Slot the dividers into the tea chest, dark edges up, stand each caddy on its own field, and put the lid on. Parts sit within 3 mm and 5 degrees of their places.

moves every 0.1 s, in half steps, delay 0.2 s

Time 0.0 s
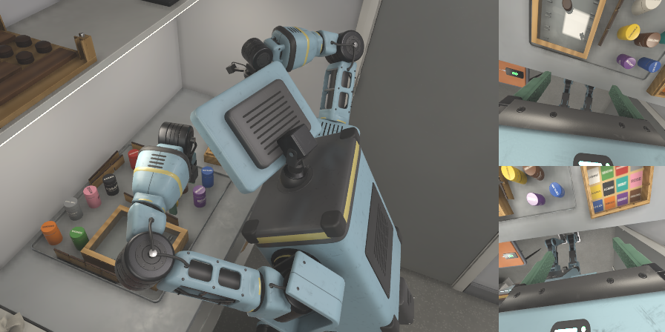C545 R517687496500600500530500595110e586641529 L468705424499600500531500595110e462664349

hold
R500494500 L500494500e493512505
R502480500e505480495 L502480500e485522510
R502466500e507464493 L502464500e484518517
R502454500500500502500e507454491 L502452500500500502500e489508518
R500446500e506452489 L500446500e493498519
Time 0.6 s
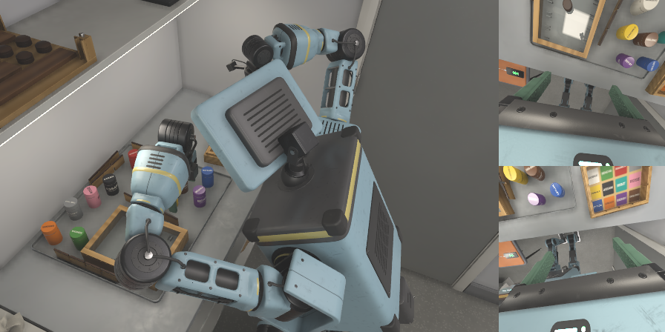C545 R517684496500600500530500595110e586639528 L468701424499600500531500595110e460666350

R500452500e503456491 L500454500e496490515
R500462500e501458496 L500462500e500486510
R500462500e501456496 L500464500e500486510
R498464500e501454496 L500466500e502486512
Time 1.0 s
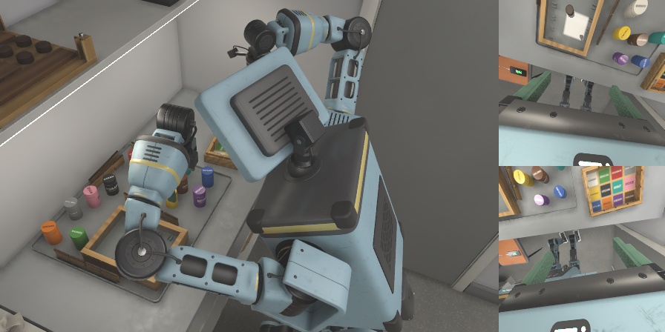C545 R517674496499600500530500595110e588629526 L468691424498600501531500595110e458666353

R498476500e498456498 L500476502500500498500e501490508
R498492500500500498500 L498492502e499504508
Le499508506
L500504500
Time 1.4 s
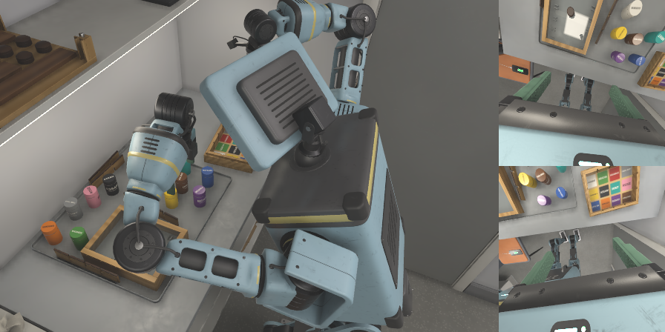C545 R517666496499600500530500595110e588619525 L468684424499600501531500595110e458663355

R500496500
hold
hold
L498500498
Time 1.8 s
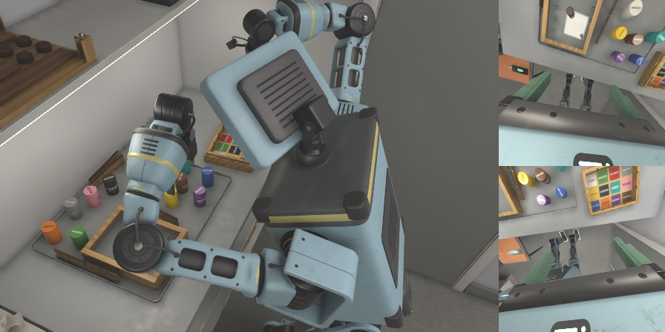C545 R517667496500600500530500595110e587619525 L468685424499600500531500595110e458664356

L493502493
L488506486502498498500
L481508481504494497500
L474512474503492495500
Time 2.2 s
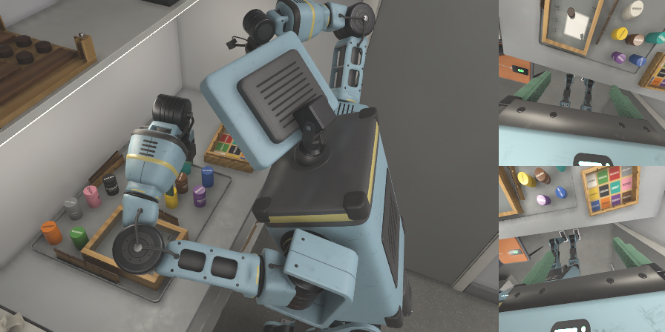C545 R517667496500600500530500595110e587619525 L467685423500600500530500595110e458664355

L470516466503492495500e497514456
L465520459505490495500e499516443
L462524451507490495500e501524439
L461528443505488495500e504530433
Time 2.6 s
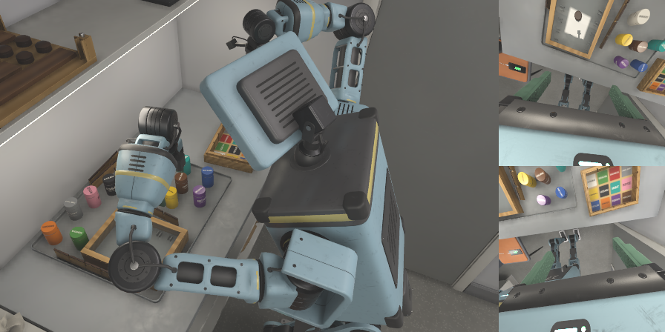C545 R517667496500600500530500595110e588619525 L461688416503600503525496597110e457668348

L460534435505486495500e509530426
L459534430506484497500e515528417
L462538423505484495500e521528416
L465542416503482495500e527528415
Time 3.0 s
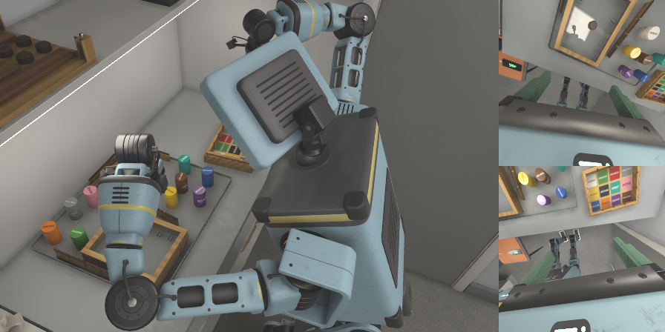C545 R517667496500600500530500595110e588619525 L452695403506599509515491598110e458674333

L470542410504482497500e536526409
L475544405502482498500
L478542400502480498500
L486544399500480498500
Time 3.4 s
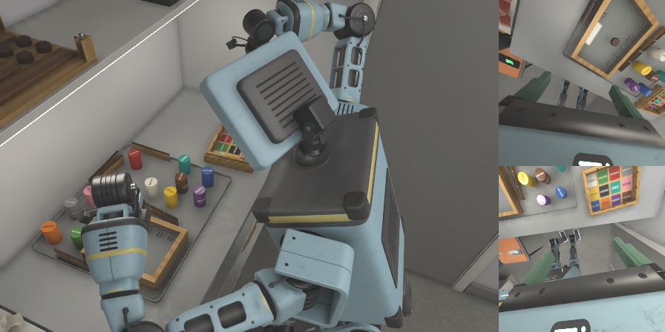C545 R517667496500600500530500595110e588619525 L445704384507599513501487599110e465680313

L494542398498482500500
L500540397498482500500
L504536398496482501500
L510532399494482499500
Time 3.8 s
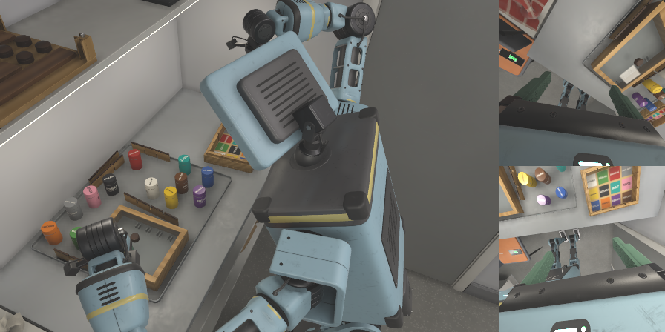C545 R517667496500600500530500595110e588619525 L443714361506599514487487598110e477684295

L515526404494484499500
L520522410492486501500
L523520415492486501500
L524516421492488501500
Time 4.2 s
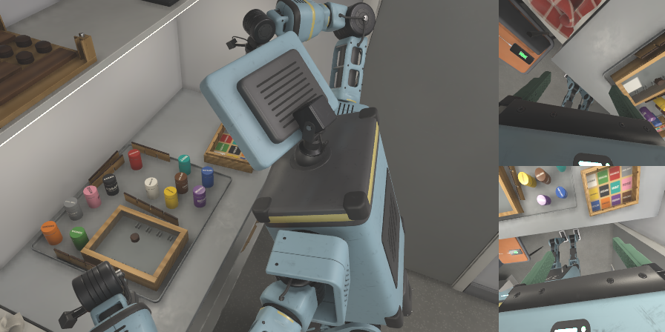C545 R517667496500600500530500595110e588619525 L445720342505599511475491596110e493683281

L525512427492490501500
L525508437492490501500
L522506446492492501500
L519504454494494499500
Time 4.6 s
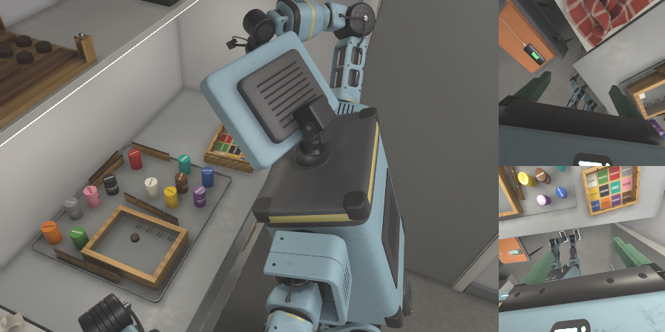C545 R517667496500600500530500595110e588619525 L451723324503600505466496594110e508679273

L518502463496494499500
L514502473496496501500
L509500482496498501500
L505500491
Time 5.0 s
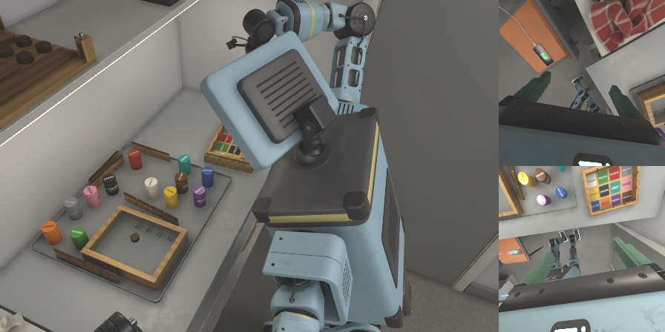C545 R517667496500600500530500595110e588619525 L456724314502600501461500592110e517676270

hold
hold
hold
B500500497
B501499489
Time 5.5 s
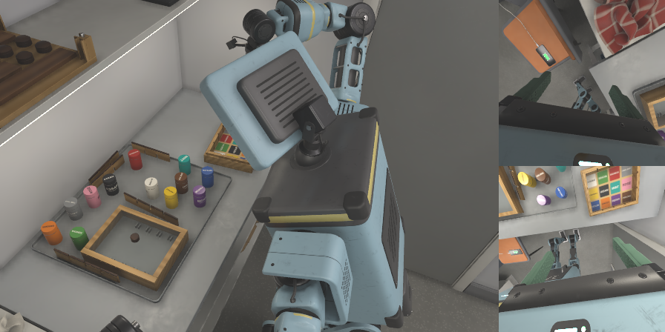C545 R517667496500600500530500595110e588619525 L457725312502600499460502592110e519675269

B501497478
B501496468
B502495459
B502495451
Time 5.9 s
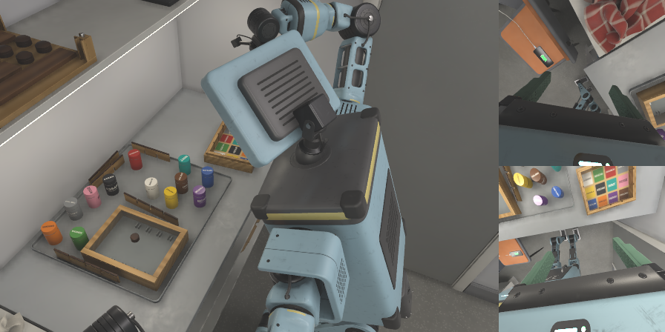C545 R521667499500600500535500594110e591619525 L453725318502600499465502594110e515675272

B503494442
B503493436
L500500500 B503492430
B503491426
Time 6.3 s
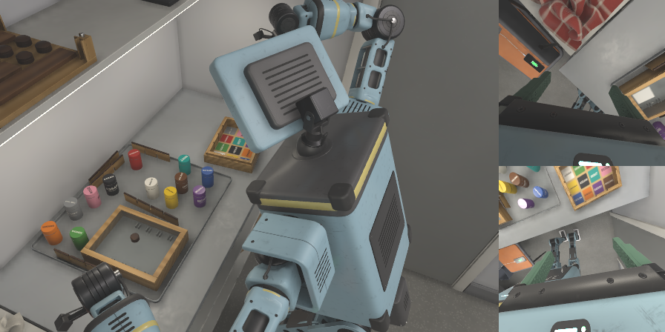C545 R536667509500600500549500587110e609619524 L440725341502600499480501598110e496675284

B503491424
B503491422
B503491422
B503491423
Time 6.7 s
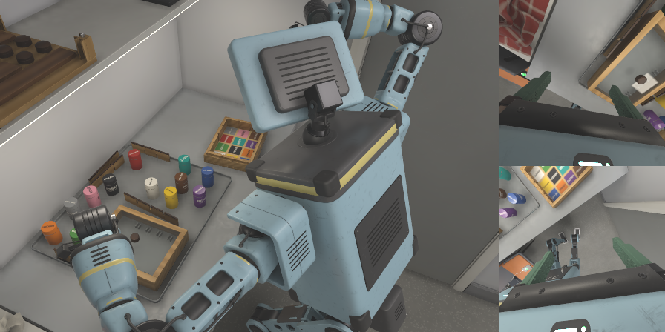C545 R562667519500600500568500573110e635619517 L429725378502600498503502600110e471675309

B503492425
B503492428
B503493434
B503493440
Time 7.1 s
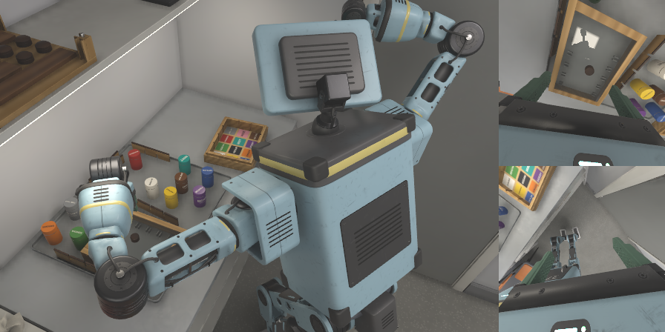C545 R589667523500600500583500555110e660619504 L427725416501600498526502596110e451675341

B503494446
B502495455
B501496465
B501497474
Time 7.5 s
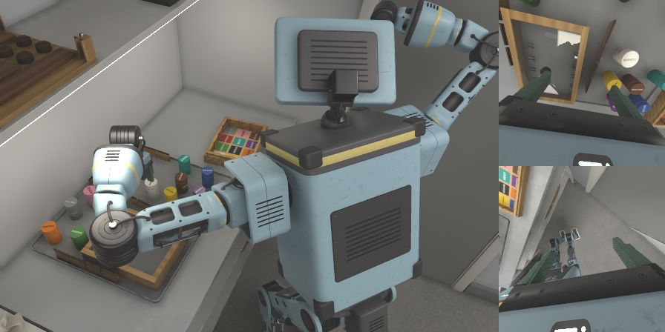C545 R609667522500600500592500540110e677619489 L431725446501600498543502590110e441675368

B501498483
hold
hold
hold
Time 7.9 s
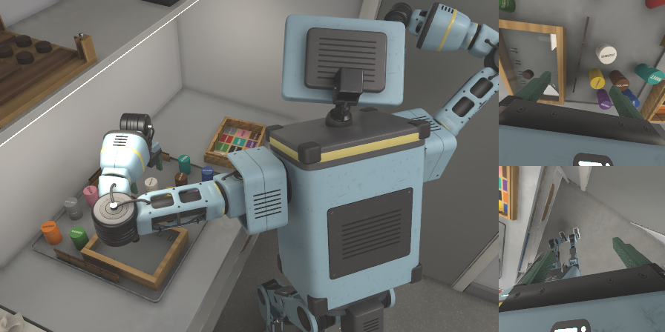C545 R618667520500600500594500533110e683619482 L434725457501600498549502587110e438675381

hold
hold
hold
L498516498500500500460
L497530494502498500460
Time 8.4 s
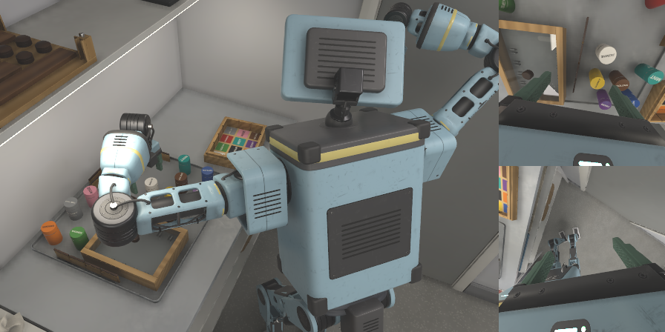C545 R617667520500600500594500533110e683619482 L434725456501600498549502587110e438675381

L497536494502498500460
L495536495500498502460
L495534495500498502460
L497532494502498500462
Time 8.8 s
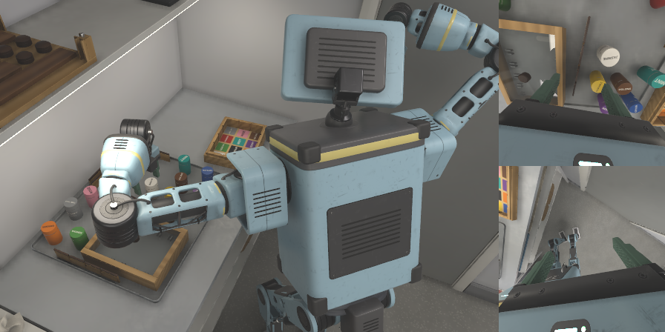C545 R617667520500600500594500533110e683619482 L434729456501600499549501587079e439674380

L497528496
L497524496
L497520496502500502500
L497516496
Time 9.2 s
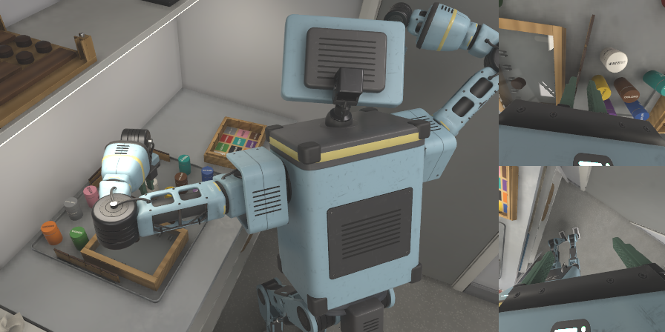C545 R617667520500600500594500533110e683619482 L433737455501600499548500588020e439674379

L500508498
L500502500
hold
hold
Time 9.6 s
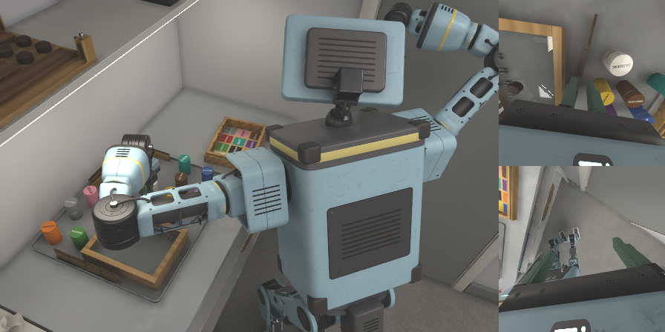C545 R617667520500600500594500533110e683619482 L432740454500600500548500588020e439674379

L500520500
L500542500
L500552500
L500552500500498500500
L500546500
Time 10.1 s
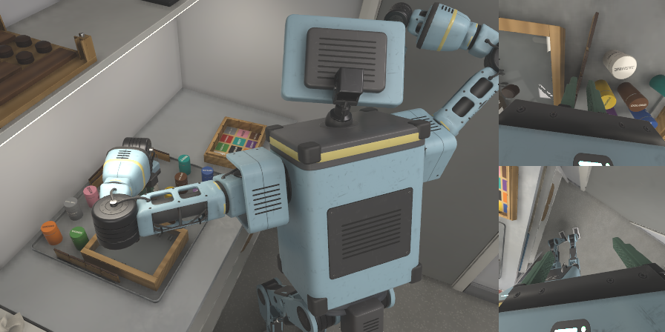C545 R617667520500600500594500533110e683619482 L432745454500600500548500588020e439674379

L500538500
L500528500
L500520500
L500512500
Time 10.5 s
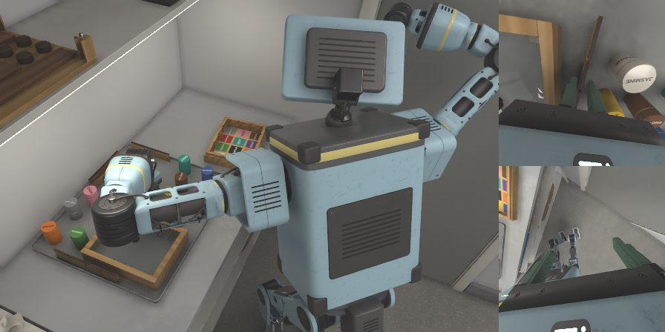C545 R617667520500600500594500533110e683619482 L432755454500600500547500588020e438676382

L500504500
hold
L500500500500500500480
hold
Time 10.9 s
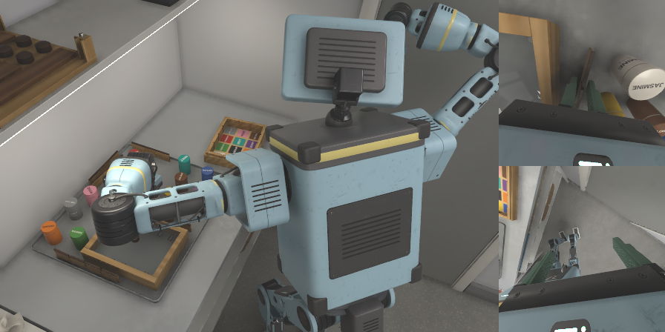C545 R617667520500600500594500533110e683619482 L432758454500600500547500588020e437676383

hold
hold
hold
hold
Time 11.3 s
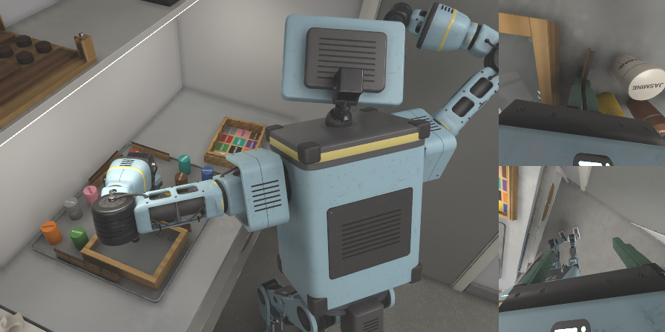C545 R617667520500600500594500533110e683619482 L432758454500600500547500588005e437676383

L500476500
L500448500
L500428502e507494483
L505418505500502500500
L520418521500510500500
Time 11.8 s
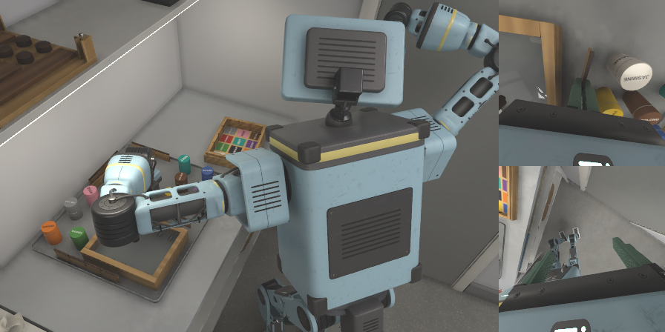C545 R617667520500600500594500533110e683619482 L432751454500600500547500588005e438675381

L539426540498520498500
L556452560498528498500
L568476572500534500500
L573492576500536500500
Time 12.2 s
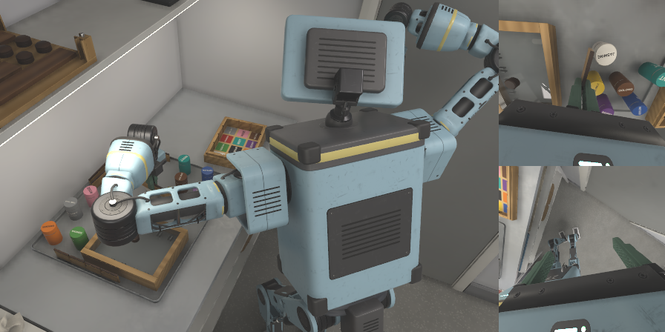C545 R617667520500600500594500533110e683619482 L438734461500600500556500583005e438676382

L573498578500536500500
L573500578500536500500e488534605
L573500576500534500500
L573498576500534500500
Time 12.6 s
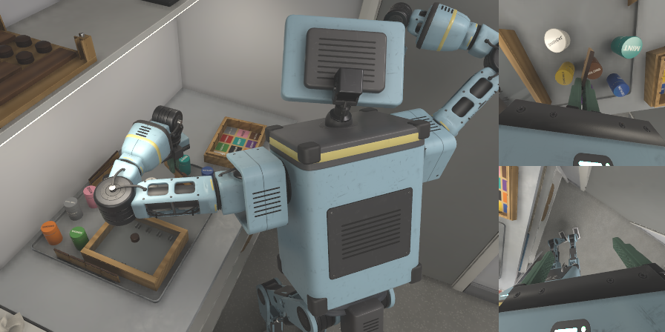C545 R617667520500600500594500533110e683619482 L452732476500600500574500567005e432684402

L575500575500536498500
L573500578500536498500
L573502576502534500500
L573500576502536500500e534510600
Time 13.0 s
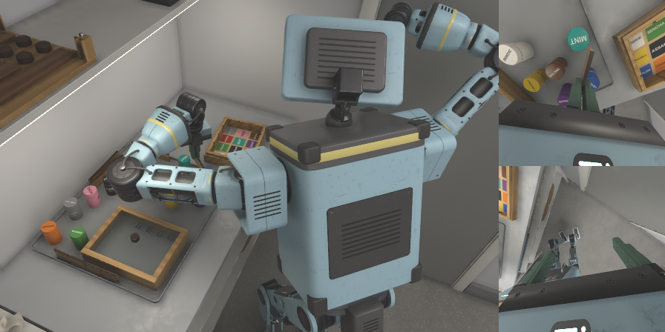C545 R617667520500600500594500533110e683619482 L470732495500600499591500542005e433691426

L572500574500536500500e542504599
L573500576500536500500e545490594
L573500576502534500500e548480588
L573498576502534500500
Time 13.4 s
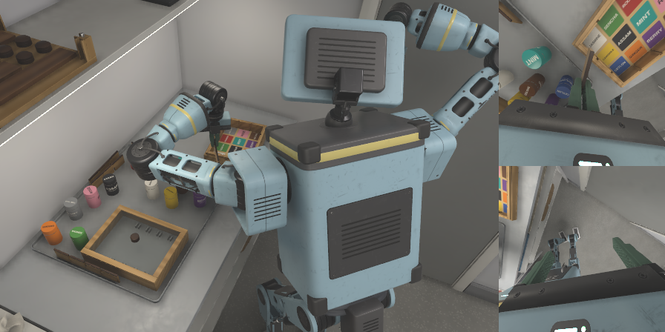C545 R617667520500600500594500533110e683619482 L484732510500600499598500519005e440694449

L573500578502536500500
L573504576502536500500
L568512570502532500500
L551530555500524500500
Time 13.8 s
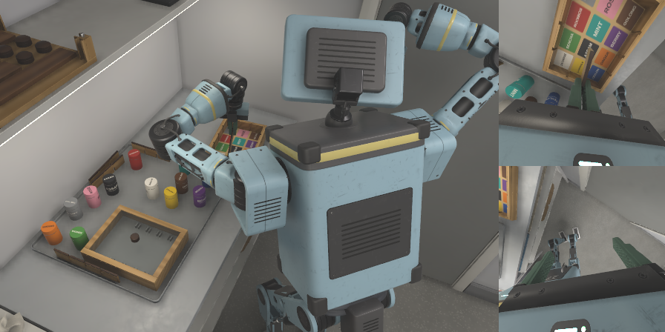C545 R617667520500600500594500533110e683619482 L502732529500600499599500488005e453691469

L532548535500516500500
L515548516502508500500
L503536504
L500520500
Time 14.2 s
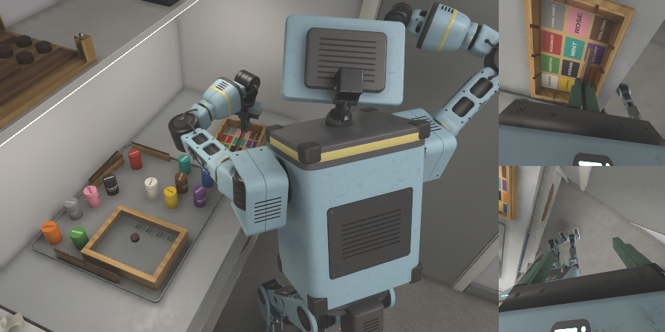C545 R617667520500600500594500533110e683619482 L511738539500600499596500473005e465693480

hold
hold
hold
hold
L498502502
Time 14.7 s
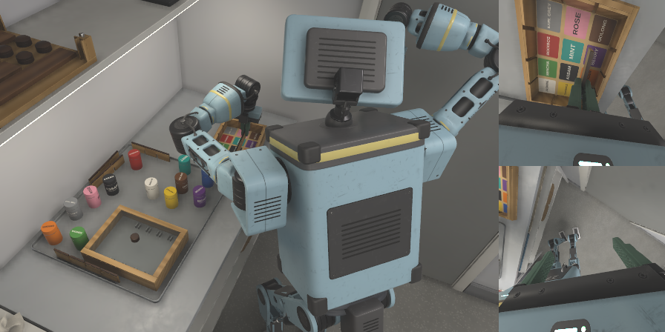C545 R617667520500600500594500533110e683619482 L512743540500600499596500472005e465695480

L497504507
L495506509
L497508507
L500510502
L500512500
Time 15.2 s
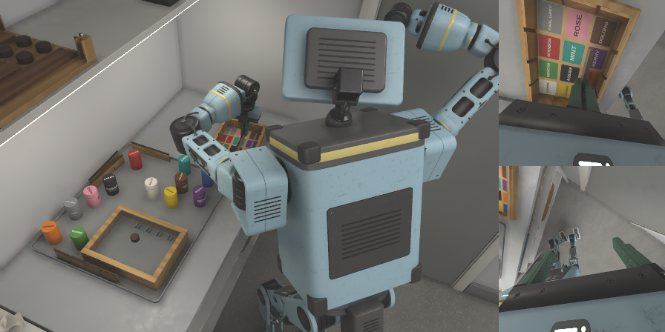C545 R617667520500600500594500533110e683619482 L511744541500600499596500472005e466695480

L500512500
L500510500
L500510500
L500510500
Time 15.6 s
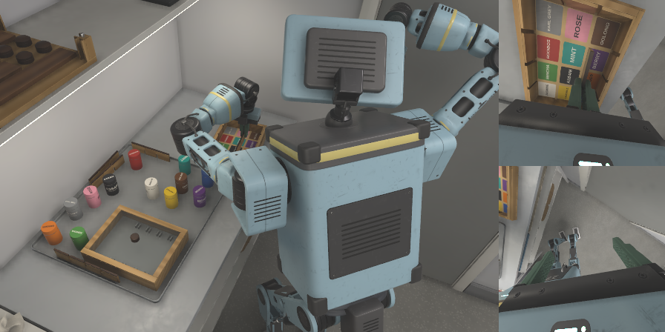C545 R617667520500600500594500533110e683619482 L511746541500600499596500472005e466696480

L500512500
L500512500
L500512500
L500512500
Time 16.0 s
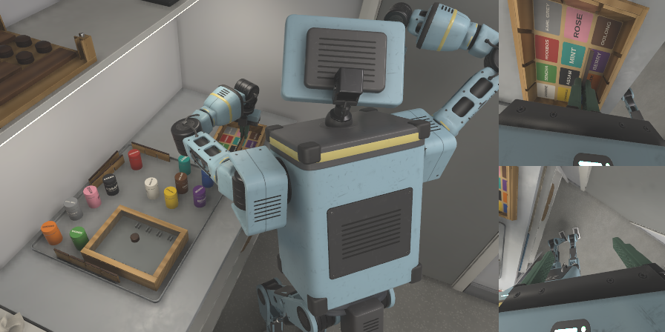C545 R617667520500600500594500533110e683619482 L511749541500600499596500472005e467697480

L500512500
L500512500
L500512500
L500512500
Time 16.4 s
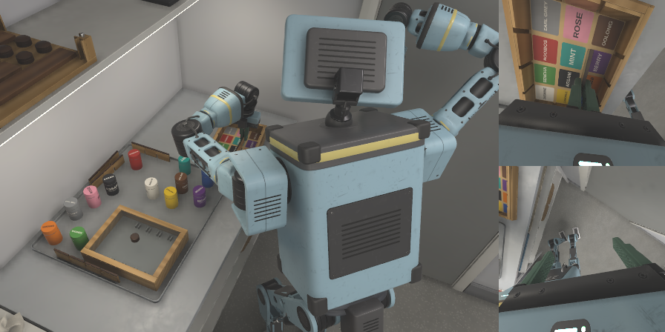C545 R617667520500600500594500533110e683619482 L511751542500600499596500472005e467698480

L500512500
L500512500
L498512500
L498512500
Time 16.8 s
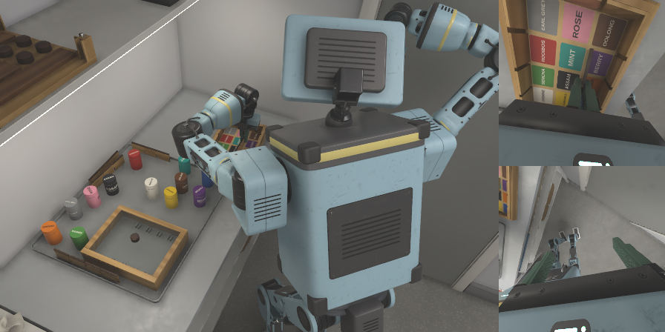C545 R617667520500600500594500533110e683619482 L511753541500600499596500472005e467700480

L500500500500500500500
hold
hold
hold
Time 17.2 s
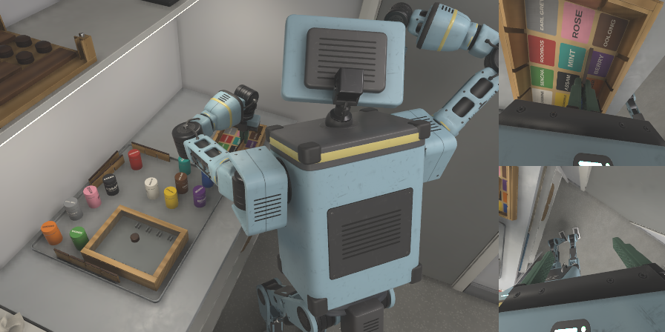C545 R617667520500600500594500533110e683619482 L511754541500600499596500472005e467700479

hold
hold
L498488500504498499500
L498474502510498498500
L504464512515500496500
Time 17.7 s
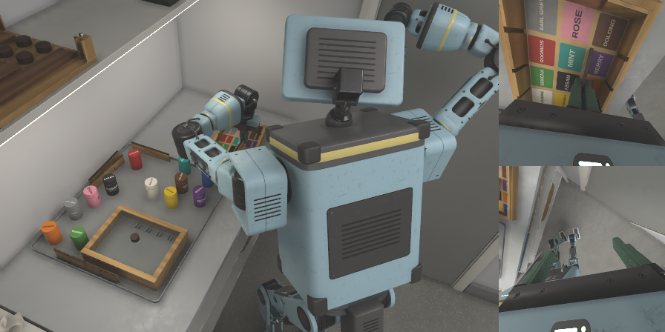C545 R617667520500600500594500533110e683619482 L511754541500600499596500472005e467700479

L507464519519500495500
L511468533521500495500
L513476545521500493500
L513486546517500493500
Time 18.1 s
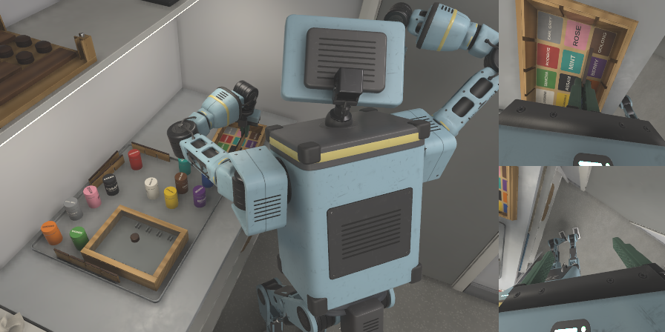C545 R617667520500600500594500533110e683619482 L512747545503599512596501473005e464698478

L512494539512500498500
L508500525508500499500
L504502515
L501502508
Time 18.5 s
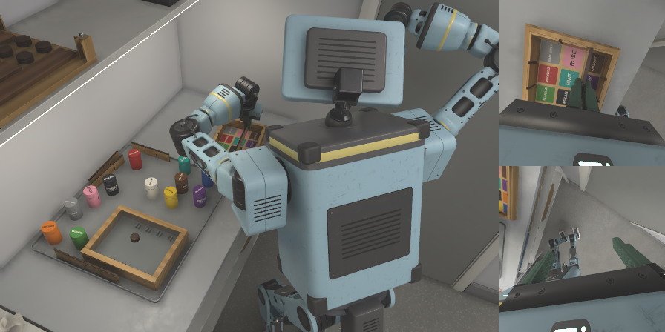C545 R617667520500600500594500533110e683619482 L514744553506597522596500473005e466697479

hold
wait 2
L500502500
L502506500
L502510500500502500500
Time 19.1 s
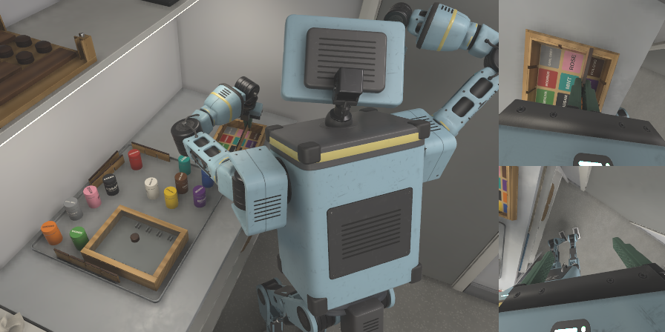C545 R617667520500600500594500533110e683619482 L515744555506597524596501473005e467698480

L500510500
L500510500
L500508500
L500510500
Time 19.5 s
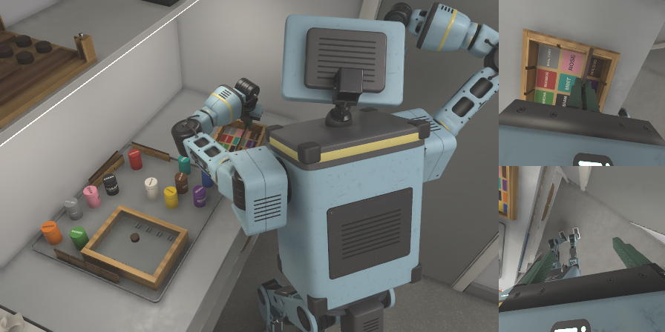C545 R617667520500600500594500533110e683619482 L515746555506597524596501472005e467698480

L500510500
L500510500
L500510500
L500510500
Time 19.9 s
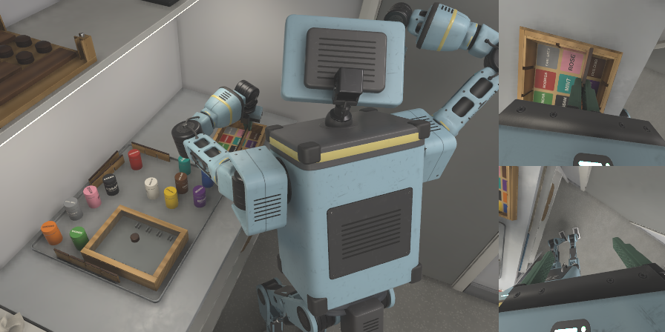C545 R617667520500600500594500533110e683619482 L515748555507597524596500472005e467699480

L500510500
L500510500
L500512500
L500512500
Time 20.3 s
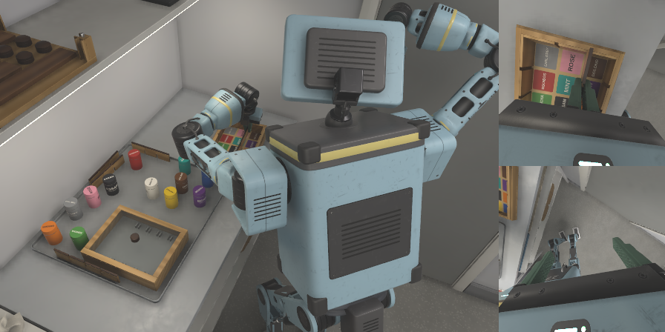C545 R617667520500600500594500533110e683619482 L515751555507597524596501472005e467700479

L500512500
L500510500
L500510500
L500510500
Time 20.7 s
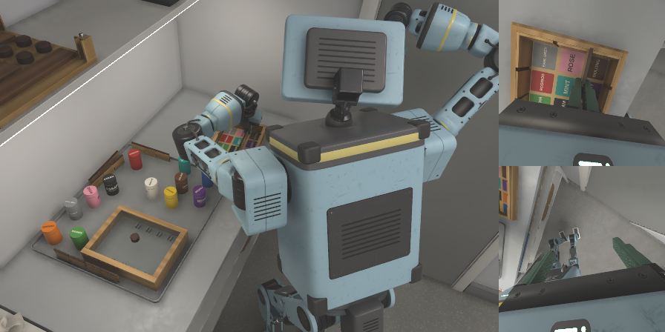C545 R617667520500600500594500533110e683619482 L515753555506597524596501472005e467702479

L500510500
L500510500
L500510500
L500512500
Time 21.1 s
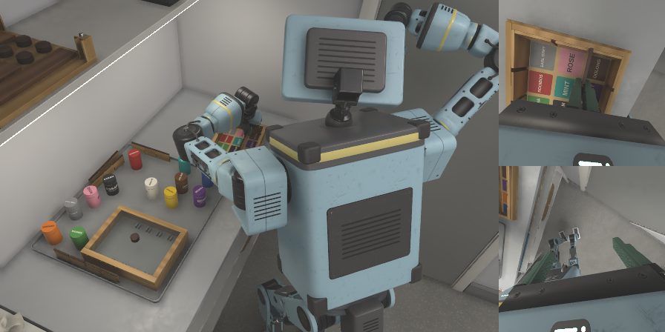C545 R617667520500600500594500533110e683619482 L515755555507597524596501472005e468703479

L500512500
L500508500
hold
L500500500
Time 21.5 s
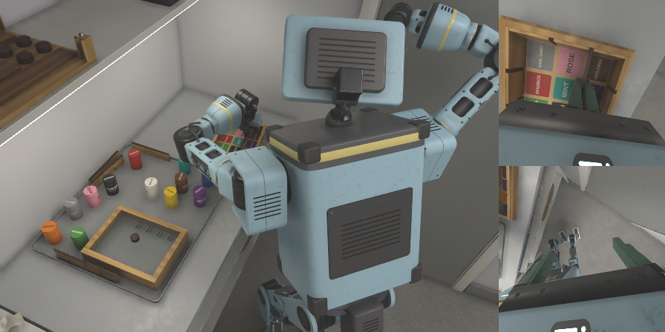C545 R617667520500600500594500533110e683619482 L515758555506597524596501472005e468704479

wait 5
L500500500500500500514
hold
hold
hold
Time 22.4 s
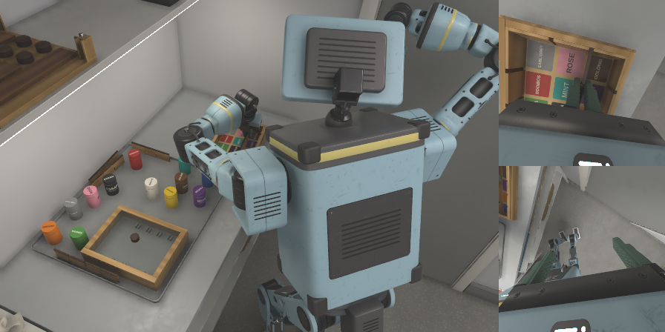C545 R617667520500600500594500533110e683619482 L515758555506597524596501472017e468704479

L500486498
L500464498
L495442495500498500500
L488426486500496500500
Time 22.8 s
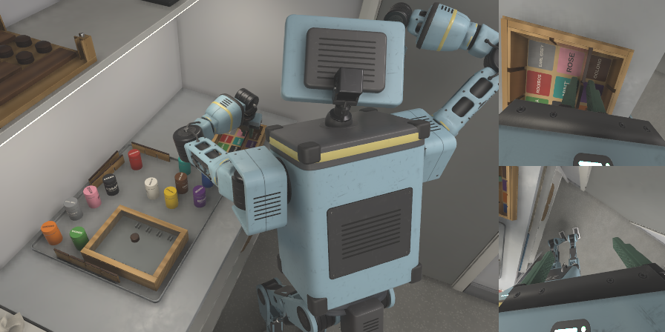C545 R617667520500600500594500533110e683619482 L515756555506597524596501472019e468703479

L472430466498490500495
L452450441496482501500
L439472422496478501500
L434488415496478501500
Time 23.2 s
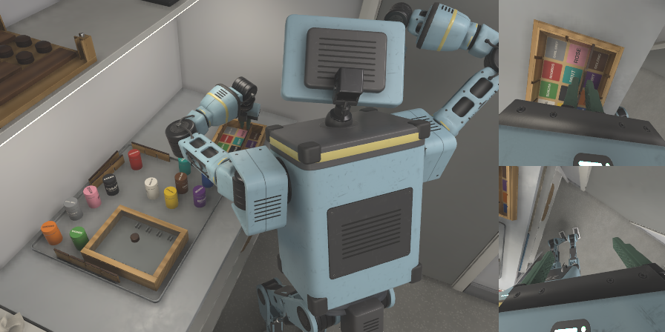C545 R617667520500600500594500533110e683619482 L511741549505597524597501478014e463697477

L431498412494478499500
L433502411494476499500
L433502411494476501500
L434502413494476501500
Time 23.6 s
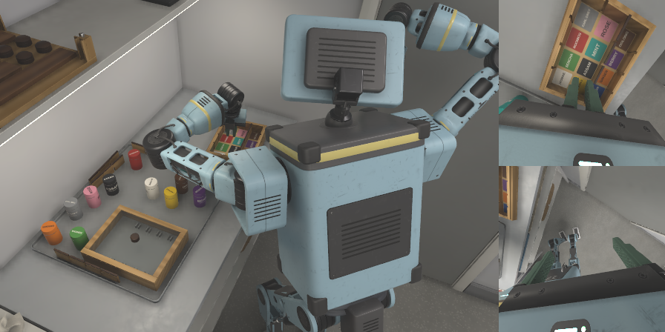C545 R617667520500600500594500533110e683619482 L496738531501598522600500495014e449695463

L434502413494476499500
L435502411494476499500
L435502411496476499500
L435502411496476499500
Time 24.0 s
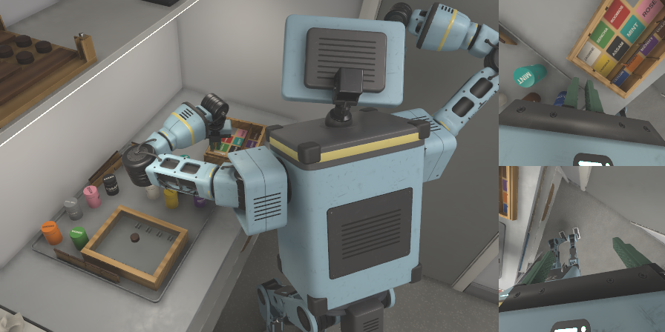C545 R617667520500600500594500533110e683619482 L482739511497598518599500513014e438694444

L435502411494476499500
L438500413494478499500
L438500413496478499500
L438500413496476499500
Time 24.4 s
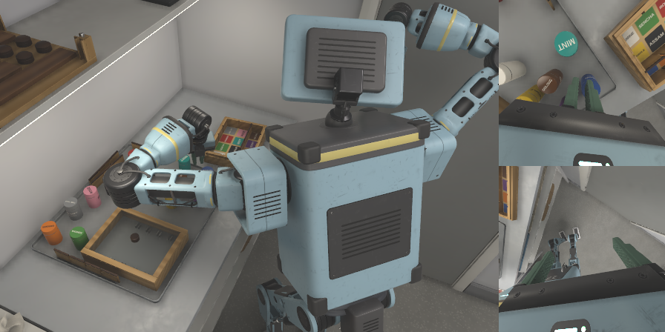C545 R617667520500600500594500533110e683619482 L470739494495599515596500529014e432690421

L437500411496476499500
L437500411495476497500
L437500411495476497500
L439500410496476499500e538460405
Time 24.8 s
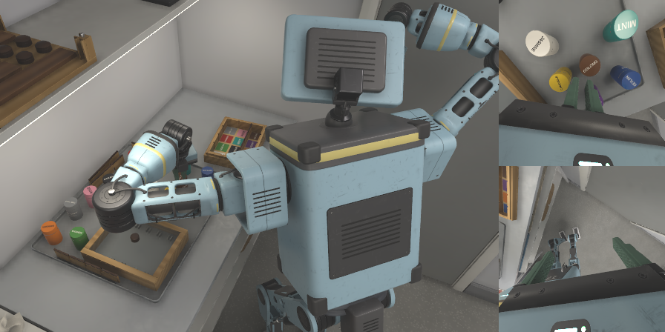C545 R617667520500600500594500533110e683619482 L455739471494599511588500547014e433682396

L439500410496476499500e543466412
L439502410498476498500e548468420
L439502410497476496500
L441500410497478496500
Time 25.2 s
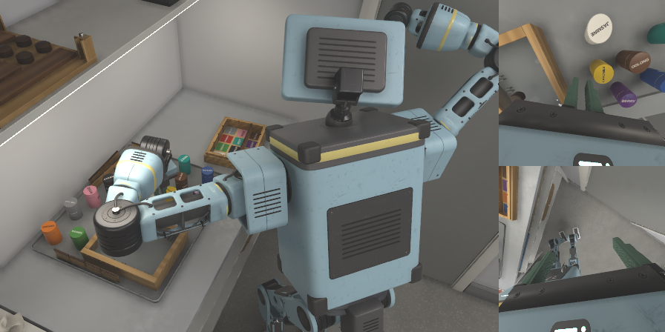C545 R617667520500600500594500533110e683619482 L441739451494600507578500563014e442673374

L441500410496478499500
L441500410496476499500e545482452
L441500410497476496500e542488459
L441500410497476496500e537490466
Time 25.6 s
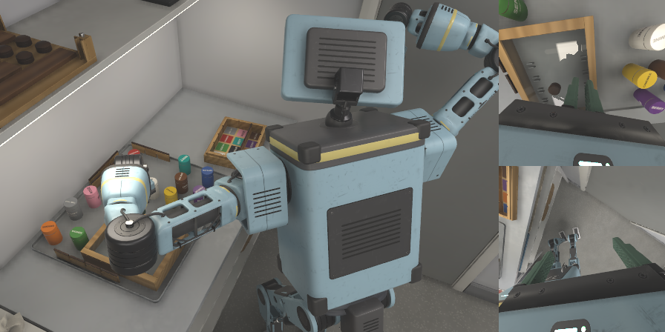C545 R617667520500600500594500533110e683619482 L429739431495600504566500575014e453666360

L441500410497476496500e532490473
L443500410497476496500e525494480
L446500413498478498500e520498485
L454500424498482498500e513500490
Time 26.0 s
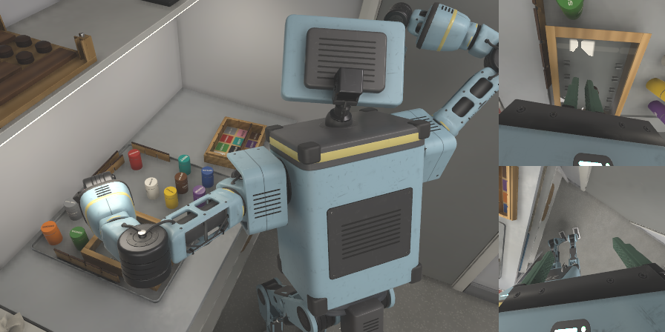C545 R617667520500600500594500533110e683619482 L416739411498600502551499586014e461664352

L462504441498486498500e505500495
L476512461498490498500e498502500
L484512478498494500500e498504500
hold
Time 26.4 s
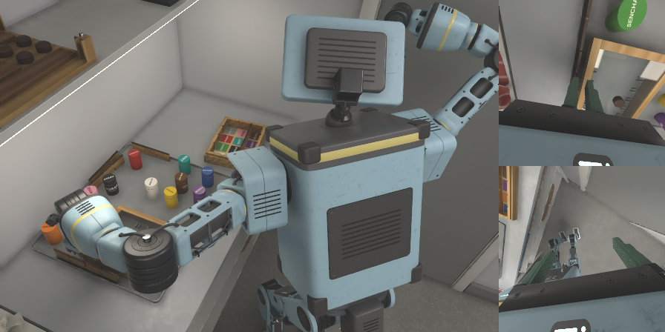C545 R617667520500600500594500533110e683619482 L407739396500600501539499592014e465663349

hold
hold
hold
L496508503
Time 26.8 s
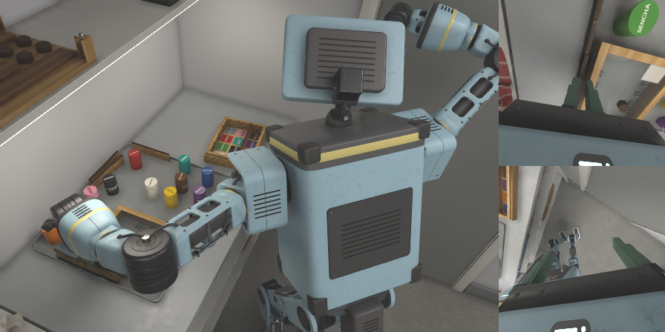C545 R617667520500600500594500533110e683619482 L406741394500600500538500593014e464664349

L493516505
L494522503
L500526500
L500530500
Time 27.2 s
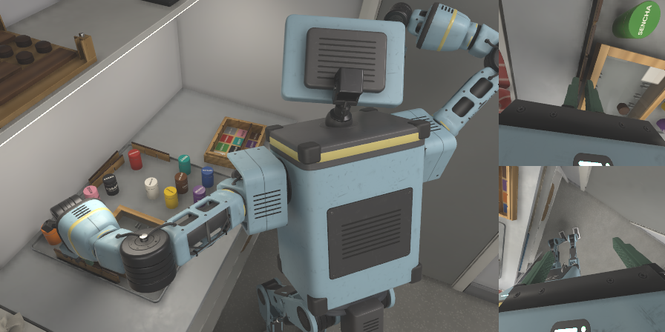C545 R617667520500600500594500533110e683619482 L405743395500600500538500593014e463664350

L500534502
L500530500
L500526500
L500522500
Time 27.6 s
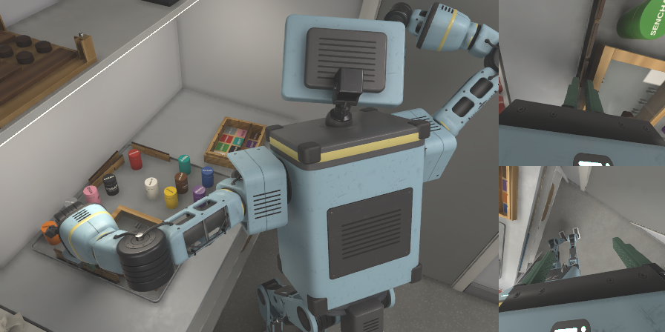C545 R617667520500600500594500533110e683619482 L405750395500600500538500593014e461666351

L500520500
L500518500e498510500
L500514500
L500508500
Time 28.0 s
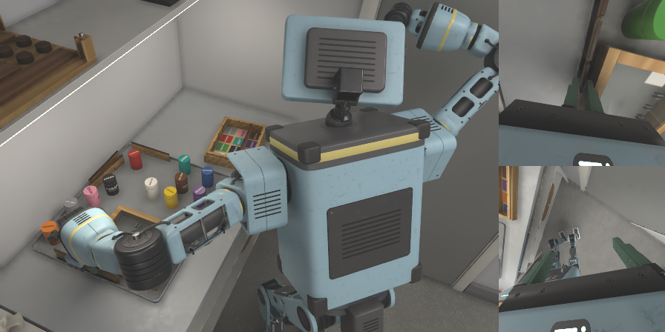C545 R617667520500600500594500533110e683619482 L405755395500600500538500593014e460667352

hold
hold
L500500500500500500487
hold
hold
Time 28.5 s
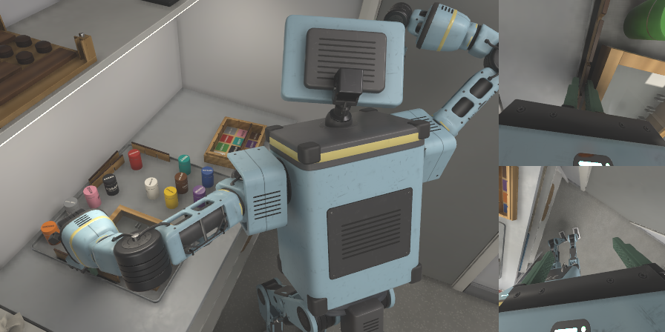C545 R617667520500600500594500533110e683619482 L405756395500600500538500593014e460668352

hold
hold
hold
L500476500
L500448500
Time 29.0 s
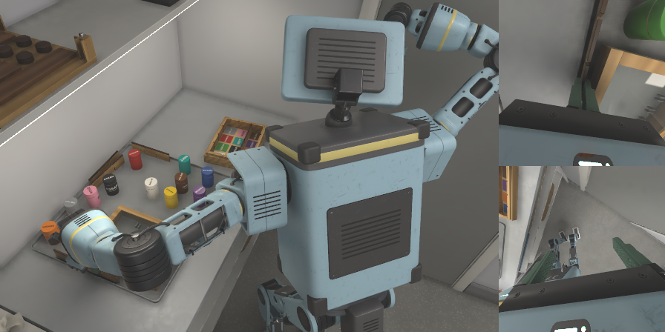C545 R617667520500600500594500533110e683619482 L405756395500600500538500593004e460668352

L502428500
L503418506500498500500e517484489
L514416526500492500500e515482492
L530428550500484498500e504482501
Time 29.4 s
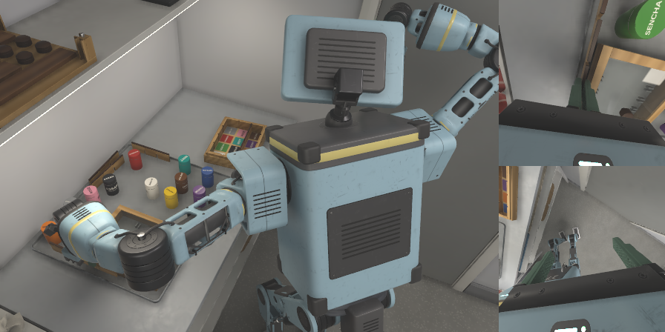C545 R617667520500600500594500533110e683619482 L405744395500600500537500593004e462665351

L543452570500478498500
L552476585500476498500
L554492589500474498500
L555498593500472500500e468504527
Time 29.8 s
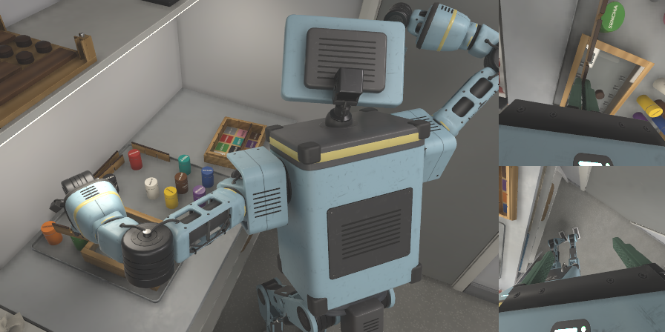C545 R617667520500600500594500533110e683619482 L412731407500600500525500597004e464661351

L555500591502472500500e463510534
L557500592502474500500e458514541
L557500590500474500500e455518546
L555500591500472498500e450524556
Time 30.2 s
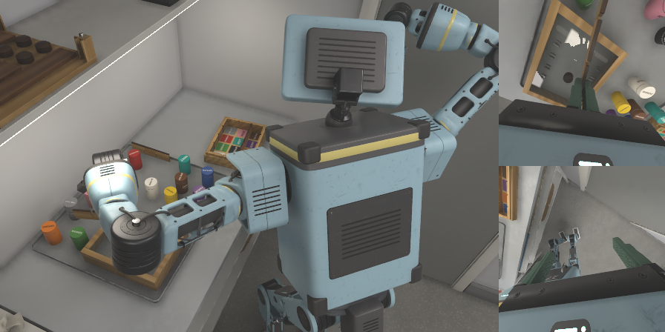C545 R617667520500600500594500533110e683619482 L424730427500600500504500600004e456661357

L555500591500472498500e447532565
L557500590500472500500
L555500591500472500500
L557500592500472500500
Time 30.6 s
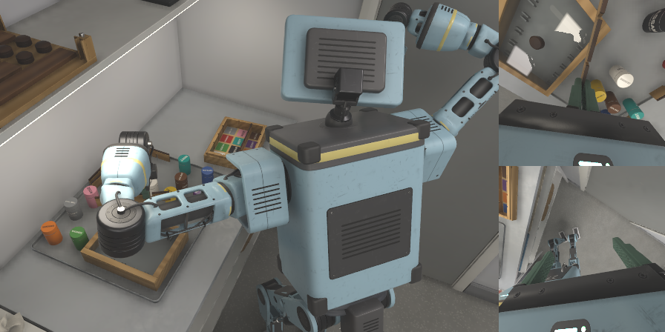C545 R617667520500600500594500533110e683619482 L436730447500600499484501599004e445667370

L557500592500472500500
L555500591500474500500
L555500591500474500500
L554498589502472500500
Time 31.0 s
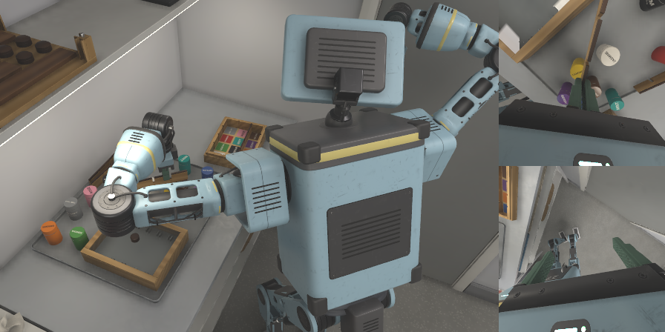C545 R617667520500600500594500533110e683619482 L448730468500600500463500593004e435678390

L556500588500472500500e500544615
L555500591500474500500e508534616
L555500593500474502500
L557500590500472500500e523516608
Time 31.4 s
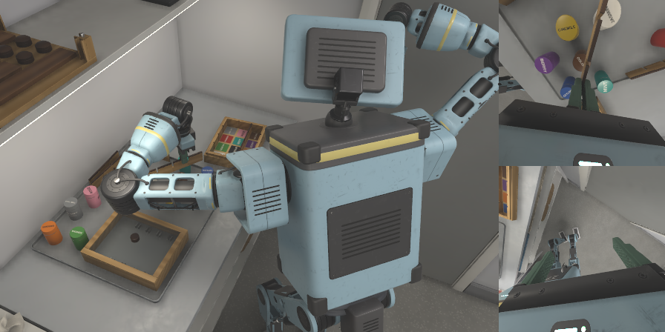C545 R617667520500600500594500533110e683619482 L460730488500600500445500583004e432691415

L557500590500472500500e528498603
L555500591502474502500e531484596
L554500589502474502500e539488593
L554498589500472500500e546494590
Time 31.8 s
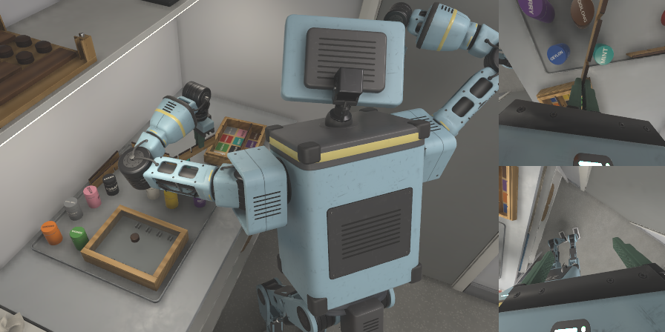C545 R617667520500600500594500533110e683619482 L472730509500600500428500570004e437694440

L557500590500472500500e550480585
L555500591502474500500e555480582
L553498591502474500500e563488579
L555502591502472500500
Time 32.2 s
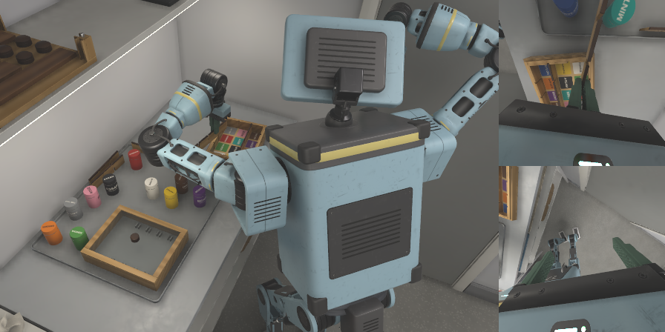C545 R617667520500600500594500533110e683619482 L484730529500600499415500553004e447690461

L555508591502472502500
L552518585502476502500
L538536563502482500500
L522552539502488500500
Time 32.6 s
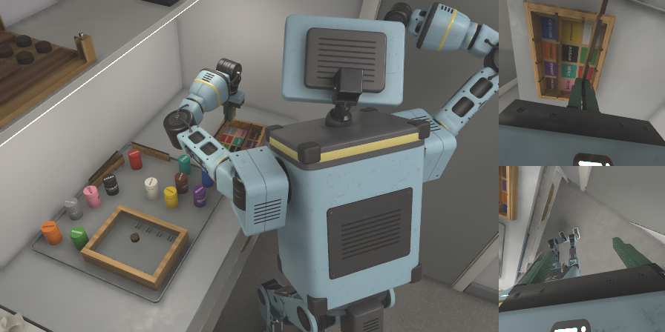C545 R617667520500600500594500533110e683619482 L496731549500600500406500535004e462688478

L507552517
L499538504
L500520500
hold
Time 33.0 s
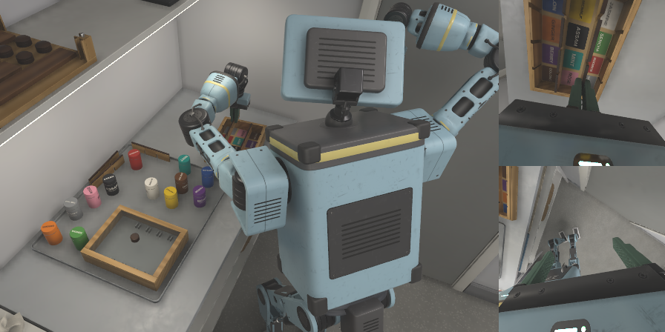C545 R617667520500600500594500533110e683619482 L501741556500600500404500528004e472691485

hold
hold
L500502500
L500506498
L500508498
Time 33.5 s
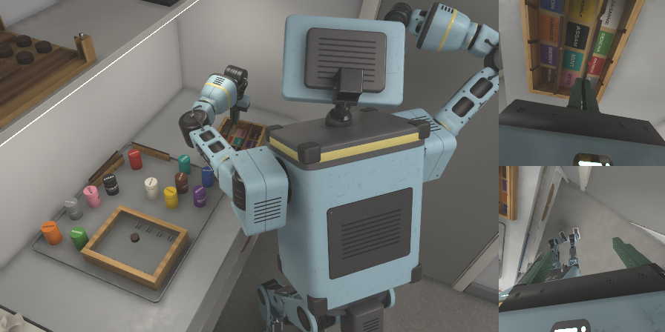C545 R617667520500600500594500533110e683619482 L501742556500600500404500528004e472693485

L498508500
L500508500
L500510500
L500510500
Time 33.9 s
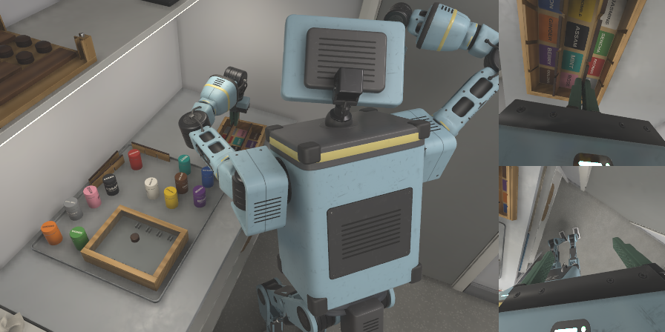C545 R617667520500600500594500533110e683619482 L500744556500600500404500528004e472693485

L500510500
L500510500
L500512500
L500510500
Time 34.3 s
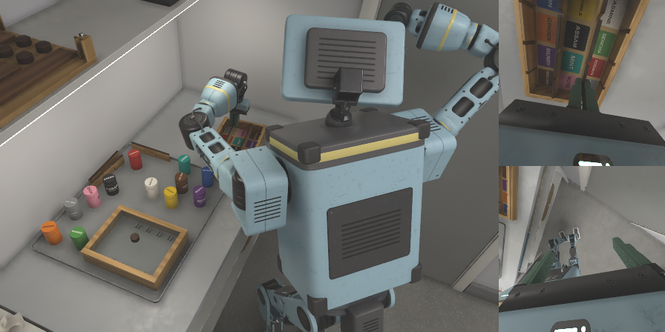C545 R617667520500600500594500533110e683619482 L501746556500600500404500528004e472695484

L500510500
L500510500
L500512500
L500512500
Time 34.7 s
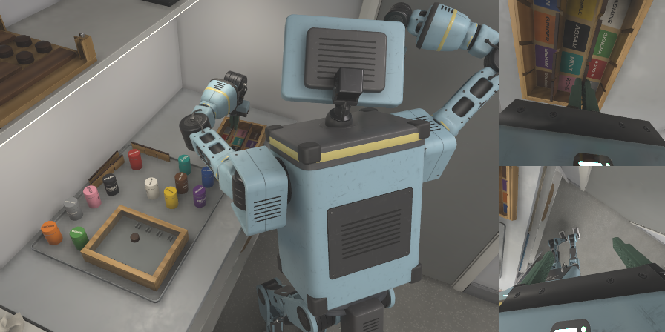C545 R617667520500600500594500533110e683619482 L500749556500600500404500528004e473696484

L500510500
L500510500
L500510500
L500510500
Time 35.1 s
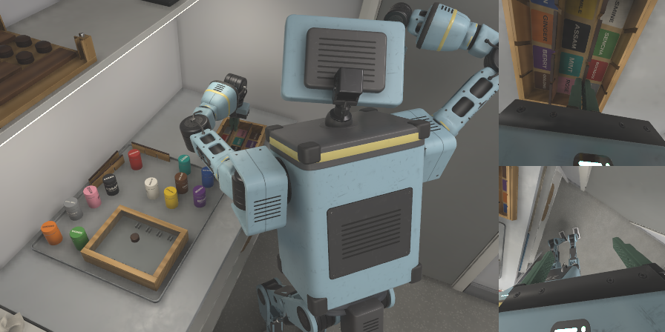C545 R617667520500600500594500533110e683619482 L500751556500600500404500528004e473697484

L500510500
L500510500
L500510500
L500510500
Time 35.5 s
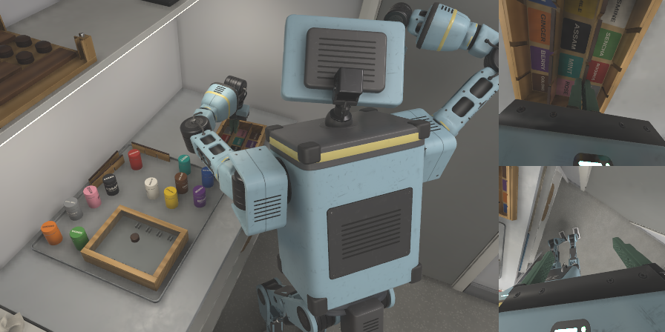C545 R617667520500600500594500533110e683619482 L500754556500600500404500528004e473698484

L500512500
L500510500
L500506500
L500500500
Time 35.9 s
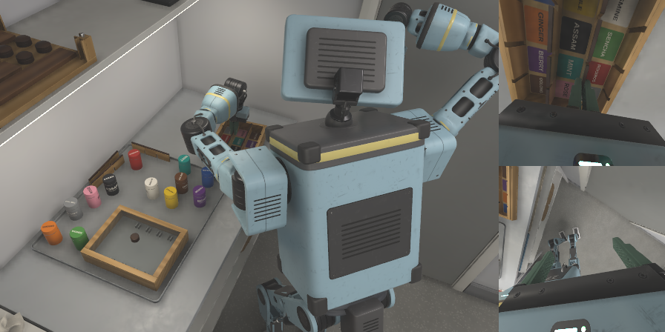C545 R617667520500600500594500533110e683619482 L501756556500600500404500528004e473699484

hold
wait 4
L500500500500500500514
hold
hold
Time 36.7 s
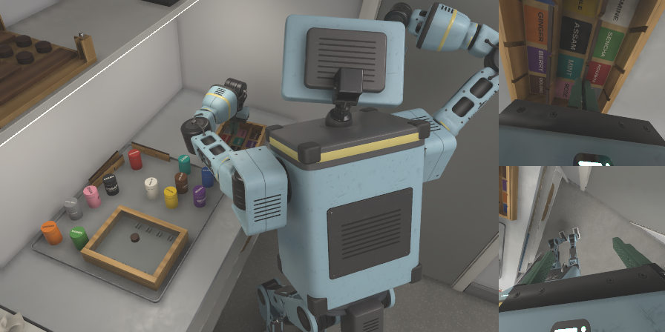C545 R617667520500600500594500533110e683619482 L501756556500600500404500528004e473699484

hold
L500496500
L500476498
L496452499500502500500
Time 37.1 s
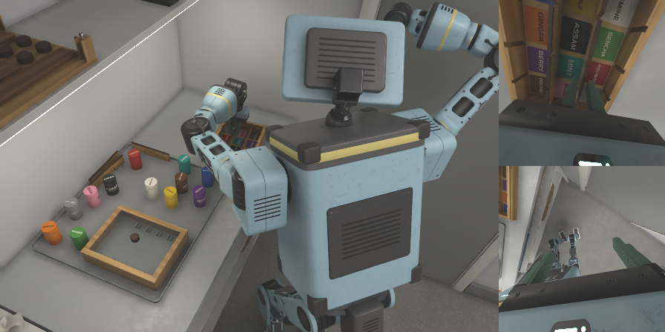C545 R617667520500600500594500533110e683619482 L501756556500600500404500528018e473699484

L483436495500510500500
L468434487500520500503
L451450481500530500500
L442470479500534500500
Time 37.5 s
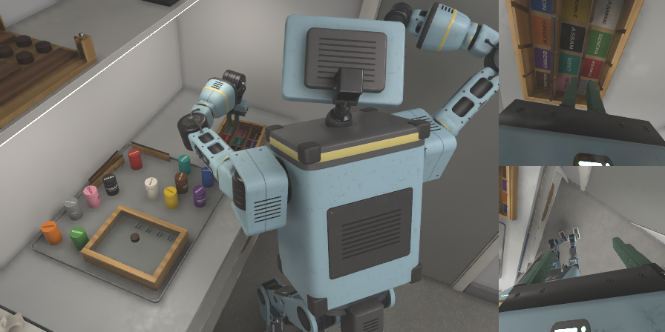C545 R617667520500600500594500533110e683619482 L498745555500600501406500533018e471695484

L438486477500536500500
L438492477498536500500
L440498477498536500500
L440500477500538500500
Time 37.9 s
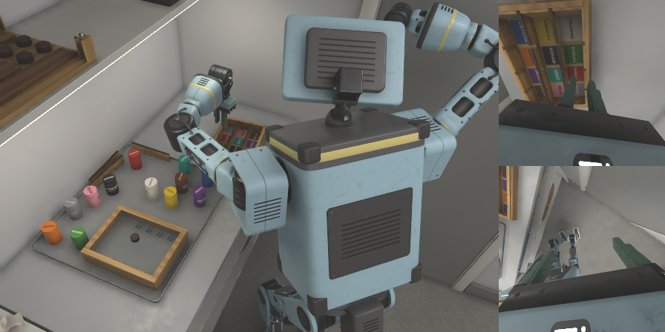C545 R617667520500600500594500533110e683619482 L485739550500600501417499556021e462691478

L437502475500538500500
L438500477500536500500
L438500477500536500500
L440500477500536500500
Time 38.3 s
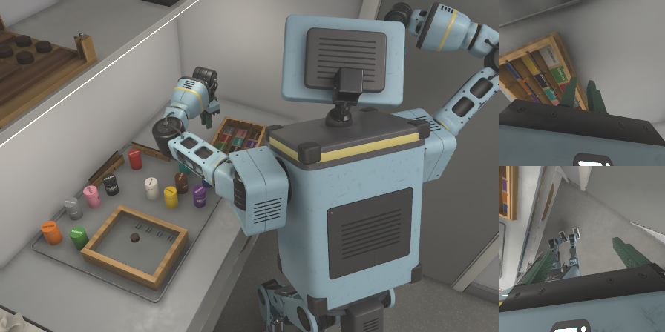C545 R617667520500600500594500533110e683619482 L472739544500600501437499578021e455690471

L440500477500536500500
L438500477500536500500
L438500477500536500500
L440500477500536500500
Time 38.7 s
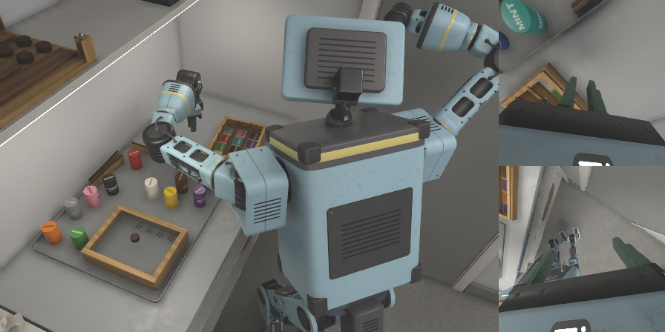C545 R617667520500600500594500533110e683619482 L460739540500600501458499591021e449690464

L438500477500538500500
L438500477500538500500
L438500477500536500500
L438500477500536500500
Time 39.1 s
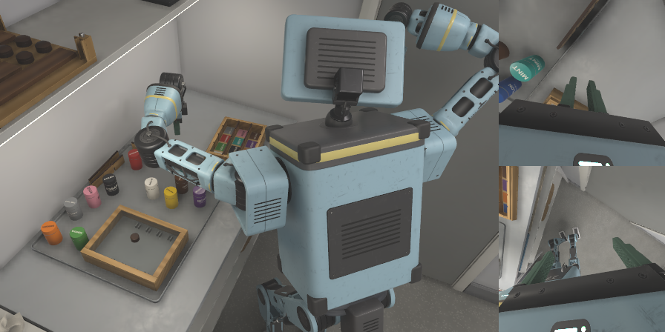C545 R617667520500600500594500533110e683619482 L444739534500600500488500599021e444689458

L438500477500538502500
L440500477500536502500
L446500478500532500500
L454502481500528500500
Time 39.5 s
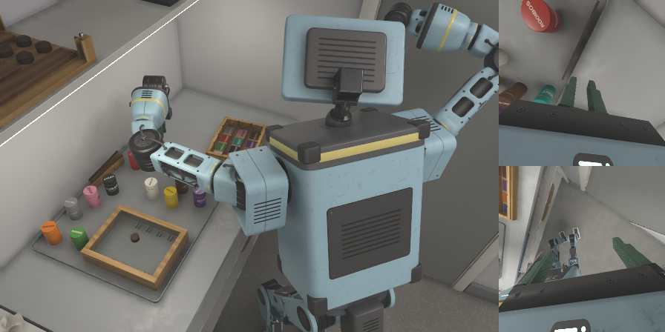C545 R617667520500600500594500533110e683619482 L431739529500600500517500599021e441688453

L466506487500522500500
L476512492498514500500
L489510496
L498504500500502502500
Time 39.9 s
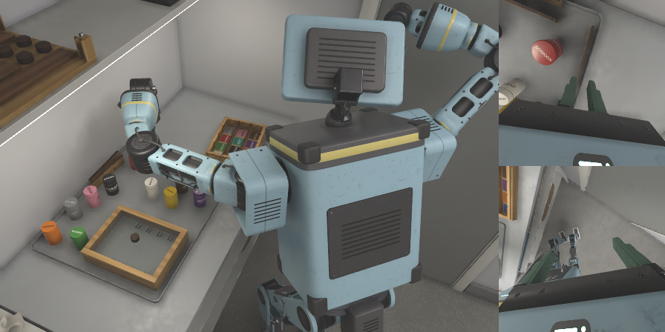C545 R617667520500600500594500533110e683619482 L422740525501600500535500594021e440688450

hold
hold
L494508501
L488516504
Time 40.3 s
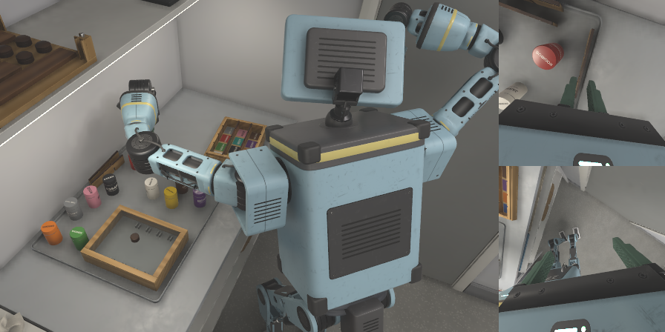C545 R617667520500600500594500533110e683619482 L421740525500600500537500593021e440688450

L492524503
L498530502
L500540500
L500548500
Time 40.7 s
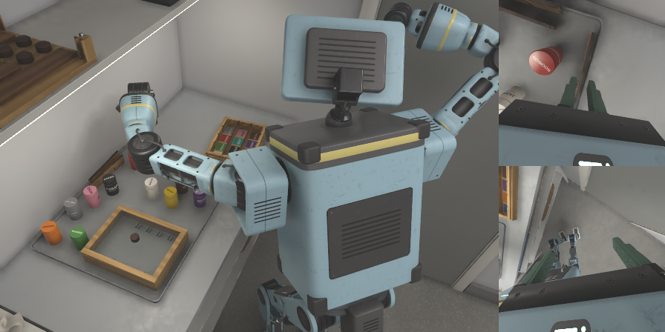C545 R617667520500600500594500533110e683619482 L419744525500600500537500593021e441689451

L500546500
L500540500
L500530500
L502520500
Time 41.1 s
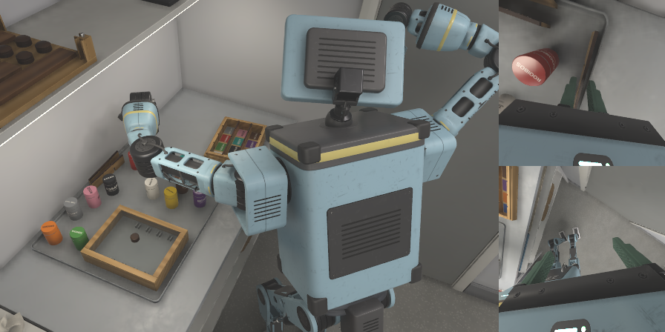C545 R617667520500600500594500533110e683619482 L419754525500600500537500593021e442693452

L500510500
hold
L500500500
L500500500500502500479
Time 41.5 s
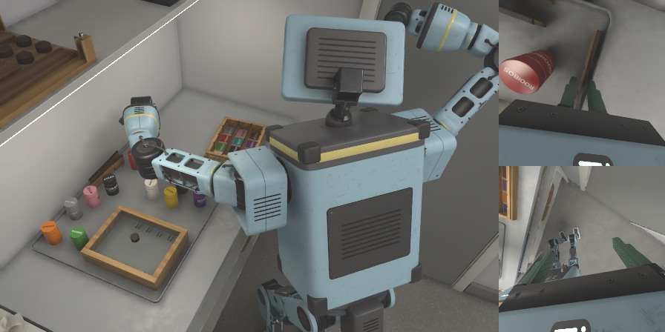C545 R617667520500600500594500533110e683619482 L419758525500600500537500593021e442695452

hold
hold
hold
hold
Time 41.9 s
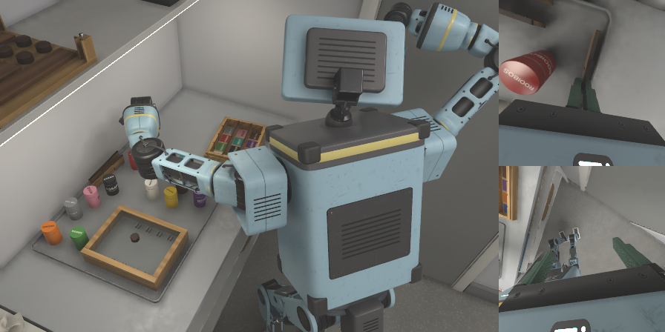C545 R617667520500600500594500533110e683619482 L419758525500600500538500593005e442695452

hold
L500476500
L502450500
L504426501
L510418502
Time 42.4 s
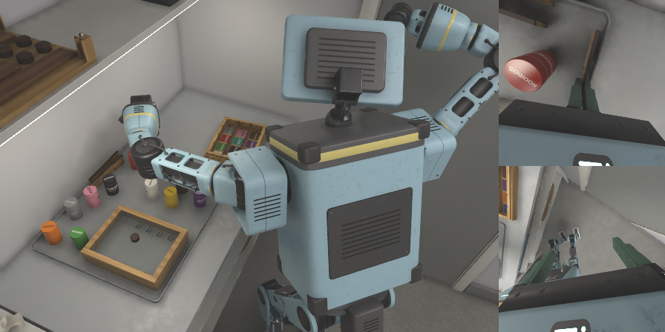C545 R617667520500600500594500533110e683619482 L419757525500600500538500593004e442695452

L532418513500498498500
L560428521
L582450530500498500500
L592472532500496500500
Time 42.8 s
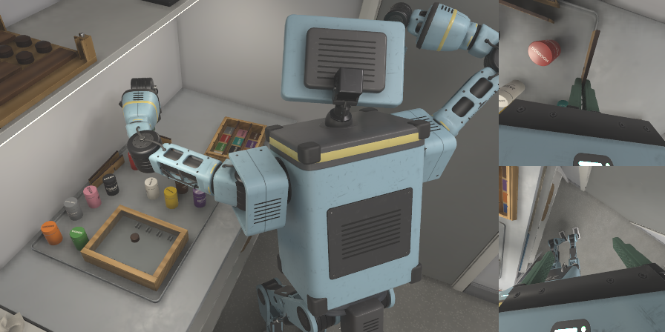C545 R617667520500600500594500533110e683619482 L425738527500600500537500593004e441688452

L601488535
L601498535500498500500e522496537
L601502535500496500500
L599500535
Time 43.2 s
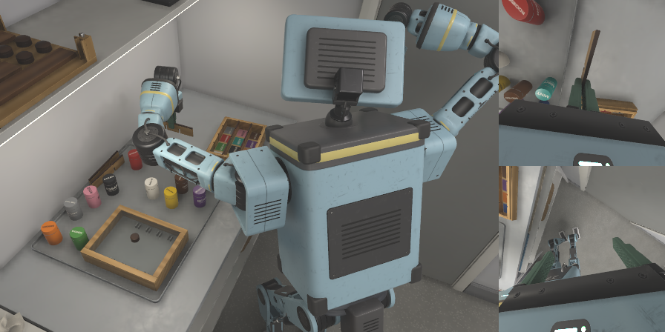C545 R617667520500600500594500533110e683619482 L445732535500600500535500594004e444686457

L601500535500498498500
L600500533500496500500
L601500535500496500500
L601498535
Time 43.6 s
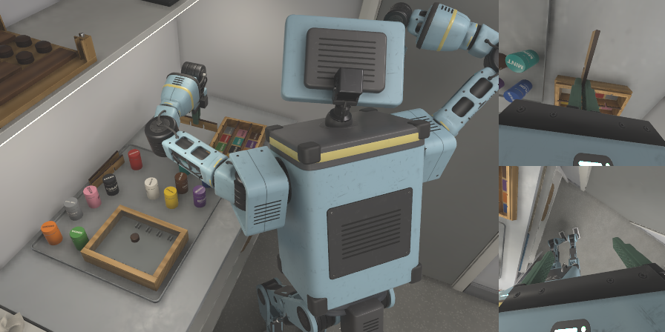C545 R617667520500600500594500533110e683619482 L467732542500600500532500595004e450686467

L601498535500498500500
L601500535500496500500
L599508535
L592518532502498500500
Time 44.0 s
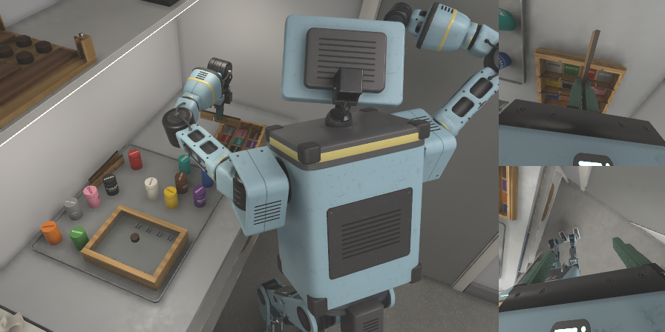C545 R617667520500600500594500533110e683619482 L489732550500600500530500595004e461686478

L568538524502498500500
L543552514500498500500
L519548507
L505534503
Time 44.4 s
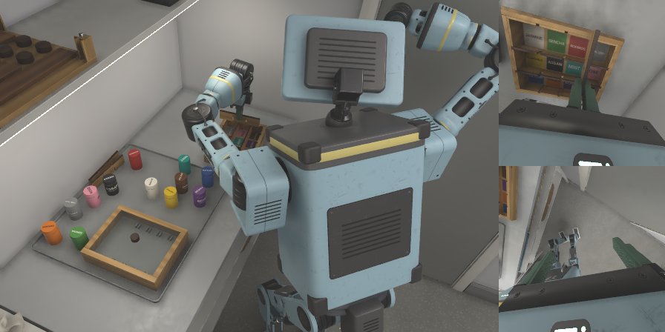C545 R617667520500600500594500533110e683619482 L507738557500600500528500596004e474688487

L500518500
hold
hold
L500502500
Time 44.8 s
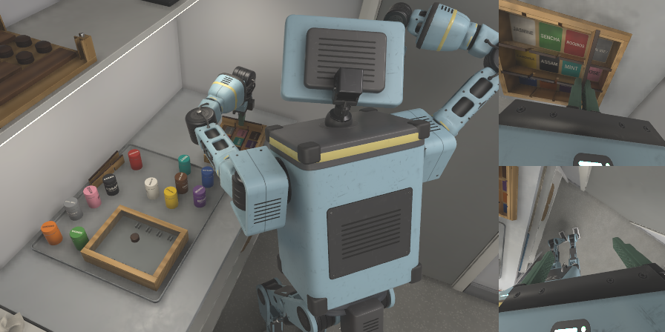C545 R617667520500600500594500533110e683619482 L508744557500600500528500596004e477692487

L500506500
L500508500
L500508502
L500508502
L500508500
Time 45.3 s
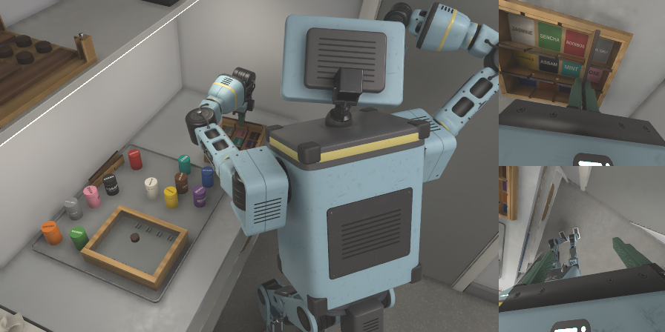C545 R617667520500600500594500533110e683619482 L508745557500600500528500596004e477692487

L500508498
L500510500
L500512500
L500510500
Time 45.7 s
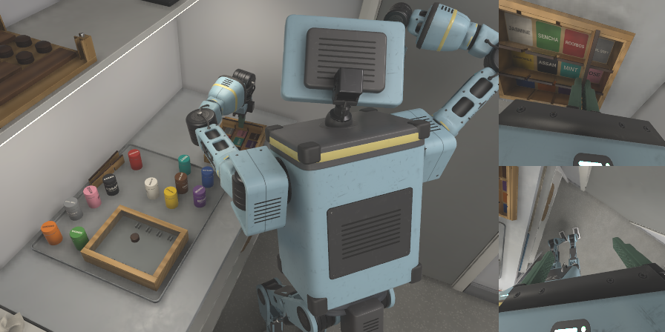C545 R617667520500600500594500533110e683619482 L508747557500600500528500596004e477693487

L500510500
L500510500
L500512500
L500510500
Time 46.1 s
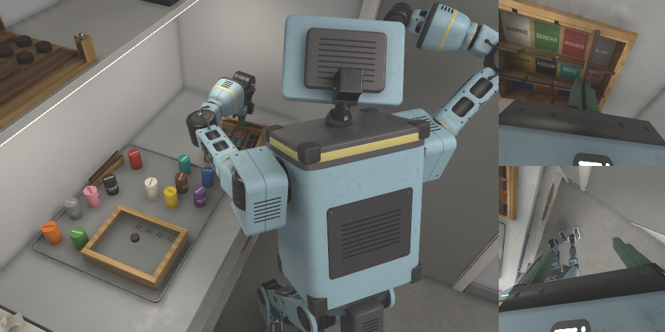C545 R617667520500600500594500533110e683619482 L508749558500600500528500596004e477694487

L500510500
L500510500
L500510500
L500510500
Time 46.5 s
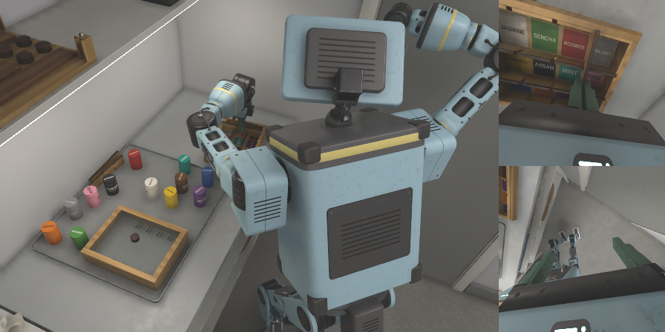C545 R617667520500600500594500533110e683619482 L508752558500600500528500596004e478695487

L500512500
L500512500
L500510500
L500510500
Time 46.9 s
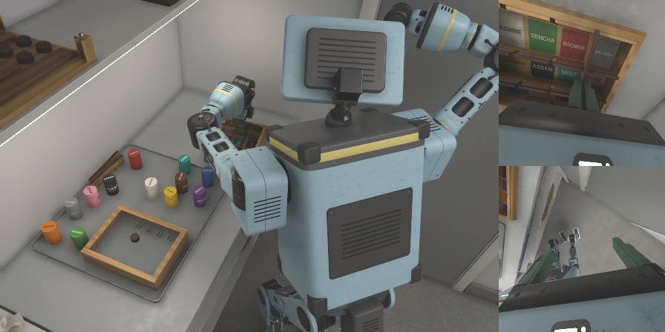C545 R617667520500600500594500533110e683619482 L508754558500600500528500596004e478697487

L500510500
L500512500
L500510500
L500506500
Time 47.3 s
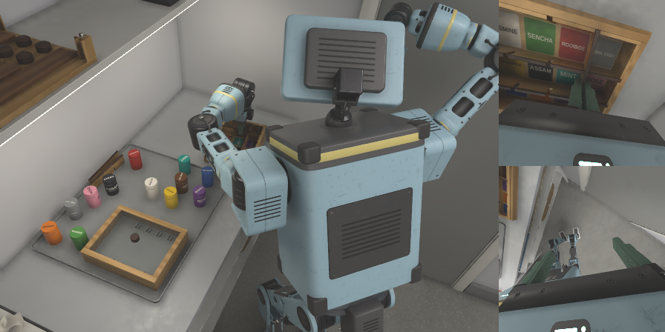C545 R617667520500600500594500533110e683619482 L508757558500600500528500596004e478698487

L500500500
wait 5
L498500500500500500514
hold
hold
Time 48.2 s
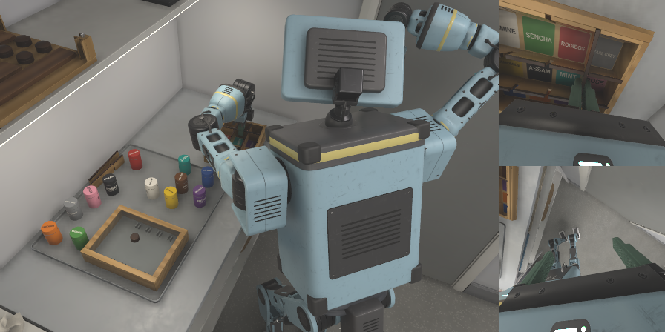C545 R617667520500600500594500533110e683619482 L508758558500600500528500596004e478698487

hold
L500490500
L500466500
L495444497500498500500
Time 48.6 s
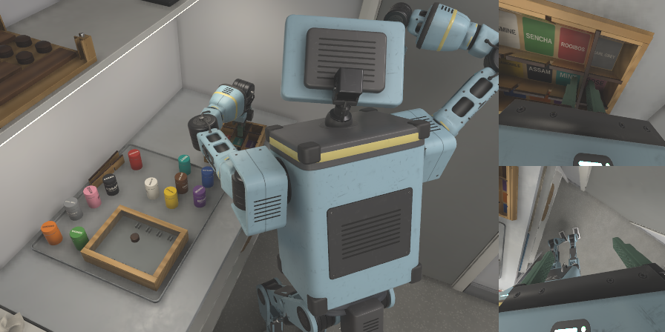C545 R617667520500600500594500533110e683619482 L508758558500600500528500596018e478698487

L485428492502494500500
L463430484502486500506
L435446472502478500500
L417468462502472498500
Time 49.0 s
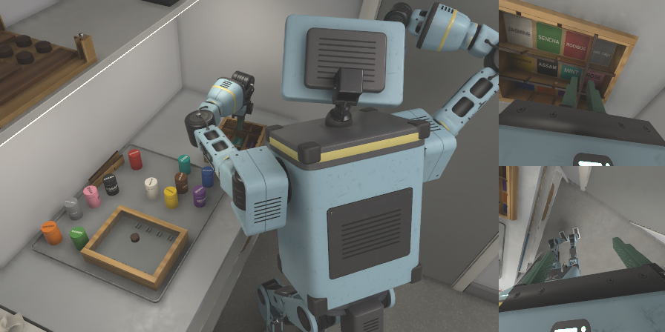C545 R617667520500600500594500533110e683619482 L507749557500600500527500596018e475693486

L411486459504468497500
L409496460504468499500
L411500461504468499500
L409500462504468499500
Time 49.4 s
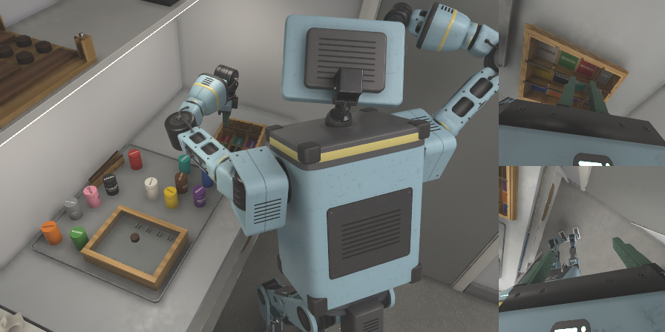C545 R617667520500600500594500533110e683619482 L490738549500600503506497600024e460690477

L409500460504468501500
L411500459502468502500
L411502461502468502500
L409502462504468501500
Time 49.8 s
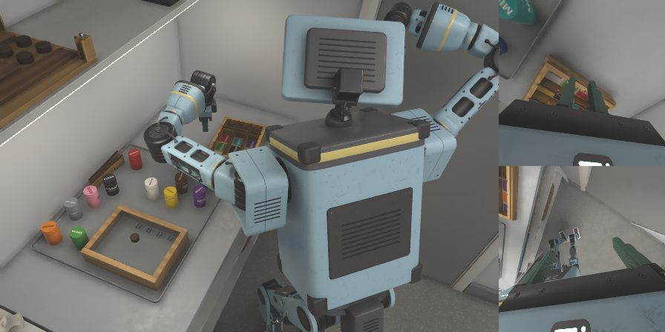C545 R617667520500600500594500533110e683619482 L470738540499600507481493598024e448691463

L409500460504468501500
L409500460504470501500
L409500462504470501500
L409500460502468502500
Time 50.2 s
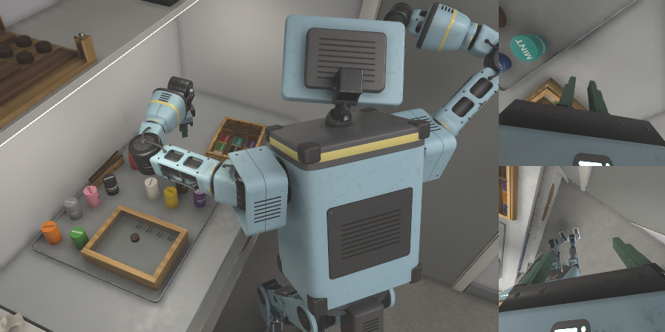C545 R617667520500600500594500533110e683619482 L452738532496600509460490591024e440690450

L409500460503468504500
L409500460503468504500
L408500458503468504500
L409500460503468504500
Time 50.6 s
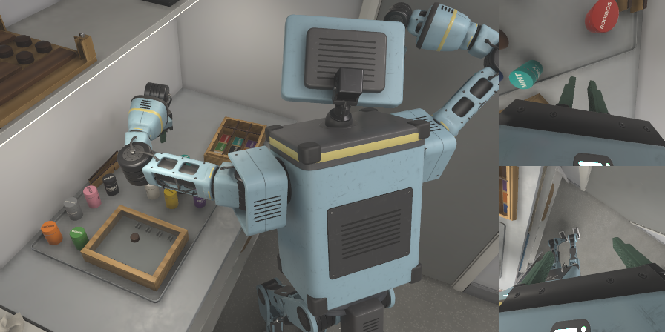C545 R617667520500600500594500533110e683619482 L430738522492599510438487577024e436690439

L409500460503468504500
L413500461503470504500
L424500465503474504500
L439504473503478504500
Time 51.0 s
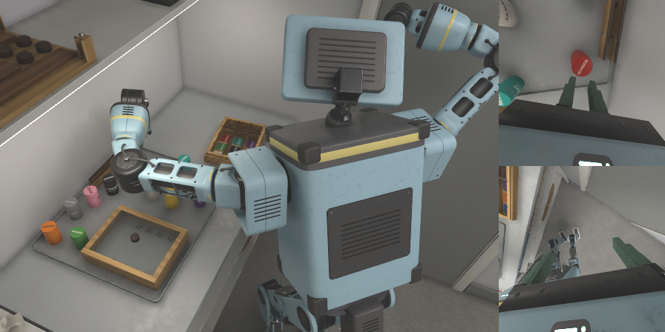C545 R617667520500600500594500533110e683619482 L410738512487599510421484559024e434689432

L458510480501484504500
L474510488500492502500
L489506496
hold
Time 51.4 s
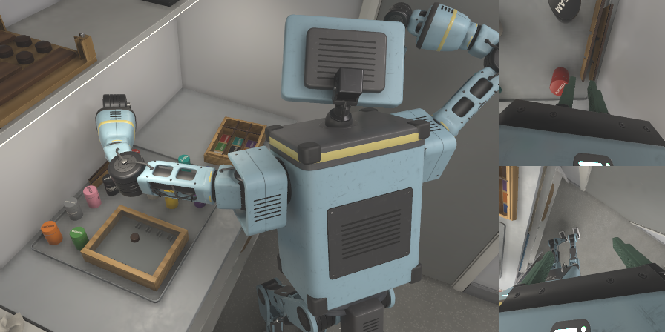C545 R617667520500600500594500533110e683619482 L396739506483598509413481545024e433689430

hold
L500508500
L500518500
L498528500498498500500
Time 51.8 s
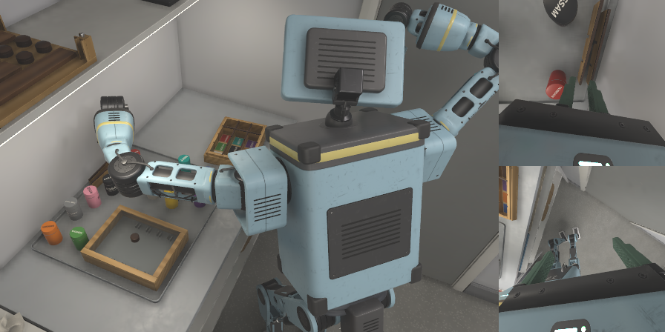C545 R617667520500600500594500533110e683619482 L395740505483598509412481544024e433689429

L496534501e503504504
L494536503
L493536505
L494536503
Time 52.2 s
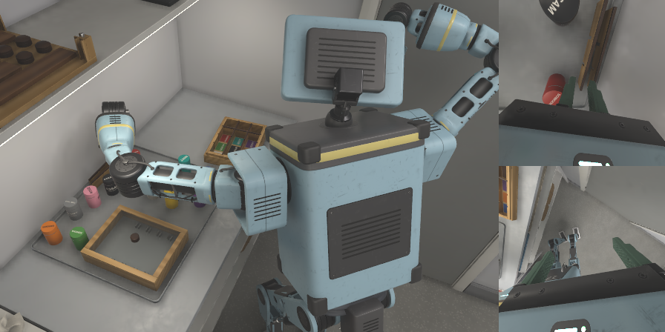C545 R617667520500600500594500533110e683619482 L394747505483598508412481543024e433690430

L494530503
L496526501
L496522503
L496518503
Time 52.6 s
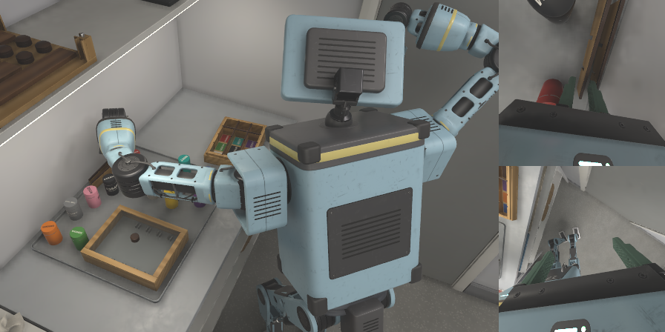C545 R617667520500600500594500533110e683619482 L392754506483598508412481543024e434693432

L498516502
hold
hold
L500500500500500502476
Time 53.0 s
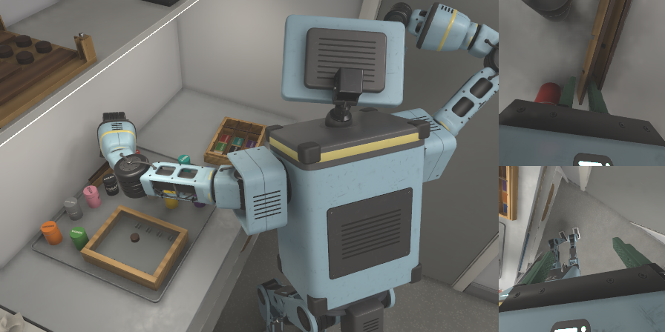C545 R617667520500600500594500533110e683619482 L392758506483598508412481543024e435695433

hold
hold
hold
hold
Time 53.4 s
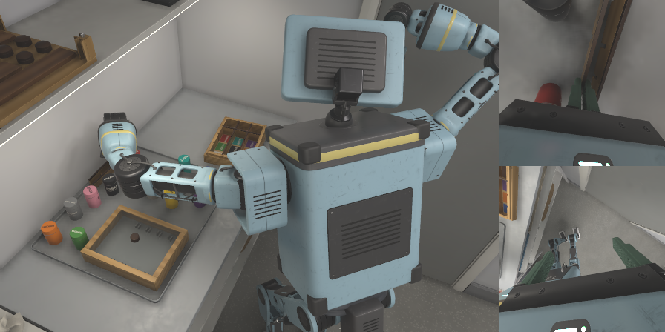C545 R617667520500600500594500533110e683619482 L392758506482598508412480543005e435695433

hold
L506476497
L511448494
L515424494
L518414497500502498500
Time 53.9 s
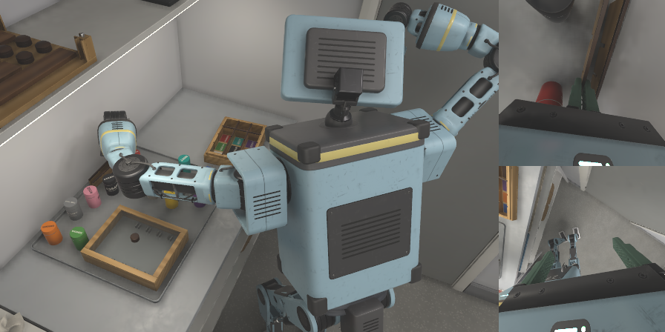C545 R617667520500600500594500533110e683619482 L392756506482598508412480543004e434694432

L526414510499510496500
L538426522497518496500
L565450530498526498500
L591474528497532496500
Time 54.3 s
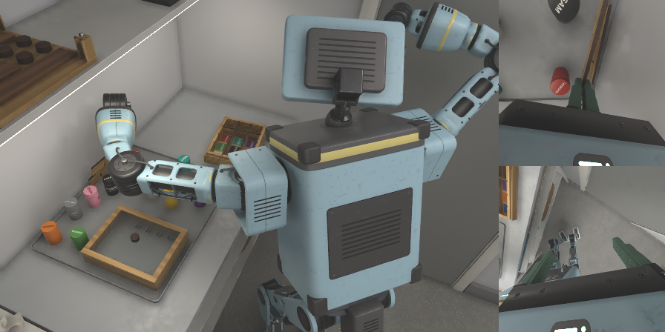C545 R617667520500600500594500533110e683619482 L398736507484598509414482548004e433688430

L604490528497534496500
L604498528497532496500e504500514
L604502528495532495500e506498523
L602500529495534495500
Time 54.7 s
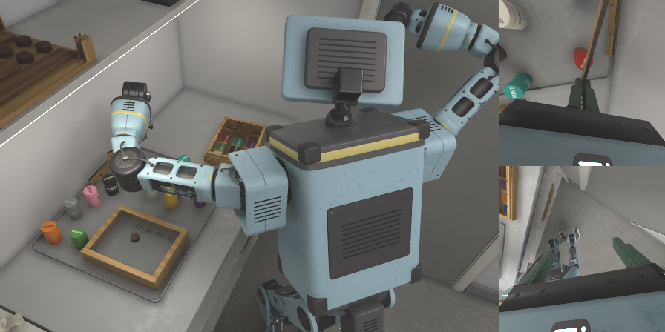C545 R617667520500600500594500533110e683619482 L417731513488599511427484567004e433687432

L603502526495534497500
L603498526497532496500
L603500526495532497500
L603500526496534499500
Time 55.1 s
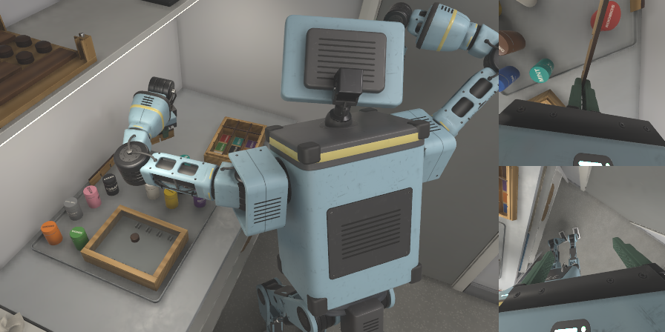C545 R617667520500600500594500533110e683619482 L440731520493599510446488584004e435687438

L604500528496534499500
L603500526496532499500
L601500527496532499500
L601500527496532499500e536496559
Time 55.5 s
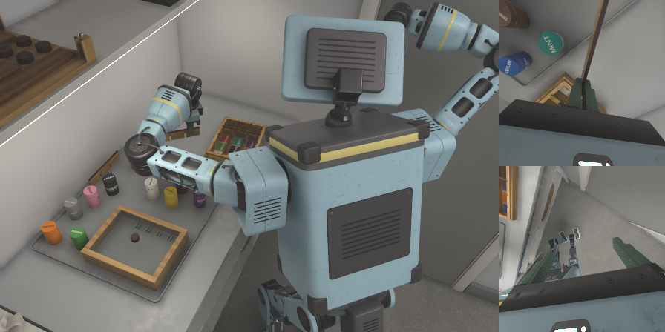C545 R617667520500600500594500533110e683619482 L463731526497600508469491595004e439689449

L601500525496532499500
L601500527496534499500
L599500525496534499500
L601500525496532501500
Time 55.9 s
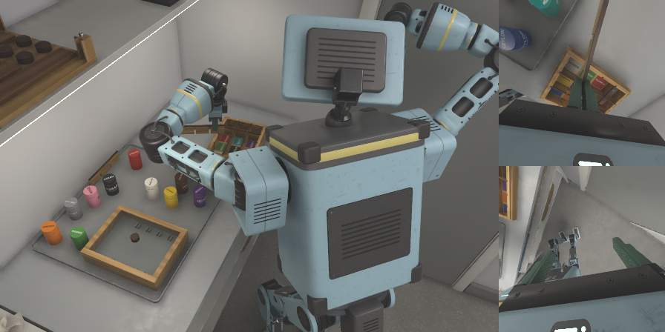C545 R617667520500600500594500533110e683619482 L485731532499600505494495600004e447688462

L601508527496532501500
L595520526496530501500
L572538519498522500500
L544552511500514500500
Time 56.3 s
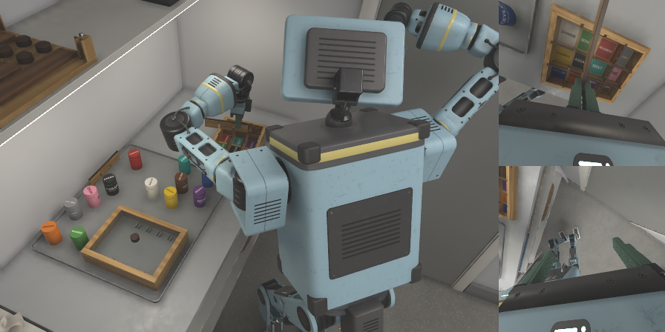C545 R617667520500600500594500533110e683619482 L507732538500600502519499598004e460689476

L519550505500508500500
L504540501
L500520500
hold
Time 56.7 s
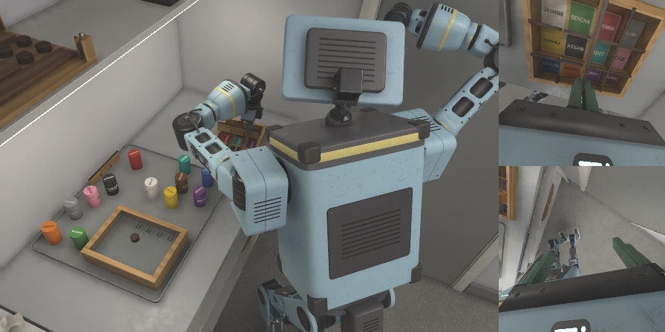C545 R617667520500600500594500533110e683619482 L516742541499600500528500596004e468693482

hold
L500500500
L500504502
L500508502
L500508502
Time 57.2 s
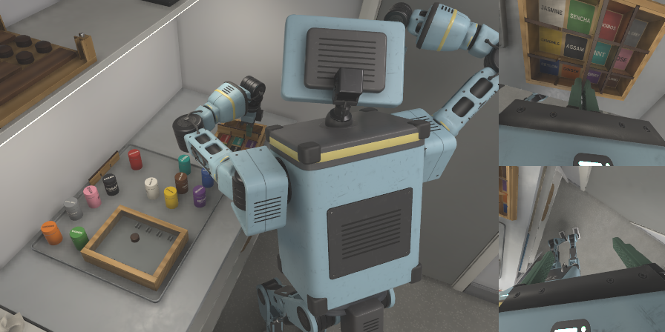C545 R617667520500600500594500533110e683619482 L516744541499600501528500596004e468694481

L500506500
L500506500
L500508500
L500510500
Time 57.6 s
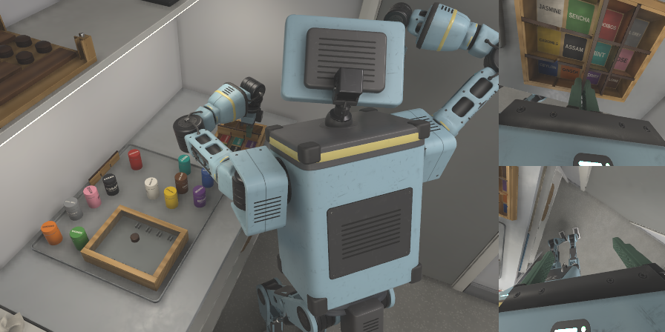C545 R617667520500600500594500533110e683619482 L516745541499600500528500596004e468695481

L500512500
L500512500
L500510500
L500510500
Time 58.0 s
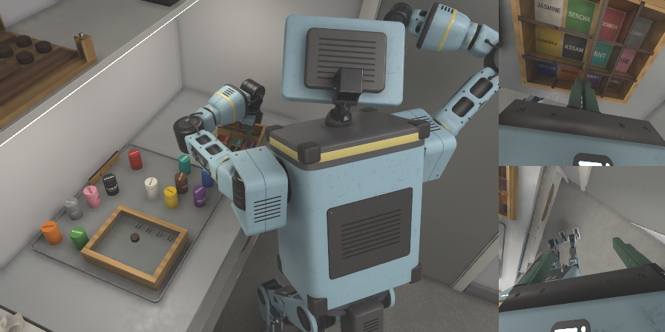C545 R617667520500600500594500533110e683619482 L516748541499600501528500596004e468696481

L500510500
L500512500
L500510500
L500510500
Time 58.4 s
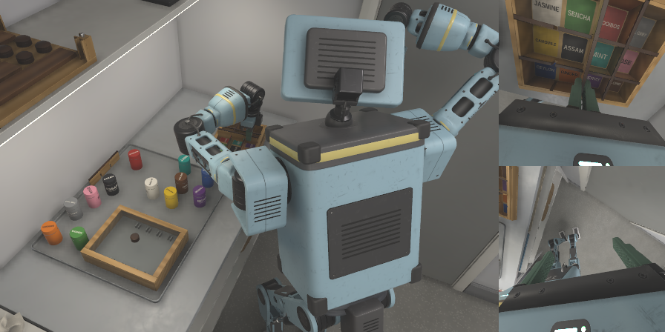C545 R617667520500600500594500533110e683619482 L516750541499600500528500596004e468697481

L500510500
L500510500
L500510500
L500512500
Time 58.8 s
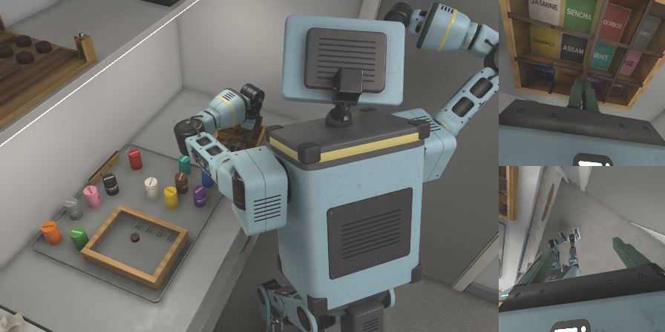C545 R617667520500600500594500533110e683619482 L516752541499600501528500596004e468698481

L500512500
L500510500
L500510500
L500512500
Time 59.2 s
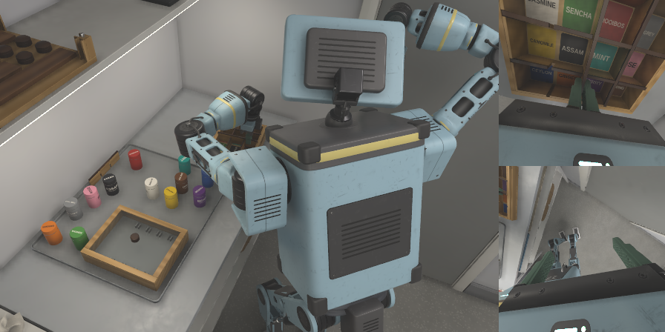C545 R617667520500600500594500533110e683619482 L516755541499600500528500596004e469700481

L500510500
hold
L500502500
hold
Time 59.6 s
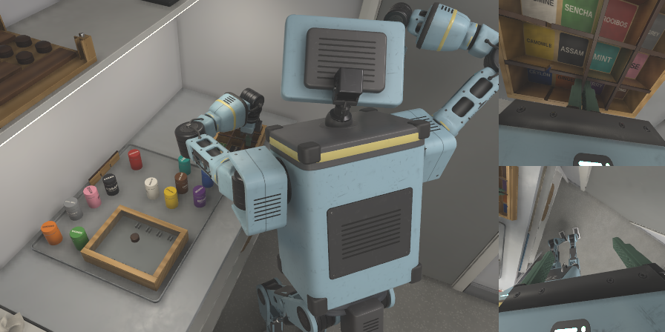C545 R617667520500600500594500533110e683619482 L516757541499600501528500596004e469701481

hold
L500500500
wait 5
L500500500500500500514
hold
hold
hold
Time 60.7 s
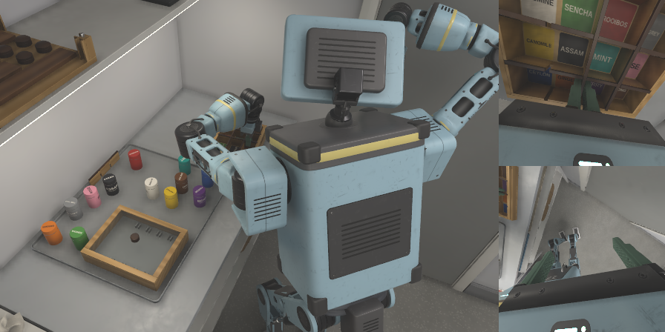C545 R617667520500600500594500533110e683619482 L516757541499600501528500596006e469701481

L500488500
L500464500
L494442499500498500500
L483428495502494500500
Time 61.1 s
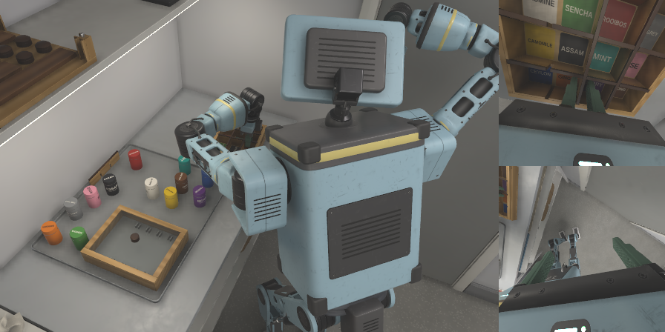C545 R617667520500600500594500533110e683619482 L516756541499600500528500596018e469700481

L462428488504486499519
L436446480504478499500
L421464474506472497500
L419482472508472499500
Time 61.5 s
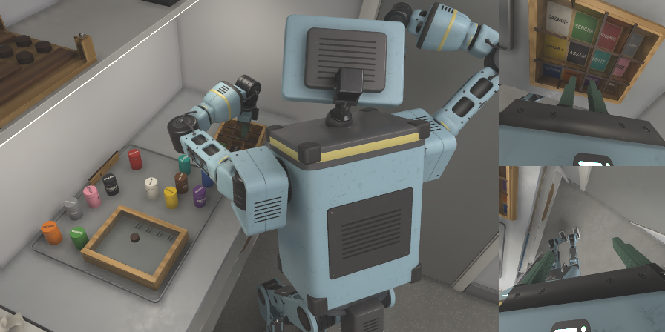C545 R617667520500600500594500533110e683619482 L510740539499600503521497598030e464694479

L417494473508472499500
L417500475506472499500
L417500475506472501500
L417500475508472501500
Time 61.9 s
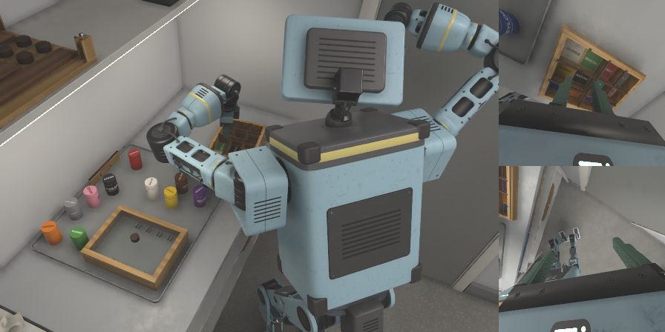C545 R617667520500600500594500533110e683619482 L492737533499600509499491600037e451692467

L417500473508472501500
L415500473506472501500
L415500473507472503500
L415500473507472503500
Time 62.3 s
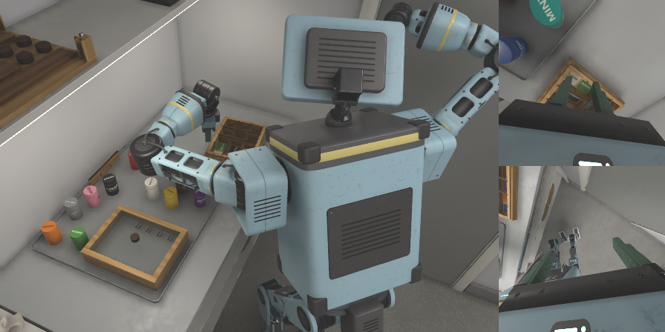C545 R617667520500600500594500533110e683619482 L473737526496599514477485596037e442692453

L415500473507470503500
L415500473507470503500
L417500473507472503500
L415498473507472505500
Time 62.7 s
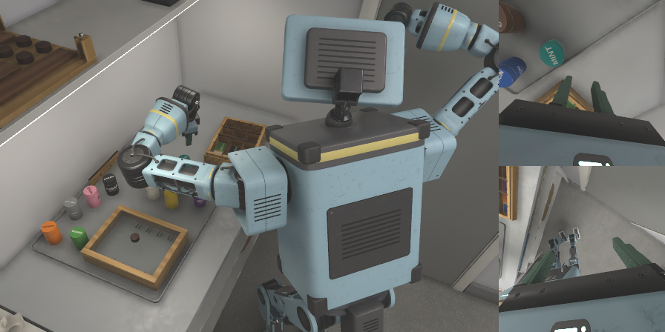C545 R617667520500600500594500533110e683619482 L454737520491598518457480588037e436691440

L415500473507472505500
L413500473507472505500e491488455
L415500473507472505500e492484463
L415498473505472505500
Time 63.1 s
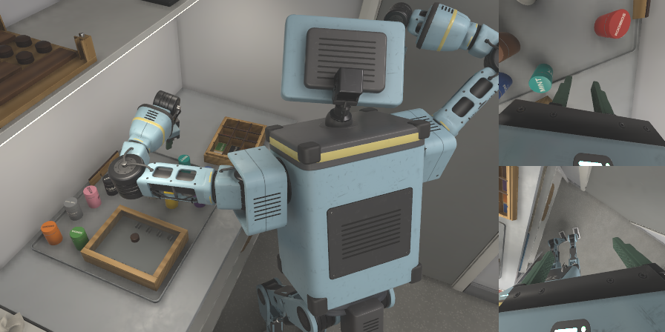C545 R617667520500600500594500533110e683619482 L435737514484597520440474576037e433690428

L414500469505472505500
L414498471505472507500
L414500469505472507500
L414500471505472507500
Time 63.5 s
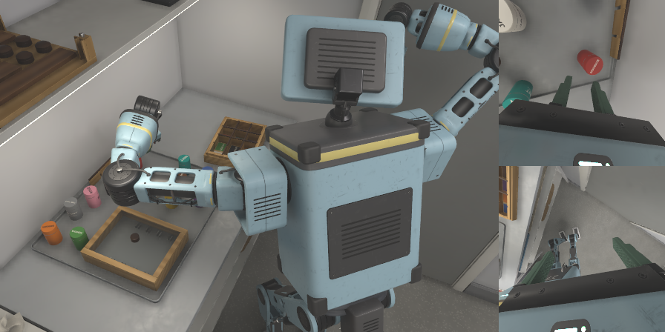C545 R617667520500600500594500533110e683619482 L416736507475595520426469560037e432688420

L419498472503472508500
L429498475503476506500
L446504480503482504500
L462510488503488504500
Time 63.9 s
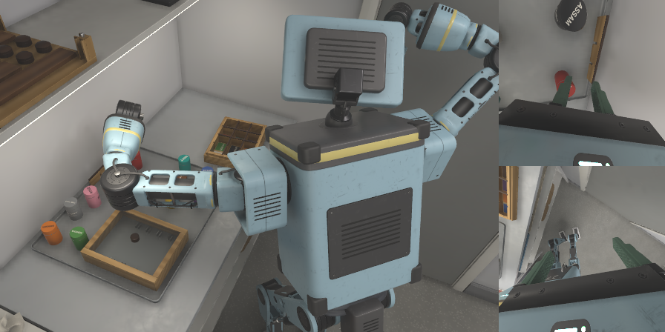C545 R617667520500600500594500533110e683619482 L400736501468593517418464544037e432687416

L479510493501492504500
L491506497
L498502500500500500500
hold
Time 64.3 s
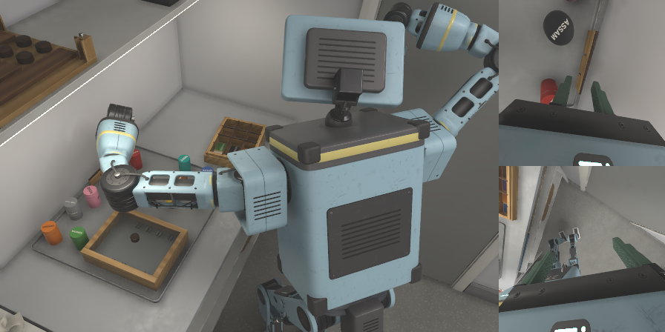C545 R617667520500600500594500533110e683619482 L391738498464592515415461535037e432688416

hold
L494510503
L489524506
L485538508
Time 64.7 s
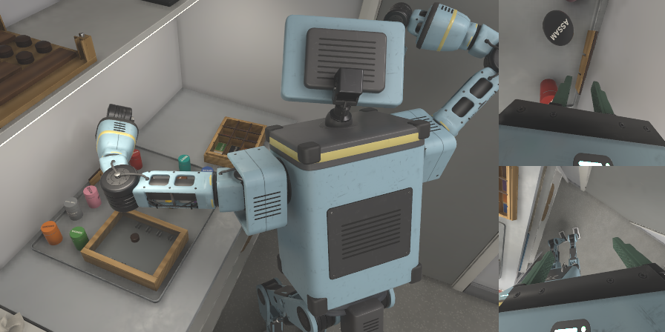C545 R617667520500600500594500533110e683619482 L391738498464592515415461535037e432688416

L481548507
L481550509
L481546507
L485542506
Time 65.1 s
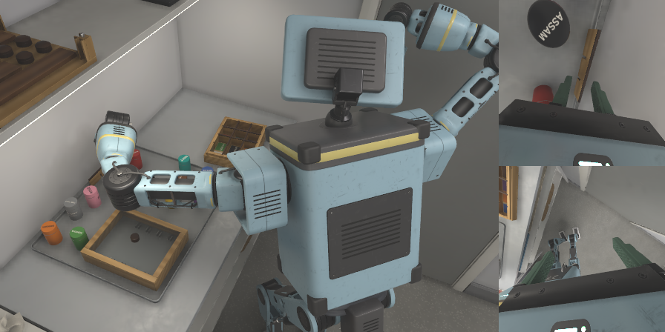C545 R617667520500600500594500533110e683619482 L387747499464592515415461535037e432691419

L487536506
L488530504
L492520503
L496510501
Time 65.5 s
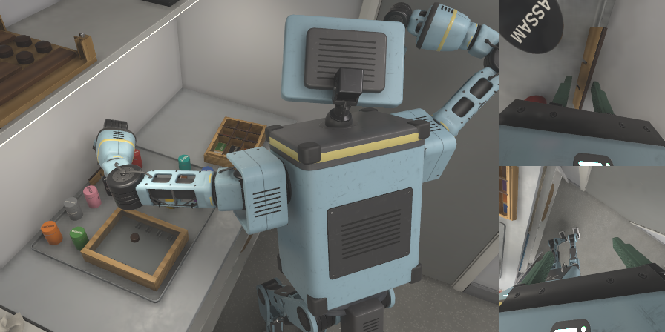C545 R617667520500600500594500533110e683619482 L384756501464592514415461535037e433694422

hold
hold
L500500500500500500463
hold
hold
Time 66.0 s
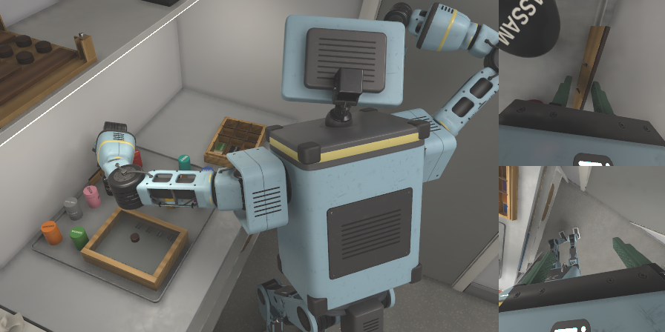C545 R617667520500600500594500533110e683619482 L383758501464592515415461535037e433695424

hold
hold
hold
hold
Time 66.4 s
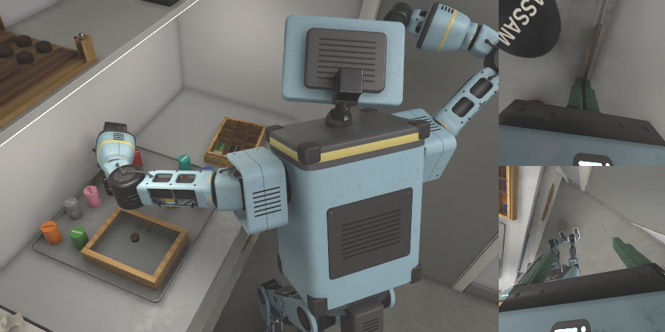C545 R617667520500600500594500533110e683619482 L383758501464592514415461535005e433695424

hold
L510476496
L521450493
L527430492500502500500
L530418497500504498500e495468481
L534420511497512496500e497470494
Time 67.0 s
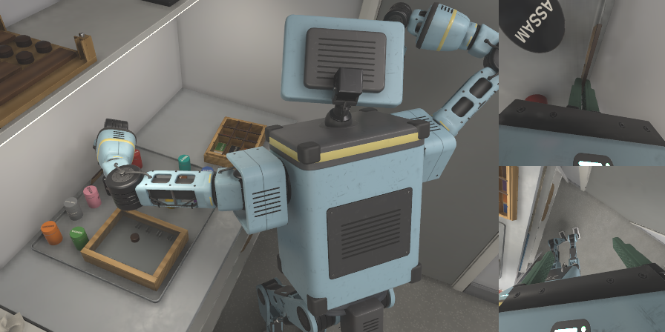C545 R617667520500600500594500533110e683619482 L385753500464592515415461535004e432693421

L542430524497522494500
L557450529495526493500
L569468526495528493500
L572482523495528493500
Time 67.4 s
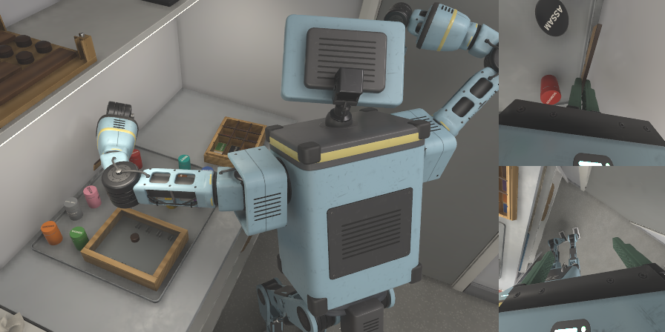C545 R617667520500600500594500533110e683619482 L393736502467593517418463543004e432687419

L574490523495528493500
L578498522495528493500
L580500520495528495500
L582500520495528495500
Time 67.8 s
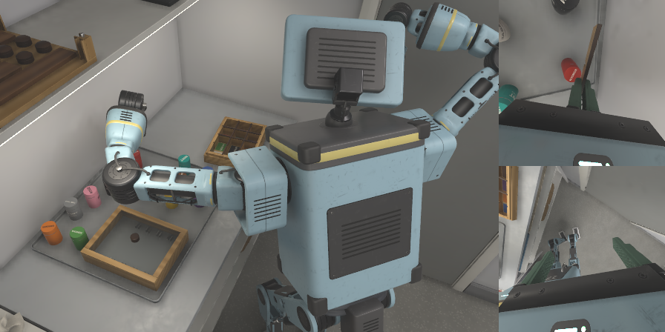C545 R617667520500600500594500533110e683619482 L409731508476595520427469561004e432687422

L582500520493528495500
L582502518493528495500
L582502520493530495500e504496528
L582500518493528495500e508500535
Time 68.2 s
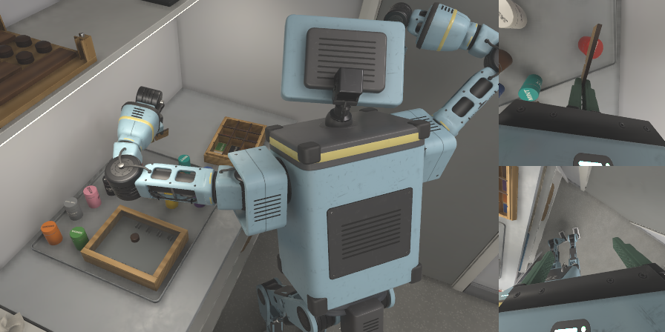C545 R617667520500600500594500533110e683619482 L426731513484597520441474576004e432688426

L582498518493528495500e508502535
L580502518493528495500
L580502518493528497500
L580498518493528497500
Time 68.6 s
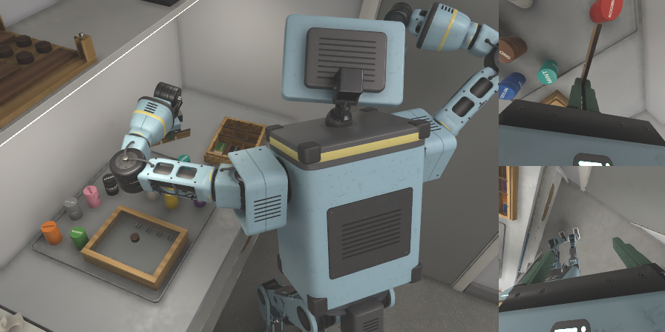C545 R617667520500600500594500533110e683619482 L444731517491598518458480589004e434688433

L580500518491528497500
L580500518492528499500
L580500518492528499500
L580500518492530499500
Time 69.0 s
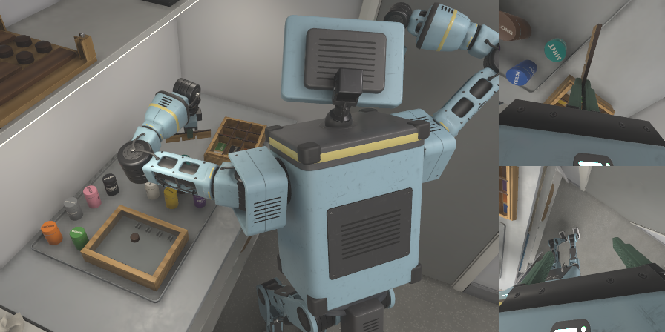C545 R617667520500600500594500533110e683619482 L462731521497599513478486597004e437689443

L577500516492528499500
L577500516494528499500
L579502516494528499500
L580508518492528501500
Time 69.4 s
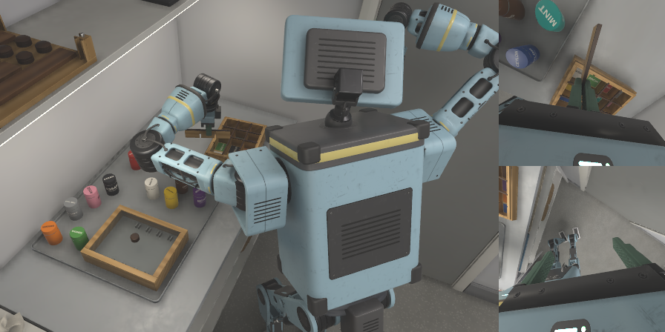C545 R617667520500600500594500533110e683619482 L480731525500600507500493600004e443690455

L576518518492528501500
L557536513494520501500
L538552508498514500500
L519548503
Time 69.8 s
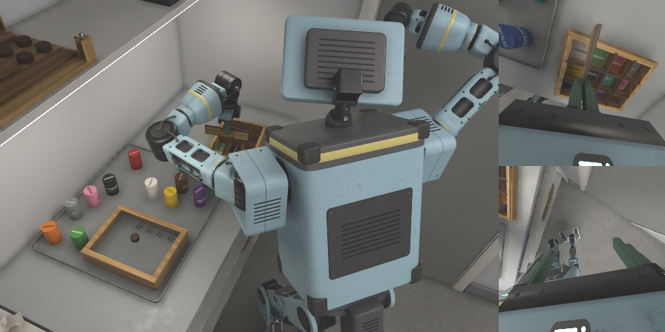C545 R617667520500600500594500533110e683619482 L497733529500600501522499598004e452691468

L504536501500502500500
L498520500
hold
L500500500
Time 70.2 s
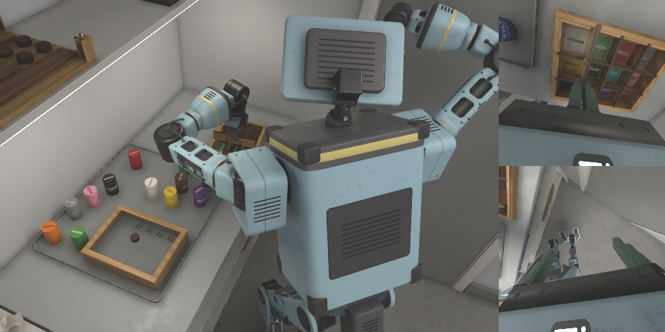C545 R617667520500600500594500533110e683619482 L502743531500600500528500596004e455695470

hold
hold
L500504498
L500508498500500502500
L500508500
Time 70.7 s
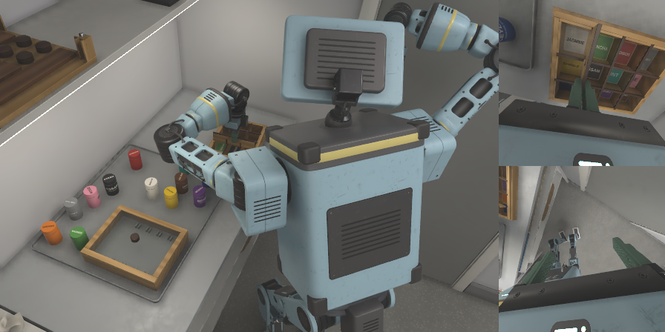C545 R617667520500600500594500533110e683619482 L502744531500600500528500596004e455696470

L500506500
L500506500e497496496
L500508500
L500510500
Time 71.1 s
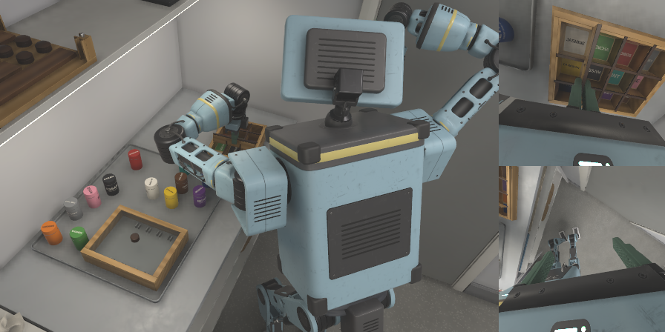C545 R617667520500600500594500533110e683619482 L502746530499600500528500596004e455697470

L500512498
L500510500
L500512500
L500512500
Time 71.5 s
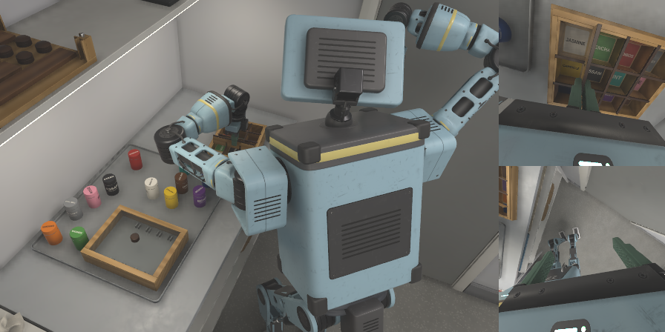C545 R617667520500600500594500533110e683619482 L502748530499600500528500596004e455697470

L500510500
L500510500
L500510500
L500510500
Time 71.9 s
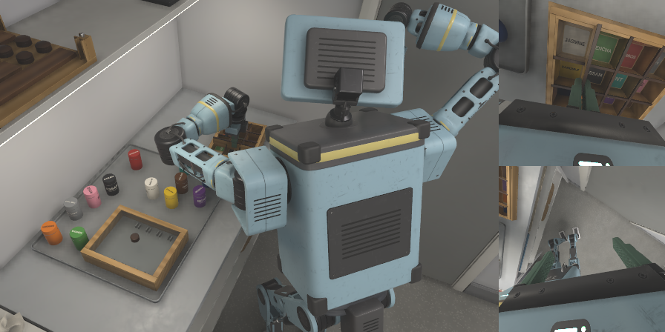C545 R617667520500600500594500533110e683619482 L502750530499600500528500596004e455698470

L500510500
L500512500
L500512500
L500510500
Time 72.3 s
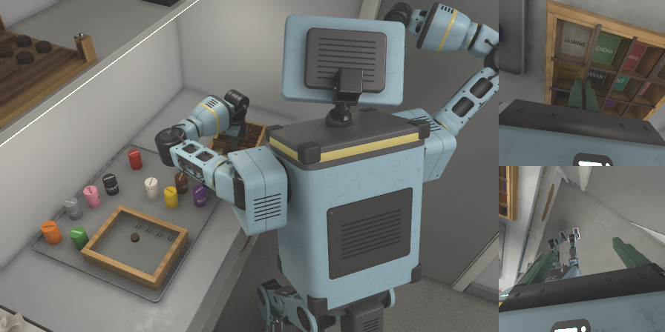C545 R617667520500600500594500533110e683619482 L502753530499600500528500596004e455699470

L500510500
L500510500
L500512500
L500510500
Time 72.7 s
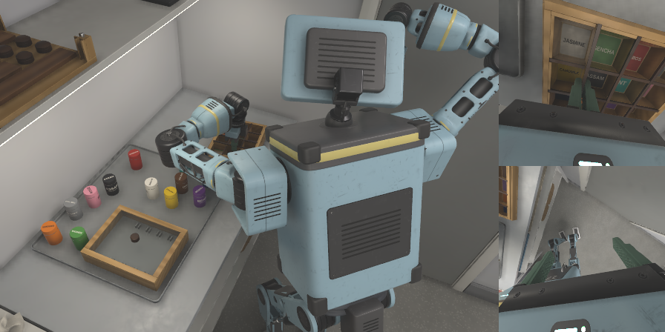C545 R617667520500600500594500533110e683619482 L502755530499600500528500596004e456700470

L500510500
hold
L500500500
hold
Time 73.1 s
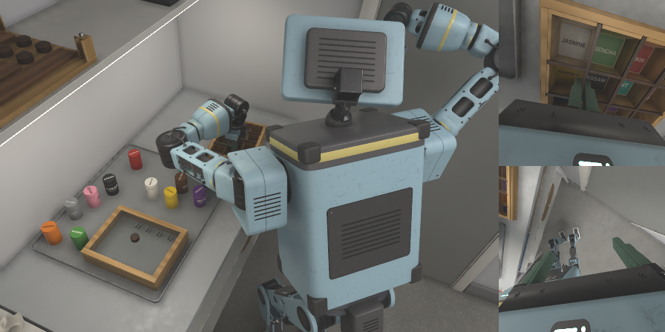C545 R617667520500600500594500533110e683619482 L502757530499600500528500596004e456701469

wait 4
L500500500500500500514
hold
hold
hold
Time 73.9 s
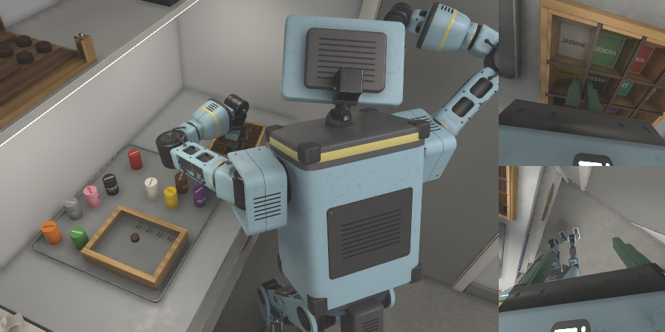C545 R617667520500600500594500533110e683619482 L502757530499600500528500596017e456701469

hold
L500486500
L500464500
L495442493500498500500
L489430481500496500540
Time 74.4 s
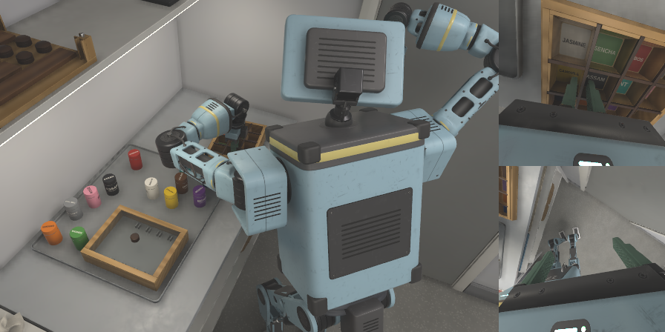C545 R617667520500600500594500533110e683619482 L502755530499600500528500596018e456701469

L478436461500492500540
L464452437500488500539
L453472422500486498500
L450490415498486498500
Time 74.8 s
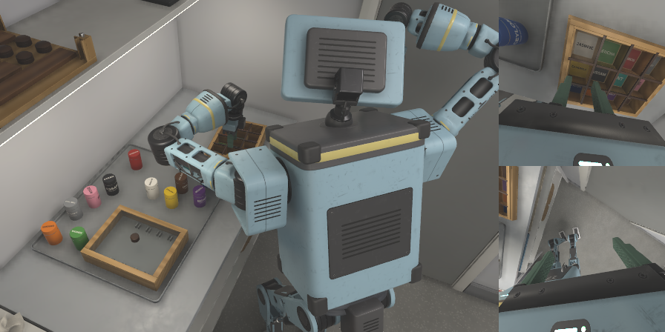C545 R617667520500600500594500533110e683619482 L498741524499600501523500597045e451695466

L448498411498484500500
L450500413500484500500
L453502418500486498500
L458502428498486498500
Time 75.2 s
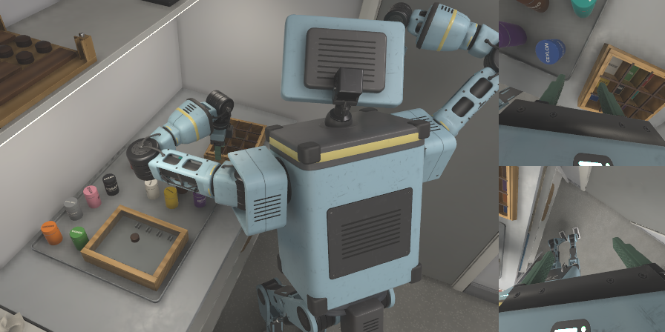C545 R617667520500600500594500533110e683619482 L487738505499600501512499599062e440693449

L469506446498490500500
L480512465498494500500
L489510480
L495506493500498500500
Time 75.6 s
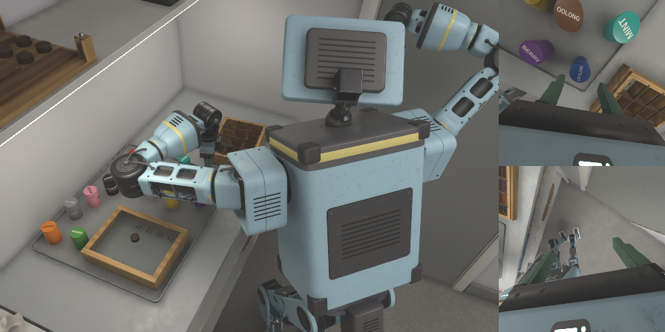C545 R617667520500600500594500533110e683619482 L480739491500600501503499600062e434691431

hold
hold
hold
L499506506
L496514511
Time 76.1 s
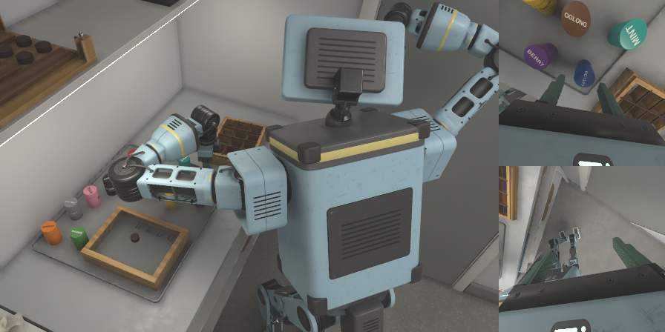C545 R617667520500600500594500533110e683619482 L479741489500600501502499600062e433691427

L497520509
L498520502
L500528500
L500534500
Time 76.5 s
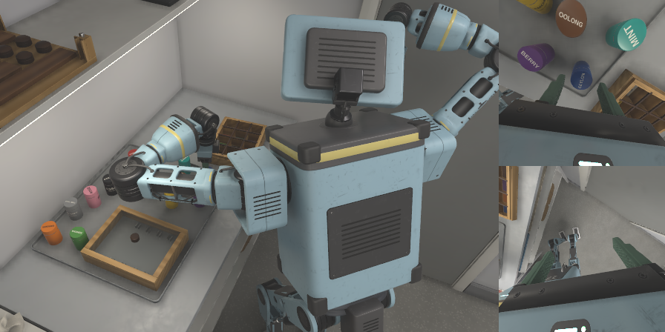C545 R617667520500600500594500533110e683619482 L478743491500600501502499600062e433692428

L500530500
L500522500
L500512500
hold
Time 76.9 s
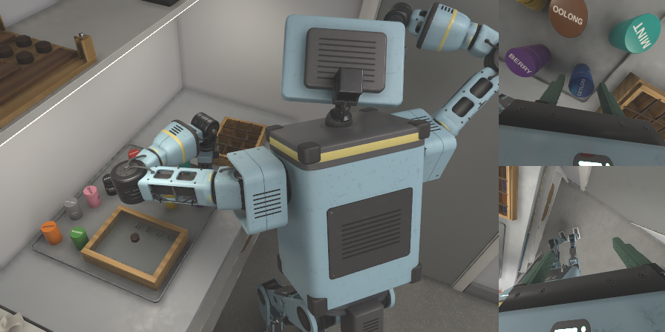C545 R617667520500600500594500533110e683619482 L478750491500600500502500600062e434695428

hold
L500500500500500500471
hold
hold
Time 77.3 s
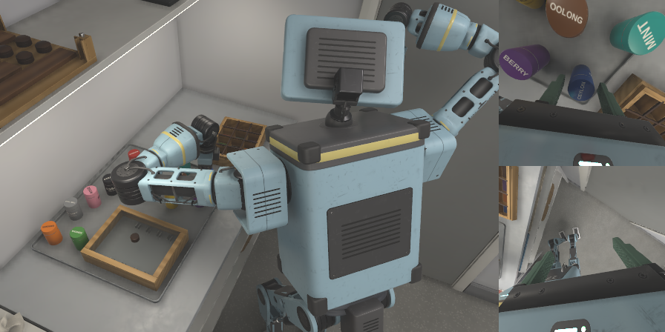C545 R617667520500600500594500533110e683619482 L478751491500600501502499600062e434695428

hold
hold
hold
L500478500e498484502
L500454500
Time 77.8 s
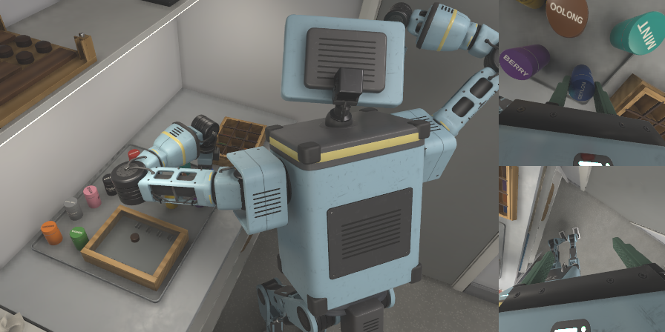C545 R617667520500600500594500533110e683619482 L478751491500600501502500600043e434695428

L500432502
L507422505500498500500
L523420519498490500500
L542428534498482500500
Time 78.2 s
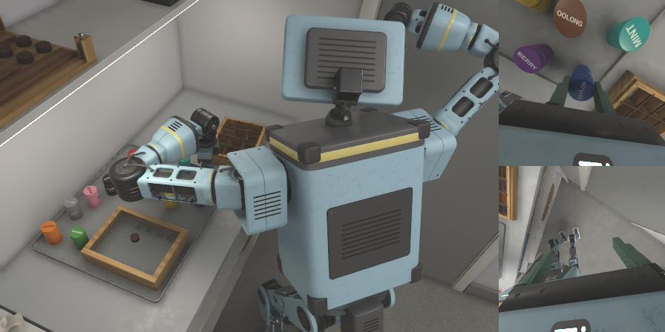C545 R617667520500600500594500533110e683619482 L478742491500600501502499600043e433692428

L558448550500476500500
L568468558500470500500e535490594
L572484562500468500500e541492593
L575494563500468500500e546494588
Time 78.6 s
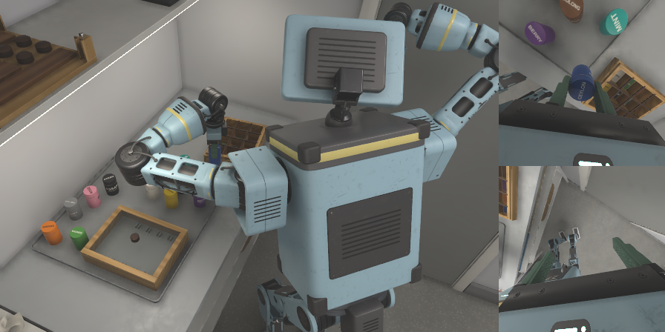C545 R617667520500600500594500533110e683619482 L486727498500600500489500599043e436688442

L575500563500468500500e549480581
L572504562502468500500e552480573
L558528550502474500500e545504556
L542556536502482500500e534524537
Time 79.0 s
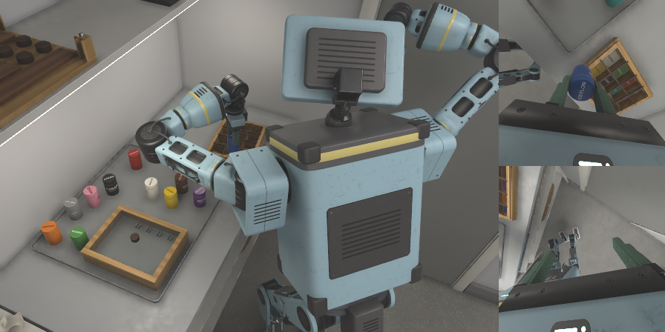C545 R617667520500600500594500533110e683619482 L503725512500600499465500594043e447685462

L521568519500490500500
L507564505
L500560498
L498554498
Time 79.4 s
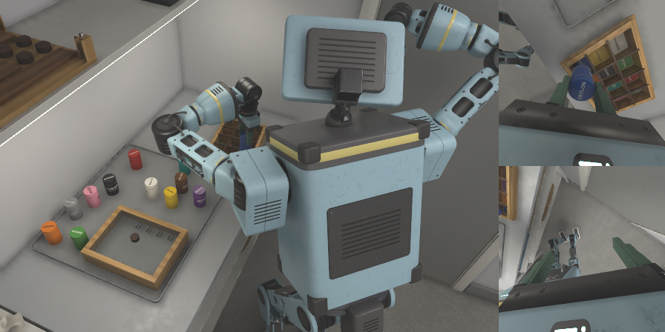C545 R617667520500600500594500533110e683619482 L512735520500600500452500588043e454689471

L498542500
L500530500
L502516500
hold
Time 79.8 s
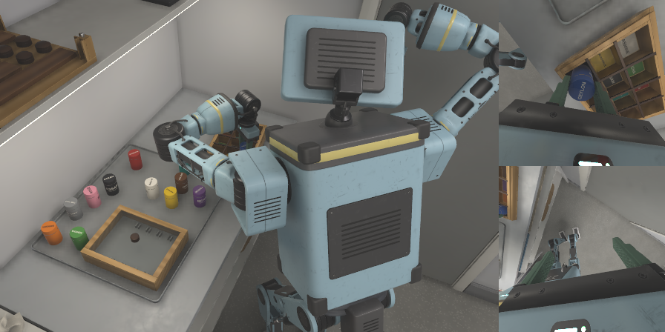C545 R617667520500600500594500533110e683619482 L512747520500600500451500587043e454695470

L500500500
hold
L500498500502500500500
L498496498505500495500
L497494496509500493514
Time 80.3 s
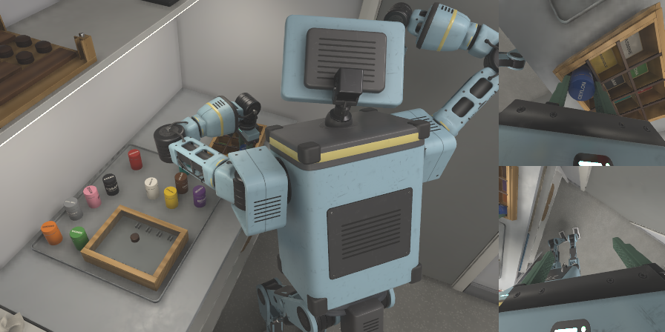C545 R617667520500600500594500533110e683619482 L512749520500600500452500588043e455696470

hold
hold
L500500500
L500496500
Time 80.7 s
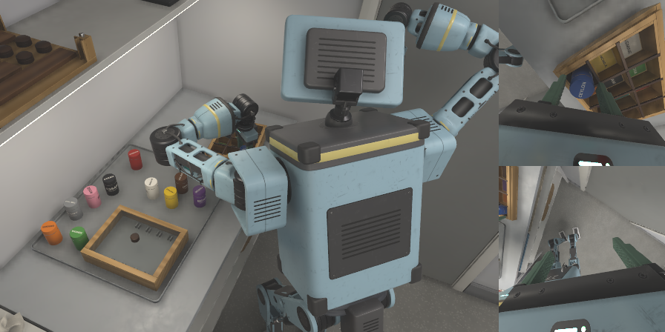C545 R617667520500600500594500533110e683619482 L512748520503600505452497587057e452696467

L498476500
L491456497
L464458489
L430472483498500500505
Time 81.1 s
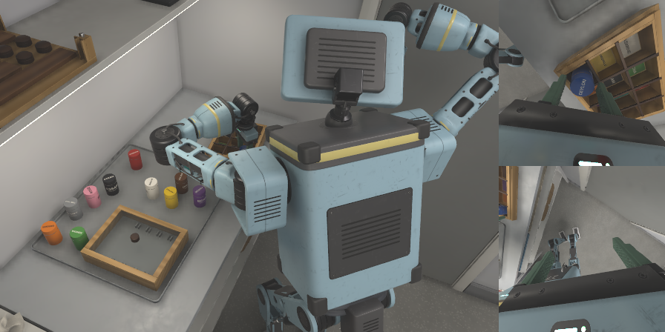C545 R617667520500600500594500533110e683619482 L512746520503600504452498587057e452695467

L407488478
L397496474498500502500
L394500472496500503500e459486430
L394500472e462484427
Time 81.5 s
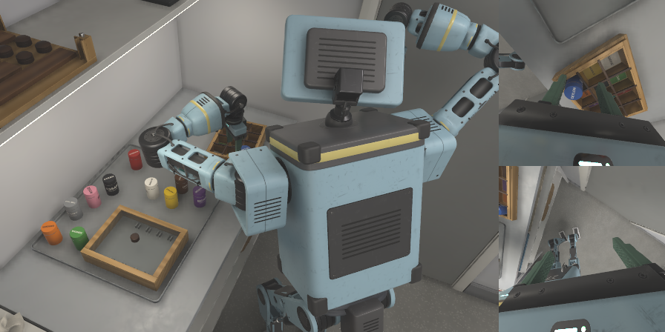C545 R617667520500600500594500533110e683619482 L498739516503600504452498587057e445691458

L395500474498500502500
L395500476498500502500
L405500476498500502500
L420502480498500502500
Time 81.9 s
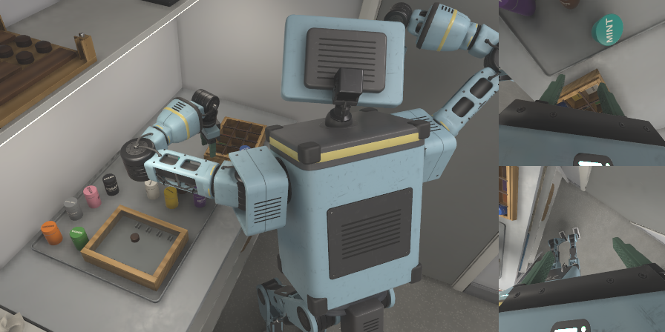C545 R617667520500600500594500533110e683619482 L475739510501600502452499588062e437689442

L443508487
L464512491
L483508495
L496504499498500500500
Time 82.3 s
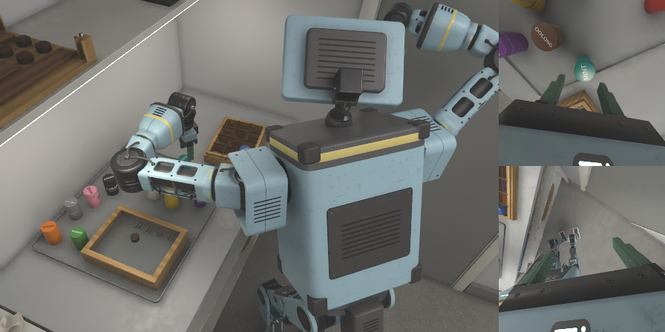C545 R617667520500600500594500533110e683619482 L459739505500600501452499588062e434688432

hold
hold
L500514500
L498530500
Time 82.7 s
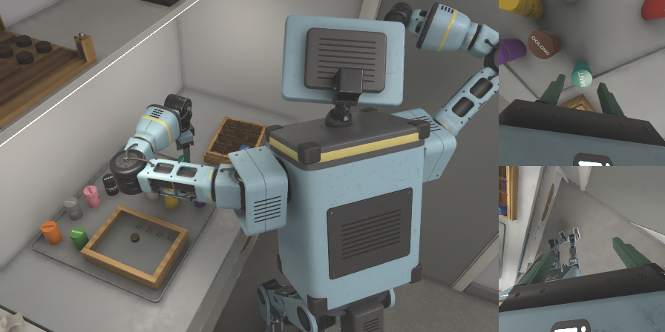C545 R617667520500600500594500533110e683619482 L455741505500600500452500588062e433688431

L500538500
L500536500
L500530500
L500522500
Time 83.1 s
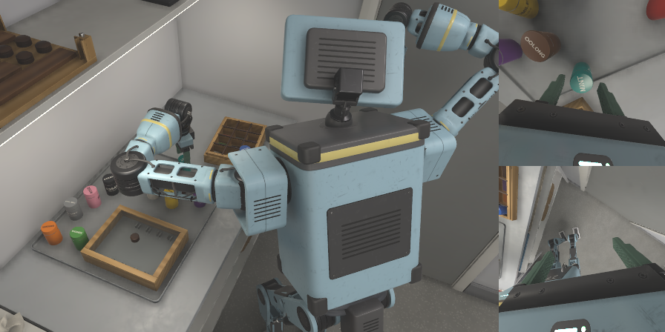C545 R617667520500600500594500533110e683619482 L455745505500600500452500588062e434690431

L500512500
hold
hold
L500500500500500500471
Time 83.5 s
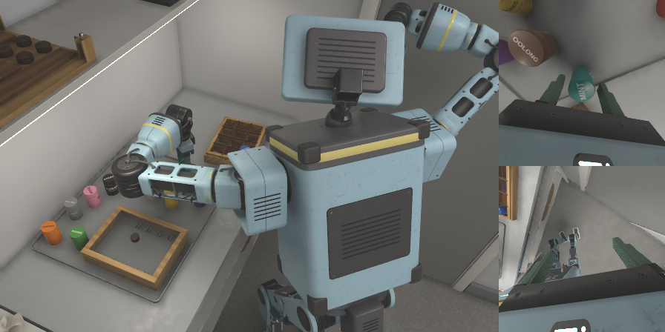C545 R617667520500600500594500533110e683619482 L455751504500600500452500588062e434692431

hold
hold
hold
hold
hold
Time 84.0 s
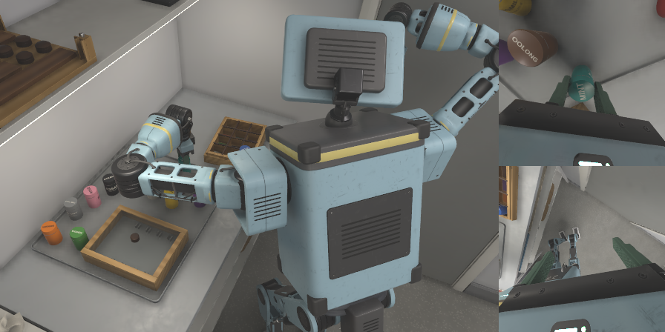C545 R617667520500600500594500533110e683619482 L455751505500600500452500588043e434692431

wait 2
L500476500
L500452500
L502432502e496470499
L507420505
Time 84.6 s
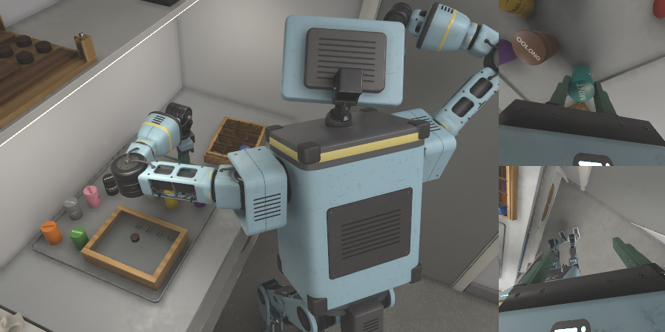C545 R617667520500600500594500533110e683619482 L455748505500600500452500588043e434691431

L521418519
L540426536
L559448552
L568470560
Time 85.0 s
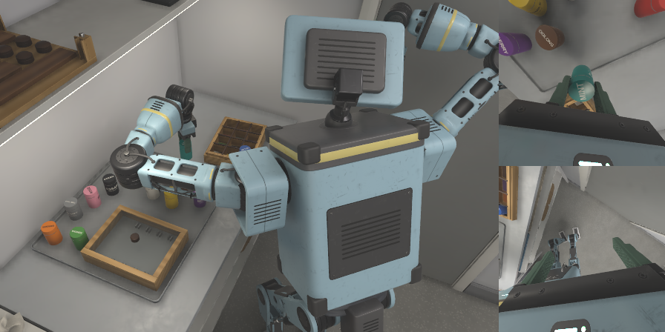C545 R617667520500600500594500533110e683619482 L458731507500600500452500588043e434685434

L573486563
L575494565
L577500567
L575500567502500502500
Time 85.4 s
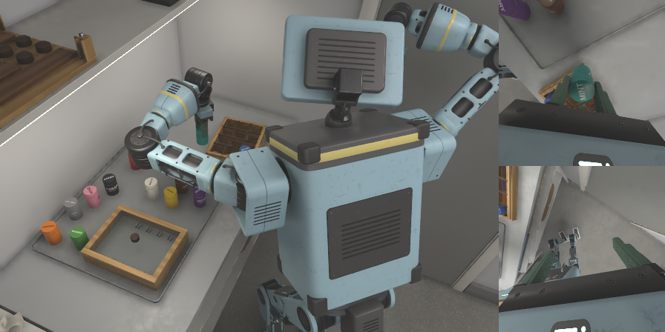C545 R617667520500600500594500533110e683619482 L471725519500600500452501588043e440683451

L575500567
L575500567e564492571
L575500565e567488566
L573504563
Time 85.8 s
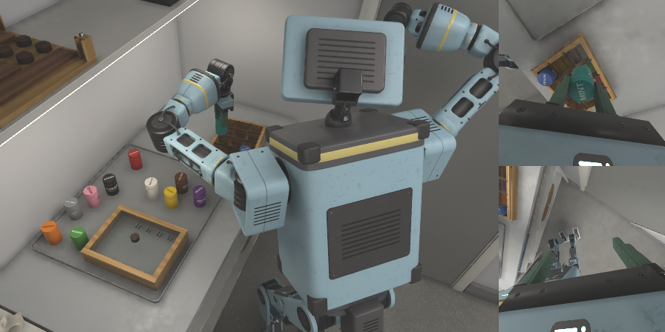C545 R617667520500600500594500533110e683619482 L488725534500600500452500588043e452683468

L561528553
L545550542
L524566523
L505564507
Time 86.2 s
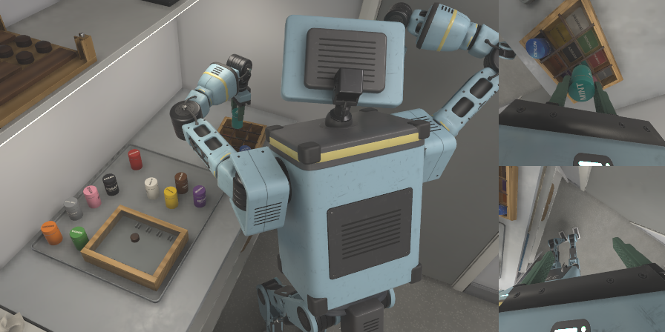C545 R617667520500600500594500533110e683619482 L505729549500600500452500588043e466682482

L500562500
L500556498
L500544498
L498530500
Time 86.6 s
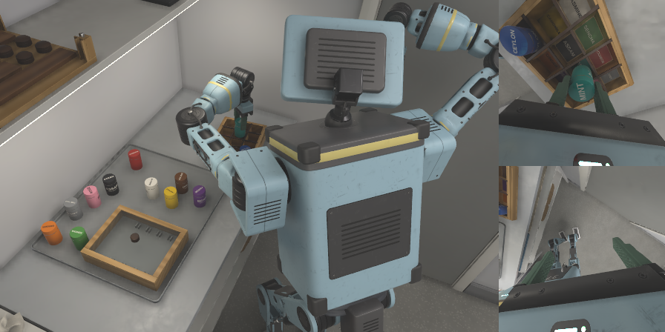C545 R617667520500600500594500533110e683619482 L507743551500600500452500588043e470689484

L500516500
hold
hold
hold
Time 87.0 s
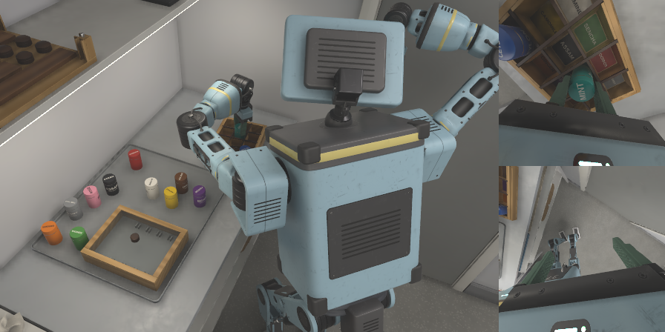C545 R617667520500600500594500533110e683619482 L507749551500600500452500588043e470693483

L498502500
L498506498
L498510498
L500508500500500500514
L500504500
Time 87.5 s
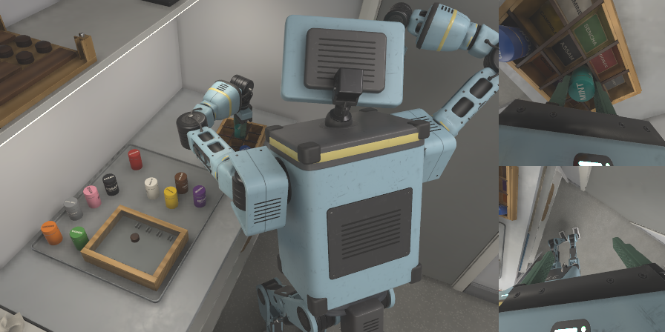C545 R617667520500600500594500533110e683619482 L506750551500600500452500588043e470693483

L500502500
hold
L500496500
L500476500
L497456496
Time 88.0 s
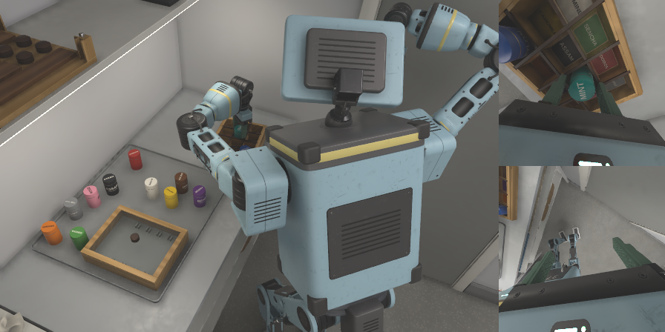C545 R617667520500600500594500533110e683619482 L506751551500600500452500588057e470694483

L487448480
L471454460500500500505
L452472441
L442492426
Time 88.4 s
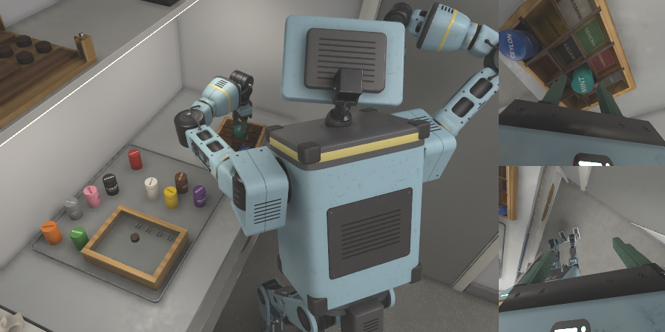C545 R617667520500600500594500533110e683619482 L505743549500600501452499588057e467690482

L437500419
L436500417
L438500417498500498500
L436502417
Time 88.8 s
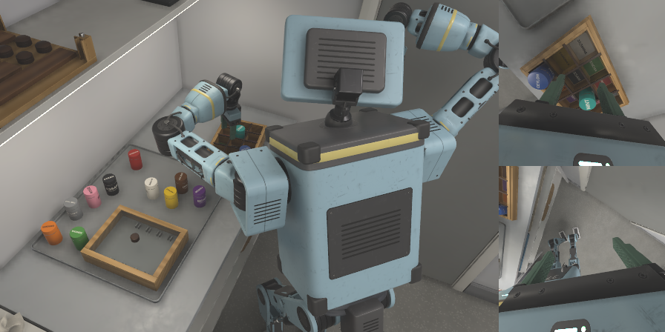C545 R617667520500600500594500533110e683619482 L493739534500600501452499588062e452689469

L437502419
L437502419
L437500419e461486405
L436500417
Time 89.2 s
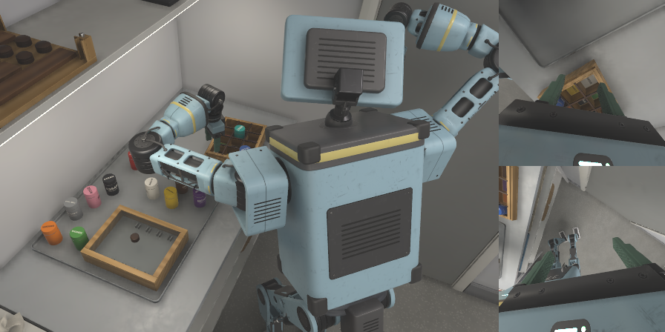C545 R617667520500600500594500533110e683619482 L480739515500600501452499588062e440689450

L436500417
L439502421
L444500428
L454500438
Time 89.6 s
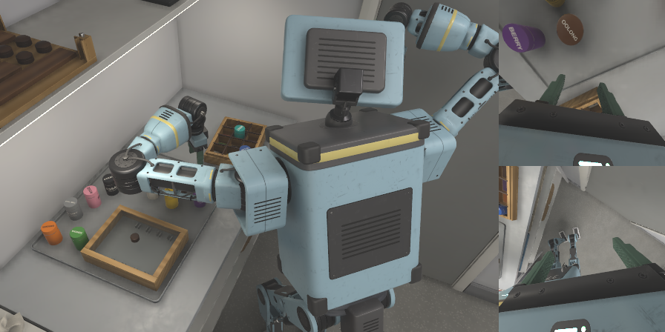C545 R617667520500600500594500533110e683619482 L468739499500600501452499588062e433687427

L467508457
L480514473
L490510487
L495502497
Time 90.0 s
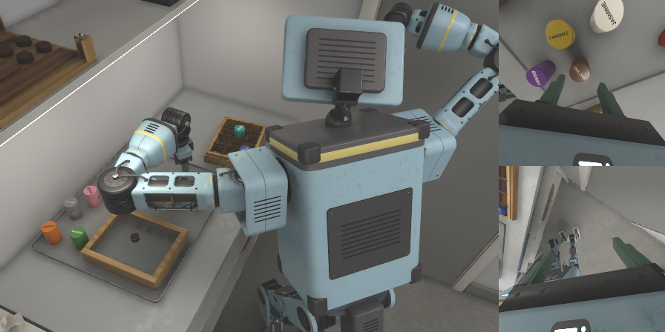C545 R617667520500600500594500533110e683619482 L456740483500600501452500588062e431685410

hold
hold
L502516502
L504530501500498500500
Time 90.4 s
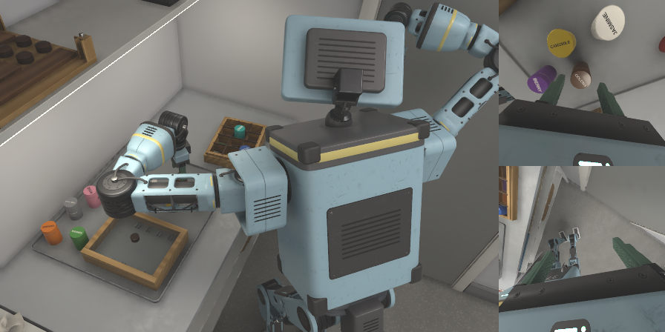C545 R617667520500600500594500533110e683619482 L455741481500600500452500588062e432685408

L502536500
L500536500
L500530500
L500522500
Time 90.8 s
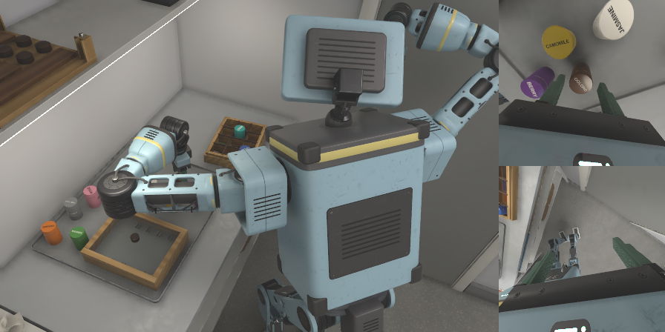C545 R617667520500600500594500533110e683619482 L455746482500600500451500587062e432686409

L500512500
hold
hold
L500500500500500500471
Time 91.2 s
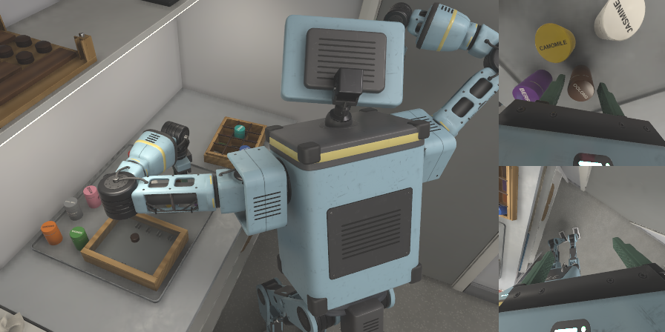C545 R617667520500600500594500533110e683619482 L455751482500600500451500587062e432687409

hold
hold
hold
hold
hold
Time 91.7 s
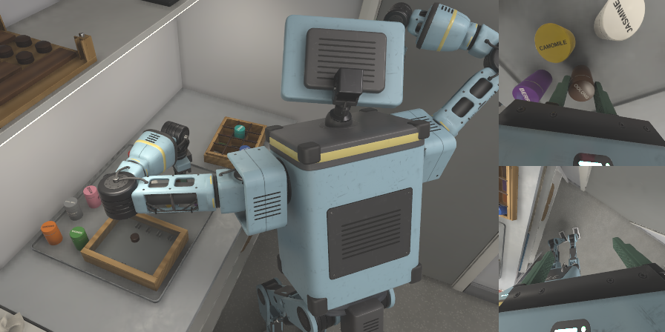C545 R617667520500600500594500533110e683619482 L455751482500600500451500587044e432687409

L500474500
L500446500
L502424500
L505414505
L522414525e497480535
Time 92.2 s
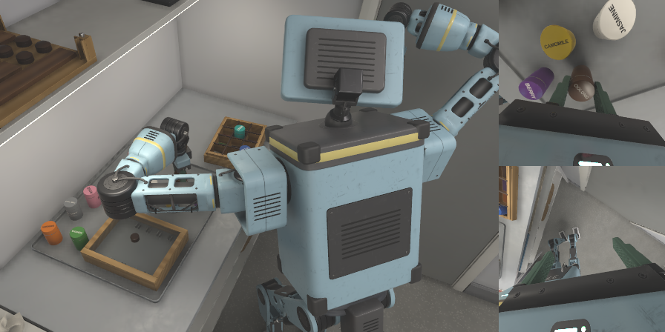C545 R617667520500600500594500533110e683619482 L455745482500600500451500587043e432686409

L544428548
L559454568
L569482578
L574496584
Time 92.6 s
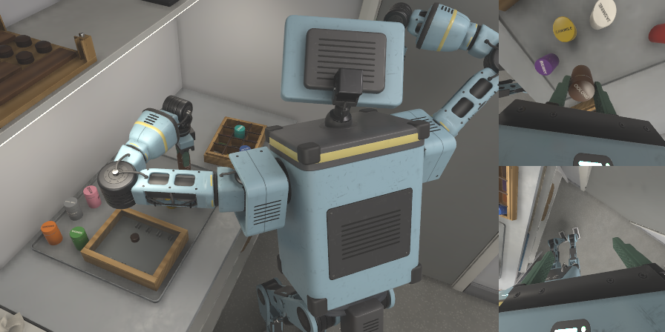C545 R617667520500600500594500533110e683619482 L460728487500600500451500587043e431682417

L576500583
L576500583
L576500583e546496600
L574500582
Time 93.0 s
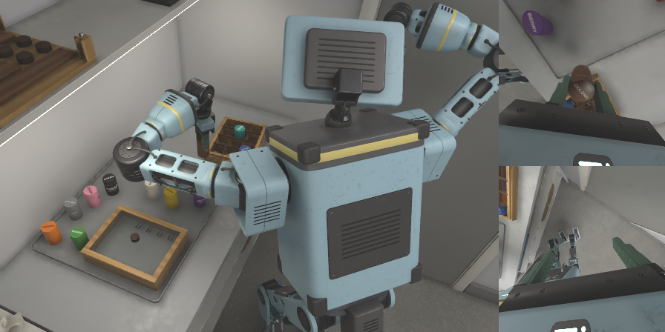C545 R617667520500600500594500533110e683619482 L476725505500600500451500587043e436684441

L574498582
L574500584
L574500584
L574500584502502502500
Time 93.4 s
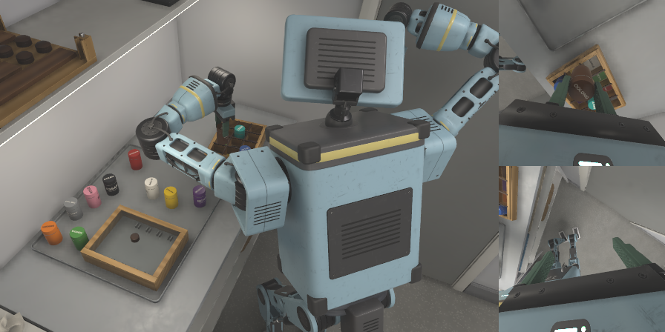C545 R617667520500600500594500533110e683619482 L492725524500600500451501587043e447683463

L576500583
L574500584
L572502582
L566520575
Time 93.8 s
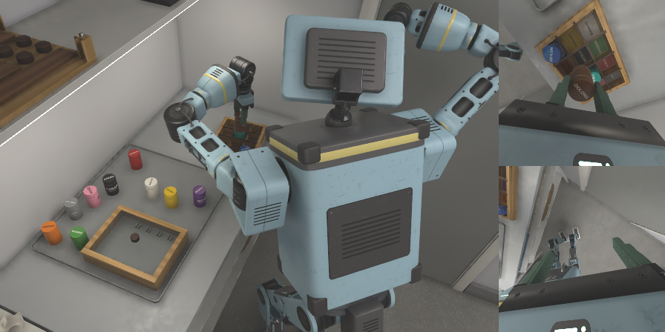C545 R617667520500600500594500533110e683619482 L508725543500600500452500588043e465682481

L552542563
L530560538
L508568513
L496568501
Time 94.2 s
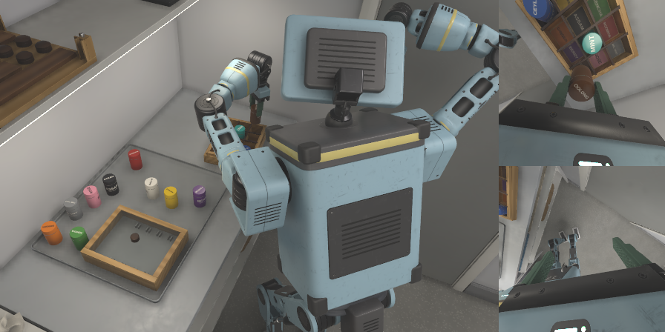C545 R617667520500600500594500533110e683619482 L522728557500600500452500588043e486682492

L496562499
L498548500
L500536500
L500518500
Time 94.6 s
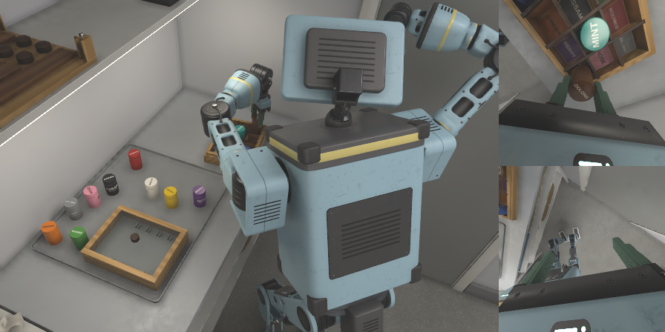C545 R617667520500600500594500533110e683619482 L524744560500600500452500588043e488689492

hold
L500500500
hold
hold
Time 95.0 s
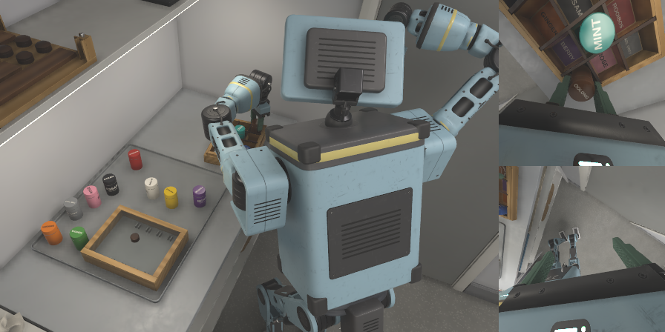C545 R617667520500600500594500533110e683619482 L524749560500600500452500588043e488692492

L500508500
L500514498500500500514
L500512498
hold
hold
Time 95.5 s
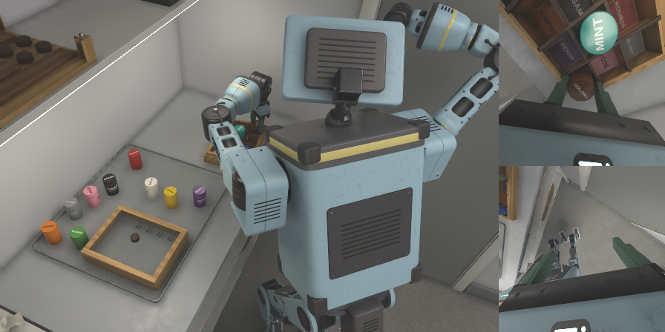C545 R617667520500600500594500533110e683619482 L524751560500600500452500588055e488693492

L500496500
L500476500
L498456498
L489448481
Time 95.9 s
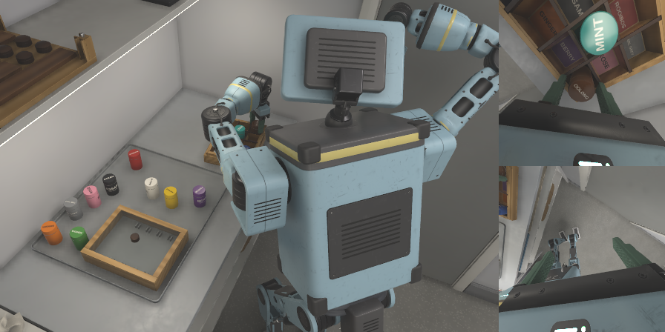C545 R617667520500600500594500533110e683619482 L524751560500600500452500588057e488693492

L477450459500500500505
L464470437
L455490420
L450500411
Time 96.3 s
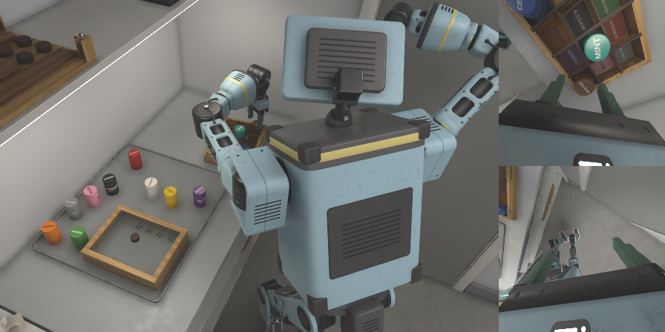C545 R617667520500600500594500533110e683619482 L520739554500600501452499588062e481688490

L449502409
L451502408
L451502408
L452502410498500498500
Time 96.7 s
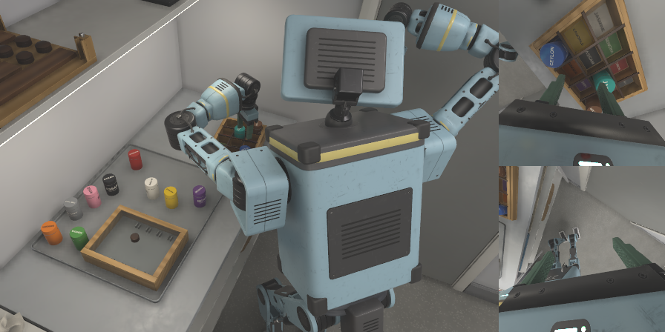C545 R617667520500600500594500533110e683619482 L511739537499600502452498588062e462689478

L450502411
L450502411e443492422
L450502411
L452500410
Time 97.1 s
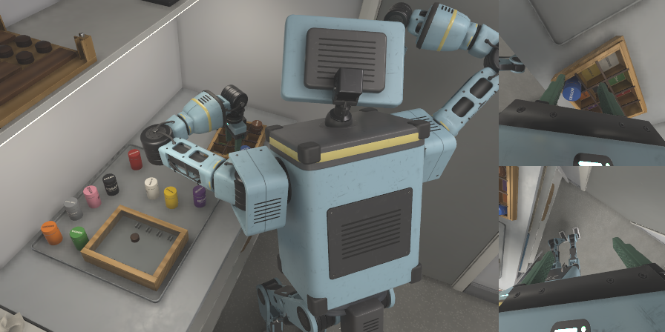C545 R617667520500600500594500533110e683619482 L499739515500600501452499588062e447690462

L452502410
L450500411
L450500411
L450502411
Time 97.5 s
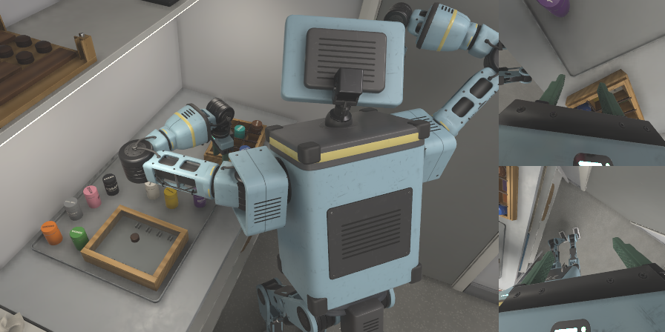C545 R617667520500600500594500533110e683619482 L490739498500600501452499588062e437689442

L452502414
L457500422
L463500433
L472506452
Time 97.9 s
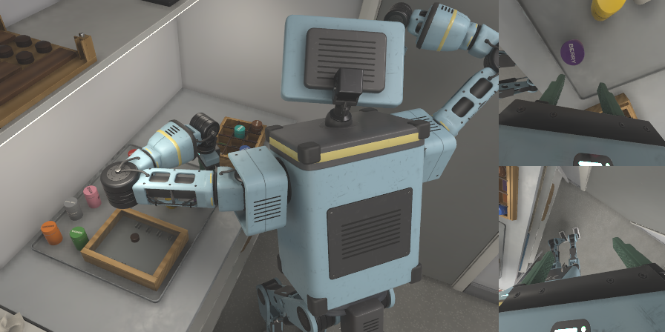C545 R617667520500600500594500533110e683619482 L479739478500600501452499588062e431686417

L483512470
L492510487
hold
hold
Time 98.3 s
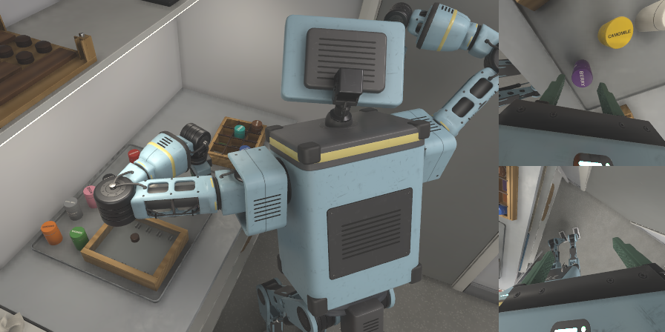C545 R617667520500600500594500533110e683619482 L473741466500600501452499588062e432684401

L500500500
L500502500
L500514502
L501528504
L501536504
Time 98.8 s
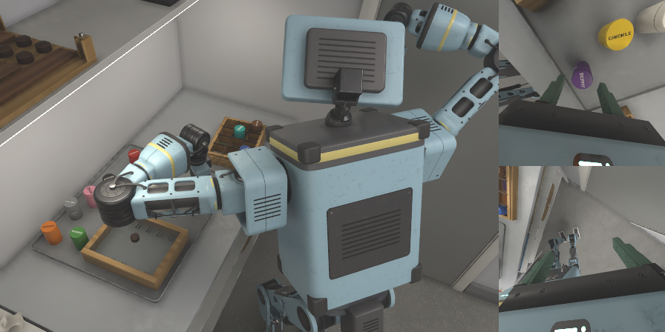C545 R617667520500600500594500533110e683619482 L473742466500600501452499588062e432683401

L500536502
L500528500
L500520500
L500512500
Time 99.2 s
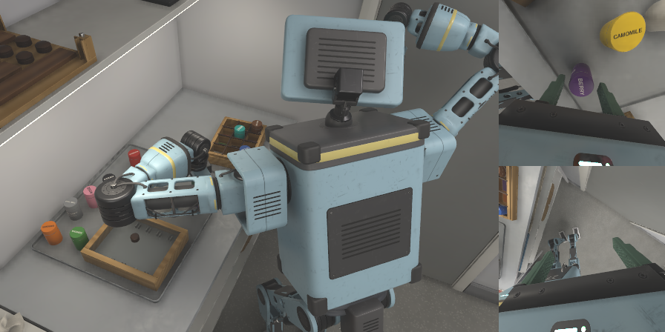C545 R617667520500600500594500533110e683619482 L473749467500600500452500588062e432685402

hold
L500500500
L500500500500500500471
hold
hold
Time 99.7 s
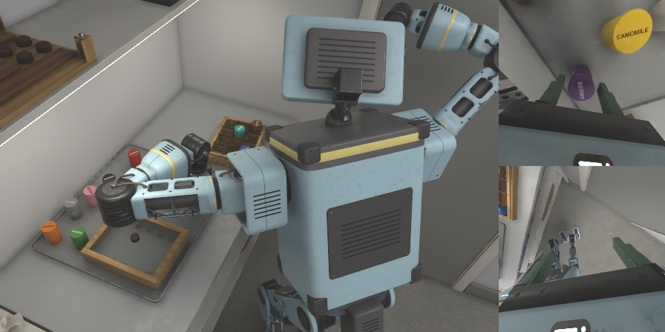C545 R617667520500600500594500533110e683619482 L473751467500600500452499588062e432686402

hold
hold
hold
L500474500
L500446502
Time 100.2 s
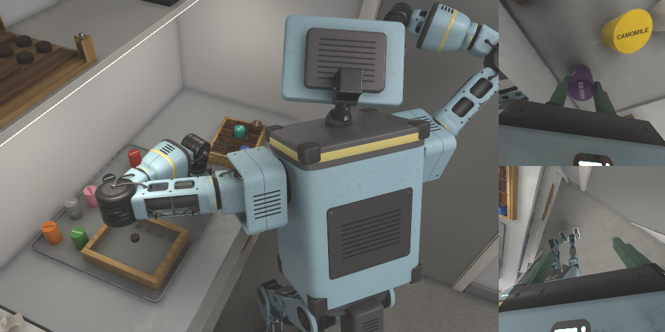C545 R617667520500600500594500533110e683619482 L473751467500600500452500588043e432686402

L503426506
L508416513
L520420537e495486559
L533432566
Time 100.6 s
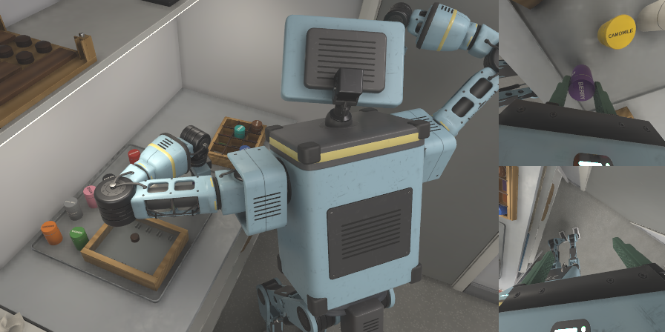C545 R617667520500600500594500533110e683619482 L473743467500600501452499588043e432684402

L542454587
L549476594
L551490595
L554498597
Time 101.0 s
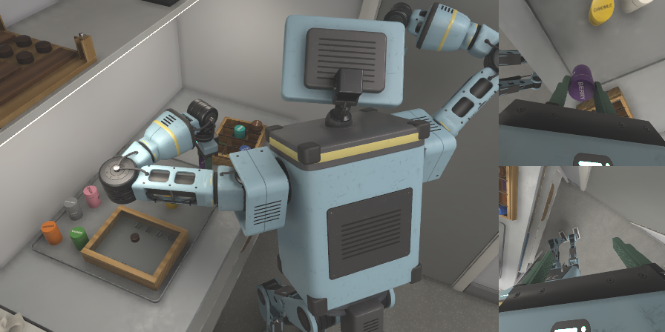C545 R617667520500600500594500533110e683619482 L479726480500600500452500588043e432682421

L556500599
L556500597e549496604
L557500594e553492595
L557500594
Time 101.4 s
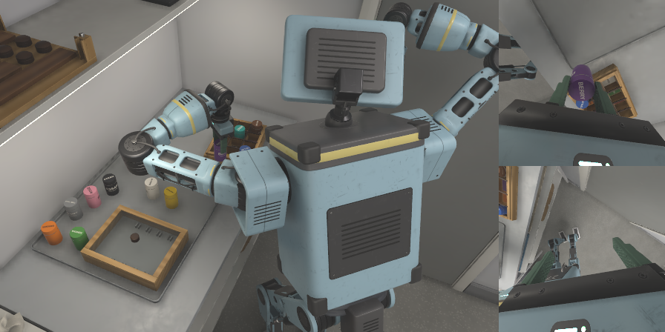C545 R617667520500600500594500533110e683619482 L491725502500600500452500588043e438684448

L559500594
L559502594
L561502592
L561504590
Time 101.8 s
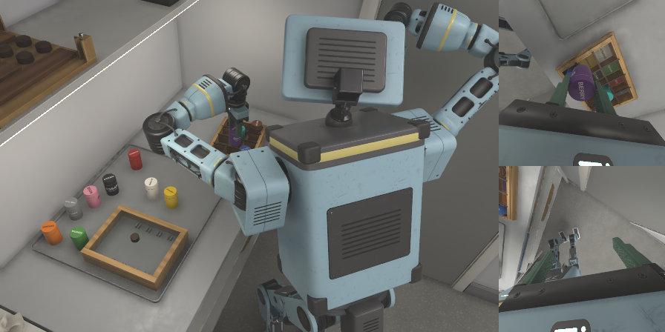C545 R617667520500600500594500533110e683619482 L504725523500600500452500588043e451682468

L555522580
L545546566
L524562537
L506570511
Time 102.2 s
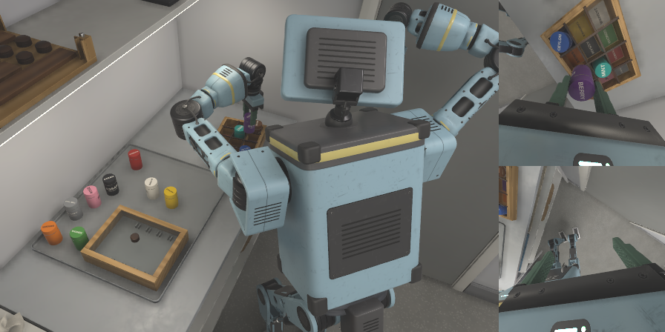C545 R617667520500600500594500533110e683619482 L517727542500600499452501588043e469682483

L496568501
L496562501
L498548500
L500534500
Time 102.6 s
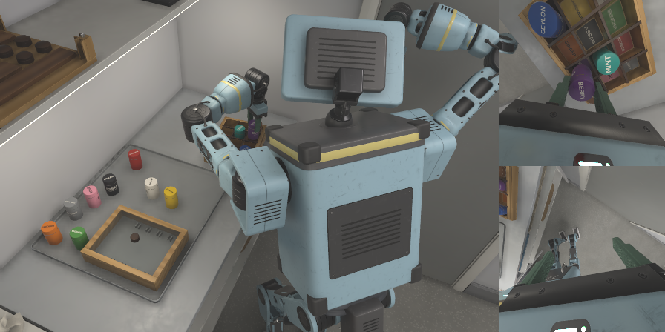C545 R617667520500600500594500533110e683619482 L520740547500600500452500588043e473689486

L500518500
hold
hold
L500506498
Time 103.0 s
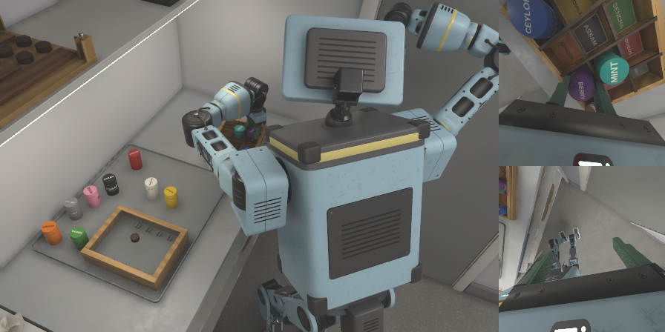C545 R617667520500600500594500533110e683619482 L520749547500600500452500588043e474693485

L500512498500500500514
hold
hold
hold
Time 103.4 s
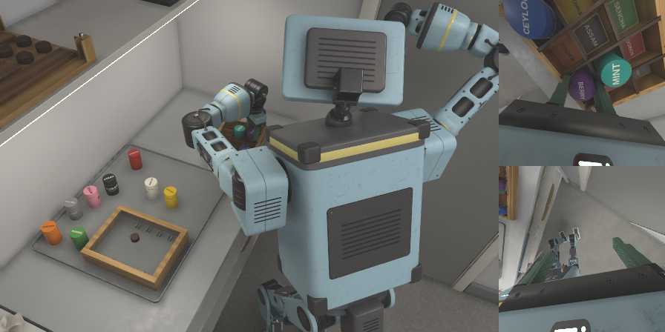C545 R617667520500600500594500533110e683619482 L520751547500600500452500588043e474694485

hold
hold
L500496500
L500478500
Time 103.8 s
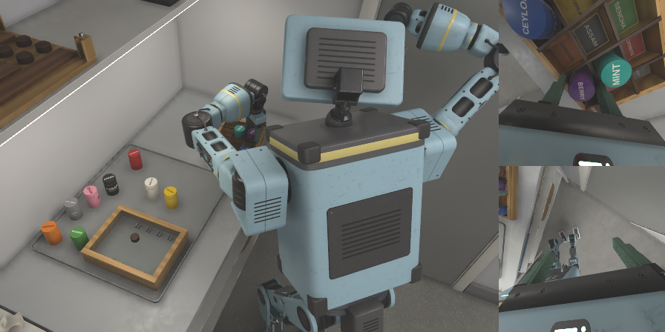C545 R617667520500600500594500533110e683619482 L520751547500600500452500588057e474694485

L498456498
L485446484
L468452465500500500505
L449470443
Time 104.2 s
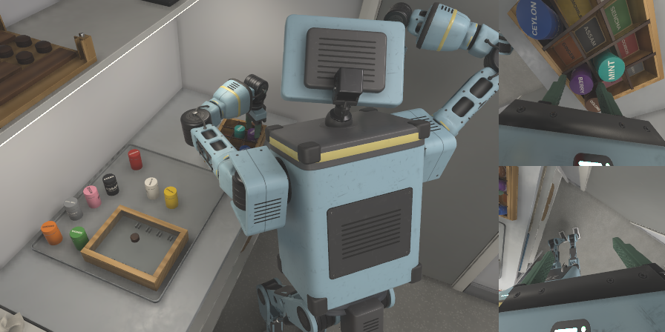C545 R617667520500600500594500533110e683619482 L519744546500600501452500588057e473692485

L438490429
L431500422498500500500
L431502422e428496428
L431502422e431494422
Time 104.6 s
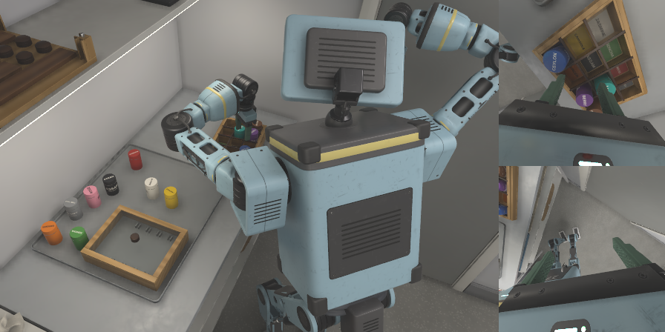C545 R617667520500600500594500533110e683619482 L508739533500600501452499588062e460689476

L431502422e436496417
L431502422
L431500422
L431500422
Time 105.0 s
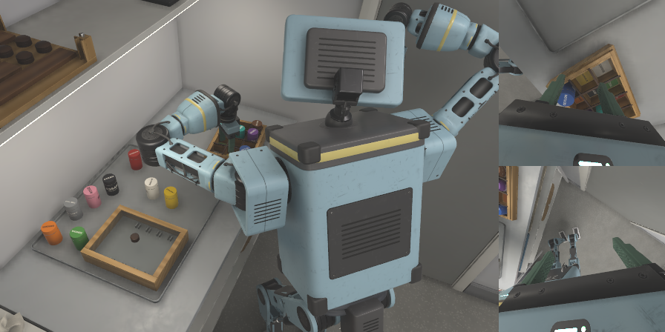C545 R617667520500600500594500533110e683619482 L494739518500600501452499588062e445688459

L431502424
L431502424
L431500424
L431500424
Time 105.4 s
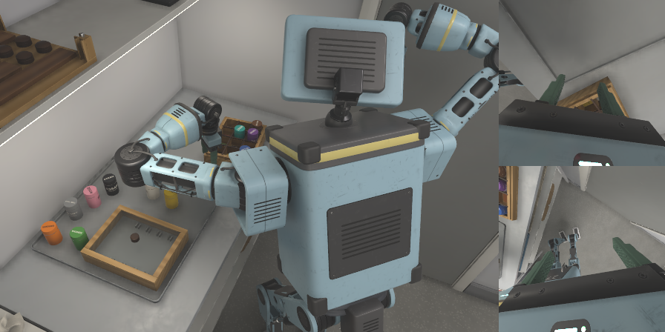C545 R617667520500600500594500533110e683619482 L480739500500600501452499588062e435688438

L431500422
L433500423
L434500425
L439500433
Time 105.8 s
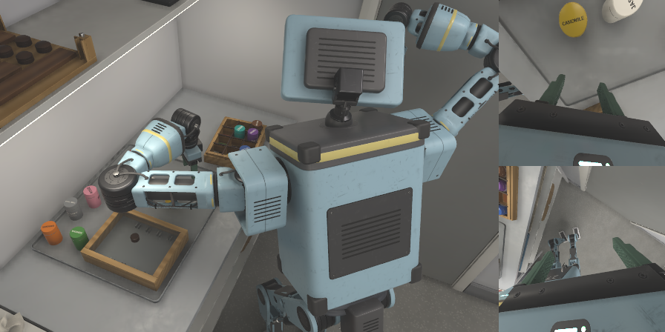C545 R617667520500600500594500533110e683619482 L462739481500600501452499588062e431685413

L449502443
L465508459
L478512473
L488508488
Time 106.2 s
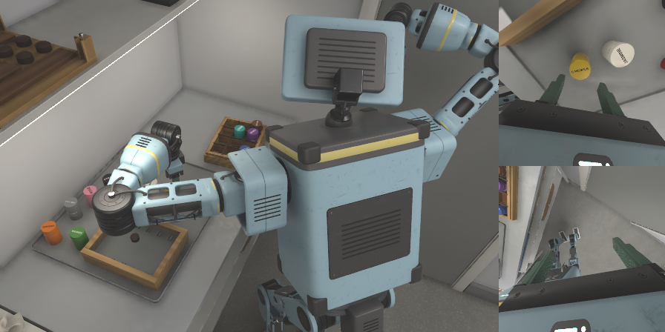C545 R617667520500600500594500533110e683619482 L450740466500600500452500588062e434681393

hold
hold
hold
L502516500
L502530502
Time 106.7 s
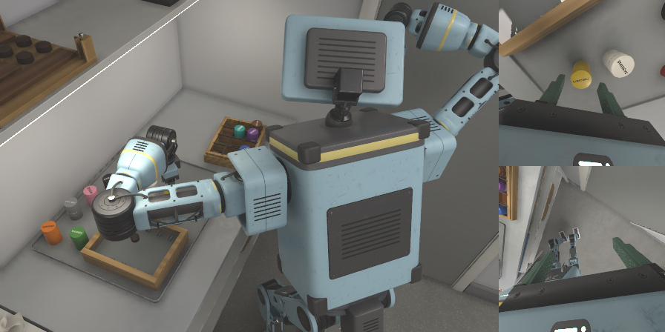C545 R617667520500600500594500533110e683619482 L448741464500600500452500588062e435680389

L502536502
L500534500
L500528498
L500520500
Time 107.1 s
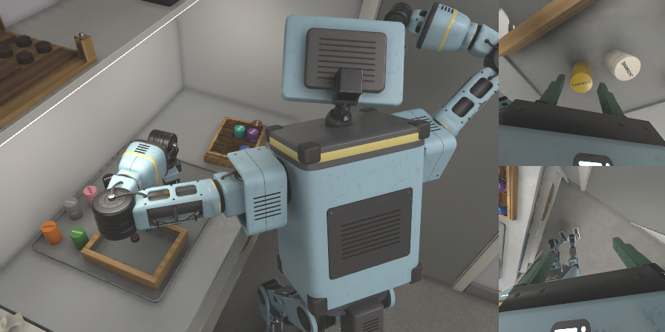C545 R617667520500600500594500533110e683619482 L449746464500600500452500588062e435681390

L500512500
hold
L500500500
L500500500500498500471
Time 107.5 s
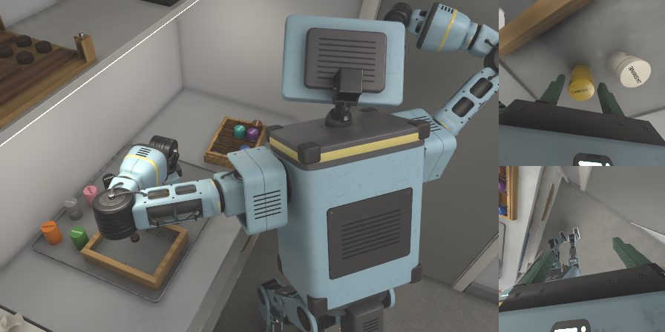C545 R617667520500600500594500533110e683619482 L449751464500600500452500588062e435681390

hold
hold
hold
hold
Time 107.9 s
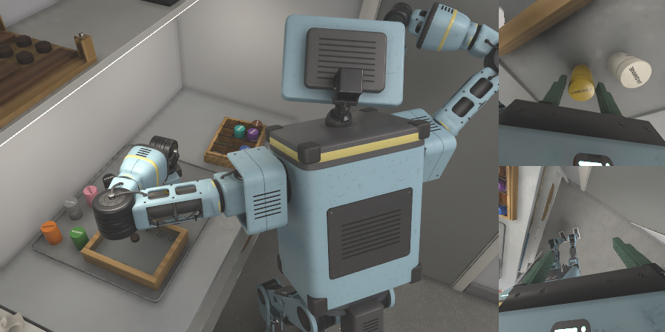C545 R617667520500600500594500533110e683619482 L449751464500600500451500587048e435681390

hold
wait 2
L500474500
L500446502
L500424502
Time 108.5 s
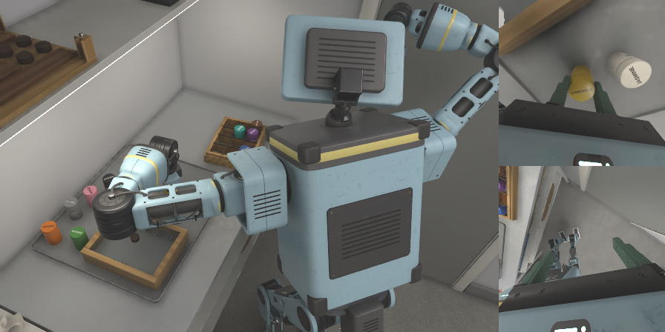C545 R617667520500600500594500533110e683619482 L449751464500600500451500587043e435681390

L505416505
L522416527
L542430550
L557456568e481506598
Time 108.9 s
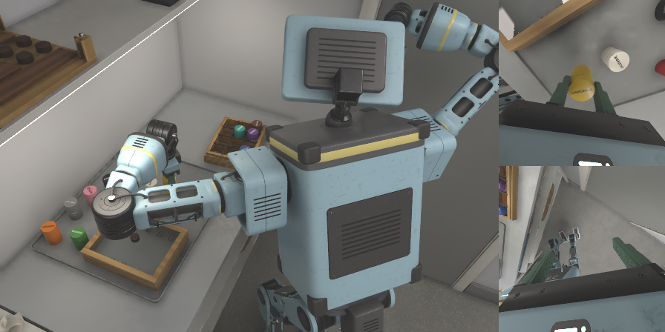C545 R617667520500600500594500533110e683619482 L449736465499600500451499587043e435680389

L567478579e487504609
L572490584500502500500e494504616
L572500584
L572500584
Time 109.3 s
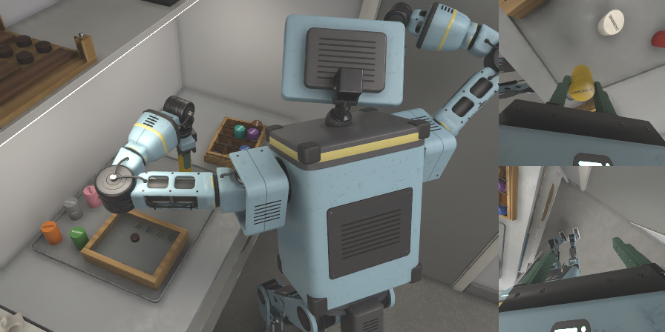C545 R617667520500600500594500533110e683619482 L461725479499600500451500587043e431681409

L572500582
L572500582
L572500582
L572500582e546496600
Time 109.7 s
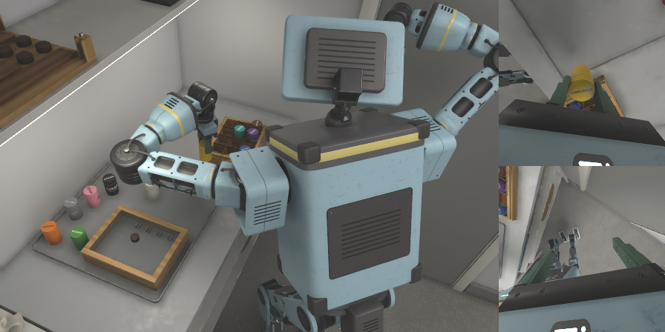C545 R617667520500600500594500533110e683619482 L478725500500600500452500588043e434683435

L570504582e551494593
L560524572
L549548557
L527562532
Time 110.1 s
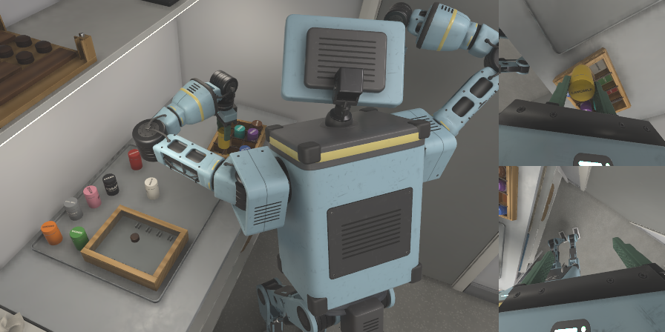C545 R617667520500600500594500533110e683619482 L493726518500600500452500588043e444683458

L508566511
L498566500
L498562498
L498548498
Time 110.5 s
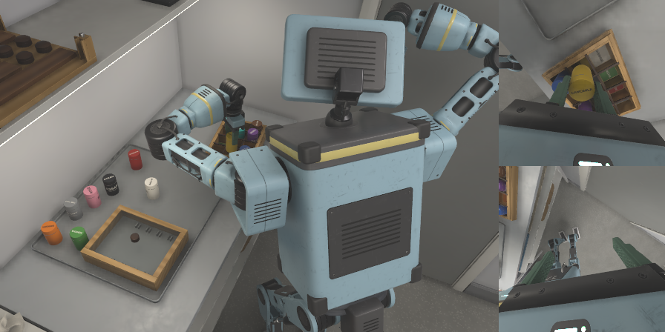C545 R617667520500600500594500533110e683619482 L499739524500600500452500588043e450688466

L500534500
L500518500
hold
hold
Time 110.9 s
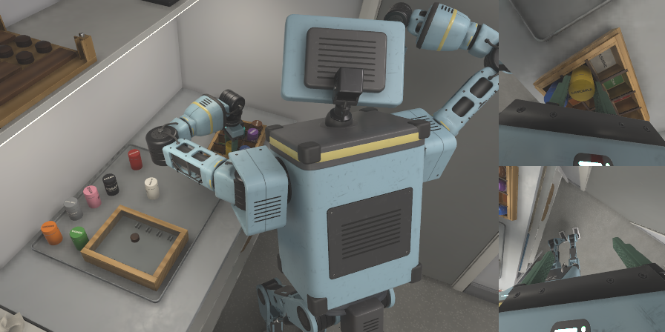C545 R617667520500600500594500533110e683619482 L498749524500600500452500588043e450694465

L500502498
L500504498
L500506498
L500506500500500500514
L500504500
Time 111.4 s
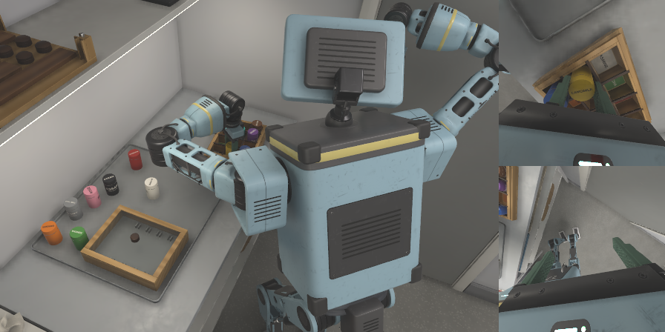C545 R617667520500600500594500533110e683619482 L499750524500600500452500588043e450694465

hold
hold
L500496500
L500478500
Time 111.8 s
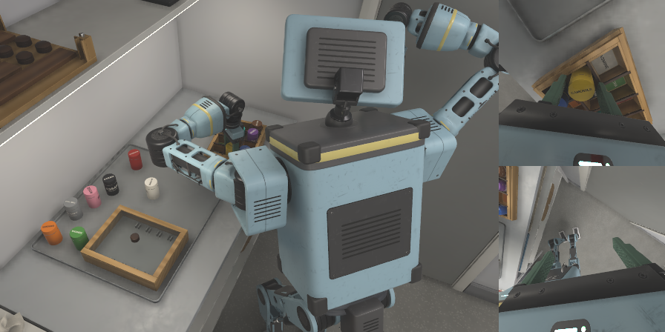C545 R617667520500600500594500533110e683619482 L499751524500600500452500588057e450695464

L496456499
L482448487
L463450473500500500505
L441470457
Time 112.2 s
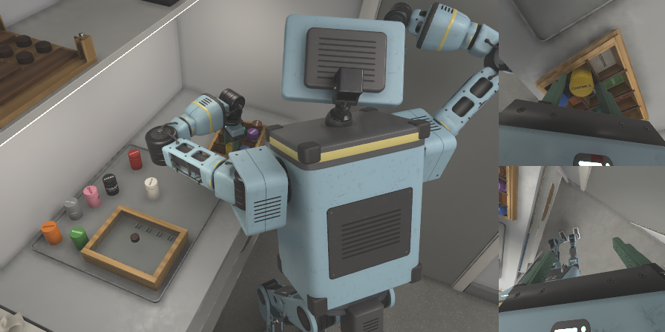C545 R617667520500600500594500533110e683619482 L498747524500600500452500588057e449693464

L423490445e452484425
L418500440
L418500442
L418500444
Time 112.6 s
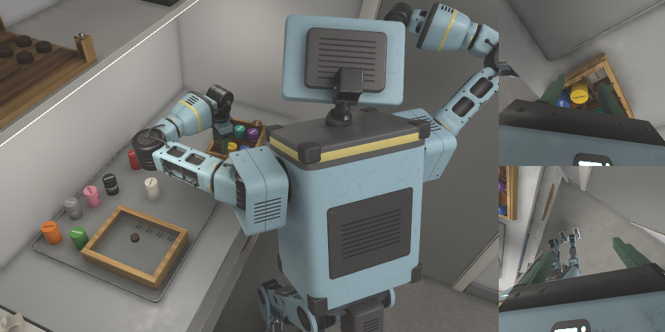C545 R617667520500600500594500533110e683619482 L486739515500600501452500588062e441689453

L416502442
L418502442
L418500440
L418500442
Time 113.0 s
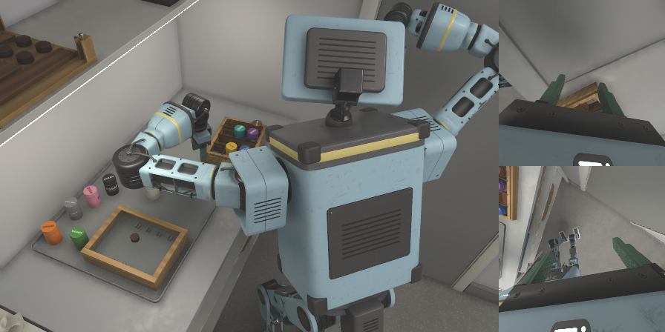C545 R617667520500600500594500533110e683619482 L468739502500600500452500588062e434687433

L418500442
L418500442
L418500442
L427500449
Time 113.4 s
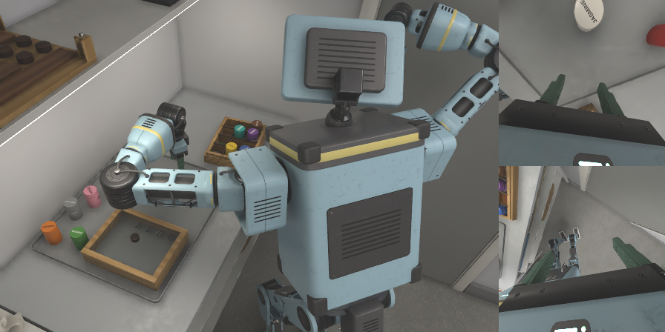C545 R617667520500600500594500533110e683619482 L450739488500600500452500588062e431685414

L439502457
L457508470
L471512480
L486508490
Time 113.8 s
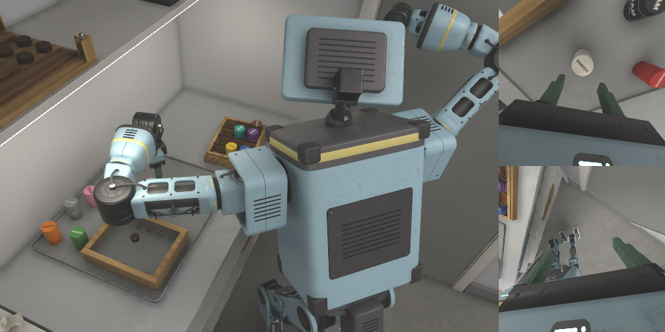C545 R617667520500600500594500533110e683619482 L434739477500600500452500588062e432683400

hold
L500500500
hold
L500504500
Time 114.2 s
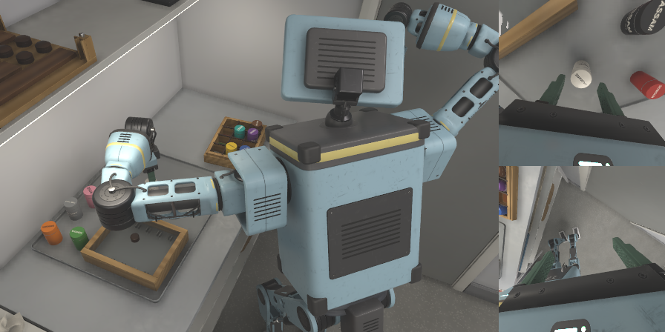C545 R617667520500600500594500533110e683619482 L430741474500600500452500588062e433682397

L502516500
L502528500
L502534500
L500534502502500500500
L500530500
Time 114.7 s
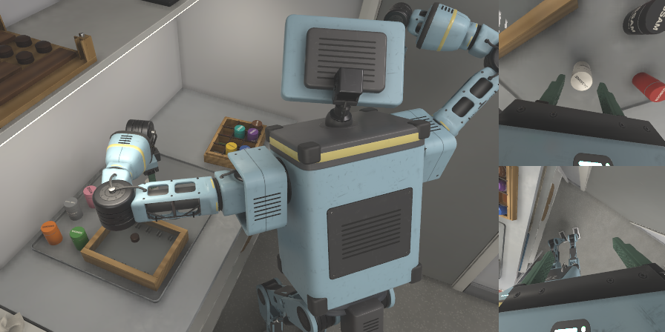C545 R617667520500600500594500533110e683619482 L430743474500600500452500588062e433683398

L500522500
L500512500
hold
hold
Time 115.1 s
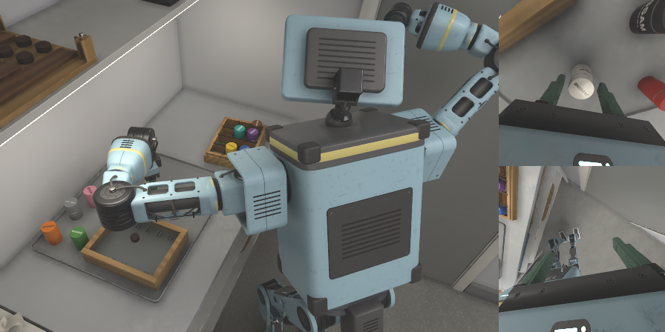C545 R617667520500600500594500533110e683619482 L431750474500600500452500588062e433684398

L500500500500500500471
hold
hold
hold
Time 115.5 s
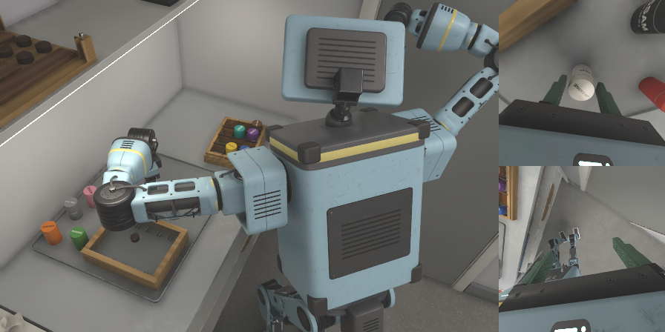C545 R617667520500600500594500533110e683619482 L431751474500600500452500588055e433684398

hold
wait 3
L500476500
L500450502
L507430507
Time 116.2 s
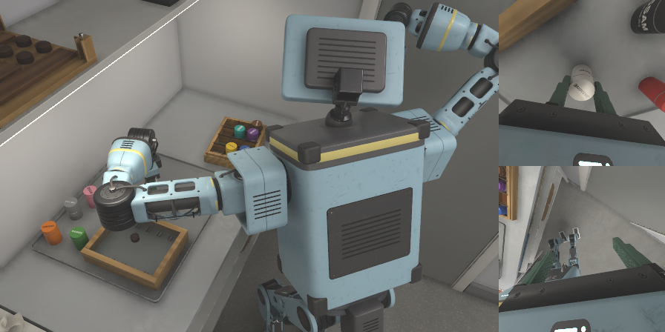C545 R617667520500600500594500533110e683619482 L431751474500600500452500588043e433684398

L519422515
L536424533
L550434551e491494560
L565452563e494494576
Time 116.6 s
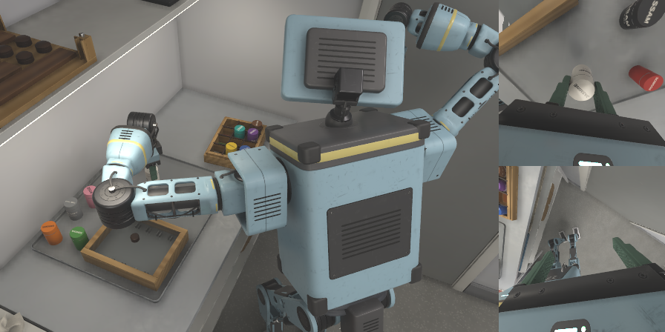C545 R617667520500600500594500533110e683619482 L433735476500600501452499588043e433682399

L569468568e497498583
L574484571
L576492573
L576496573500500500500
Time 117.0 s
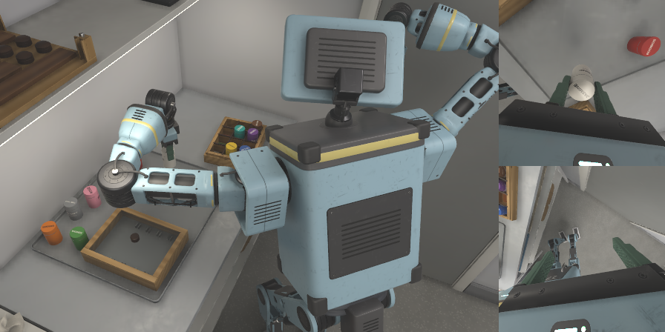C545 R617667520500600500594500533110e683619482 L447725491500600500452500588043e431682414

L576500573
L576500573
L576500571
L576500571e538494589
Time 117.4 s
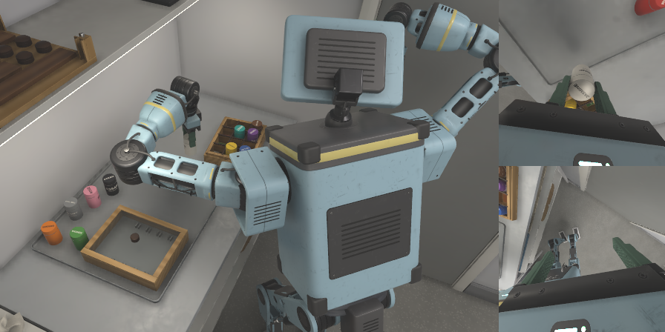C545 R617667520500600500594500533110e683619482 L464725507500600500452500588043e434683435

L574504571
L565524563
L550550547
L526564526
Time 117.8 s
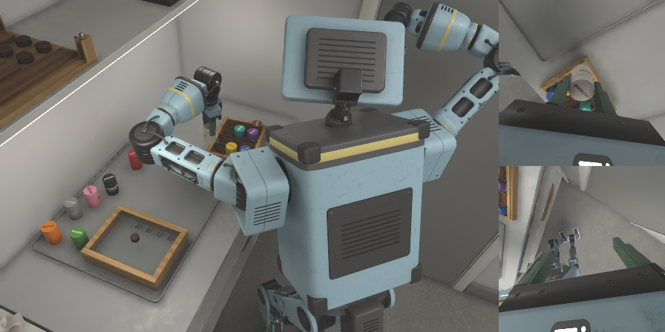C545 R617667520500600500594500533110e683619482 L478725521500600500452500588043e442682455

L507566507
L500564498
L500556498
L500546500
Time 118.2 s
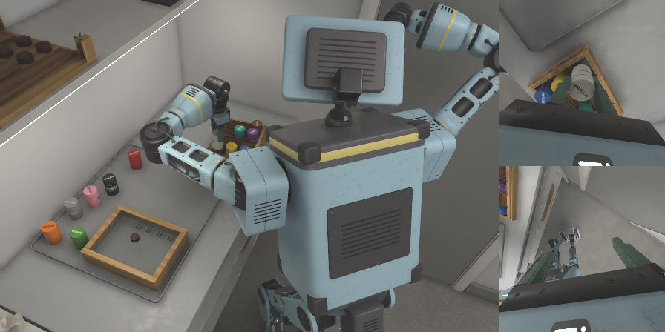C545 R617667520500600500594500533110e683619482 L485740528500600500452500588043e447688462

L500532500
L500518500
hold
hold
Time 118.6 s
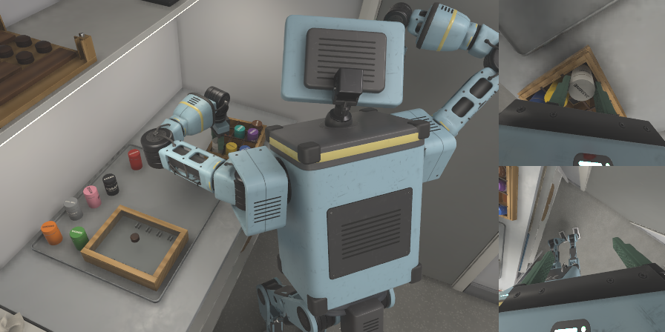C545 R617667520500600500594500533110e683619482 L485748528500600500452500588043e447693461

hold
L498502498
L498506498
L500508498
L500506498500500500514
L500504500
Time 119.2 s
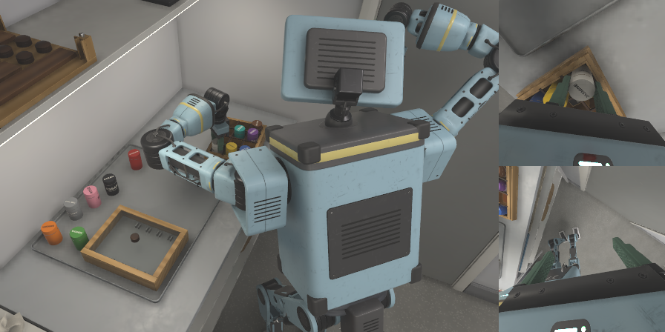C545 R617667520500600500594500533110e683619482 L485749528500600500452500588043e447694461

hold
hold
L500496500
L500476500
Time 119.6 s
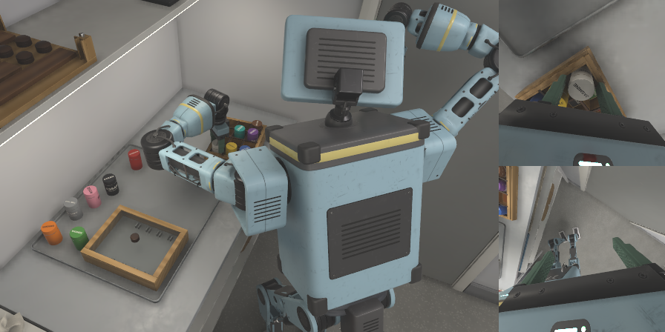C545 R617667520500600500594500533110e683619482 L485750528500600500452500588057e447694461

L496454499
L475448494
L448452488500500500505
L420474482
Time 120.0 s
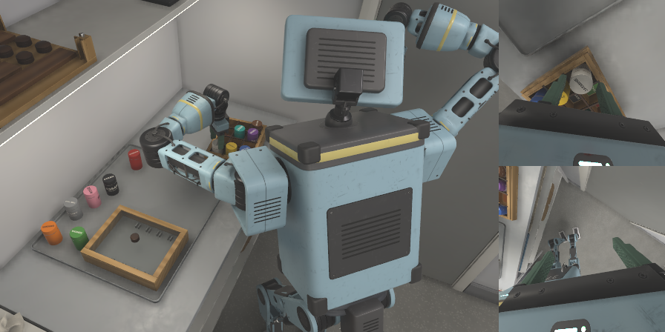C545 R617667520500600500594500533110e683619482 L484744528500600501452500588057e447692461

L402492479e470486448
L395500476e472490448
L393500476e476494451
L393502476e479494455
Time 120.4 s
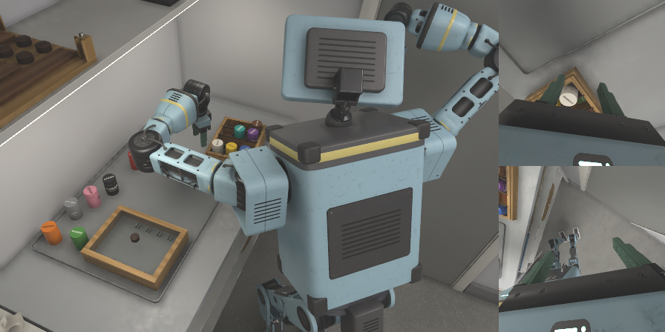C545 R617667520500600500594500533110e683619482 L466739523500600501452500588062e441688452

L395500478
L395500476
L395498476
L393500476
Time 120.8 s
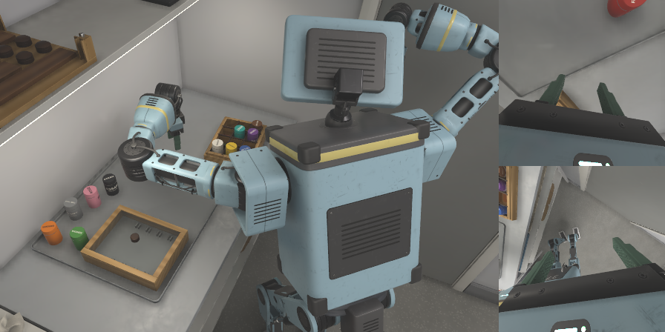C545 R617667520500600500594500533110e683619482 L443739517501600500452500588062e436687442

L397500478
L410500480
L422502482
L444506489500500502500
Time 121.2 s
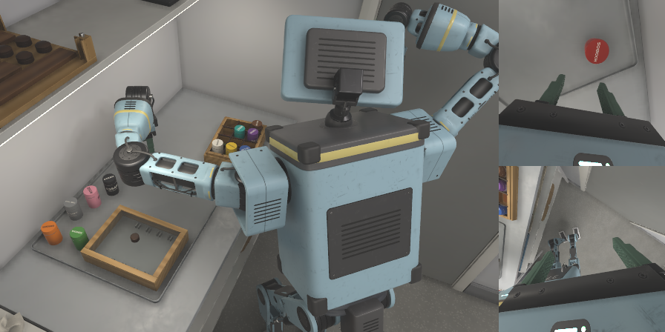C545 R617667520500600500594500533110e683619482 L420739512501600500452500588062e435686437

L465512493
L483510497
hold
hold
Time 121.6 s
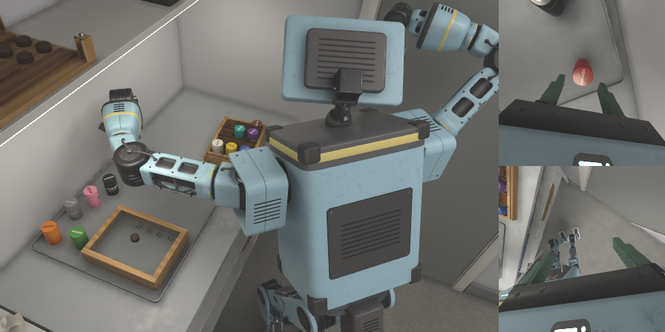C545 R617667520500600500594500533110e683619482 L409740509500600500452500588062e435687437

hold
L498516500
L498532500
L498540500
L500538500
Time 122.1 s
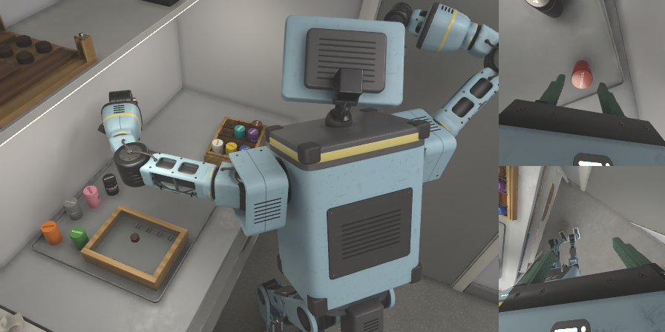C545 R617667520500600500594500533110e683619482 L408743509500600500452500588062e435687437

L500532500
L500522500
L500512500
hold
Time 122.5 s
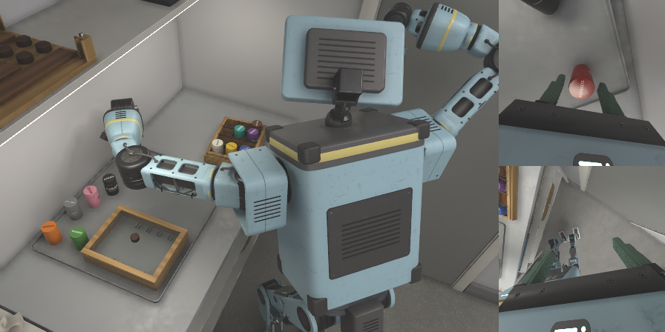C545 R617667520500600500594500533110e683619482 L408750509500600500452500588062e435690438

hold
L500500500500500500471
hold
hold
hold
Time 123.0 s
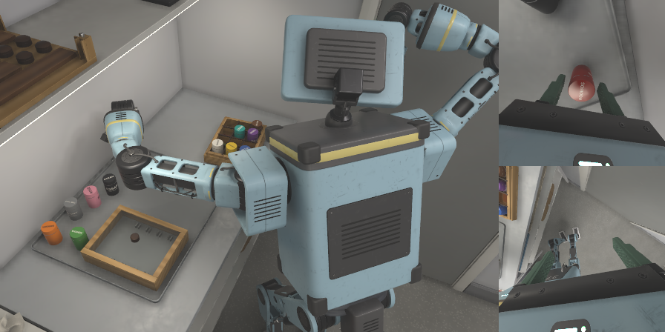C545 R617667520500600500594500533110e683619482 L408752509500600500452500588054e435691438

hold
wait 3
L500474500
L502448502
L511426506
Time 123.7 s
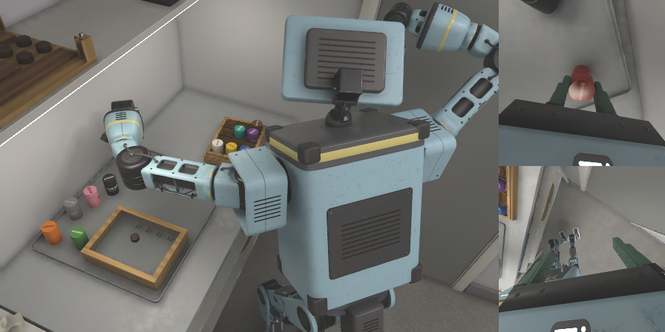C545 R617667520500600500594500533110e683619482 L408752509500600500452500588043e435691438

L524418512e500464502
L548422525
L571436537
L588454545
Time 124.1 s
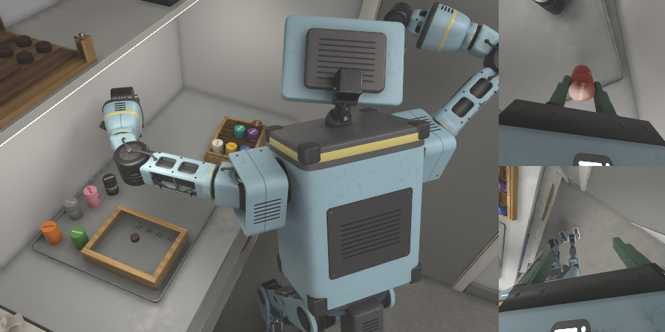C545 R617667520500600500594500533110e683619482 L410739510500600500452500588043e435685438

L595470548
L599486549
L597494552
L599498551
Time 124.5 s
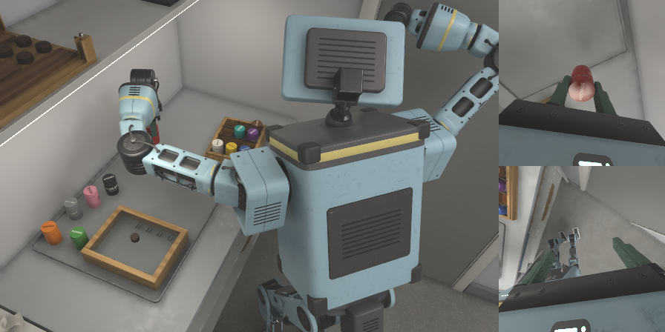C545 R617667520500600500594500533110e683619482 L429726520500600500452500588043e437682445

L599500551
L599500549
L599500551
L597500552
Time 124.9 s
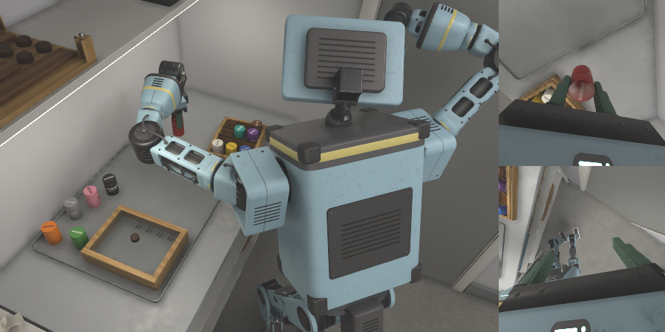C545 R617667520500600500594500533110e683619482 L450725532500600500452500588043e443682456

L597500550e550492559
L597500550
L597502550
L588520545
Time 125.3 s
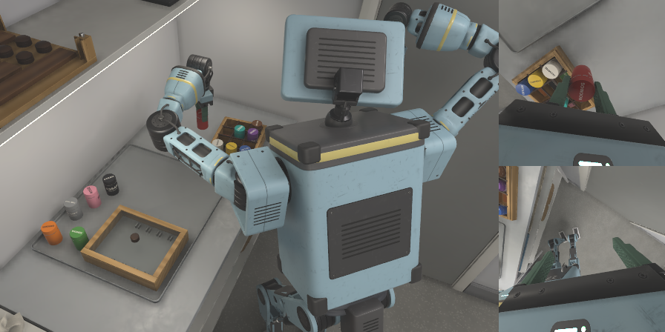C545 R617667520500600500594500533110e683619482 L470726542500600500452500588043e453682470

L573538539
L542558524
L513566508
L500568498
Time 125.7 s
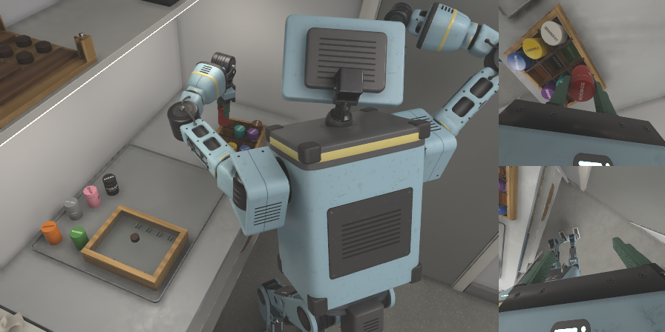C545 R617667520500600500594500533110e683619482 L491730554500600500452500588043e466683482

L498560498
L500548500
L500534500
L500516500
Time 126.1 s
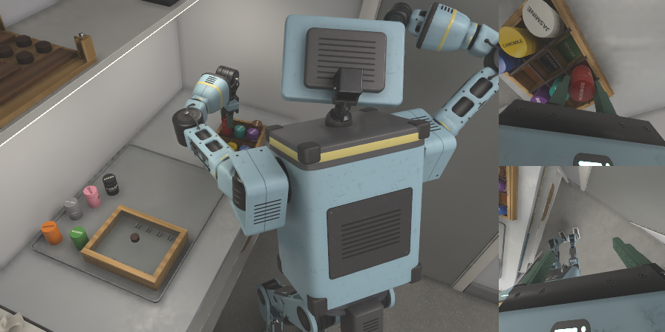C545 R617667520500600500594500533110e683619482 L493744555500600500452500588043e468690482

hold
hold
L500508500
L500514498500500500514
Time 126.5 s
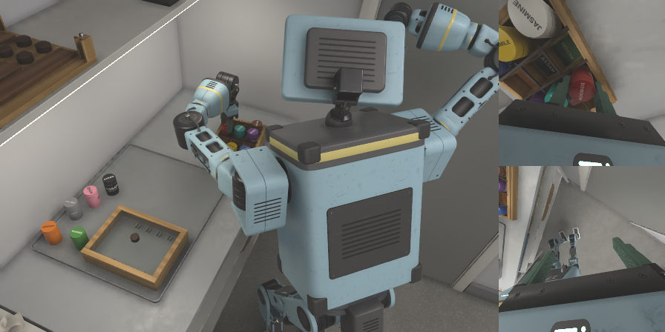C545 R617667520500600500594500533110e683619482 L493749555500600500452500588043e468692482

L500510498
hold
L500500500
L500496500
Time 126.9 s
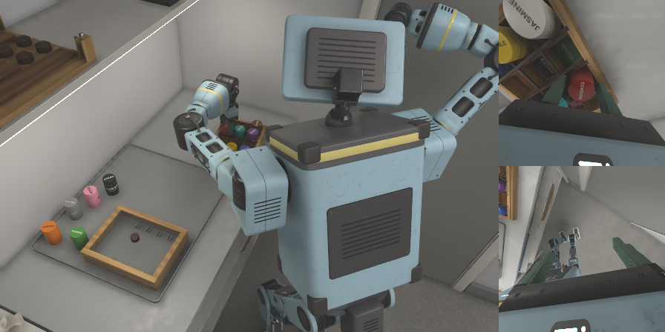C545 R617667520500600500594500533110e683619482 L493750554500600500452500588057e468693482

L500476500
L496454499
L479448483
L456458466500500500505
L433474450
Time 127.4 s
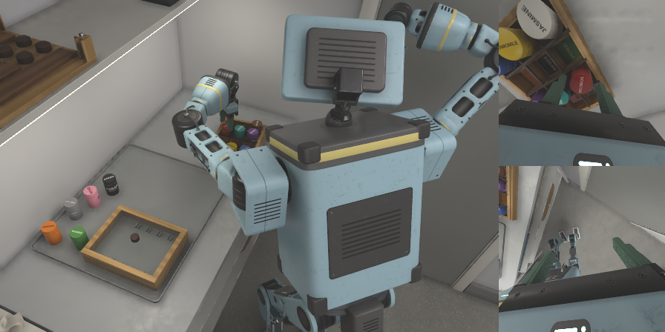C545 R617667520500600500594500533110e683619482 L492744554500600500452500588057e467690482

L422494439
L415502436
L415500434
L415500434
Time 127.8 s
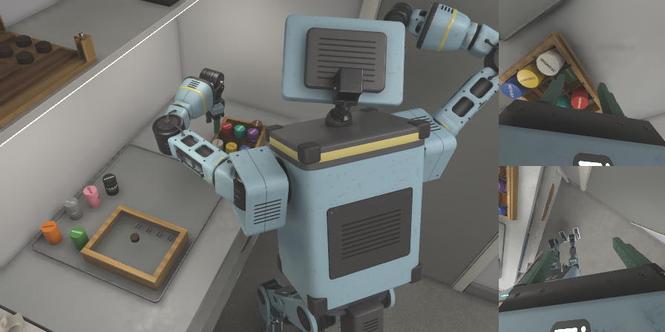C545 R617667520500600500594500533110e683619482 L477739542500600501452499588062e455688471

L415500434
L415500436
L415502434
L417502434
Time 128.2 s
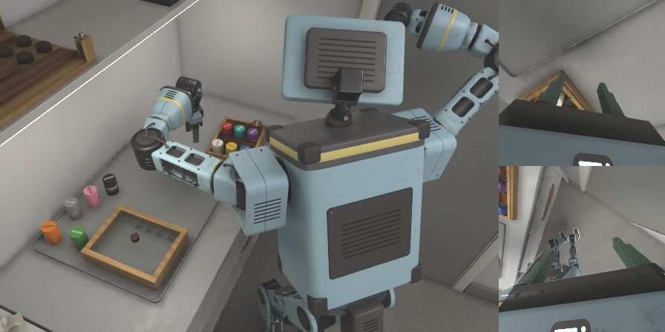C545 R617667520500600500594500533110e683619482 L459739527500600501452499588062e442688455

L415500436e473488429
L413500437
L415500434
L415500434
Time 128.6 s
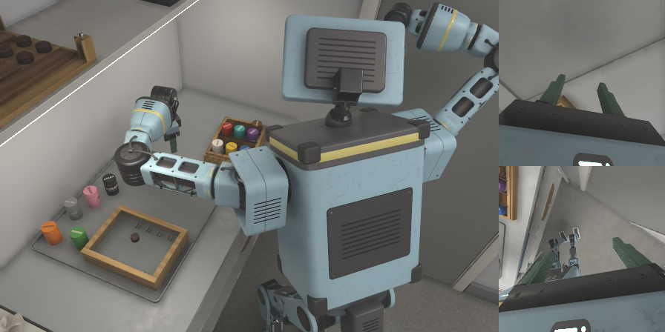C545 R617667520500600500594500533110e683619482 L440739513500600501452499588062e435687438

L415500436
L415500436
L415500434
L415500434
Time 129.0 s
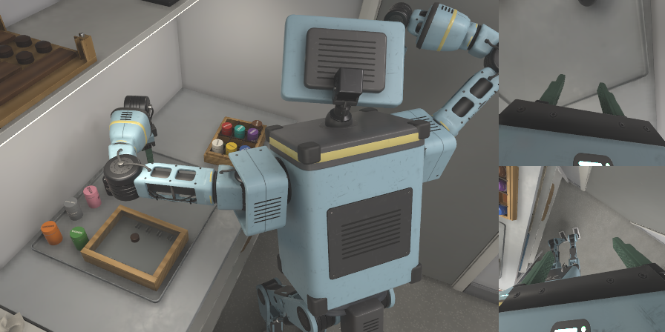C545 R617667520500600500594500533110e683619482 L421739498500600501452500588062e432686424

L415500436
L424500443
L438502451
L456508464
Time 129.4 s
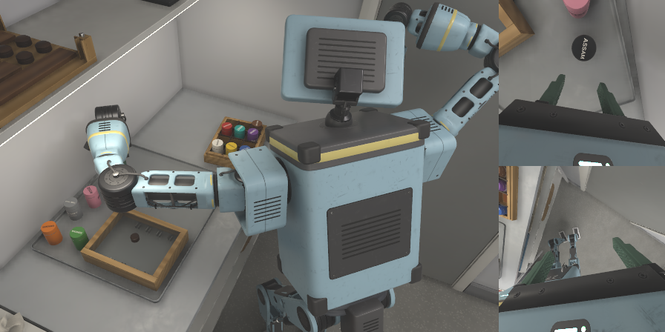C545 R617667520500600500594500533110e683619482 L405739485500600501452500588062e431685413

L470512478
L484508490
hold
hold
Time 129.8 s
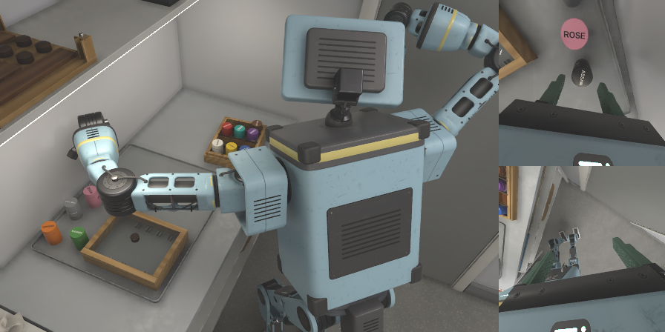C545 R617667520500600500594500533110e683619482 L394741477500600500452500588062e431685410

L502516500
L500532500
L500538500500498500500
L500534500
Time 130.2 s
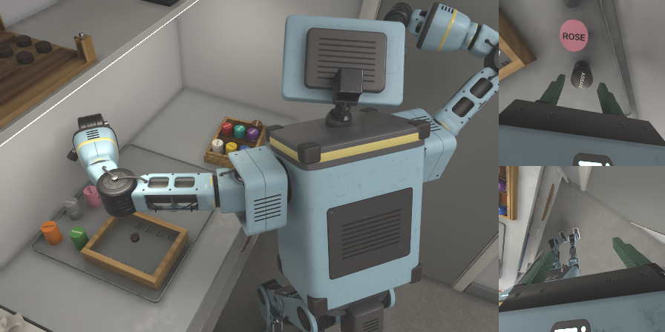C545 R617667520500600500594500533110e683619482 L394744476500600500452500588062e431685409

L500528500
L500522500
hold
L500504500
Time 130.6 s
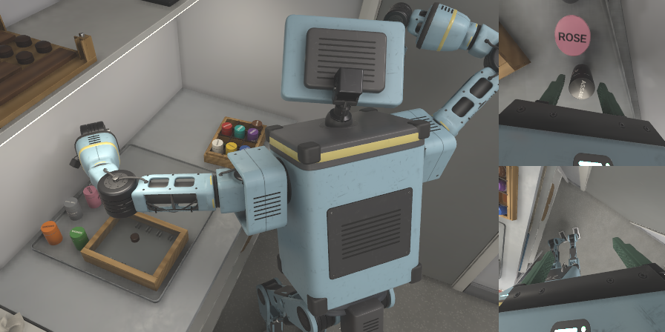C545 R617667520500600500594500533110e683619482 L394750476500600500451500587062e432687410

hold
L500500500500500500471
hold
hold
hold
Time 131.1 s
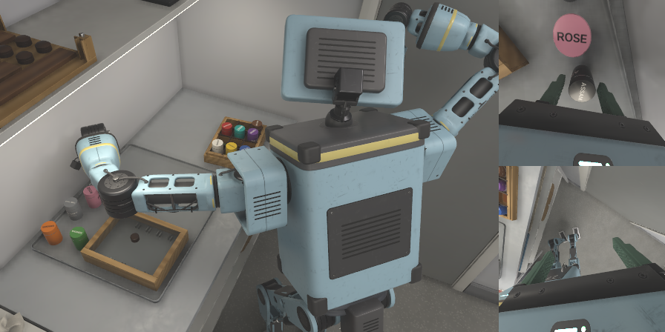C545 R617667520500600500594500533110e683619482 L394752476500600500451500587061e432687410

hold
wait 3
L500474500
L500448500e499478494
L500426500e499478496
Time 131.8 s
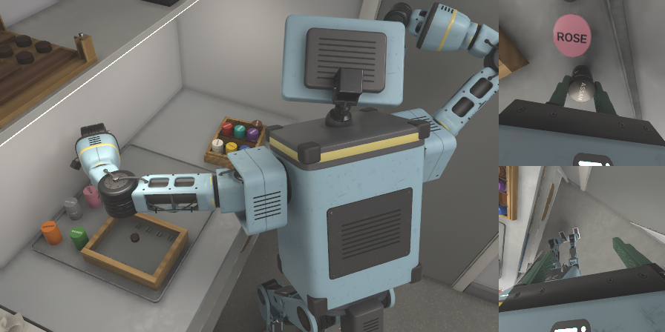C545 R617667520500600500594500533110e683619482 L394752476500600500451500587043e432687410

L505412503e500482498
L524414512
L548424525
L573452539
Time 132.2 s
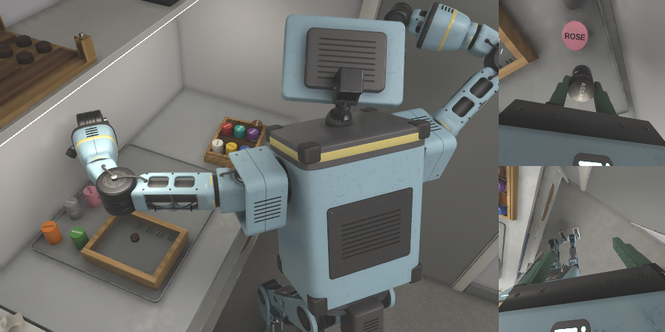C545 R617667520500600500594500533110e683619482 L394739477500600501451499587043e431683409

L589478549
L595494552
L597498554
L595500552
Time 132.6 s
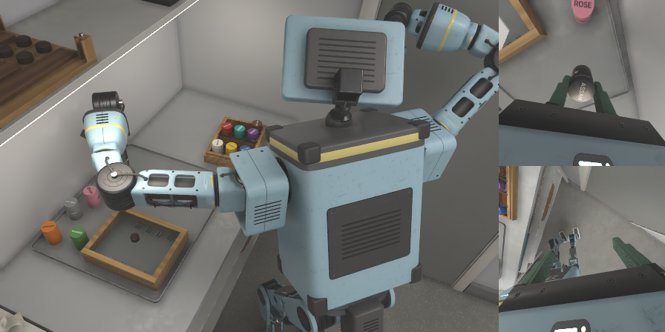C545 R617667520500600500594500533110e683619482 L409725485499600500451499587043e431681412

L597500552500502498500e503498546
L597500552
L595500552
L595502552
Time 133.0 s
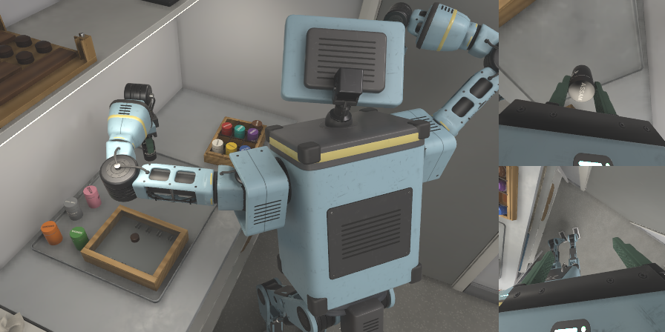C545 R617667520500600500594500533110e683619482 L430725497500600500452500588043e432682421

L595500552500500500500
L595498552
L597498552e523496571
L595500552
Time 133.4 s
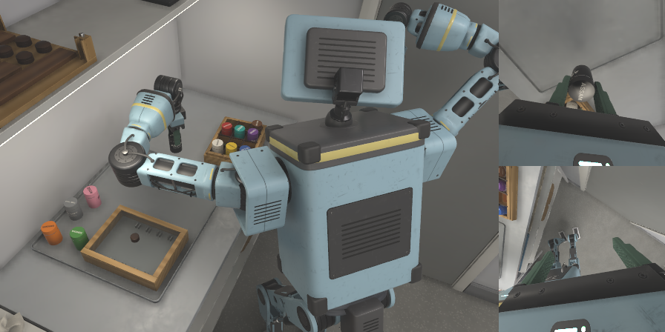C545 R617667520500600500594500533110e683619482 L451725508500600500452500588043e434683435

L597500552
L595500552
L595500552
L595498552
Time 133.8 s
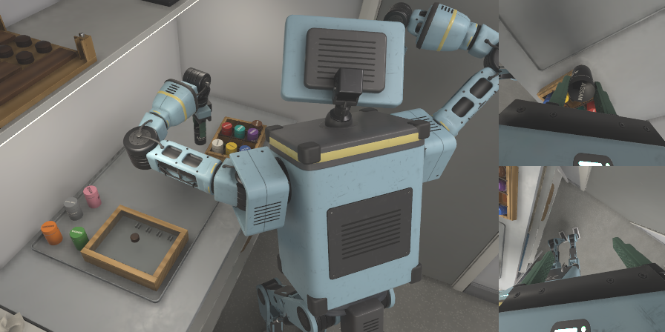C545 R617667520500600500594500533110e683619482 L472725520500600500452500588043e440683452

L595502550
L584524546
L566548536
L538562520
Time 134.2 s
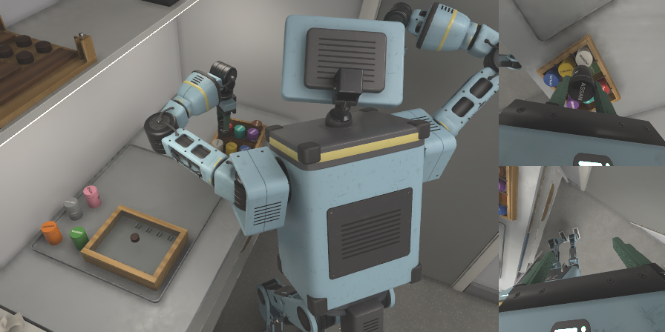C545 R617667520500600500594500533110e683619482 L491725531500600500452500588043e452683469

L511568506
L498566500e499524496
L498560498
L500546500
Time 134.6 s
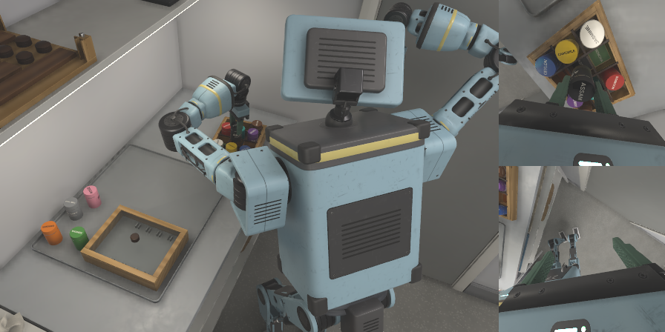C545 R617667520500600500594500533110e683619482 L503738537500600500452500588043e458689475

L500534500
L500516500
hold
hold
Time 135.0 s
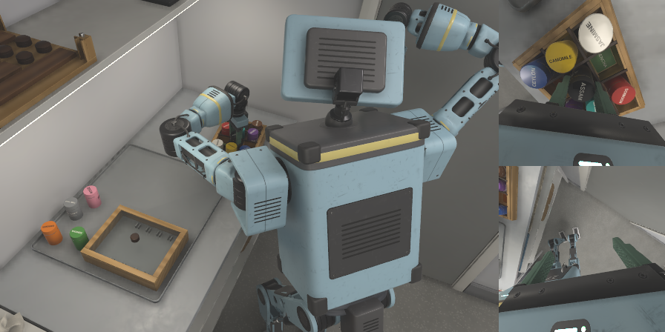C545 R617667520500600500594500533110e683619482 L502748537500600500452500588043e459693474

hold
L500506500
L500512500500500500514
L500510500
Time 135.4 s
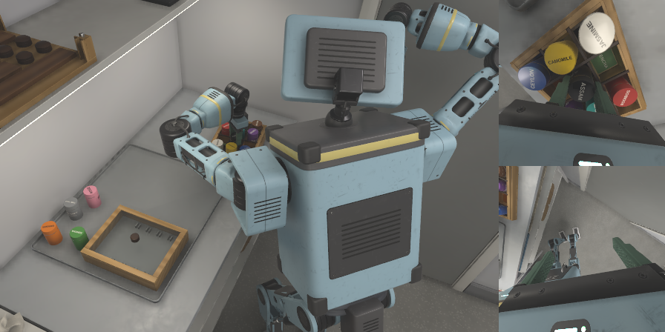C545 R617667520500600500594500533110e683619482 L502749537500600501452500588043e458694474

hold
hold
L500496500
L500474500
L496452499
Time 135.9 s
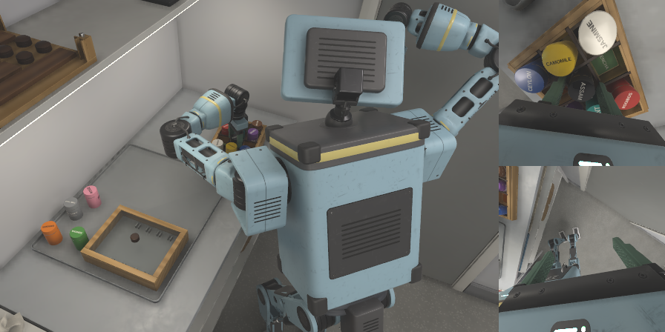C545 R617667520500600500594500533110e683619482 L502751537500600500452500588057e459695474

L477446485500504500500
L455452471500506500505
L429472459500510500500
L411492447498512500500
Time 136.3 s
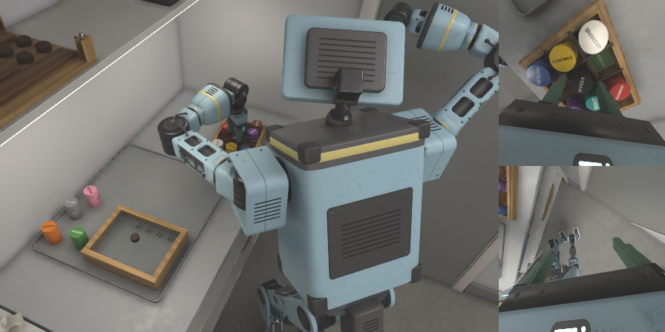C545 R617667520500600500594500533110e683619482 L500742536500600501453499588057e456691473

L406500442498514500500
L406500442500514500500
L406500444500514500500
L406502442498514500500
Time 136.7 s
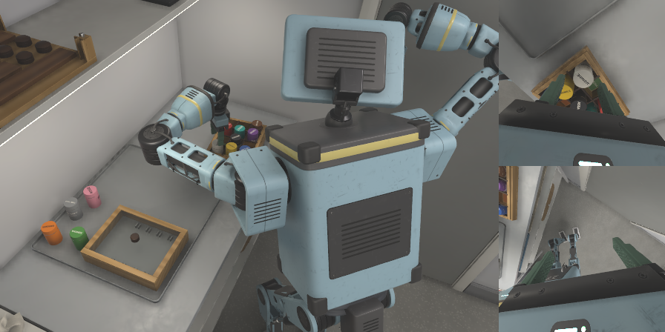C545 R617667520500600500594500533110e683619482 L485739526500600500459500591062e445689458

L406502444498514500500
L404500444500512500500
L406500444500512500500e477486421
L408500442500514500500e482482424
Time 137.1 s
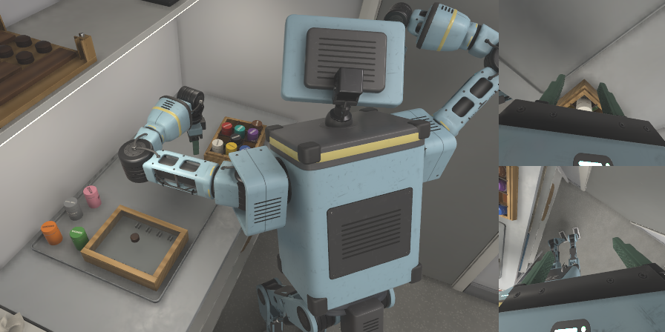C545 R617667520500600500594500533110e683619482 L462739512500600500471500596062e436688440

L406500444500514500500
L404500442500514500500
L404500442500514500500
L406500442500514500500
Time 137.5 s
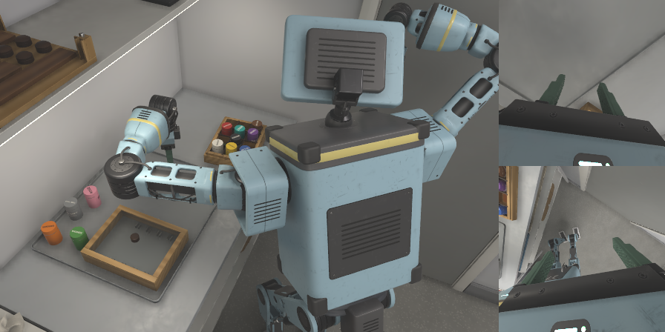C545 R617667520500600500594500533110e683619482 L444739500500600500480500598062e432685423

L406500444500512500500
L406500444500512502500
L406500444500514502500
L404500442500514500500
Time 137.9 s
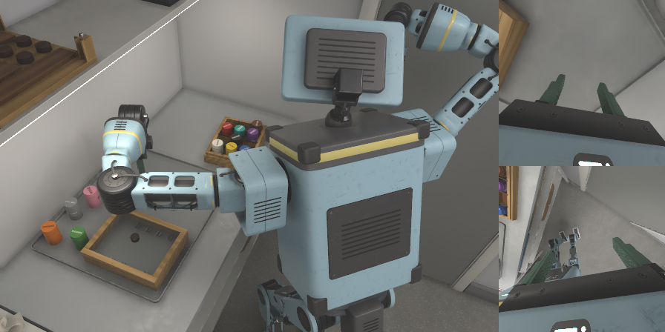C545 R617667520500600500594500533110e683619482 L420739486501600501491499600062e431684410

L406500444500514500500
L408502446500514502500
L415500451498512502500
L428500457498510502500
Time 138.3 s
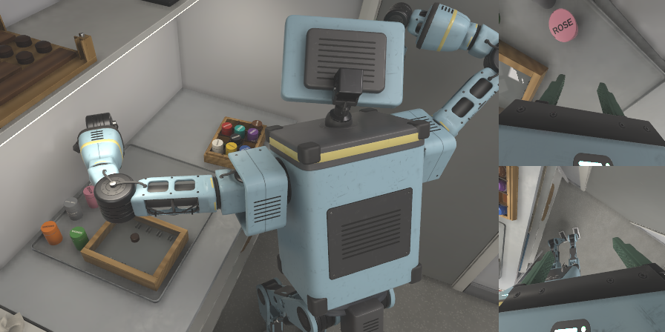C545 R617667520500600500594500533110e683619482 L400739473501600501502499600062e432683403

L451508469500508502500
L467512481
L485508492500502500500
L496504499
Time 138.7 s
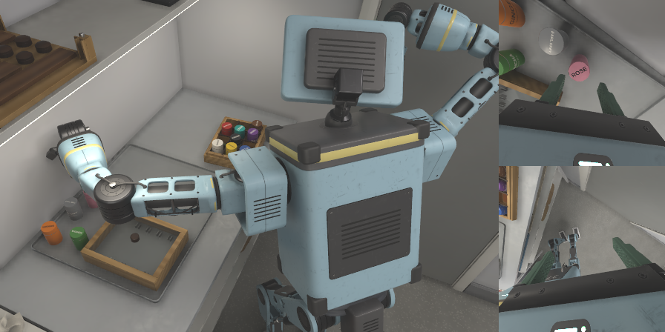C545 R617667520500600500594500533110e683619482 L384740463500600500510499600062e432683403

hold
hold
L502514500
L502528500
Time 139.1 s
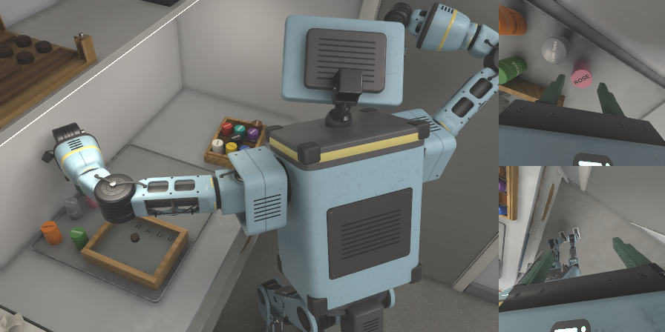C545 R617667520500600500594500533110e683619482 L382741462500600501511499599062e432684403

L500536500
L500536500
L500530500
L500522500
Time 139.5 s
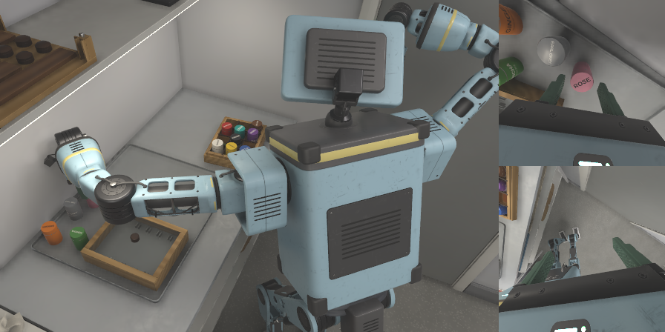C545 R617667520500600500594500533110e683619482 L382745462500600500511500599062e432685404

hold
L500502500
L500500500500500502471
hold
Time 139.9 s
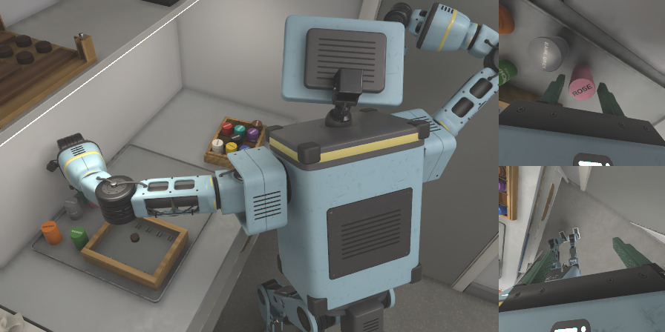C545 R617667520500600500594500533110e683619482 L382751462500600500511500599062e432686404

hold
hold
hold
hold
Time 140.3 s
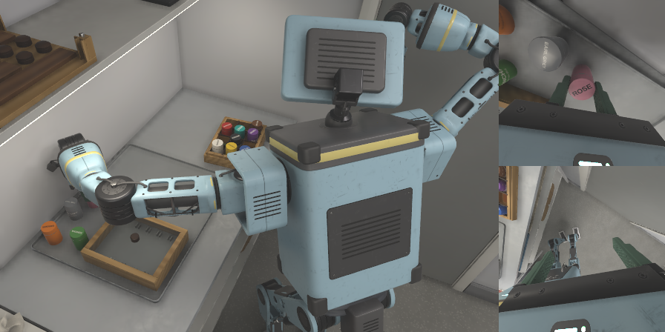C545 R617667520500600500594500533110e683619482 L382751462500600501511500599043e432686404

L500474500
L500448500
L500424500e498482498
L505412503e498478500
L525412518500498498500
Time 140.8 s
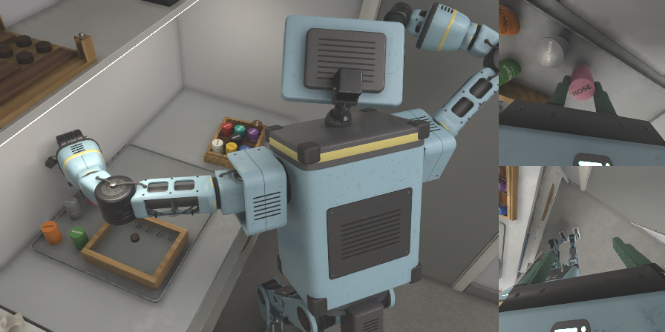C545 R617667520500600500594500533110e683619482 L382747462499600501511499599043e432685403

L548426537498494498500
L567452554498490500500
L581478564500490500500
L587494567500490498500
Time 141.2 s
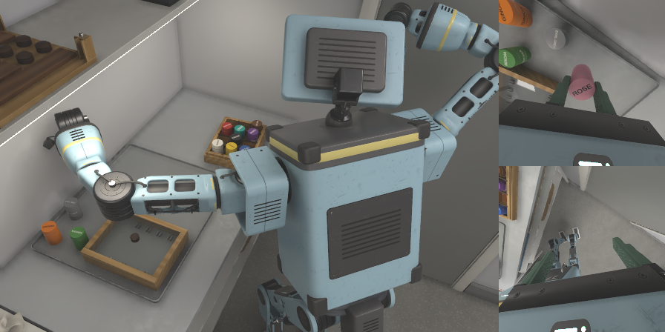C545 R617667520500600500594500533110e683619482 L388727466500600500508500600043e432681404

L587500567500488498500
L588502569500488500500
L588500569500488500500e499498547
L587500567500488498500
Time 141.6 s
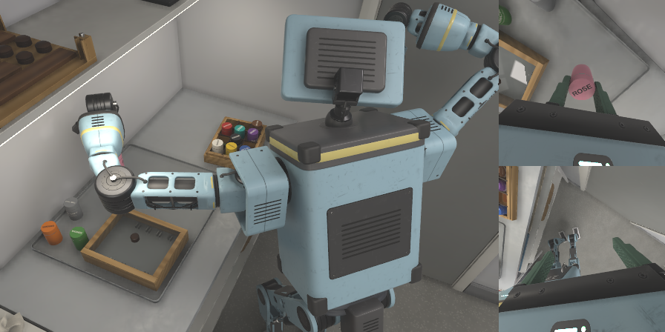C545 R617667520500600500594500533110e683619482 L406724481500600500500500600043e431681409

L587498567502488498500
L587500567502488500500
L587500567500488500500
L587500567500488500500
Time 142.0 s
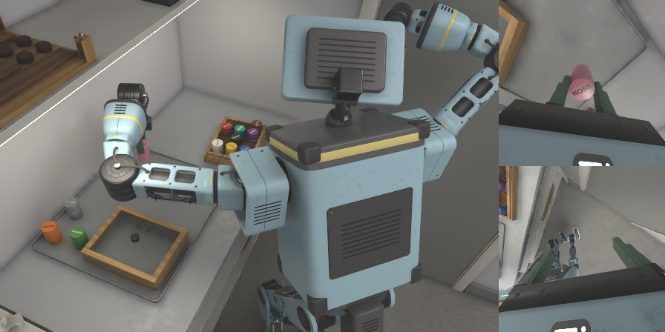C545 R617667520500600500594500533110e683619482 L425724496500600500490500600043e432682421

L587500567500488500500
L587500567500488498500e522496576
L588498569500488498500
L588496569502490500500
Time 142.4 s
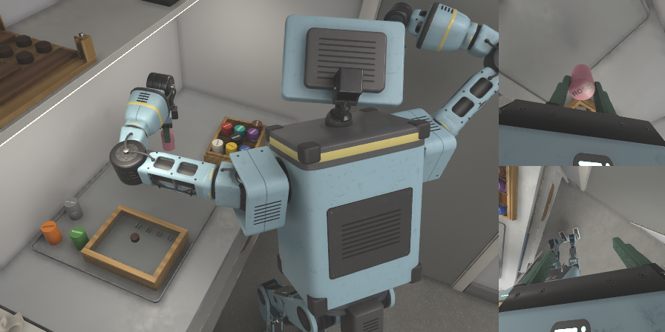C545 R617667520500600500594500533110e683619482 L444724511499600500481500598043e434683437

L588498569502490502500
L587500567500488500500
L587500567500488500500
L587500567502488500500
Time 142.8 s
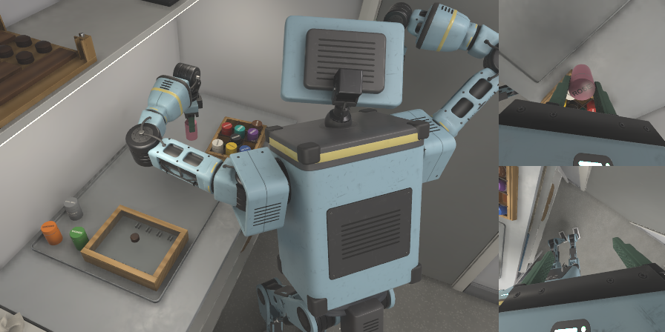C545 R617667520500600500594500533110e683619482 L463724527500600500473500596043e442682454

L587500567502488500500
L586498568500488500500
L588498569500488500500
L587500567502488502500
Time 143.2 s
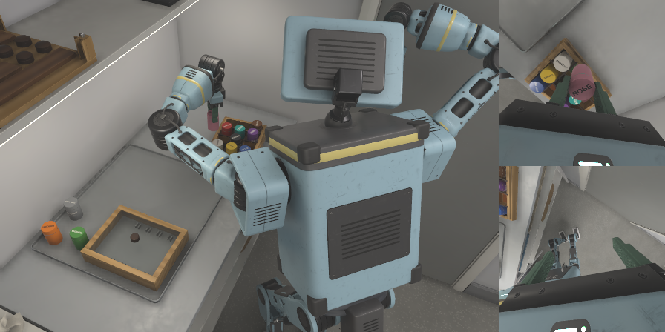C545 R617667520500600500594500533110e683619482 L483724542500600500464500593043e454682472

L585504566502490502500
L576522561502490500500
L562544549502492500500
L535562527
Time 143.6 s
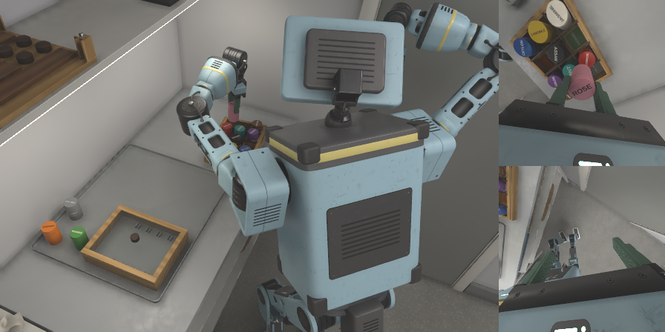C545 R617667520500600500594500533110e683619482 L502725557500600500455500590043e474681487

L507568509
L496568501500500500500
L498562500
L500548500
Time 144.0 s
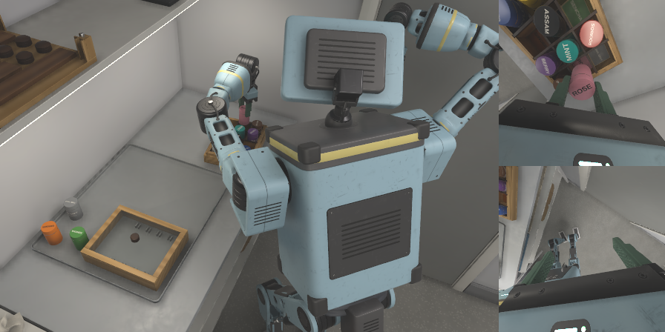C545 R617667520500600500594500533110e683619482 L511737564500600501452499588043e485686492

L500534500
L500516500
L500506498
hold
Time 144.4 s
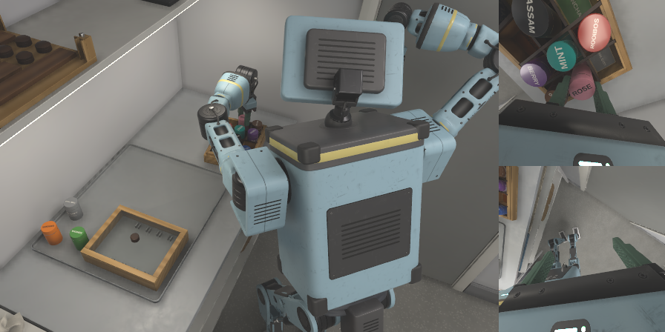C545 R617667520500600500594500533110e683619482 L510748565500600500452500588043e486691492

hold
L500506500
L500514500500500500514
hold
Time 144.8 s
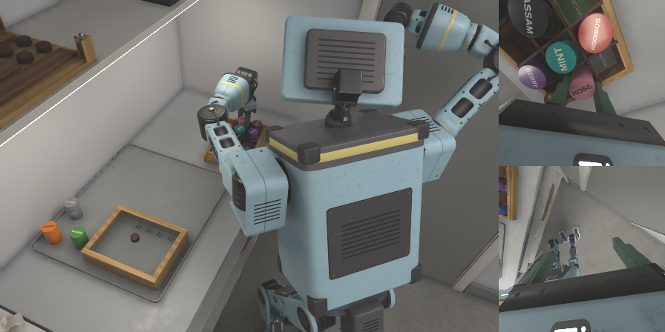C545 R617667520500600500594500533110e683619482 L510749564500600500452500588043e485692492

hold
L500500500
L500496500
L498476500
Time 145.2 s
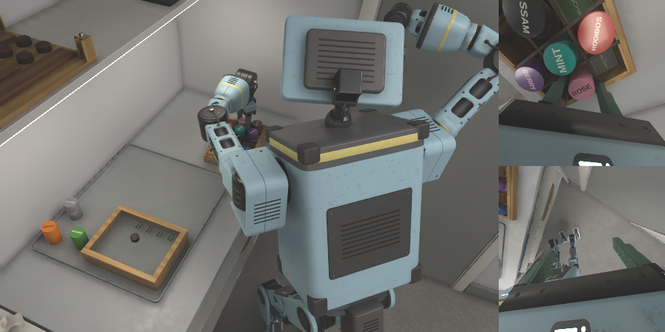C545 R617667520500600500594500533110e683619482 L510750564500600500452500588057e486693491

L495454497
L482446478
L463452457500502500505
L441472436
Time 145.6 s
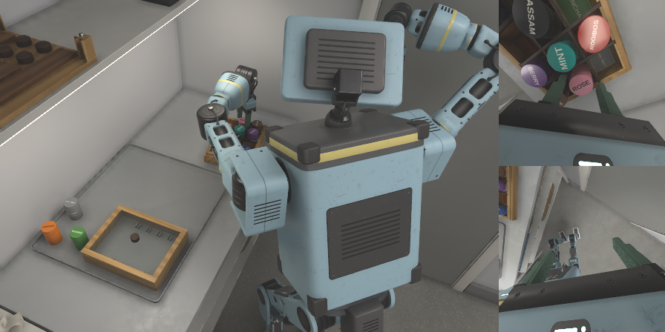C545 R617667520500600500594500533110e683619482 L510745564500600500452499588057e484690491

L431494422498504498500
L426502416498504498500
L426502416498504498500
L424502415498504500500
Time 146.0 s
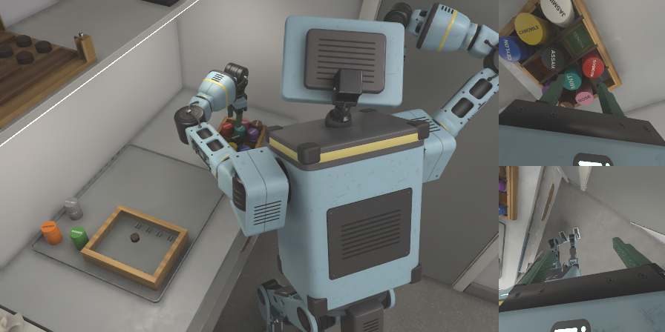C545 R617667520500600500594500533110e683619482 L499738551500600501454499589062e466688482

L426502416498506500500
L426502416
L424502415500504498500e441494408
L426500416500504498500e449490407
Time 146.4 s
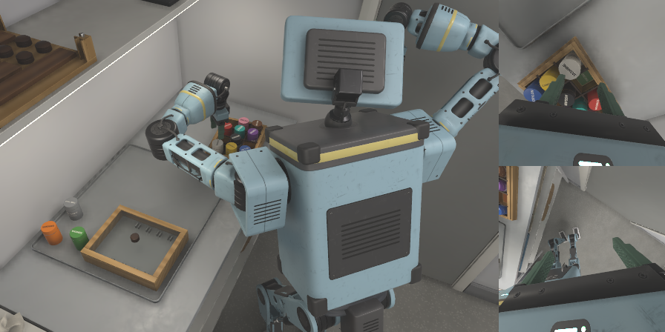C545 R617667520500600500594500533110e683619482 L485738535499600501456499590062e448689464

L426500416498506500500e457492406
L426502416e462494403
L426500416500504500500e471490403
L426502418500504500500
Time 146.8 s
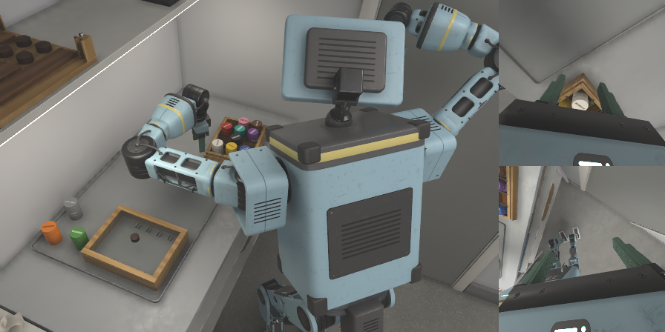C545 R617667520500600500594500533110e683619482 L467739514500600501460499592062e437688443

L426500416500504500500
L426502416498504498500
L426500416498504498500
L426500418500504500500
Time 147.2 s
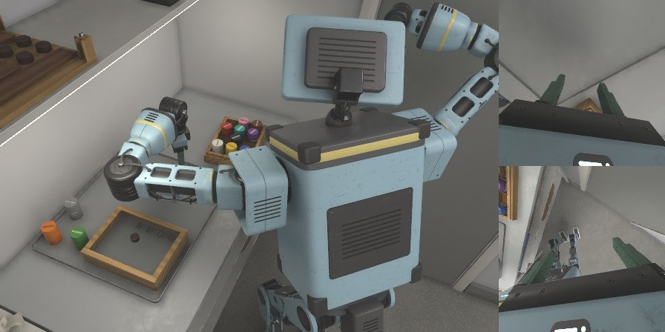C545 R617667520500600500594500533110e684619482 L450739495500600501463499593062e432686420

L426500418500504502500
L426500418500504500500
L426500418500504500500
L424500417500504500500
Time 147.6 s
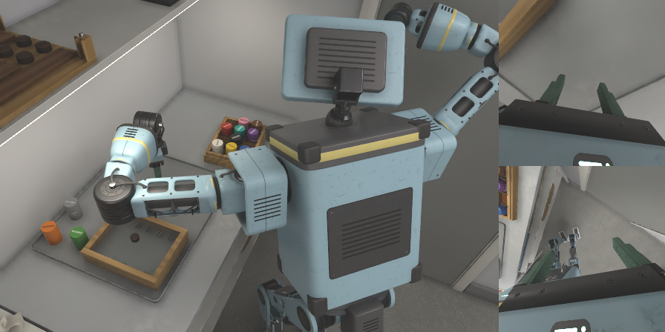C545 R617667520500600500594500533110e683619482 L434739476500600501466499594062e433682399

L426500418498504500500e518490436
L426500418500504500500
L426502416500504500500
L426502416500504502500
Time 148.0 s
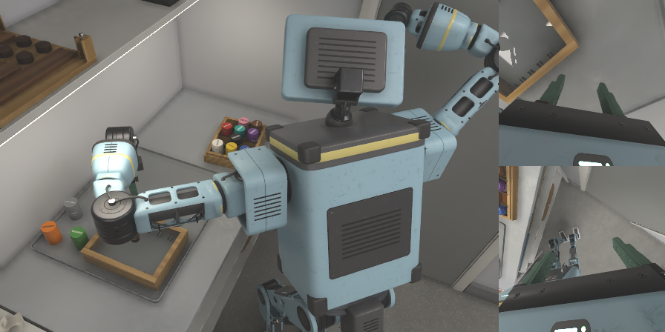C545 R617667520500600500594500533110e683619482 L418739458500600500469500595062e437679384

L426500418500504502500
L426500418498504500500
L429500420498506500500e511500480
L434500427e510502484
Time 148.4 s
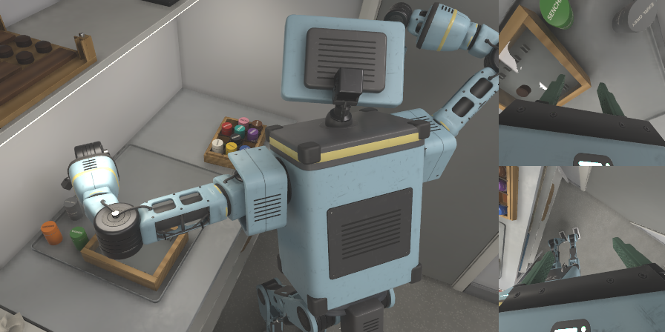C545 R617667520500600500594500533110e683619482 L402739439500600501472499596062e442676374

L444502438500502502500e505502491
L460508454
L475510471500502500500
L488508488
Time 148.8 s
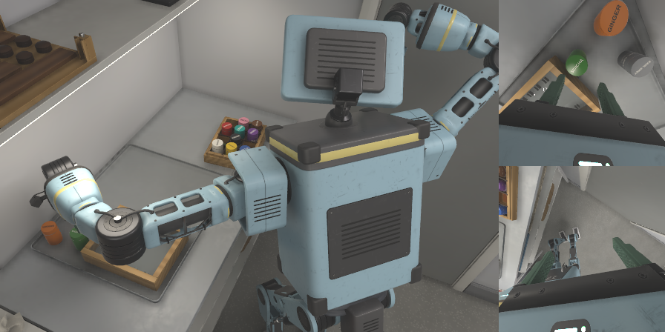C545 R617667520500600500594500533110e683619482 L388739423500600500475500597062e443676371

hold
L500500500
L500500500
L500504500
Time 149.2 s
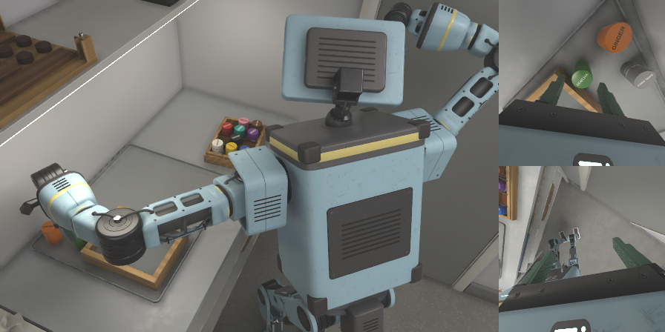C545 R617667520500600500594500533110e683619482 L385741419501600501476500597062e443676371

L500516502
L500528502
L500536500
L500536500
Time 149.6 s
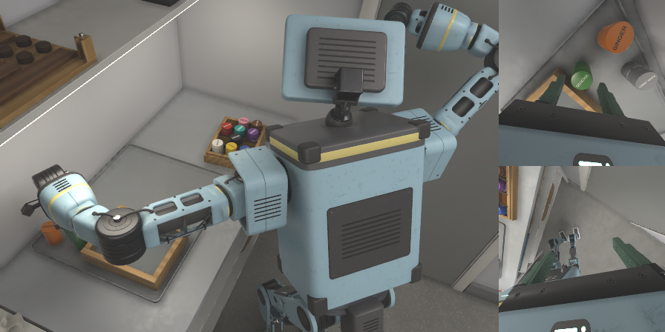C545 R617667520500600500594500533110e683619482 L385743419500600501476500597062e443676371

L500530502
L500522502
L502512500
hold
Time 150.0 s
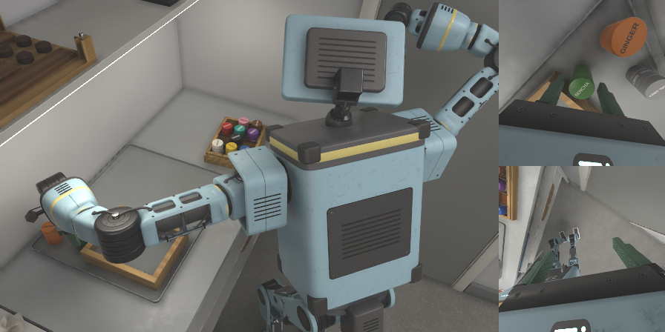C545 R617667520500600500594500533110e683619482 L385750420500600500476500597062e442677372

L500500498
L500500500500500500471
L500500500
hold
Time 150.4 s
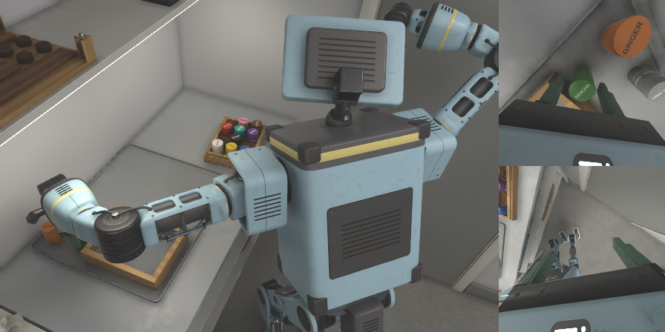C545 R617667520500600500594500533110e683619482 L385751419500600501476500597062e442677372

hold
hold
hold
L500476500
L500448500
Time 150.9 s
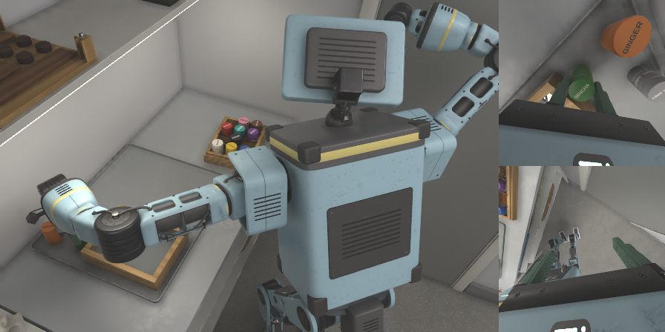C545 R617667520500600500594500533110e683619482 L385751420500600501476500597043e442677372

L500426502e505498491
L505416507e507498491
L522416525500498500500e505498493
L542428546
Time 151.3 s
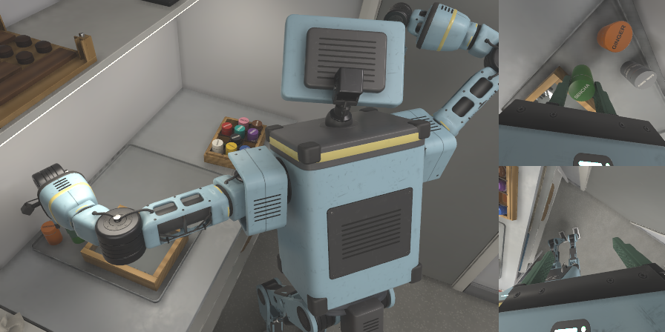C545 R617667520500600500594500533110e683619482 L385739420500600501476499597043e443676371

L557452566500496500500
L567478577500494498500
L571492580500496498500
L572498582500496500500
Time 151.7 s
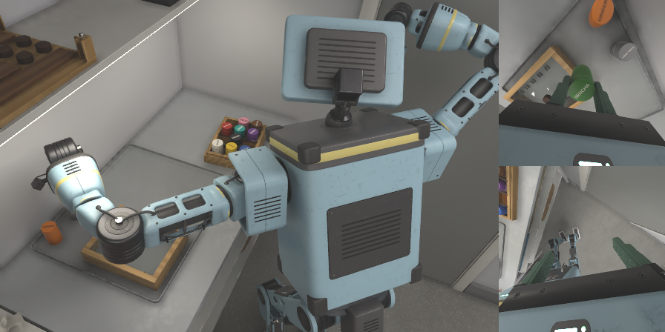C545 R617667520500600500594500533110e683619482 L395726431499600500473499596043e443675371

L572500582500494500500
L572500582500494498500
L571498580500496498500
L571498580500496500500
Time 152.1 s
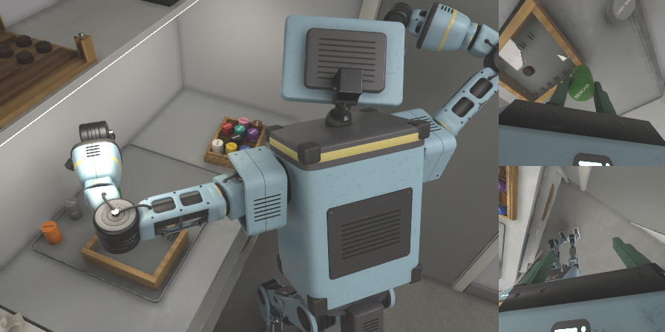C545 R617667520500600500594500533110e683619482 L410725449499600500470500595043e440676377

L572500582502496500500
L572500582500494498500
L572500582
L571500580500496500500e484510581
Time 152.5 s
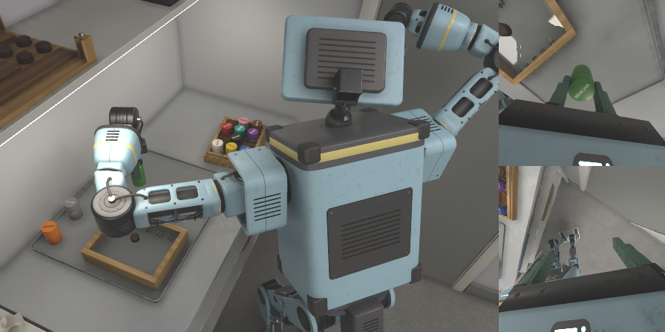C545 R617667520500600500594500533110e683619482 L426725467500600500466500594043e435679390

L574500582502494500500e491508586
L572496582502494500500
L571500580500496500500
L569500580500496500500
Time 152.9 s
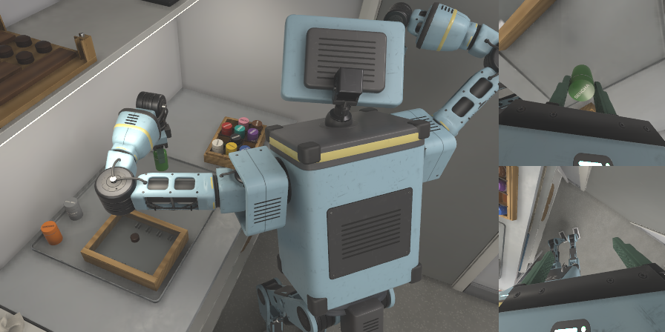C545 R617667520500600500594500533110e683619482 L442725486500600500462500593043e431682408

L572500582500496500500
L571498580500496500500
L571498580500494500500e527500593
L571500580502494500500
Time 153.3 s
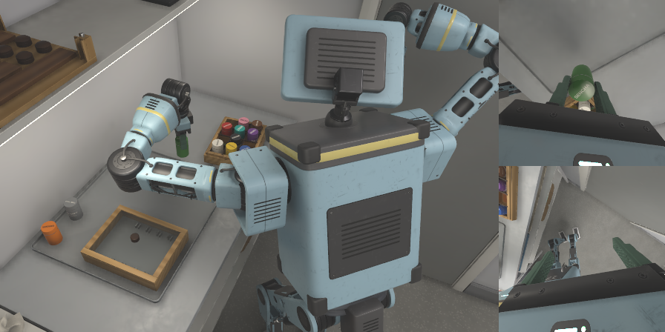C545 R617667520500600500594500533110e683619482 L457725504500600500459500591043e433685430

L569500580502496502500
L572500582500496500500
L572500582500494500500
L569504578
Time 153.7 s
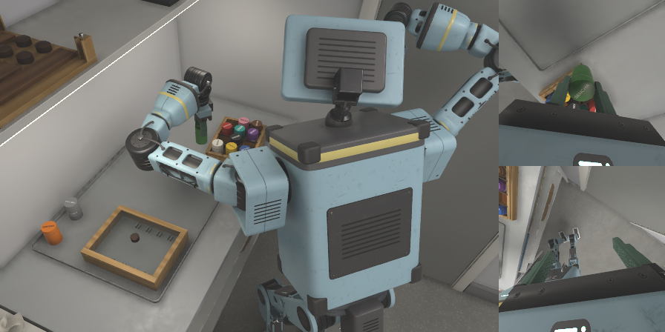C545 R617667520500600500594500533110e683619482 L473725522500600500456500590043e440686451

L561524567502496500500
L547546555502496500500
L527562532
L507568509
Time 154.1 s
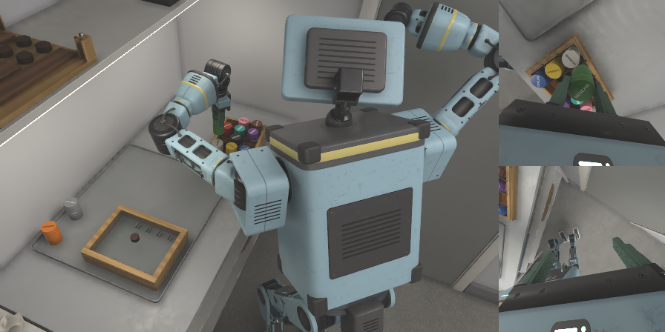C545 R617667520500600500594500533110e683619482 L485727537500600500453500588043e453686469

L498566498
L498560498
L498548500
L500534500
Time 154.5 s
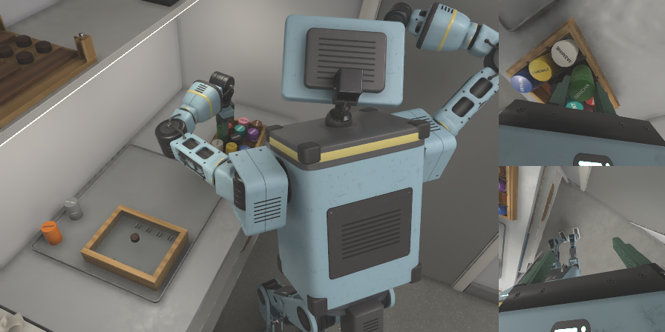C545 R617667520500600500594500533110e683619482 L489741541500600500452500588043e456693472

L500518498
hold
hold
hold
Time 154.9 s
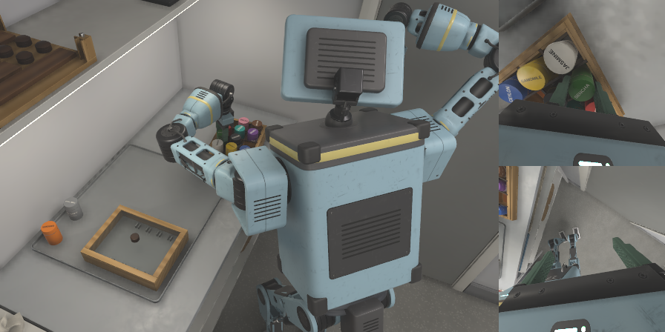C545 R617667520500600500594500533110e683619482 L489749541500600500452500588043e457696472

L502506502
L502510502500500500514
L500508500
hold
hold
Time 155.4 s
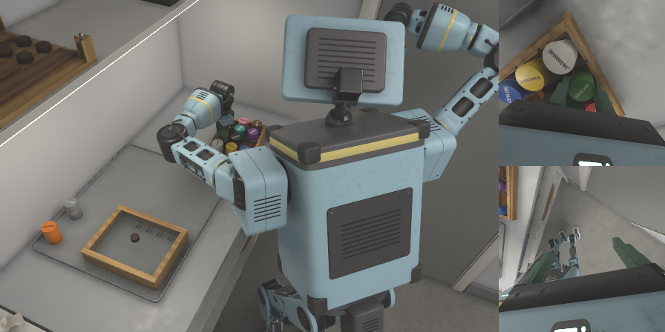C545 R617667520500600500594500533110e683619482 L489750541500600500452500588048e457697472

L500498500
L502476500
L497454496
L479444485500502502500
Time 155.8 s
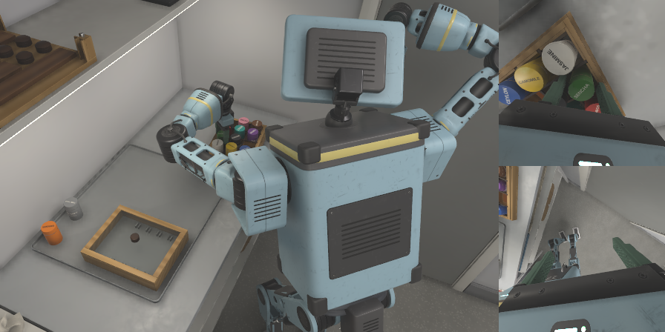C545 R617667520500600500594500533110e683619482 L489750541500600500452500588057e457697472

L459450468498506502505
L438470451498512500500
L422490439500514500500
L415500434498514502500
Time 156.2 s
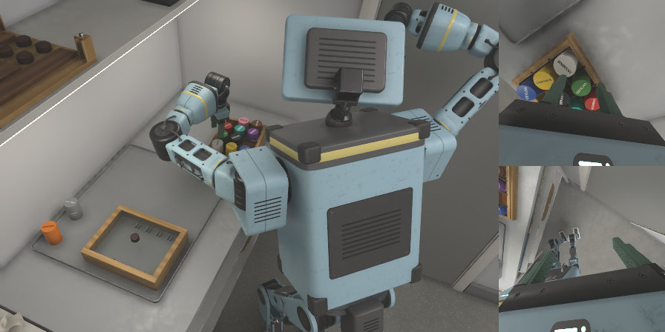C545 R617667520500600500594500533110e683619482 L485739538499600500454499589057e453692469

L415502434498514502500
L415500434498514502500e457490422
L415500434498514502500e464486423
L415500434498514502500e467484418
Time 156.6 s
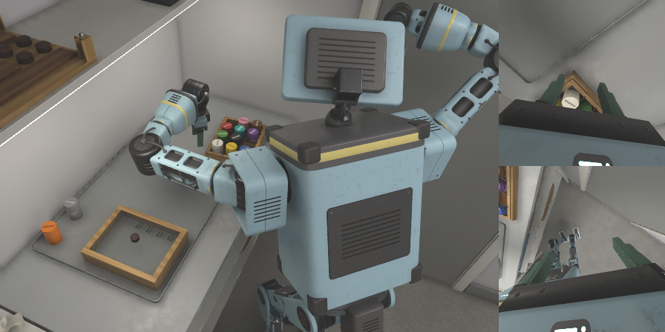C545 R617667520500600500594500533110e683619482 L464738522498600500465499594062e441691452

L415500434500514502500e473490421
L415500434500514502500e480494422
L415500434498514502500e484490424
L417502436498514502500e489488429
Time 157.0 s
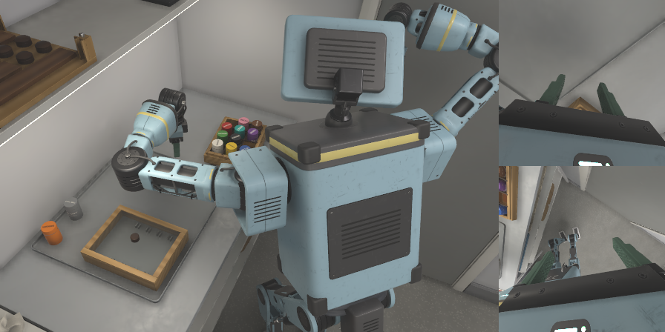C545 R617667520500600500594500533110e683619482 L446738507496600500476499597062e434688434

L415500436498514502500
L415500436500514502500
L415502434500514502500
L413500433500514502500
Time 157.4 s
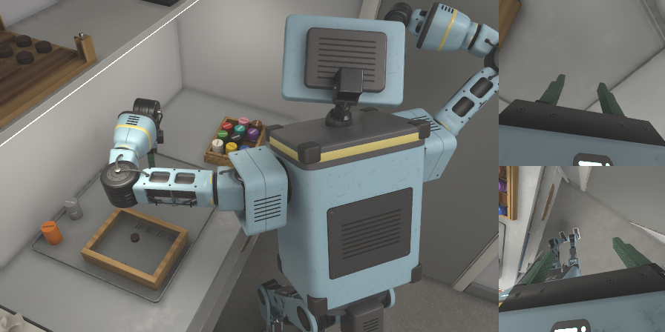C545 R617667520500600500594500533110e683619482 L429738494495600500485500599062e432686418

L415500434500516502500
L415500434499516504500
L415500434499514504500
L415500436500514502500
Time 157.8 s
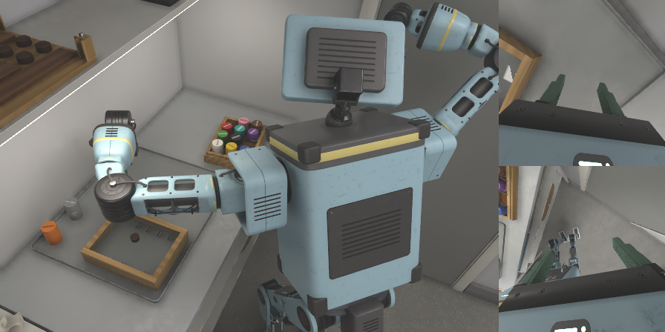C545 R617667520500600500594500533110e683619482 L408738477493600500499499600062e432684404

L415500434500514502500
L415500434501514504500
L415500436501514504500
L424500443500512502500
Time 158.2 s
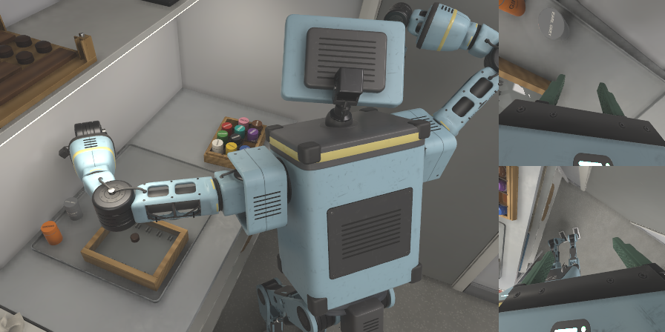C545 R617667520500600500594500533110e683619482 L390738462492600501509500600062e433682396

L438502451500510502500
L454506467501508504500
L470512478498506502500
L486510488
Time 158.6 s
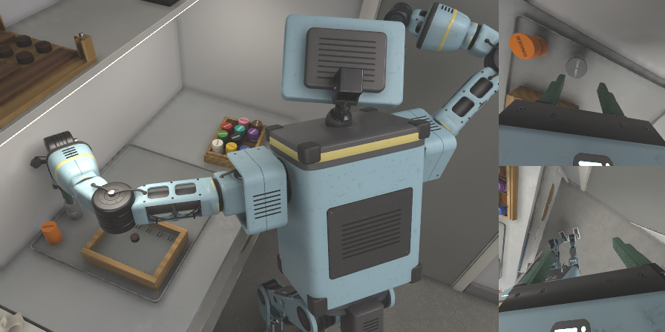C545 R617667520500600500594500533110e683619482 L374739450490600503518499598062e434681394

hold
hold
hold
L498516502500500502500
L496530503
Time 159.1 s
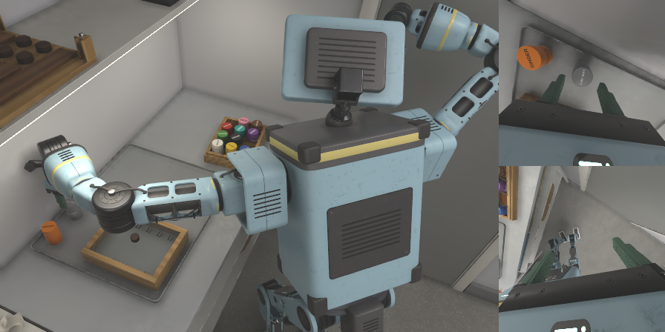C545 R617667520500600500594500533110e683619482 L372740448490599502520500598062e433682395

L496538503
L494536503
L496530501
L498522498
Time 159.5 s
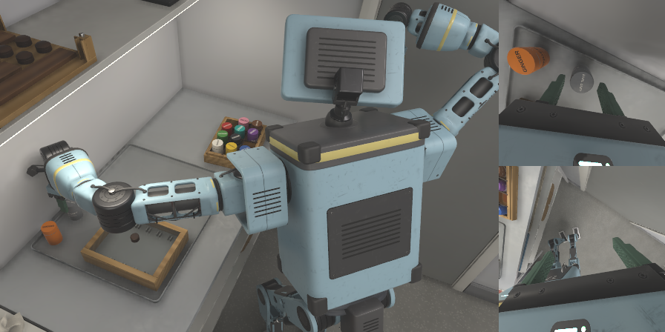C545 R617667520500600500594500533110e683619482 L371747449489599502520500598062e433683396

L498512500
hold
L500500500
L500500500500500500471
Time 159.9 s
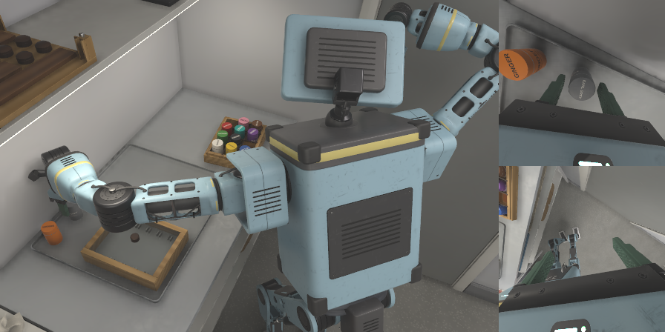C545 R617667520500600500594500533110e683619482 L370751449489599502520500598062e433684397

hold
hold
hold
hold
hold
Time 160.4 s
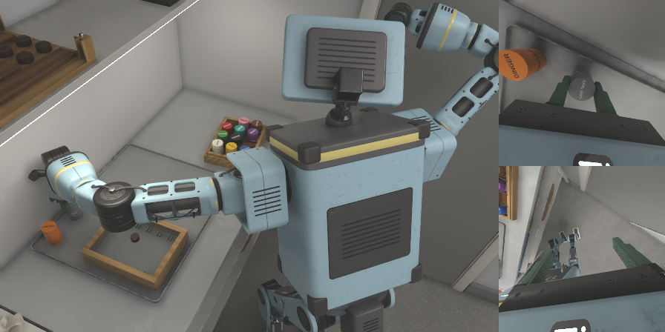C545 R617667520500600500594500533110e683619482 L370751449489599502520500598044e433684397

L506476497
L512448496
L514426500
L516418510500498500500
L525420530500494500500
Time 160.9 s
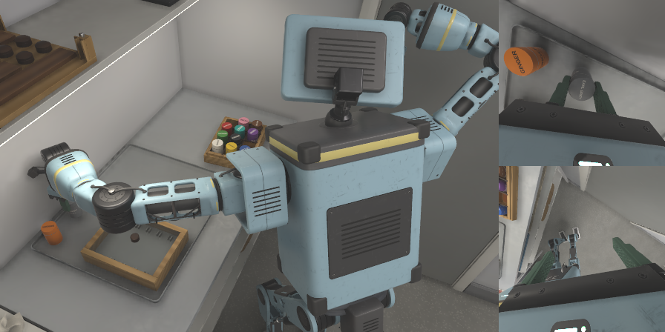C545 R617667520500600500594500533110e683619482 L371745448489599502520500598043e433682395

L541432552500492498500
L559452566500490498500
L572474572500488500500
L578488573500488500500
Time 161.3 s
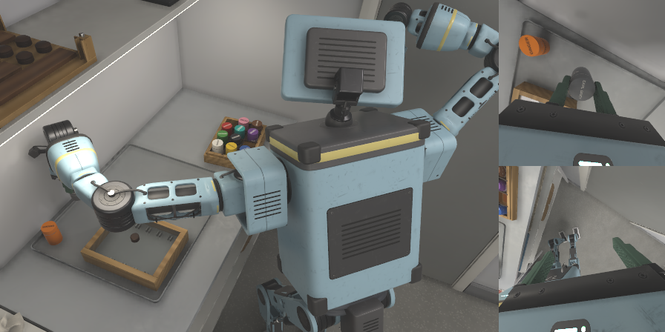C545 R617667520500600500594500533110e683619482 L377728455489599502516500599043e433681396

L580496572500488498500e493502531
L578500573500488498500e495500535
L579498575500488500500
L580500572500488500500
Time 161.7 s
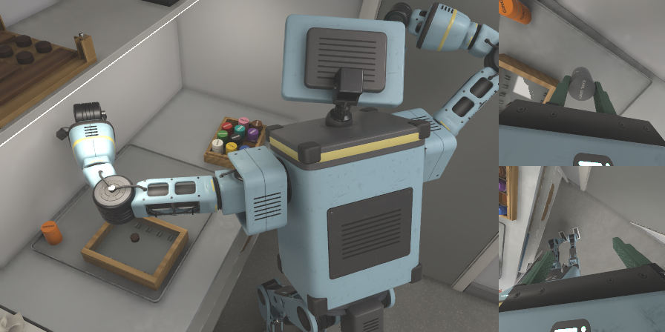C545 R617667520500600500594500533110e683619482 L394725471489599501507500600043e432681402

L580500572500488500500
L578500573500488498500
L580500572500488498500
L580500572502488500500
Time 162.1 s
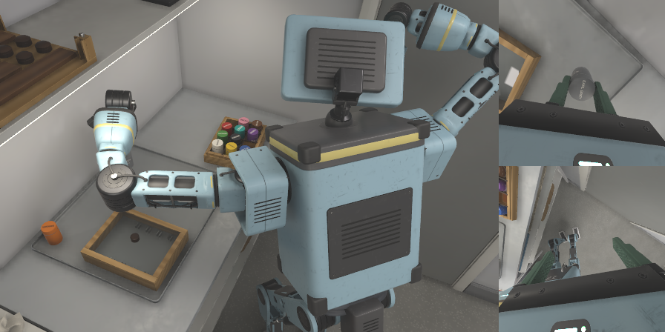C545 R617667520500600500594500533110e683619482 L409725485489599500499500600043e431683413

L580498572500488500500e511500573
L581498574500488500500
L578500573500488500500
L578502571500488500500
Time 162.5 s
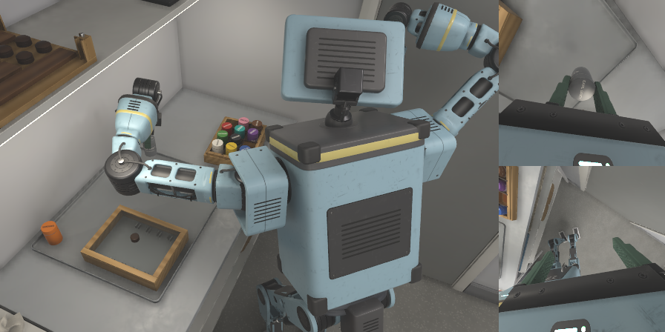C545 R617667520500600500594500533110e683619482 L426725501489599499489500599043e433684429

L578498573502486500500
L580498572502486500500
L580500572500488500500
L580500572500488500500e549486581
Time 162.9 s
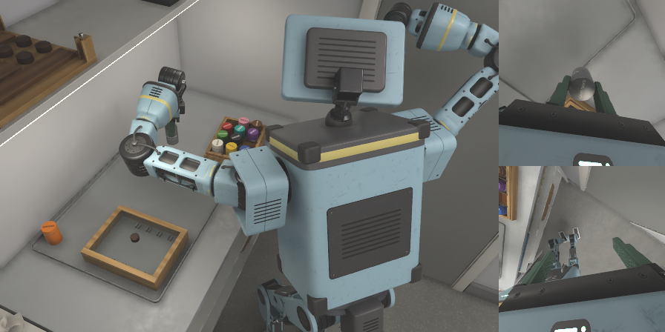C545 R617667520500600500594500533110e683619482 L444725518489599498480500598043e438685447

L581500574500488500500e555474578
L578498573502488500500
L578498573502488500500
L578498573500488500500
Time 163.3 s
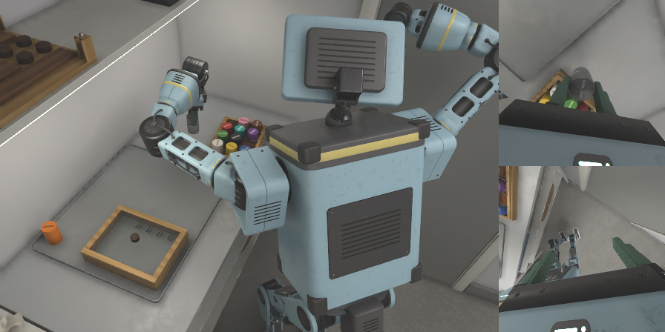C545 R617667520500600500594500533110e683619482 L461725534490599497470500595043e449682465

L581498574500488502500
L580500572502488502500
L576504569502488500500
L568524562502490500500
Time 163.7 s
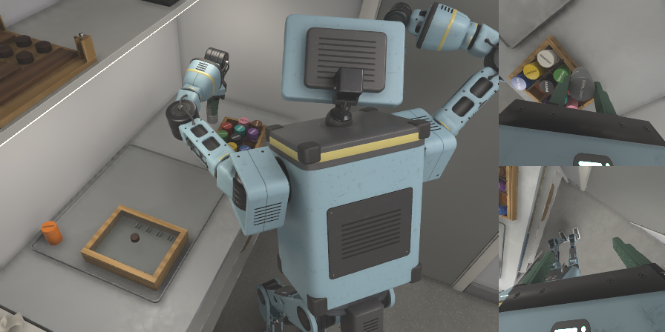C545 R617667520500600500594500533110e683619482 L481724553490599495459500591043e467681482

L552546550502492502500
L529562530
L508566511
L498566500
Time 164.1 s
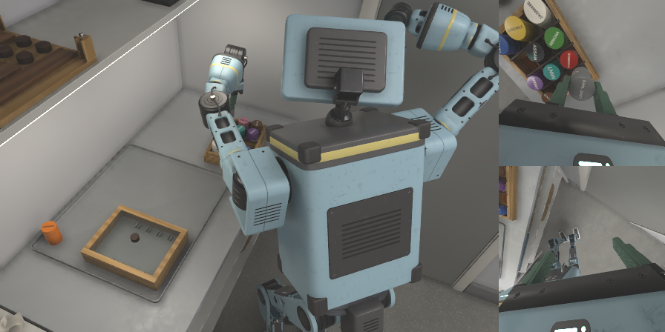C545 R617667520500600500594500533110e683619482 L495730567491599495452500588043e490680493

L498560500
L498548500
L500534500
L500516500
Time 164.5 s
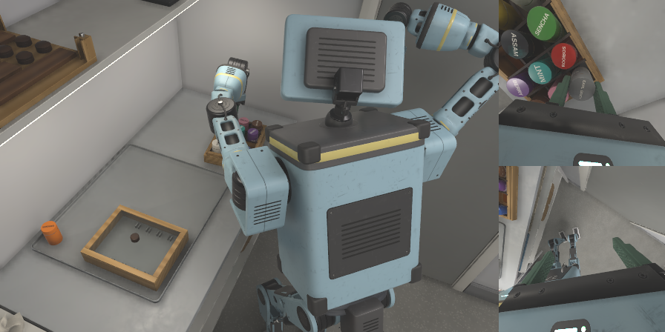C545 R617667520500600500594500533110e683619482 L496744568490599495452499588043e493687494

hold
hold
L500508500
L500514498500500500514
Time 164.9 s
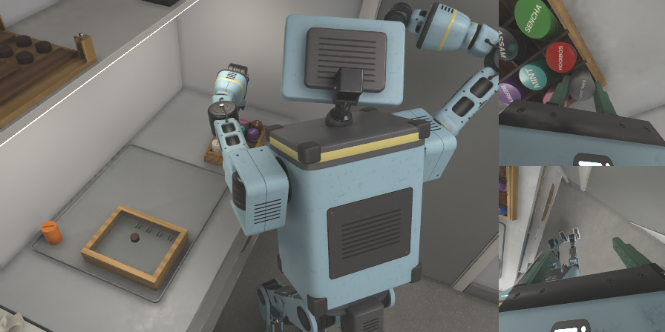C545 R617667520500600500594500533110e683619482 L497748568490599495452499588043e494690494

L502512498
hold
hold
L500496500
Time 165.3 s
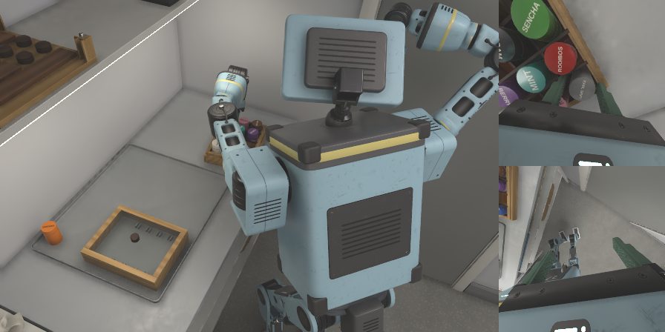C545 R617667520500600500594500533110e683619482 L497750568490599495452499588057e493691494

L500476500
L496454499
L481444483
L466450463498504500505
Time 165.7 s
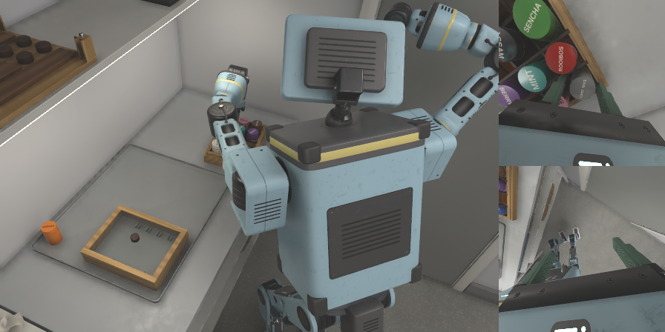C545 R617667520500600500594500533110e683619482 L497748568490599495452499588057e493690494

L444468442498508500500
L430490426498508498500
L425502421498508498500
L427502420500508498500
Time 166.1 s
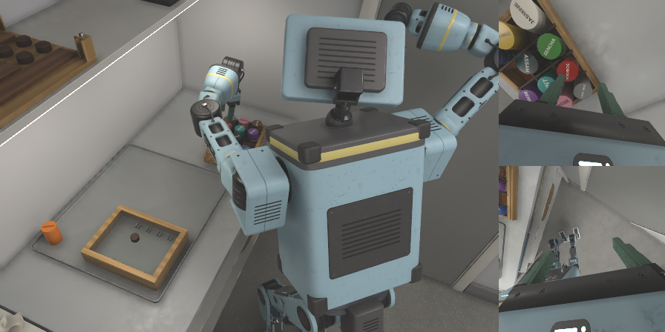C545 R617667520500600500594500533110e683619482 L492738562490599496454499589062e477686488

L425502421500508500500
L425502421498510500500
L425502421498510498500
L425502421498508498500
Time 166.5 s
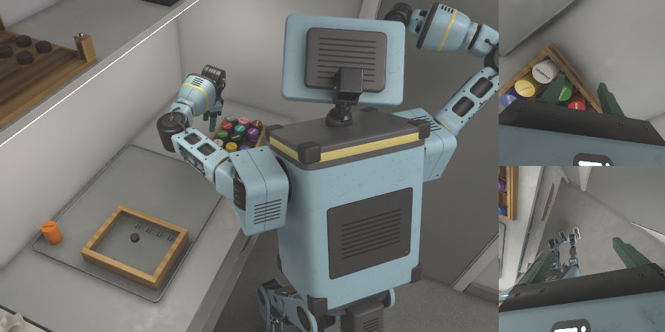C545 R617667520500600500594500533110e684619482 L473738543489599497460499592062e455688472

L425502423498508500500
L425500423500508500500
L427500422500508500500
L427500422498508500500
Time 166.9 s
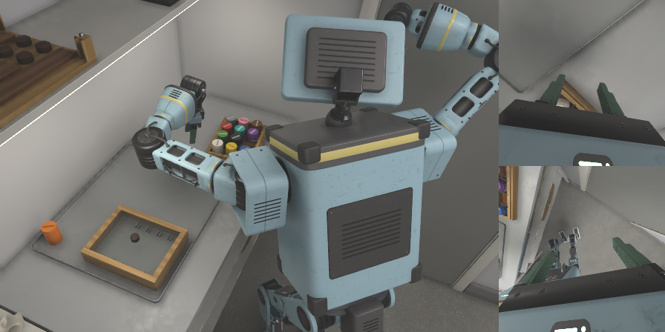C545 R617667520500600500594500533110e683619482 L457738525489599497467499594062e442688453

L425500423498510500500
L425500423500510500500
L425502423500508500500
L425502423500508500500
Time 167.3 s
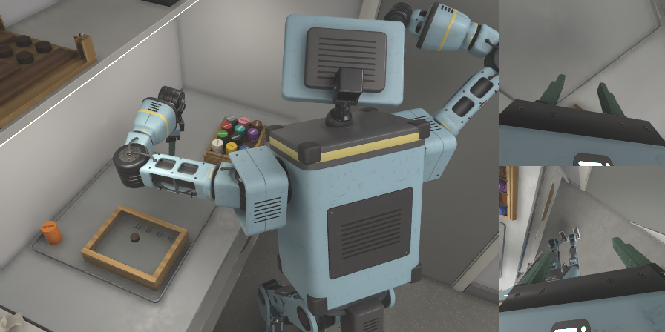C545 R617667520500600500594500533110e683619482 L441738508489599497474500596062e434687434

L427500424500508500500
L427500422498508500500
L425500423498508500500
L425500423500508500500
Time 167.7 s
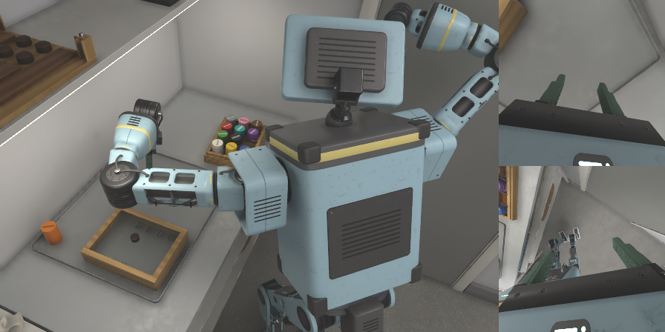C545 R617667520500600500594500533110e683619482 L425738490489599499480499598062e431685414

L427500422500508500500
L425500423500508502500
L425500423500510502500
L425500425500510500500
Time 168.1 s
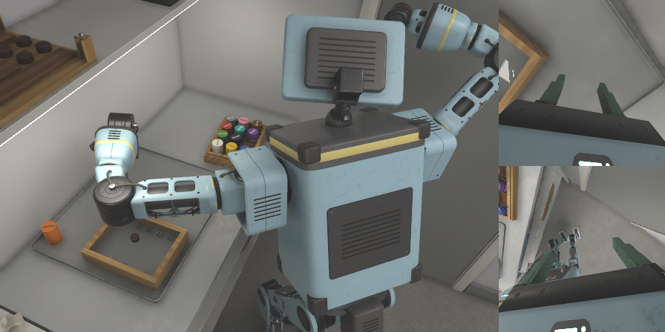C545 R617667520500600500594500533110e683619482 L411738475489599499486500599062e433682399

L425500425500508500500
L425502423500508500500
L427500422500508500500e508498472
L425500421500508502500e506502477
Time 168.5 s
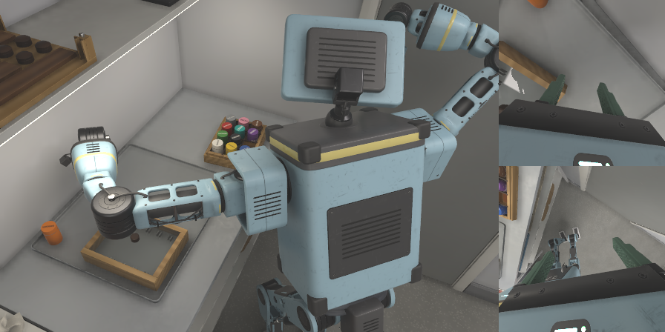C545 R617667520500600500594500533110e683619482 L392738455488599500494500600062e435679388

L427500424500508502500
L427500424498508502500
L437502431498508500500
L446500442500508502500
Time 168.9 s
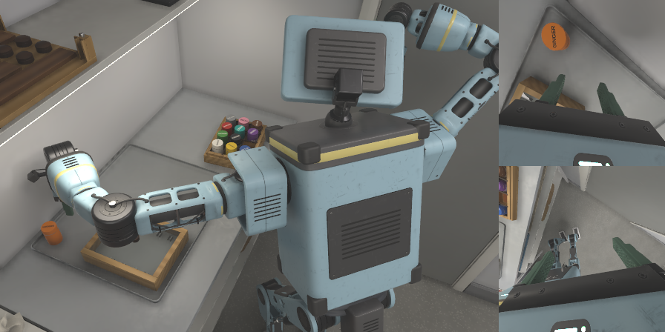C545 R617667520500600500594500533110e683619482 L376738438488599501500499600062e437679384

L461506460
L474512474
L486510488498502500500
hold
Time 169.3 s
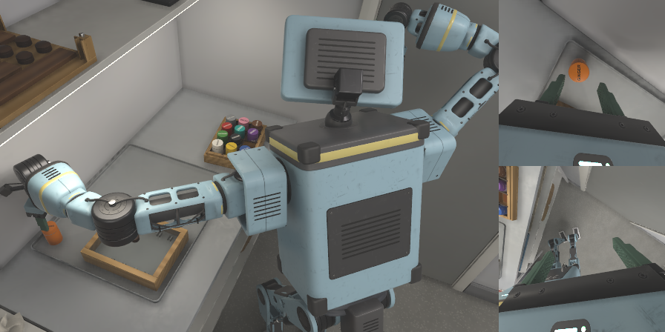C545 R617667520500600500594500533110e683619482 L364739425488599502505499600062e437679384

hold
hold
L498514502
L497530505
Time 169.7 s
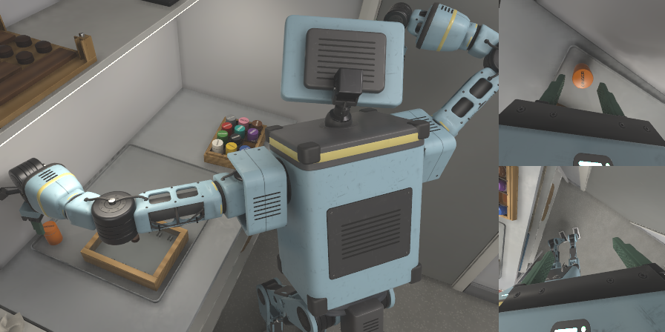C545 R617667520500600500594500533110e683619482 L363740423488599501506500600062e436679386

L497538505
L498538500
L498530498
L498522500
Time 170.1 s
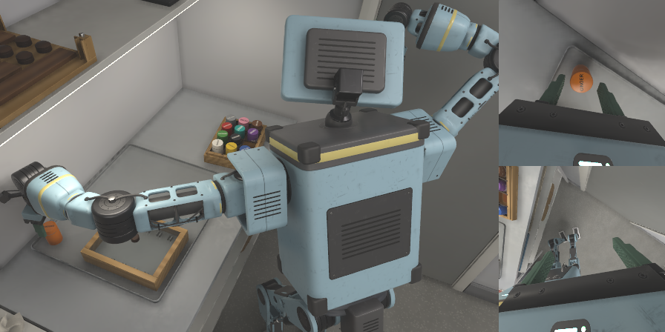C545 R617667520500600500594500533110e683619482 L362744424488599501506500600062e436680387

L500512502
hold
hold
L500498500500500500471
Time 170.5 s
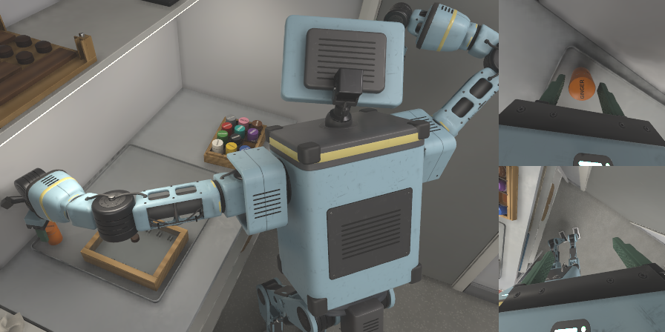C545 R617667520500600500594500533110e683619482 L362751424488599501506500600062e435681389

L500500500
hold
hold
hold
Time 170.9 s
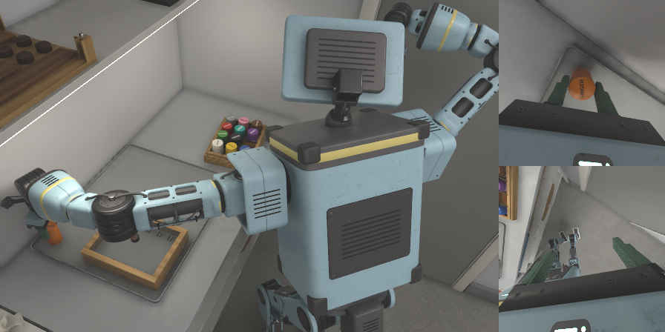C545 R617667520500600500594500533110e683619482 L362751424488599501506500600044e435681388

hold
L506476497
L512450496
L517428503500498500500
L523420515
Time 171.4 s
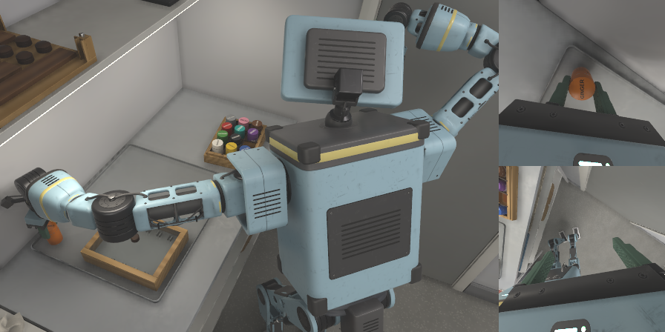C545 R617667520500600500594500533110e683619482 L362749424488599501506500600043e436681387

L538424533500496500500e503496483
L552436549500492498500
L570454556500492498500
L582472558500492498500
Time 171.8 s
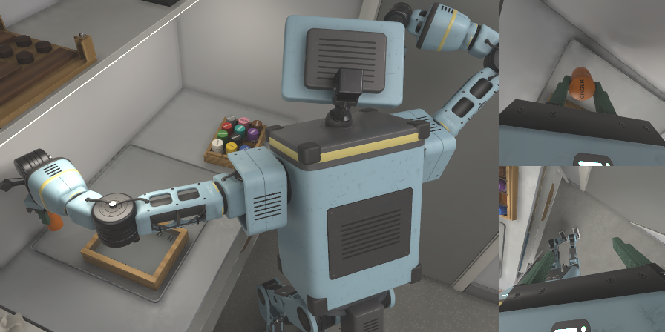C545 R617667520500600500594500533110e683619482 L368732427487599501504500600043e437678382

L588484559500490500500
L591494561502490498500
L591498563502492498500
L591502563500492498500
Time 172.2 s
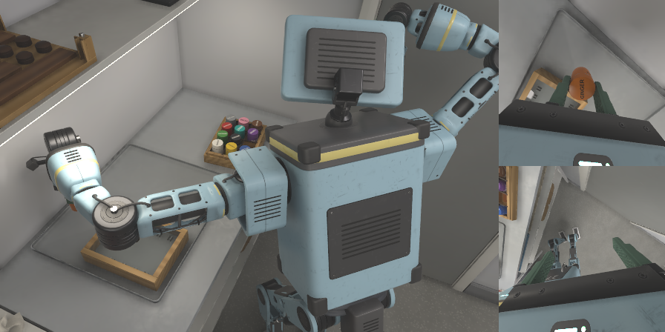C545 R617667520500600500594500533110e683619482 L385725440487599499497500600043e438677380

L591502563500490498500
L591500563500490498500
L591500563500492498500
L591500563500492500500
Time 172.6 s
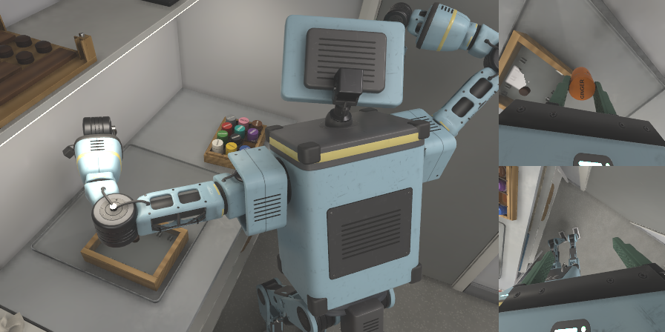C545 R617667520500600500594500533110e683619482 L404725454487599499490500600043e437677383

L591500561500490500500
L589500561500490498500
Re500500502 L589500563500490498500e487508569
L591500563502492500500
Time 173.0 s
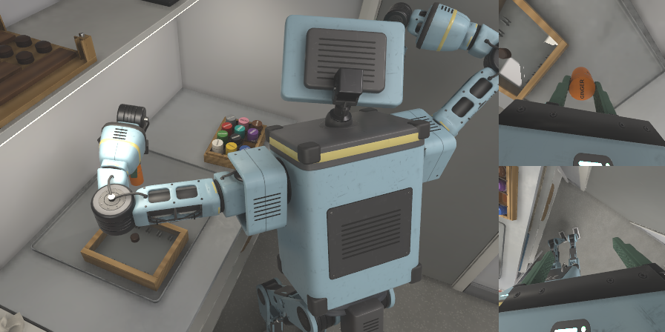C545 R617667520500600500594500533110e683619482 L424724468487599498483500599043e434680393

L589498563502492500500
L591502561500490498500
L591500561500490500500
L589500561500492500500
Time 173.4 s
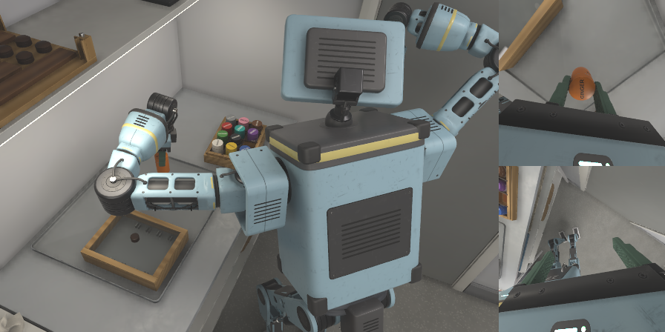C545 R617667520500600500594500533110e683619482 L444725482488599498476499597043e431682410

L591498561500492500500
L589498561500490500500e524502600
L589500561500490500500e529484595
L589500561500490500500e537472595
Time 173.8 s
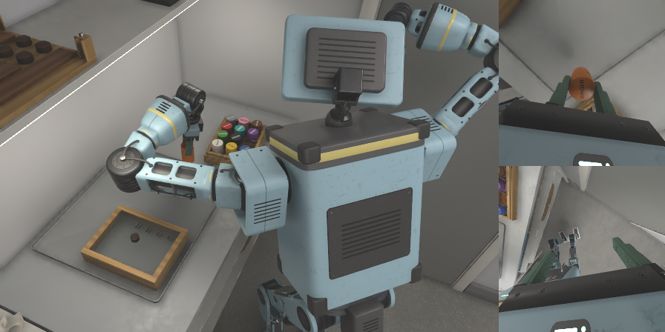C545 R617667520500600500594500533110e683619482 L461725494488599497470499596043e433685432

L589498561500492500500e545472594
L589500561502492500500e550484589
L591500561502490500500e556482584
L589500561500490498500e563476581
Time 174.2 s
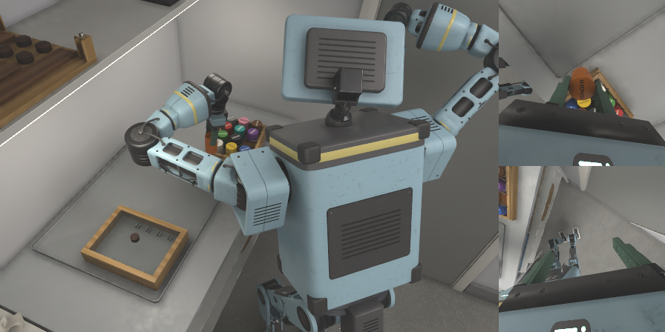C545 R617667520500600500594500533110e683619482 L483725510488599495463500593043e441680454

L589498563502492500500e571478578
L589504561502492500500e572492570
L577524553502492500500
L561548541500494500500
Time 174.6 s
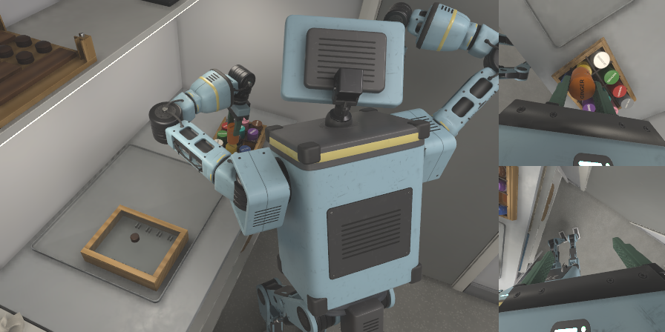C545 R617667520500600500594500533110e683619482 L502725524489599495456500590043e455676472

L534562523
L509568507
L498566500
L498560500
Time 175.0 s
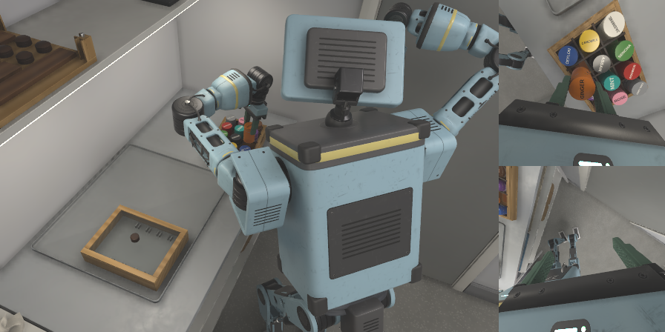C545 R617667520500600500594500533110e683619482 L516733533488599494452500588043e467680483

L500546500
L500534500
L500516500
hold
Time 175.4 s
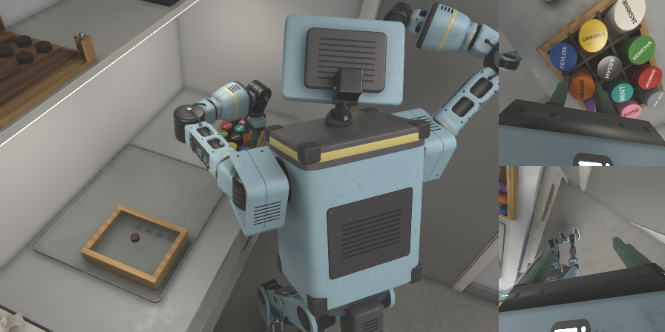C545 R617667520500600500594500533110e683619482 L516746533489599494452500588043e468687482

L500500500
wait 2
L502502500
L502506502
L502508502
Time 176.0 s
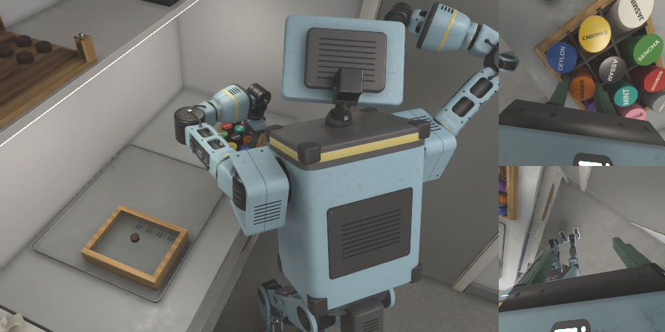C545 R617667520500600500594500533110e684619482 L516749533489599495452499588043e468688482

L500506502500500500514
L500504500
hold
hold
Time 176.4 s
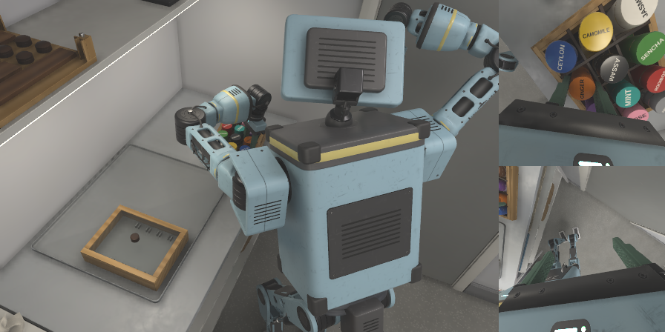C545 R617667520500600500594500533110e684619482 L516750534489599495452499588049e468689483

L500494500
L500474500
L496454499
L477450485500504500500
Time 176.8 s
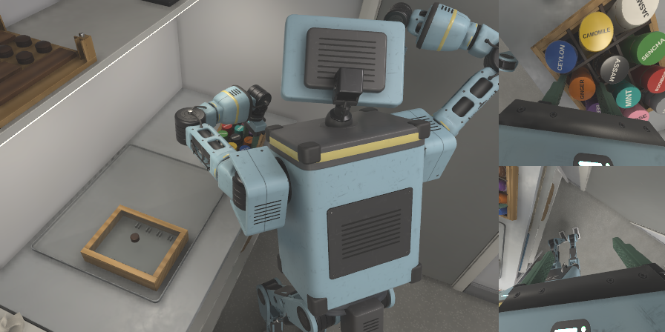C545 R617667520500600500594500533110e684619482 L516750533489599495452499588057e468689483

L455456469500510498489
L430474454502514498500
L416492442502516498500
L413500437500518498500
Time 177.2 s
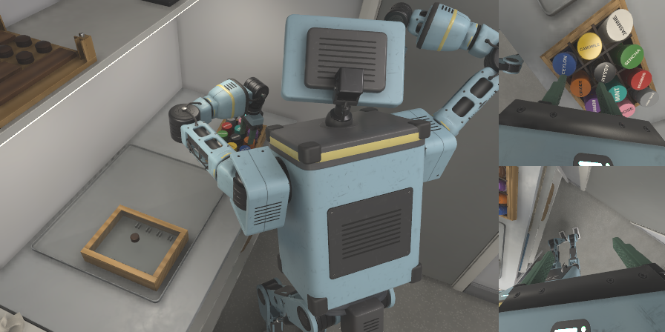C545 R617667520500600500594500533110e684619482 L511740530489599495455499589052e462684479

L417500434500518498500e430492414
L418500432500518498500
L420500430499518496500
L424502427499518496500
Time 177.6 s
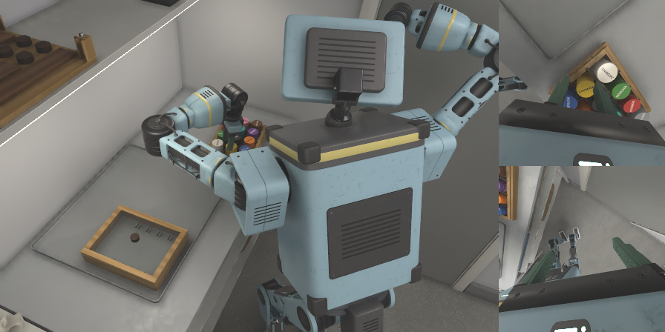C545 R617667520500600500594500533110e684619482 L493739516490600498468499595046e446683461

L423500425500518498500
L427500424500518498500
L429500420500518498500
L432500417500518498500
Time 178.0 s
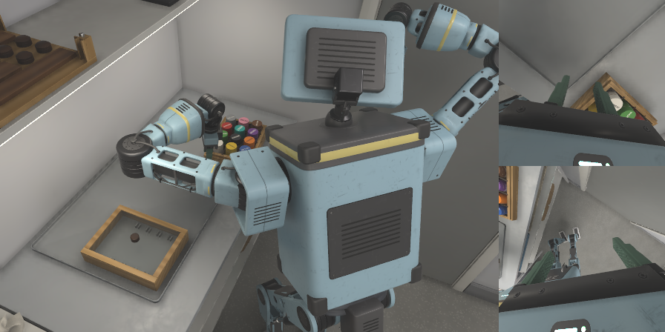C545 R617667520500600500594500533110e684619482 L476739500492600500481499598046e435683438

L434500417498518498500
L438502415498518498500
L440502414499518496500
L441500410499518496500
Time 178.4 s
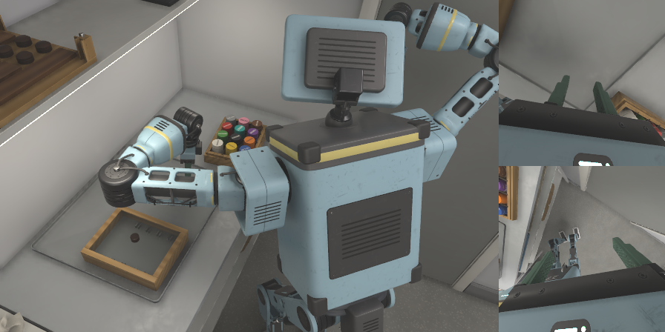C545 R617667520500600500594500533110e684619482 L461739482494600501495499600046e431682412

L445500409500518498500
L447500407500518498500e537498389
L449500407500518498500e546504396
L455500404500518498500
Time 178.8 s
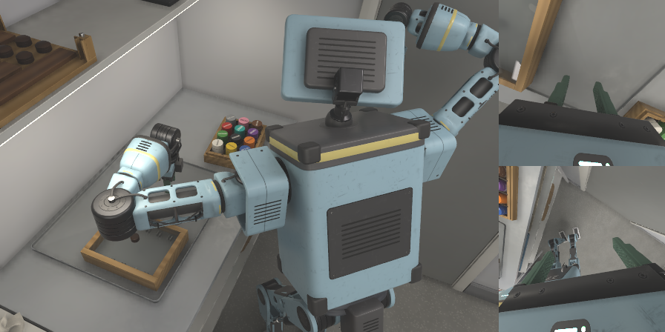C545 R617667520500600500594500533110e684619482 L448739462496600501509499600046e436680386

L456502402498520498500
L458500401498520498500
L461500405500518498500
L468500414500516498500e559500438
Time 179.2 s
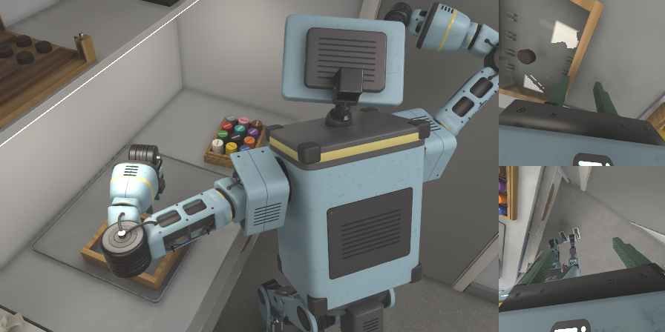C545 R617667520500600500594500533110e684619482 L439739443498600502522499598046e448680363

L474502425498514498500e549502452
L481508444498510500500e535500468
L488512465498506500500
L493508483
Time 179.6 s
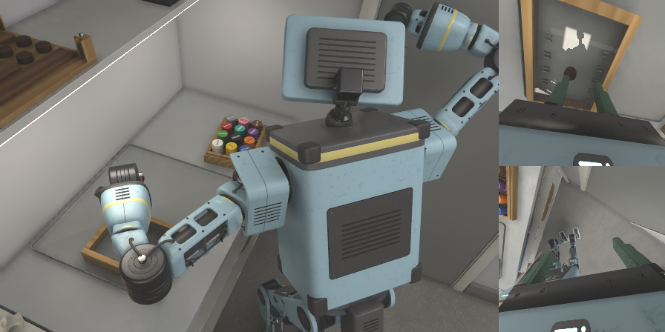C545 R617667520500600500594500533110e684619482 L431739421500600501536499593046e461679350

hold
hold
hold
L499514504
L497526507
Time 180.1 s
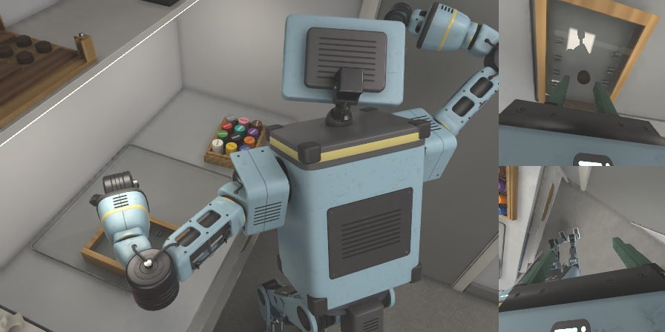C545 R617667520500600500594500533110e684619482 L429741416500600500538500592046e464679347

L497530507
L500528502500498500500
L500524500e498508502
L500518498
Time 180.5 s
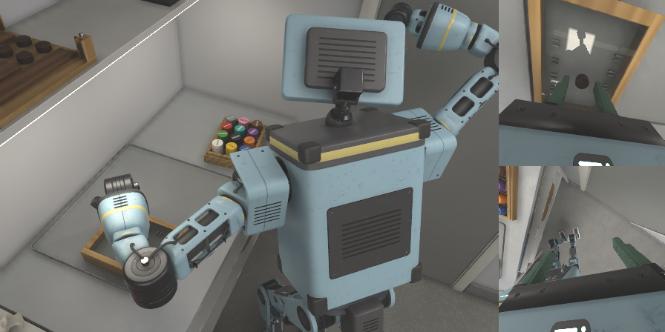C545 R617667520500600500594500533110e684619482 L429745417500600500538500592046e462679349

L500508500
hold
hold
L500500500500500500460
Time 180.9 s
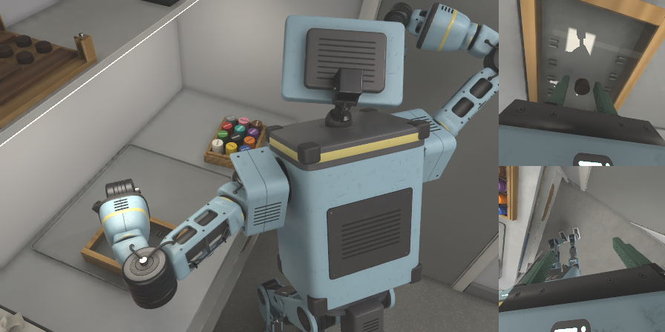C545 R617667520500600500594500533110e683619482 L429749417500600500537500593046e462680349

L500500500500500500460
L500500500500500500460
L500500500500500500469
hold
hold
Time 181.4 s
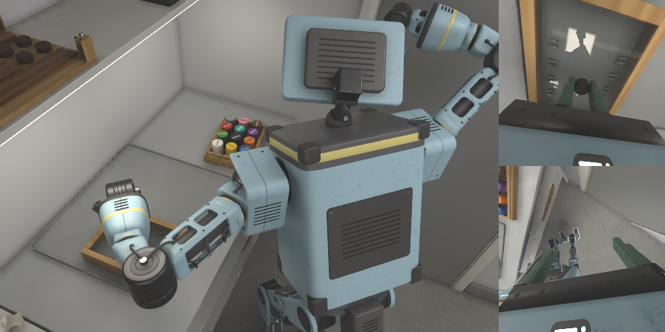C545 R617667520500600500594500533110e683619482 L429749417500600500537500593026e462680349

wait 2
L500476500
L500450502
L504428512500498500500e498496502
L510416525500492500500e489500508
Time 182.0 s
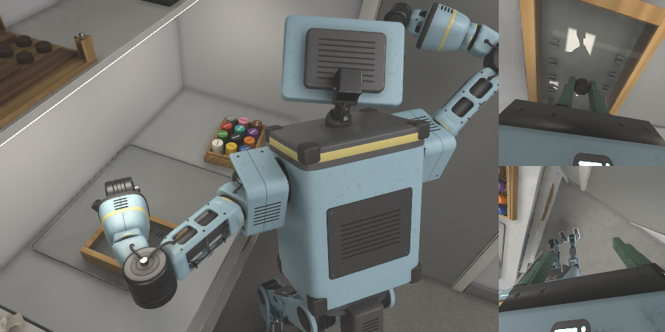C545 R617667520500600500594500533110e683619482 L429746417500600500537500593026e462680349

L518418548500484500500e471500523
L527430571500476500500
L534452588500472500500
L539470595500470500500
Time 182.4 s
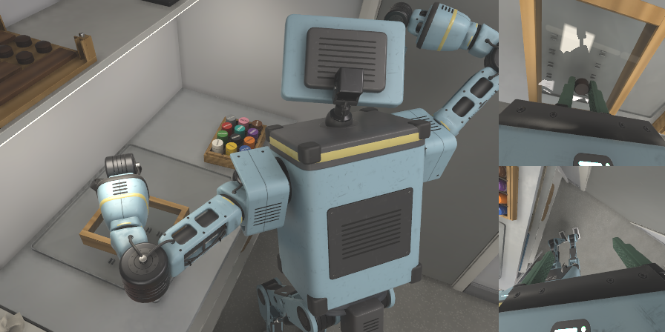C545 R617667520500600500594500533110e683619482 L432729424500600500528500596026e460679351

L543484596500468500500
L545492596500466500500
L548494600502464500500
L548496598502466498500
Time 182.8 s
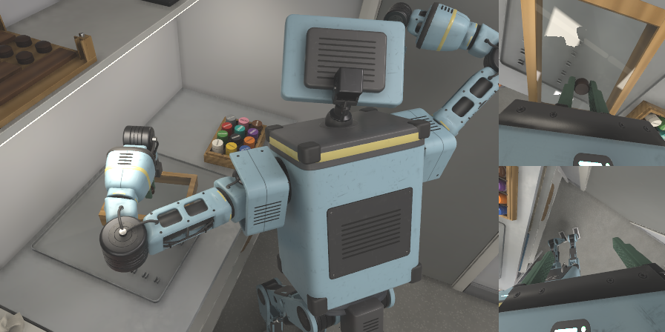C545 R617667520500600500594500533110e683619482 L440723445500600500504500600026e446678367

L549498595500466498500
L551498593500466500500
L553498593500466502500
L553498595500466500500e486506618
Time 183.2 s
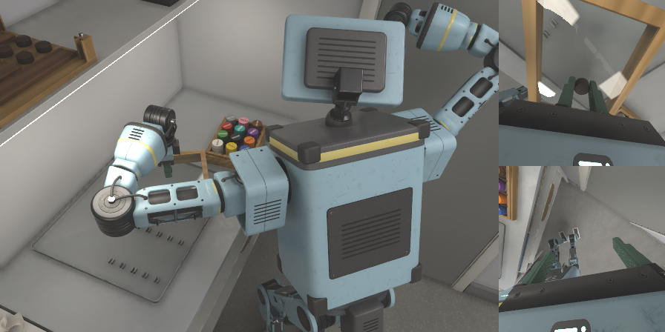C545 R617667520500600500594500533110e683619482 L450723465500600500480500598026e435679390

L555498593502466500500e495502610
L557496590502466500500e505500611
L558496588500468500500
L561496590500468500500
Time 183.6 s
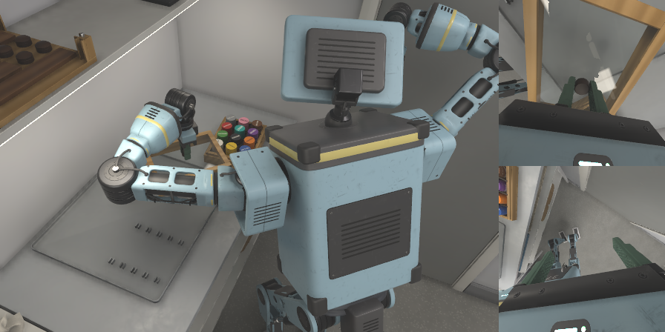C545 R617667520500600500594500533110e683619482 L463723488500600500451500587026e431681416

L562500587500466500500
L564498587502466500500
L564496587502466502500
L564496585502466502500e549492594
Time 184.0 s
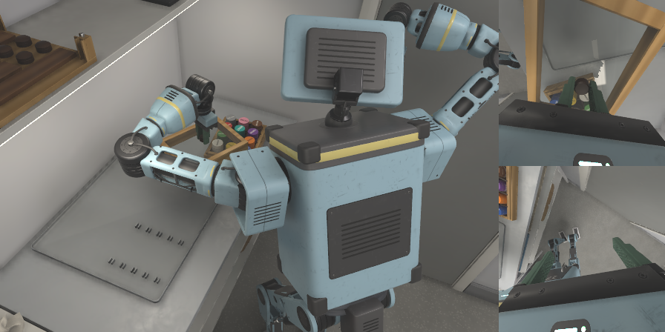C545 R617667520500600500594500533110e683619482 L474723505500600500433500574026e436681440

L568496584502466500500e554490587
L568496583502466500500e562492583
L568498583500466500500e567494579
L567504577500468500500
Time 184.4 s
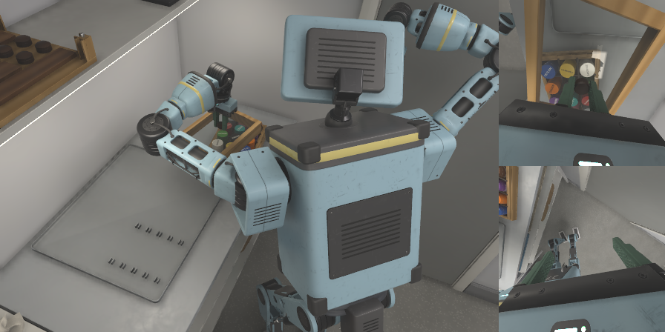C545 R617667520500600500594500533110e683619482 L490723527500600501414499550026e446680462

L554518560502474500500
L537532543502482500500
L518538522
L503532506
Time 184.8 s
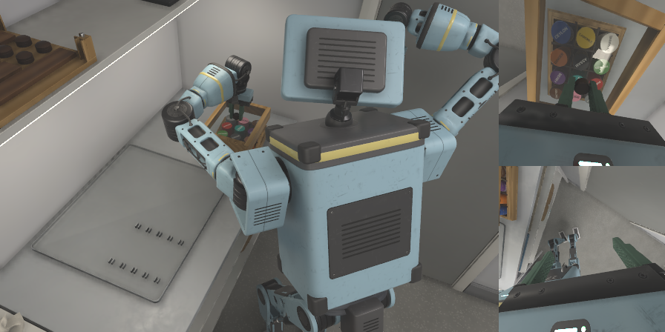C545 R617667521500600500594500533110e683619482 L503726543500600501404500529026e461680478

L498518498
hold
hold
L500498500
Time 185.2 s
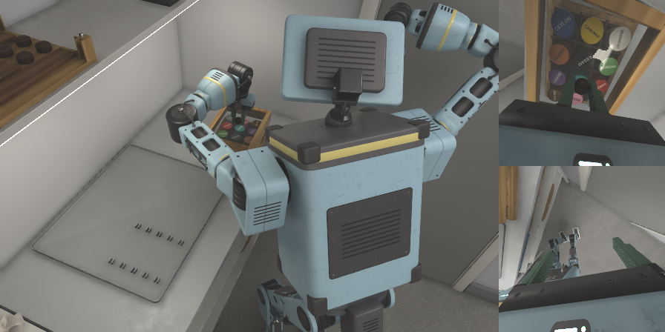C545 R617667520500600500594500533110e683619482 L505732544500600501404500528026e463684480

L500498500500498500500
L500502500500492500500
L500506498500490500500
L500508498500494500500
L498508500
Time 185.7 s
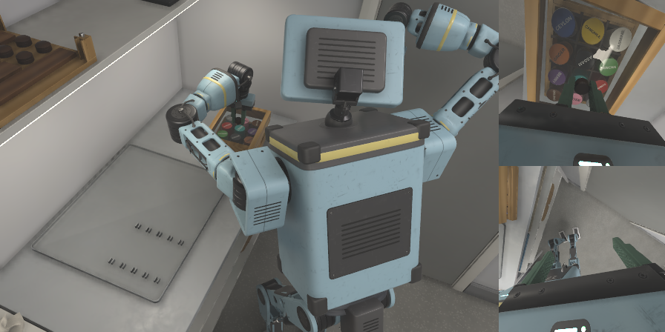C545 R617667520500600500594500533110e684619482 L505732544500600501403500525026e463684480

L500506500
L500506500
L500506500
L500506500
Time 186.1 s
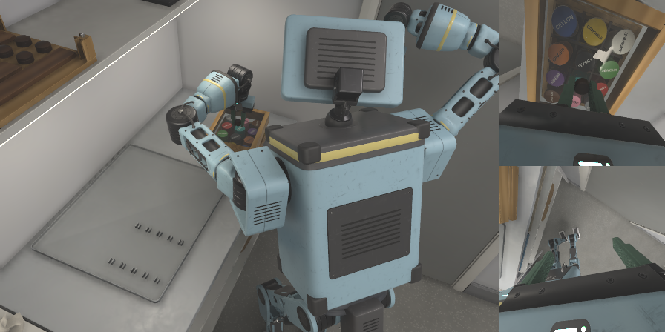C545 R617667520500600500594500533110e684619482 L505735544500600501403500522026e463685479

L500506500
L500506500
L500506500
L500506500
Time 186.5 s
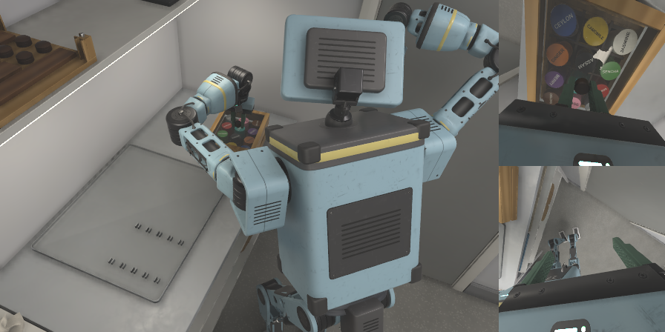C545 R617667520500600500594500533110e684619482 L505736544500600501403500522026e463686479

L500508500
L502508500
L502506498
L500506498
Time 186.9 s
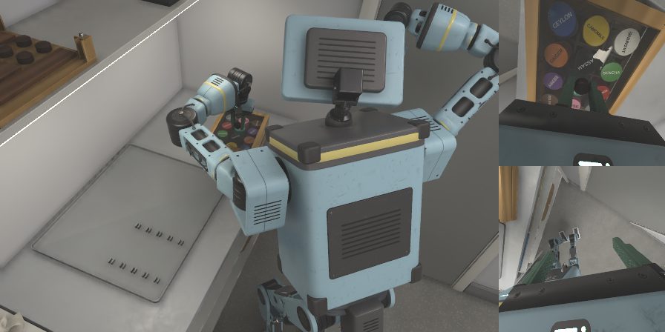C545 R617667520500600500594500533110e684619482 L504739544500600501403500522026e463687479

L498506500
L500504500
L500502500
hold
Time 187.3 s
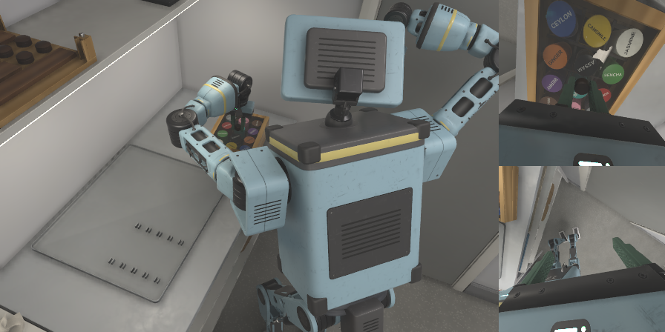C545 R617667520500600500594500533110e684619482 L504741544500600501403500523026e463688479

hold
L500498500
hold
hold
hold
L500500500500500500520
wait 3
L500492500
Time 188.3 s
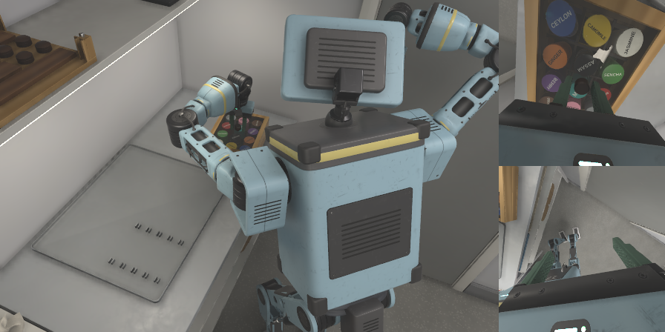C545 R617667520500600500594500533110e684619482 L504741544500600501403500522044e463688479

L500472500
L503448495
L508430485
L517428467
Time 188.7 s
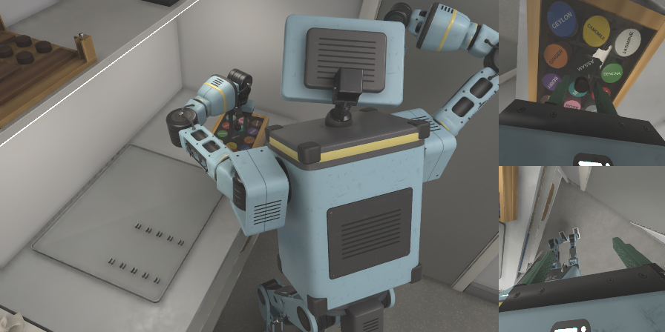C545 R617667520500600500594500533110e683619482 L504738544500600501403500523046e463687479

L531442440
L542462420
L547482410
L545494412
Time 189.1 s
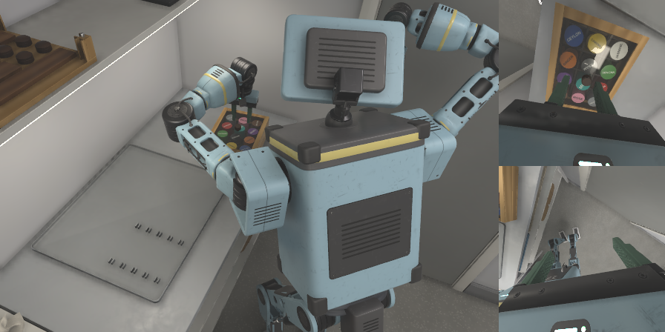C545 R617667520500600500594500533110e684619482 L507725539500600501403500522046e461681477

L540500421498498500500
L534502436
L525502454
L515502469
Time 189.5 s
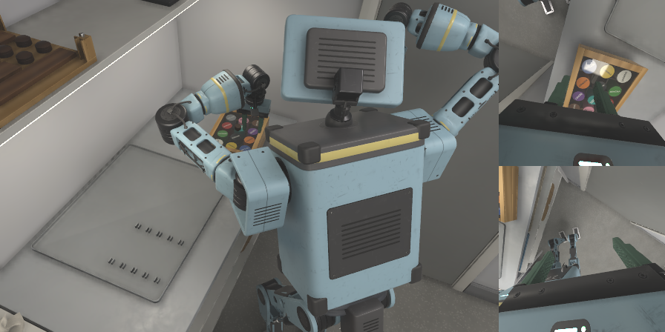C545 R617667520500600500594500533110e684619482 L518721518499600502402499522046e457680474

L508502487
hold
L500500500
hold
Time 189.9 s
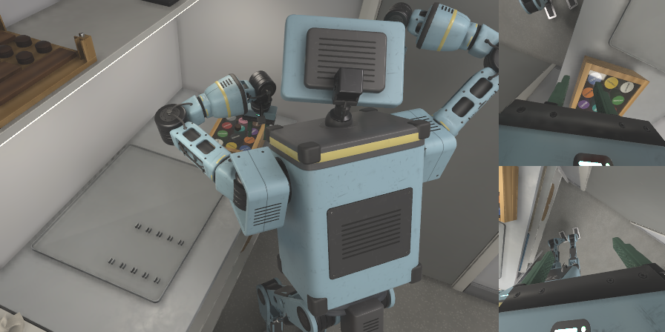C545 R617667520500600500594500533110e684619482 L522721511499600501402499522046e457681474

hold
hold
hold
hold
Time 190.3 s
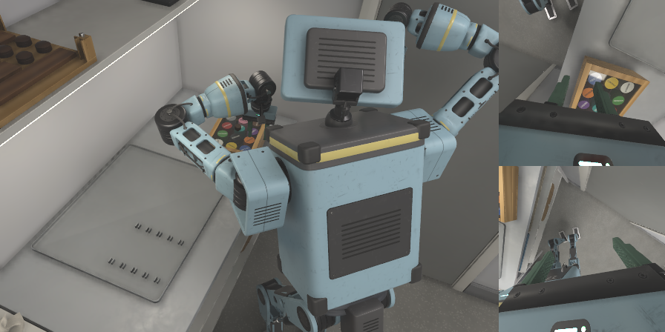C545 R617667520500600500594500533110e684619482 L522721511500600501402499522046e457681474

hold
hold
hold
hold
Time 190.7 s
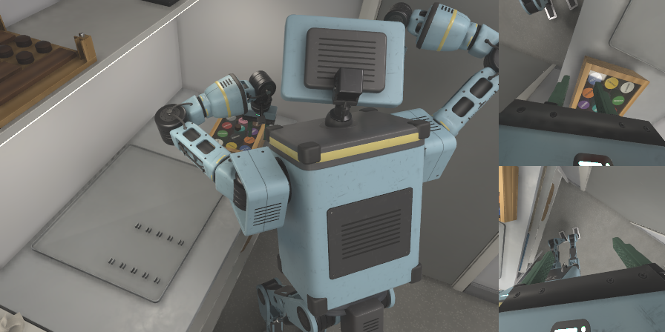C545 R617667520500600500594500533110e684619482 L522721511500600501402499522046e457681474

done
